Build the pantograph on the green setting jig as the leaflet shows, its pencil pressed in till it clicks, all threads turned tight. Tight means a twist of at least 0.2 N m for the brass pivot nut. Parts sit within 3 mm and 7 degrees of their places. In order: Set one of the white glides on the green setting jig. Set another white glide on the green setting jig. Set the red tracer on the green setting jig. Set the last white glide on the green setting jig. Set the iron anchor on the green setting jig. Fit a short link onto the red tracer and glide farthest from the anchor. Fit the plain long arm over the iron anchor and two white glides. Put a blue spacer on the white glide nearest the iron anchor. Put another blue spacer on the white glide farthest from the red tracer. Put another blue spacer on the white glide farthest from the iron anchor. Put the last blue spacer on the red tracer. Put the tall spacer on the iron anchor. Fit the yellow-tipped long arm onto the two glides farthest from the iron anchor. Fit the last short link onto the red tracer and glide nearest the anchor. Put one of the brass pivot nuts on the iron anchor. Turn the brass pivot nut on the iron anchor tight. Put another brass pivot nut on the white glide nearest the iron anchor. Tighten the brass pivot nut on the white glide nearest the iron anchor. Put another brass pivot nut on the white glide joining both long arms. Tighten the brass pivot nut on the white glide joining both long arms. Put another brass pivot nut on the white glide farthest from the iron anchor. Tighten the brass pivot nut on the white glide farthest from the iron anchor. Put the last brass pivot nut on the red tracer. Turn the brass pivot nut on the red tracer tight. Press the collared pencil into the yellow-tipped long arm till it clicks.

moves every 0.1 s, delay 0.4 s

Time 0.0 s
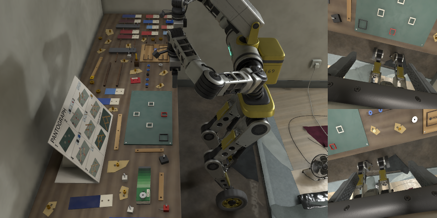C543 R515705601500600500501500600110e550663663 L509708520500600500501500600110e537665454

hold
R500503500 L500503500
R500510500e500509500 L500510500e500509500
R500518500e500518500 L500518500e500518500
R500523500e500523500 L500523500e500523500
R500524500e500523501 L500524500e500523500
R500523500e500522500 L500523500e500522500
R500517500e500520499 L500517500e500520500
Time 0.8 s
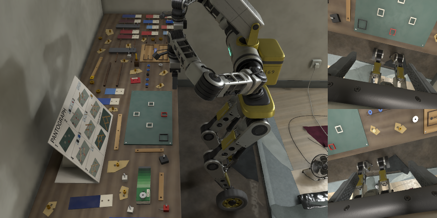C543 R515708601500600500501500600110e549664663 L509711520500600500501500600110e537666454

R500508500e500512499 L500508500e500512501
hold
hold
hold
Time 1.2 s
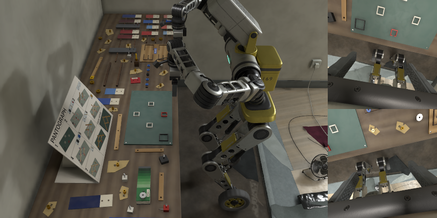C543 R515718601500600500501500600110e549674663 L509721520500600500501500600110e537676454

hold
R493507513500508500460
R485514526500518500460
R479521537500526500460
R475524544500530500462
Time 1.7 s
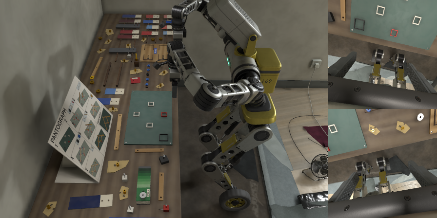C543 R515719601500600500501500600110e549677663 L509722520500600500501500600110e537679454

R473525547500532500500e513515514
R473526547500532500500e510512510
R473525547501532500500
R473525547501532500500
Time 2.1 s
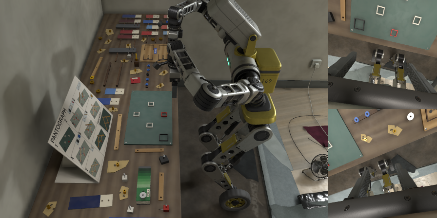C543 R509725611500600500525500597050e553682667 L509722520500600500501500600110e537679454

R473525547501532500500
R473526547500532501500
R473525547500532501500
R473525547501533501500
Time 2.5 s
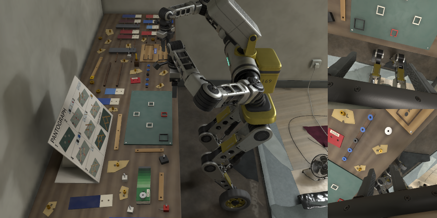C543 R498736631500600500567500574032e557688672 L509722520500600500501500600110e537680454

R472525546501533500500e483505490
R473525545501531500500
R476520538500527501500
R482516529500521501500
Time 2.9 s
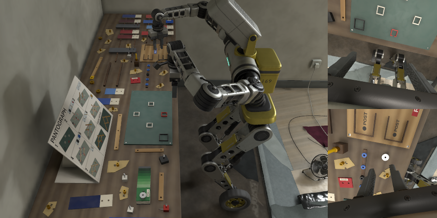C543 R487747652501600499594500534032e556693673 L509722520500600500501500600110e537680454

R489508516501511501500
R495503504
R498500499500500501500
hold
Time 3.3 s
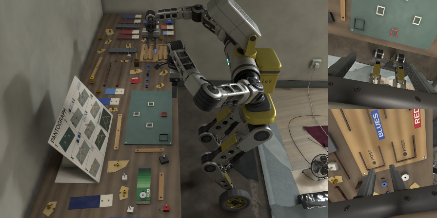C543 R476758672501600500599499488032e547697668 L509722520500600500501500600110e537680454

B501500500
B509500500
B523500500
B538500500
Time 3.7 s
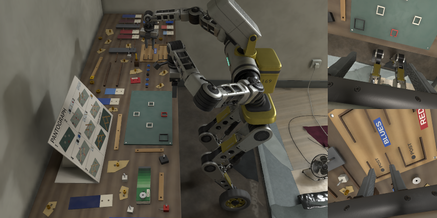C543 R473760676500600500598500478032e544698666 L509722520500600500501500600110e537680454

B550500500
B555500500
R500500500 B553500500
B545500500
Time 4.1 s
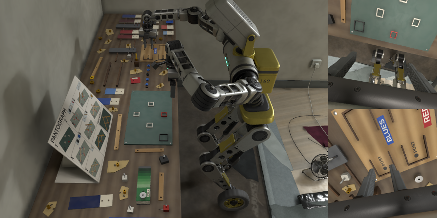C543 R470759676500600500598500478032e540698666 L505722520500600500501500600110e532680454

B533500500
B517500500
hold
hold
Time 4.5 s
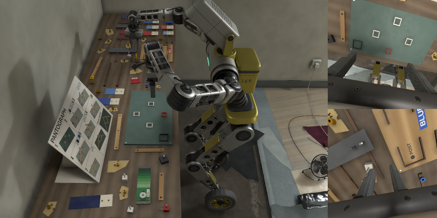C543 R446760676500600500598500478032e518698666 L482722520500600500501500600110e510680455

hold
hold
hold
hold
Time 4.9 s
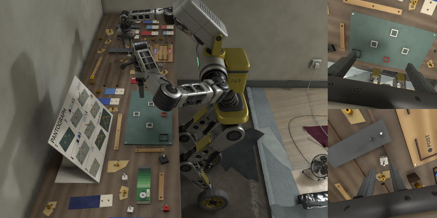C543 R437760676500600500598500478032e508698666 L472722520500600500501500600110e500680455

R501511499500505500500
R501524499500509500500
R500533500501506500500
R500533500
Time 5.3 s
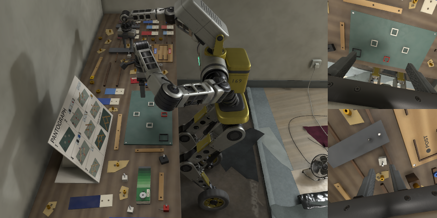C543 R438760676500600500598500478032e509698666 L473722520500600500501500600110e501680455

R500523500
R500512500
hold
hold
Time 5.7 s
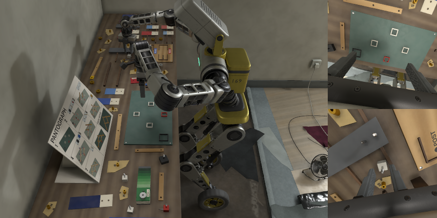C543 R438770676500600501595500470032e508702666 L473722520500600500501500600110e501680455

R500500500500500500468
hold
hold
hold
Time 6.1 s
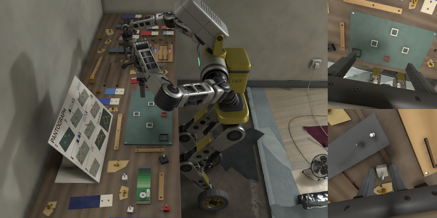C543 R438775676500600501595500470032e508705666 L473722520500600500501500600110e501680455

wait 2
R500486500 L505504487500499500500
R499470499500501500500 L511508472
R498457491500507500500 L517512459500498500500
R497456481500514500500 L520514452500497500500
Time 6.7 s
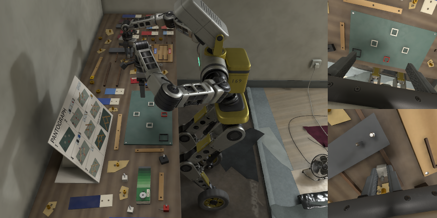C543 R438775676500600501595500470021e508705666 L473722520500600500501500600110e501680455

R494471463500527500500 L521515448500497500500
R491489447500537500500e490489489 L521515448500498500500
R493500440500533500500e489492488 L521516448499498499500
R499502439500522500500e491492489 L521515450499497499500
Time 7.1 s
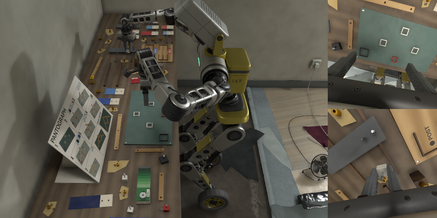C543 R437762674500600501593500463021e509700666 L478726507500600500499500600110e508684445

R507502439499507500500e494493492 L518512458500497500500
R511501439499494500500e494494492 L514510467500498500500
R513501440499488500500e492495490 L508506482
R514501440500487500500e489495486 L502502494
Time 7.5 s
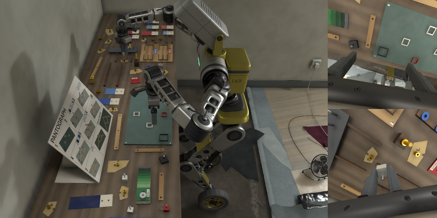C543 R434757651500600501567501426021e506695663 L487733484500600500495500600110e528694430

R515501440500486500500e486496482
R514500440499486500500e485495479
R514500440499486500500
R514500439500487500500
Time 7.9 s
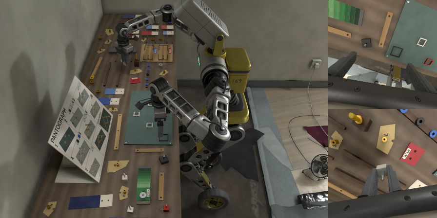C543 R439757624500600501573501432021e502692659 L492736472500600500493500600110e543702425

R515501439500487499500
R514501440500486499500
R514500441499486500500
R514500440499487500500
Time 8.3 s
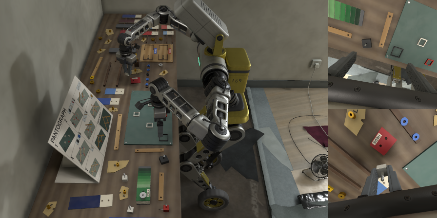C543 R445757598499600501586501449021e496690650 L492736472500600500493500600110e543701425

R514500440500487500500e489498454
R514500439500486500500e492499451 L500500500
R514500440499486500500e495501450
R514501441499487500500e498505450
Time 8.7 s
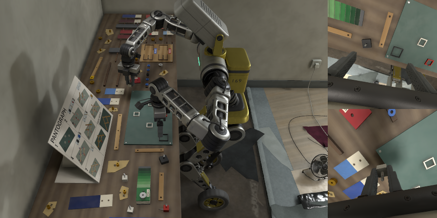C543 R451757571500600500595500468021e488689634 L492736472500600500493500600110e543701425

R512500449500489501500
R510500460500491501500
R505500478499495500500
R501500493
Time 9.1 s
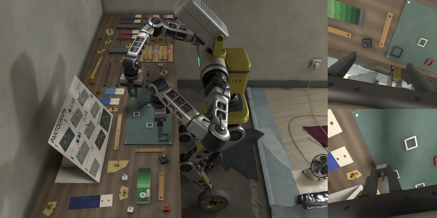C543 R457758545500600501599500488021e484690613 L492736472500600500493500600110e543702425

hold
hold
R500510502497500497500
R501521503495500495500
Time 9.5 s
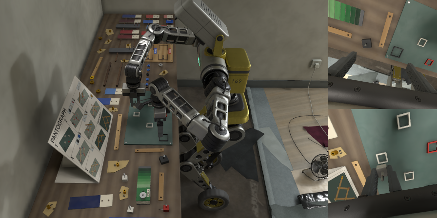C543 R460758530500600501600500499021e484692597 L492736472500600500493500600110e543702425

R501526504493500493500
R501525503493500493500
R500520502
R500513501499500499500
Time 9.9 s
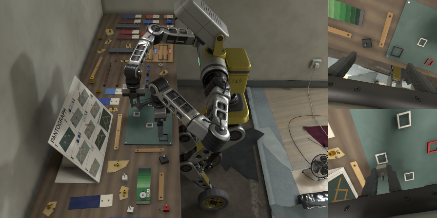C543 R460761531503600497600497499021e484693598 L492736472500600500493500600110e543702425

R498507502
R496503504
R497502503501500501500
R498503501503500503500
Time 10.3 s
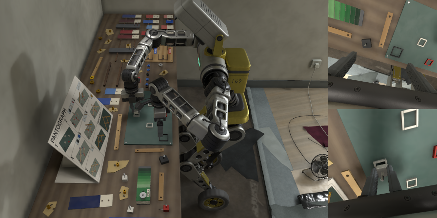C543 R460770532510599490599490499021e482701602 L492736472500600500493500600110e543702425

R499505501507500507500
R500505500509501510500
R499503501506500507500
R499501501
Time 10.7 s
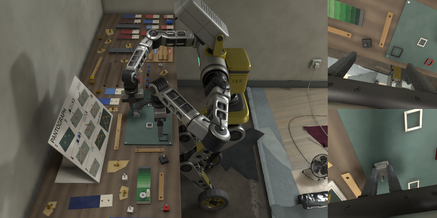C543 R460772532510599490600490499021e482702603 L492736472500600500493500600110e543702425

R499501501501500501500
hold
hold
R499501501500500500510 L494505484500492500460
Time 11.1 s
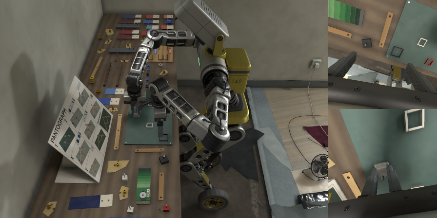C543 R460773532500600499600500499021e483700598 L492736472500600500493500600110e543702425

R499497501 L488509467500484500460
R499477500 L484513453500477500460
R502456502 L482515446500473500460
R507457519 L481517442500472500466
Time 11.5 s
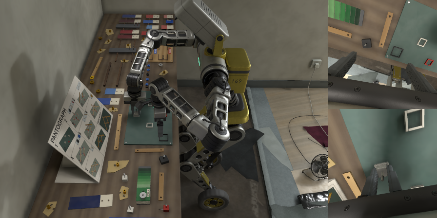C543 R460773532500600500600500499021e483700598 L492737472500600500491500600110e543702425

R512470537500501499500 L480517441499472500500
R515481550 L479517442499471500500
R517486555501501500500 L480517442499471500500
R518489558501502500500e513485557 L480517441499471501500
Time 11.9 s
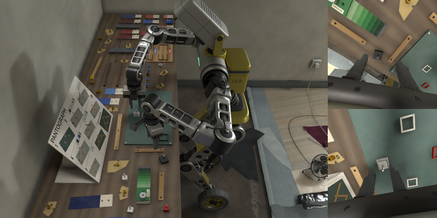C543 R461761534499600500600501499031e483694600 L484743451500600501457499590047e548705424

R518490558e518488557 L479516441499471501500
R518490557500501499500e522493556 L479516443499472500500e472493505
R518490556500501499500e526497554 L480516445499473500500
R518489557501502499500e531499553 L482512451499476501500
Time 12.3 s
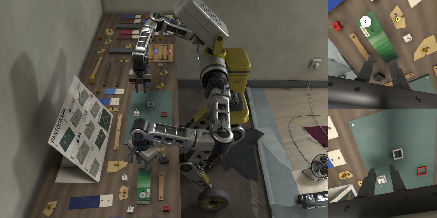C543 R467753555499600500600501497031e486686621 L475750425501600501423500564036e547705424

R519489558e537502552 L485511460499480501500
R519489559501501499500e542506550 L490507477499488501500
R518490559500501499500e547510547 L496502492
R518489558500502499500
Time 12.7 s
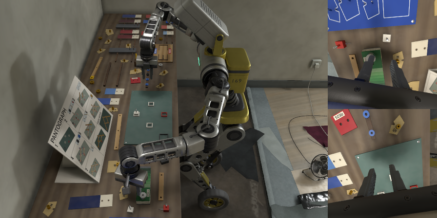C543 R475748580499600499600501495031e495682645 L467757401501600501404501527036e535703427

R519489558
R519489558501501499500
R518490557 L499500501
R515491550501501500500
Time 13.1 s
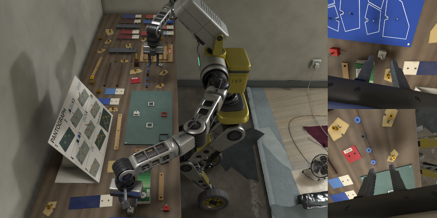C543 R483743605499600499600501493031e514685667 L464759392500600500401500512036e525703430

R513493541
R508496524501501499500
R503499509
hold
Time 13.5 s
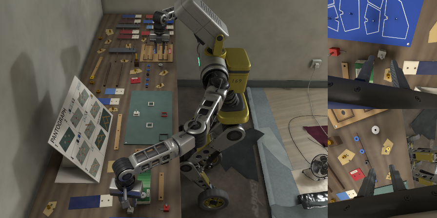C543 R491738629499600499600501491031e537695681 L464759393500600500401500513036e525703430

hold
L501512503500501500500
L501525505
L501533504500501500500
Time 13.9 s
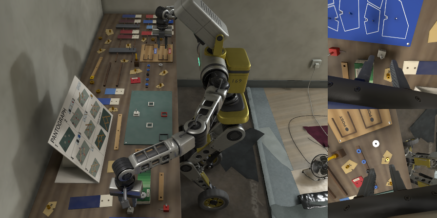C543 R494736637500600500600500490031e547700683 L463759393500600500401500513036e525703430

L500532503
L500523501500501500500
L500511500
L500504500
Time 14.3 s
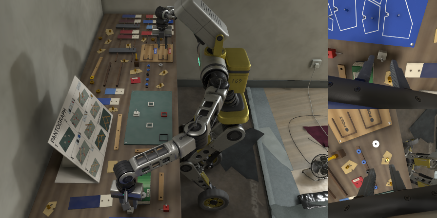C543 R494736637500600500599500490031e547700683 L464767394500600500401500514036e526704430

hold
hold
L500499500500500500464
hold
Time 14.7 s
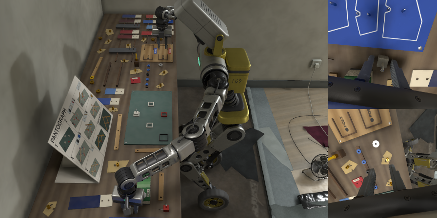C543 R494736637500600500599500490031e547700683 L464775394500600500401500515036e525708430

L500500500
hold
hold
hold
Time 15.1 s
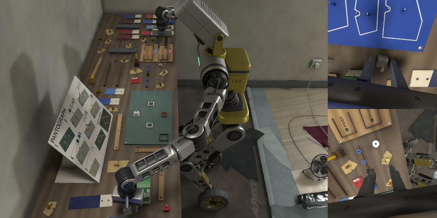C543 R494736637500600500599500490031e547700683 L464775394500600500401500515021e525708430

L500486500
L500470501
L501458507
L502456517
L504469533500499500500
L506486549500498500500
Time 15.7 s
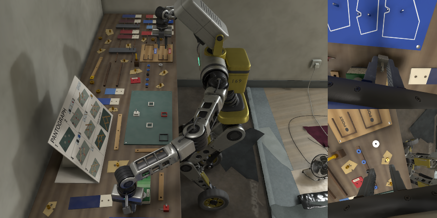C543 R494736637500600500599500490031e547700683 L464771394500600500401500515021e526707430

L506496557500498500500
L507500560501498500500
L507502561501498499500
L507503561501498499500
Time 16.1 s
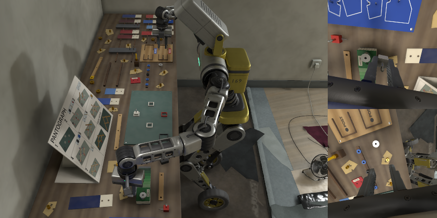C543 R494737637500600500599500490031e547700683 L465756405500600499401500514021e533703427

L506502561501498500500
L506502561502498500500e495496502
L507502562502498500500e488494504
L507502562501498500500
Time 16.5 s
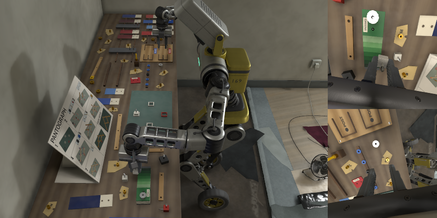C543 R494736637500600500599500490031e547700683 L468755431500600499401500511021e540704425

L507502561500498499500
L506502561501498499500
L506502561501498500500
L507502560501498500500e465489516
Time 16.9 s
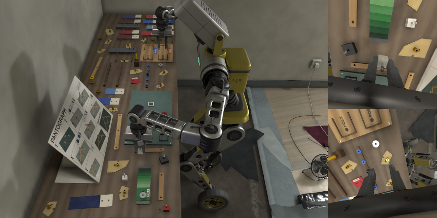C543 R494737637500600500599500490031e547700683 L472756457499600499400499508021e538703426

L507501560501498500500
L506501559501498500500
L506501552501498500500
L505501541500498500500
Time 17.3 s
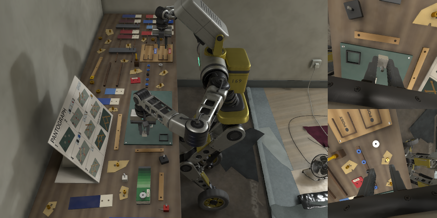C543 R494736637500600500599500490031e547700683 L475757483500600499400500505021e526701430

L503500523
L501500508
L500500500
hold
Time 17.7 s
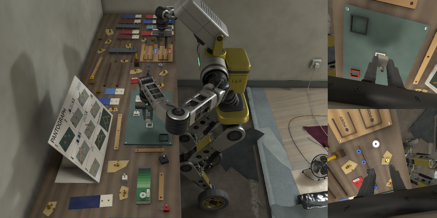C543 R494736638500600500599500490031e547700683 L478757507500600500400500502021e509696440

hold
hold
L500511499498500497500
L500521499495500494500
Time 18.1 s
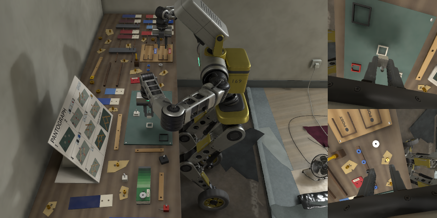C543 R494736637500600500599500490031e547700683 L479757511500600500400500502021e505696444

L500527500493500493500
L500526500493500494500
L500521500496500496500
L500514500
L499507502e497499504
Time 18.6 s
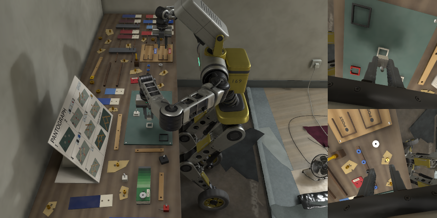C543 R494736637500600500599500490031e547701683 L478762511504600496400504501021e502697446

L497502504e497497503
L497502503501500501500
L498503501503500503500
L499505500507500507500
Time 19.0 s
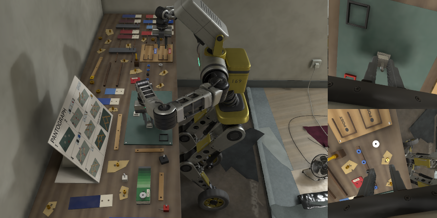C543 R494736637500600500599500490031e547701683 L478771511511599489401511501021e498701451

L499504499509499510500
L499502500507500507500
L499501500
hold
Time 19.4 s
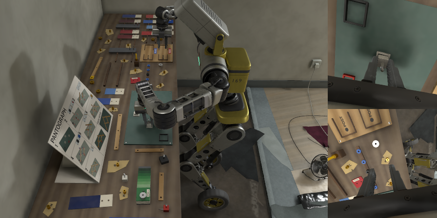C543 R495736637500600500599500490031e547700683 L478772511509599491400509501021e498701451

hold
L499500500500500501510
hold
hold
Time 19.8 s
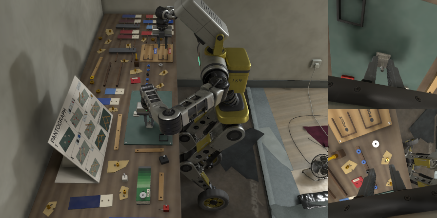C543 R494736637500600500599500490031e547700683 L478773511501600500400501501021e503702445

hold
L500487500
L500465500
L503458489500495500505
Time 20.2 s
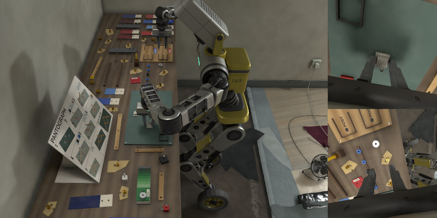C543 R494737638500600500599500490031e547700683 L478773511500600500400500501031e503702445

L506470468500488500500
L509486450500481499500
L511496441500477499500
L512500438500476500500
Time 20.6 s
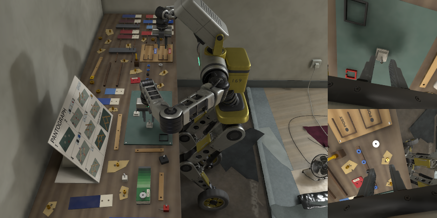C543 R494736638500600500599500490031e547700683 L478763511500600500400500501034e504699445

L513501437499476500500
L513501437499476500500
L512502438499476500500
L512502438500476499500
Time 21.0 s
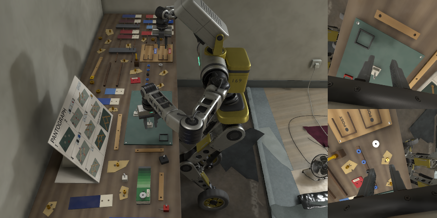C543 R494737637500600500599500490031e547700683 L482758489500600500404500471036e521699432

L511501437500476500500e541513500
L512501437499477500500e535513502
L512501437499477500500e527512503
L511501438499476500500
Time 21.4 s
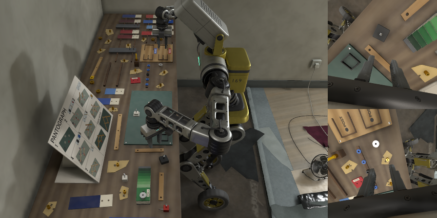C543 R494736637500600500599500490031e547700683 L487758462500600500421500439036e547705424

L512502438499476500500
L512502437499476499500
L511501437499476500500
L510501443499478500500
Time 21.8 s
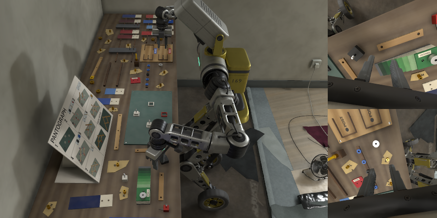C543 R494736637500600500599500490031e547700683 L492759434500600501447500415036e562710424

L509500451499482500500e494500499
L505500467499488500500e493501499
L501500485499494500500
hold
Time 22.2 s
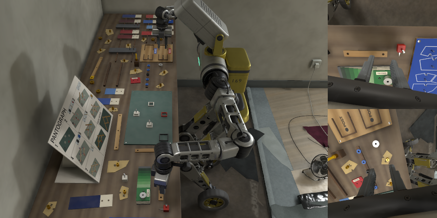C543 R494737637500600500599500490031e547700683 L497759407500600500481500402036e567711425

hold
hold
hold
L499512502
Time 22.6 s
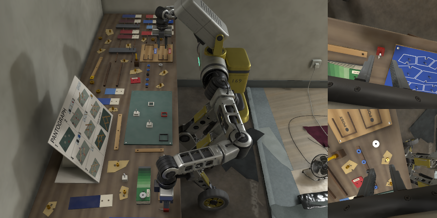C543 R494736637500600500599500490031e547700683 L499760395500600500497500400036e565711425

L499525504
L500533503
L500532502500499500500
L500523501
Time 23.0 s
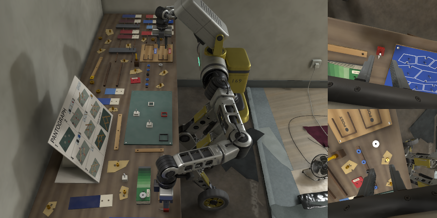C543 R494736637500600500599500490031e547700683 L499760395500600500497500400036e565711425

L500512500
hold
hold
L500500500500500500464
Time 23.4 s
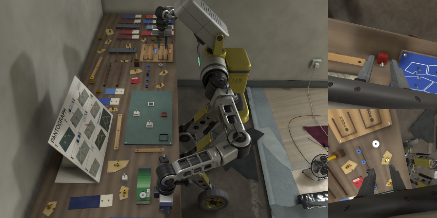C543 R494736637500600500599500490031e547700683 L499773396501600500497500400036e565711425

hold
hold
hold
hold
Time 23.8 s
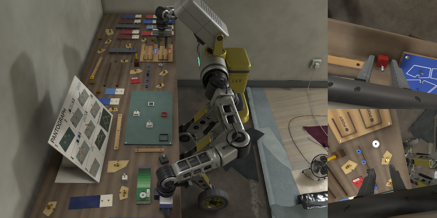C543 R494736637500600500599500490031e547700683 L499775396500600500498500400035e565710425

hold
L500485500
L500470501500501500500
L499458508500505500500e504503501
L499455519500511500500e505504501
L498469537500522500500e506503501
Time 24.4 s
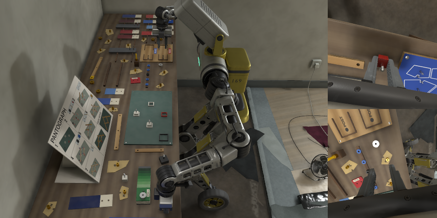C543 R494736637500600500599500490031e547700683 L499775396501600500498500400021e565710425

L497487553501532499500e509504502
L496498561501537499500
L496502563501538500500
L496503563501538500500
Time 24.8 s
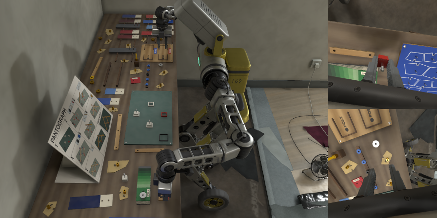C543 R494737637500600500599500490031e547700683 L499757402499600499485499401021e566711425

L496503563501538500500
L496503564501538500500
L495502564501538500500
L496502564501538499500
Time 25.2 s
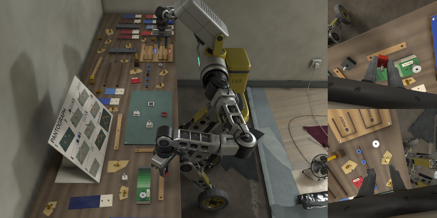C543 R494736637500600500599500490031e547700683 L497756428500600499436499423021e569712425

L496503564501539499500
L497502563501541500500
Re500500499 L499501563501542500500e448486505
L500501563501544499500e441482511
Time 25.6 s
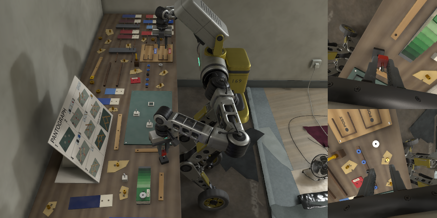C543 R494736637500600500599500490031e547700683 L496756455500600499405499470021e562709424

L500501563501546499500e436482518
L502501564501547499500e432482529
L502501564501547500500e433483537
L502500564501547500500
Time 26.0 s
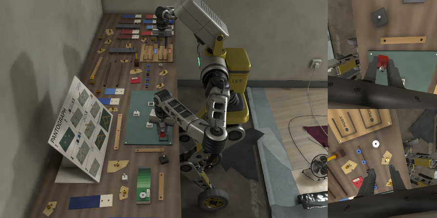C543 R494736637500600500599500490031e547700683 L495757483500600499405500531021e543704425

L502500562501545499500
L501500554501540499500
L501501543501532500500
L501501525501518500500
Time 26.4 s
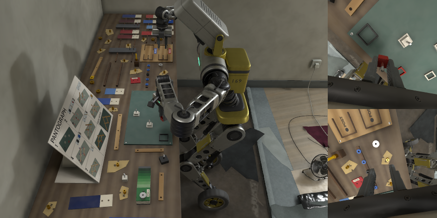C543 R494737637500600501599500490031e547701683 L496757510500600499448501586021e514696437

L500500509
hold
hold
L500511499497500497500e496502505
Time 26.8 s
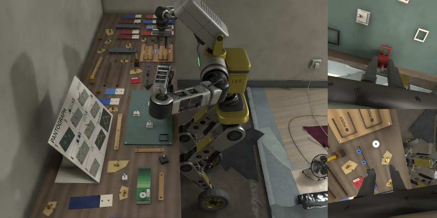C543 R494736638500600500599500490031e546701683 L497757531500600499500501600021e494694458

L500522499495500495500e492507512
L500527500493499494500
L501526500493500493500
L501521499
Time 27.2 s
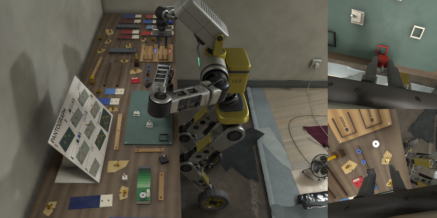C543 R494736637500600500599500490031e547701683 L497758531501600499502501600021e492694460

L500514500499500499500
L498507502
L497502504
L497502503502500501500
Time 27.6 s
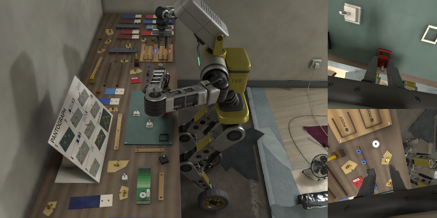C543 R494737638500600500599500490031e547700683 L497769531510599489502510599021e488698466

L498503501504500503500
L499505500507500507500
L500504500509500509500
L500502500507500507500
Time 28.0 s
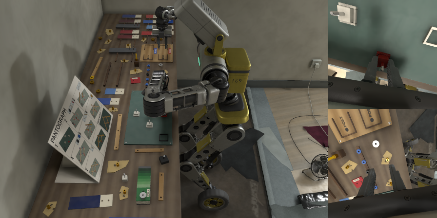C543 R494736637500600500599500490031e547700683 L497772532510599489502511599021e487701468

hold
hold
L499500500500500500510
L499500500500500500500
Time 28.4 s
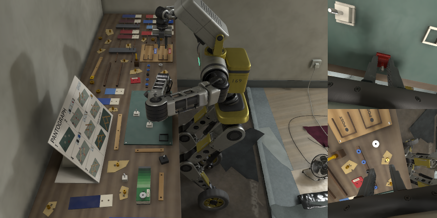C543 R494736637500600500599500490031e547700683 L497773531501600499502501600021e490702463

hold
hold
L500496500
L500477500
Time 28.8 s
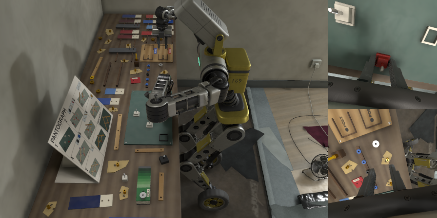C543 R494736637500600500599500490031e547700683 L497773531500600500501500600031e490702461

L499458497500498500505
L493462482500491500500
L486478464500483500500e529489464
L481491452500478499500e537498458
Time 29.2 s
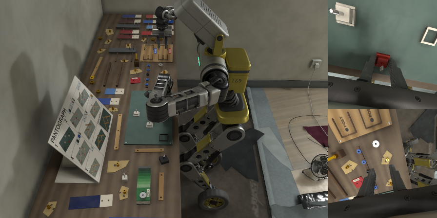C543 R494736637500600500599500490031e547700683 L497771531500600500501500600031e490702461

L478498447500475500500e541507459
L478502445499474500500e542508463
L478502445499474500500
L477501445500474500500
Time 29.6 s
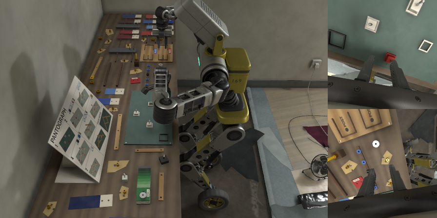C543 R494736637500600500599500490031e547700683 L492758521500600500484500599036e498694452

L477501445500474500500
L478501445499474500500
L478501445499474500500
L477501446499474500500
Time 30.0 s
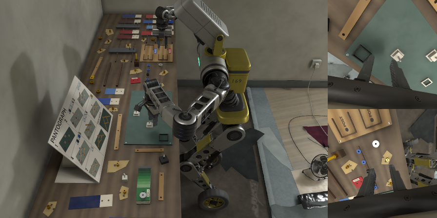C543 R494736637500600500599500490031e547701683 L482758497500600500447500585036e516697436

L478501446499474500500
L478502446499474501500
L477502445500474501500e502497500
L477501445500474500500e497498501
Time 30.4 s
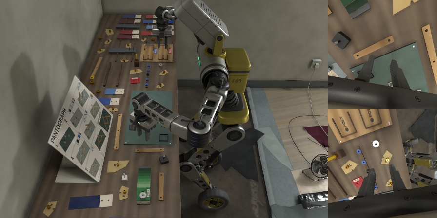C543 R494736637500600500599500490031e547701683 L472759473500600501418500558036e528701429

L478500447499475500500e491499503
L481501455499478500500e489499504
L485501465499483501500e489498504
L491501482499491501500
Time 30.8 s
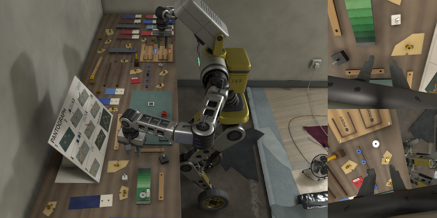C543 R494736637500600500599500490031e547701683 L462759449500600501402500521036e531702428

L496499495
hold
hold
L500500500500500500500
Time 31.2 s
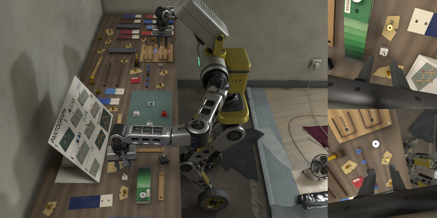C543 R494737637500600500599500490031e547701683 L455760431500600500400500491036e527702429

L500500500
L500507501
L500520502500501500500
L500530502
L500533501500501500500
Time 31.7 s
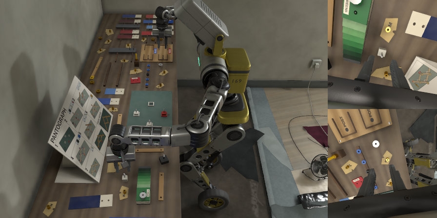C543 R494736637500600500599500490031e547701683 L455759431500600500400500491036e527701430

L500528501
L500517500
L500507500
hold
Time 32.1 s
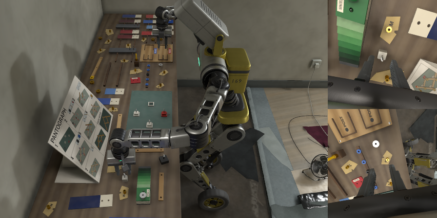C543 R494736637500600500599500490031e547701683 L455767431500600500400500492036e526703430

hold
L500500500500500500464
hold
hold
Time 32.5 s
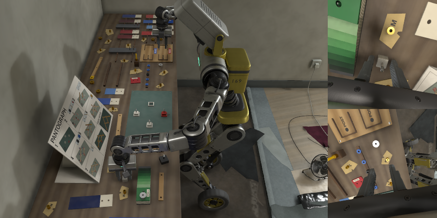C543 R494736637500600500599500490031e547701683 L455775432500600500400500492036e525705430

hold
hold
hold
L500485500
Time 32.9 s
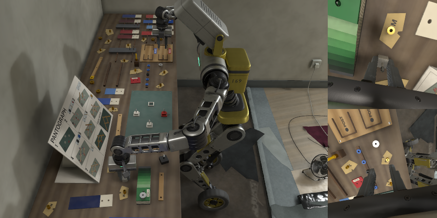C543 R494736637500600500599500490031e547701683 L455775432500600500400500492021e525705430

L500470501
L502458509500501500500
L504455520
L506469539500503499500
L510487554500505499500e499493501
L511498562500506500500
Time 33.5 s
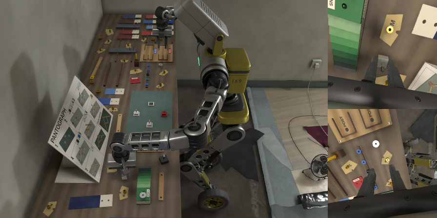C543 R494736637500600500599500490031e547701683 L455769432500600500400500492021e526704430

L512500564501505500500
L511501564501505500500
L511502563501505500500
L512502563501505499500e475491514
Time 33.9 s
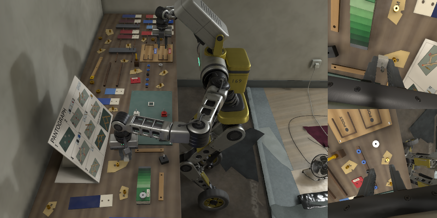C543 R494736637500600500599500490031e547701683 L458756447500600499400500497022e527701429

L512501563501505499500e471490518
L511500563500506500500
L511501563500506500500
L512501563501505500500
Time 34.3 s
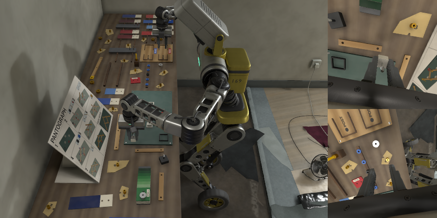C543 R494736637500600500599500490031e547700683 L463756475500600499400500505021e521699432

L512501563501505500500
L511501563501505500500e465493542
L511501563501505500500e467492548
L511500563500505500500
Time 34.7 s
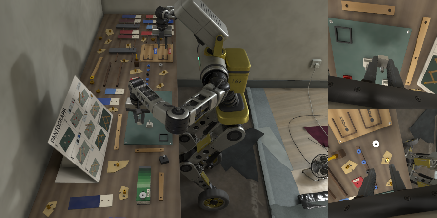C543 R494736637500600500599500490031e546701683 L468756502500600499401500513021e507696442

L511501562500506500500
L512501562501506500500
L512500563501505500500
L511500563501505500500
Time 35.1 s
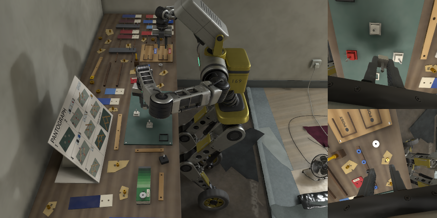C543 R494736637500600500599500490031e546701683 L474757530500600500402500520021e492693461

L511501562501505500500
L510501553501505501500
L508501542500504501500
L504500523
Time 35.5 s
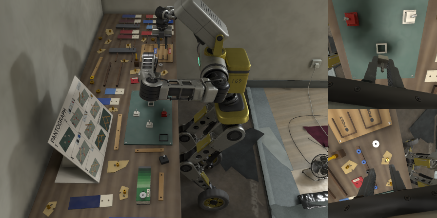C543 R494736637500600501599500490031e547700683 L479757557500600499404501528021e483693486

L501500507
hold
hold
B499500501
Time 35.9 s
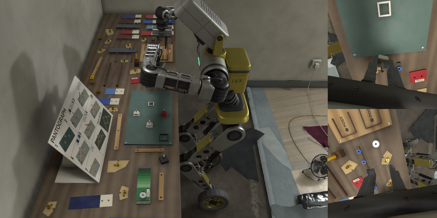C543 R494736638500600501599500490031e547700683 L484757581500600499406500535021e482694509

B500500509
B500500525
R499500499 B500500542
L499500499 B500500555
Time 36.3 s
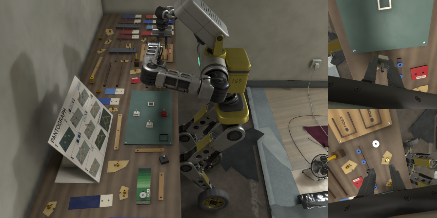C543 R494736637500600500599500490031e547701683 L484757582500600500406500535021e482694511

R499500499 B501500562
B501500565
B501500563
B500500556
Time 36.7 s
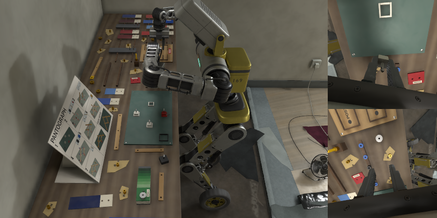C543 R489737632500600500600500497031e538700681 L483758577500600500404500529021e486694505

B500500543
B500500527
R500500501
R501500502 L500500501
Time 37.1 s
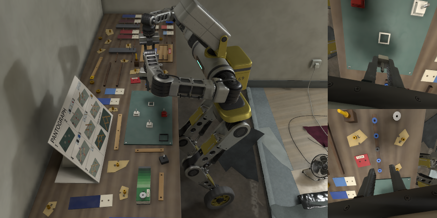C543 R475737615500600500599500516031e513700673 L479758559500600500400500510021e496694490

hold
hold
hold
L500510500497500497500
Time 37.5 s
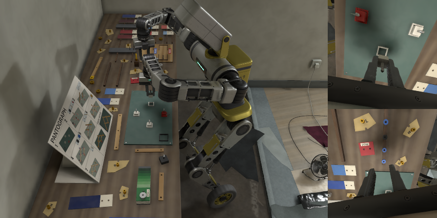C543 R469737606500600501597500525031e502700667 L479758551500600500400500501021e502694484

L500521500495500494500
L501527500493500493500
L501526499493500494500
L500521499
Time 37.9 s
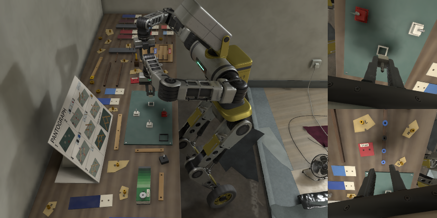C543 R470737607500600500597500525031e503701668 L479758552500600500400500501021e502694484

L499514500499500499500
L498507502
L497503504
L497502502501500501500
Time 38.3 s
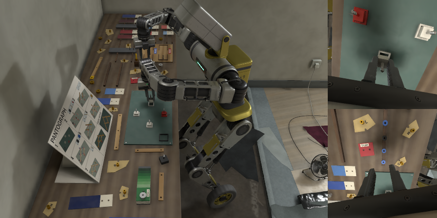C543 R470737607500600500597500525031e503701668 L479768552509599490400510500021e500700491

L499503500503500503500
L499504499507500507500
L500505499509500509500
L500503499506500507500
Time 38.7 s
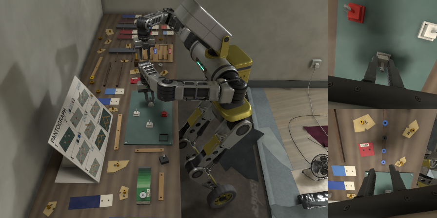C543 R470736607500600500597500525031e503701668 L479772552511599489401511500021e500702493

hold
hold
L500500499500500500510
hold
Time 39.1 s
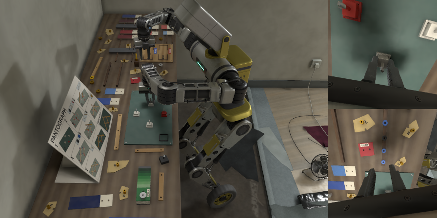C543 R470736607500600500597500525031e503701668 L479773552502600498400502501021e501703487

L500500500
hold
L500498500
L500488500
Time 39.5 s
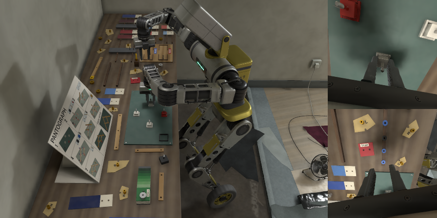C543 R470737607500600500597500525031e503701668 L479773552500600500400500501031e501702485

L500477500
L500472500
L501473497500501499519
L504477480500507500500
L507483461500514500500
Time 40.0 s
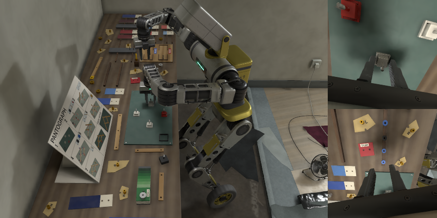C543 R470737607500600500597500525031e503701668 L479771552500600500400500501031e501701485

L509492448500518500500
L512499444500520499500
L512501442500521499500
L512501441500521500500
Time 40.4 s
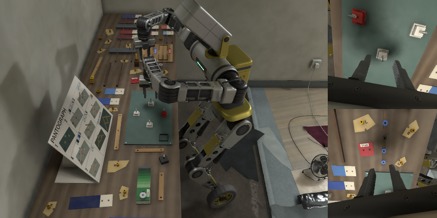C543 R470737607500600500597500525031e503701668 L480760549500600500400500506050e503695481

L512502441499521500500
L512502441499521499500e539501458
L512502441500521499500e542501463
L512501442500521500500
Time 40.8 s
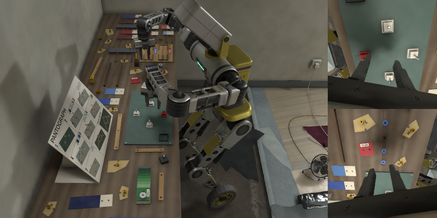C543 R470737607500600500597500525031e503701668 L484758525500600500406500534050e512695458

L512501441499522500500
L511501441499522500500
L511501441499521499500
L511501443499521499500
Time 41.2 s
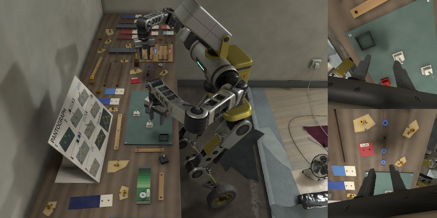C543 R470737607500600500597500525031e503701668 L489759499500600500422500562050e529696439

L510501451500518500500
L508501462500514500500
L504500479499508500500
L501500493499503500500
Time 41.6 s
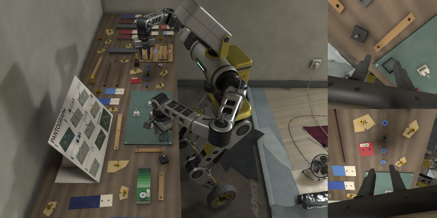C543 R470736607500600500597500525031e503701668 L494759473500600500445500584050e550699427

hold
hold
L499513502e498501500
L499526503e497503500
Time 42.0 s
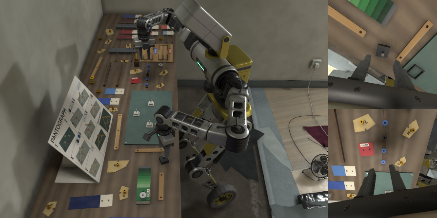C543 R470736607500600500597500525031e503701668 L497759456500600500464500593050e561701424

L500533502
L500532501
L500523501
L500512500
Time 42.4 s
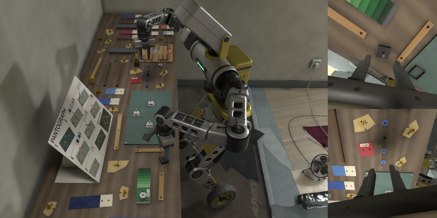C543 R470736607500600500597500525031e503701668 L497761456500600500464500593050e561702424

L500504500
hold
L500500500500500500460
L500500500500500500460
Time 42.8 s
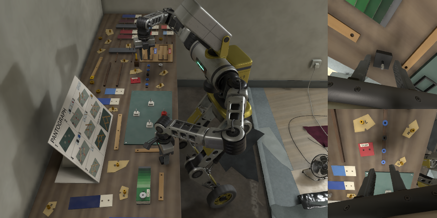C543 R470737607500600500597500525031e503701668 L497774457500600500464500593050e559705424

L500500500500500500461
hold
hold
hold
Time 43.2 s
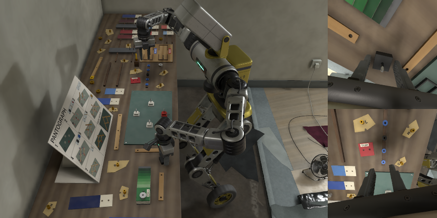C543 R470737607500600500597500525031e503701668 L497775457500600500464500593039e559705424

L500485500
L500470501
L500459506500502500500
L499457514500505500500
L499470531500510500500
L499486546500515500500e473488508
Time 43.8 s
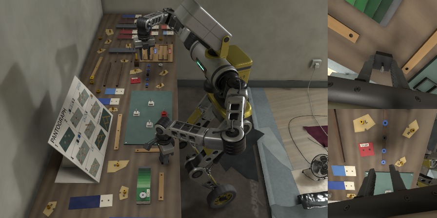C543 R470737607500600500597500525031e503701668 L497773457500600500464500593035e560705424

L499497553500517499500
L499501553501517500500
L500503545501514500500
L500503534500511500500
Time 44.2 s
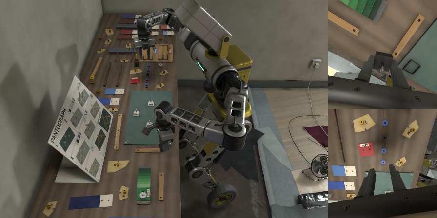C543 R470736607500600500597500525031e503701668 L497757464500600500472500596035e557700425

L499501519500506500500
L500500506501502500500
L500499500
hold
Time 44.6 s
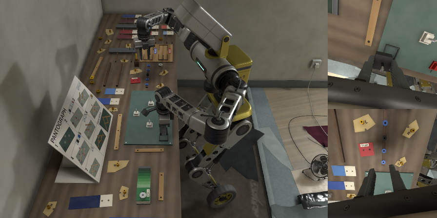C543 R470737607500600500597500525031e503701668 L497757486500600500496500600035e543697430

hold
hold
L501510499498500498500
L501521499496500497500
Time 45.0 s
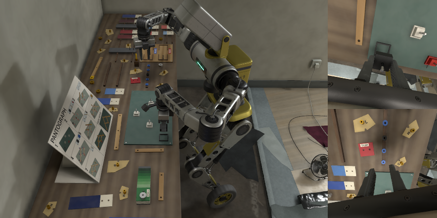C543 R470736607500600500597500525031e503701668 L497757491500600500501500600035e539697432

L501527499495500496500
L501526499495500496500e487507507
L500520500497500497500e490505506
L499513501
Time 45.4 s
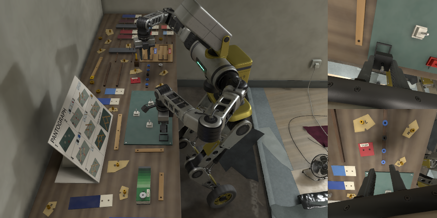C543 R470736607500600500597500525031e503701668 L497760490502600498501502600035e538698433

L498507502
L497503503
L498502502501500501500
L499502501502500502500
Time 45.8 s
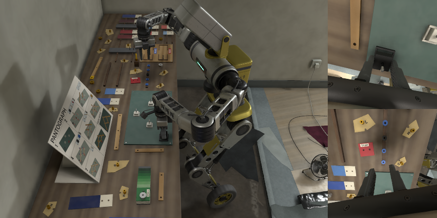C543 R470737607500600500597500525031e503701668 L497770490507599492502507600035e533701436

L499503501505500505500
L500503500507500506500
L500502500505501505500
hold
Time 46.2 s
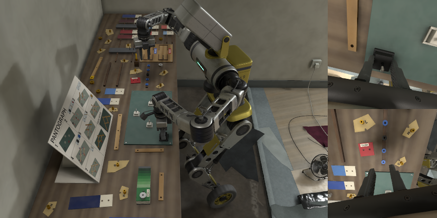C543 R470736607500600500597500525031e503701668 L496772491506600493501507600035e532703436

L499500501500500500500
hold
L499500501500500500510
hold
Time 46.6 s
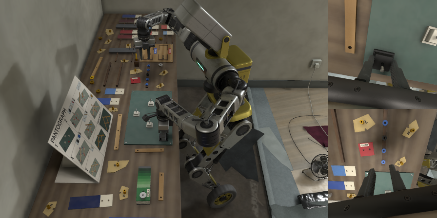C543 R470736607500600500597500525031e503701668 L497773491500600500502500600035e537704433

hold
hold
L501497499
L500477499
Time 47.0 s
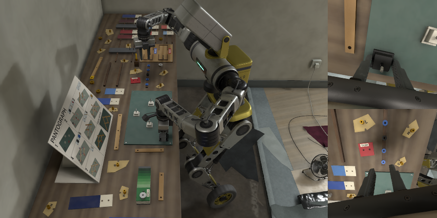C543 R470737607500600500597500525031e503701668 L496773491500600499501501600045e537704433

L500457497500498500489
L500462479500487500500
L499478459500475500500
L499492445501467500500e537498486
L499499440500463500500e538501487
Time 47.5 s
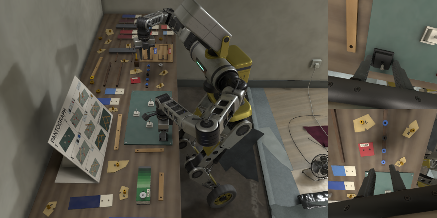C543 R470737607500600500597500525031e503701668 L496769491500600500501500600045e537703433

L499502438500462500500e535503490
L499502438500462500500
L498502438499462500500
L498502438499462500500
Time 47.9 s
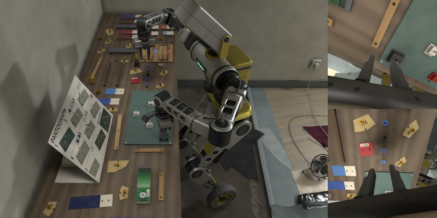C543 R470736607500600500597500525031e503701668 L496758475500600500469500595034e550698427

L499502438500463500500
L499502440500464500500
L499501448499468500500
L499501460499475500500
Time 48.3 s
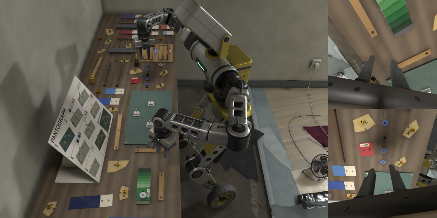C543 R470737607500600500597500525031e503701668 L495759448500600500422500563034e563700424

L499501478499487500500
L499500493499496500500
hold
hold
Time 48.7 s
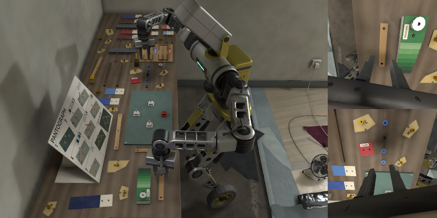C543 R470737607500600500597500525031e503701668 L494759423500600500401500514034e566702423

hold
hold
L500515501
L500530502
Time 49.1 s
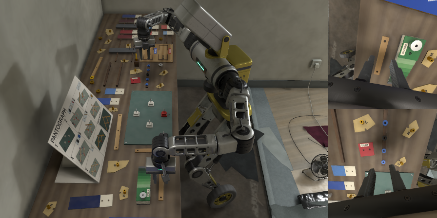C543 R470737607500600500597500525031e503701668 L494759417500600500400500501034e566702423

L500538501e496507500
L500537501e495507501
L500526501e496506500
L500513500e498504500
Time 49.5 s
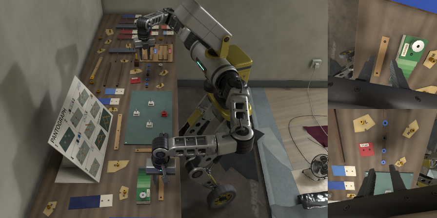C543 R470737607500600500597500525031e503701668 L494764417500600500400500501034e566703423

hold
hold
L500500500500500500466
hold
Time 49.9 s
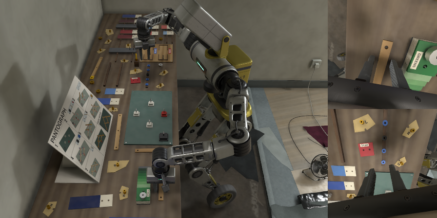C543 R470737607500600500597500525031e503701668 L494777418500600500400500501034e564706423

hold
hold
hold
hold
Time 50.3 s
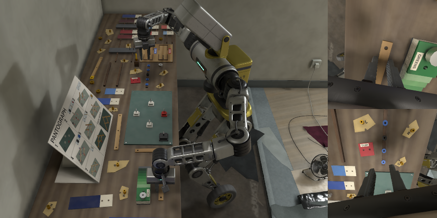C543 R470737607500600500597500525031e503701668 L494777417500600499400500501019e564706423

L500485500
L500470502
L499458509501499500500
L499456518501497500500
L499468536500493500500
L499486552500490500500
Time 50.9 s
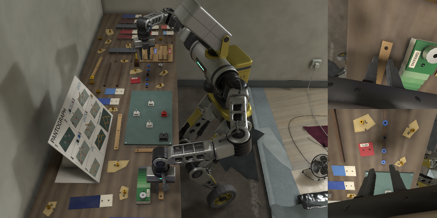C543 R470737607500600500597500525031e503701668 L494773417500600499400500501019e564706423

L498497560500490499500e488494502
L498500562500490500500e483494503
L498501562501489500500e480493504
L498501562501489500500e474494506
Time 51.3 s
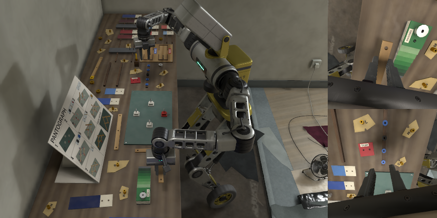C543 R470737607500600500597500525031e503701668 L494758429500600500400500494019e566702423

L497500562501489500500
L498501561501489500500
L498501561501488500500
L498501562500488500500
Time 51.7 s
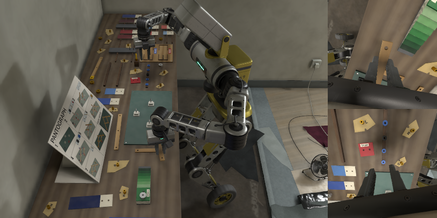C543 R470737607500600500597500525031e503701668 L493758456500600500402500478019e559699425

L498501562500489500500e456493524
L498500561501489500500e456492530
L498500561501489500500e457492535
L498500561501489500500e458495541
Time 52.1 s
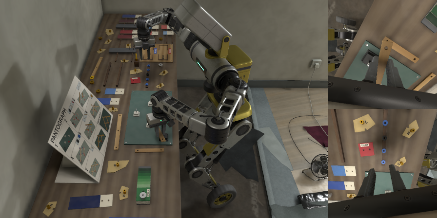C543 R470736607500600500597500525031e503701668 L493758483500600500407500462019e544697430

L498500561500489500500
L498501560500489501500
L499501552501491501500
L499500540501493500500
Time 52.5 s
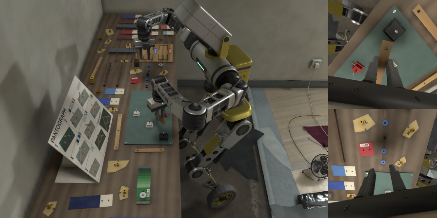C543 R470737607500600501597500525031e503701668 L492758510500600500415500448019e525694443

L499500522
L499500507500498500500
L500500500
hold
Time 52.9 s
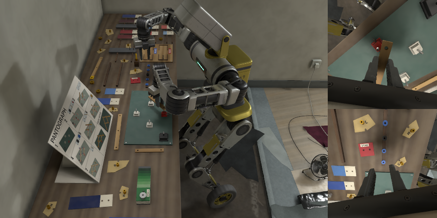C543 R470737607500600500597500525031e503701668 L492758534500600500423500436019e510693463

L500502499
L500509499
L500516499
L500513500
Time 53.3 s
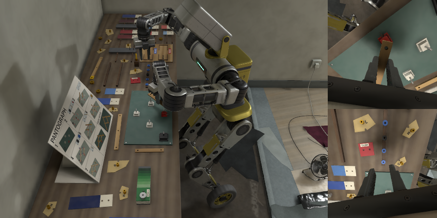C543 R470736607500600500597500525031e503701668 L492758538500600500425500434019e507693468

hold
hold
hold
L500502500
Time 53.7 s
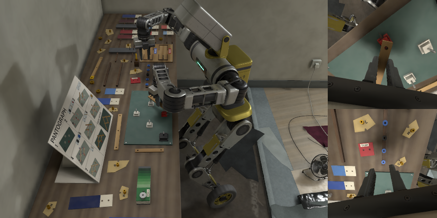C543 R470737607500600500597500525031e503701668 L492763537500600500425500434019e507695468

L500504500
L500506500
L500506500
L500504500
hold
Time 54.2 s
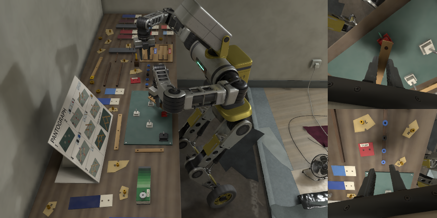C543 R470737607500600500597500525031e503701668 L492764538500600500425500434019e507696468

hold
L500505500
L500511500
L500512501
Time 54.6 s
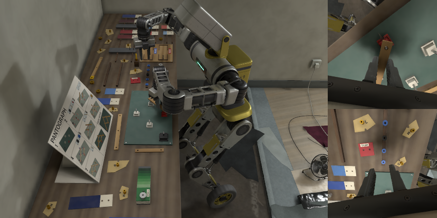C543 R470737607500600500597500525031e503701668 L492766538500600500425500434019e506697469

L499509501500500501510
hold
L500501500
hold
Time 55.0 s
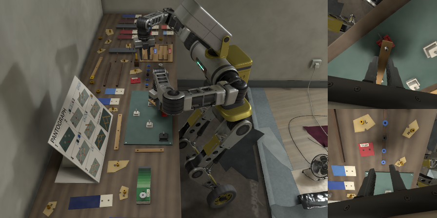C543 R470737607500600500597500525031e503701668 L492769538500600500425500434019e506698469

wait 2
L500481500
L497464498500501500505
L481467488500507500500
L464481476500514499500
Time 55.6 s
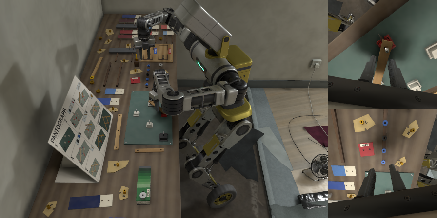C543 R470737607500600500597500525031e503701668 L492771538499600500425499434029e506699469

L453493468500518499500
L449500465500520500500
L447502463500521501500
L446502463500521501500
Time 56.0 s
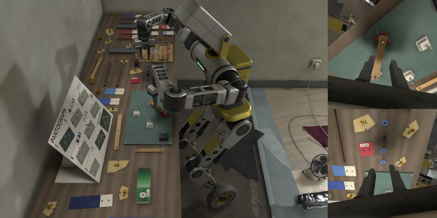C543 R470736607500600500597500525031e503701668 L488760536499600500422499437034e507694467

L446502464500521500500
L448503465500520500500
L455502470500518501500
L464502476499514501500
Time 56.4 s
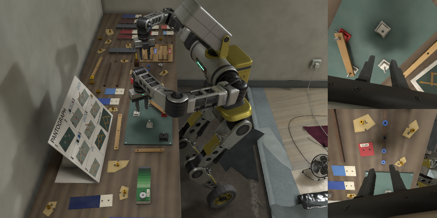C543 R470737607500600500597500525031e503701668 L466758521500600500408500462034e509697463

L479501487499508501500
hold
hold
hold
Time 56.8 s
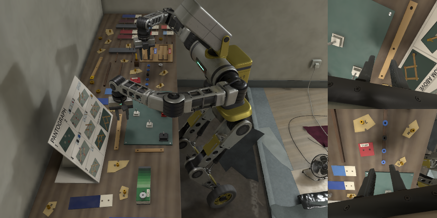C543 R470737607500600500597500525031e503701668 L444759506501600501401501490034e506701469

hold
hold
L499514501
L500529501
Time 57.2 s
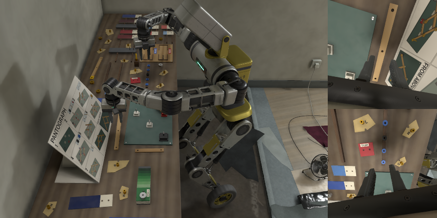C543 R470736607500600500597500525031e503701668 L439759503500600500400500497034e504702472

L500538501
L500537500
L500526500
L500513500
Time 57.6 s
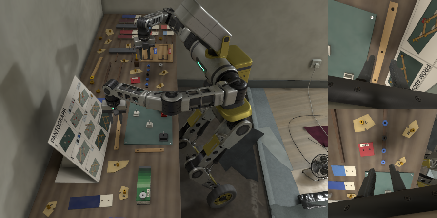C543 R470736607500600500597500525031e503701668 L439764503500600500400500497034e504703473

hold
hold
L500500500500500500466
hold
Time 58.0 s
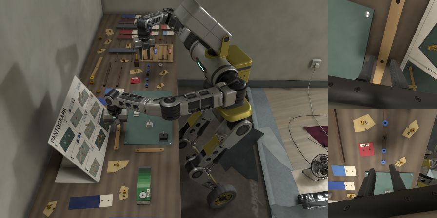C543 R470737607500600500597500525031e503701668 L439777503500600500400500497034e504711474

hold
hold
hold
hold
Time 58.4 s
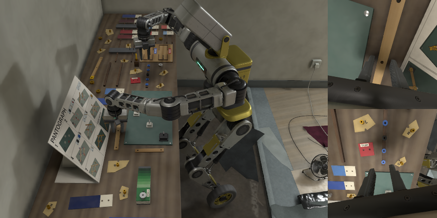C543 R470737607500600500597500525031e503701668 L439777503500600500400500497021e504711474

L500485500
L501470500
L507458501500497500500
L516456504500492500500
L532469507500484500500e513475474
L546486510500477500500
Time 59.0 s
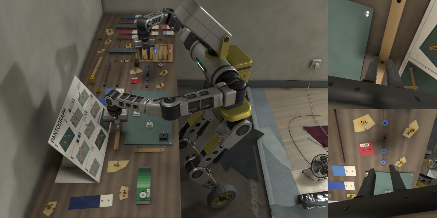C543 R470737607500600500597500525031e503701668 L439775503500600500400500497019e504710473

L555497511501472499500
L559501513501470499500
L556502512500472499500
L547502510500476499500
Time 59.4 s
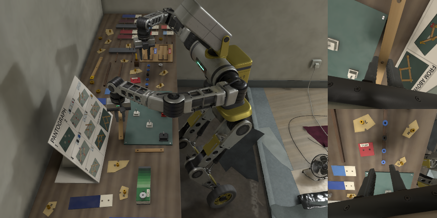C543 R470737607500600500597500525031e503701668 L446758505499600500401499484019e507700466

L529502507501485499500
L511501503501494499500
hold
hold
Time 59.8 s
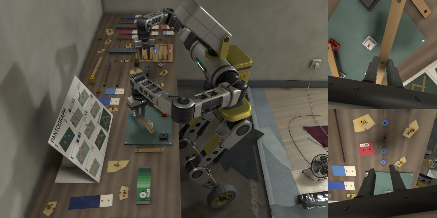C543 R470737607500600500597500525031e503701668 L471758510499600500416499445019e515695453

hold
L500510500
L500518500
L500514500
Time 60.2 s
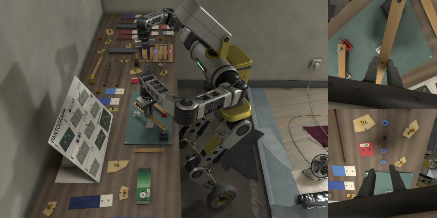C543 R470737607500600500597500525031e503701668 L478758511500600500425500434019e517695451

L500505500
hold
hold
L500502500
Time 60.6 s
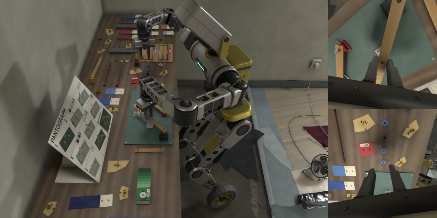C543 R470737607500600500597500525031e503701668 L478762511500600500425500434019e517697451

L500504500
L500506500
L500506500
hold
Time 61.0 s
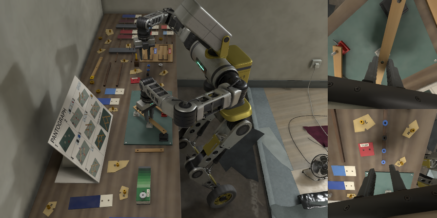C543 R470737607500600500597500525031e503701668 L478763511500600500425500434019e517698451

hold
hold
L499506500
L499511501
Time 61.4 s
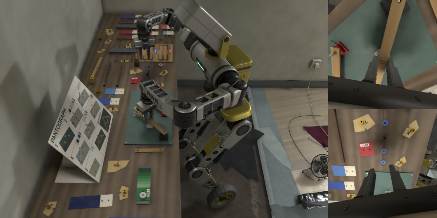C543 R470737607500600500597500525031e503701668 L478766511500600500425500434019e516699451

L500512501
L500509500499499500510
L499505500
L499501500500500500500
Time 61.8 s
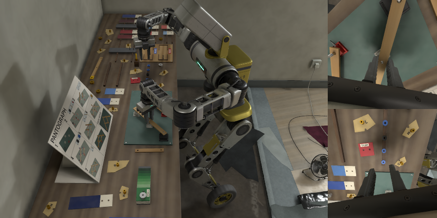C543 R470737607500600500597500525031e503701668 L478767511500600500425500434019e516700451

L500500500
hold
hold
R501509515500503500500 L500481500
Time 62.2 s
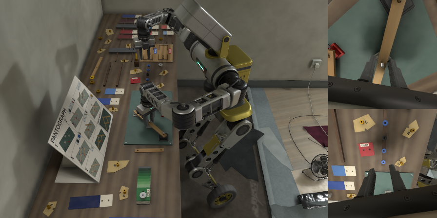C543 R470737607500600500597500525031e503701668 L478771512500600500425500434029e516701452

R501518532500506500500 L502464498
R502525545500508500500 L511462487
R501529551500510500500 L521470473
R501531554500511500500 L528478463500501500500e536488468
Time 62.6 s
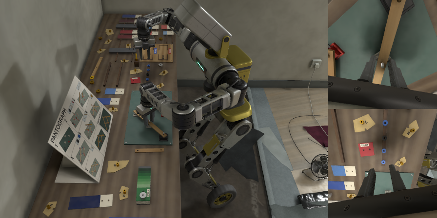C543 R470737608500600500597500524031e503701668 L478770512500600500425500434029e516702452

R502531554501510500500e544522506 L532483460e543490467
R502527547501509500500e537513504 L534485457
R501521537501507501500e527503502 L534485457500501499500
R500511521e514500501 L534485457
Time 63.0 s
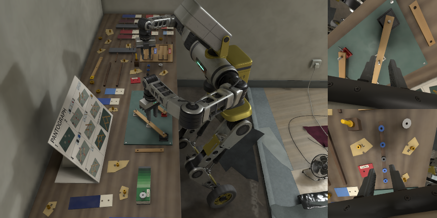C543 R471748628500600500599500511031e519711674 L484755504500600500425500434029e522695445

R500503507 L534485457
R500500500500500500500 L534485456499501500500
L534485456
L534485456500501499500
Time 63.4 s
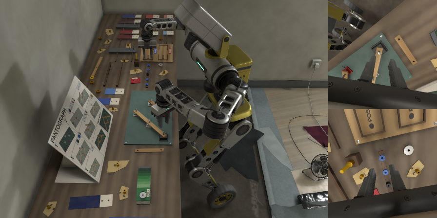C543 R472759646500600501600500499031e535716676 L499748485499600500424500435029e543692431

L533486457
L528488464
L522491472
L512495484
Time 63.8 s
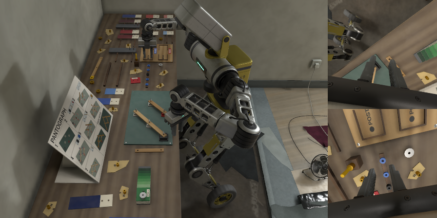C543 R472759647500600500600500499031e536717676 L513741466499600500423499436029e568696424

hold
hold
hold
R500512500 L500500499
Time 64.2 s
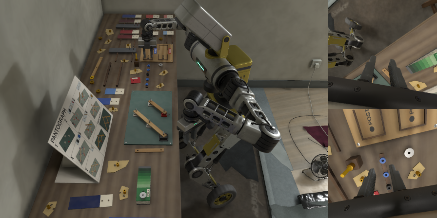C543 R472759647500600500600500499031e536717676 L524737452500600501423500436029e587701424

R500526501500501500500
R500533501
R501532500e503501500
R501522500e503503500
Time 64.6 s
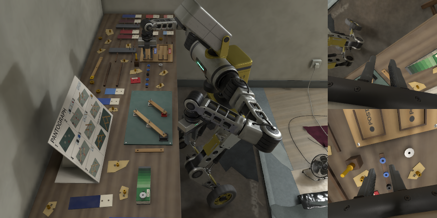C543 R472760647500600501600500499031e536717676 L524736451500600500423500436029e588702424

R500511501
R500504500
hold
R500500500
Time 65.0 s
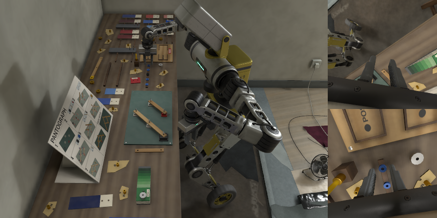C543 R472773647500600501600500498031e538716676 L524736451500600500423500436029e588702424

R500500500500500500469
hold
R500500500
hold
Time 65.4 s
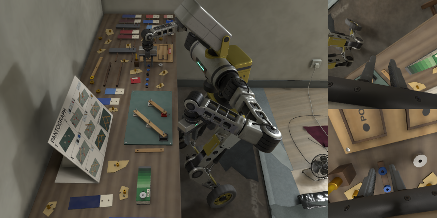C543 R472775647500600501600500498031e538717676 L524737451500600500423500436029e588702424

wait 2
R500485500
R500470498
R501461489
R501460477e483499499
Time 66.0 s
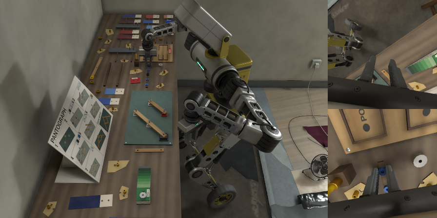C543 R472775647500600501600500498017e538717676 L524736451500600500423500436029e588702424

R502473460e473496498
R503490446e465489497
R503499439
R503501438
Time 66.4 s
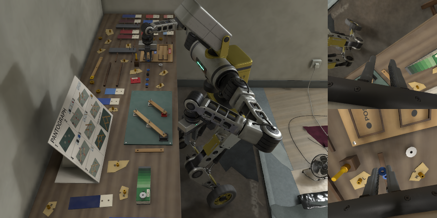C543 R472762644500600501600500498017e537716676 L524736451500600500423500436029e588702424

R504502438
R504502437
R504501437
R504501437e442476457
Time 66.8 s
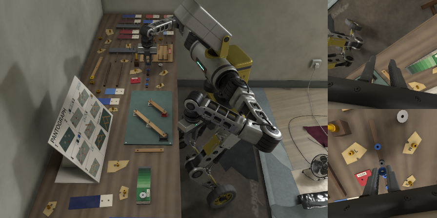C543 R473757620500600501600500498017e522712675 L524736451500600500423500436029e588702424

R503502437e446477451
R503501438e452481444
R503501437e458486440
R503501437e465490437
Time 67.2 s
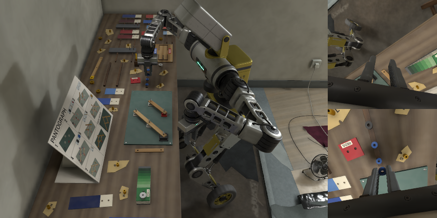C543 R474758593500600501600500498017e497702665 L524737451500600500423500436029e588702424

R503502437e473491435
R503502437
R503501437
R503501437
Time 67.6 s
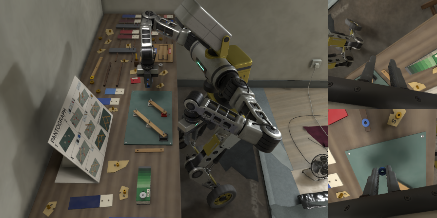C543 R476758567500600501600500498017e475693641 L524736451500600500423500436029e588702424

R503501437
R503501438
R502501446
R501501458
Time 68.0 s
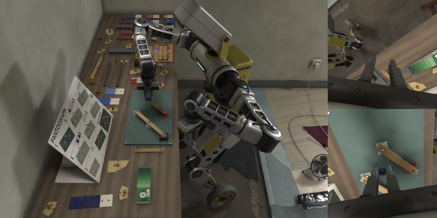C543 R477758540500600501600500498017e466691613 L524736451500600500423500436029e588702424

R500501476
hold
R499500499
hold
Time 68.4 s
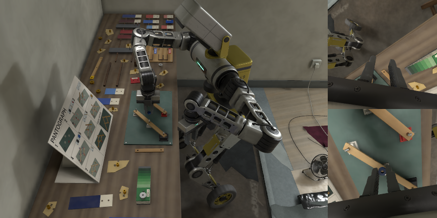C543 R478759515500600501600500498017e466692587 L524737451500600500423500436029e588702424

R500501500 L500500500
R500508500
R500515500
R500512500
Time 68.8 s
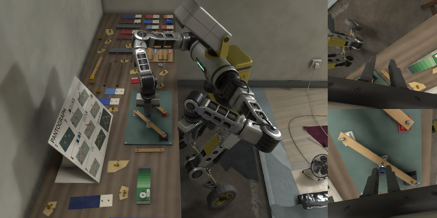C543 R478759512500600500600500498017e467693582 L524736451500600500423500436029e588702424

hold
R500500500
hold
hold
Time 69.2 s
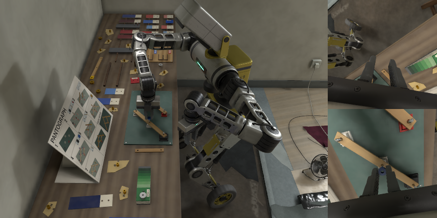C543 R478763511500600501600500498017e467695581 L524736451500600500423500436029e588702424

R500502500
R500504500
R500505500
R500505500
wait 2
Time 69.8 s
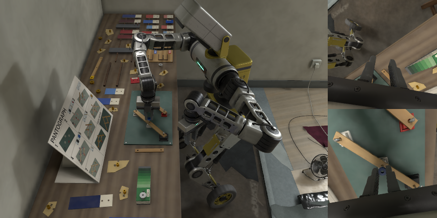C543 R478763511500600500600500498017e467696581 L524736451500600500423500436029e588702424

hold
R500504500
R499509500
R499510501
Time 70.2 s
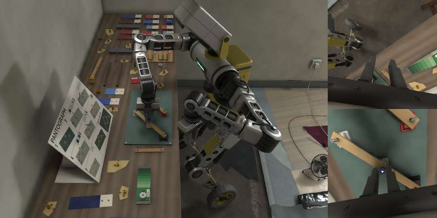C543 R478765511500600500600500498017e467697581 L524736451500600500423500436029e588702424

R499507501500500500510
hold
R500501500
hold
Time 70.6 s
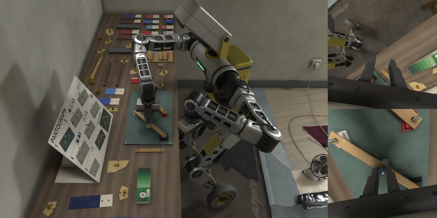C543 R478768511500600500600500498017e467698581 L524736451500600500423500436029e588702424

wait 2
R500484500
R500470503500500500505e501481506
R498472520e497480523
R496482540
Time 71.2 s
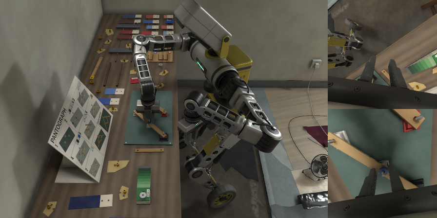C543 R478769512500600500600500498027e467699581 L524736451500600500423500436029e588702424

R495492553
R495498558
R494501560
R494502561
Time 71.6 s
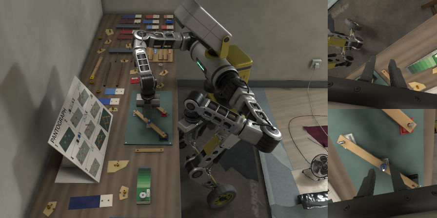C543 R478760515500600500600500498032e466693585 L525736451500600500423500436029e588702424

R495502561e513500563
R494501561
R494501561
R495502561
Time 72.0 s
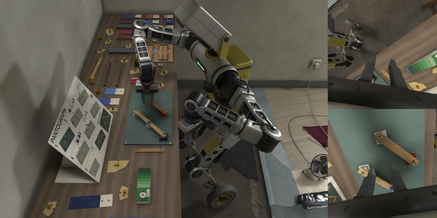C543 R476758540500600500600500498032e465691610 L524737451500600500423500436029e588702424

R495502561
R494501559
R495501551
R496502540
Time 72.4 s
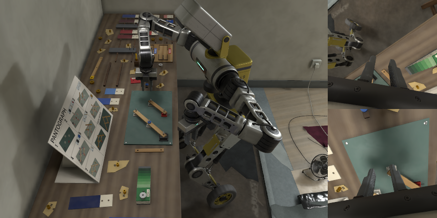C543 R473758566500600500600500498032e474693638 L524736451500600500423500436029e588702424

R498501522
R499500507
R499500501
hold
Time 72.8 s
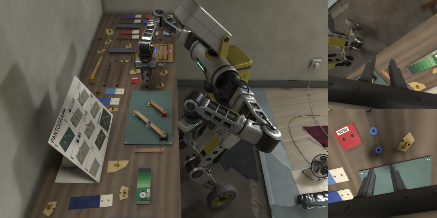C543 R472759591500600500600500498032e492700660 L524736451500600500423500436029e588702424

hold
hold
R500513500
R499526500
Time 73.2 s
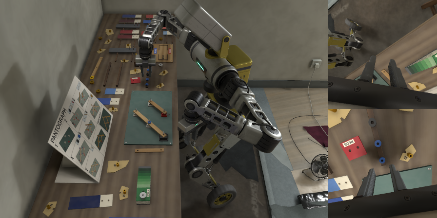C543 R471759597500600500600500498032e497702664 L524736451500600500423500436029e588702424

R500533500
R500533500e497504499
R500523500e497501498
R500511500
R500504500
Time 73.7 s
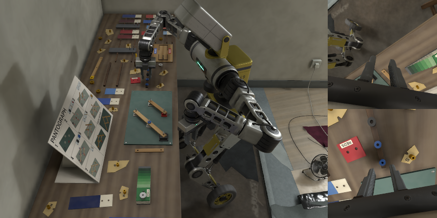C543 R471765597500600501600500498032e496703664 L524736451500600500423500436029e588702424

hold
hold
R500500500499499500468
hold
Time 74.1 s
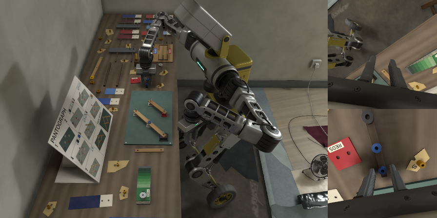C543 R471775597500600501600500498032e495704663 L524736451500600500423500436029e588702424

R500500500500500500500
hold
hold
hold
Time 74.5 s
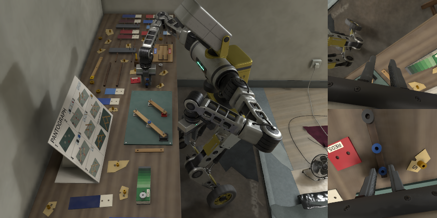C543 R471775597500600500600500499017e495704663 L524736451500600500423500436029e588702424

R500485500
R500470498
R499461490
R497460479
R493474462e467479469
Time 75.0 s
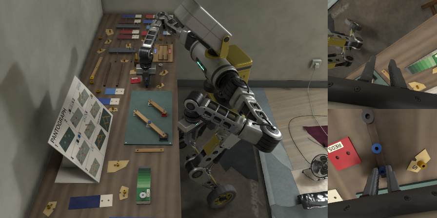C543 R471775597500600500600500499017e495704663 L524736451500600500423500436029e588702424

R491490448
R491499441
R491501440
R491501441
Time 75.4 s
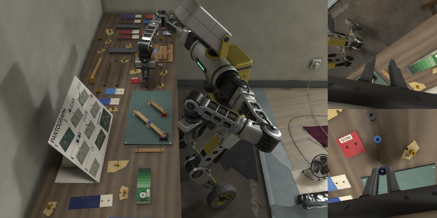C543 R470760592500600500600500499017e492701661 L524736451500600500423500436029e588702424

R491502441
R490502440e482495442
R490502442
R492501450
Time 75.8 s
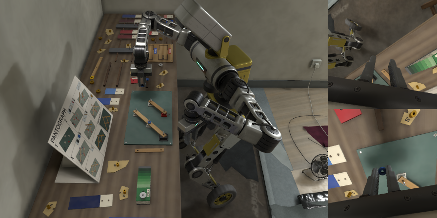C543 R466757568500600501600500499017e474693639 L524736451500600500423500436029e588702424

R494501462
R496501479
R498501494
hold
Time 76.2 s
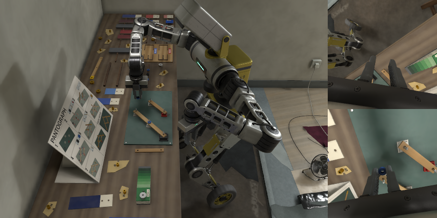C543 R462758542500600501600500499017e466691613 L524736451500600500423500436029e588702424

hold
hold
hold
R500510500
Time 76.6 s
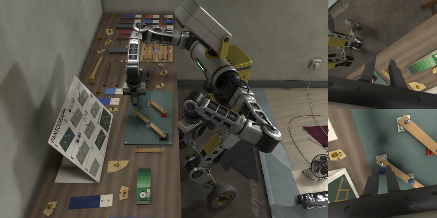C543 R460758532500600500600500499017e465692603 L524736451500600500423500436029e588702424

R500518500
R499514500
hold
R500500500
hold
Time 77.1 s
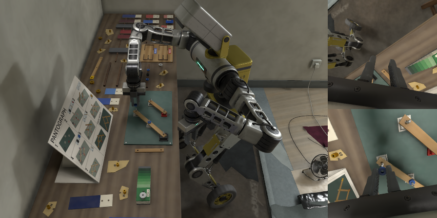C543 R460760532500600500600500499017e464693603 L524736451500600500423500436029e588702424

R500500500
R500502500
R500504500
R500505500
R500505500
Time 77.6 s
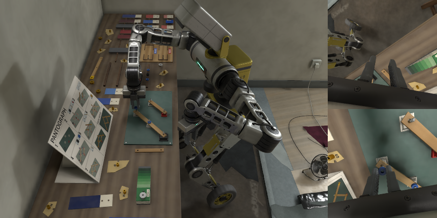C543 R460763532500600500600500499017e464695603 L524736451500600500423500436029e588702424

hold
hold
hold
R500505500
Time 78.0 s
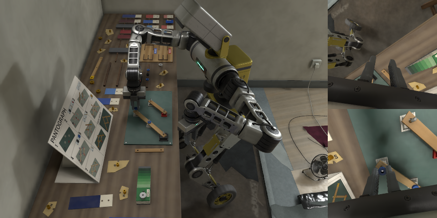C543 R460765532500600500600500499017e464696603 L524736451500600500423500436029e588702424

R500509500
R499509501
R499506501500500500510
hold
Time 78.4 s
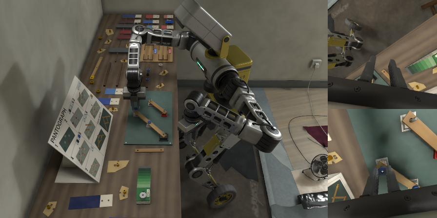C543 R460765532500600500600500499017e464696603 L524736451500600500423500436029e588702424

R500501500
hold
hold
R500485500
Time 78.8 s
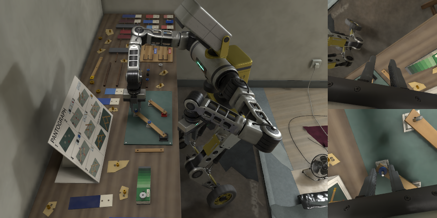C543 R460769532500600500600500499027e464698603 L524736451500600500423500436029e588702424

R500470503500500500505
R503471522
R506482544
R507492557e510493556
R508499562e516497561
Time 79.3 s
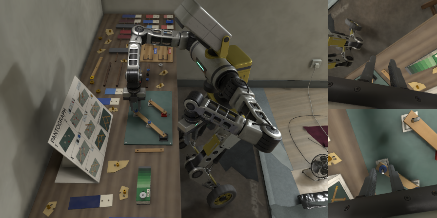C543 R460765532500600500600500499027e464697603 L524736451500600500423500436029e588702424

R509502565
R509502565
R509502565
R509502565
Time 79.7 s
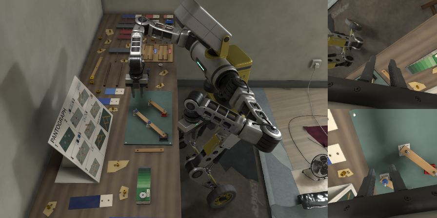C543 R462758552500600500600500499032e467692620 L524736451500600500423500436029e588702424

R508502566
R508503564
R508502556
R506501544
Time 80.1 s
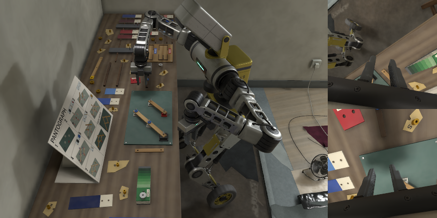C543 R467758580500600499600500499032e479695647 L524736451500600500423500436029e588702424

R503501525
R501501509
hold
hold
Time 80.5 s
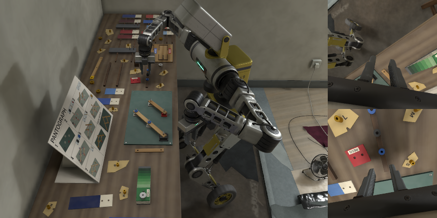C543 R471759605500600499600500499032e502704668 L524736451500600500423500436029e588702424

R500513500
R500526500
R501533500
R501532500
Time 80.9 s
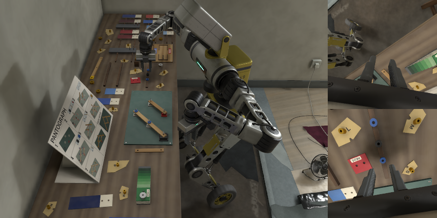C543 R471759609500600500600500499032e509706671 L524736451500600500423500436029e588702424

R500523500
R500512500
R500504500
hold
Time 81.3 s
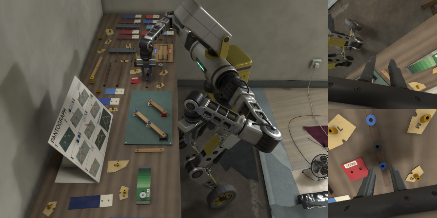C543 R471770609500600500600500499032e508707671 L524736451500600500423500436029e588702424

R500500500500500500468
hold
hold
hold
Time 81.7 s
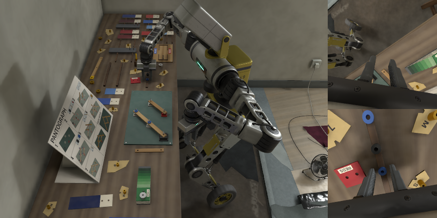C543 R471775609500600500600500499032e508707670 L524736451500600500423500436029e588702424

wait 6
R500485500
R500470498
R501461488
R504460475
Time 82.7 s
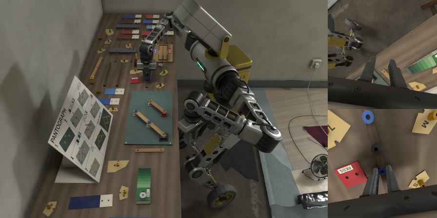C543 R471775609500600500600500499017e508707670 L524736451500600500423500436029e588702424

R506474457e461478476
R508491443
R509499437
R510502435
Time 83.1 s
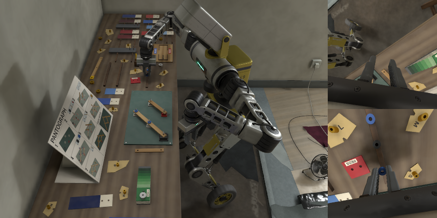C543 R472764607500600500600500499017e507706670 L525736451500600500423500436029e588702424

R509502435
R509502437
R508502445e474491443
R507502456e484492453
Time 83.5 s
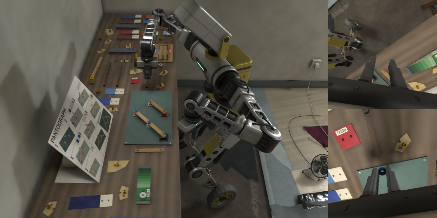C543 R474757585500600501600500499017e486696655 L524736451500600500423500436029e588702424

R504501475e492498475
Re498501493
hold
R499501500
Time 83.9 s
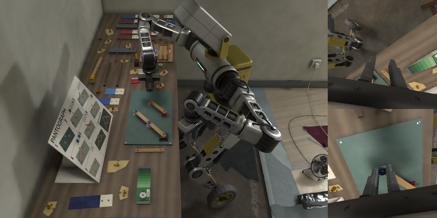C543 R478758559500600501600500499017e470691629 L524736451500600500423500436029e588702424

hold
R500502500
R500510500
R500517500
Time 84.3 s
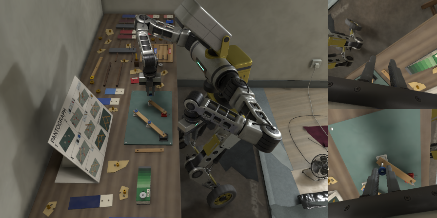C543 R479758552500600500600500499017e468690622 L524736451500600500423500436029e588702424

R499513500
hold
R500500500
hold
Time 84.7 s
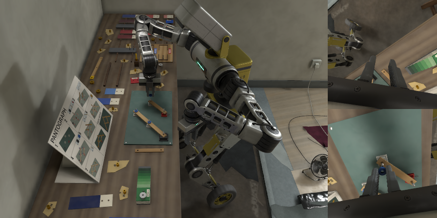C543 R479760552500600500600500499017e467691622 L524736451500600500423500436029e588702424

R500500500
R500502500
R500504500
R500505500
R500505500
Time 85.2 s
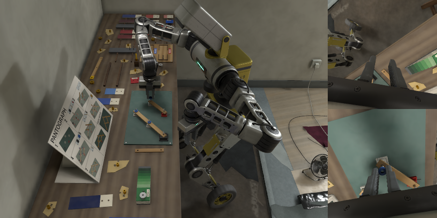C543 R479763552500600500600500499017e467693621 L524736451500600500423500436029e588702424

hold
hold
hold
R500504500
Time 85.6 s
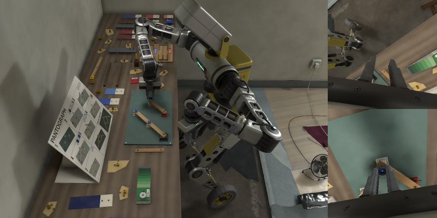C543 R479765552500600500600500499017e467694621 L524736451500600500423500436029e588702424

R500508501
R499509501
R499507501500501500510
R500504500
hold
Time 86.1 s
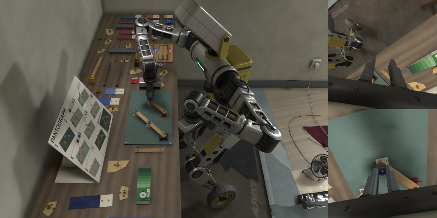C543 R479766552500600500600500499017e467694621 L524736451500600500423500436029e588702424

hold
hold
hold
R500484500
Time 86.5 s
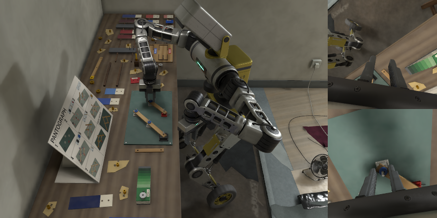C543 R479769552500600500600500498027e466696621 L524736451500600500423500436029e588702424

R499470503500500500505
R498471520
R496482539e517493543
R495492551e525499556
R495498556
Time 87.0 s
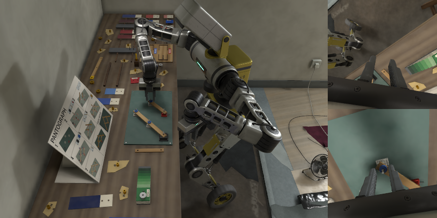C543 R478765552500600500600500498028e467695621 L524736451500600500423500436029e588702424

R495501558
R494502558
R494502559
R494502559
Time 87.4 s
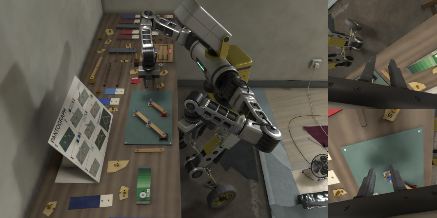C543 R477758570500600500600500498032e474692638 L524737451500600500423500436029e588702424

R494502559
R494501559
R493501559
R493502558
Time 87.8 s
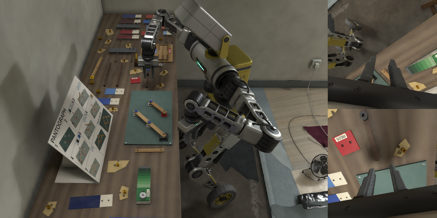C543 R475758595500600499600500498032e494700662 L524736451500600500423500436029e588702424

R495502550e535517506
R496501539
R497501522
hold
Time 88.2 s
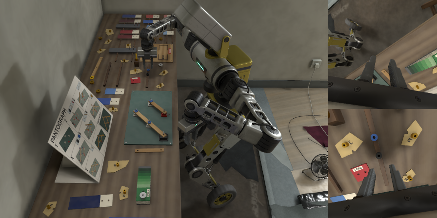C543 R473759621500600499600500498032e518710674 L524736451500600500423500436029e588702424

hold
hold
R500512500
R500525500500499500500
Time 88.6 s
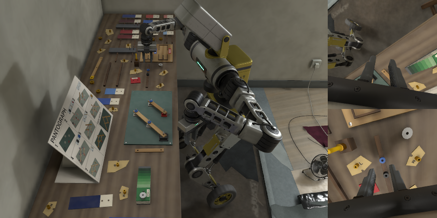C543 R472760634500600500600500498032e530715676 L524736451500600500423500436029e588702424

R500532500
R500532500
R500523500
R500512500
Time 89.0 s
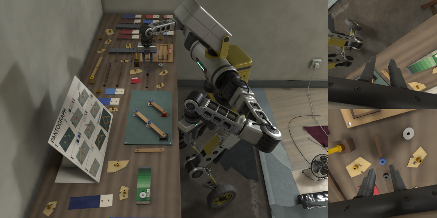C543 R472763634500600500600500498032e530715676 L524736451500600500423500436029e588702424

hold
hold
R500500500500500500468
hold
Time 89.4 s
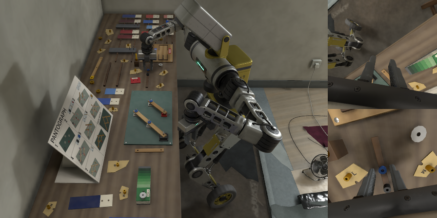C543 R472775634500600500600500499032e530714676 L524736451500600500423500436029e588702424

hold
hold
hold
hold
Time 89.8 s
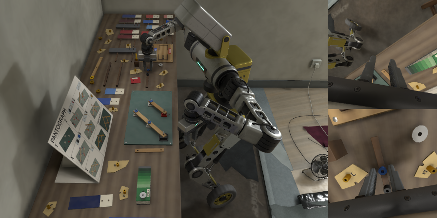C543 R472775634500600500600500499017e530714676 L524736451500600500423500436029e588702424

R500485500e502505500
R500470498
R502461490
R504460479500498500500
R508474462500496500500
R511491447500496500500
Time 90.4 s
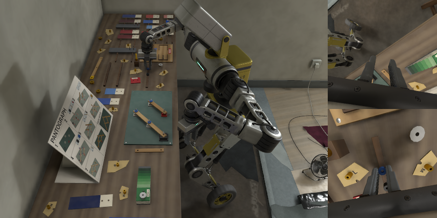C543 R472771634500600500600500499017e530714676 L524737451500600500423500436029e588702424

R512499441500496500500
R512501441500495499500
R512502440499495499500e443475471
R512502440499496500500e442472463
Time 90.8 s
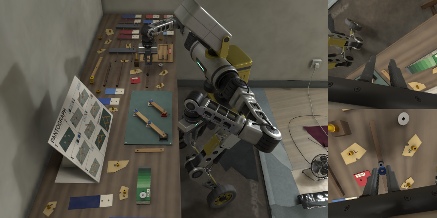C543 R474757622499600500600501503017e524712675 L524736451500600500423500436029e588702424

R514501441
R516501441499501500500
R517501441499503500500
R517501441499504500500e460483434
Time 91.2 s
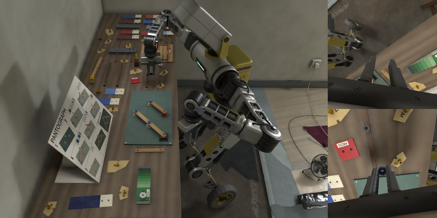C543 R479758596500600501600500510017e501703667 L524736451500600500423500436029e588702424

R517501441499504500500e469484429
R517500440499504500500
R518500440499504499500
R517500442499504499500
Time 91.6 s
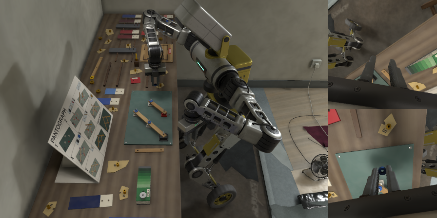C543 R486758571499600501600500508017e478693644 L524736451500600500423500436029e588702424

R514501450499504500500
R511501461499503500500
R506500477
R502500492499501500500
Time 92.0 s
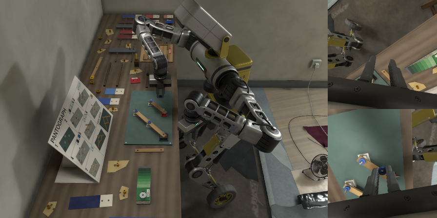C543 R493758545500600501600500502017e466688613 L524736451500600500423500436029e588702424

hold
hold
R499500500
hold
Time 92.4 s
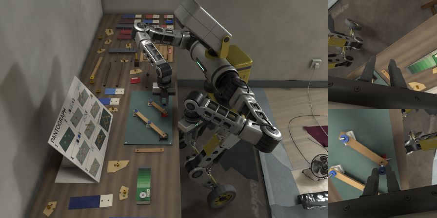C543 R497758531500600501600500499017e466688594 L524736451500600500423500436029e588702424

R499500500
R499500500
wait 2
R500509500
R500517500
R500514501
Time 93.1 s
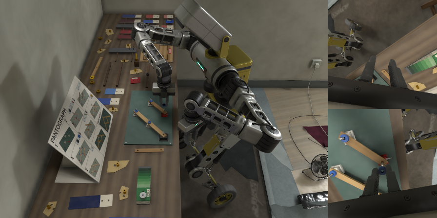C543 R497758531500600500600500498017e466688594 L524736451500600500423500436029e588702424

hold
hold
hold
hold
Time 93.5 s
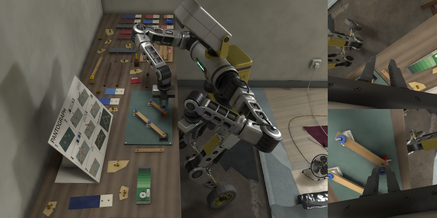C543 R497763531500600501600500498017e465690594 L524736451500600500423500436029e588702424

hold
R501500499
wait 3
R500502500
R500504500
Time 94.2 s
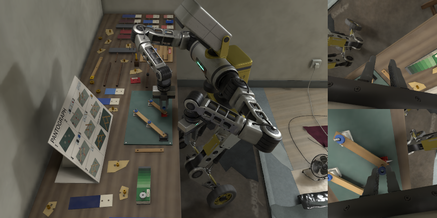C543 R497763531500600500600500499017e465691594 L524736451500600500423500436029e588702424

R500505500e500499499
R500505500
hold
hold
hold
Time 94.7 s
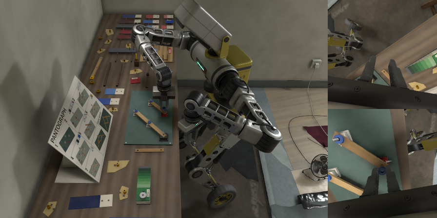C543 R497764531500600500600500498017e465691593 L524736451500600500423500436029e588702424

R500504501
R499509501
R499509501
R499507500500500500510
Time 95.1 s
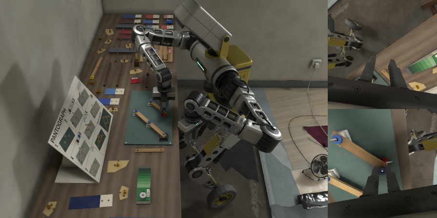C543 R497765531500600500600500499017e465691593 L524736451500600500423500436029e588702424

hold
hold
hold
hold
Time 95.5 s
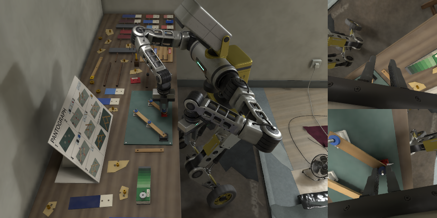C543 R497768532500600500600500498017e465693593 L524736451500600500423500436029e588702424

hold
R500485500
R499470503500500500505
R495471519
R490482537
R485492548
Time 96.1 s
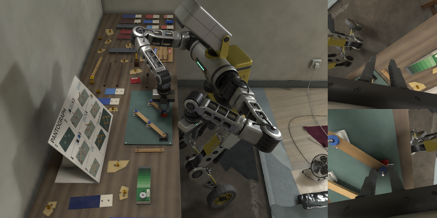C543 R497768532500600501600500498027e465693593 L524736451500600500423500436029e588702424

R484498553e507501564
R484501555e514503566
R484502556e521508567
R484502556e528513567
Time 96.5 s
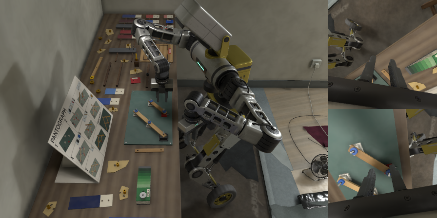C543 R494758542500600500600500498032e466688604 L524736451500600500423500436029e588702424

R483501555e535515564
R483501555e542518559
R483502556e548521554
R483502556
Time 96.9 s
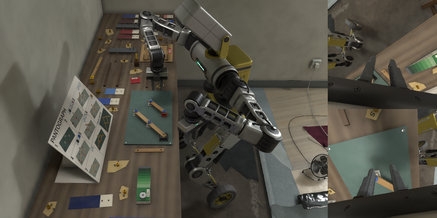C543 R487758567500600500600500498032e472690633 L524736451500600500423500436029e588702424

R483502556
R483501556
R482501555
R485501547
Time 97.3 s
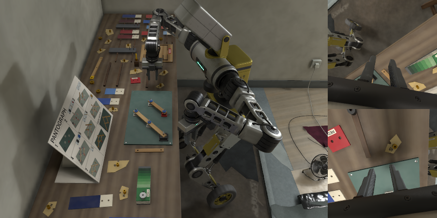C543 R480759591500600500600500498032e490698659 L524736451500600500423500436029e588702424

R488501537
R493501521
R497500507
hold
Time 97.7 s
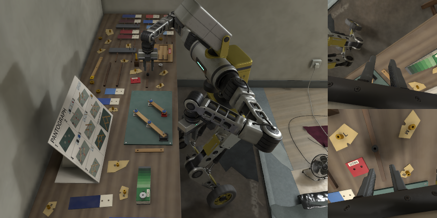C543 R473759614500600500600500498032e513708672 L524736451500600500423500436029e588702424

R500500500500500500500
R500500500
R500502500e501505500
R500512500
R500524500
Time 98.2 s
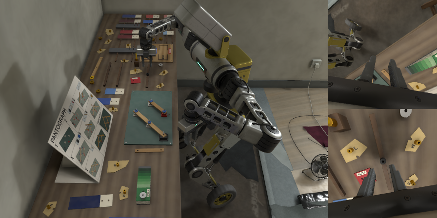C543 R471759622500600500600500499032e520710674 L524736451500600500423500436029e588702424

R501531500
R501531499
R501522500
R500511500
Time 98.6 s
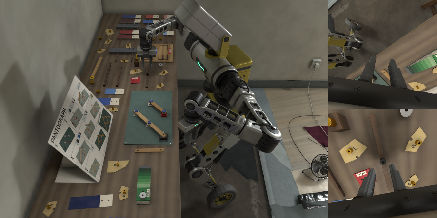C543 R471761622500600500600500499032e520712674 L524736451500600500423500436029e588702424

R500504500
hold
hold
R500500500500500500468
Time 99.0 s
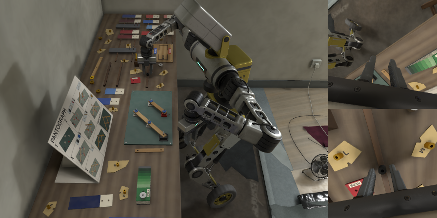C543 R472774622500600500600500499032e520711674 L524736451500600500423500436029e588702424

hold
hold
hold
hold
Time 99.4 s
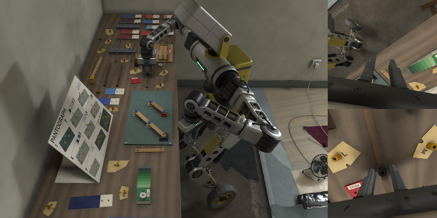C543 R472775622500600500600500499032e520711674 L524736451500600500423500436029e588702424

hold
R500485500
R500471500
R500467500
R500470500500500500500
R500475500
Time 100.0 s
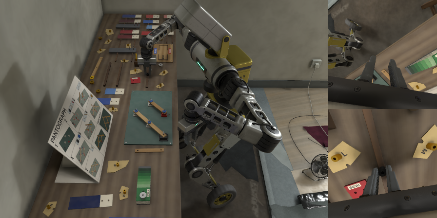C543 R472774622500600500600500499017e520711674 L524736451500600500423500436029e588702424

R500482500
R500491500
R500497500
hold
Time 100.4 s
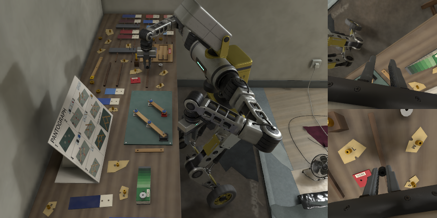C543 R472760622500600500600500498017e521711675 L524736451500600500423500436029e588702424

hold
hold
B500500504
B500500511
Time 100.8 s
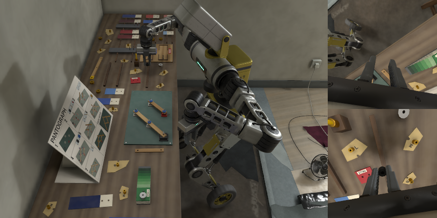C543 R472757622500600500600500499017e520711674 L524736451500600500423500436029e588702424

B500500520
R500500499 B500500529
B500500537
L501500500 B500500544
B500500551
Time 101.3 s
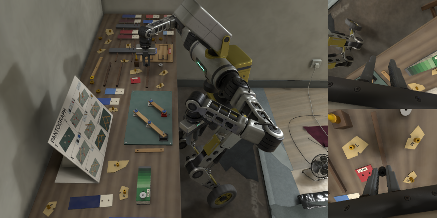C543 R470757620500600500600500501017e518711674 L527736450500600500424500435029e590702424

R499500500 B500500557
B500500563
B500500568
B500500572
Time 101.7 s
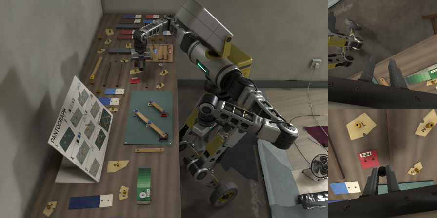C543 R463757607500600500599500513017e506711668 L540736446500600500433500426029e604702428

R500500499 L501500500 B499500576
B499500579
B500500581
B500500582
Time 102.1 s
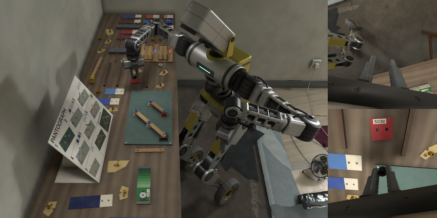C543 R454757586500600500595500532017e485710654 L561736443500600500448500414029e627702437

B500500582
B500500581
B500500579
B500500577
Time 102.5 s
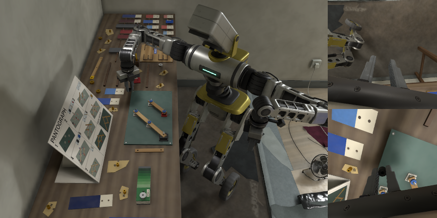C543 R450757557500600500584500554017e464710631 L589736445500600500471500404029e654702454

B500500574
B500500570
R500500501 B500500565
B500500559
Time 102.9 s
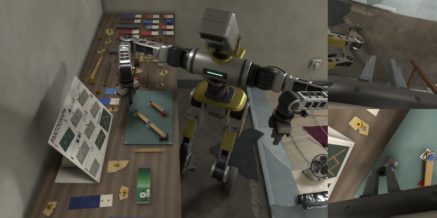C543 R453757528500600500569500573017e448710603 L615736453500600500495500400029e676702479

L500500499 B500500553
B500500546
B499500539
L499500500 B499500532
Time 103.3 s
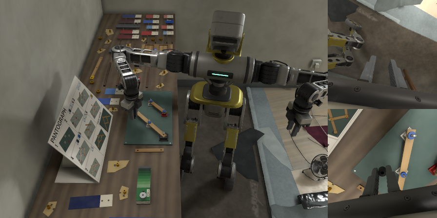C543 R461757505500600500552500585017e440710576 L635736465500600500516500401029e689702503

B500500524
B501500515
R499500501 L499500499500501500500 B500500506
B494500501
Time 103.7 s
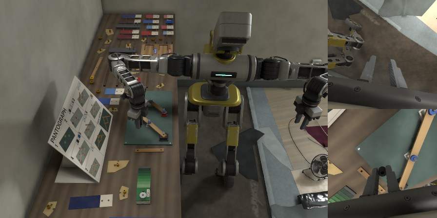C543 R468757491500600500540500592017e438710558 L646736475500600500529500404029e695702522

B483500499
R500500501 B470500499
B457500499
B448500500
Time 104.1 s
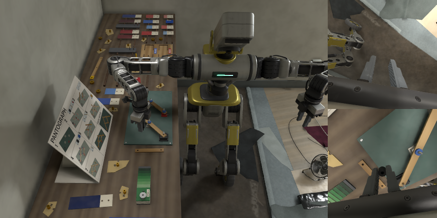C543 R471757488500600500536500593017e438711551 L649737477500600500532500405029e697702528

B442500500
B439500499
B440500498
B444500499
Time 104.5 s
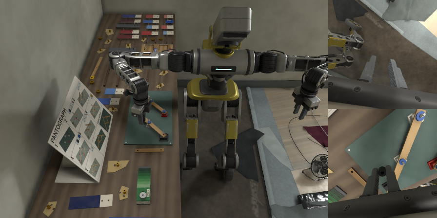C543 R471757503500600500537500593017e439711564 L649737492500600500532500405029e697702539

B451500499
B462500500
B474500500
B488500500
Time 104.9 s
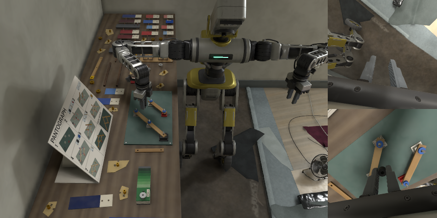C543 R471757530500600500537500593017e439711590 L649736518500600500531500405029e697702565

hold
hold
R507501484 B499500500
R515501468
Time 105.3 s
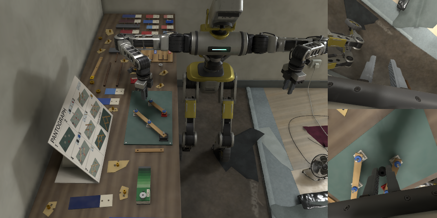C543 R472757545500600500537500593017e440711608 L650736533500600500531500405029e698702582

R522501454
R525501445
R527501442500499500500
R528501441e520482439
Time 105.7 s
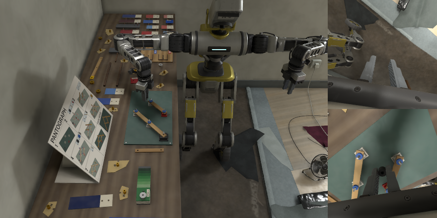C543 R473757540500600500537500593017e439709606 L650736533500600500531500405029e698702583

R527501441e527484441
R526501443
R523501451
R518500461
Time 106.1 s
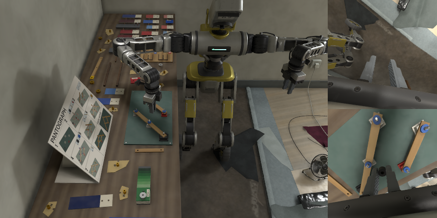C543 R484757517500600501536499593017e442701579 L650736533500600500531500405029e698702583

R510500477
R503500492499499500500
hold
hold
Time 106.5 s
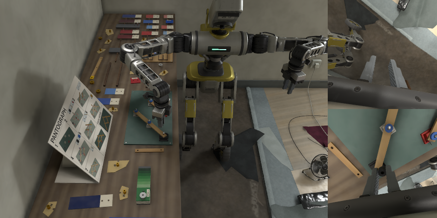C543 R495758494500600501536499593017e454696555 L650736533500600500531500405029e698702583

hold
R499509501
R499517501
R499514501
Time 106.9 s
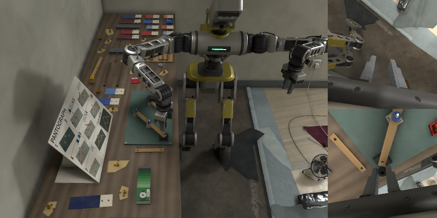C543 R496758490500600500535500594017e458696551 L650736534500600500531500405029e698702583

hold
hold
hold
R501502500
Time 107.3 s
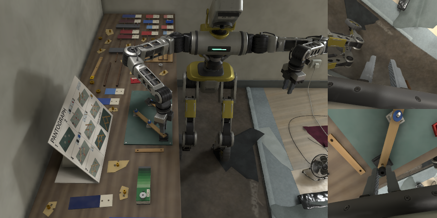C543 R496762490500600500535500594017e458698551 L650736533500600500531500405029e698702583

R501504500
R501505500
R501504500
R500503500
hold
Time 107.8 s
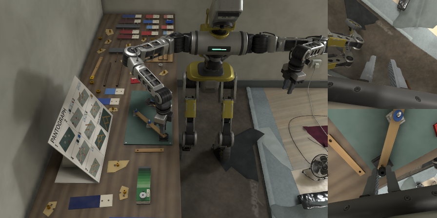C543 R496763491500600500536500593017e458698551 L650736533500600500531500405029e698702583

hold
hold
R500504500
R499508500
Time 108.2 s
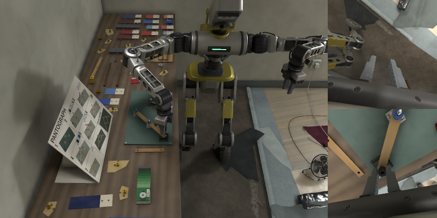C543 R496765491500600500535500594017e458699551 L650736533500600500531500405029e698702583

R499509500
R500507501500501500510
R500504501
hold
hold
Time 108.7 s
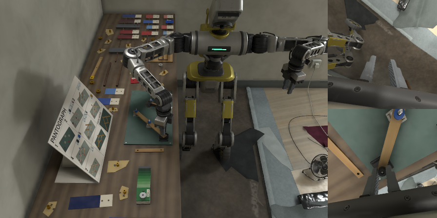C543 R496767491500600500535500594017e458700550 L650736533500600500531500405029e698702583

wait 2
R500485500
R498471502500500500507
R488472516500505500500e486488519
R476482532500511500500e475494534
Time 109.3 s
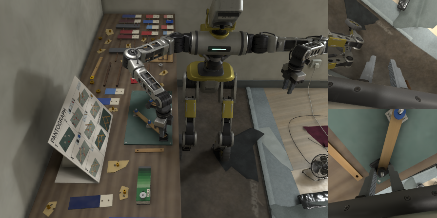C543 R496769491500600500536500593027e458700550 L650736533500600500531500405029e698702583

R468491543500514500500e470501545
R465498547500516500500e471507551
R464501548500516500500e474510556
R464501549501516500500
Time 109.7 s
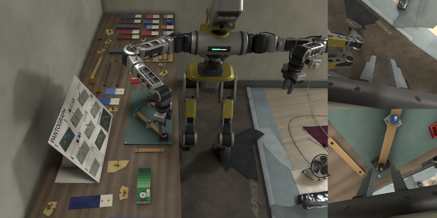C543 R494760494500600500539500592034e455697554 L650737533500600500531500405029e698702583

R464501549501516500500
R464502549501516500500
R463501549501517500500
R463501549500517500500
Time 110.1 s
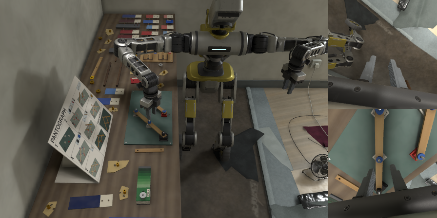C543 R479758514500600499559501581034e443699576 L650736533500600500531500405029e698702583

R463501548500516500500
R464501549501516501500e514521555
R464502549501516501500e518513550
R464501548501516500500e520499550
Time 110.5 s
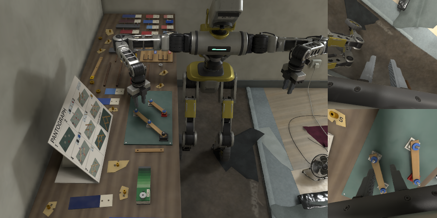C543 R464758535501600500577500564034e439708603 L650736533500600500531500405029e698702583

R463501549501516500500e522490546
R463501549501516500500e523488541
R463500548500516500500e523494534
R464500548500516501500e522498528
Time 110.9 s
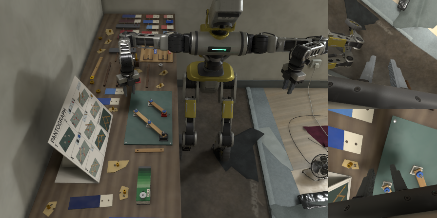C543 R449759557500600499590500543034e445717628 L650736533500600500531500405029e698702583

R465501549501515501500e520500523
R465501549501513500500e517500518
R466501550500509500500e516499516
R467501551500506501500e514499513
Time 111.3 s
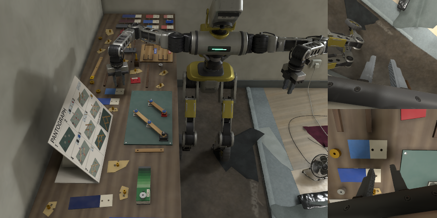C543 R433759578501600500598499520034e456713646 L650736533500600500531500405029e698702583

R468500552500504501500e510498509
R469500551500503500500e507498506
R469500551501503500500e502496502
R469500551501503501500e498495499
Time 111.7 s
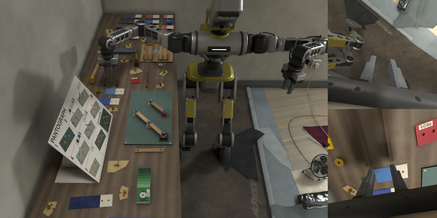C543 R418759600501600500600499501034e464713655 L650736533500600500531500405029e698702583

R468500551501503501500e493494495
R469500550500503500500e490495491
R473500543500502500500e487495488
R479501533501502501500e486496488
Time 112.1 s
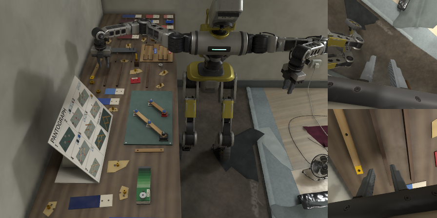C543 R404759623501600500600499495034e467712658 L650736533500600500531500405029e698702583

R488500518501501501500
hold
hold
hold
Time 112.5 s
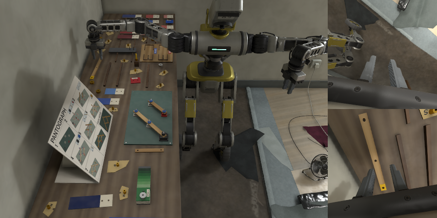C543 R392759645501600499600499491034e463710654 L650736533500600500531500405029e698702583

hold
hold
R499501500
hold
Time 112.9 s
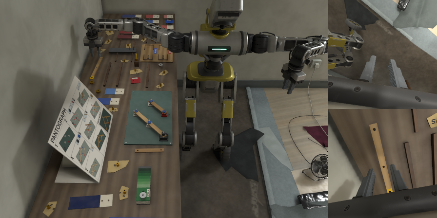C543 R389759650500600500599500490034e461709652 L650736533500600500531500405029e698701583

R499500499
hold
hold
hold
R500515499
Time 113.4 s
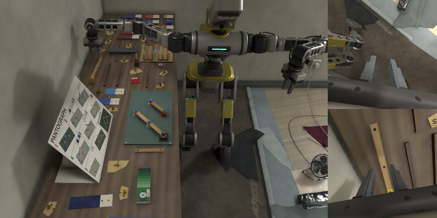C543 R389760650500600500599500490034e461709652 L650736533500600500531500405029e698701583

R500530499
R501537499
R501536499
R500525500
R500513500
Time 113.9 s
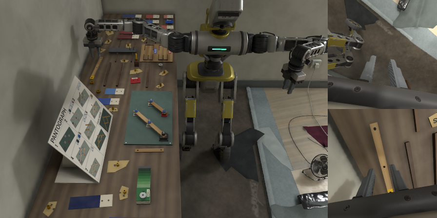C543 R389762649500600500599500490034e461710652 L650736533500600500531500405029e698701583

R500504500
R500501500
R500500500500500500466
hold
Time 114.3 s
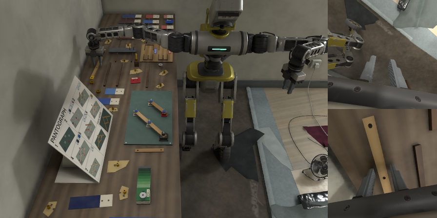C543 R389776649500600500599500490034e461717651 L650736533500600500531500405029e698701583

hold
hold
hold
hold
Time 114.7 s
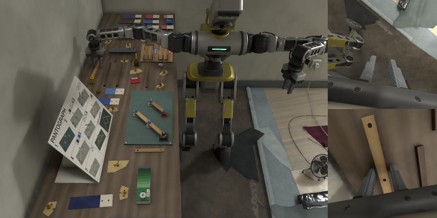C543 R389777649500600500599500490020e461717651 L650736533500600500531500405029e698701583

hold
R500485500
R500469499500499500500e501488503
R504458493500494500500e504483506
R510456484500487500500e507482509
R519469469500474500500e512489512
R527487455500462499500e512497511
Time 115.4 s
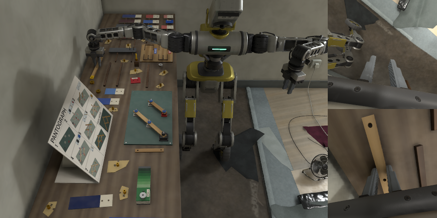C543 R389775649500600500599500490019e461716652 L650736533500600500531500405029e698701583

R531497448500456499500e509501508
R533500447500455499500e506502505
R533502446499455499500e503504502
R533502447499456499500e498504498
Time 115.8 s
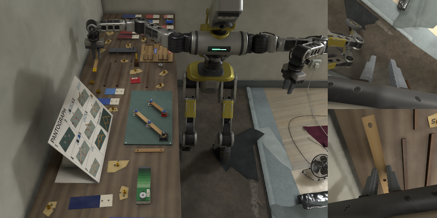C543 R393758641499600500599501512019e464710655 L650736534500600500531500405029e698702583

R536502449499460499500e495504495
R539502451499464499500
R542501454499468499500
R545501456500472499500e490501491
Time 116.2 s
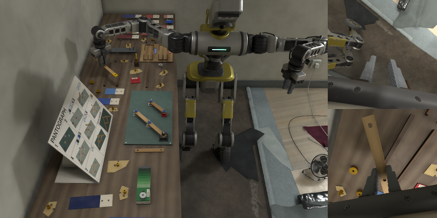C543 R407757619499600501571500570019e467710658 L650736533500600500531500405029e698702583

R546501457500474499500e487502488
R545501457500474499500e483500484
R545501457499474499500e479499476
R546501457499474499500e476500470
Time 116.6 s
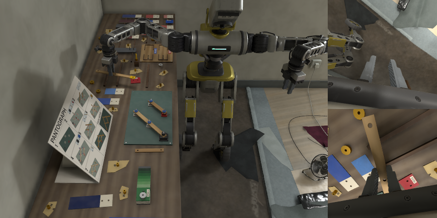C543 R423758598500600500523500597019e465710656 L650736533500600500531500405029e698701584

R546500458499474500500e474498463
R545500458500474500500e472497456
R545500458500474499500e473497447
R543501459500475499500
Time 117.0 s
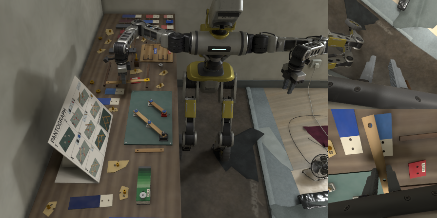C543 R443758579500600501484499599019e457710649 L650736533500600500531500405029e698702583

R538501465499478500500
R530500473499483500500
R517499485500491499500
R505500495500497499500
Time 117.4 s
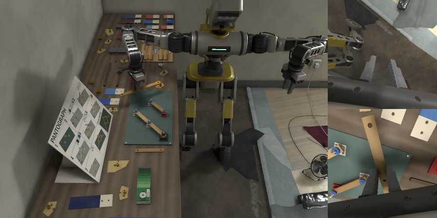C543 R462758560500600501447499585019e445709629 L650736533500600500531500405029e698701583

hold
hold
R500510500
R500518500
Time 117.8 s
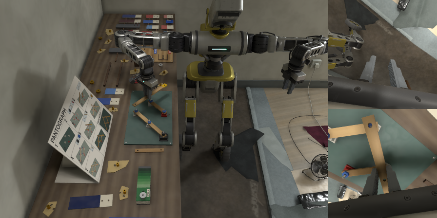C543 R475758548500600500427500568019e440707611 L650736533500600500531500405029e698701583

R499513500
hold
hold
hold
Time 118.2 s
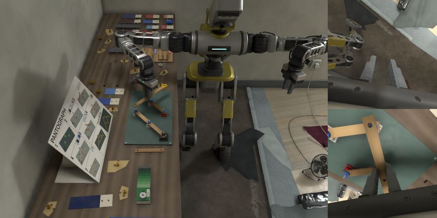C543 R475760548500600500427500568019e440707611 L650736533500600500531500405029e698701583

hold
R501502500
R501504500
R500506500
R500506500
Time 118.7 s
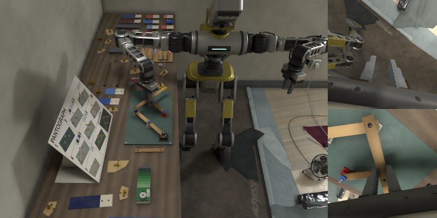C543 R475763548500600500427500568019e440707611 L650736533500600500531500405029e698701583

R500504500
hold
hold
R500503500
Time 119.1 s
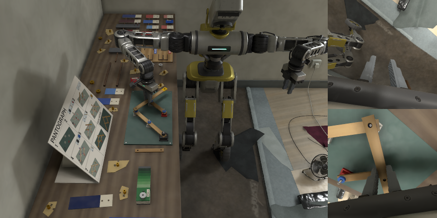C543 R475765548500600500427500568019e440707611 L650736533500600500531500405029e698701583

R500506500500500500510
R500505500
hold
hold
hold
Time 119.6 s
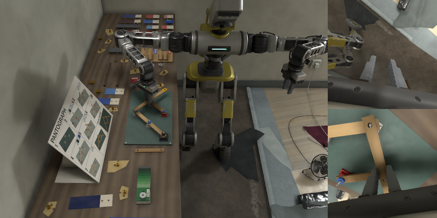C543 R475767548500600500427500568019e440707611 L650736533500600500531500405029e698701583

hold
R500487500
R501475496500501500505
R502475478500506500500
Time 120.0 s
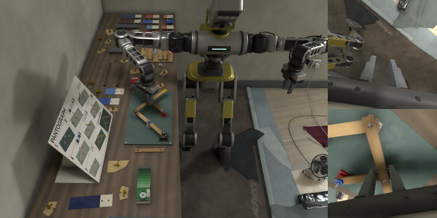C543 R475768548500600500427500568029e440707610 L650736533500600500531500405029e698701583

R503483457500513500500
R504492443500517500500
R504499438500519500500
R504502436500519500500
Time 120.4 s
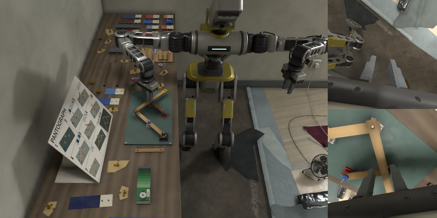C543 R476761546500600500428500569034e440706610 L650736534500600500531500405029e698701583

R504503436500519500500e517496443 Le499500500
R504502436499520501500e521495446
R504501435499520501500e526496448
R504503435499520500500
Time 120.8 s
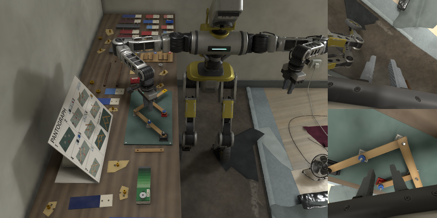C543 R477758521500600500448500585034e440705587 L650736533500600500531500405029e698701583

R503503437499519500500
R503502445499516501500
R502501456499513501500
R500501475499508501500
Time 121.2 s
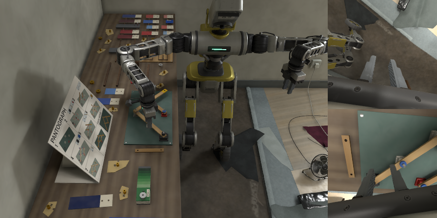C543 R479759493500600501475499597034e449704562 L650736534500600500531500405029e698701583

hold
hold
R499501500
R500503500
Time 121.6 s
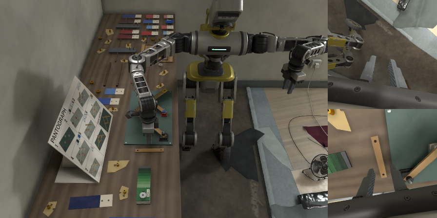C543 R480759472501600501498499600034e465704543 L650736533500600500531500405029e698701583

R500515501
R499529501
R499537500
R499537500
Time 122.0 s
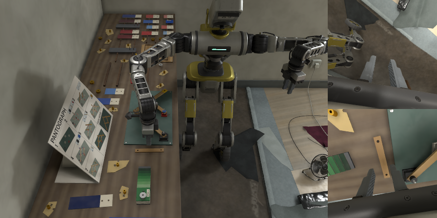C543 R480759471500600500499500600034e466704542 L650736533500600500531500405029e698701583

R500526500
R500513500
hold
hold
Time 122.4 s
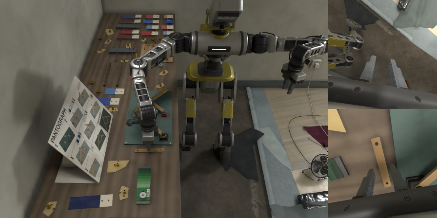C543 R480772472500600500499500600034e467709542 L650736533500600500531500405029e698701583

R499500500500500500466
hold
hold
hold
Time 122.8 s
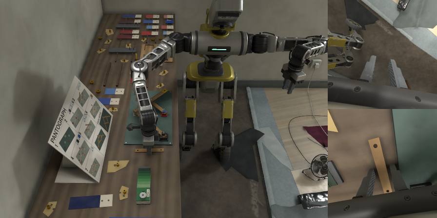C543 R480777472500600500498500600034e467712542 L650736533500600500531500405029e698701583

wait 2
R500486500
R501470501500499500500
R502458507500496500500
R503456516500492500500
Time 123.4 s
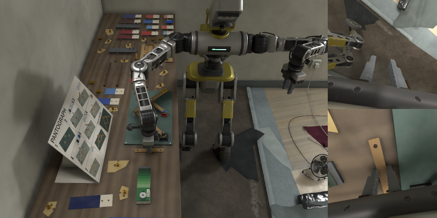C543 R479777472500600500499500600019e467712542 L650736533500600500531500405029e698701583

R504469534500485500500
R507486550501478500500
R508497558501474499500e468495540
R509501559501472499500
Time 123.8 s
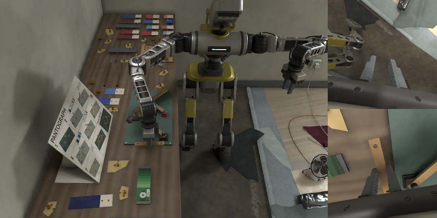C543 R480764474500600500494500600020e465707543 L650736533500600500531500405029e698701583

R510502559501472499500
R509502557501473500500
R508502550501477500500
R506502539501482500500
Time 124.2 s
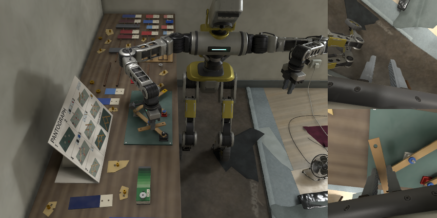C543 R483758495500600499462501592019e452703557 L650737533500600500531500405029e698702583

R504501521501490500500
R502501507
hold
R500500500501500499500
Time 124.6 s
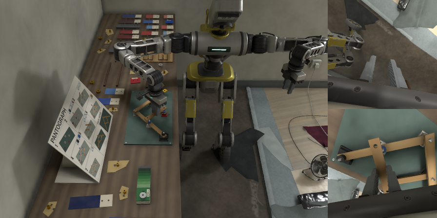C543 R487758518500600499431500572019e444704574 L650736534500600500531500405029e698702583

hold
R500500499500500500500
R500502499
R499510500
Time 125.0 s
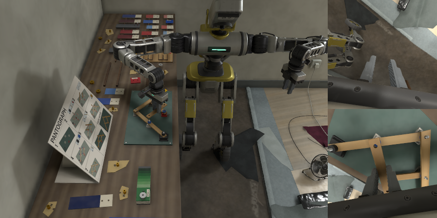C543 R488758521500600500427500568019e443705577 L650736533500600500531500405029e698702583

R499517500
R500513500
hold
hold
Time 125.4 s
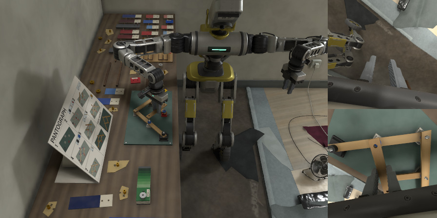C543 R488759521500600500427500568019e443705577 L650736533500600500531500405029e698702583

hold
R500502500
R500504500
R500506500
R500506500
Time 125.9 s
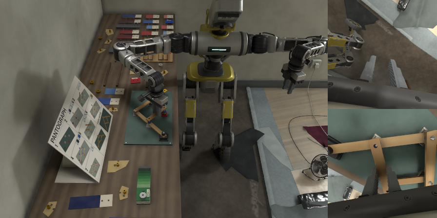C543 R488763521500600500427500568019e443706577 L650736533500600500531500405029e698702583

R500504500
hold
hold
hold
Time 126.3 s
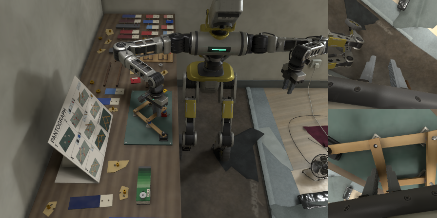C543 R488765521500600500427500568019e443706577 L650736533500600500531500405029e698702583

hold
R500503500
R500507500500500500510
hold
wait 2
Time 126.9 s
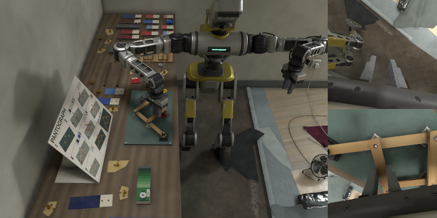C543 R488766521500600500427500568019e443707577 L650736533500600500531500405029e698702583

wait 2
R500487500
R497475502500500500511
R484475513500504500500
R468483526500508500500
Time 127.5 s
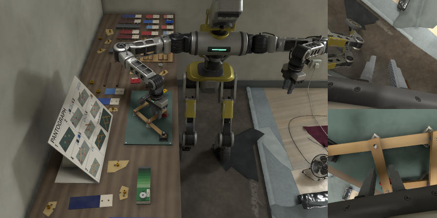C543 R488768521500600500427500568029e443707577 L650736533500600500531500405029e698702583

R457491534500510500500
R453498538500511500500
R452501539500511500500
R452501539501512500500
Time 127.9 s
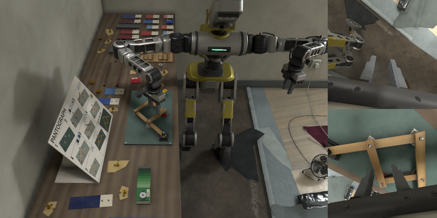C543 R483759525500600500430500571040e441706581 L650737533500600500531500405029e698702583

R452501538501512500500e510505553
R451501538500512501500e513507548
R451501539500512501500e515506543
R451501539500511500500e515502536
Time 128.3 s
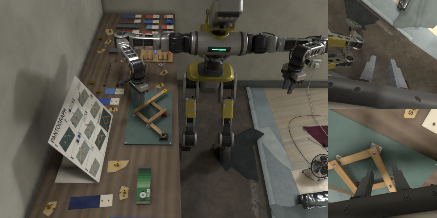C543 R462758542500600499442501582040e439707607 L650736533500600500531500405029e698702583

R452501539501511500500e515501532
R452501538501512501500e513503524
R452501538500512501500e511502518
R451501539500512500500e509502514
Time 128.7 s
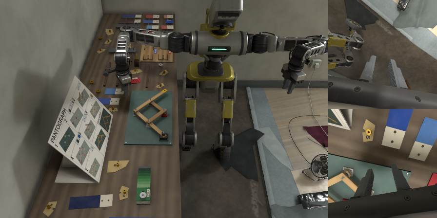C543 R441758559500600499458501591040e445709629 L650736534500600500531500405029e698701583

R451501539500511500500
R451501538501511501500
R451501538501512501500e499497499
R453500537500512501500e496499495
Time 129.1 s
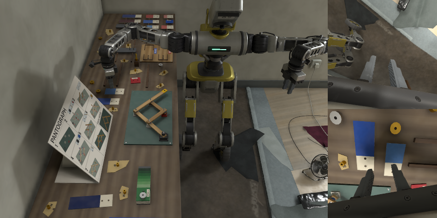C543 R420759576500600500475500597040e451710640 L650736533500600500531500405029e698701583

R459500532500510501500e495501492
R467500525500507501500
R481501513500504501500
hold
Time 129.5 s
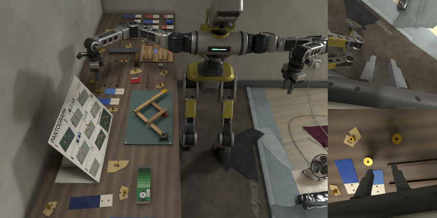C543 R399759594501600500492500600040e452709642 L650737534500600500531500405029e698701584

hold
hold
hold
hold
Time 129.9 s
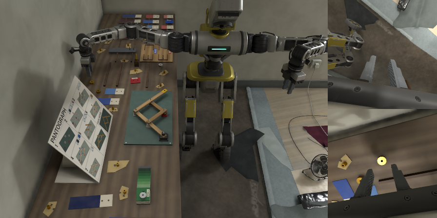C543 R388760603500600499502501600040e450709639 L650736533500600500531500405029e698701584

R500513499
R500527499
R500534500
R500533500
R500523500
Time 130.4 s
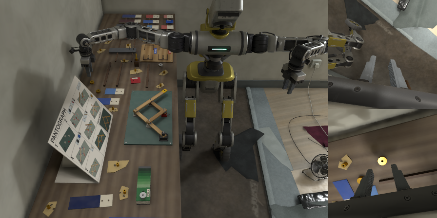C543 R388759603500600500502500600040e450709639 L650736533500600500531500405029e698701584

R500512499e499507498
hold
R500501500
hold
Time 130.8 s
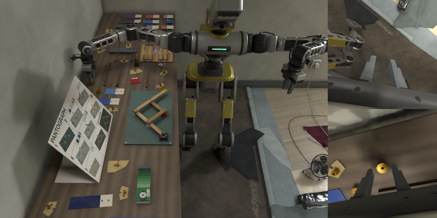C543 R388773603500600500502500600040e450712639 L650736533500600500531500405029e698701584

R500500500501500500460
hold
hold
hold
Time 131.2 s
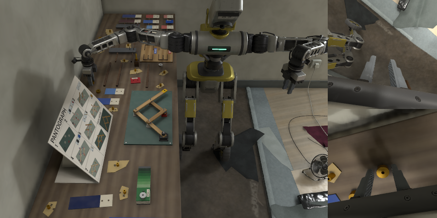C543 R388776602500600500502500600040e450714638 L650736533500600500531500405029e698701584

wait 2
R500485500
R501470499499499500500
R506459495500497500500
R512456489500494500500e501491503
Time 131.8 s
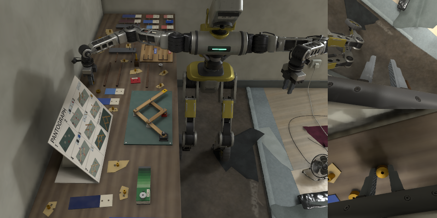C543 R388776602500600501502499600026e450714638 L650736533500600500531500405029e698701584

R524468476500488499500
R535485464500483499500
R541495458500480500500
R543498457500479500500e498501497
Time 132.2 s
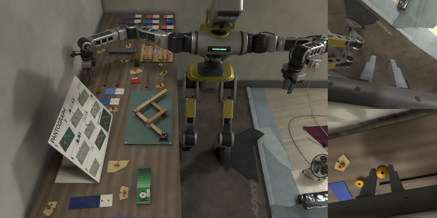C543 R390762601499600500498500600026e451710639 L650736534500600500531500405029e698701583

R543500457500478499500e494503490
R542500457500478499500e492503486
R542500457500479499500
R543500457500479499500
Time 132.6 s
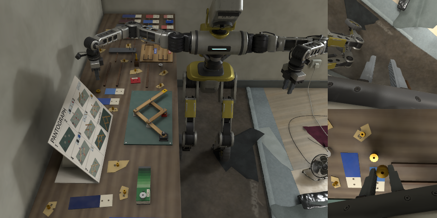C543 R405755585499600500473500596026e451708640 L650736533500600500531500405029e698701584

R543500457499479499500
R542500457499479500500
R542499458500479500500
R542499458500479499500
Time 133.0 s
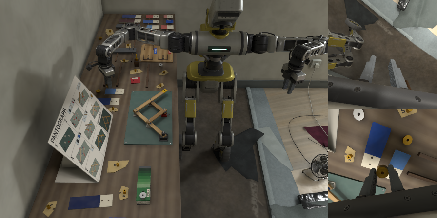C543 R423755566500600501443499582026e448709635 L650736533500600500531500405029e698701583

R542500457500479499500
R541500457500479500500
R542499458499479500500
R542499458499479499500
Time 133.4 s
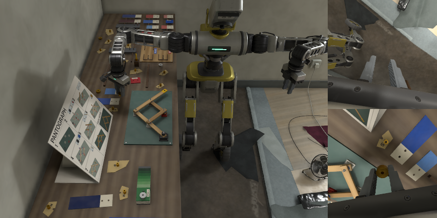C543 R441755547500600501420499560026e442707621 L650736533500600500531500405029e698701583

R542499458500479499500
R542500457500479500500e510496445 Le499500500
R542500457499479500500
R541498457499479500500
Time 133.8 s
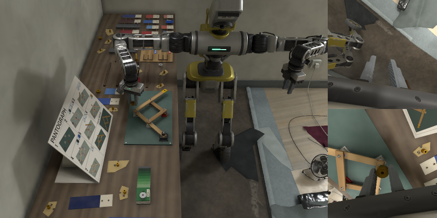C543 R460755529500600500405500531026e439706600 L650736533500600500531500405029e698701583

R542500458500479500500
R541500459500479500500
R535499464499482500500
R527499472499486500500
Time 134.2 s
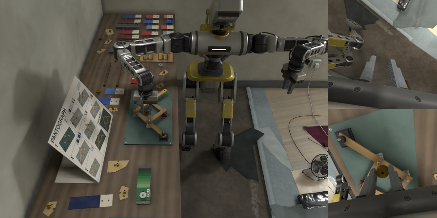C543 R478755509500600500400500500026e443704576 L650736533500600500531500405029e698701583

R515500485
R505500495499498500500
hold
hold
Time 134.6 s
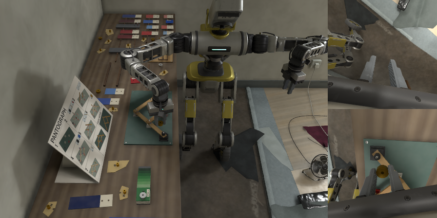C543 R494755493500600501404500471026e454704555 L650736533500600500531500405029e698701583

R499514500
R499525501
R499520501
R500506500
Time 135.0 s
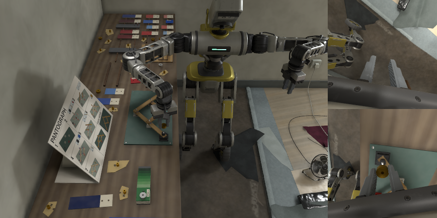C543 R497755490500600500406500467026e458704551 L650736533500600500531500405029e698701583

hold
hold
hold
R500502500
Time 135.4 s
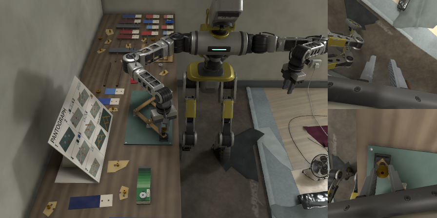C543 R496762490500600500406500467026e457707551 L650736533500600500531500405029e698701583

R500504500
R500504500
R500503500
R500502500
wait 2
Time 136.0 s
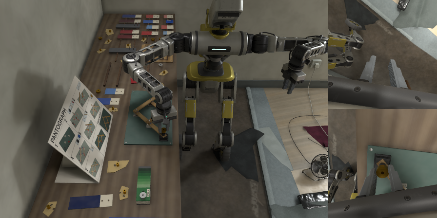C543 R496763490500600500406500467026e457707551 L650736533500600500531500405029e698701583

hold
R500500500501500500506
R500501500501504500500
R500501500500524500500e500496499
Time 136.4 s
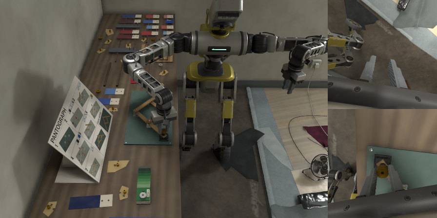C543 R496764490500600500406500467026e457707551 L650736533500600500531500405029e698701583

R499501500500546500500
R499501500500557500500
R499501500500559500500
R499501500500559500500
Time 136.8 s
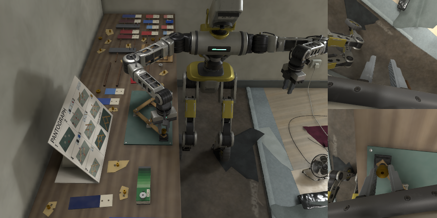C543 R497764490500600500403500474026e458708551 L650736533500600500531500405029e698701583

R499501500500559500500
R499501500500558501500
R500501500500558501500e499498501
R500501500500559500500
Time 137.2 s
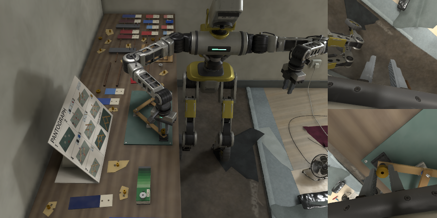C543 R496764490500600500416500554026e457707551 L650736534500600500531500405029e698701583

R500501500500559500500
R500501500500559500500
R500501500500559501500
R500501500500559501500e499498501
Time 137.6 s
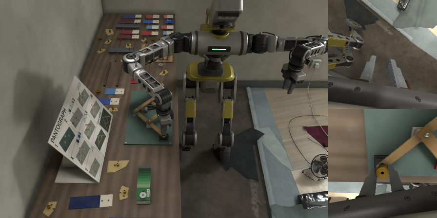C543 R496764490500600500488500599026e457707551 L650736534500600500531500405029e698701583

R500501500500558500500
R500501500500558500500
R500501500500559500500
R500501500500559501500
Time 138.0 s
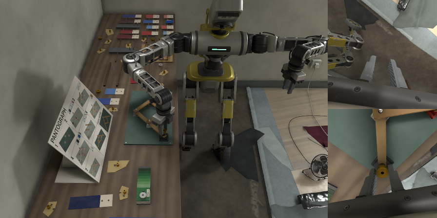C543 R496764490500600500569500572026e457707551 L650736534500600500531500405029e698701583

R500501500500559501500
R500501500500559500500e499496500
R499501500500559500500
R499501500500558500500
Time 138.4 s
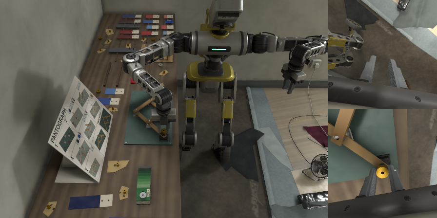C543 R496764491500600500600500493026e457707551 L650736534500600500531500405029e698701583

R499501500501558501500
R499501500501559501500
R500501500500559501500
R499501500500559500500
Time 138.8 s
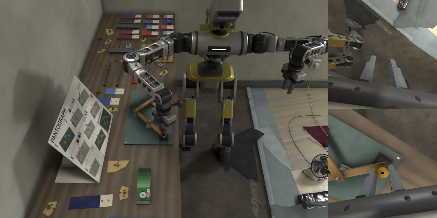C543 R497764490501600500558500418026e457706551 L650736533500600500531500405029e698701583

R499501500500555500510
R499501500500534500507
R500501500500512500500
R501500500500502500500
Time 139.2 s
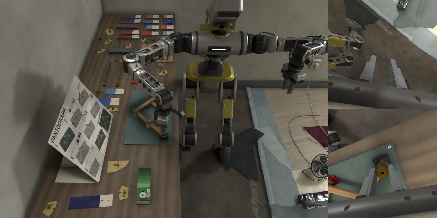C543 R497764490500600500474500403026e457707551 L650736533500600500531500405029e698701583

R501500500500496500500
R500500500500475500500
R500500500500453500500e500495499
R500500500500443500500
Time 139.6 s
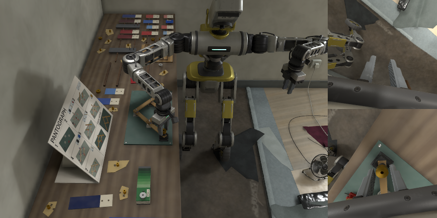C543 R496764490500600500437500423033e457708551 L650736533500600500531500405029e698701583

R500499500500441500500
R500500500500440500500
R500500500500440500500
R500499501500441500500
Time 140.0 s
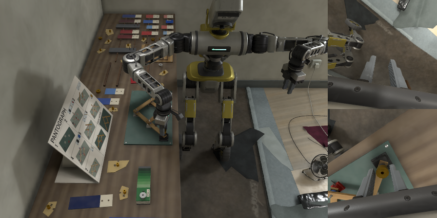C543 R496764490500600500479500402033e457707551 L650736533500600500531500405029e698701583

R500499500500441500500
R499500500500441499500
R500501500500441499500
R499500500500441500500e500496499
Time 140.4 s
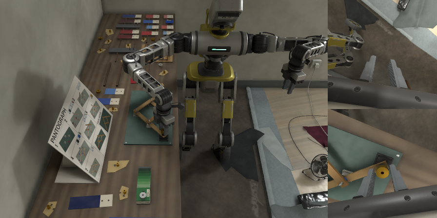C543 R496764490500600500563500422033e457707551 L650736533500600500531500405029e698701583

R500500500500440500500
R500499500500440500500
R500500500500441500500
R500500500500441499500
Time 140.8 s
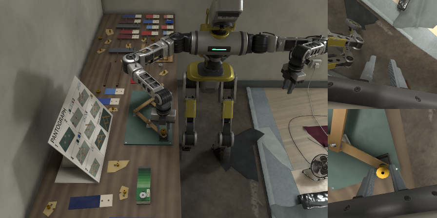C543 R496764491500600500600500500033e457708551 L650736533500600500531500405029e698701583

R500500499500441499500
R499500499500441500500
R500500500500440500500
R500500500500440500500e500496499
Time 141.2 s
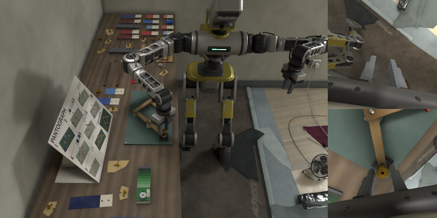C543 R496764491500600500563500578033e457707551 L650736533500600500531500405029e698701583

R500500500500441500500
R500500499500441499500
R500500500500441499500
R500500500500441500500
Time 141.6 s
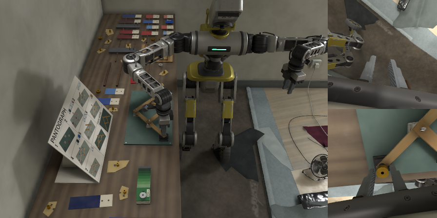C543 R496764490500600500479500598033e457708551 L650736533500600500531500405029e698701584

R501499500500441500500
R501500500500441500500
R500500500500445500496
R500500500500465500500
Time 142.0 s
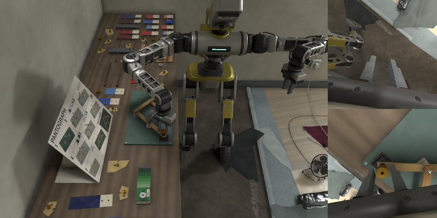C543 R496764490501600500411500545033e457707551 L650736533500600500531500405029e698701584

R500500500500487500496
hold
R500500500500500500496
hold
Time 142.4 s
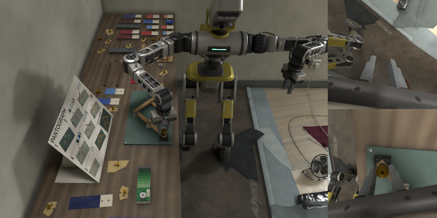C543 R496764490500600500406500466029e457708551 L650736533500600500531500405029e698701583

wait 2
R500501500500525500500e500496499
R499501500500550500500
R499502500500559500500
R499502500500559500500
R499502500500559501500
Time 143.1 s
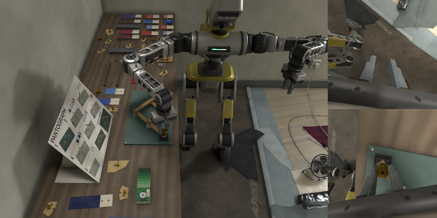C543 R496764490500600500408500461025e457708551 L650736533500600500531500405029e698701583

R499502500500560500500
R500501501500560500500
R500501501500559500500e500497499
R500501501501559500500
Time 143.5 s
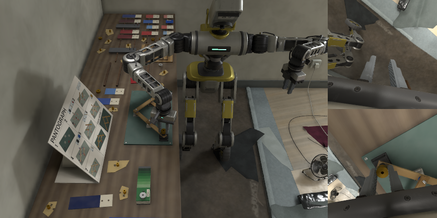C543 R496764490500600500408500539025e457707551 L650736534500600500531500405029e698701583

R500501500501559500506
R500501500500559500500
R500501500500560500500
R500501500500560500500
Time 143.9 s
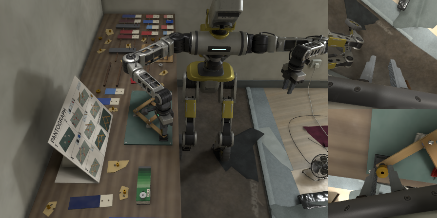C543 R496764490500600500473500596025e457707551 L650736533500600500531500405029e698701583

R500501500500559501500
R500501500500559501500e499498501
R500501500500560500500
R500501500500560500500
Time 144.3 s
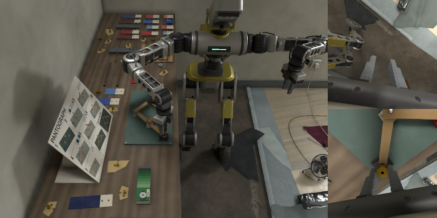C543 R496764490500600500558500582025e457707551 L650736534500600500531500405029e698701583

R500502500500559500500
R500502500500559500500
R500502500501559500500e501497498
R500502500501559500500
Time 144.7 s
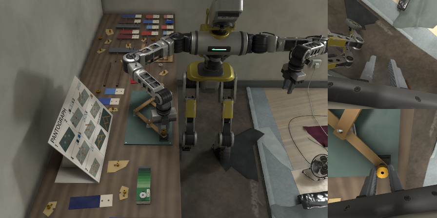C543 R497764491500600500600500506025e457707551 L650736534500600500531500405029e698701583

R499502500500560501500
R499502500500560501500
R499502500501559500500
R499502500501559500500
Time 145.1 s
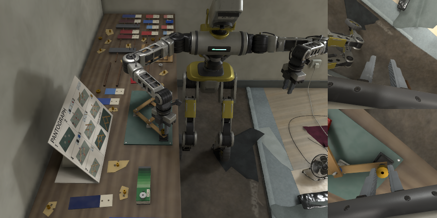C543 R497764490500600500568500426025e457707551 L650736534500600500531500405029e698701583

R499502500500556500510
R499502500500535500509
R500500500500508500500
R501499500500477500500
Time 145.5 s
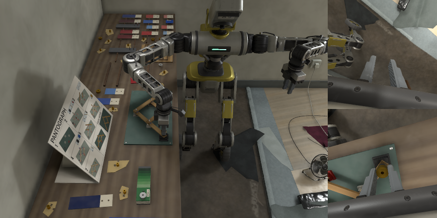C543 R497764490500600500485500401025e457707551 L650736534500600500531500405029e698701583

R501499500500453500500
R500500500500443500500e499497501
R500500500500441500500
R500500500500441500500
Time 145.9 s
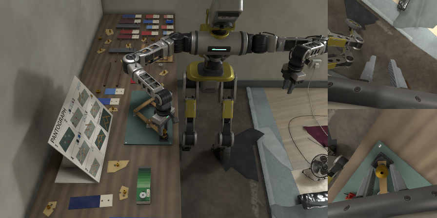C543 R496765490500600500439500421034e457708551 L650736533500600500531500405029e698701583

R500500500500441500500
R499500500500440500500
R499500501500440500500
R499500501500441500500e498497502
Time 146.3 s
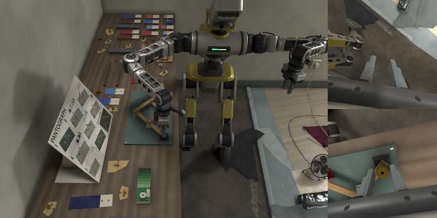C543 R497765490500600500512500401034e457707551 L650736533500600500531500405029e698701583

R500500500500441500500
R500499499500441500500
R500500500500441500500
R500500500500441499500
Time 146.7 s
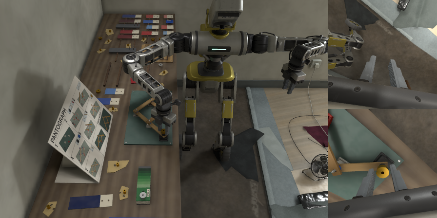C543 R496765491500600500585500447034e457708551 L650736533500600500531500405029e698701584

R500500500500440499500
R499500500500440500500
R499500500500441500500e501497498
R500500499500441500500
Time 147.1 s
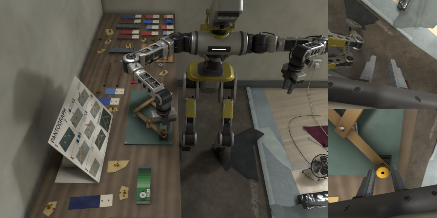C543 R496765491500600500595500533034e457707551 L650736533500600500531500405029e698701583

R501500499500441500500
R500500500500441500500
R500499500500441500500
R500500500500440500500
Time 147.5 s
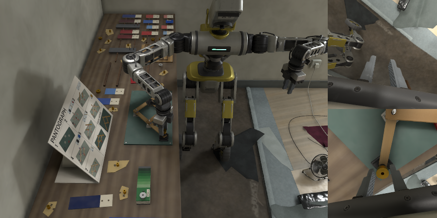C543 R496765491500600500534500594034e457707551 L650736533500600500531500405029e698701583

R500500500500440499500
R500500500500441499500e500497499
R500500500500441500500
R501500500500441500500
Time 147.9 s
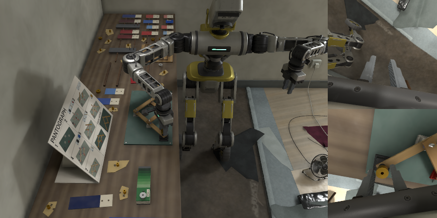C543 R496764490500600500448500586034e457707551 L650736533500600500531500405029e698701583

R501500500500445500496
R500500500500465500500
R500500500500487500496
hold
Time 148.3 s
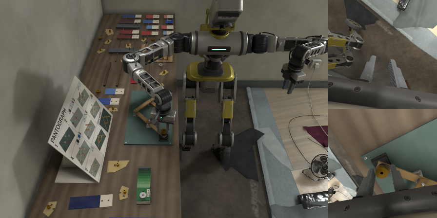C543 R496764490500600500401500513034e457707551 L650736534500600500531500405029e698701583

R500500500500501500496
hold
R500500500500500500496
hold
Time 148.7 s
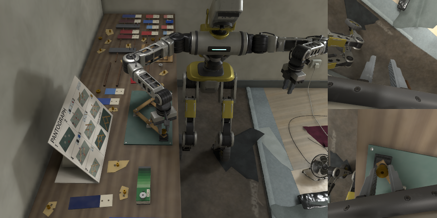C543 R496764490500600500408500461026e457707551 L650736533500600500531500405029e698701583

hold
R500500500500525500500
R499500500500550500500
R499500500500558500500e500497499
R499500500500559501500
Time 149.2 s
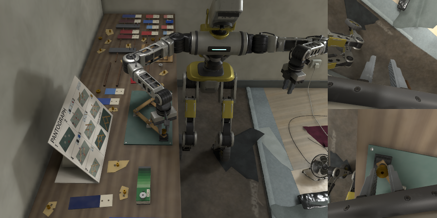C543 R496764490500600500408500461025e457707551 L650736533500600500531500405029e698701583

R499501500500560501500
R499501500500559500500
R499500500500559500500
R499501500500560500500
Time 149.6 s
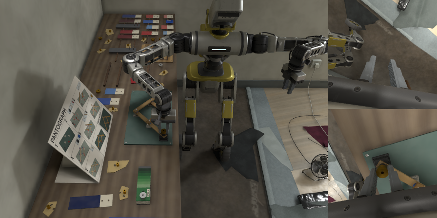C543 R496764490501600500402501518025e457707551 L650736533500600500531500405029e698701583

R499501500500560501500
R499501501501559501500e499497501
R499501501500559500500
R499501501500560500500
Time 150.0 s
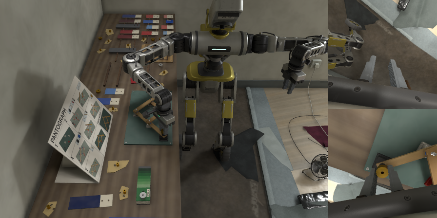C543 R496764490501600500452500588025e457707551 L650736533500600500531500405029e698701583

R500501500501560501500
R500501500501559501500
R500501500500559501500
R500501501500559500500
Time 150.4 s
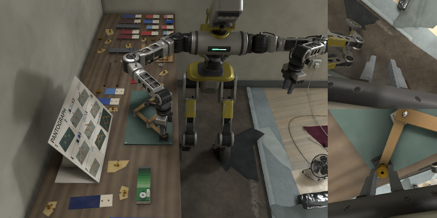C543 R496764490501600500538500592025e457707551 L650736533500600500531500405029e698701584

R500501500500559500500e500496499
R500501500500560500500
R500501500500560501500
R500501500500559501500
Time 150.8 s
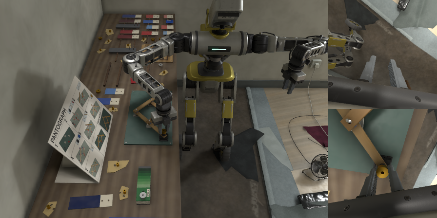C543 R496765490500600500596500528025e457708551 L650736533500600500531500405029e698701584

R500501500500559500500
R500501500500559500500
R500501500500559500500
R500501500500560500500
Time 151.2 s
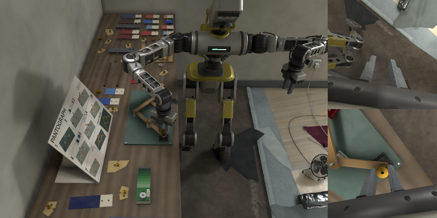C543 R497765490500600500582500443025e457707551 L650736534500600500531500405029e698701584

R500501500500560500500e501497498
R500501500500555500510
R500501500500534500509
R500500499500512500500
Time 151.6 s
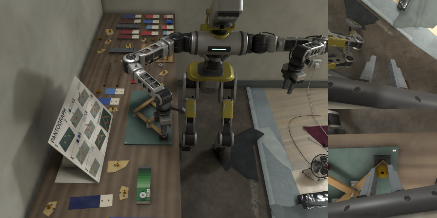C543 R497765490500600500508500400025e457708551 L650736533500600500531500405029e698701583

R500499499500502500500
R500499500500496500500
R500500500500475500500
R500500500500453500500
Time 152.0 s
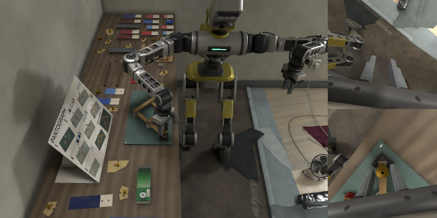C543 R496765490500600500438500421034e457707551 L650736533500600500531500405029e698701583

R500500500500443500500
R500500500500441500500
R500500501500441500500
R500500501500441500500
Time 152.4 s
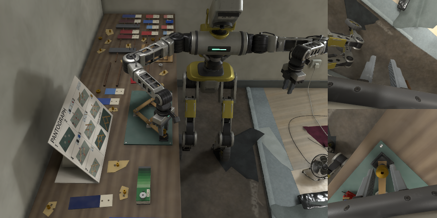C543 R496765490500600500450500414034e457707551 L650736533500600500531500405029e698701584

R500500500500440500500
R500500500500440500500e499497501
R500500500500441500500
R499499500500441500500
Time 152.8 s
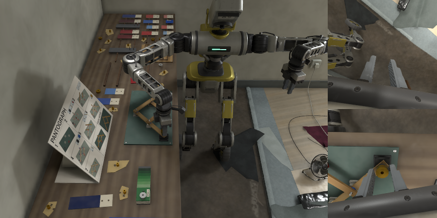C543 R497765490500600500534500406034e457708551 L650736533500600500531500405029e698701584

R499500500500441499500
R499500500500441499500
R500500500500441500500
R500500500500440500500e501497498
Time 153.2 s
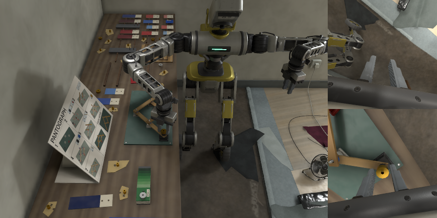C543 R496765491500600500594500467034e457707551 L650736533500600500531500405029e698701584

R500500500500440500500
R500500499500441500500
R500500499500441500500
R500500500500441500500
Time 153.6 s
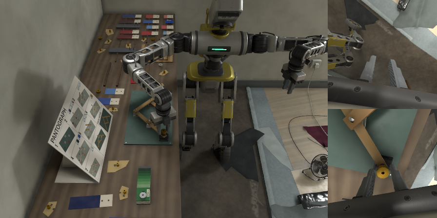C543 R496765491500600500585500553034e457708551 L650736533500600500531500405029e698701584

R500499500500441500500
R500500500500441499500
R500500499500441499500e500496499
R500500500500441500500
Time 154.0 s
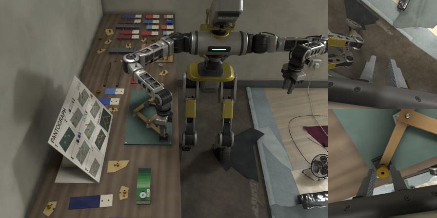C543 R496765490500600500512500599034e457707551 L650736533500600500531500405029e698701583

R501499500500440500500
R501500500500440500500
R500500500500441500500
R500500500500445500496
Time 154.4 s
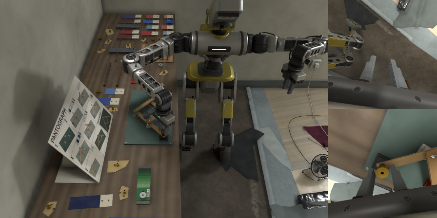C543 R496765490500600500431500572034e457707551 L650736533500600500531500405029e698701583

R500500500500465500500
R500500500500487500496
hold
R500500500500501500496
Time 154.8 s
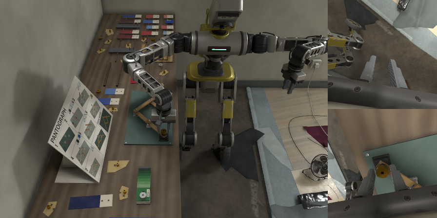C543 R496764490500600500400500491034e457707551 L650736533500600500531500405029e698701583

hold
hold
hold
R500501500500525500500
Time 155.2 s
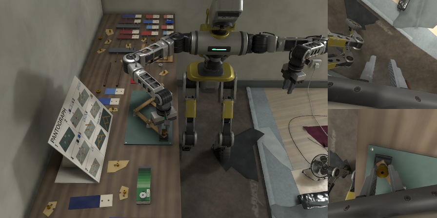C543 R496764490500600500408500460026e457707551 L650736533500600500531500405029e698701583

R499501500500549500500
R499501500500558500496e500497499
R499501500500559500500
R499501500500560500500
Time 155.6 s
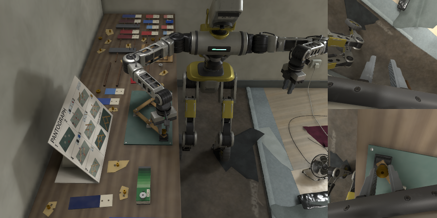C543 R496764490500600500406500465026e457707551 L650736533500600500531500405029e698701583

R500501500500560500500
R500501500500559500500
R500501500500559500500
R500501500500559500500
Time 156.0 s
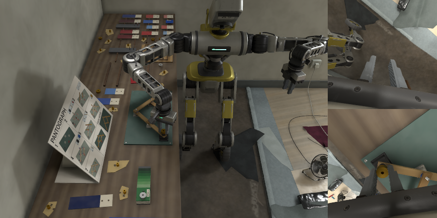C543 R496764490500600500413500549025e457707551 L650736534500600500531500405029e698701584

R500501501501559500500e499498501
R500501501501560500500
R500501501500560500500
R500501500500559500500
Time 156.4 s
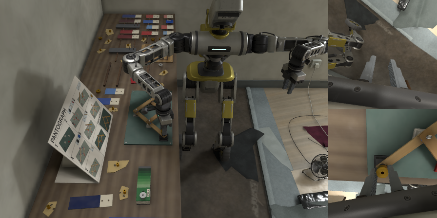C543 R496765490500600500484500599025e457708551 L650736534500600500531500405029e698701583

R500501500501559500500
R500501500501559501500
R500501500500560501500e500499500
R500501500500560500500
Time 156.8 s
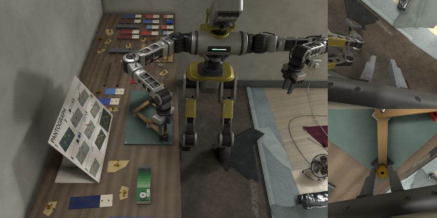C543 R496765491500600500567500575025e457707551 L650736533500600500531500405029e698701583

R500501500500559500500
R500501500500559501500
R500501500500559501500e500499500
R500501500500560500500
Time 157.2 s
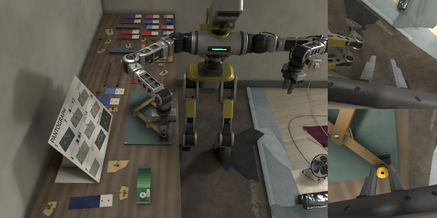C543 R497765491500600500600500495025e457708551 L650736533500600500531500405029e698701584

R500501500500560500500
R499501500500559500500
R499501500500559500500e500498499
R499501500501560500500
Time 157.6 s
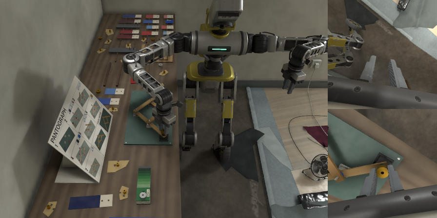C543 R497765490500600500559500419025e457708551 L650736533500600500531500405029e698701584

R499501500501556500510
R499501500500535500509
hold
hold
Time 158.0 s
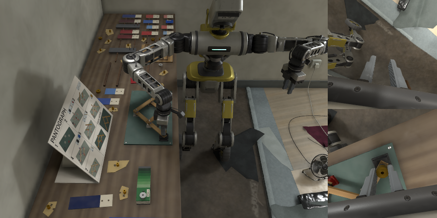C543 R497765490500600500474500403025e457707551 L650737534500600500531500405029e698701584

R501500500500496500500
R501500500500475500500
R500500500500453500500
R500500500500443500500
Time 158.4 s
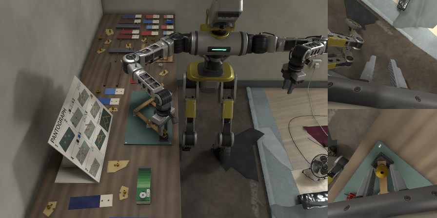C543 R496765490500600500437500423034e457708551 L650736533500600500531500405029e698702583

R500500500500441500500e500497500
R500500500500440500500
R500500500500440500500
R500500501500441500500
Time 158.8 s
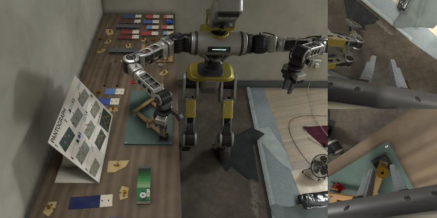C543 R497765490500600500479500402034e457708551 L650736533500600500531500405029e698702583

R499500500500441500500
R499500500500441500500
R500500500500441500500
R500500500500441499500e498497502
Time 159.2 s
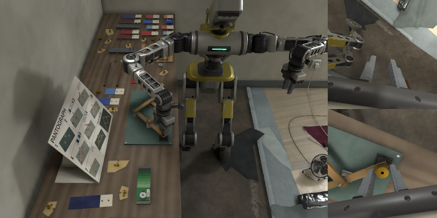C543 R497765490500600500563500422034e457707551 L650736533500600500531500405029e698701584

R500500500500440499500
R499499500500441500500
R500499500500441500500
R500500500500440500500
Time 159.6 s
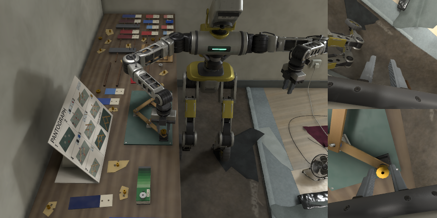C543 R496765491500600500600500500034e457708551 L650736533500600500531500405029e698701584

R500500499500440500500
R500500499500441499500
R500500500500441499500e500496499
R500500500500441500500
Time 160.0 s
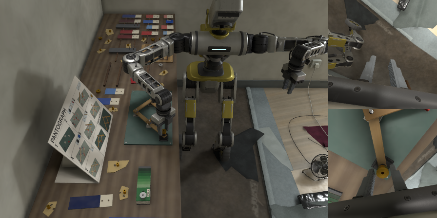C543 R496765491500600500563500578034e457707551 L650736533500600500531500405029e698701583

R500500500500441500500
R500500500500441500500
R500500500500441500500
R500500500500441500500
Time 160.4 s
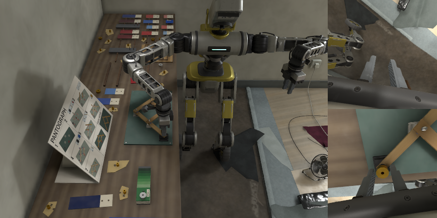C543 R496765490500600500479500598034e457707551 L650736533500600500531500405029e698701583

R500500499500440500500
R500500500500440500500
R501500500500445500496
R500500500500466500500
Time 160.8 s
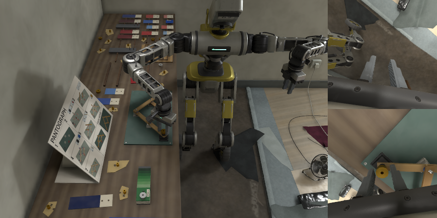C543 R496765490500600500411500545034e457707551 L650736533500600500531500405029e698701583

R500500500500488500496
hold
R500500500500500500496
hold
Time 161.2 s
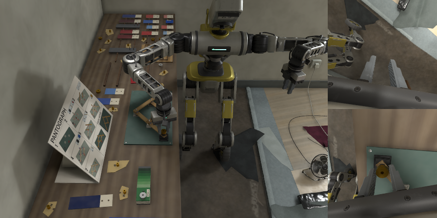C543 R496765490500600500406500465030e457708551 L650736533500600500531500405029e698701583

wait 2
R500501500500524500500e500495499
R499501500500549500500
R499501500500558500506
R499501500500558500500
R499501500500558500500
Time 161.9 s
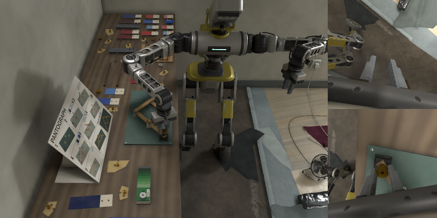C543 R497765490500600500408500461025e457708551 L650736533500600500531500405029e698701583

R499501500500558500500
R499501500500558500500
R499501500500559500500
R500501500500559500500e499498501
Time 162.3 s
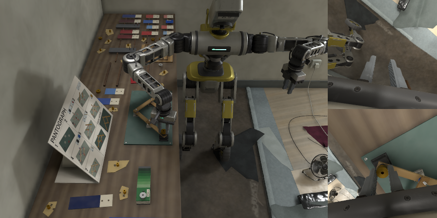C543 R496765490500600500408500538025e457707551 L650736534500600500531500405029e698701583

R500501500500558500500
R500501500500558500500
R500501500500558500500
R500501500500558500500
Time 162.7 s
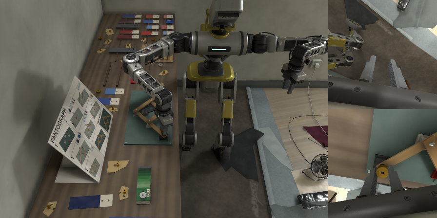C543 R496765490500600500470500595025e457708551 L650736534500600500531500405029e698701583

R500501500500559500500
R500501500500559500500e499498501
R499501500500555500500
R499501500501535500506
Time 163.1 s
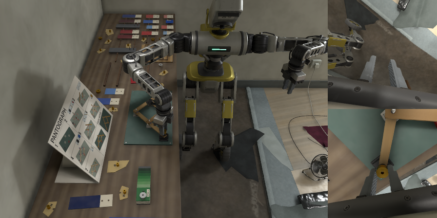C543 R496765490500600500554500584025e457708551 L650736534500600500531500405029e698701583

hold
hold
hold
hold
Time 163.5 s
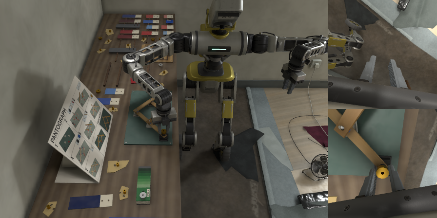C543 R496765491500600500599500515027e457707551 L650736534500600500531500405029e698701584

hold
R499500499500511501504
R500500499500521501500
R499500499500525500500
R499500500500525500500
R500500500500525501504
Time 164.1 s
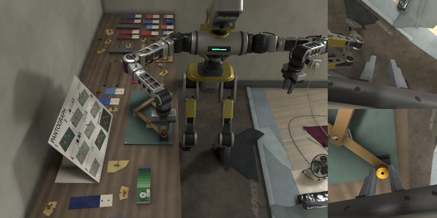C543 R496765491501600501600499504026e457707551 L650736534500600500531500405029e698701584

R499500500500526501500
R499500500500527500500
R499500500500527500504
R500500500500526500500
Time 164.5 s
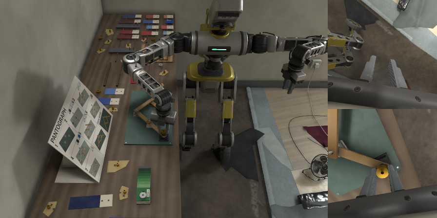C543 R496765490501600501595499470025e457708551 L650736533500600500531500405029e698701584

R500500500500524501500e500498500
R499500500500515501500
hold
R500500501500501500500
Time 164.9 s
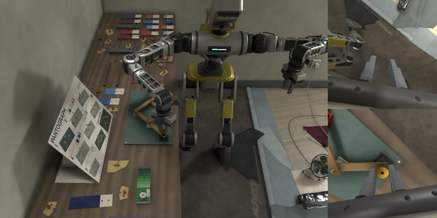C543 R497765490501600500577500436027e457708551 L650736533500600500531500405029e698701584

hold
hold
hold
R500500500500499500510
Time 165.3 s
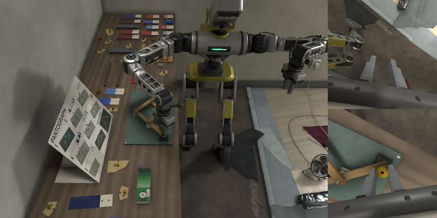C543 R496765490500600500560500420026e457708551 L650736533500600500531500405029e698701584

hold
hold
hold
R500496500
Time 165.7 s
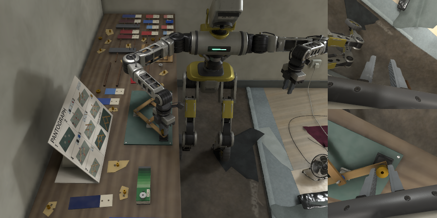C543 R496765490500600500560500420026e457708551 L650736533500600500531500405029e698701584

R500488500
R491483508500497500505
R476483522500490500500
R464488534500484500500
R457495541500482499500
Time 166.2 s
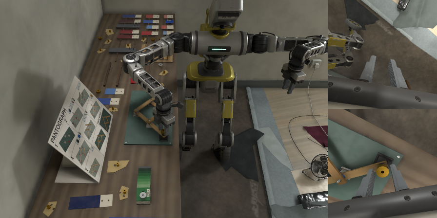C543 R496764490500600500561500420035e457707551 L650736533500600500531500405029e698701584

R454499543501481500500
R453501543501480500500
R454502543500480500500
R454501543500480500500
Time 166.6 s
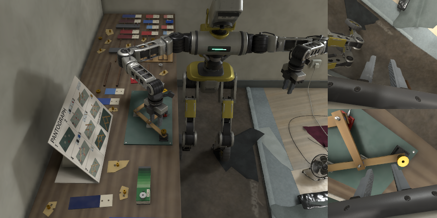C543 R485758501500600500573500432040e450705561 L650736533500600500531500405029e698701584

R454501543501480500500
R454501543501480500500
R453501543500480500500e501502551
R453501543500479500500e505503547
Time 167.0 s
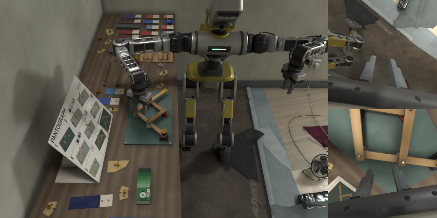C543 R465758521500600499590500456040e440706585 L650736533500600500531500405029e698701584

R454501542501479500500e507503542
R454501542500480500500e509501538
R454501543500480500500e511501534
R453501543500480501500e511502529 Le501500500
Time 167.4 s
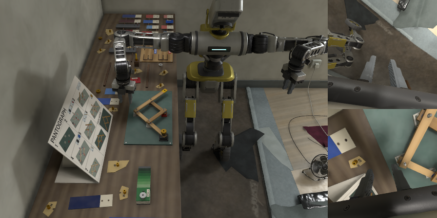C543 R445759540500600500599499485040e440706609 L650737534500600500531500405029e698702583

R453501543500479501500e510501524
R454501543500479500500e508499518
R458501539501481500500e507500513
R464500532500484501500e503502506
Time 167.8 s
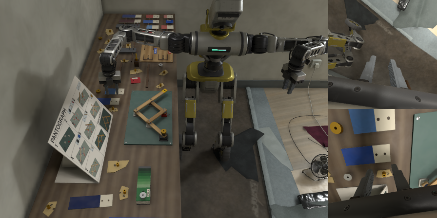C543 R425759559501600500599499515040e444707626 L650736533500600500531500405029e698702583

R476500522500489501500
R489500510
hold
hold
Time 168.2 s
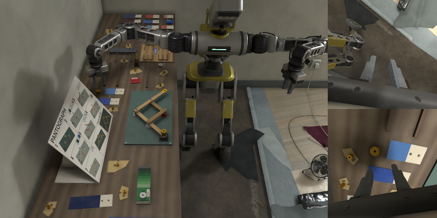C543 R406759577501600500591499542040e448707635 L650736533500600500531500405029e698702583

hold
hold
R501514500
R501528500
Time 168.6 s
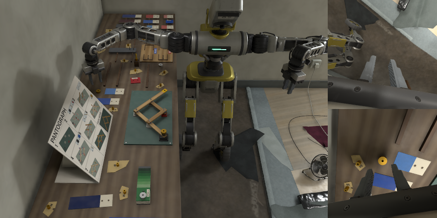C543 R401759581500600500587500548040e448708636 L650736533500600500531500405029e698702583

R500534500
R500533500
R500524500
R500512500e499505498
R500504500
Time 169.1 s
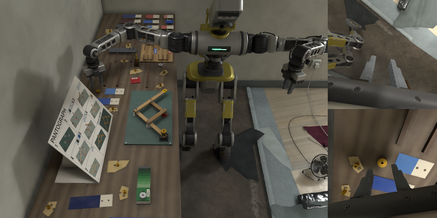C543 R401765581500600500587500548040e448708636 L650736533500600500531500405029e698702583

hold
hold
R501500500500499500460
hold
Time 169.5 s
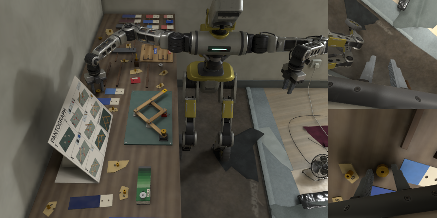C543 R401776581500600500587500548040e448709635 L650736533500600500531500405029e698701583

R500500500
hold
hold
hold
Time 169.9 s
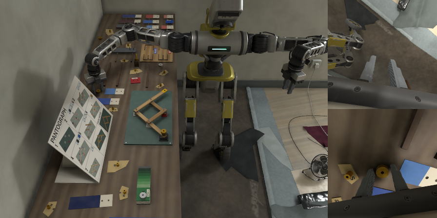C543 R401776581500600500587500549026e448710635 L650736533500600500531500405029e698701583

R500485500
R501470499
R506458495500495500500e500496501
R513455488500487499500
R526468476500473499500
R538485466500460500500
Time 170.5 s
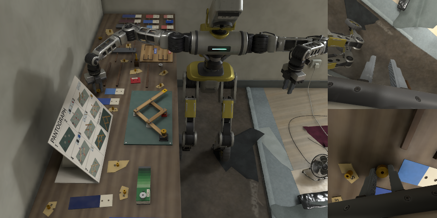C543 R401774581500600500587500549026e448709635 L650736533500600500531500405029e698701583

R544495461500454500500e494501486
R545499460500454500500e491503480
R545500460500454499500e490501477
R545500460500454499500e490499472
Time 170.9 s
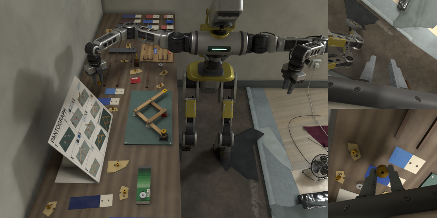C543 R407757575500600500575500567026e448707635 L650736534500600500531500405029e698702583

R545499460500454499500e490499468
R545499460500454500500e490499464
R545499461500454500500
R545499461500454499500
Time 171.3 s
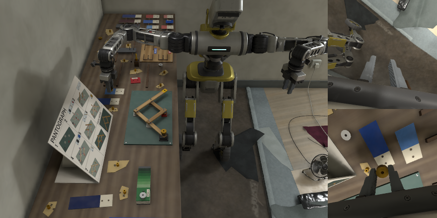C543 R427756558500600500514500599026e444707627 L650736533500600500531500405029e698702583

R544500460500454499500
R544499460499454499500
R545499460499454499500
R544499462499455500500
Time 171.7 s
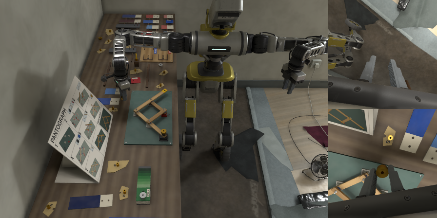C543 R446755540500600501447499585026e440706611 L650736533500600500531500405029e698702583

R537499467500461500500e511497455 Le500500501
R529499474500469500500
R516499485499483500500
hold
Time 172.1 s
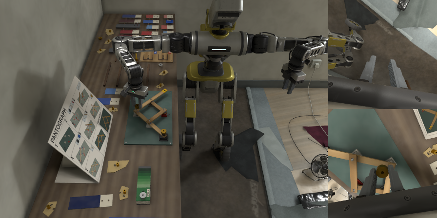C543 R466755522500600500405500530026e440706589 L650736533500600500531500405029e698702583

R500500500
R500500500500500499500
hold
R500500500500500500500
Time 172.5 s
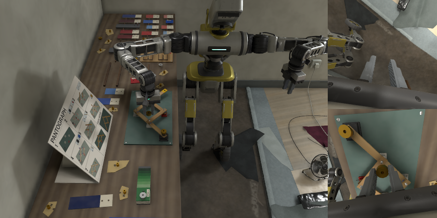C543 R478755511500600500401500485026e444705574 L650736533500600500531500405029e698702583

R500502501
R500514501
R500525501
R500519501
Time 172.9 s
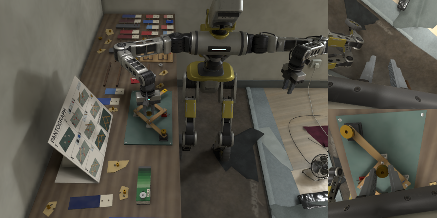C543 R478755511501600500401501484026e444705574 L650736533500600500531500405029e698702583

hold
R500500500
hold
hold
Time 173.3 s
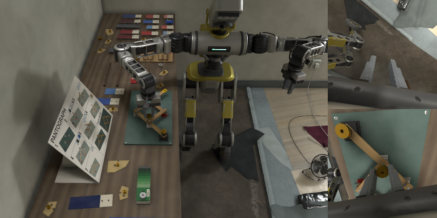C543 R478760511500600500401500484026e444707574 L650736533500600500531500405029e698702583

R500502500
R499504500
R499504500
R500503500
R500502500
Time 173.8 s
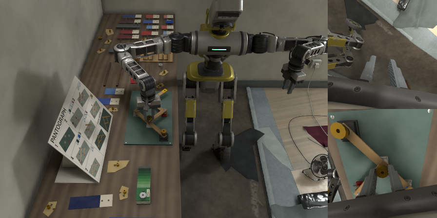C543 R478762511500600500401500484026e443707574 L650736533500600500531500405029e698702583

hold
hold
R500500500500500500506
R500501500500504501500
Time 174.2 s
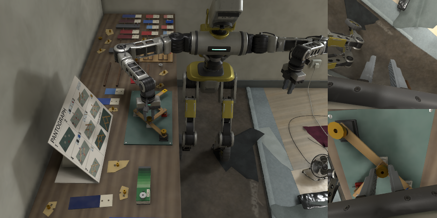C543 R478764511500600500401500484026e443707574 L650736533500600500531500405029e698702583

R500501500500524501500
R500501500500545500500
R500501500500555500500
R500501500500558500500
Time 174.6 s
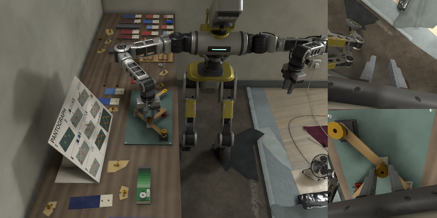C543 R478764511500600500401500484026e443707574 L650736533500600500531500405029e698702583

R500501500500558500500e499497500
R500501500500558500500
R500501500500558500500
R500501500500557500500
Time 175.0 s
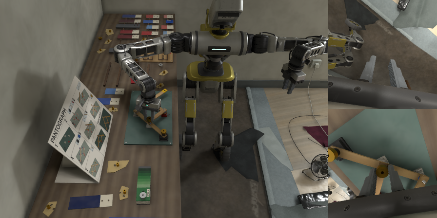C543 R478764511500600500408500539026e444708574 L650736533500600500531500405029e698702583

R500501500500557500500
R500501500500558500500
R500501500500558500500
R500501500500558500500e499497500
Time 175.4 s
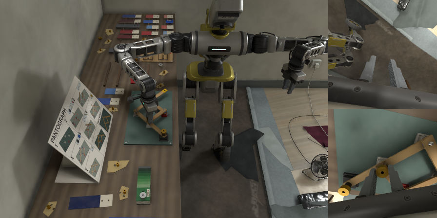C543 R478764511500600500471500596026e444707574 L650736533500600500531500405029e698702583

R500501500500557500500
R500501500500557500500
R500501500500558500500
R500501500500558500500
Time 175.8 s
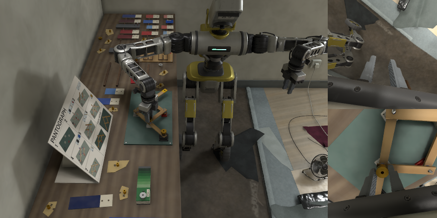C543 R478764511500600500554500584026e444708574 L650736534500600500531500405029e698702583

R500501500500558500500
R500501500500558500500
R500501500500557500500e500498499
R499501500500557500500
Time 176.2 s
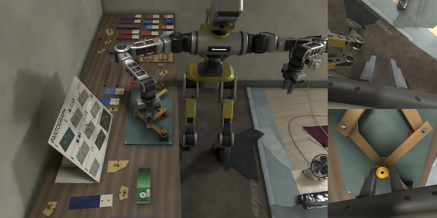C543 R478764511500600500599500514026e444708574 L650736534500600500531500405029e698702583

R499501500500558500500
R499501500500558500500
R500501500500558500500
R500501500500558501500
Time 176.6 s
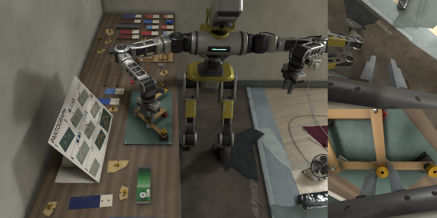C543 R478764511500600500575500434026e444708574 L650736533500600500531500405029e698702583

R500501500500558501500e500498499
R499501500500553500510
R499501500500533500507
R500501500500512500500
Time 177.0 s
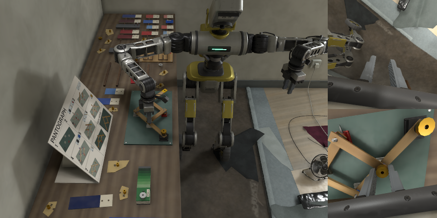C543 R478764511500600500498500400026e443708574 L650736534500600500531500405029e698702583

hold
R500500500500496500500
R500499499500475500500
R500499499500453500500
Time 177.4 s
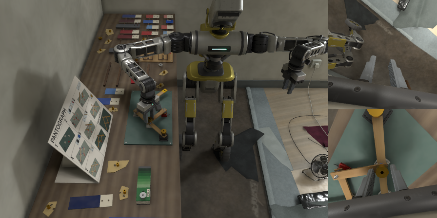C543 R478765511500600500433500426033e444708574 L650736533500600500531500405029e698701583

R500500500500443500500
R500501500500441500500
R500500500500441500500e499497500
R500499500500441500500
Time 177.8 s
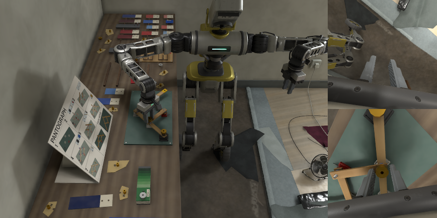C543 R478764511500600500443500418033e444708574 L650736533500600500531500405029e698701583

R500499500500440500500
R500500500500440500500
R500500500500441500500
R500500500501441500500
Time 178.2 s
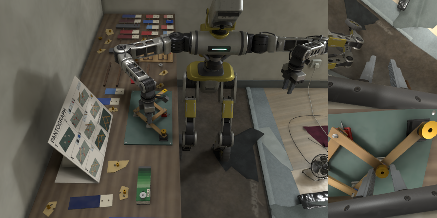C543 R478765511500600500526500404033e444708574 L650736533500600500531500405029e698702583

R500500500500441500500
R500500500500441500500e499496500
R500500500500441500500
R501500499500440499500
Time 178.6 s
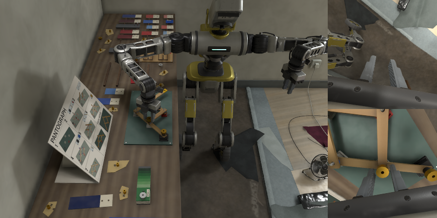C543 R478764511500600500592500460033e444708574 L650736533500600500531500405029e698702583

R500500500500440500500
R500500500500441500500
R500500501500441500500
R500500500500441500500
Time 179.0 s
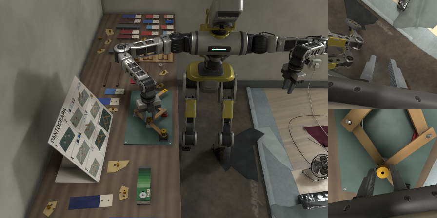C543 R478764511500600500589500546033e444707574 L650736533500600500531500405029e698702583

R500500500500441500500
R500500500500441500500e500498499
R500500500500440500500
R500499500500440500500
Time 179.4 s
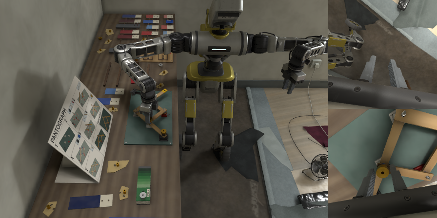C543 R478764511500600500520500598033e444708574 L650736533500600500531500405029e698702583

R500500501501441500500
R500500500501441500500
R500500500500441500500e500498499
R500500500500445500496
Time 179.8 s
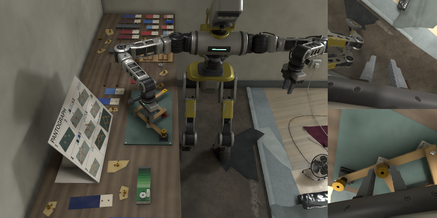C543 R478764511500600499436500577033e444708574 L650736533500600500531500405029e698702583

R500500500500465500500
R500500500500487500496
hold
R500500500500501500496
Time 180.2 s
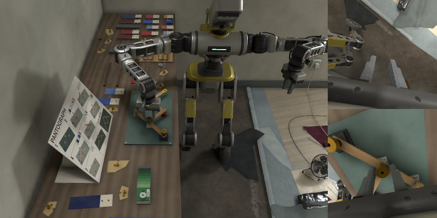C543 R478764511500600500400500499033e444708574 L650736533500600500531500405029e698702583

hold
hold
hold
R500500500500524500500
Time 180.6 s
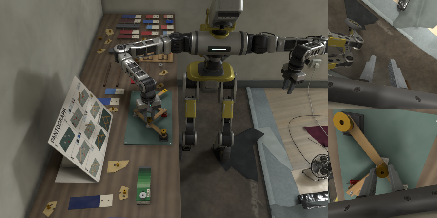C543 R478764511500600500405500467026e444708574 L650736533500600500531500405029e698702583

R500501500500549500500
R500501500500559500500
R500501500500559500500e499497500
R500501500500559500500
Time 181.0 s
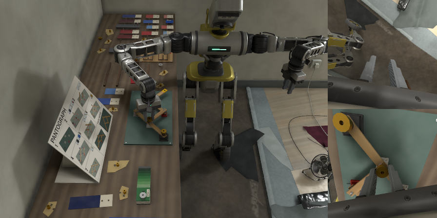C543 R478764511500600500404500472026e444708574 L650736533500600500531500405029e698702583

R500501500500560500500
R500501500500560500500
R500501500500559500500
R500501500500559501500
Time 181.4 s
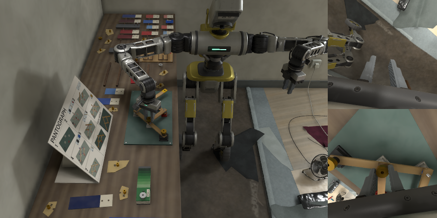C543 R478764511500600500417500555026e444708574 L650736534500600500531500405029e698702583

R500501500500559501500
R500501500500559500500e500498499
R499501500500560500500
R499501500500560500500
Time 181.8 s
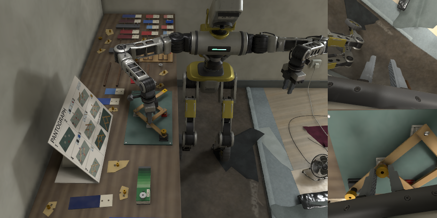C543 R478764511500600500491500600026e444708574 L650736534500600500531500405029e698702583

R500501500500559500500
R500501500500559501500
R500501500500559501500
R499501500500560500500e500498499
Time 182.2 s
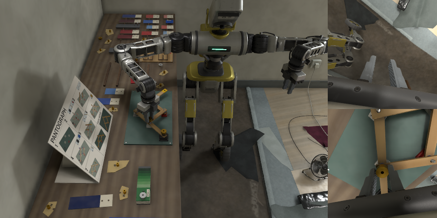C543 R478764511500600500572500569026e444708574 L650736533500600500531500405029e698701583

R499501500500560500500
R499501500500559500500
R500501500500559501500
R500501500500559501500
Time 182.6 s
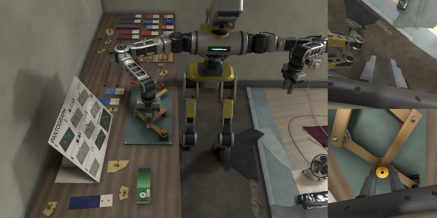C543 R478764511500600500599500488026e444708574 L650736533500600500531500405029e698702583

R500501500500559500500
R500501500500560500500e500498499
R500501500500560500500
R500501500500559500500
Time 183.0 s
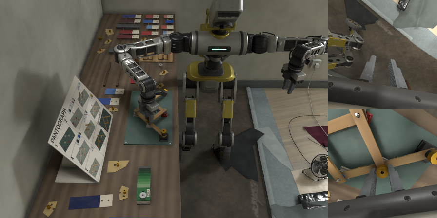C543 R478764511500600500553500415026e444708574 L650736534500600500531500405029e698702583

R500501500500555500510
R500501500500535500507
hold
R500500500500502500500
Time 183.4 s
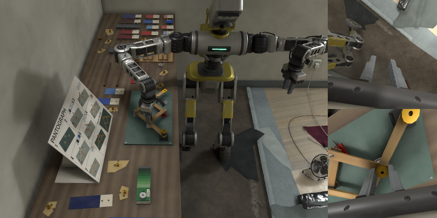C543 R478764511500600500467500406026e444708574 L650736533500600500531500405029e698701583

R500500500500496500500
R500500500500475500500
R500499500500453500500
R500499500500443500500e499496500
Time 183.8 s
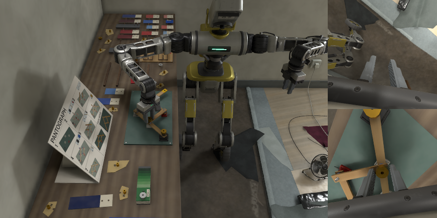C543 R478765511500600500431500427033e444708574 L650736533500600500531500405029e698701583

R500500499500441500500
R500500499500440500500
R500500500500440500500
R500500500500441500500
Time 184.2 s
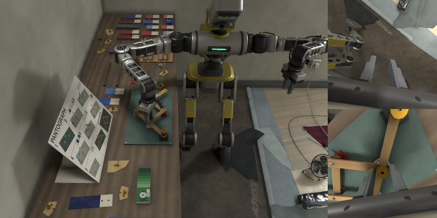C543 R478765511500600500472500404033e444709574 L650736533500600500531500405029e698701583

R500500500501441500500
R500500500500441500500
R500500500500441500500e499498501
R500500500500441500500
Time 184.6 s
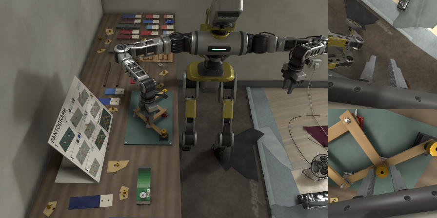C543 R478765511500600500557500418033e444708574 L650736533500600500531500405029e698702583

R500499500500440500500
R500500500500440500500
R500500500500441500500
R500500500500441500500e500497499
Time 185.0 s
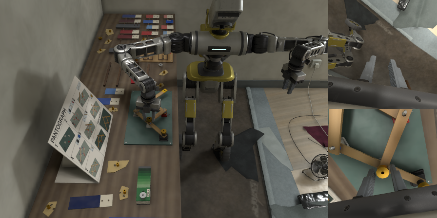C543 R478765511500600500600500492033e444708574 L650736533500600500531500405029e698702583

R500500500501441500500
R500499500500441500500
R501500500500441499500
R500500500500440500500
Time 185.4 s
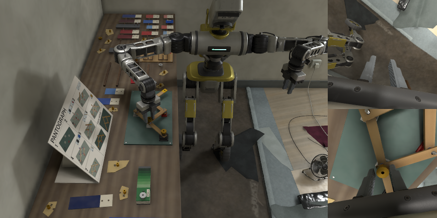C543 R478765511500600500568501573033e444708574 L650736533500600500531500405029e698702583

R500500500500440500500
R500500500500441500500
R500500500501441500500e500498499
R500500501501441500500
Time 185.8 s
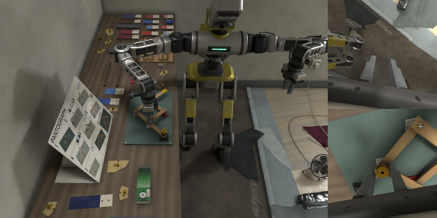C543 R478764511500600500486500599033e444708574 L650736534500600500531500405029e698701583

R500500500500441500500
R500500500500441500500
R500500500500445500496
R500500500500465500500
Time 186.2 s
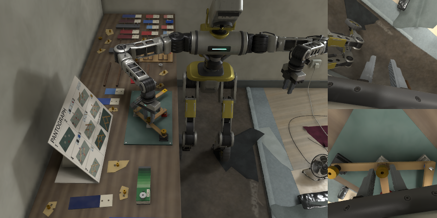C543 R478764511500600500414500551033e444708574 L650736533500600500531500405029e698701583

R500500500500487500500
R500500500500498500496
hold
R500500500500501500496
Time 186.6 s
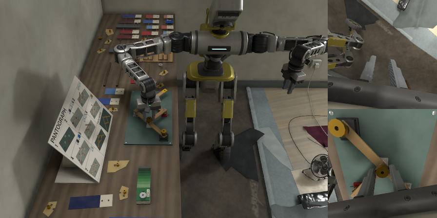C543 R478764511500600500404500473029e444708574 L650736533500600500531500405029e698701584

hold
R500500500500500500500
hold
hold
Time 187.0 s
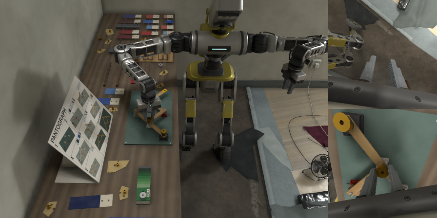C543 R478764511500600500405500468025e444708574 L650736533500600500531500405029e698701584

R500500500500525500500e499497500
R500501500500550500500
R500501500500558500500
R500501500500559500500
R500501500500559500500
R500501500500559500500
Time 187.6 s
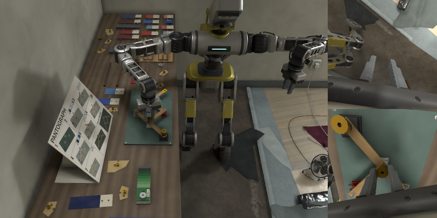C543 R478764511500600500402500482025e444708574 L650736534500600500531500405029e698701583

R500501500500560500500e499497500
R500501500500560500500
R500501500500559500500
R500501500500559500500
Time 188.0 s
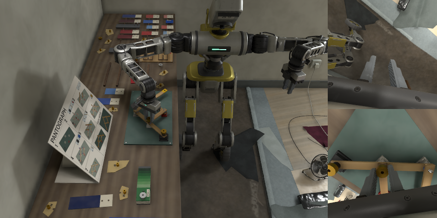C543 R478764511500600500424500564025e444708574 L650736533500600500531500405029e698702583

R500501500500559500500
R500501500500559500500
R500501500500560500500
R500501500500560500500e500498499
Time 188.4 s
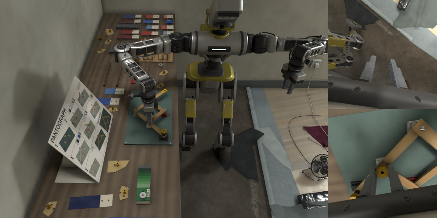C543 R478764511500600500502500600025e444708574 L650736534500600500531500405029e698702583

R500501500500559500500
R500501500500559500500
R499501500500560500500
R499501500500560500500
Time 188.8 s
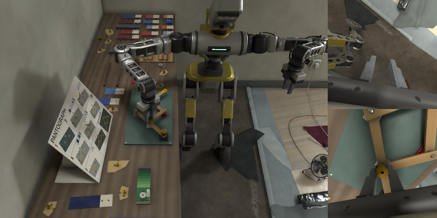C543 R478765511500600500579500561025e444708574 L650736533500600500531500405029e698702583

R500501500501559500500
R500501500501559500500e500497498
R500501500500559501500
R499501500500559501500
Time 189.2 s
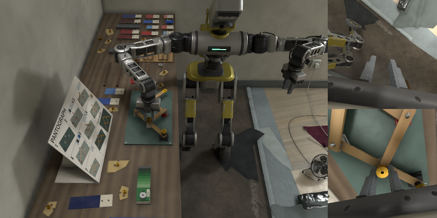C543 R478765511500600500597500477025e443708574 L650736533500600500531500405029e698702583

R500501500500560500500
R500501500500560500500
R500501500500559500500
R500501500500555500510
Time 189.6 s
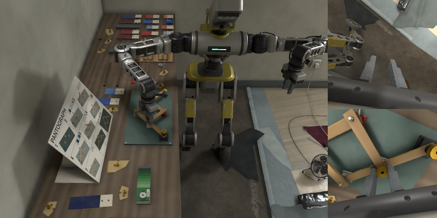C543 R478765511500600500543500410025e444708574 L650736534500600500531500405029e698702583

R500501500500535500509
hold
R500500500500502500500
R500500500500496500500
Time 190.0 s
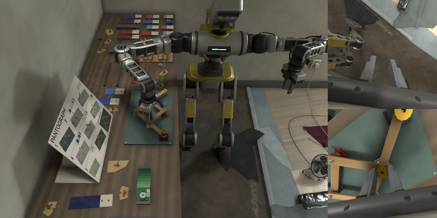C543 R478765511500600500457500410025e444708574 L650736534500600500531500405029e698702583

R500500500500475500500e499495500
R500499499500453500500
R500499499500443500500
R500500500500441500500
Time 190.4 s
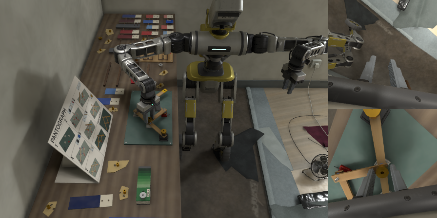C543 R478765511500600500431500428034e444709574 L650736533500600500531500405029e698702583

R500500500500440500500
R500500500500440500500
R500500500500441500500
R500500500500441500500
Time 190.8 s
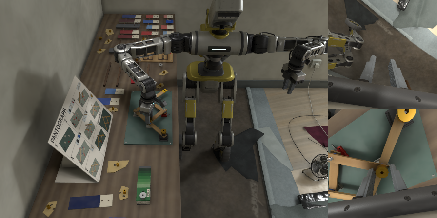C543 R478765511500600500482500402034e444708574 L650736533500600500531500405029e698702583

R500500500500441500500
R500500500500441500500e500497499
R500500500500441500500
R500500500500440500500
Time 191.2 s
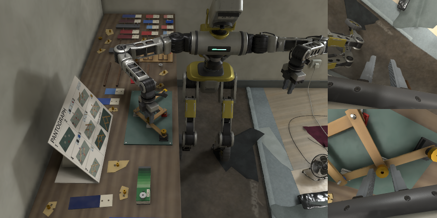C543 R478765511500600500566500425034e444708574 L650736533500600500531500405029e698702583

R500500500501440500500
R500500500501441500500
R500500500500441499500
R500500500500441499500e499498501
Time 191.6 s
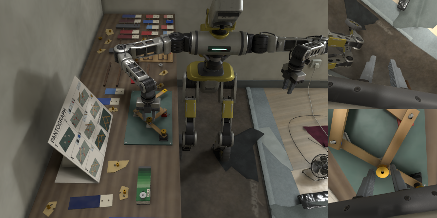C543 R478765511500600499600500503034e444708574 L650736533500600500531500405029e698701583

R500500500500441500500
R501499500500441500500
R500500501500440500500
R500500500500440500500
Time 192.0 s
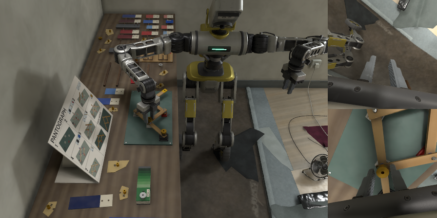C543 R478765511500600500560500580034e444708574 L650736533500600500531500405029e698701583

R500500500500441500500
R500500500500441500500e500497499
R500500500500441500500
R500499500500441500500
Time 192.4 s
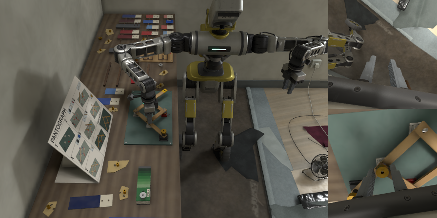C543 R478765511500600500475500597034e444708574 L650736533500600500531500405029e698702583

R500500500501441500500
R500500500501445500496
R500500500500465500500
R500500500500487500496
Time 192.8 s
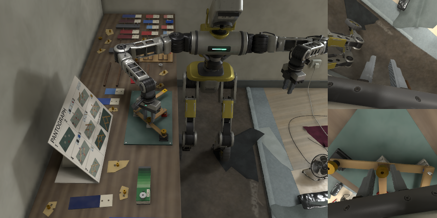C543 R478765511500600500409500542034e444707574 L650736533500600500531500405029e698701583

hold
R500500500500500500496
hold
hold
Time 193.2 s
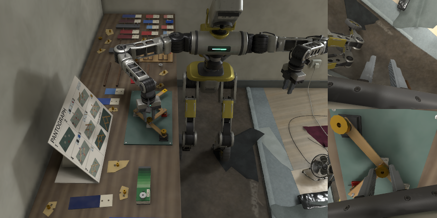C543 R478765511500600500405500470030e444708574 L650736533500600500531500405029e698701583

hold
R500501500500525500500
R500501500500550500500e499497500
R500501500500559500496
R500501500500559500500
R500501500500559500500
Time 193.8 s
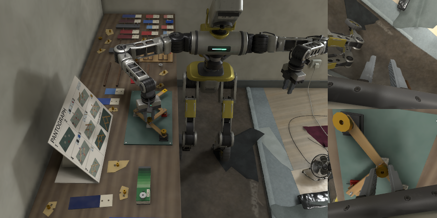C543 R478765511500600500405500468026e444708574 L650736533500600500531500405029e698701583

R500501500500559500500
R500501500500560500500
R500501500500560500500
R500501500500559500500e500498499
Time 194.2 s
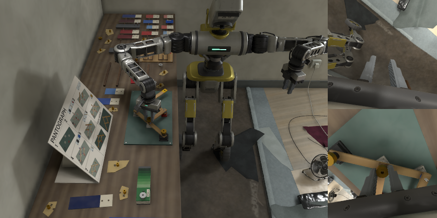C543 R478765511500600500411500546025e444708574 L650736534500600500531500405029e698702583

R500501500500559500500
R500501500500559500500
R500501500500559501500
R500501500500560501500
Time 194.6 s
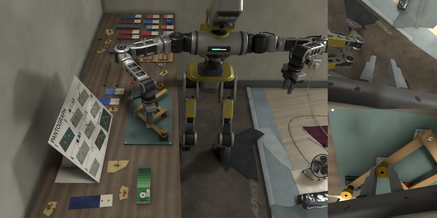C543 R478765511500600500480500598025e444708574 L650736533500600500531500405029e698702583

R500501500500560500500
R499501500500559500500e500498499
R500501500500559500500
R500501500500560500500
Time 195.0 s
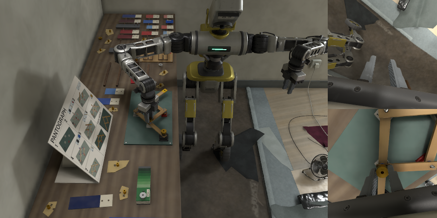C543 R478765511500600500563500577025e444708574 L650736533500600500531500405029e698702583

R500501500500560500500
R500501500500559500500
R500501500500559500500
R500501500500559500500e500498499
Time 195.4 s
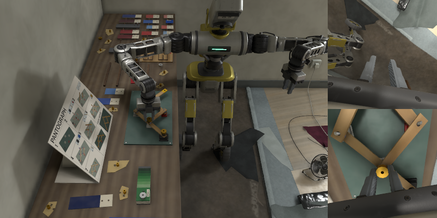C543 R478765511500600500600500499025e444708574 L650736534500600500531500405029e698701583

R500501500500559500500
R500501500500560500500
R500501500500560500500
R500501500500559500500
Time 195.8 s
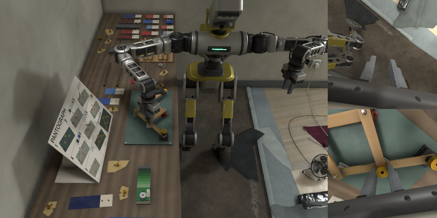C543 R478765511500600500562500421025e444709574 L650736534500600500531500405029e698702583

R500501500500555500510
R500501500500535500509e500498499
hold
hold
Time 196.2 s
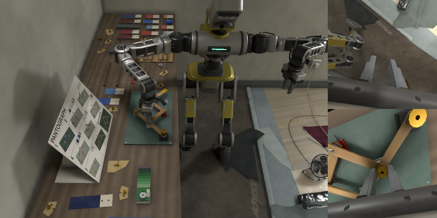C543 R478765511500600500477500403025e444708574 L650736533500600500531500405029e698701583

R500500500500496500500
R500500500500475500500
R500500500500453500500
R499500500500443500500
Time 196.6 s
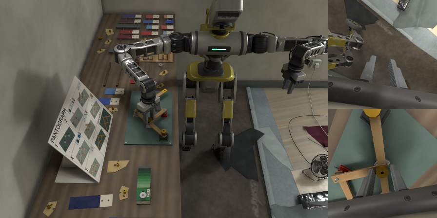C543 R478765511500600500431500427034e444708574 L650736533500600500531500405029e698702583

R499500500500441500500
R500500500501441500500e500497498
R500500500501441500500
R500499499500440500500
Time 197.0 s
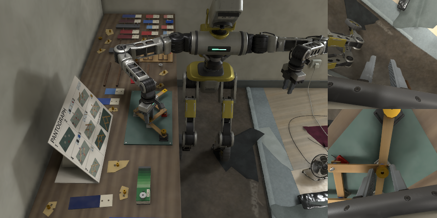C543 R478765511500600500462500408034e444708574 L650736533500600500531500405029e698702583

R500500500500440500500
R500500500500441499500
R501500500500441499500
R500500500500441500500
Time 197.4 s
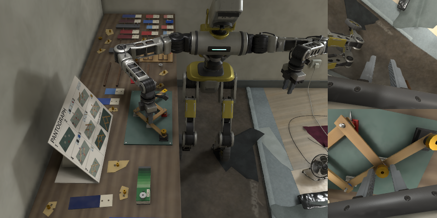C543 R478765511500600500547500412034e444708574 L650736533500600500531500405029e698702583

R500500500500441500500e499496500
R500500500500441500500
R500499499500440500500
R500500500500440500500
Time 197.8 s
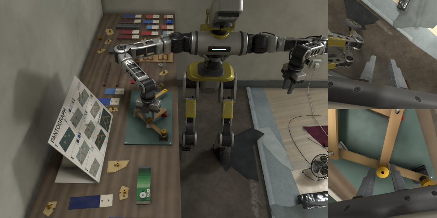C543 R478765511500600500598500481034e444708574 L650736533500600500531500405029e698702583

R500500500500441499500
R500500501500441499500
R500500500500441500500
R500500500500441500500
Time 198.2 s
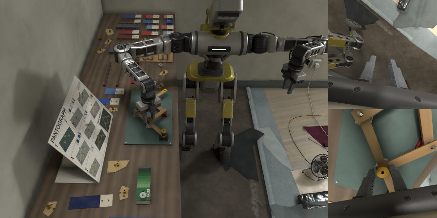C543 R478765511500600500576500565034e444708574 L650736533500600500531500405029e698702583

R500500500500441500500e500497499
R500500500500441500500
R500499500500440500500
R500500500500440500500
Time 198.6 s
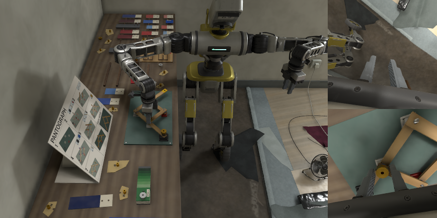C543 R478765511500600500497500600034e444708574 L650736533500600500531500405029e698702583

R500500500500441500500
R500500500500441500500
R500500500500445500496
R500500500500465500500
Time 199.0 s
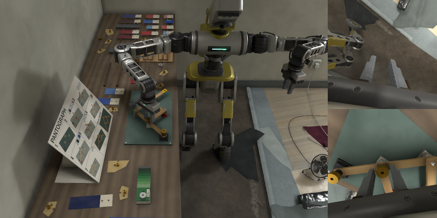C543 R478765511500600500421500561034e444708574 L650736533500600500531500405029e698701583

hold
R500500500500498500496
hold
R500500500500500500496
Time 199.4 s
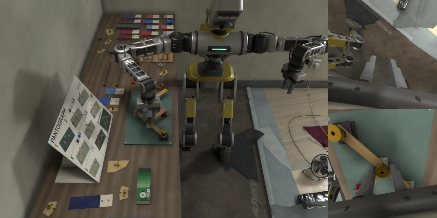C543 R478765511500600500402500479032e444708574 L650736533500600500531500405029e698701583

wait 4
R500501500500523500500e500497499
R500501500500545500500
R500501500500552500496
R500501500500553500500
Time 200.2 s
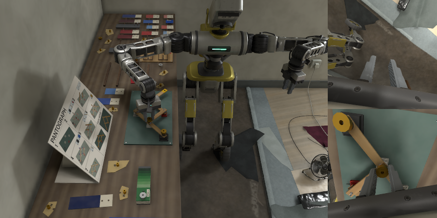C543 R478765511500600500405500468026e444708574 L650736533500600500531500405029e698701583

R500501500500554500500
R500501500500553500500
R500501500500553500500e500498499
R500501500500553500500
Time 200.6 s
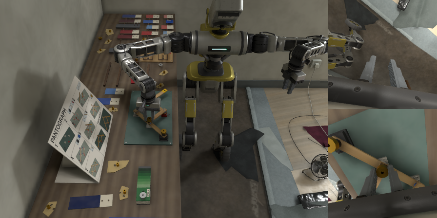C543 R478765511500600500402500519025e444708574 L650736533500600500531500405029e698701583

R500501500500553500500
R500501500500553500500
R500501500500554500500
R500501500500554500500
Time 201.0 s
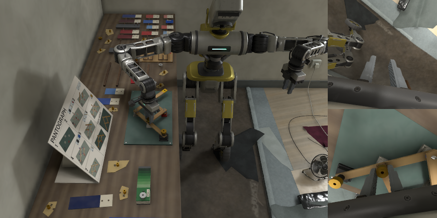C543 R478765511500600500446500584025e444708574 L650736534500600500531500405029e698701583

R500501500500553500500e499497500
R500501500500553500500
R500501500500553500500
R500501500500553500500
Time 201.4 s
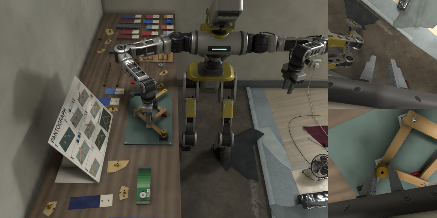C543 R478765511500600500523500597025e444708574 L650736534500600500531500405029e698701583

R500501500500554500500
R500501500500550500500
R500501500500532500500
R500501499500512500496
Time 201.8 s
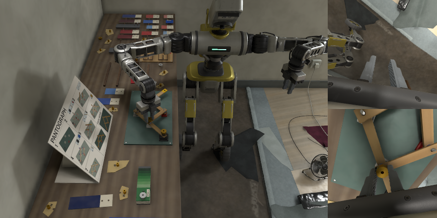C543 R478765511500600500586500552025e444708574 L650736534500600500531500405029e698702583

hold
hold
hold
hold
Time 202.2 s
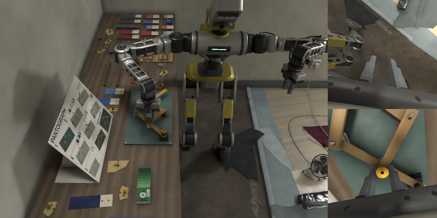C543 R478765511500600500599500488027e444708574 L650736533500600500531500405029e698702583

R500501500500511500504
R500501500500522500500
R500501500500525500500
R500500500500525500500
R500500500500526500500
R500500500500526500500e500497499
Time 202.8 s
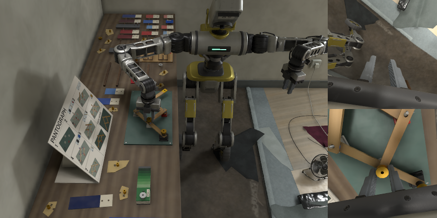C543 R478765511500600500598500480027e444708574 L650736534500600500531500405029e698702583

R500500500500525500504
R500500500500525500500
R500500500500526500500
R500500500500525500504
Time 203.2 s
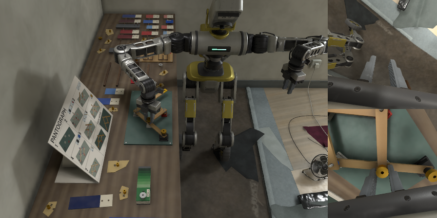C543 R478765511500600500583500445025e444709574 L650736533500600500531500405029e698702583

R500500500500516500500
hold
hold
hold
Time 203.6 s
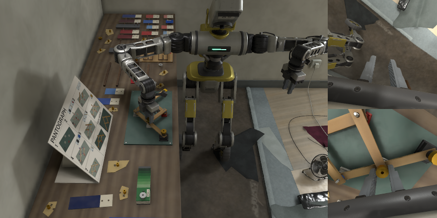C543 R478765511500600500558500418027e444708574 L650736533500600500531500405029e698702583

hold
R500500500500500500510
R500500500500500500509
hold
hold
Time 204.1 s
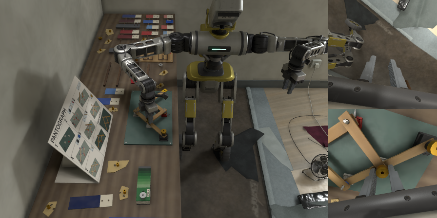C543 R478765511500600500546500411026e444708574 L650736533500600500531500405029e698702583

R500496500
R500488500
R500482500500500500505
R500482500
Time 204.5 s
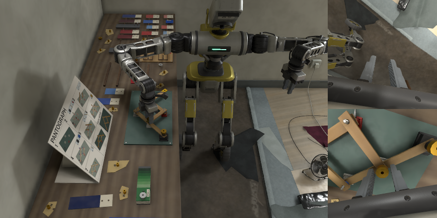C543 R478765511500600500546500411035e444708574 L650736533500600500531500405029e698702583

R500488500
hold
R500499500
hold
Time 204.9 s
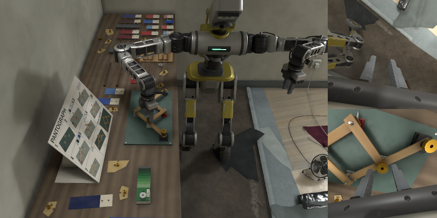C543 R478760511500600500546500411040e444707574 L650736533500600500531500405029e698702583

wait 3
B498500500
B491500500
B481500501
R500499501 B471500501
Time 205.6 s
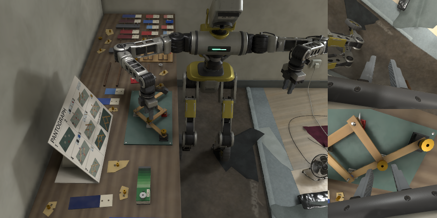C543 R478757511500600500546500411040e444707574 L650736533500600500531500405029e698702583

B462500501
B454500501
B447500502
B441500502
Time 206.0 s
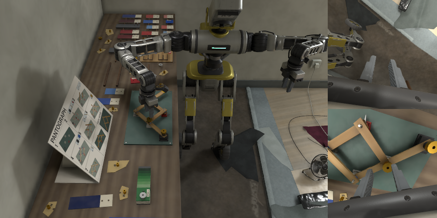C543 R479758516500600500546500411040e444707578 L650736539500600500531500405029e698702587

B437500502
B434500502
B432500502
B432500502
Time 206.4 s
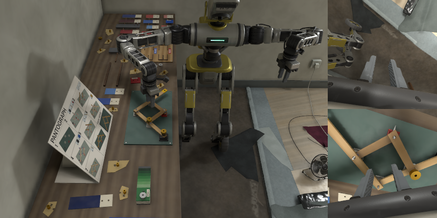C543 R480758537500600500546500411040e444707597 L651736560500600500532500405029e699702607

B434500502
B437500502
B441500501
B447500501
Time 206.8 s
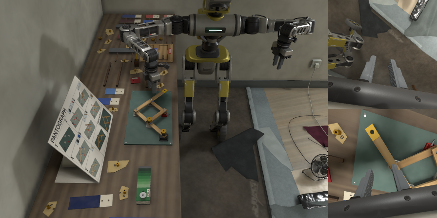C543 R481757566500600500547500412040e445707625 L652736590500600500532500405029e699702637

B453499502
B461499502
B470500501
B480501500
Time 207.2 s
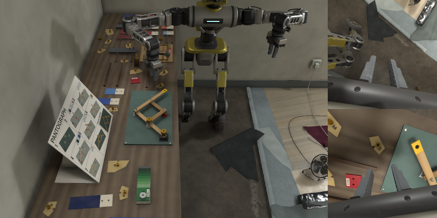C543 R482757593500600500547500412040e446707652 L653736618500600500533500406029e700702666

B489500500
hold
hold
hold
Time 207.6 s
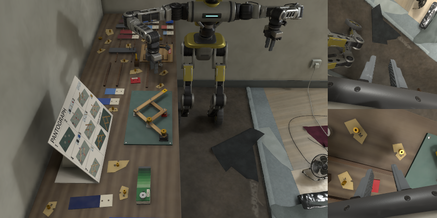C543 R482757608500600500548500412040e446707669 L653736634500600500533500406029e700702684

hold
hold
hold
R486499509500496500500
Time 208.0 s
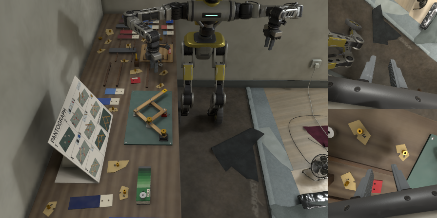C543 R482758609500600500548500412040e446707672 L653736635500600500533500406029e700702687

R471499520500491500500
R458498528500488500500
R451498532500486500500
R449497534500485500500
R448497535500485500500
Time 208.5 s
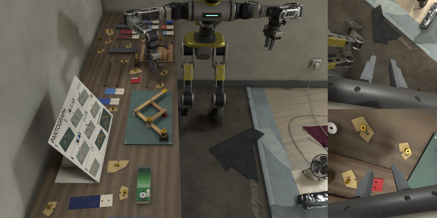C543 R478757612500600500551500414040e445707674 L653737635500600500533500406029e700702687

R448498535500485500500
R449498535500485500500
R452499538500482500500e504500538
R456500542501480501500e506503538
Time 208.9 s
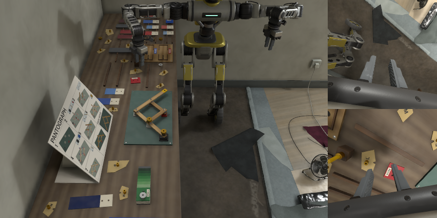C543 R457756627500600500568500427040e441706694 L653736636500600500533500406029e700702687

R461501547501477501500
R465501550500474500500
R467502552500473500500
R468502553500473500500e516500536
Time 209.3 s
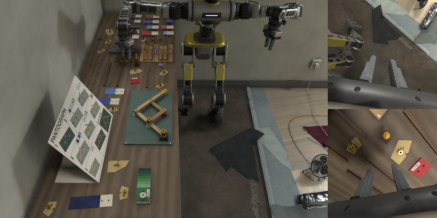C543 R436756643501600500584499446040e442705713 L653736636500600500533500406029e700702687

R468502553500473500500e516501531
R468502553500473500500e514502525
R468502553500473500500e513501521
R468503552500473500500e511499516
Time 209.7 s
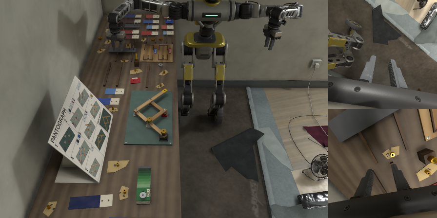C543 R421756666500600500598500481040e448705730 L653736636500600500533500406029e700701687

R468503552500473501500e508501512
R468502553501473501500e506501508
R468502553501472501500e503499504
R468502552500472500500e498500498
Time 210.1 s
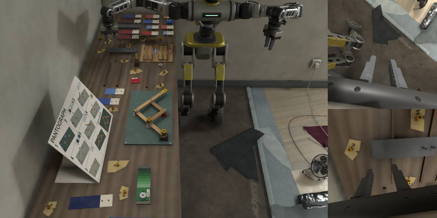C543 R407757689501600499598499521040e454705742 L653736636500600500533500406029e700701687

R467502552500473500500e494501492
R468503551500474500500
R472502544500477501500
R478501534501481501500
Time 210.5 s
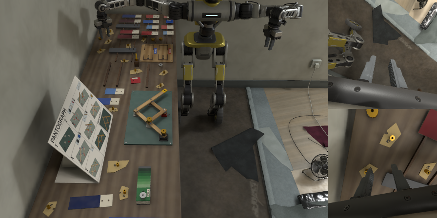C543 R393758713500600500582500558040e457705746 L653736636500600500533500406029e700702687

R488501518501489501500
hold
R499500499
hold
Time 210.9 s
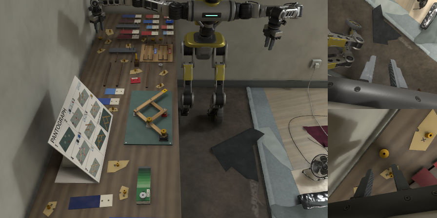C543 R381759734500600499557500582040e453705740 L653736636500600500533500406029e700702687

R500502499
R500513499
R501526500
R501533500
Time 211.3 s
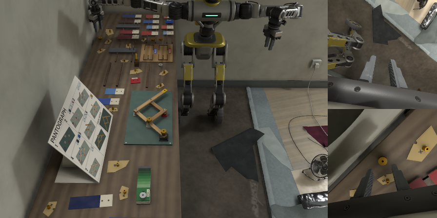C543 R379759737500600500551500586040e451705737 L653736636500600500533500406029e700702687

R500533500
R500523499
R500512499
hold
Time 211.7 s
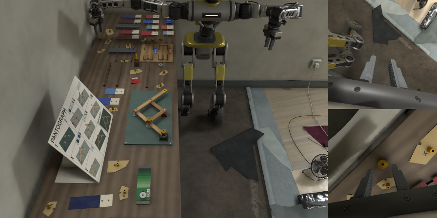C543 R379767737500600500551500586040e451708737 L653736636500600500533500406029e700702687

R500501501
R500500500500500500460
hold
hold
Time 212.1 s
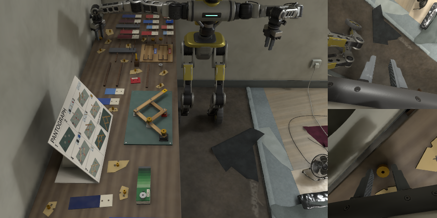C543 R379776736500600500551500586040e451713736 L653736636500600500533500406029e700702687

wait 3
R500485500
R500471500
R502464499
R505465495e505485509
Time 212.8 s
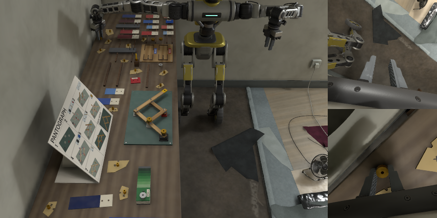C543 R379776736500600500551500586026e451713736 L653736636500600500533500406029e700702687

R516471486e512491520
R527479479
R536488472
R542496467
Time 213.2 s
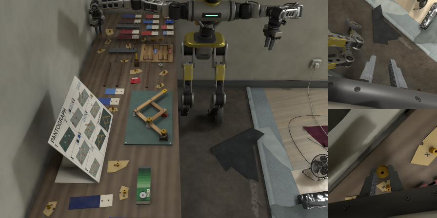C543 R379766736500600500551500586026e452708738 L653736636500600500533500406029e700702687

R544500464
R544501464
R539501469e509503509
R531501476e506506506
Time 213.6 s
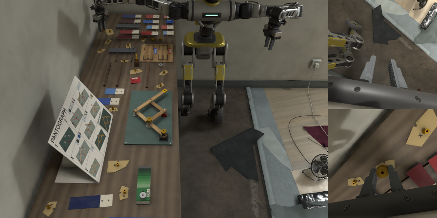C543 R390756728499600501551500586026e459704748 L653736636500600500533500406029e700701687

R518501485e503504503
R507501494
hold
R500501500
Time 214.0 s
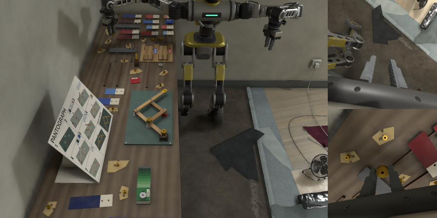C543 R408756713499600501551500586026e466704755 L653736636500600500533500406029e700701687

hold
hold
B502500500
B506500500
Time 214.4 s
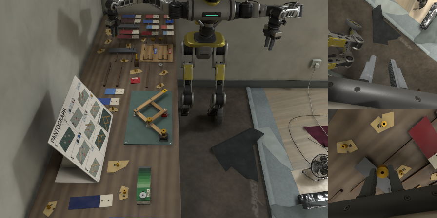C543 R412756709500600500551500586026e467705756 L653736636500600500533500406029e700701687

B514500499
B522500499
B530500499
B538500499
B545500498
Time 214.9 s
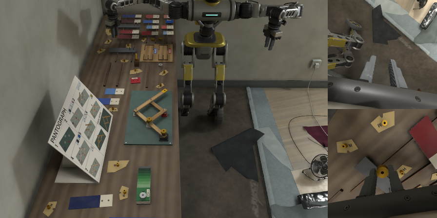C543 R412756708500600500551500586026e467705755 L653736635500600500533500406029e700701686

B551500498
B556500498
B560500498
B564500497
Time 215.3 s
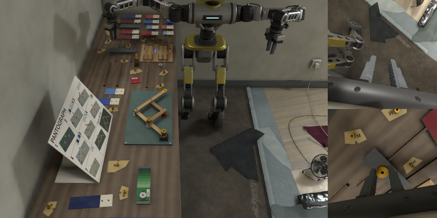C543 R412756696500600500552500586026e467705743 L653736622500600500533500406029e700701673

B567500497
B569500497
B570499498
B570499498
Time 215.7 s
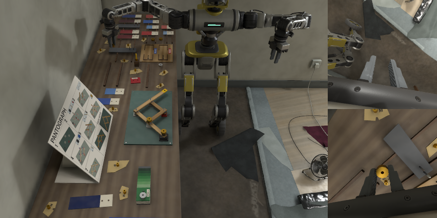C543 R412756673500600500552500585026e467705719 L652736597500600500532500405029e700701648

B570500497
B568500497
B565500497
B561500498
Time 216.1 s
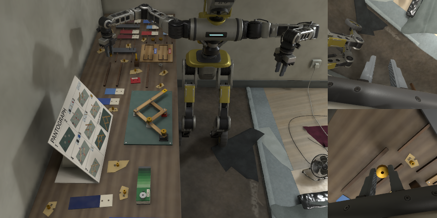C543 R411756644500600500553500585026e467705690 L651736566500600500531500405029e699701617

B556500498
B551500498
B545500498
B538500499
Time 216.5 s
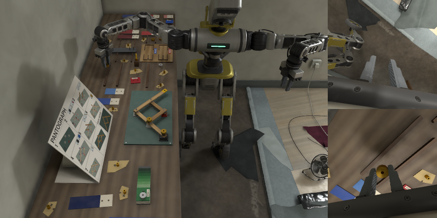C543 R410756615500600500554500584026e466705661 L649736536500600500531500405029e697701586

B531500499
B523500499
B516500499
hold
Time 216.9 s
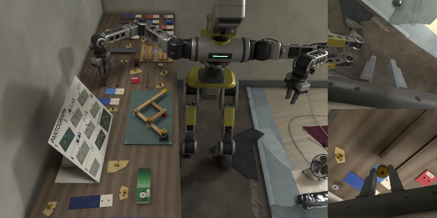C543 R410756594500600500554500584026e466705639 L648736512500600500530500405029e697701562

B502500497
B500500491
B500500483
B500500474
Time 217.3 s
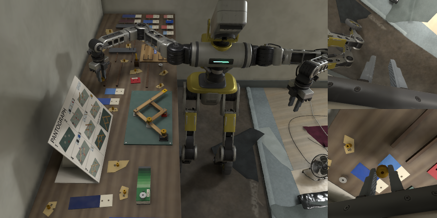C543 R409756583500600500554500584026e466705628 L647736501500600500530500405029e696701551

R500500501 B500500466
B500500458
R500500501 L499500499 B501500451
B501500445
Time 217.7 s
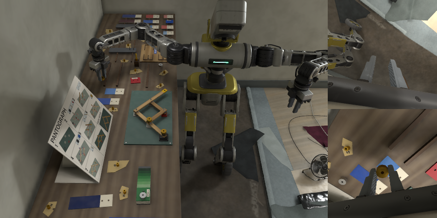C543 R409756587500600500557500582026e467705630 L645736499500600500527500404029e695701547

B500500439
B500500434
R501500501 B500500429
B500500425
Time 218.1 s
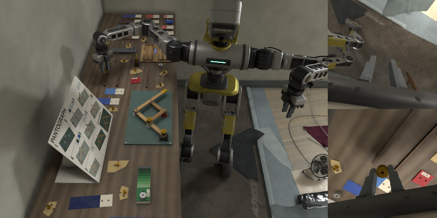C543 R412756607500600500566500575026e474705643 L634736490500600500515500401029e690701531

B500500422
B501500420
B501500418
B500500418
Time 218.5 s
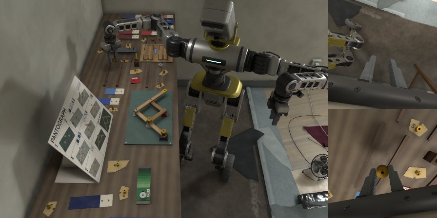C543 R420756637500600500580500560026e489705660 L615736478500600500495500400029e678701508

R500500501 B500500419
B500500420
B500500422
B500500425
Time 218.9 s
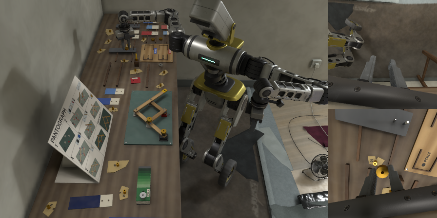C543 R439756671500600500592500539026e511705676 L589736470500600500471500404029e657701483

B501500428
B501500433
R499499499 B500500439
B500500445
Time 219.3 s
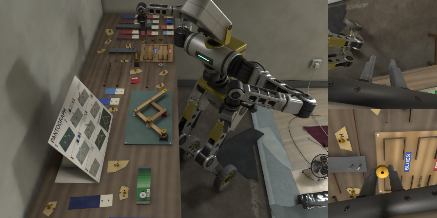C543 R465756700500600500599500516026e536705687 L562736468500600500449500414029e631701464

B500500451
B500500458
B500500465
R500500500 L501500500 B500500473
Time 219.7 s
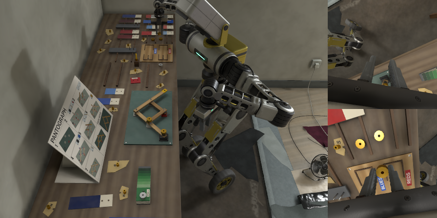C543 R492756718500600500600500495026e559705692 L539736471500600500432500427029e606701453

R499500500 B500500482
B500500490
R499500499
hold
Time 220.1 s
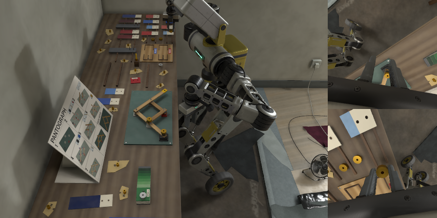C543 R511756727500600500598500482026e574705692 L525736476500600500423500436029e589701449

hold
hold
R494500484500492500500
R487500467500483500500
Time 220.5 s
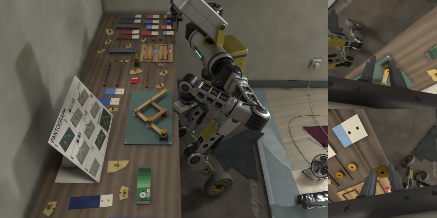C543 R516756729500600500598500478026e578705692 L521736478500600500421500439029e584701449

R482499454500477500500
R479499447500473500500e497503502
R477500444499471500500e492504505
R477500443499471500500e486502508
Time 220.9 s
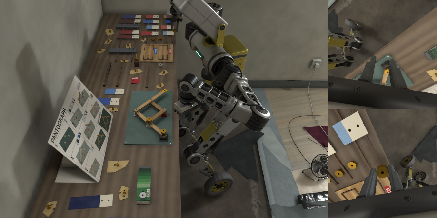C543 R515756726500600500598500483026e578705691 L521736478500600500421500439029e585701449

R478500442499471500500e480500511
R477499442499471500500e473501513
R477499443499470500500e465500516
R477500443500470500500e456500515
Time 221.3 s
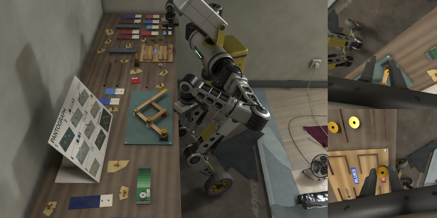C543 R506756705500600501598500521026e577705692 L521736478500600500421500439029e585701449

R477500443500471500500e448500514
R478499443499471500500e439500511
R478499443499472500500
R479500442499472500500
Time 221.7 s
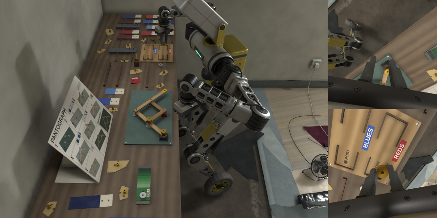C543 R496756679500600500579500562026e565705698 L521736478500600500421500439029e585701449

R483500441499474500500
R486500440500475500500
R487499440500476500500
R488499440499477500500
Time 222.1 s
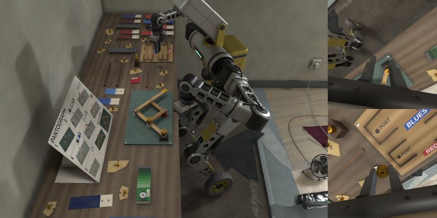C543 R486756655500600501545499589026e539705703 L521736478500600500421500439029e585701449

R489500439499477500500e437500456 Le500501500
R489500439499477500500e442499450
R488499439499477501500e451498447
R489499439499477501500
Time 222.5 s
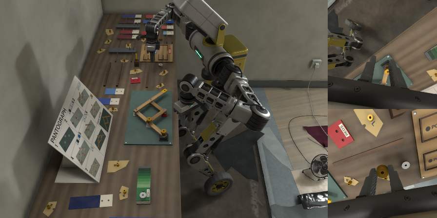C543 R479756629500600501508499600026e506705695 L521736478500600500421500439029e585701449

R489499440500477500500
R489500440500477500500
R488500439499477500500
R488500439499477500500
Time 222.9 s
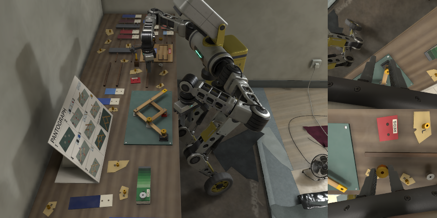C543 R474755602500600500473500596026e480705674 L521736478500600500421500439029e585701449

R488499439499477500500
R488499440499477501500
R488499440499477501500
R488500441499477501500
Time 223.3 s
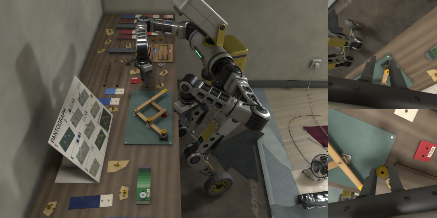C543 R468755576500600501442500581026e467705647 L521736478500600500421500439029e585701449

R489500449499480500500
R491500460499484500500
R494499478499491501500
R497500493
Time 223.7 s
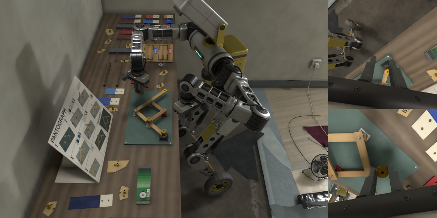C543 R463755549500600501418500557026e464705621 L521736478500600500421500439029e585701449

hold
R499500501
R500502501
R500513500
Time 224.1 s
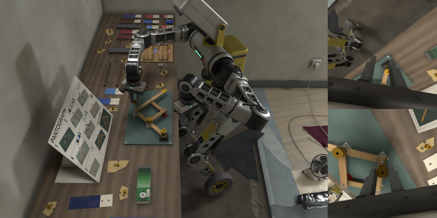C543 R460755532500600500407500536026e468704603 L521736478500600500421500439029e585701449

R500523500
R501518500
hold
hold
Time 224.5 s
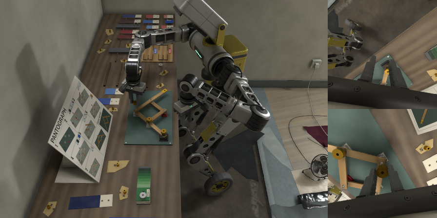C543 R460755532500600500407500536026e468704604 L521736478500600500421500439029e585701449

hold
R499502500
R500504500
R500505500
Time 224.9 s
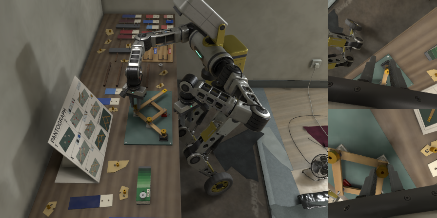C543 R460762532500600500407500536026e468708604 L521736478500600500421500439029e585701449

R500503499
R500502500
hold
R500500500
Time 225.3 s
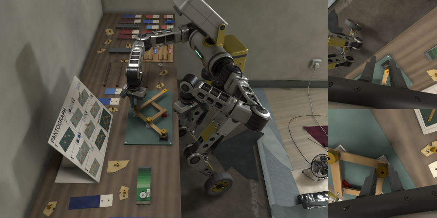C543 R460763532500600500407500536026e468708604 L521736478500600500421500439029e585701449

hold
hold
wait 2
R501500500
hold
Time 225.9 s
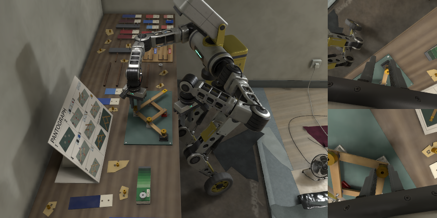C543 R460764532500600500407500536025e468709604 L521736478500600500421500439029e585701449

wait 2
R500500500500500499506
R500501500500504499500
R500501500501524500500
R500501500501546500500
R500501500500556500500
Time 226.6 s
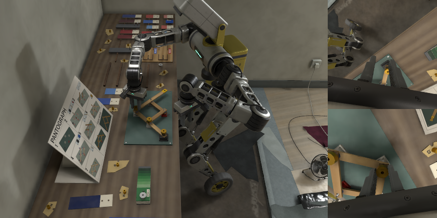C543 R460764532500600500407500536025e468709604 L521736478500600500421500439029e585701449

R500501500500558500500
R500501500500559500500
R500501500500559500500
R500501500500558500500
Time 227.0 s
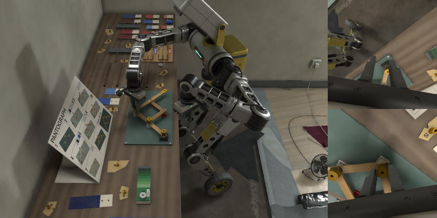C543 R460764532500600500432500574026e469709603 L521736478500600500421500439029e585701449

R500501500500558500500
R500501500500559500500
R500501501500559500500
R500501501500558500500
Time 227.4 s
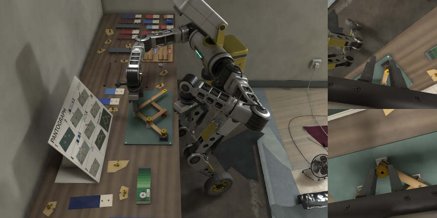C543 R460764532500600500514500599026e468709603 L521736478500600500421500439029e585701449

R500501500501558500500
R500501500501559500500
R500501500500559500500
R501501500500558500500
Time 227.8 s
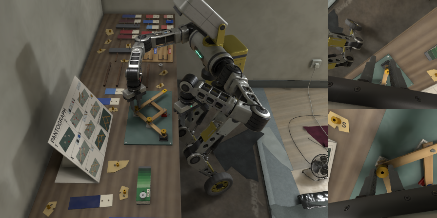C543 R460764532500600500585500553026e468710604 L521736478500600500421500439029e585701449

R501501500500558500500
R501501500500559500500
R500501500500559500500
R500501500500558500500
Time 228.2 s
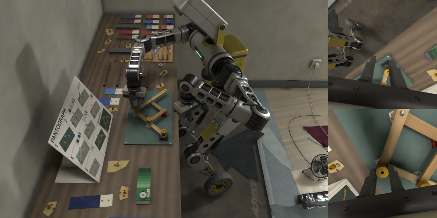C543 R460764532500600500595500468026e468711604 L521736478500600500421500439029e585701449

R500501500500558500500
R500501500500559500500
R500501500500559500500
R500501500501558500500
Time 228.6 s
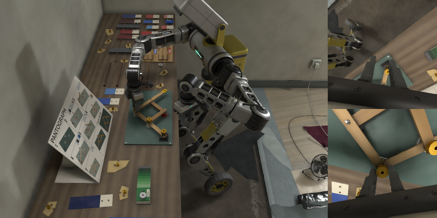C543 R460764532500600500536500407026e469711604 L521736478500600500421500439029e585701449

R500501500501558500500
R500501500500559500500
R500501500500555500510
R500501500500534500507
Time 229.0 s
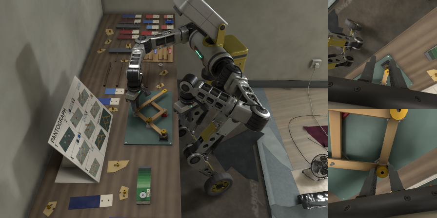C543 R460764532500600500451500413026e469712604 L521736478500600500421500439029e585701449

R500501500500512500500
hold
R500500500500496500500
R500500500500475500500
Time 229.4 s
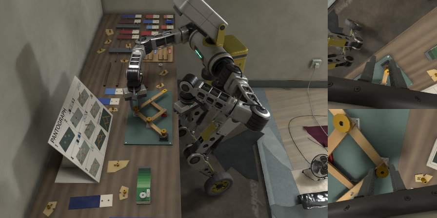C543 R460764532500600500403500475034e469714603 L521736478500600500421500439029e585701449

R500500500500453500500
R500500500500443500500
R500499500500441500500
R500499500500440500500
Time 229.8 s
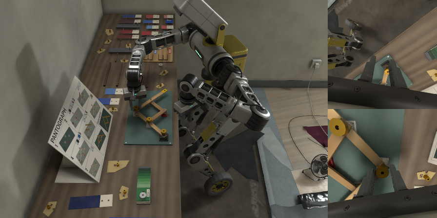C543 R460765532500600500404500473033e469714603 L521736478500600500421500439029e585701449

R500500500500440499500
R500500500500441499500
R500500500500441500500
R501500500500441500500
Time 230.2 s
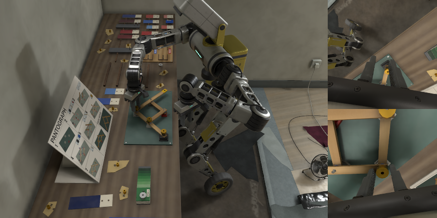C543 R460764532500600500457500410033e469713603 L521736478500600500421500439029e585701449

R500500500500441500500
R500500500500441500500
R500500501500440500500
R500499500500440500500
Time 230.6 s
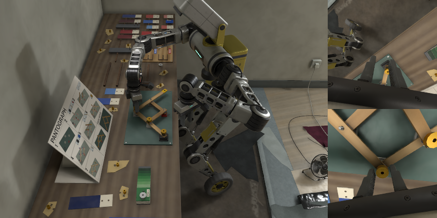C543 R460764532500600500543500410033e469711603 L521736478500600500421500439029e585701449

R499499500500441499500
R499500500500441499500
R500501500499441500500
R500500500499441500500
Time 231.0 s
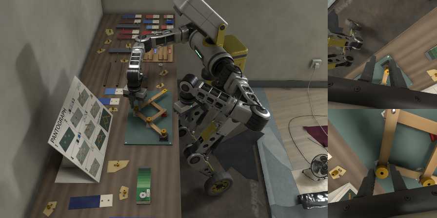C543 R461764532500600501597500477033e469710603 L521736478500600500421500439029e585701449

R500500500500441500500
R500500500501441500500
R500500500500440500500
R500500500500440500500
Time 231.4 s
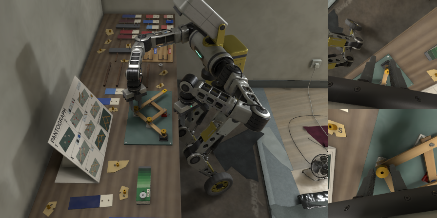C543 R460764532500600500579500561033e468709604 L521736478500600500421500439029e585701449

R499500500500441500500
R500499499500441500500
R500499500500441500500
R500500500500441500500
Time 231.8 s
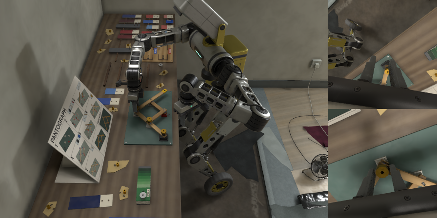C543 R460764532500600500502500600033e468709604 L521736478500600500421500439029e585701449

R500500500500445500496
R500500500500465500500
R500500500501487500496
hold
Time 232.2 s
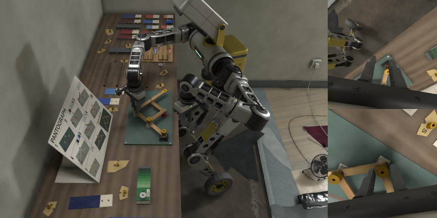C543 R460764532500600500424500565033e468708604 L521736478500600500421500439029e585701449

R500500500500500500496
hold
hold
hold
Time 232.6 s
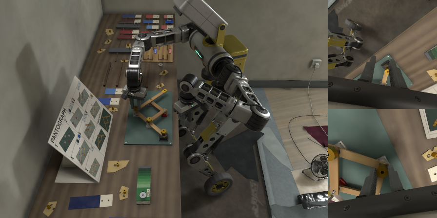C543 R460764532500600500404500527025e468708603 L521736478500600500421500439029e585701449

R500501500500525500500
R500501500500550500500
R500501500500559500500
R500502500500559500500
R500502500500559500500
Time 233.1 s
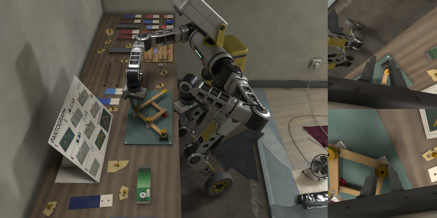C543 R460764532500600500404500527025e468708603 L521736478500600500421500439029e585701449

R500501500500560500500
R500501500500560500500
R500501500500559500500
R500502500500559500500
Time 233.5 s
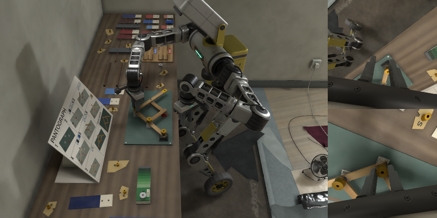C543 R460764532500600500453500588025e468708603 L521736478500600500421500439029e585701449

R500502500500559500500e500505501
R500502501500559500500
R500502501500560500500
R500502500500560500500
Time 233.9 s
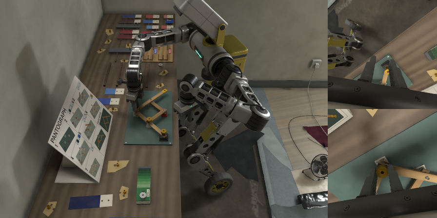C543 R460764532500600500540500592025e468708603 L521736478500600500421500439029e585701449

R500502500501559500500
R500502500501559500500
R500502500500560500500
R501502500500560500500
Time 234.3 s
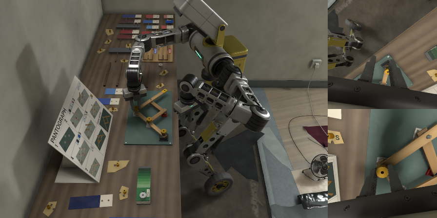C543 R460764532500600500596500527025e468710604 L521736478500600500421500439029e584701449

R501502500500559500500
R501502500500559500500e501507500
R500502500500559500500
R500502500500559500500
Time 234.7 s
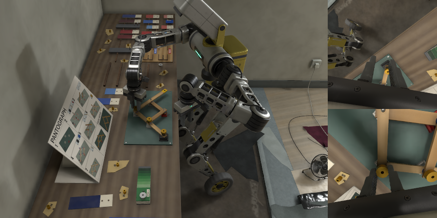C543 R460764532500600500581500442025e468710603 L521736478500600500421500439029e584701449

R500502500501560500500
R500502500501560500500
R500502500500559500500
R500502500500559500500
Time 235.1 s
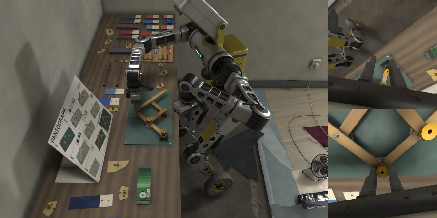C543 R460764532500600500506500400025e469712604 L521736478500600500421500439029e585700449

R500502500500555500510
R500502500500535500509
hold
R500499500500502500500
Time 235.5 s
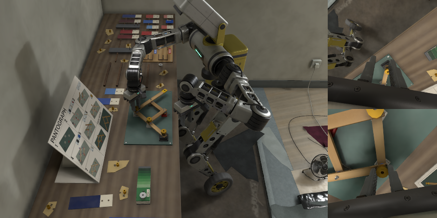C543 R460764532500600500426500433025e469713603 L521736478500600500421500439029e585700449

R500499500500496500500
R500500500500475500500
R500500500500453500500
R500499500500443500500
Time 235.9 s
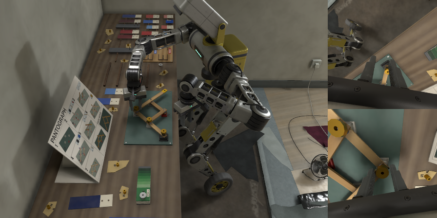C543 R460765532500600500402500479034e469714603 L521736478500600500421500439029e585700449

R501500500500441500500
R501500500500440500500
R500500500500440500500
R500500500500441500500
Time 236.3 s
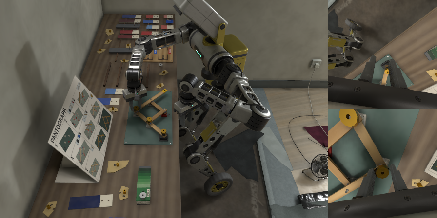C543 R460765532500600500416500446034e469714603 L521736478500600500421500439029e585700449

R500500500500441499500
R500500500500441499500
R499500500500441500500
R500500501500441500500
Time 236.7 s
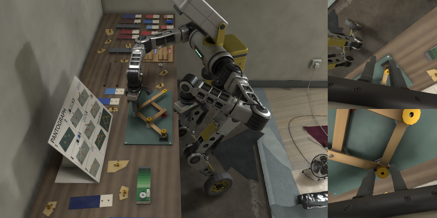C543 R461765532500600500489500401034e469712603 L521736478500600500421500439029e585700449

R500500501500440500500
R500500500500440500500
R500499500500441500500
R500499500500441500500
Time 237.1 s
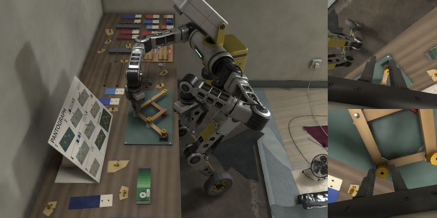C543 R460765532500600500570500429034e469711603 L521736478500600500421500439029e585700449

R499500500500441500500
R499500500500441499500
R500500500500441499500
R500500500500440500500
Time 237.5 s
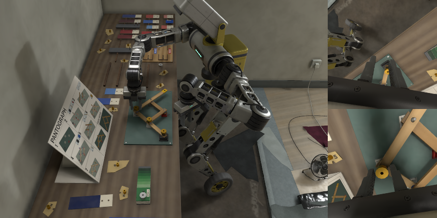C543 R461764532500600500600500510034e468709603 L521736478500600500421500439029e585700449

R500500500500440500500
R500500499500441500500
R500500499500441500500
R500500500500441500500
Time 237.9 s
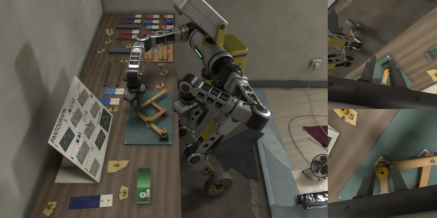C543 R460764532500600500555500583034e468709604 L521736478500600500421500439029e585700449

R500500500500441499500
R500500500500441499500
R500500500500445500496
R500500500500465500500
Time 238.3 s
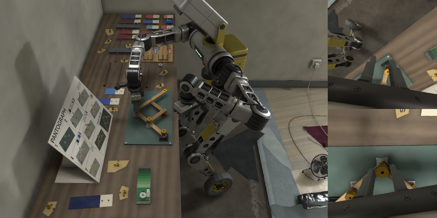C543 R460764532500600500469500595034e468708603 L521736478500600500421500439029e585700449

R500500500500487500496
hold
R500500500500500500496
hold
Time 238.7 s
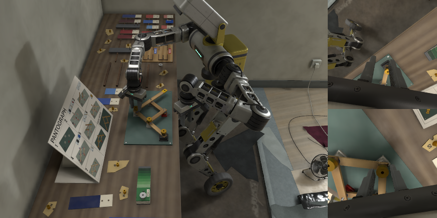C543 R460764532500600500408500538030e468708603 L521736478500600500421500439029e585700449

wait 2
R500500500500525500500
R500500500500550500500e500505500
R500500500500559500496
R500501500500559500500
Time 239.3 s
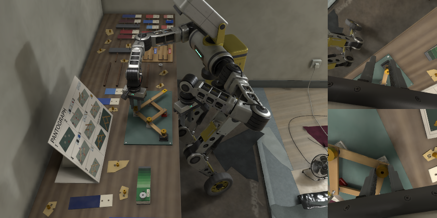C543 R460764532500600500404500527026e468707603 L521736478500600500421500439029e585700449

R500501500500559500500
R500501500500559500500
R500501500500559500500
R500501500500560500500
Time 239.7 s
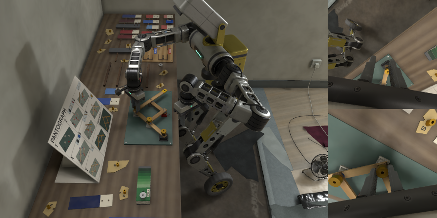C543 R460764532500600500444500583025e468709604 L521736478500600500421500439029e585700449

R500501501500560500500
R500501501500559500500
R500501501501559500500
R500501500501560500500
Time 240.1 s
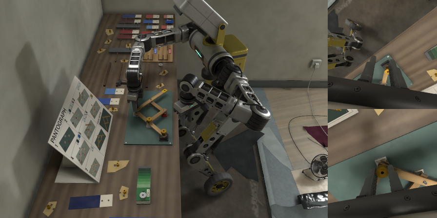C543 R460764532500600500529500596025e468709604 L521736478500600500421500439029e585700449

R500501500501560500500
R500501500500559500500
R500501501500559500500
R500501501500559500500
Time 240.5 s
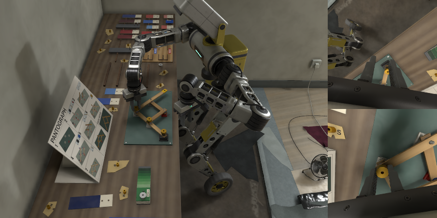C543 R460765532500600500593500538025e468710604 L521736478500600500421500439029e585700449

R500501500501559500500
R501501500501560500500
R501501500500560500500
R501501500500559500500
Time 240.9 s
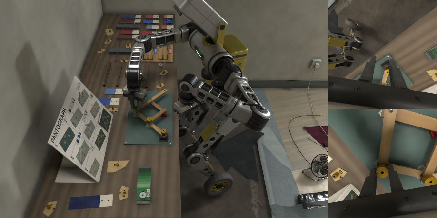C543 R460765532500600500587500452025e468711604 L521736478500600500421500439029e585700449

R500501500500559500500
R500501500501559500500
R500501500500560500500
R500501500500560500500
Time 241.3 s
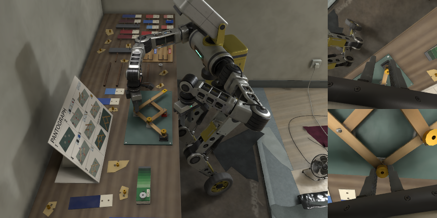C543 R460765532500600500517500401025e469711604 L521736478500600500421500439029e585700449

R500501500500559500500
R500501500500555500510
R500501500500535500509
hold
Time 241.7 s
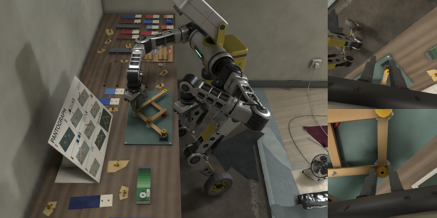C543 R460765532500600500434499425025e469712604 L521736478500600500421500439029e585700449

hold
R501499500500496500500
R500499500500475500500
R500500500500453500500
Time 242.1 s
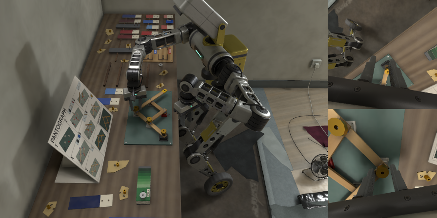C543 R460765532500600500402500479034e469714604 L521736478500600500421500439029e585700449

R500500500500443499500
R500500500500441500500
R500500500500441500500
R500500500500441500500
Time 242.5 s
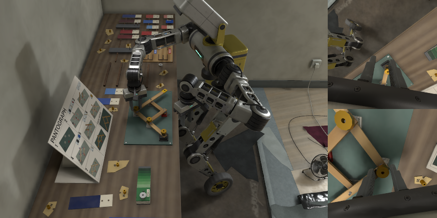C543 R460765532500600500411500455034e469713603 L521736478500600500421500439029e585700449

R500499500500440500500
R500499500500440500500
R500500500500441500500
R500501500500441500500
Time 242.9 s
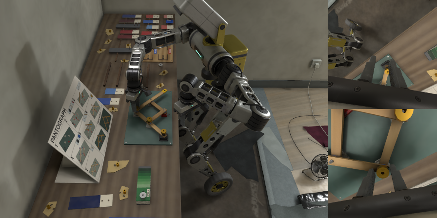C543 R460765532500600500477500403034e469712604 L521736478500600500421500439029e585700449

R500500500500441500500
R500499500500441500500
R500500500500441500500
R499500500500440499500
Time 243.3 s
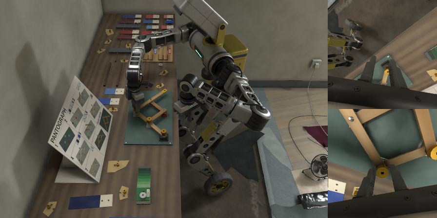C543 R460765532500600500562500421034e469711603 L521736478500600500421500439029e585700449

R499500500500440499500
R500500500500441500500
R500500500500441500500
R500500500500441500500
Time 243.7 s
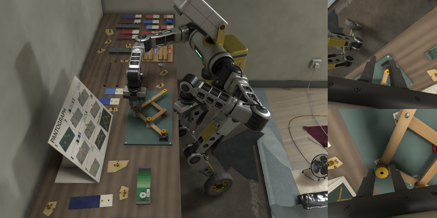C543 R461765532500600500600500499034e468710604 L521736478500600500421500439029e585700449

R500500500500441500500
R500500500500441500500
R500500500500441499500
R500500500500440499500
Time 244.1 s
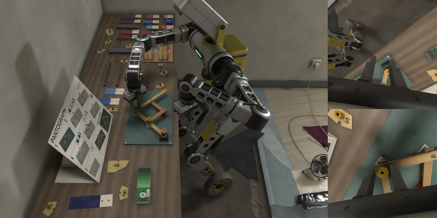C543 R460765532500600500564500577034e468709603 L521736478500600500421500439029e585700449

R500499500500440500500
R500499500500441500500
R500500500500441500500
R500500499500445500496
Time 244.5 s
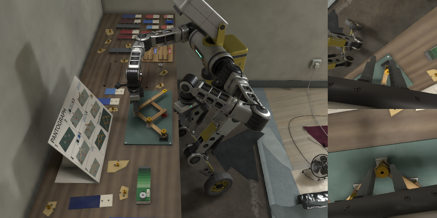C543 R460765532500600500480500598034e468708604 L521736478500600500421500439029e585700449

R500500499500465500500
R500500500500487500496
hold
R500500500500501500496
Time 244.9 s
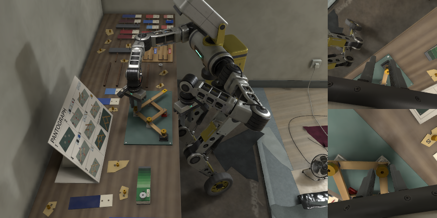C543 R460765532500600500412500547034e468708603 L521736478500600500421500439029e585700449

hold
hold
hold
R500501500500525500500
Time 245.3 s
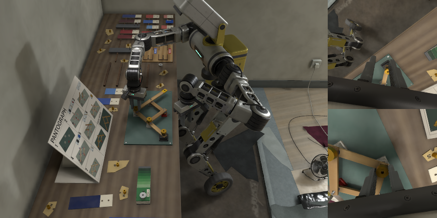C543 R460764532500600500404500527026e468708603 L521736478500600500421500439029e585700449

R500501500500549500500
R500501500500558500496
R500501500500559500500
R500501500500559500500e500505501
R500501500500560500500
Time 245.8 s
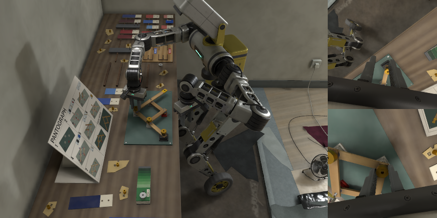C543 R460765532500600500409500542025e468708603 L521736478500600500421500439029e585700449

R500501501500560500500
R500501501500559500500
R500501501500559500500
R500501501501559500500
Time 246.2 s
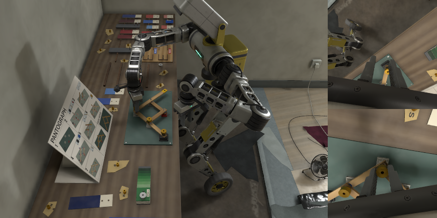C543 R460765532500600500474500596025e468709603 L521737478500600500421500439029e585701449

R500501501501560500500
R500501501501560500500
R500501501500559500500
R500501500500559500500
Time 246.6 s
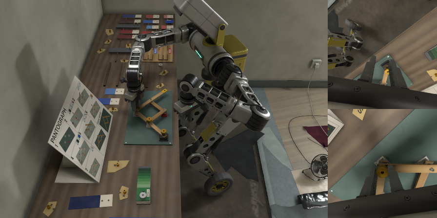C543 R460765532500600500559500581025e468709604 L521736478500600500421500439029e585701449

R500501500501559500500
R500501500501560500500
R500501500500560501500
R500501500500559501500
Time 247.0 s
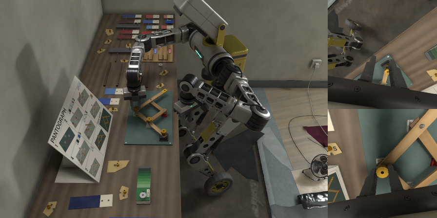C543 R460765532500600500600500505025e468710604 L521736478500600500421500439029e585701449

R500501500500559500500
R500501500500560500500
R500501500500560500500
R500501500501559500500e502508499
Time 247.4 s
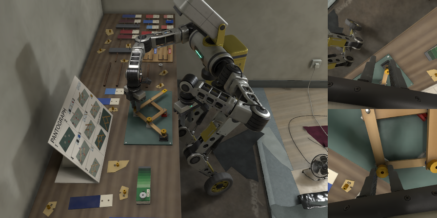C543 R460765532500600500566500425025e468710604 L521736478500600500421500439029e585701449

R500501500501559500500
R500501500500559500500
R500501500500559500500
R500501500500555500510
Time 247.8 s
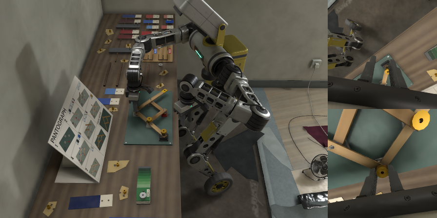C543 R460765532500600500483500401025e468711604 L521736478500600500421500439029e585701449

R500501500500535500509
R500501500500513500500
hold
R501500500500496500500
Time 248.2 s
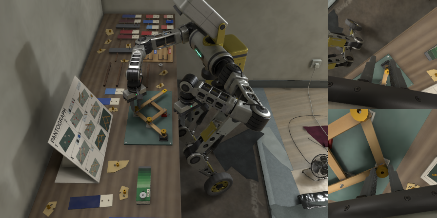C543 R460765532500600500413500450025e469714603 L521736478500600500421500439029e585700449

R501500500500475500500
R500499500500453500500
R499499500500442500500
R500500500500441500500
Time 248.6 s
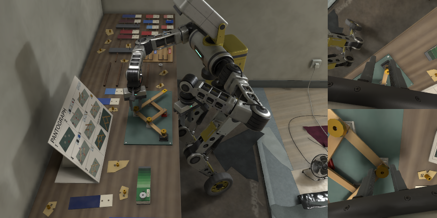C543 R460765532500600500402500480034e469715603 L521736478500600500421500439029e585700449

R500500500500441499500
R500500500500441500500
R500500500500440500500
R500500500500440500500
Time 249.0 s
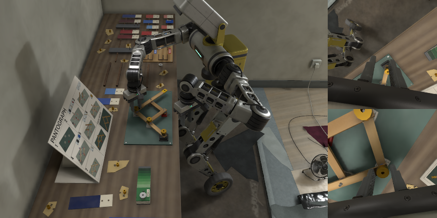C543 R460765532500600500430500429034e469713603 L521736478500600500421500439029e585700449

R500500500500441500500
R500500500500441500500
R500500500500441500500
R500500500500441500500
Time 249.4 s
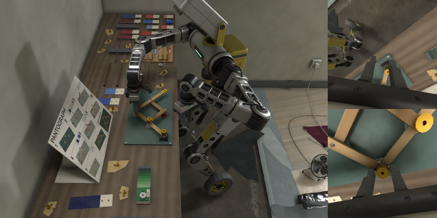C543 R460765532500600500511500401034e469712604 L521736478500600500421500439029e585700449

R500500500500441500500
R500499500500440499500
R500499500500440499500
R499500500500441500500
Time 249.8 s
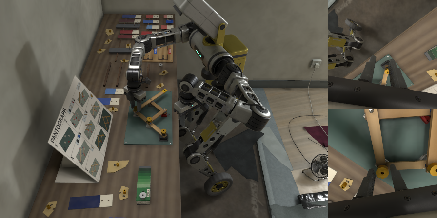C543 R460765532500600500584500446034e469711603 L521736478500600500421500439029e585700449

R499500500500441500500
R500500500500441500500
R500500500500441500500
R500500500500441500500
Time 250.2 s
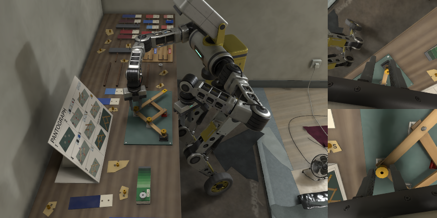C543 R460765532500600500595500532034e468710603 L521736478500600500421500439029e585700449

R500500500500441499500
R500500500500440499500
R500500500500440500500
R500500500500441500500
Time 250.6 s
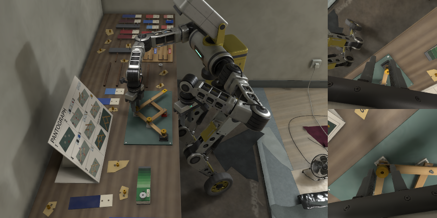C543 R460765532500600500535500594034e468709603 L521736478500600500421500439029e585700449

R500500500500441500500
R500500499500445500496
R500500500500465500500
R500500500500487500496
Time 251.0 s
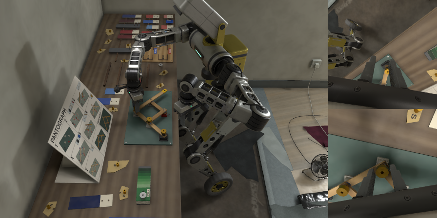C543 R460765532500600500449500586034e468708604 L521736478500600500421500439029e585700449

hold
R500500500500501500496
hold
hold
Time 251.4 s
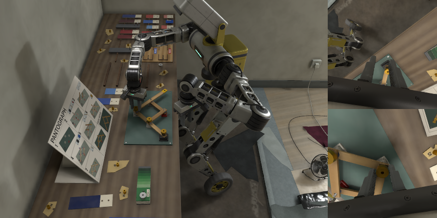C543 R460765532500600500404500529030e468708603 L521736478500600500421500439029e585700449

hold
R500500500500524500500
R500500500500549500500
R500500500500558500500
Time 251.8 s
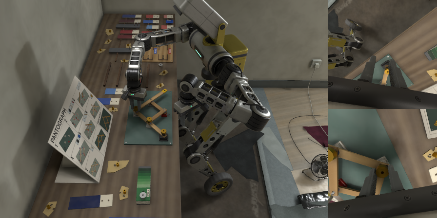C543 R460765532500600500404500528026e468708603 L521736478500600500421500439029e585700449

R500500500500558500500
R500500500500558500500
R500500500500559500500
R500500500500559500500
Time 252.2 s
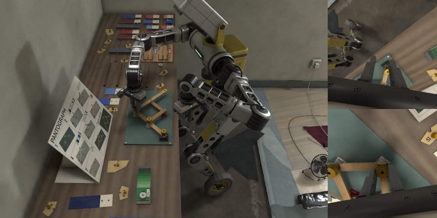C543 R460765532500600500427500568026e468708603 L521736478500600500421500439029e585700449

R500500501500559500500e500506500
R500500501500558500496
R500500501500558500500
R500500501501559500500
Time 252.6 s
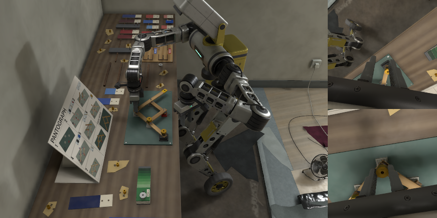C543 R460765532500600500506500600026e468708603 L521736478500600500421500439029e585700449

R500500501501559500500
R500500501501559500500
R500500501500559500500
R500500501500559500500
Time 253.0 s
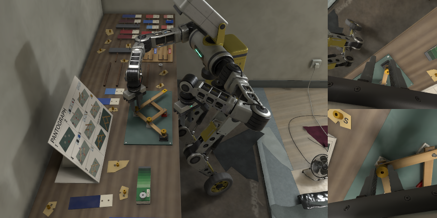C543 R460765532500600500580500560025e468710604 L521736478500600500421500439029e585700449

R501501501500555500500
R501501501501534500500
R500500500501513500500
hold
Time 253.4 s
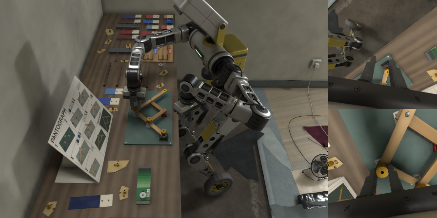C543 R460765532500600500597500476025e469711604 L521736478500600500421500439029e585700449

hold
R500500500500511500504
R500500500500522500500
R500500500500527500500
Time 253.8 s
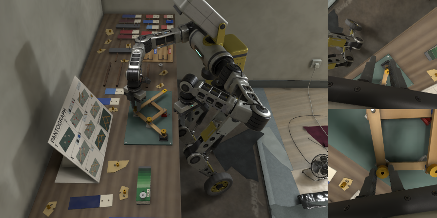C543 R460765532500600501579500439026e469711604 L521736478500600500421500439029e585700449

R500500500500527500500
R500500500500527500500
R500500500500527501500
R500500500500527501500
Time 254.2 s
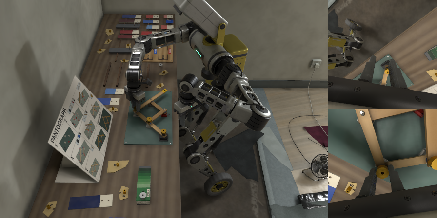C543 R460765532500600500564500424027e469711603 L521736478500600500421500439029e585700449

R500500500500527500504
R499500500500528500500
R499500500500526500504
R500500500500516500500
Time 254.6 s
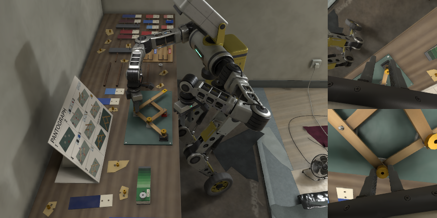C543 R461765532500600500529500404025e469712603 L521736478500600500421500439029e585700449

R500500500500506500500
hold
hold
hold
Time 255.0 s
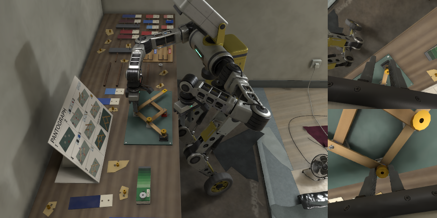C543 R460765532500600500492500400027e469712603 L521736478500600500421500439029e585700449

hold
R500500500500510500500
R500500500500520500500
R500500500500523500500
R500500500500521500500
R501500500500513500500
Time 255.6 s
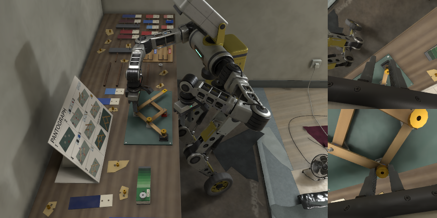C543 R460765532500600500488500401026e469713603 L521736478500600500421500439029e585700449

hold
R500500500500500500504
hold
hold
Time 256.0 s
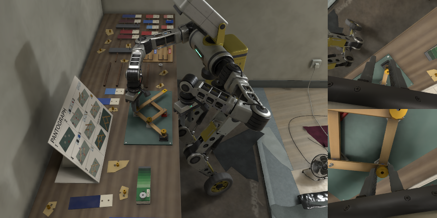C543 R460765532500600500458500409025e469713603 L521736478500600500421500439029e585700449

hold
R500500500500500500510
R500500500500500500509
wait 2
R500500500500488500500
R501500500500466500500
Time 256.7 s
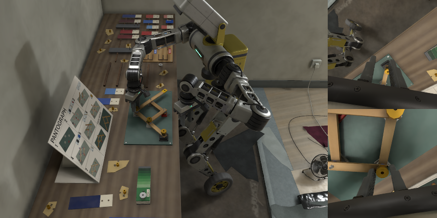C543 R460765532500600500456500410034e469713603 L521736478500600500421500439029e585700449

R500500501500451500500
R500500501500447500500
R500500500500446500500
R500500500500446500500
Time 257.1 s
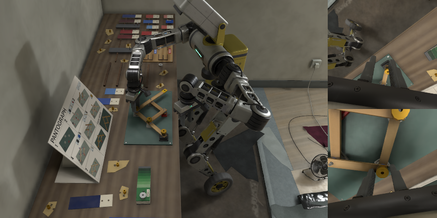C543 R460765532500600500469500405033e469713603 L521736478500600500421500439029e585700449

R500500500500446500500
R499500500500446500500
R499500500500446500500
R500500500500446500500
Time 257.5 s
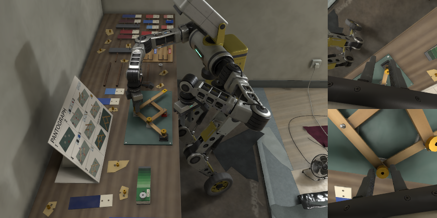C543 R461765532500600500547500412033e469712604 L521736478500600500421500439029e585700449

R500500500500446500500
R500499500500446500500
R500499500500458500493
R500500501500479500500
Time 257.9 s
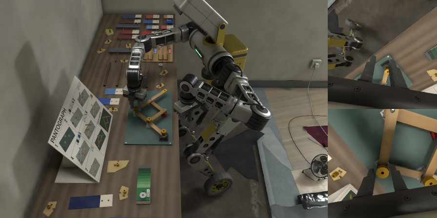C543 R460765532500600500596500473033e469710604 L521736478500600500421500439029e585700449

R500501500500494500493
R500500500
hold
hold
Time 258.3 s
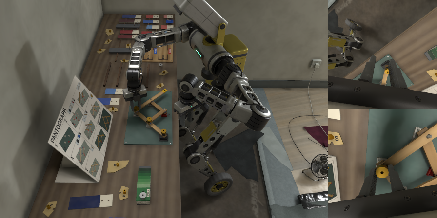C543 R460765532500600500592500539027e468709604 L521736478500600500421500439029e585700449

R501500500500500499493
R501500500500500499504
hold
R501500500501500500500
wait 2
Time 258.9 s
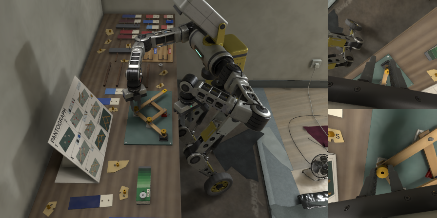C543 R460765532500600500591500541025e468709604 L521736478500600500421500439029e585700449

hold
R501501500500511500500
R501501500500521500500
R500501501500525500500
R500501501500526499500
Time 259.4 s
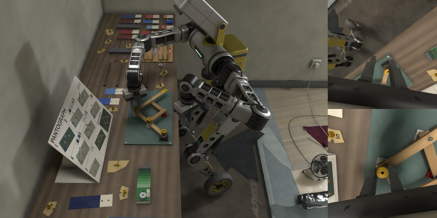C543 R460765532500600500591500541025e468709604 L521736478500600500421500439029e585700449

R500501501500527499500
R501501501500527500504
R501501500500527500500
R501501500500526500500
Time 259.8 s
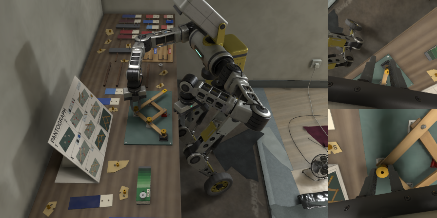C543 R460765532500600500599500513026e468710604 L521736478500600500421500439029e585700449

R500501500500525500500
R500500500500523500500
R500500500500515500500
R500500500500505500504
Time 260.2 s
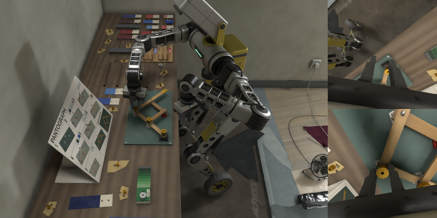C543 R460765532500600500596500474026e468710604 L521736478500600500421500439029e585700449

hold
R500500500500501500500
hold
hold
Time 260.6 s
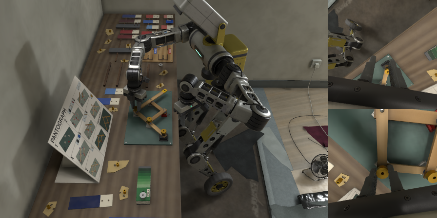C543 R460765532500600500586500449025e468710604 L521736478500600500421500439029e585700449

R500500500500501500510
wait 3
R500496500
R500488500
R501483511500498500506
R502483531500494500500
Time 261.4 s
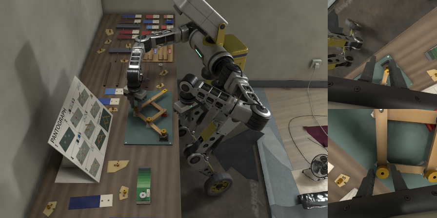C543 R460765532500600500586500449034e468710604 L521736478500600500421500439029e585700449

R502488548500491500500e489500547
R503494557500489500500
R504500561501488499500
R505501562501488499500
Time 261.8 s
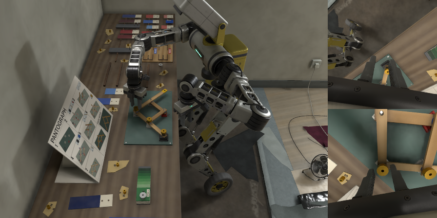C543 R461761534500600500586500449034e468708606 L521736478500600500421500439029e585700449

R505501562500488500500
R505501562500488500500
R505501562501489499500
R504501562501489499500
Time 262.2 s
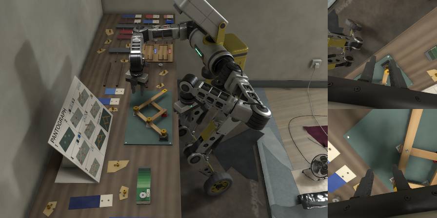C543 R462758557500600500593500463040e464709629 L521737478500600500421500439029e585699449

R504501562501488499500
R504501562501488499500
R505501561500488500500
R505501561500488500500
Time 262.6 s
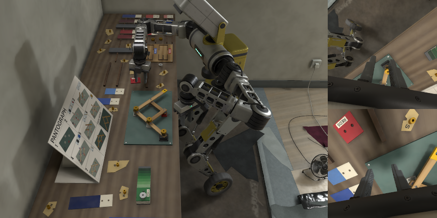C543 R465758584499600499598500480040e470709656 L521736478500600500421500439029e585699449

R504501561501488500500
R504501561501489499500
R504500559500489499500
R504500554500490500500e549494522
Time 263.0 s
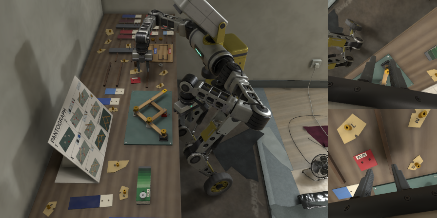C543 R467758611500600499600500498040e486707680 L521736478500600500421500439029e585699449

R503500549501491500500e544496516
R503500546501491500500e538497511
R503500548500490500500
R503501553500490500500
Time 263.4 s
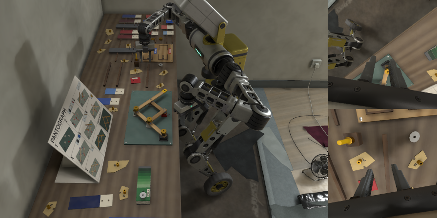C543 R469758637500600500599500515040e510703697 L521736478500600500421500439029e585699449

R504501558501489500500
R504501560501488500500e530498501
R504501560500488500500
R504501561500488500500
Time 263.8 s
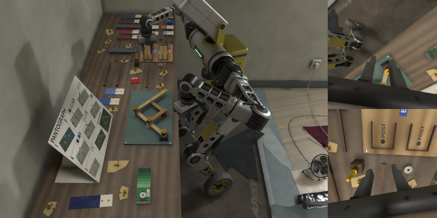C543 R471758658500600500596500528040e528702702 L521736478500600500421500439029e585700449

R504500561501488500500
R504500561501488500500e509500499
R504501561500488500500e503504500
R504500561500488500500
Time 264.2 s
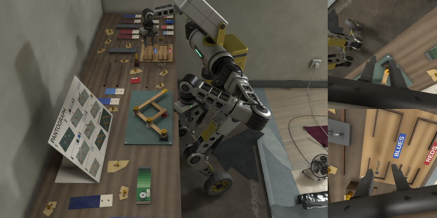C543 R473759684500600500590500544040e542700702 L521736478500600500421500439029e585700449

R503500556501489500500
R502501546501491500500
R501501531501493500500
R500500514
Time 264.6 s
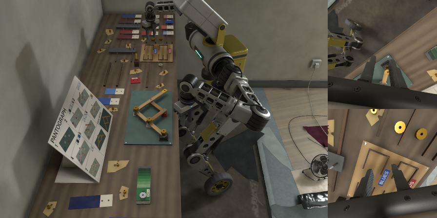C543 R475759711500600499581500559040e546700702 L521736478500600500421500439029e585700449

hold
hold
hold
hold
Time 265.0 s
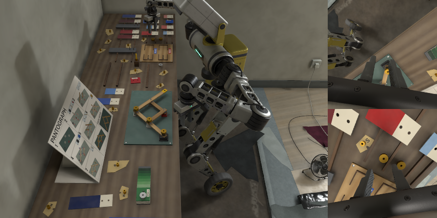C543 R477759731500600499572500569040e542700702 L521736478500600500421500439029e585700449

R500514500e500509500 Le498506500
R500528500
R500535500
R501534500
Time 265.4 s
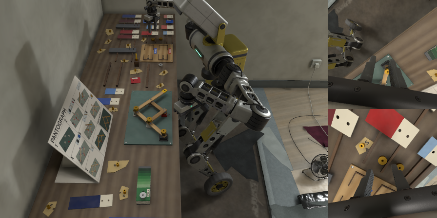C543 R476759732500600500572500570040e542700702 L521736478500600500421500439029e585700449

R500525500
R499512500
R500504500
hold
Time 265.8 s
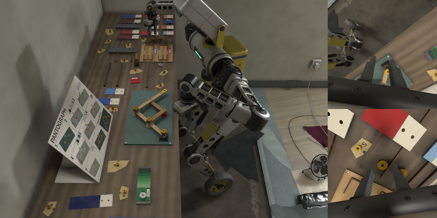C543 R476769732500600500572500570040e541703702 L521736478500600500421500439029e584702449

R500503500499500500460
hold
hold
hold
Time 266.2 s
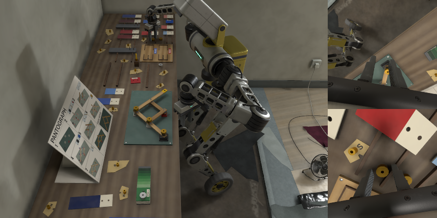C543 R476775732500600500572500570041e540703702 L521736477500600500421500439029e584701449

hold
hold
R499489499
R498473497
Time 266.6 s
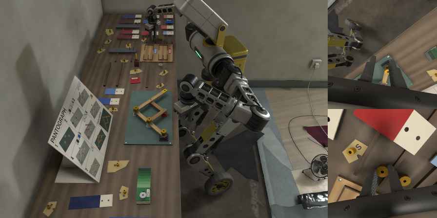C543 R477775732501600500572500570024e540703703 L521737478500600500421500439029e584701449

R500457493500498500500e511496499
R501452482500494500500e513496499
R501466464500487500500e514495499
R501484446500480500500e514498499
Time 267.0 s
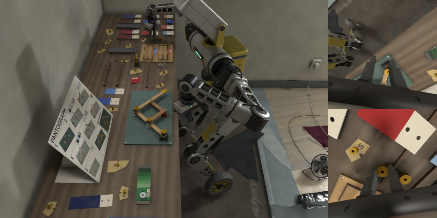C543 R476772732500600500572500570024e540703702 L521736478500600500421500439029e584702449

R502494438500477500500e511501499
R503499436500477500500
R502500435499477500500
R501500435499477499500
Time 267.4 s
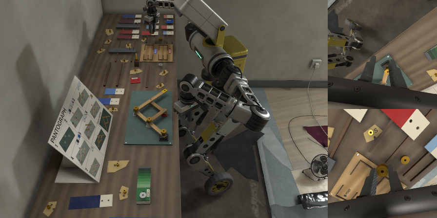C543 R477756720500600500561500579024e546701702 L521736478500600500421500439029e584701449

R501500435499476499500e487504502
R502500435499476500500
R502500435499477500500
R502500435499477499500
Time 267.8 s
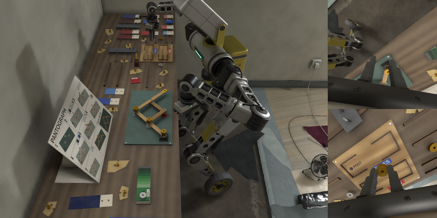C543 R477755693499600501530499595024e549700702 L521736478500600500421500439029e584701449

R501500435499477499500
R501500436499477500500
R502500436499477500500
R502500436500477500500
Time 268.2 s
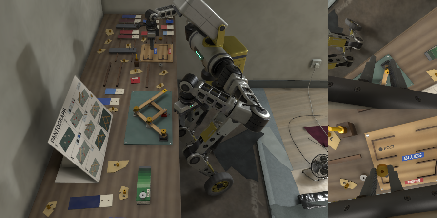C543 R478755665500600501496499600024e541701702 L521736478500600500421500439029e584701449

R502500436500477500500
R501499436499477500500e432508460
R501499436499477500500
R501499437500477500500
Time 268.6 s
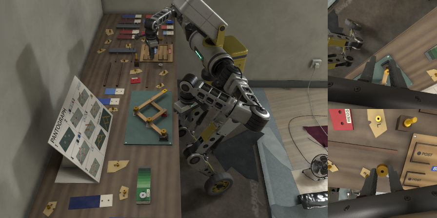C543 R478755637500600500461500592024e518704700 L521736478500600500421500439029e584701449

R502500436500476500500
R502500436499476500500
R502499436499477500500
R501499436499477500500e476498435
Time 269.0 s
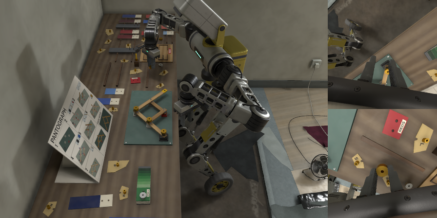C543 R478754609500600501432499573024e488708683 L521736478500600500421500439029e584701449

R502499436499477500500
R502499437499477500500
R501500445499480500500
R500500456499484500500
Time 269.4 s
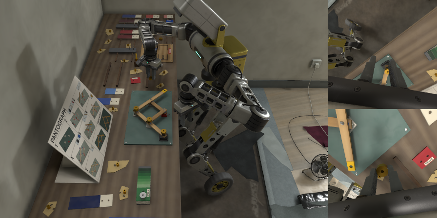C543 R479754581500600501411500545024e469711655 L521736478500600500421500439029e584701449

R500500476499491500500
R500500492
R499500500
hold
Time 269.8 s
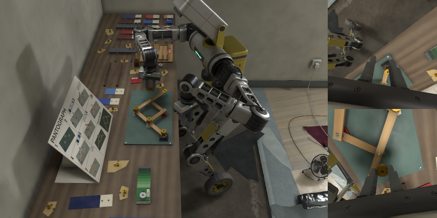C543 R479754556500600501401500515024e464710628 L521736478500600500421500439029e584702449

hold
hold
R499514500
R499525500
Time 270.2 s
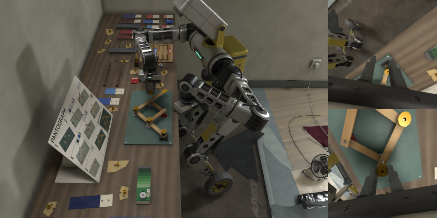C543 R479754552500600500401500510024e465710622 L521736478500600500421500439029e584702449

R499519501
R500506501500500501500
hold
hold
R499502499
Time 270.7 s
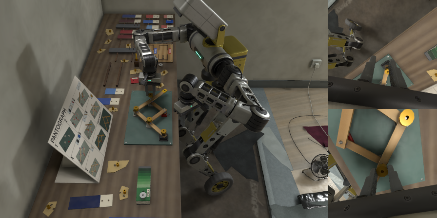C543 R479760552500600500401500510024e465712622 L521736478500600500421500439029e584702449

R500504499
R500504500
R500503500
R500502500
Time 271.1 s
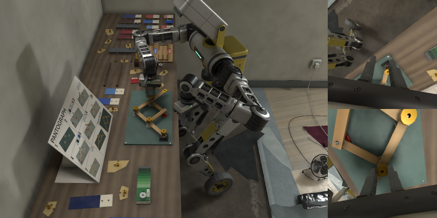C543 R479761552500600500401500510024e465713622 L521736478500600500421500439029e584702449

hold
hold
hold
R499501500500500500513
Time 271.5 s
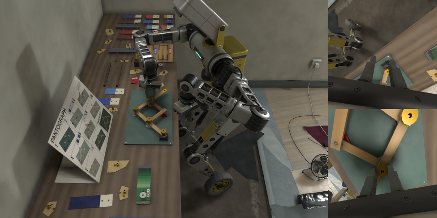C543 R479763552500600500401500510024e465714622 L521736478500600500421500439029e584702449

hold
hold
hold
hold
R501501500
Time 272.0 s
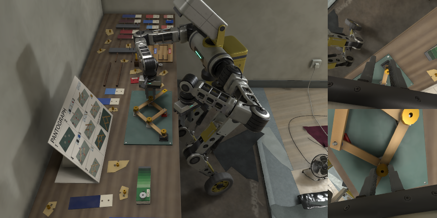C543 R479763552500600500401500510037e465714622 L521736478500600500421500439029e584702449

R500502500
R500502500
hold
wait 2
R500500500500500500496
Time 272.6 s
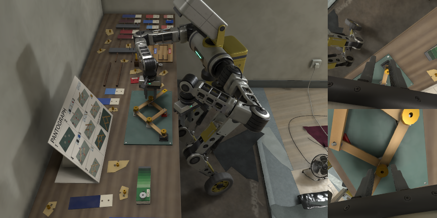C543 R479764552500600500401500510037e465714622 L521736478500600500421500439029e584702449

hold
R500500500500497500500
R500500500500490500500
R500500500500489500496
R500500500500494500500
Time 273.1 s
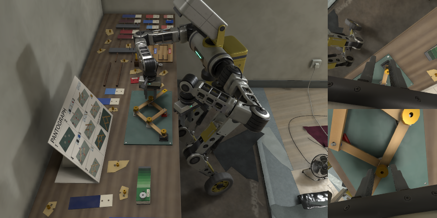C543 R479764552500600500401500510033e465715622 L521736478500600500421500439029e584702449

R500500500500498500496
hold
R500500500500500500496
hold
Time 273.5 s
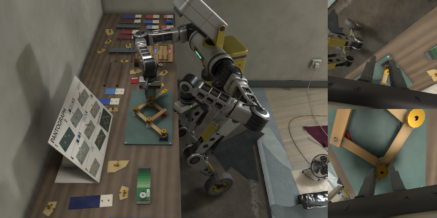C543 R479764552500600500400500500029e465714622 L521736478500600500421500439029e584702449

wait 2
R500501500500525500500
R500501500500550500500
R500501500500559500506
R500501500500559500500
R499501500500559500500
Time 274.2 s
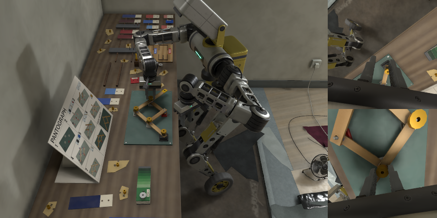C543 R479764552500600500400500498025e465714622 L521736478500600500421500439029e584702449

R499501500500559500500
R499501500500560501500
R500501500500560501500
R500501500500559501500
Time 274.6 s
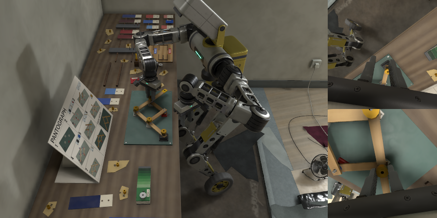C543 R479764552500600500429500571025e465716622 L521736478500600500421500439029e584702449

R499501500500559500500
R499501500500559500500
R499501500500559500500
R500501500500560501500
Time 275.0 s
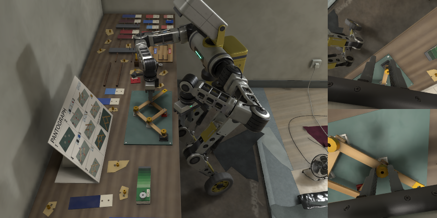C543 R479764552500600500511500599025e465717622 L521736478500600500421500439029e584702449

R500501500500560501500e500497499
R500501500500559500500
R499501500500559500500
R499501500500559500500
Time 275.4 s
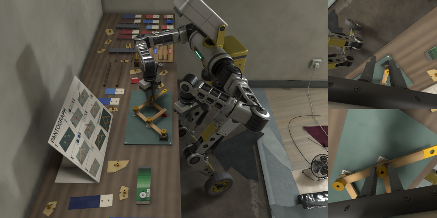C543 R479764552500600500584500555025e466719622 L521736478500600500421500439029e584702449

R500501500500560501500
R500501500500560501500e500500499
R500501500500559500500e498491502
R500501500500559500500
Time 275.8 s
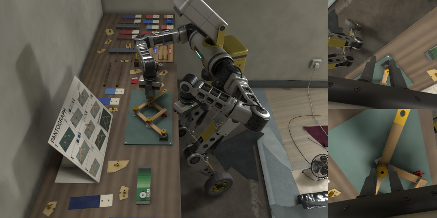C543 R479764552500600500595500469025e466720622 L521736478500600500421500439029e584701449

R500501500500559500500
R500501500500559500500
R500501500500560500500
R500501500500560500500
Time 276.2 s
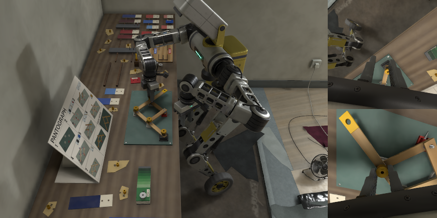C543 R479764552500600500535500406025e466719622 L521736478500600500421500439029e584701449

R500501500500555500510
R500501500500534500509
R500501499500512500500
R500500499500502500500
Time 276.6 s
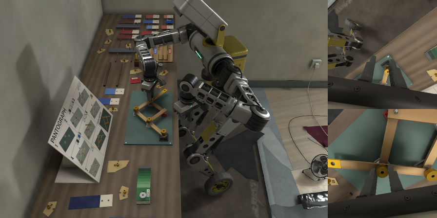C543 R479764552500600500449500414025e466721622 L521736478500600500421500439029e584701449

R500500500500496500500
R500500500500475500500
R500500500500453500500
R500499500500443500500
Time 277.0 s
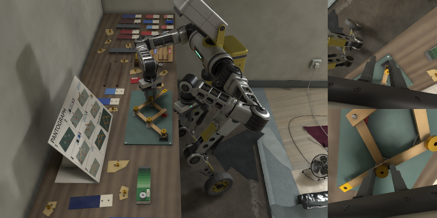C543 R479764552500600500413500451034e466723622 L521736478500600500421500439029e584701449

R500499500500441500500
R500500500500440500500
R500500500500441500500
R500500500500441500500
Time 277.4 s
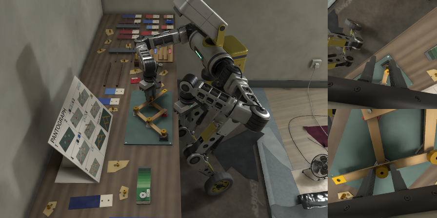C543 R479765552500600500435500424034e466722622 L521736478500600500421500439029e584701449

R500500500500441500500
R500500500500441500500
R500500500500440500500
R500500501500440500500
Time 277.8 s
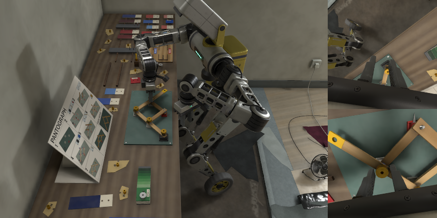C543 R479764552500600500519500402034e466719622 L521736478500600500421500439029e584701449

R500500501500441500500
R500499500500441500500
R500499499500441500500
R500500500500441500500
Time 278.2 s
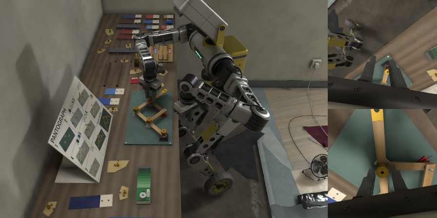C543 R479764552500600500588500453034e465717622 L521736478500600500421500439029e584701449

R500501500500441500500
R500500500500441500500
R500499500500440500500
R500500500500440500500
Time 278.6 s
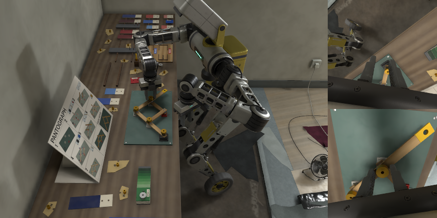C543 R479764552500600500592500539034e465715622 L521736478500600500421500439029e584701449

R500500500501441500500
R500500500501441500500
R500500500500441500500
R499500500500441499500
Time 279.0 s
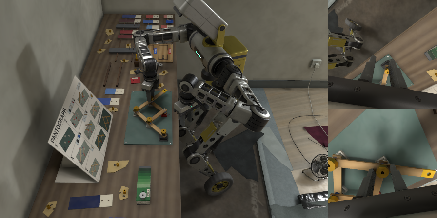C543 R479764552499600500527501596034e465713623 L521736478500600500421500439029e584701449

R500500500500441500500
R500500500500440500500
R500500500500444500496
R500500500500466500500
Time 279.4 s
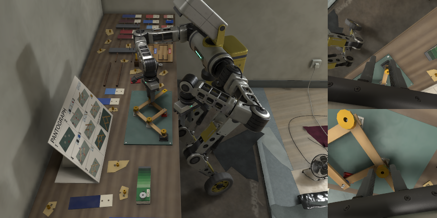C543 R479764552500600500443500582034e465712623 L521736478500600500421500439029e584701449

R500500500500488500496
hold
R500500500500500500496
hold
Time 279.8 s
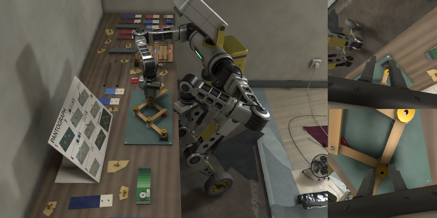C543 R479764552500600500400500509030e465711623 L521736478500600500421500439029e584701449

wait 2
R500500500500525500500
R500500500500550500500
R500501500500558500496
R500501500500559500500
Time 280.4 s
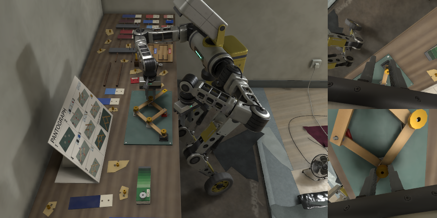C543 R479764552500600500400500498025e464711623 L521736478500600500421500439029e584701449

R500501500500560500500
R500501500500559500500
R500501500500559500500
R500501500500559500500
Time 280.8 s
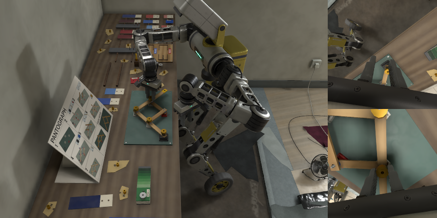C543 R479764552500600500422500562025e465711623 L521736478500600500421500439029e584701449

R500501500500560500500
R500501500500560500500
R500501500500559500500
R500501500500559500500
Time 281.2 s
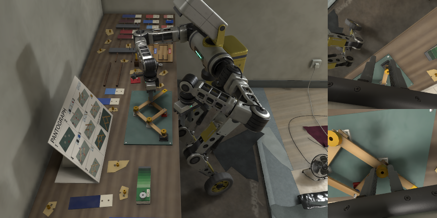C543 R479764552500600500499500600025e465713623 L521736478500600500421500439029e584701449

R500501500500560500500
R500501500500560500500
R500501500500559500500
R499501500500559500500
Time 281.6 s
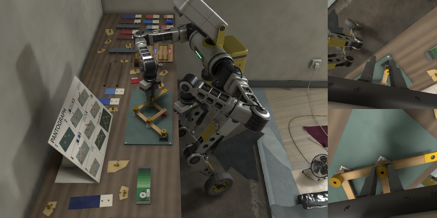C543 R479764552500600500577500563025e465714622 L521736478500600500421500439029e584701449

R499501500500559500500
R500501500500560500500
R500501500500560501500
R500501500500559501500
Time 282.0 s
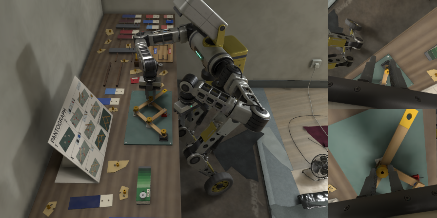C543 R479764552500600500598500480025e465716622 L521736478500600500421500439029e584701449

R499501500500559500500
R499501500500559500500
R499501500500560500500
R500501500500560501500
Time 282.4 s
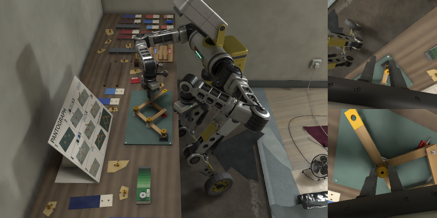C543 R479764552500600500545500411025e465718622 L521736478500600500421500439029e584701449

R500501500500559501500
R499501500500555500510
R499501500500535500509
hold
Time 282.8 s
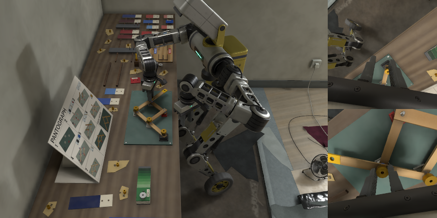C543 R479764552500600500459500409025e466721622 L521736478500600500421500439029e584701449

hold
R500500500500496500500
R500500500500475500500
R500499500500453500500
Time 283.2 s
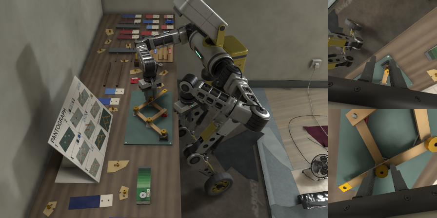C543 R479765552500600500413500451035e466723622 L521736478500600500421500439029e584701449

R500499500500443500500
R500500500500441500500
R500500500500441500500
R500500500500441500500
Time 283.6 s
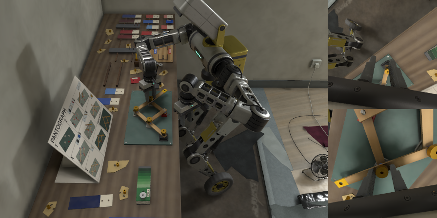C543 R479765552500600500428500431034e466723622 L521736478500600500421500439029e584701449

R500500500500441500500
R500500500500440500500
R500500500500440500500
R500500500500441500500
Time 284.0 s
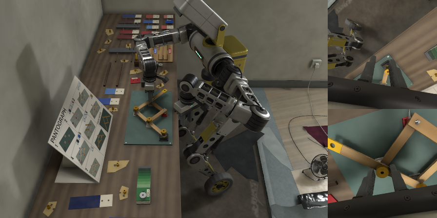C543 R479765552500600500507500400034e466720622 L521736478500600500421500439029e584701449

R500500500500441500500
R500500500500441500500
R500499500500441500500
R500499500500441500500
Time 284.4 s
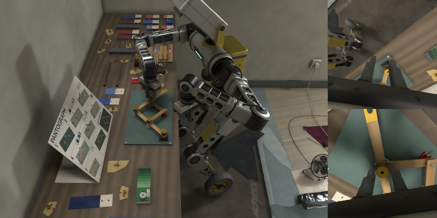C543 R479765552500600500583500444034e465717622 L521736478500600500421500439029e584701449

R500500500500441500500
R500500500500440500500
R500500500500440500500
R500500500500441500500
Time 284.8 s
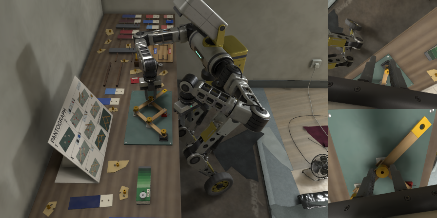C543 R479764552500600500596500528034e465715623 L521736478500600500421500439029e584701449

R500500500500441500500
R500500500500441500500
R500500500501441500500
R500500500501441500500
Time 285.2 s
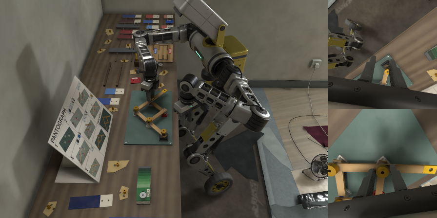C543 R479764552500600500538500593034e465714623 L521736478500600500421500439029e584701449

R500500500500440500500
R500500500500440500500
R500500500500441500500
R500500500500445500496
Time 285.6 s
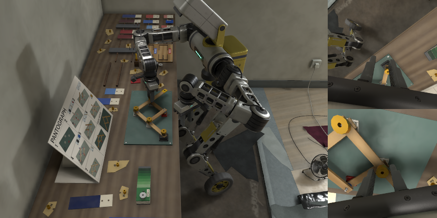C543 R479764552500600500452500588034e465712623 L521736478500600500421500439029e584701449

R500500500500466500500
R500500500500488500496
hold
R500500500500500500496
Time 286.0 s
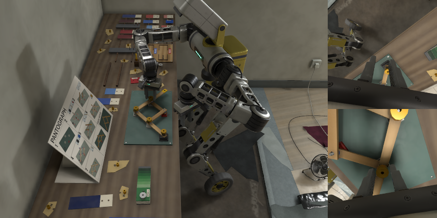C543 R479764552500600500402500518033e465711623 L521736478500600500421500439029e584701449

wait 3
R500500500500525500500
R500500500500549500500
R499500500500558500496
R499501500500559500500
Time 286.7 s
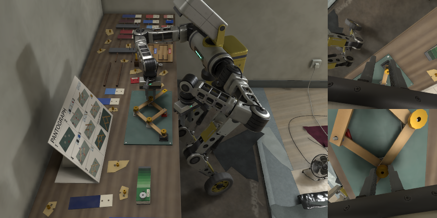C543 R479764552500600500400500498025e465711623 L521736478500600500421500439029e584701449

R500501500500560500500
R500501500500560500500
R500501500500559500500
R500501500500559500500
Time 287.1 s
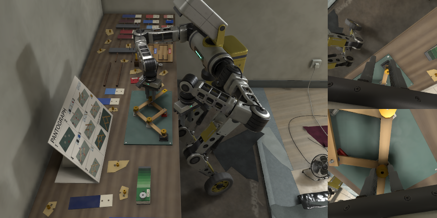C543 R479764552500600500415500553025e465712623 L521736478500600500421500439029e584701449

R500501500500559500500
R500501500500559500500
R500501500500560500500
R500501500500560500500
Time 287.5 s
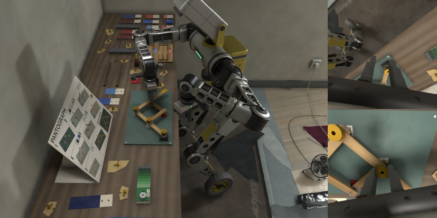C543 R479764552500600500488500599025e465713623 L521736478500600500421500439029e584701449

R500501500500559500500
R500501500500559500500
R500501500500559501500
R500501500500559501500
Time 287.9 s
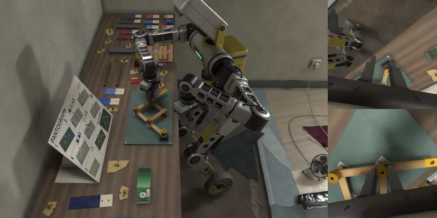C543 R479764552500600500570500571025e465714623 L521736478500600500421500439029e584701449

R499501500500560500500
R499501500500560500500
R499501500500559500500
R500501500500559500500
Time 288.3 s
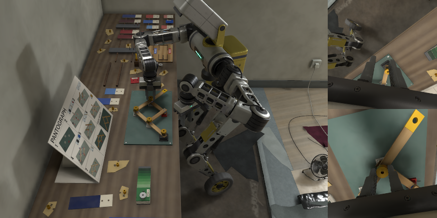C543 R479765552500600500600500491025e465716622 L521736478500600500421500439029e584701449

R500501500500560501500
R500501500500560501500
R499501500500559500500
R499501500500559500500
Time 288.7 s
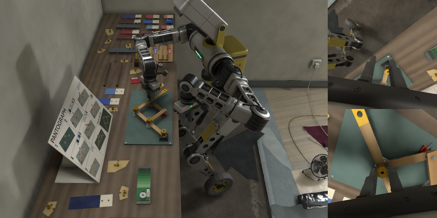C543 R479765552500600500555500417025e465718622 L521736478500600500421500439029e584701449

R499501500500559500500
R500501500500555500510
R500501500500535500509
R500501500500513500500
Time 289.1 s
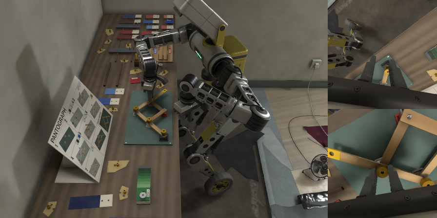C543 R479765552500600500470500405025e466721622 L521736478500600500421500439029e584701449

hold
R500499500500496500500
R500499500500475500500
R500500500500453500500
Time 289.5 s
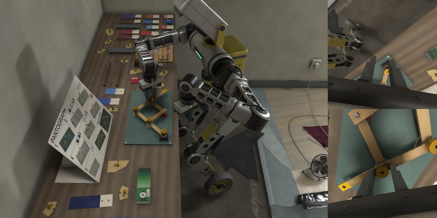C543 R479765552500600500413500450035e466723622 L521736478500600500421500439029e584701449

R500500500500442500500
R500500500500441500500
R500500500500441500500
R500500500500441500500
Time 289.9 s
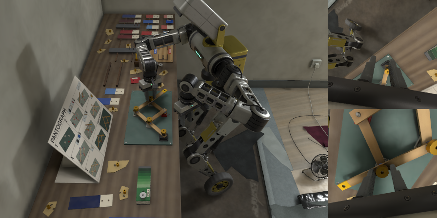C543 R479765552500600500421500439034e466723622 L521736478500600500421500439029e584701449

R499500500500441500500
R500500500500440500500
R500500500500440500500
R500499500500441500500
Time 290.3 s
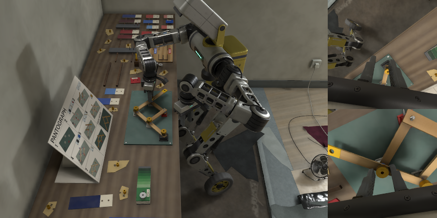C543 R479765552500600500496500400034e466720622 L521736478500600500421500439029e584701449

R500499500500441500500
R500500500500441500500
R500500500500441499500
R500500500500441499500
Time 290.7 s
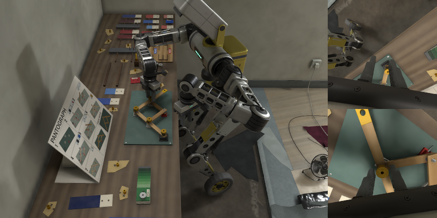C543 R479765552500600500576500435034e465717622 L521736478500600500421500439029e584701449

R500500500500441500500
R500500500500440500500
R500500500500440500500
R500500500500441500500
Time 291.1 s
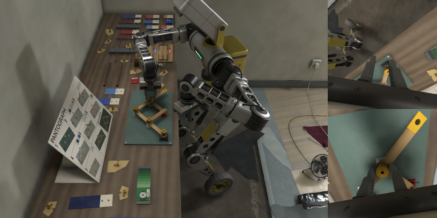C543 R479765552500600500598500517034e465715622 L521736478500600500421500439029e584701449

R500500500500441500500
R500500500500441500500
R500500500500441500500
R500500500500440500500
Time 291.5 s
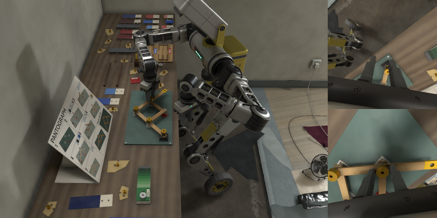C543 R479765552500600500548500588034e465714622 L521736478500600500421500439029e584701449

R500500500500440500500
R500500500500441500500
R500499500501441500500
R500499500501445500496
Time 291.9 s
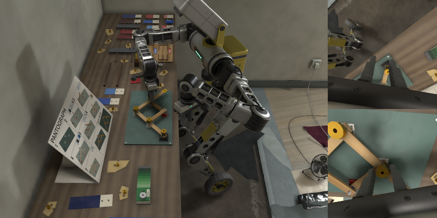C543 R479765552500600500462500593034e465712623 L521736478500600500421500439029e584701449

R500500500500465500500
R500501500500488500496
hold
R500500500500500500496
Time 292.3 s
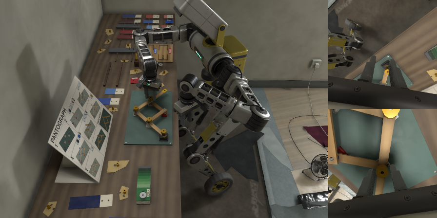C543 R479764552500600500404500529034e465711623 L521736478500600500421500439029e584701449

hold
R500500500500500500496
hold
hold
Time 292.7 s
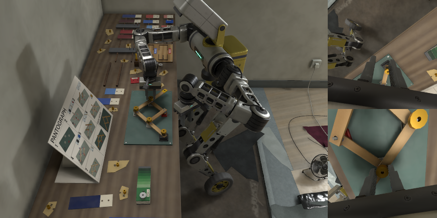C543 R479765552500600500400500498026e465711622 L521736478500600500421500439029e584701449

R500500500500525500500
R500501500500550500500
R500501500500558500506
R499501500500559500500
R499501500500560500500
R499501500500560500500
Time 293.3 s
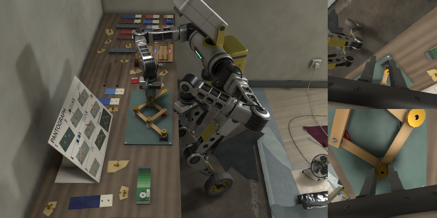C543 R479765552500600500401500512025e465711623 L521736478500600500421500439029e584701449

R500501500500559501500
R500501500500559501500
R500501500500559500500
R499501500500559500500
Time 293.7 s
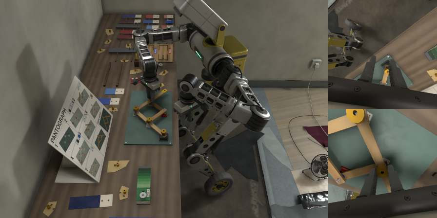C543 R479765552500600500447500585025e465712622 L521736478500600500421500439029e584701449

R499501500500560500500
R500501500500560501500
R500501500500559501500
R500501500500559500500
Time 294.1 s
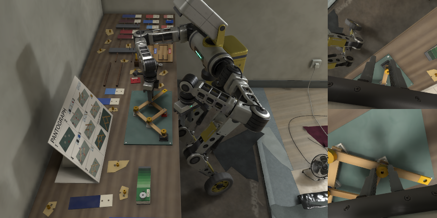C543 R479765552500600500532500595025e465714622 L521736478500600500421500439029e584701449

R499501500500560500500
R499501500500560500500
R500501500500559501500
R500501500500559501500
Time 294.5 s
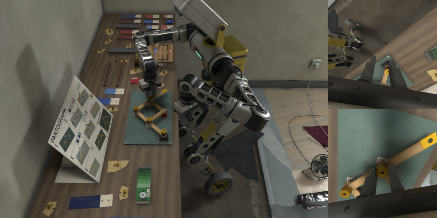C543 R479765552500600500594500535025e465715622 L521736478500600500421500439029e584701449

R500501500500559500500
R499501500500559500500
R499501500500560500500
R500501500500560500500
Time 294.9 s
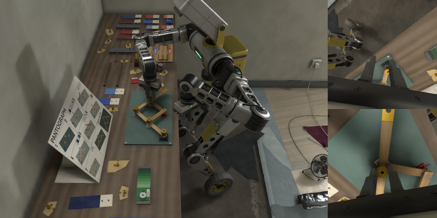C543 R479765552500600500586500449025e465717622 L521736478500600500421500439029e584701449

R500501500500559500500
R500501500500559500500
R500501500500560500500
R500501500500555500510
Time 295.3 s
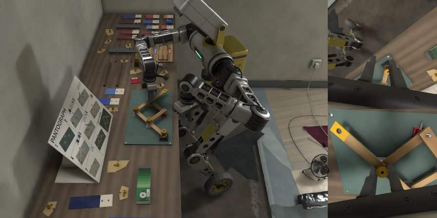C543 R479765552500600500514500401025e466720622 L521736478500600500421500439029e584701449

R500501500500534500509
R500501499500508500500
R500500499500478500500
R500499500500453500500
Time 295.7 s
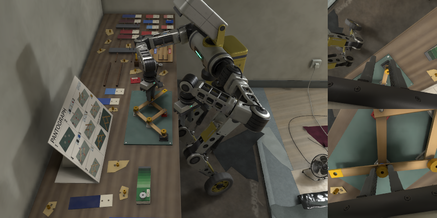C543 R479765552500600500431500427025e466722622 L521736478500600500421500439029e584701449

R500499501500442500500
R500500500500441500500
R500500500500441500500
R500500500500441500500
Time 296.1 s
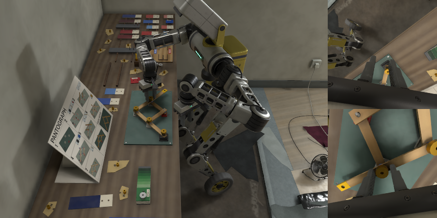C543 R479765552500600500421500439034e466723622 L521736478500600500421500439029e584701449

R500500500500441500500
R500500500500441500500
R500500500500440500500
R500500500500440500500
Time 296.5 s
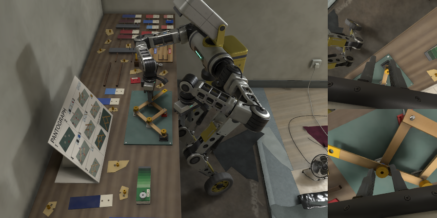C543 R479765552500600500496500400034e466720622 L521736478500600500421500439029e584701449

R500500500500441500500
R500500500500441500500
R500499500500441500500
R500499500500441500500
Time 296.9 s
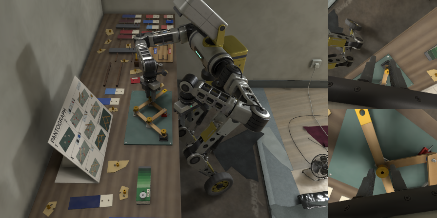C543 R479765552500600500576500435034e465718622 L521736478500600500421500439029e584701449

R500500500500441500500
R500500500500441500500
R500500500500440500500
R500500500500440500500
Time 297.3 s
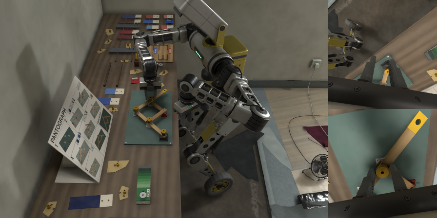C543 R479765552500600500598500518034e465715622 L521736478500600500421500439029e584701449

R500500500500441500500
R500500500501441500500
R500500500501441500500
R500500500500441499500
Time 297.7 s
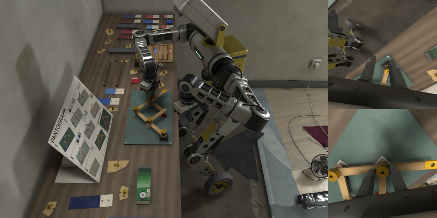C543 R479765552499600500548501588034e465714623 L521736478500600500421500439029e584701449

R500500500500441499500
R499500500500441500500
R500500500500440500500
R500500500500444500496
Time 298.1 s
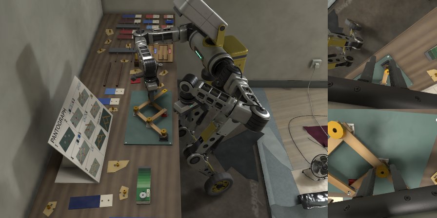C543 R479765552499600500462500593034e465712622 L521736478500600500421500439029e584701449

R500500500500465500500
hold
hold
hold
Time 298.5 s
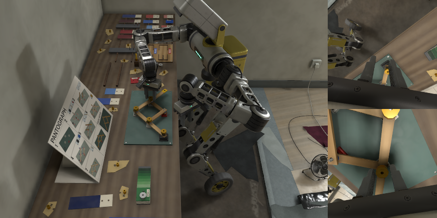C543 R479765552500600500404500529034e465711623 L521736478500600500421500439029e584701449

R500500500500500500496
hold
R500500500500500500496
hold
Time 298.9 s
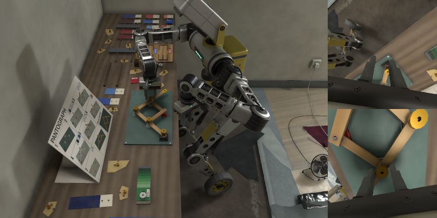C543 R479765552500600500400500498029e465711623 L521736478500600500421500439029e584701449

R500500500500500500496
hold
hold
R500500500500524500500
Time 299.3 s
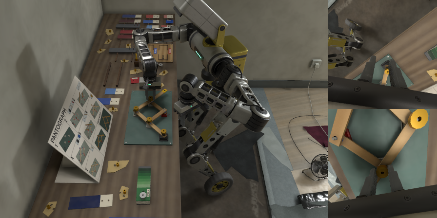C543 R479765552500600500400500498025e465711623 L521736478500600500421500439029e584701449

R500500500500548500500
R500501500500556501500
R500501500500557500500
R500501500500557500500
R500501500500557500500
R500501500500557500500
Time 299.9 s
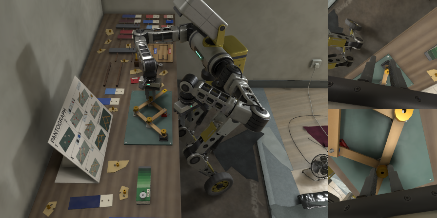C543 R479765552500600500405500532025e465711623 L521736478500600500421500439029e584701449

R500501500500557500500
R500501500500557500500
R500501500500558500500
R500501500500558500500
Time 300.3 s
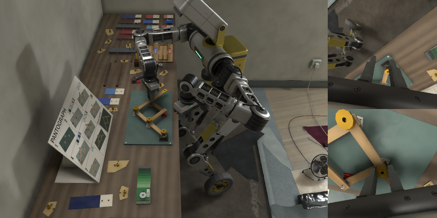C543 R479765552500600500462500593025e465713623 L521736478500600500421500439029e584701449

R500501500500557500500
R500501500500557500500
R500501500500557500500
R500501500500557500500
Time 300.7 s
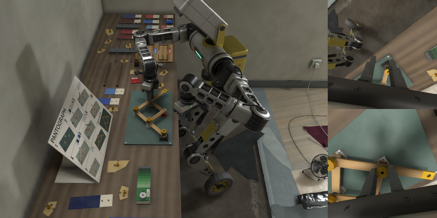C543 R479765552500600500546500589025e465714623 L521736478500600500421500439029e584701449

R500501500500553500500
R500501500500534500500
hold
hold
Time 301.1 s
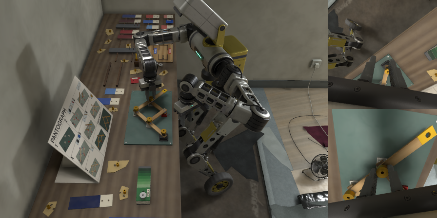C543 R479765552500600500597500524025e465716623 L521736478500600500421500439029e584701449

R499501500500501500500
R499501500500503500504
R499501500500512500500
R499501500500522500500
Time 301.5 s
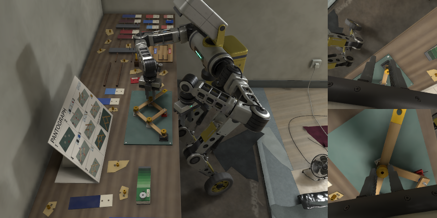C543 R479765552500600500596500473025e465717623 L521736478500600500421500439029e584701449

R499501500500526500500
R499501500500527500500
R499501500500528500500
R499501500500529500500
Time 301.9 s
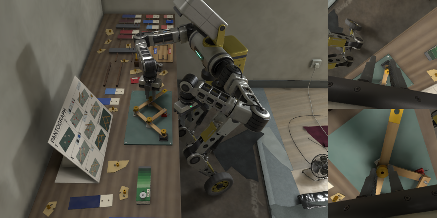C543 R479765552500600500594500466024e465717623 L521736478500600500421500439029e584701449

R499500500500528501504
R499500500500528501500
R500500500500528500500
R500500500500525500500
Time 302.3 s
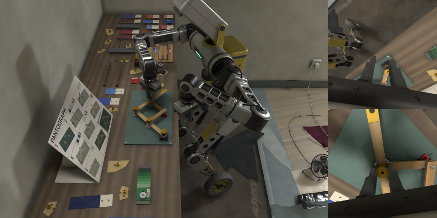C543 R479765552500600500574500433026e465718623 L521736478500600500421500439029e584701449

R500500500500515500500
hold
R500500500500501500500
R500500500500500500504
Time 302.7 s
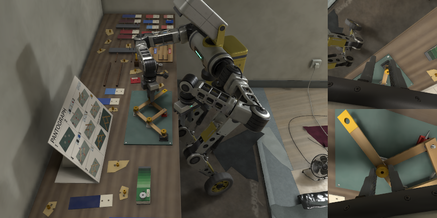C543 R479765552500600500541500409026e466719622 L521736478500600500421500439029e584701449

R500500500500501500500
R500500500500509500500
R500500500500518500500
R500500500500523500500
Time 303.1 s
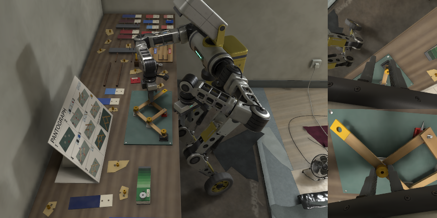C543 R479765552500600500527500404025e466719622 L521736478500600500421500439029e584701449

R500500500500523500500
R500500500500514500504
R500500500500505500500
hold
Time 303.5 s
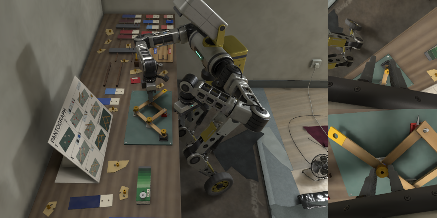C543 R479765552500600500511500401026e466720622 L521736478500600500421500439029e584701449

hold
hold
hold
R500500500500501500510
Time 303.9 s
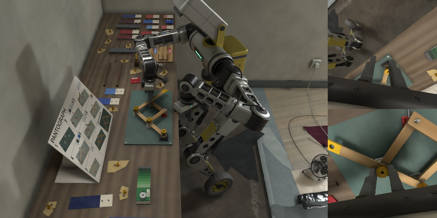C543 R479765552500600500494500400026e466720622 L521736478500600500421500439029e584701449

R500500500500501500509
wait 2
R500496500
R500488500
R500483511500495500505e497487510
R500483531500487500500e496480530
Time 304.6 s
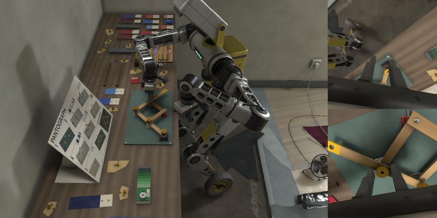C543 R479765552500600500493500400036e466720622 L521736478500600500421500439029e584701449

R500489549500481500500e498481550
R500496558500477499500e505492558
R500500561501476499500
R500501562501475500500
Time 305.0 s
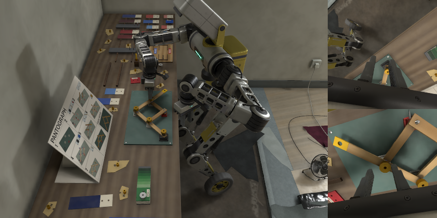C543 R479760556499600500499500400040e465718624 L521737478500600500421500439029e584701449

R501502563500475500500
R501502563500475499500
R500502562501475499500
R500502562501475500500
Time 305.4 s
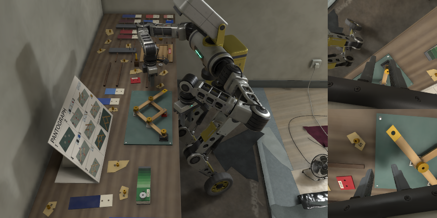C543 R479758581500600500532500405040e467713648 L521736478500600500421500439029e585701449

R500502562500475500500
R500501562500475500500
R500501562501475500500
R501501562501476500500e569485528
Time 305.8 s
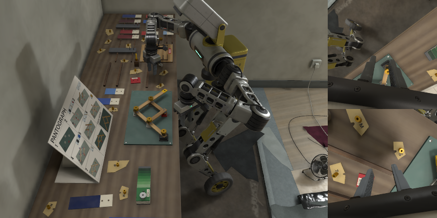C543 R479759608500600500565500424040e482712676 L521736478500600500421500439029e585701449

R502501562501476500500e567487519
R503500562500476500500
R505500562500476500500
R506500562501477500500
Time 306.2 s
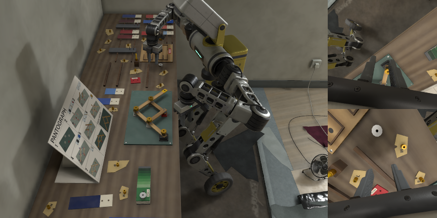C543 R480759635500600500588500453040e511705697 L521736478500600500421500439029e585701449

R506500562501477500500
R507500562500477500500e536496495
R507500562500477500500e528500495
R506500561501476500500e519500496
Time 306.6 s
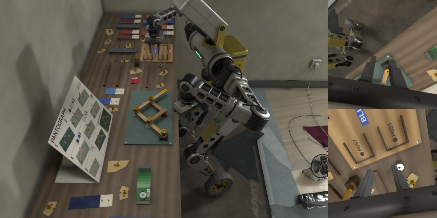C543 R482759662500600499599500486040e539699702 L521736478500600500421500439029e584701449

R506500561501476500500e512500497
R506500561501477500500e506503499
R506500561500477500500
R506501561500477500500
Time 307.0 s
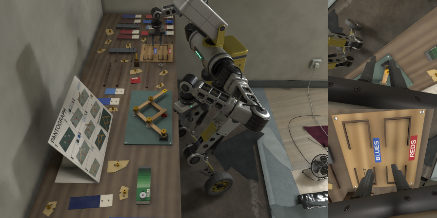C543 R485759689500600499598500519040e555697700 L521736478500600500421500439029e584702449

R505501556501479500500
R504500547501482500500
R503500532501487500500e492505502
R500500514
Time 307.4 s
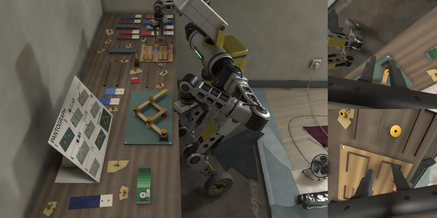C543 R489759716500600499586501551040e559698699 L521736478500600500421500439029e584701449

R499500502501498500500
hold
hold
R499500500
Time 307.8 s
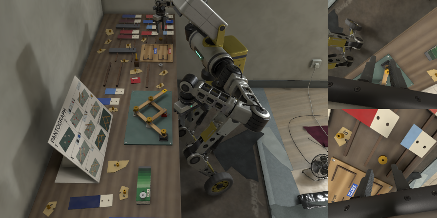C543 R491760734500600499572501569040e555699700 L521737478500600500421500439029e584701449

R499502500
R500513500
R500525500
R500533500
R500533500
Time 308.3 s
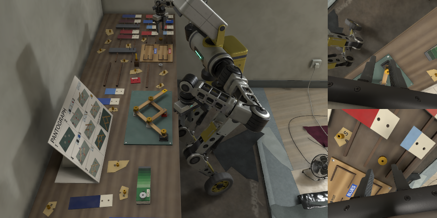C543 R491760734500600500572500570040e555699700 L521736478500600500421500439029e584701449

R500523500
R500512500
hold
R500501500
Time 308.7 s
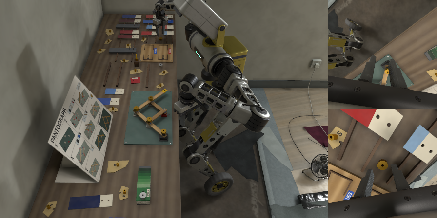C543 R491769734500600500572500570040e554701701 L521736478500600500421500439029e584701449

R500500500500500500460e501503500
Re501504500
hold
hold
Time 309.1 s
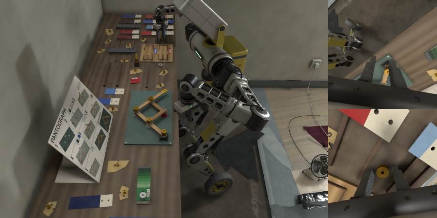C543 R491776734500600500572500570040e552702701 L521736478500600500421500439029e584701449

hold
hold
R500485500
R499470499
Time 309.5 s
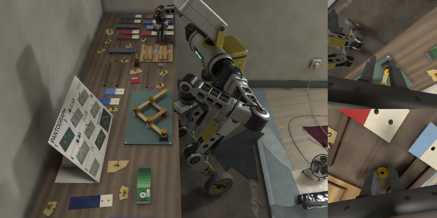C543 R491776734500600500572500570025e553703701 L521736478500600500421500439029e584702449

R499458492500499500500
R498455482500497500500e511492497
R497468463500494500500
R495486447499491500500
R495496439499490499500
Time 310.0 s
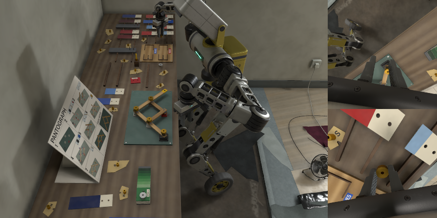C543 R491767733500600500572500570025e554701701 L521736478500600500421500439029e584702449

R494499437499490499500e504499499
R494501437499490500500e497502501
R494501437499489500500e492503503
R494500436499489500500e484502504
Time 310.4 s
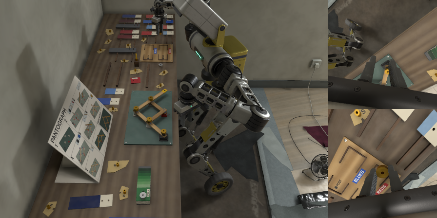C543 R489756715500600500564500577025e559697699 L521736478500600500421500439029e584701449

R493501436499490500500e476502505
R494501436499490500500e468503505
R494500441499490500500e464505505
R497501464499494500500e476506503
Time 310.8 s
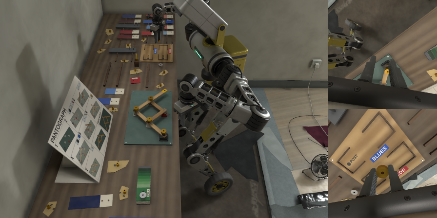C543 R486755688500600500551500586024e558697700 L521736478500600500421500439029e584701449

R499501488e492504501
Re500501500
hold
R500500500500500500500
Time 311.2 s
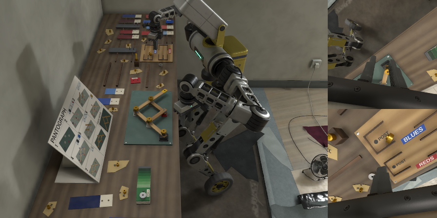C543 R483756663500600500538500593000e545699702 L521736478500600500421500439029e584701449

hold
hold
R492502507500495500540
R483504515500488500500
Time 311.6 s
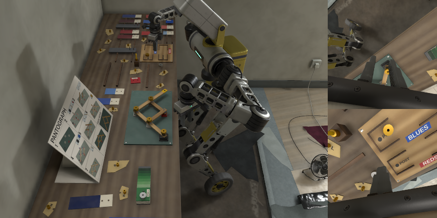C543 R483756662500600500538500593000e543700702 L521736478500600500421500439029e584701449

R475506523500482500500
R471507528500479500500
R474507525500482500500
R480505518500486500500
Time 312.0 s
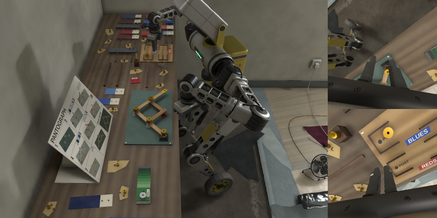C543 R481756664500600500533500594024e543700702 L521736478500600500421500439029e584701449

R489502510501492500500
hold
R500500500
hold
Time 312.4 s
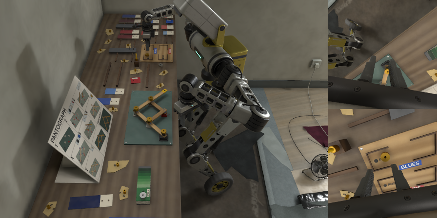C543 R470759675500600499506501600040e537700702 L521736478500600500421500439029e584701449

R500502500
R501511500
R501522501
R501529501
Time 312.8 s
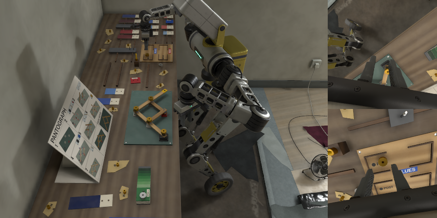C543 R468759676500600500501500600040e535700702 L521736478500600500421500439029e584701449

R500529500499500501500e497503500
R500521500
R500511500
R500504500
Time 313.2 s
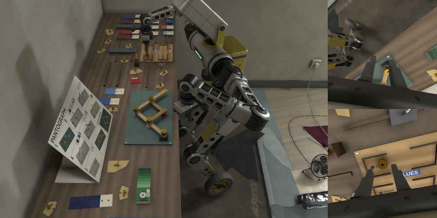C543 R468766676500600500501500600040e535700702 L521736478500600500421500439029e584701449

hold
hold
R500500500500500500460
hold
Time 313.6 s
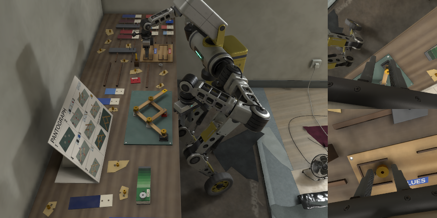C543 R468774676500600500502500600040e534701702 L521736478500600500421500439029e584701449

hold
hold
hold
hold
R500485500
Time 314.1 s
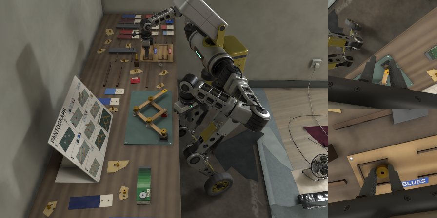C543 R468774676500600500502500600026e534701702 L521736478500600500421500439029e584701449

R501470498
R502460490500497500500
R504460478500493500500
R508473460500488499500
R511489446500483499500e478509499
R512498441500481500500
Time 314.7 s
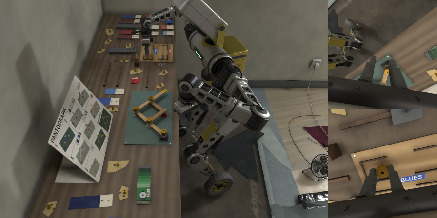C543 R468768676499600500501500600026e535700702 L521736478500600500421500439029e584701449

R512499440500481500500
R513500440500482500500
R513500440499482500500
R513500440499481499500
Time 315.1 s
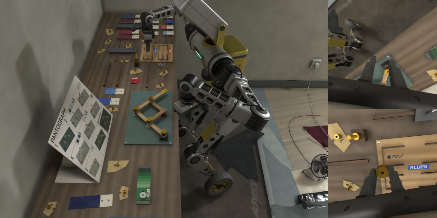C543 R472756660500600500484500599026e530702702 L521736478500600500421500439029e584701449

R512499440500481499500
R512499440500481500500e439510457
R512499440499481500500e444508449
R513499440499482500500e449507441
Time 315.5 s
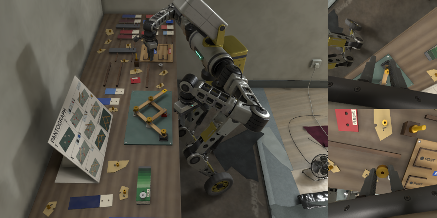C543 R477756634499600500457499590026e511706697 L521736478500600500421500439029e584701449

R513500439499482500500e456505435
R512500440500481500500
R512499440499481500500
R512499439499481500500
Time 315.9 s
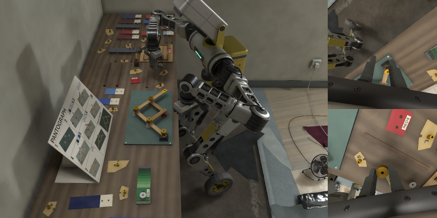C543 R482755608500600500433499574026e484710679 L521736478500600500421500439029e584701449

R513499439499481500500
R513500440499481500500
R512499440499481500500
R512499440500481500500
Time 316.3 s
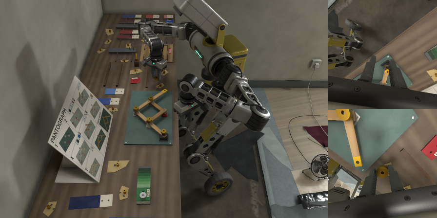C543 R487755581500600500415500553026e468712650 L521737478500600500421500439029e585701449

R512499441499482500500
R510499449499484500500
R507500460499487500500
R503500477499493500500
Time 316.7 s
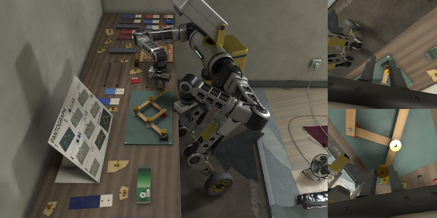C543 R492755555500600500404500527026e465712620 L521736478500600500421500439029e585701449

hold
hold
hold
R500500500
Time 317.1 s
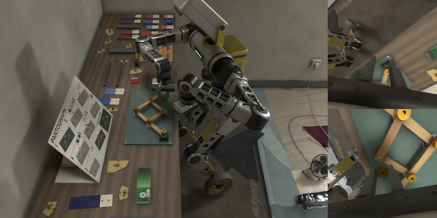C543 R497755533500600501400500503026e470710599 L521736478500600500421500439029e585701449

hold
R500503500
R500510500
R501516500
R501517500
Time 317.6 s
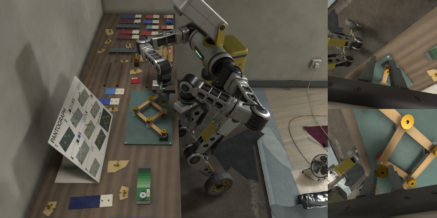C543 R497754531500600500400500502026e471710598 L521736478500600500421500439029e585701449

R500513500
R500506500
hold
R500500500
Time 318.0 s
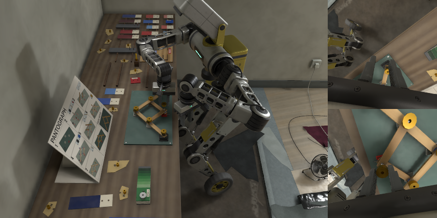C543 R497758531500600500400500502026e471712598 L521736478500600500421500439029e585701449

hold
R500501500
R500503500
R500505500
R500504500
R500503500
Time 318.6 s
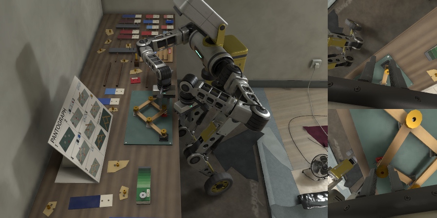C543 R497762531500600500400500502026e471714598 L521736478500600500421500439029e585701449

hold
hold
R500500500500500500506
R500501500500503500500
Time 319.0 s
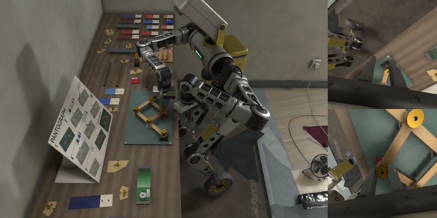C543 R497764531500600500400500502026e471714598 L521736478500600500421500439029e585701449

R500501500500523500500
R500501500500545500500
R500501500501555500500
R500501500501557500500
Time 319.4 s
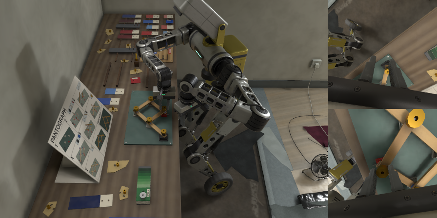C543 R497764531500600500400500502026e471715598 L521736478500600500421500439029e585701449

R500501500500558500500
R500501500500558500500
R500501500500557500500e501509500
R500501500500557500500
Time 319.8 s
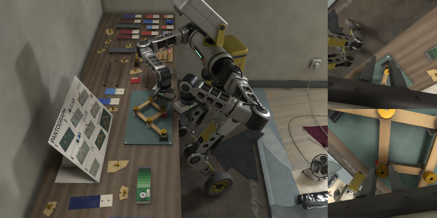C543 R497764531500600500416500554026e471715598 L521736478500600500421500439029e585701449

R500501500500557500500
R500501500500557501500
R500501500500557501500e499495500
R500501500499557500500
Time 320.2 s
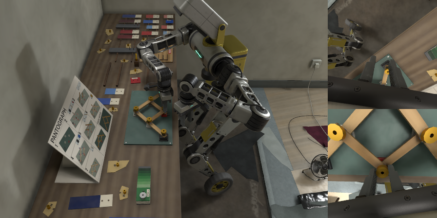C543 R497764531500600500486500599026e472718598 L521736478500600500421500439029e585701449

R500501500499557500500
R500501500500557500500
R500501500500558500500
R500501500500558500500e499495500
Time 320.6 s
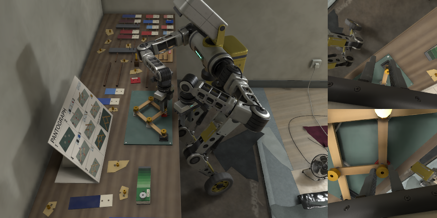C543 R497764531500600500566500575026e472719598 L521736478500600500421500439029e584701449

R500501500500557500500
R500501500500557500500
R500501500500557500500
R500501500500557500500
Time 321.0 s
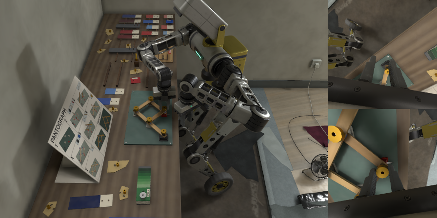C543 R497764531500600500600500499026e472720598 L521736478500600500421500439029e584701449

R500501500500557500500e499494500
R500501500501557500500
R499501500501557500500
R500501500500558500500
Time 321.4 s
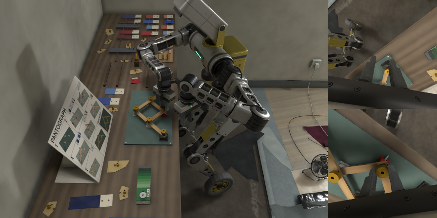C543 R497764531500600500565500424026e472719598 L521736478500600500421500439029e584702449

R500501500500558501500
R500501500500553500510
R499501500500533500507
R499500500500508500500
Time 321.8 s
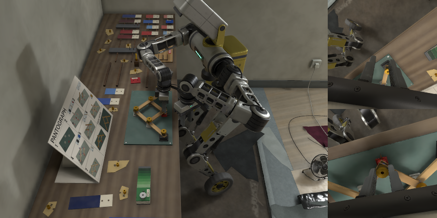C543 R497764531500600500485500401026e472719598 L521736478500600500421500439029e584701449

R500500500500477500500
R500500500500453500500
R500500500500443500500
R500500500501441500500
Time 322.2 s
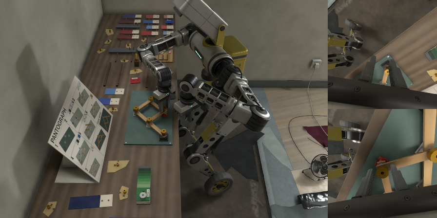C543 R497764531500600500424500435033e472721598 L521736478500600500421500439029e584701449

R500500500500440500500
R500499500500440500500
R500499501500441500500
R500500500500441500500
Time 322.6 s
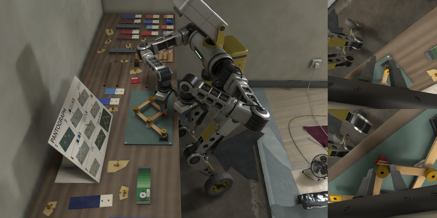C543 R497764531500600500470500405033e472719598 L521736478500600500421500439029e584701449

R500500500500441500500
R500500500500441500500
R500500500500441500500
R499500500500441500500
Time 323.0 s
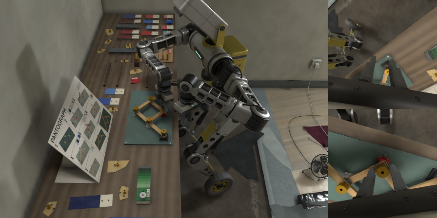C543 R497764531500600500556500417033e471716598 L521736478500600500421500439029e584701449

R499500500500440500500
R500500500501440500500
R500500500501441500500
R500500499500441499500
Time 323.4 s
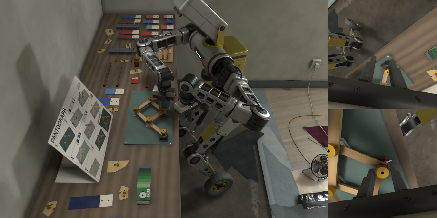C543 R497764531500600500600500491033e471713598 L521736478500600500421500439029e584701449

R500500500500441499500
R500500500500441500500
R500500500500440500500e500500500
R501499500500440500500
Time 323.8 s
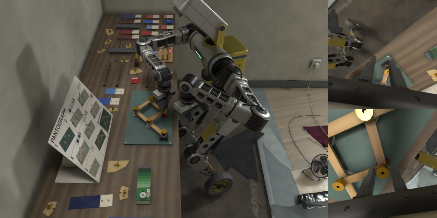C543 R497764531499600500570500572033e471711598 L521736478500600500421500439029e584701449

R500499500500441500500
R500500500500441500500
R500500499500441500500
R500500499500441500500
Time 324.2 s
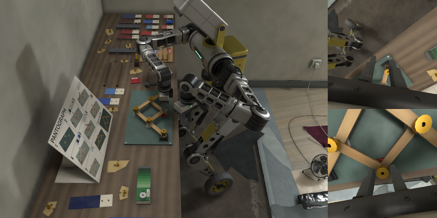C543 R497764531500600500488500599033e470711598 L521736478500600500421500439029e584702449

R500500500501441500500
R500500500501445500496
R500500500500465500500
R501500500500487500500
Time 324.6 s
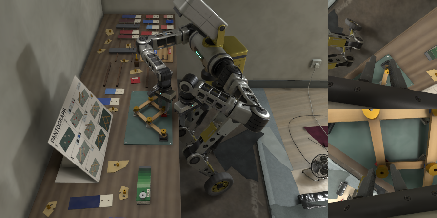C543 R497764531500600500415500553033e470710598 L521736478500600500421500439029e584702449

R500500501500498500496
hold
R500500500500501500496
hold
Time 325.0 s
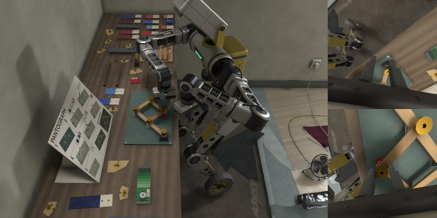C543 R497764531500600500402500482029e470709598 L521736478500600500421500439029e584702449

hold
hold
hold
R500501500500524500500
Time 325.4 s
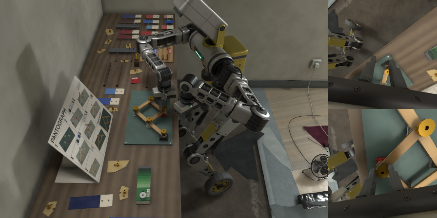C543 R497764531500600500402500480026e470709598 L521736478500600500421500439029e584702449

R500501500500549500500
R499501500500559500500
R499501500500559500500
R500501500500559500500e500506501
R500501500499560500500
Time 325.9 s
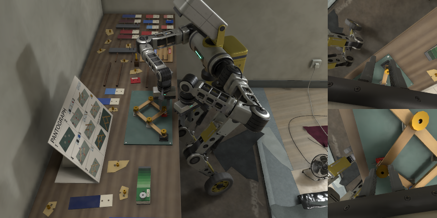C543 R497764531500600500400500505026e471709598 L521736478500600500421500439029e584702449

R500501500499560501500
R500501500500559500500
R500501500500559500500
R500501500500559500500
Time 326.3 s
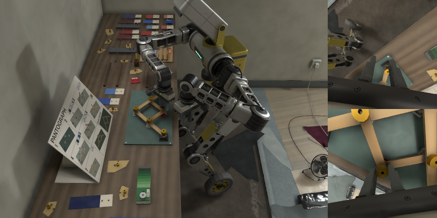C543 R497764531500600500441500581026e471710598 L521736478500600500421500439029e584701449

R500501500500559500500
R500501500500560500500
R500501500500560501500
R500501500500559501500
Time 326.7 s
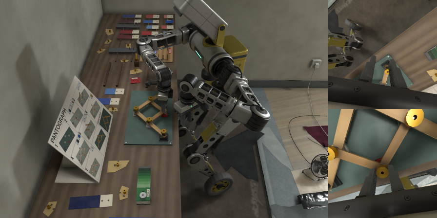C543 R497764531500600500526500597026e471711598 L521736478500600500421500439029e584701449

R500501500499559501500e500509502
R500502500499560500500
R500501500500560500500
R500501499500559500500
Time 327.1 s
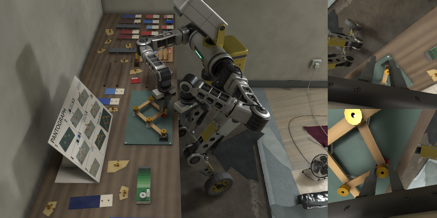C543 R497764531500600501591500541026e471712598 L521736478500600500421500439029e584701449

R499502499500559500500
R499502500500559500500
R500502500500560501500
R500502500500560501500
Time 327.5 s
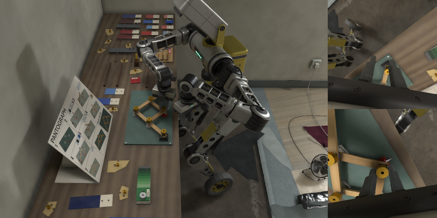C543 R497764531500600500589500454026e471715598 L521736478500600500421500439029e584701449

R499502500500559500500
R499502500500559500500
R499502500500560500500
R499502500500556500510
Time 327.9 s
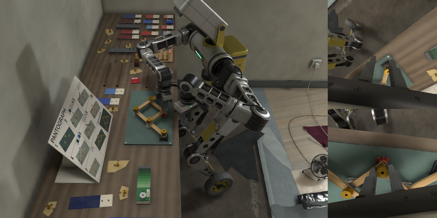C543 R497764531500600500520500402026e471717598 L521736478500600500421500439029e584701449

R499502500500535500507
hold
hold
R500499500500496500500
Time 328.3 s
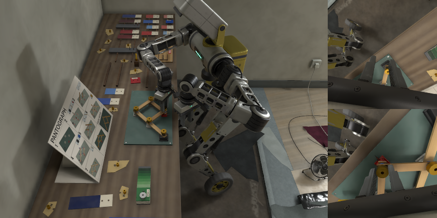C543 R497764531500600500437500422026e472719598 L521736478500600500421500439029e584701449

R500499500500475500500
R500500500500453500500
R500500500500443500500
R500500500500441500500
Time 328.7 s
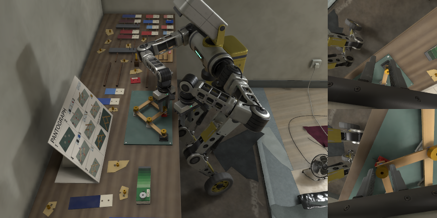C543 R497765531500600500423500436033e472721598 L521736478500600500421500439029e584701449

R500500500500441500500
R500500501501441500500
R500500500501440500500
R500500500500440500500
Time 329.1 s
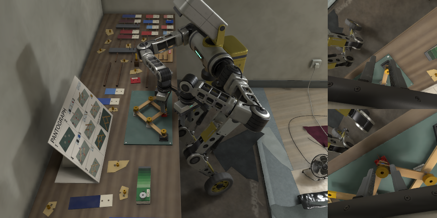C543 R497765531500600500481500402033e471718598 L521736478500600500421500439029e584701449

R500500500500441500500e499499502
R500500500500441499500
R500500500500441499500
R500500500500441500500
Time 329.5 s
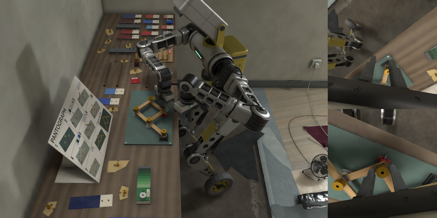C543 R497765531500600500565501424033e471715598 L521736478500600500421500439029e584701449

R500500500500440500500
R500499500500440500500
R499499500500441500500
R500500500500441500500
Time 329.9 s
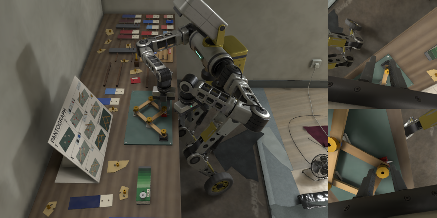C543 R497765531500600500600500502033e471714598 L521736478500600500421500439029e584701449

R500500499500441500500
R500500499500441500500
R500500500500441500500
R500500500501441499500
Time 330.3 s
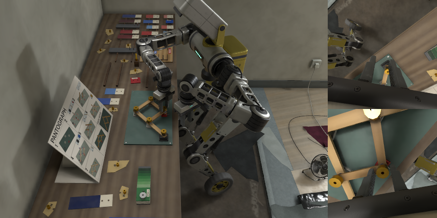C543 R497764531500600500561500579033e471712598 L521736478500600500421500439029e584701449

R500500500501440499500
R500500500500440500500
R500500500500441500500
R500500500500441500500
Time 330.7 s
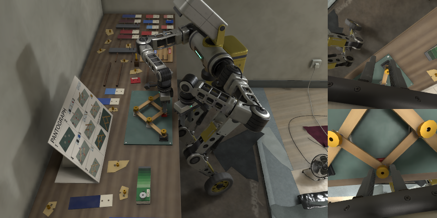C543 R497765531500600500477500597033e470711598 L521736478500600500421500439029e584701449

R501500500500441500500
R500500500500445500496
R500500500500465500500
R500500500500487500496
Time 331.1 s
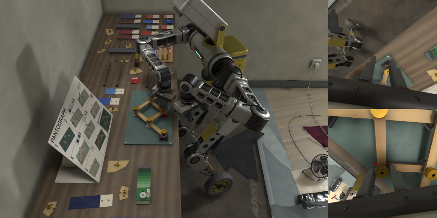C543 R497764531500600500410500543033e470709598 L521736478500600500421500439029e584701449

hold
R500500500500501500496
hold
hold
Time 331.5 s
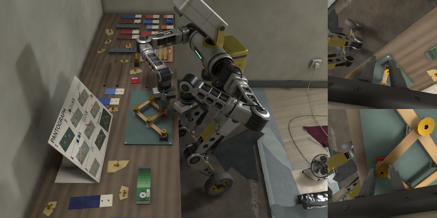C543 R497764531500600500402500480026e470709598 L521736478500600500421500439029e584701449

hold
R500500500500524500500
R500500500500549500500e500504500
R500500500500559500500
R499500500500559500500
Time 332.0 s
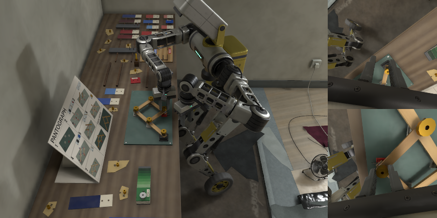C543 R497764531500600500402500480026e470709598 L521736478500600500421500439029e584701449

R499500500500559500500
R499500500500560500500
R500500500500560500500
R500500500500559501500
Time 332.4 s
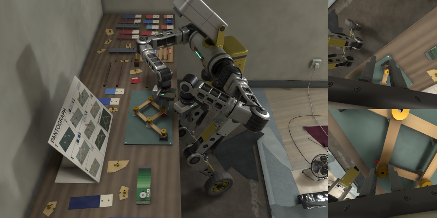C543 R497765531500600500407500538026e470710598 L521737478500600500421500439029e584702449

R500500500500559501500e500505501
R500500500499559500500
R500500500499559500500
R500500500500560500500
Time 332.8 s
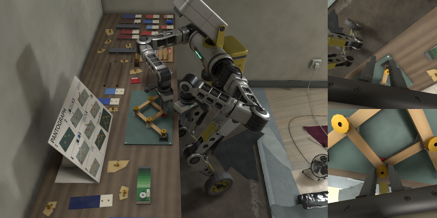C543 R497765531500600501471500596026e471710598 L521736478500600500421500439029e584702449

R500500500500560501500
R500500500500559501500
R500500500500559500500
R500500500500560500500e501507500
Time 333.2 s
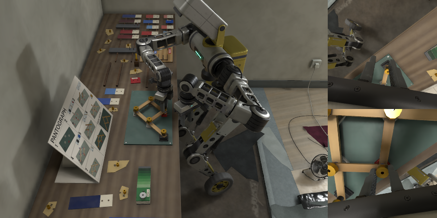C543 R497765531500600500556500583026e471712598 L521736478500600500421500439029e584702449

R500500500500560501500
R500500500500559501500
R500501500500559500500
R500501500500559500500
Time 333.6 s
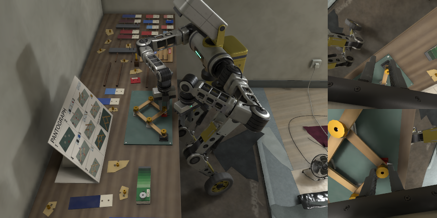C543 R497765531500600500600500509026e471713598 L521736478500600500421500439029e584702449

R500500500500559500500
R500501500500560500500
R500501500500560500500
R500501500500559500500
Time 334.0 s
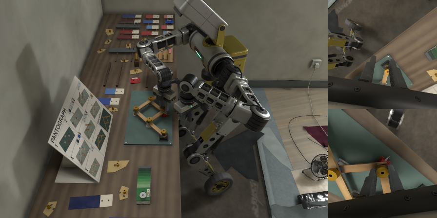C543 R497765531500600500569500428026e471716598 L521736478500600500421500439029e584701449

R499501500500559500500
R499501500500555500510e502509499
R500501500500535500508
R500500500500513500500
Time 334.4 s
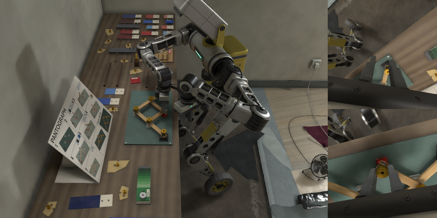C543 R497765531500600500487500401026e471718598 L521736478500600500421500439029e584701449

hold
R500500500500495500500
R500500500500475500500
R500500500500453500500
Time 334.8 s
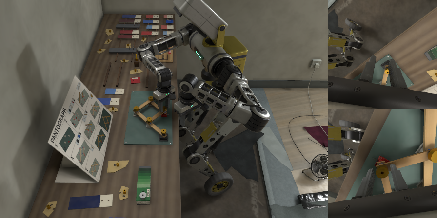C543 R497765531500600500424500435036e472721598 L521737478500600500421500439029e584702449

R500500500500443500500
R500500500500441500500
R500500500500441500500
R500499500500441500500
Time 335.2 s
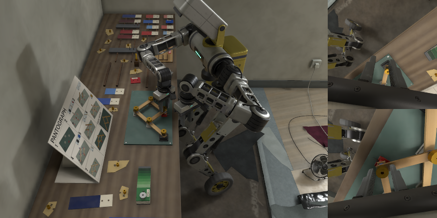C543 R497765531500600500433500425034e472720598 L521736478500600500421500439029e584702449

R500500500500440500500
R500500500500440500500
R500500501500441500500
R499500501500441500500
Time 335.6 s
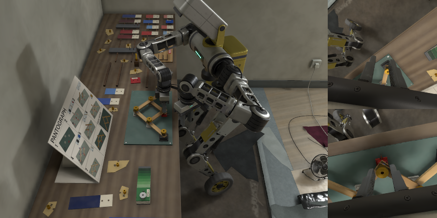C543 R497765531500600500514500401034e471717598 L521736478500600500421500439029e584702449

R499500500500441500500
R500500499500441500500
R500500500500440500500
R500499500500440500500
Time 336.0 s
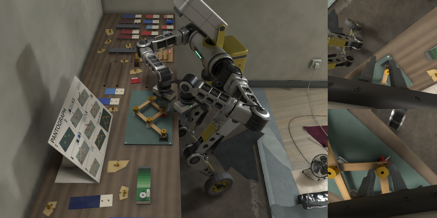C543 R497765531500600500586500449034e471715598 L521736478500600500421500439029e584702449

R500499500500441500500
R500500499500441500500
R500500500500441500500
R500500500500441500500
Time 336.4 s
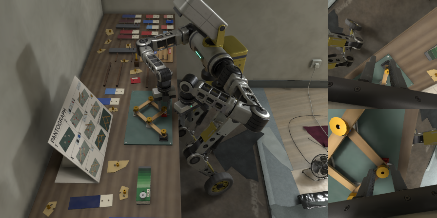C543 R497765531500600500594500535034e471713598 L521736478500600500421500439029e584702449

R500500500501441500500
R500500500501441500500
R500500499500440499500
R500500500500440499500
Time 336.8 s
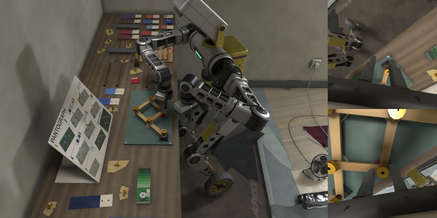C543 R497765531500600500532500595034e470711598 L521736478500600500421500439029e584702449

R500500500500441500500
R501500500500441500500
R501500500500441500500
R500500500500445500496
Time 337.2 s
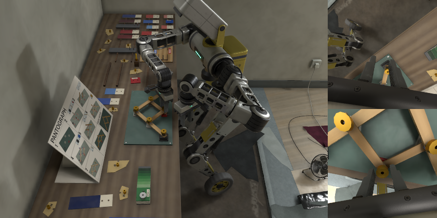C543 R497765531500600500446500584034e470710598 L521736478500600500421500439029e584702449

R500500500500465500500
R500500500500487500496
hold
R500500500500500500496
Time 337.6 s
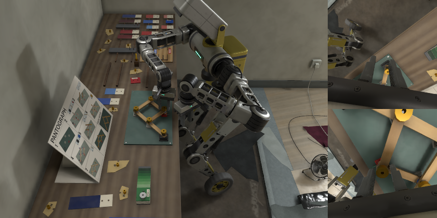C543 R497765531500600500401500511034e470709598 L521736478500600500421500439029e584702449

hold
R500500500500501500496
hold
hold
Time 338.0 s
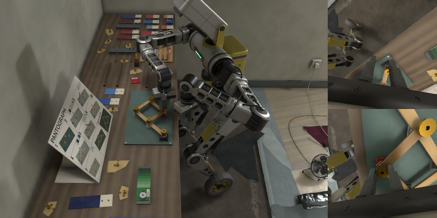C543 R497765531500600500402500480025e470709598 L521736478500600500421500439029e584702449

R500500500500525500500
R500500500500549500500e500506501
R500500500500558500500
R499501500500559500500
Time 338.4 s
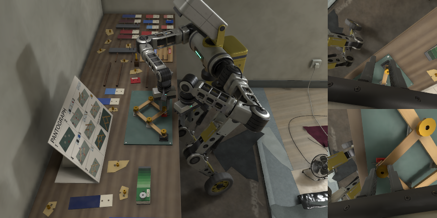C543 R497765531500600500402500480025e470709598 L521736478500600500421500439029e584702449

R499501500500560500500
R500501500500560500500
R500501500500559500500
R500501500500559501500
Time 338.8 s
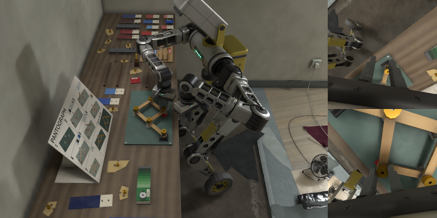C543 R497765531500600500412500547025e471710598 L521736478500600500421500439029e584701449

R500501500500559501500
R499501500499559500500
R499501500499560500500
R499501500500560501500
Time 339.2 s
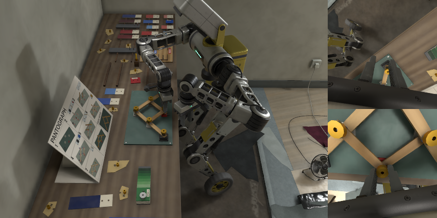C543 R497765531500600500482500598025e471711598 L521736478500600500421500439029e585701449

R500501500500559501500
R500501500500559501500
R500501500500559500500
R499501500500560500500
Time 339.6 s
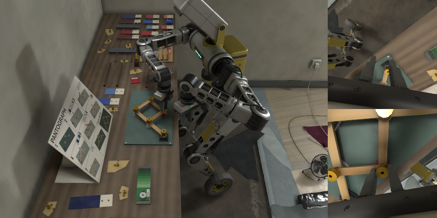C543 R497765531500600500565500576025e471712599 L521736478500600500421500439029e585701449

R499501500500560501500
R500501500500559501500
R500501500500559501500e501509500
R500501500500560500500
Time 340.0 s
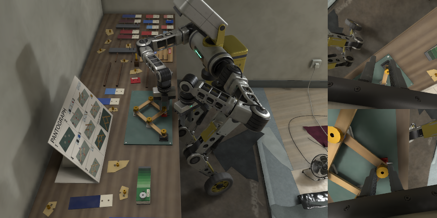C543 R497765531500600500600500498025e471713598 L521736478500600500421500439029e585701449

R499501500500560500500
R500501500500559500500
R500501500500559500500
R500501500501559500500
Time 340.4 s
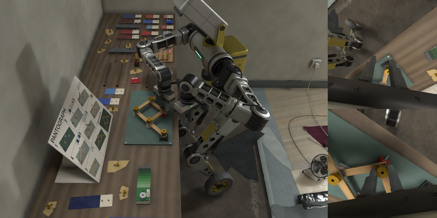C543 R497765531500600500561500420025e471716598 L521737478500600500421500439029e584701449

R499501500501559500500
R499501500500555500510
R500501500500535501509
R500501500500513500500
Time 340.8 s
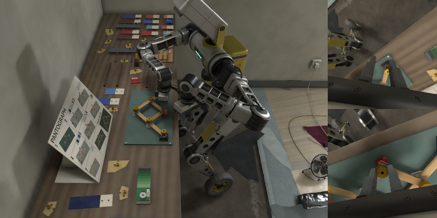C543 R497765531500600500476500403025e471719598 L521736478500600500421500439029e584701449

R500500500500502500500
R500499500500496500500
R500499500500475500500
R500500500500453500500
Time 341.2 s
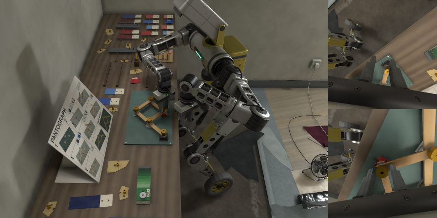C543 R497765531500600500423500436034e472721598 L521736478500600500421500439029e584701449

R500500500500443500500
R500500500500441500500
R500500500500440500500
R500500501500440500500
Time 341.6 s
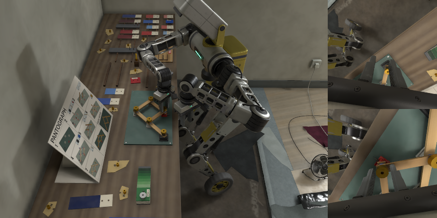C543 R497765531500600500441500419034e472720598 L521736478500600500421500439029e584701449

R500500500500441500500
R500500500500441500500
R500499500500441500500
R500500500500441500500
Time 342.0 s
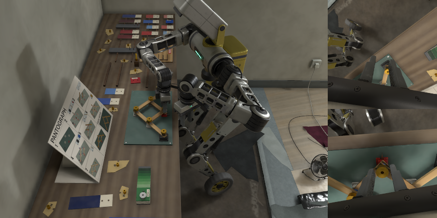C543 R497765531500600500525500403034e471717598 L521736478500600500421500439029e584701449

R499500500500440500500
R499500500500440500500
R500500500500441500500e500500500
R500500500500441500500
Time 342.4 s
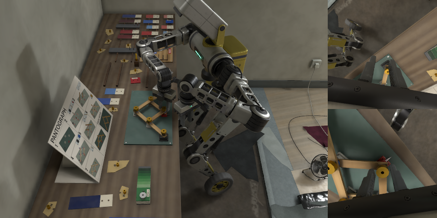C543 R497765531500600500591500459034e471714598 L521736478500600500421500439029e584701449

R500500500500441500500
R500500500500441500500
R500500500501441500500
R500500500501441500500
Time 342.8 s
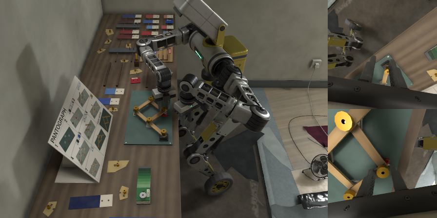C543 R497765531500600500589500545034e471713599 L521736478500600500421500439029e584701449

R500499499500440500500
R500499499500440500500
R500500500500441500500
R501500500500441499500
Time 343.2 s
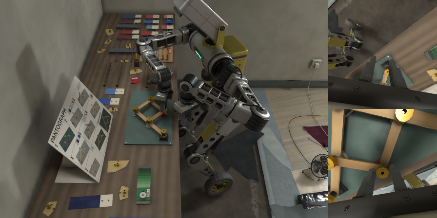C543 R497765531500600500521500598034e470712598 L521736478500600500421500439029e584701449

R500500500500441499500
R500500500500441500500
R500500500500441501500
R500500500500444500496
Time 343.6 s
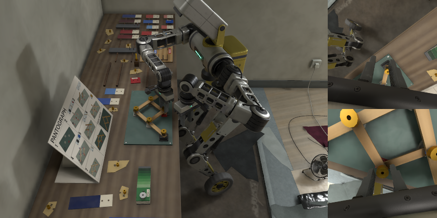C543 R497765531500600500437500578034e470710598 L521736478500600500421500439029e584701449

R500500500500465500500
R500500500500488500496
hold
R500500500500500500496
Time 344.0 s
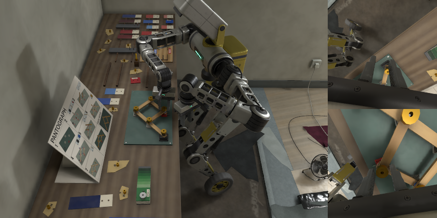C543 R497765531500600500400500501034e470709598 L521736478500600500421500439029e584701449

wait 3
R500500500500523500500
R500501500500545500500
R499501500500553500506
R499501500500554500500e500507501
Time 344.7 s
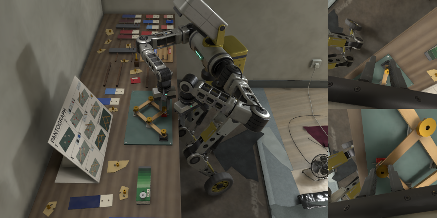C543 R497765531500600500402500480026e470709598 L521736478500600500421500439029e584701449

R499501500500554500500
R499501500500554500500
R499501500500554500500
R499501500500554500500
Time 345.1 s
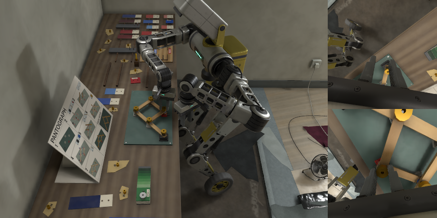C543 R497765531500600500405500532025e470709598 L521736478500600500421500439029e584701449

R500501500500554501500
R500501500500554501500
R499501500500554500500
R499501500500554500500
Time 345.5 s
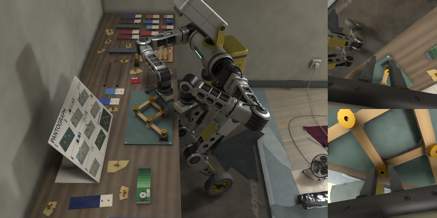C543 R497765531500600500458500591025e470711598 L521736478500600500421500439029e584701449

R500501500500554500500
R500501500500554501500
R500501500500554500500
R500501500500554500500
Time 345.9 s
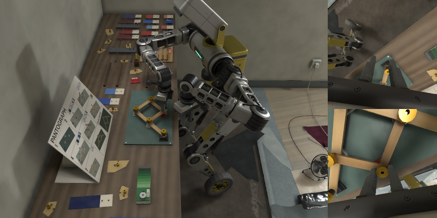C543 R497765531500600500537500593025e471712598 L521736478500600500421500439029e584701449

R500501500500554500500
R500501500500551500500
R500501500500532500506
R499501500500512500500
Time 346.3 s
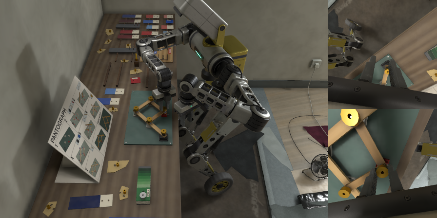C543 R497765531500600500593500537025e471713598 L521736478500600500421500439029e584701449

hold
hold
hold
hold
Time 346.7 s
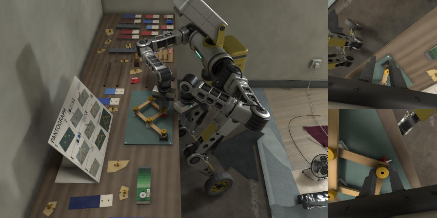C543 R497765531500600500596500472027e471714598 L521736478500600500421500439029e584701449

R499500500500511501504
R500500500500521501500
R500500500500525500500
R500500500500526500500
R499500500500525500504
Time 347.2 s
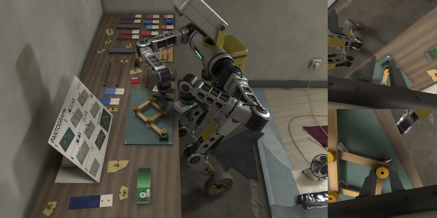C543 R497765531500600500595500468026e471714598 L521736478500600500421500439029e584701449

R499500500500525500500
R499500500500526500500e501505499
R500500500500527500500
R500500500500526500504
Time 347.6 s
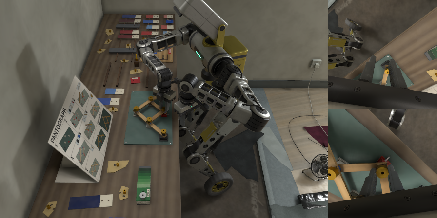C543 R497765531500600500576500435025e471715598 L521736478500600500421500439029e584701449

R500500500500524501500
R500500500500515500500
hold
R500500500500501500500
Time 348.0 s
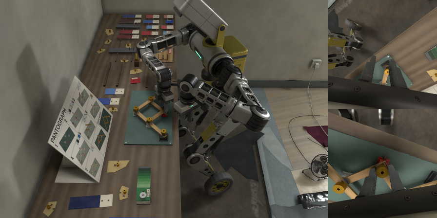C543 R497765531500600500546500411027e471717598 L521736478500600500421500439029e584701449

hold
hold
hold
R500500500500500500510
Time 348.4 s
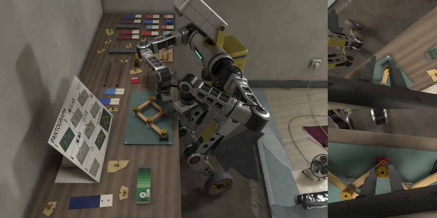C543 R497765531500600500530500404026e471717598 L521736478500600500421500439029e584701449

R500500500500500500509
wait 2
R500496500
R500488500
R496482510500497500493
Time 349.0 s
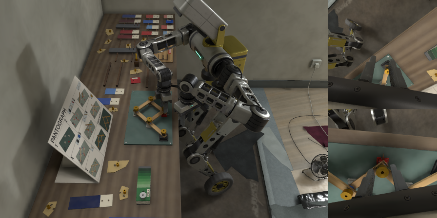C543 R497765531500600500529500404035e471717598 L521736478500600500421500439029e584701449

R489481529500493500500
R482485545500490500500e483483546
R479491554501487500500e485485554
R478495557501486500500e490494559
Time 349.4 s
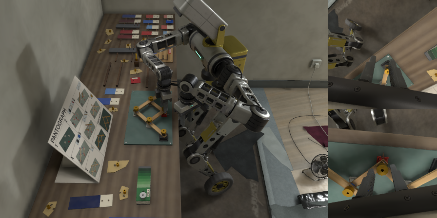C543 R497762532500600500530500405028e471716598 L521736478500600500421500439029e584701449

R478497558501486499500e495500564
R478497558500486499497e502499564
R478496558500486500500 Le500500500
R478497558501486500500
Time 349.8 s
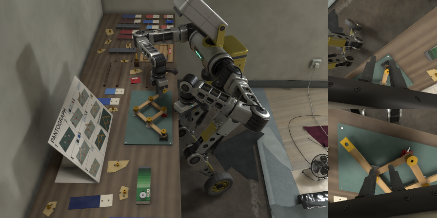C543 R489756552499600500545500411028e465710616 L521736478500600500421500439029e584701449

R478497557501486500500
R477496557501486500500
R478496558501486500500
R478497558500486500500
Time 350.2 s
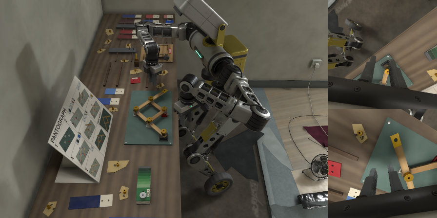C543 R480755577500600499563500422025e466710644 L521737478500600500421500439029e585701449

R477496557500486500500
R477496557501486500500
R478497557501486500500
R478497558500486500500
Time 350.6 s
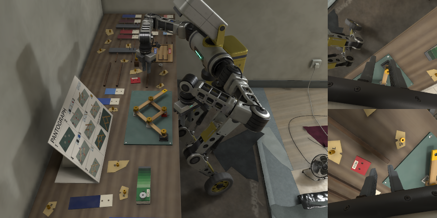C543 R470753602500600500578500437025e477710670 L521736478500600500421500439029e584701449

R477496558500485500500
R479497552501486500500
R483497543501489500500
R489498530501493501500
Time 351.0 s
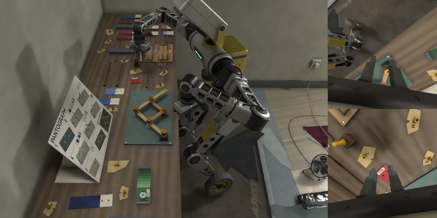C543 R461751628500600500589500454025e494708688 L521736478500600500421500439029e584701449

R495499513
R499500502500499500500
hold
R500500500
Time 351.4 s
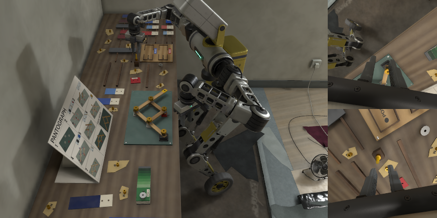C543 R453750649500600500596500471025e506706695 L521736478500600500421500439029e584701449

hold
R500506500
R500516500
R500524500
R500528501
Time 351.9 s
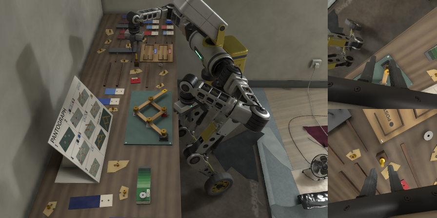C543 R452750651500600500596500473025e508706696 L521736478500600500421500439029e584701449

R500525501
R500515500
R500507499
hold
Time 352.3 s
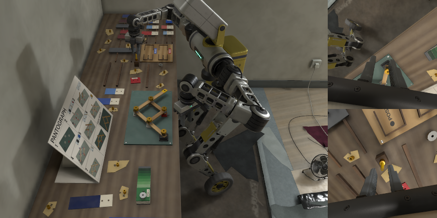C543 R452756651500600500596500473025e508707696 L521736478500600500421500439029e584701449

R500500500
R500499500500500500475
hold
R500500500
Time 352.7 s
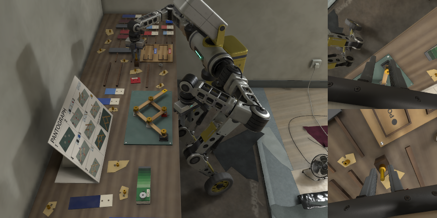C543 R452763651500600500596500473025e508707696 L521736478500600500421500439029e584701449

hold
hold
hold
R500489500 L488505510500499500471
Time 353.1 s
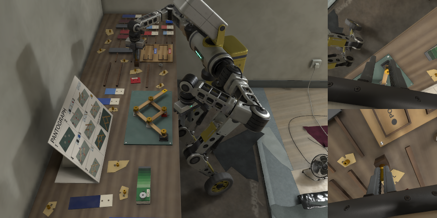C543 R453763651500600500596500473007e508707696 L521736478500600500421500439029e584701449

R500477500 L475509522
R499471500 L464512531500498500500
R500471499 L458514536500498500500
R504473494500497500500 L455516538500498500500
R509475486500494500500 L454516539500497500500e438490514
R517484471500489500500 L454516539e440493519
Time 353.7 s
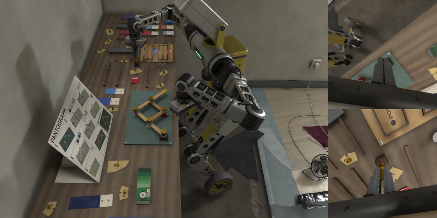C543 R453758651500600500596500473007e509707696 L516738482500600500421500438000e578699448

R525493457500484500500 L454516539500497501500e443496524
R529499450500481499500e477500487 L454516539501497501500
R530500448500480499500 L454515538501497501500
R531501447500480500500 L454516538
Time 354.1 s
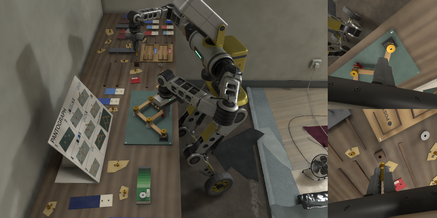C543 R454746648500600500597500477007e507706695 L497745499501600500424501435000e551694452

R531502448499480500500e464501471 L455516538500498500500
R531501448499480499500e462498463 L461513533500498500500
R531500448499480499500 L470510525500498501500
R531500447499480500500 L483505513
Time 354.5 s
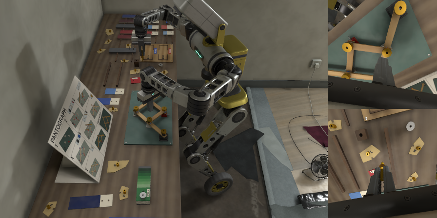C543 R466744627500600501600500504007e497706690 L478752516501600500426501432000e527693464

R531501447500480500500 L494501504
R531501447500480500500e471489438 Le500499500
R529501449499481499500e479485439
R525500457499483499500e487490445
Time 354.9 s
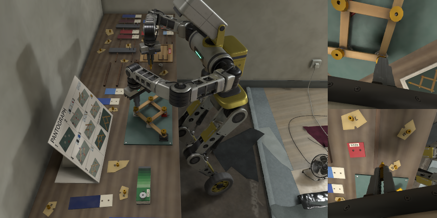C543 R479745604500600500594500534007e480707674 L461758530501600500428501430000e512697480

R520500466499487500500e493495454
R511501481500493500500
R503500494 L500500500
R500500500
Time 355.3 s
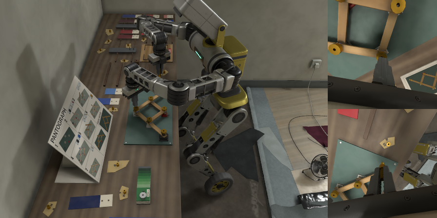C543 R492745581500600501580500560007e467703647 L460758532501600500429501430000e511697481

R500500500499500500500
hold
R500502500
R500511500
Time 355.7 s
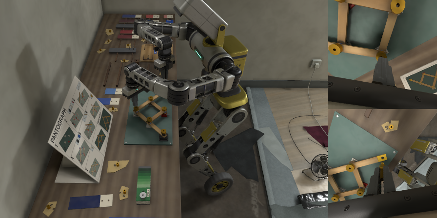C543 R498746572500600501572500569007e465702635 L460758531500600500429500430000e511697481

R501521500 L500501500
R501526500 L500508500
R501526500 L501514501
R500521500 L501513501
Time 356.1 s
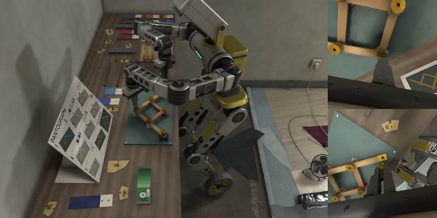C543 R498746572500600500572500569007e465702635 L460758531500600500429500430000e511697481

R500514500 L501508500
R500507500
hold
hold
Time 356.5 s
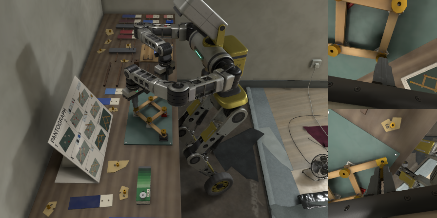C543 R498756572500600500572500569007e465708635 L460761532501600500429501430000e511699481

hold
R500503500 L501506500
R500507500 L501508500
R500509499 L501511500
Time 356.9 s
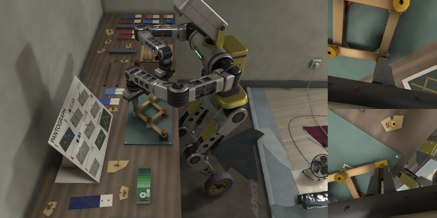C543 R498760572500600500572500569007e465711636 L460763532500600500428500430000e511699481

R499508499 L501513500
R500508499 L501515500
R500510499 L501516500
R500512499
R500514499
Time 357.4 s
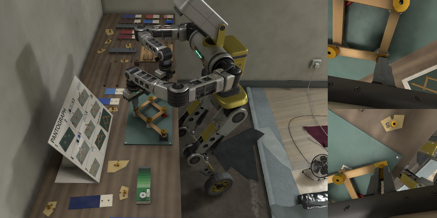C543 R498762572499600500572501569007e465712636 L460763532500600500428500430000e511699481

hold
hold
R500509499 L500513500
R500505499 L500510500
R500500499 L501507500
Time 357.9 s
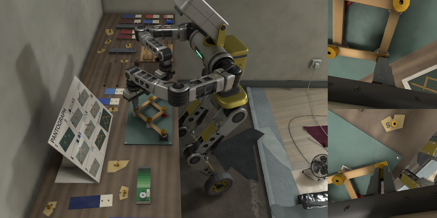C543 R498763572499600500572501569007e465712636 L460763532499600500428500430000e511700481

R500496499 L501504500
R500496499
hold
L501504500
hold
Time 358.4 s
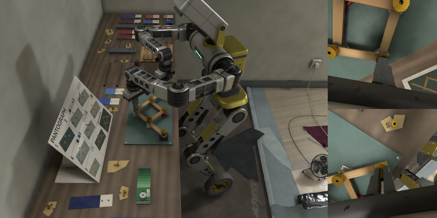C543 R498762572499600500572500569007e465712636 L460763532500600500428500430000e511700481

hold
R500499499 L501503500
R500501499500500500510 L501502500
L501501500
R500498499 L501498500
R500486499 L501485500
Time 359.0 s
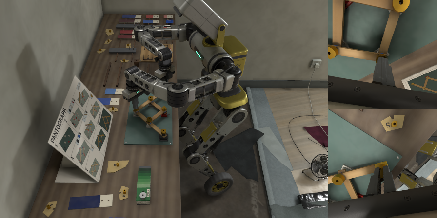C543 R498762572500600500572500569007e465712636 L460763532500600500428500430000e511699481

R500472499 L500471500
R500465500 L500466500
R499467503500500501523 L502467498500500500540
R493472516 L515472486
R487477531 L530476474
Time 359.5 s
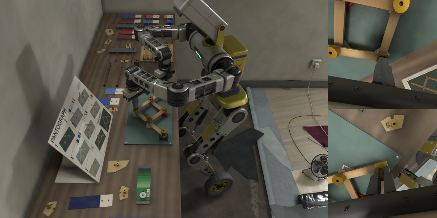C543 R498760572501600500572499569017e465711636 L460760532501600500429501430000e511698481

R483479539 L538478467
R482479541e517484553 L539478466
R481478541e522482553 L540478465
R482478540e524489546 L540478466
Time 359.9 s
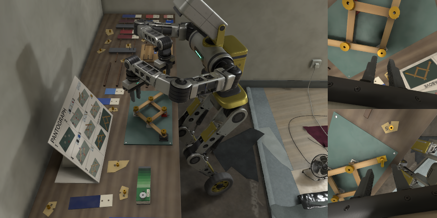C543 R497745574500600500572500570040e465703638 L463746529500600500428500430039e514692478

R485481533 L534482471
R489486524 L525486478
R494493513 L514493488
L505498496
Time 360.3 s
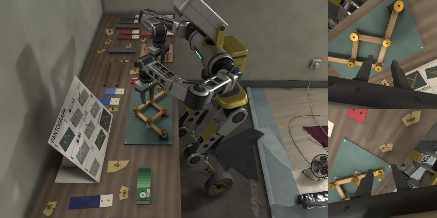C543 R489736592499600499572501569040e472697660 L480736514500600500428500430040e530689463

R499501501
hold
hold
hold
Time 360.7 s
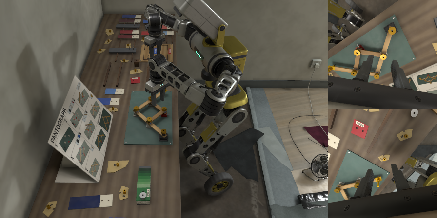C543 R485729603500600499572501569040e479697672 L491730505500600500428500430040e543688456

hold
hold
hold
hold
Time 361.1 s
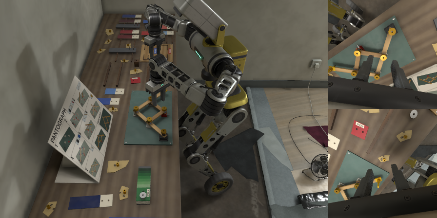C543 R484730603499600500572500569040e479697672 L491730505500600500428500430040e543688456

hold
hold
hold
hold
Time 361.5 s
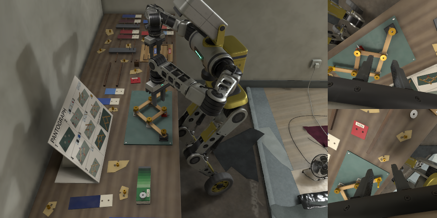C543 R484730603499600500572500569040e479697672 L491730505500600500428500430040e543688456

hold
hold
hold
hold
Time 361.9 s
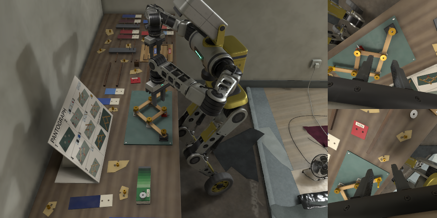C543 R484730603499600500572500569040e479697672 L491730505500600500428500430040e543688456

done
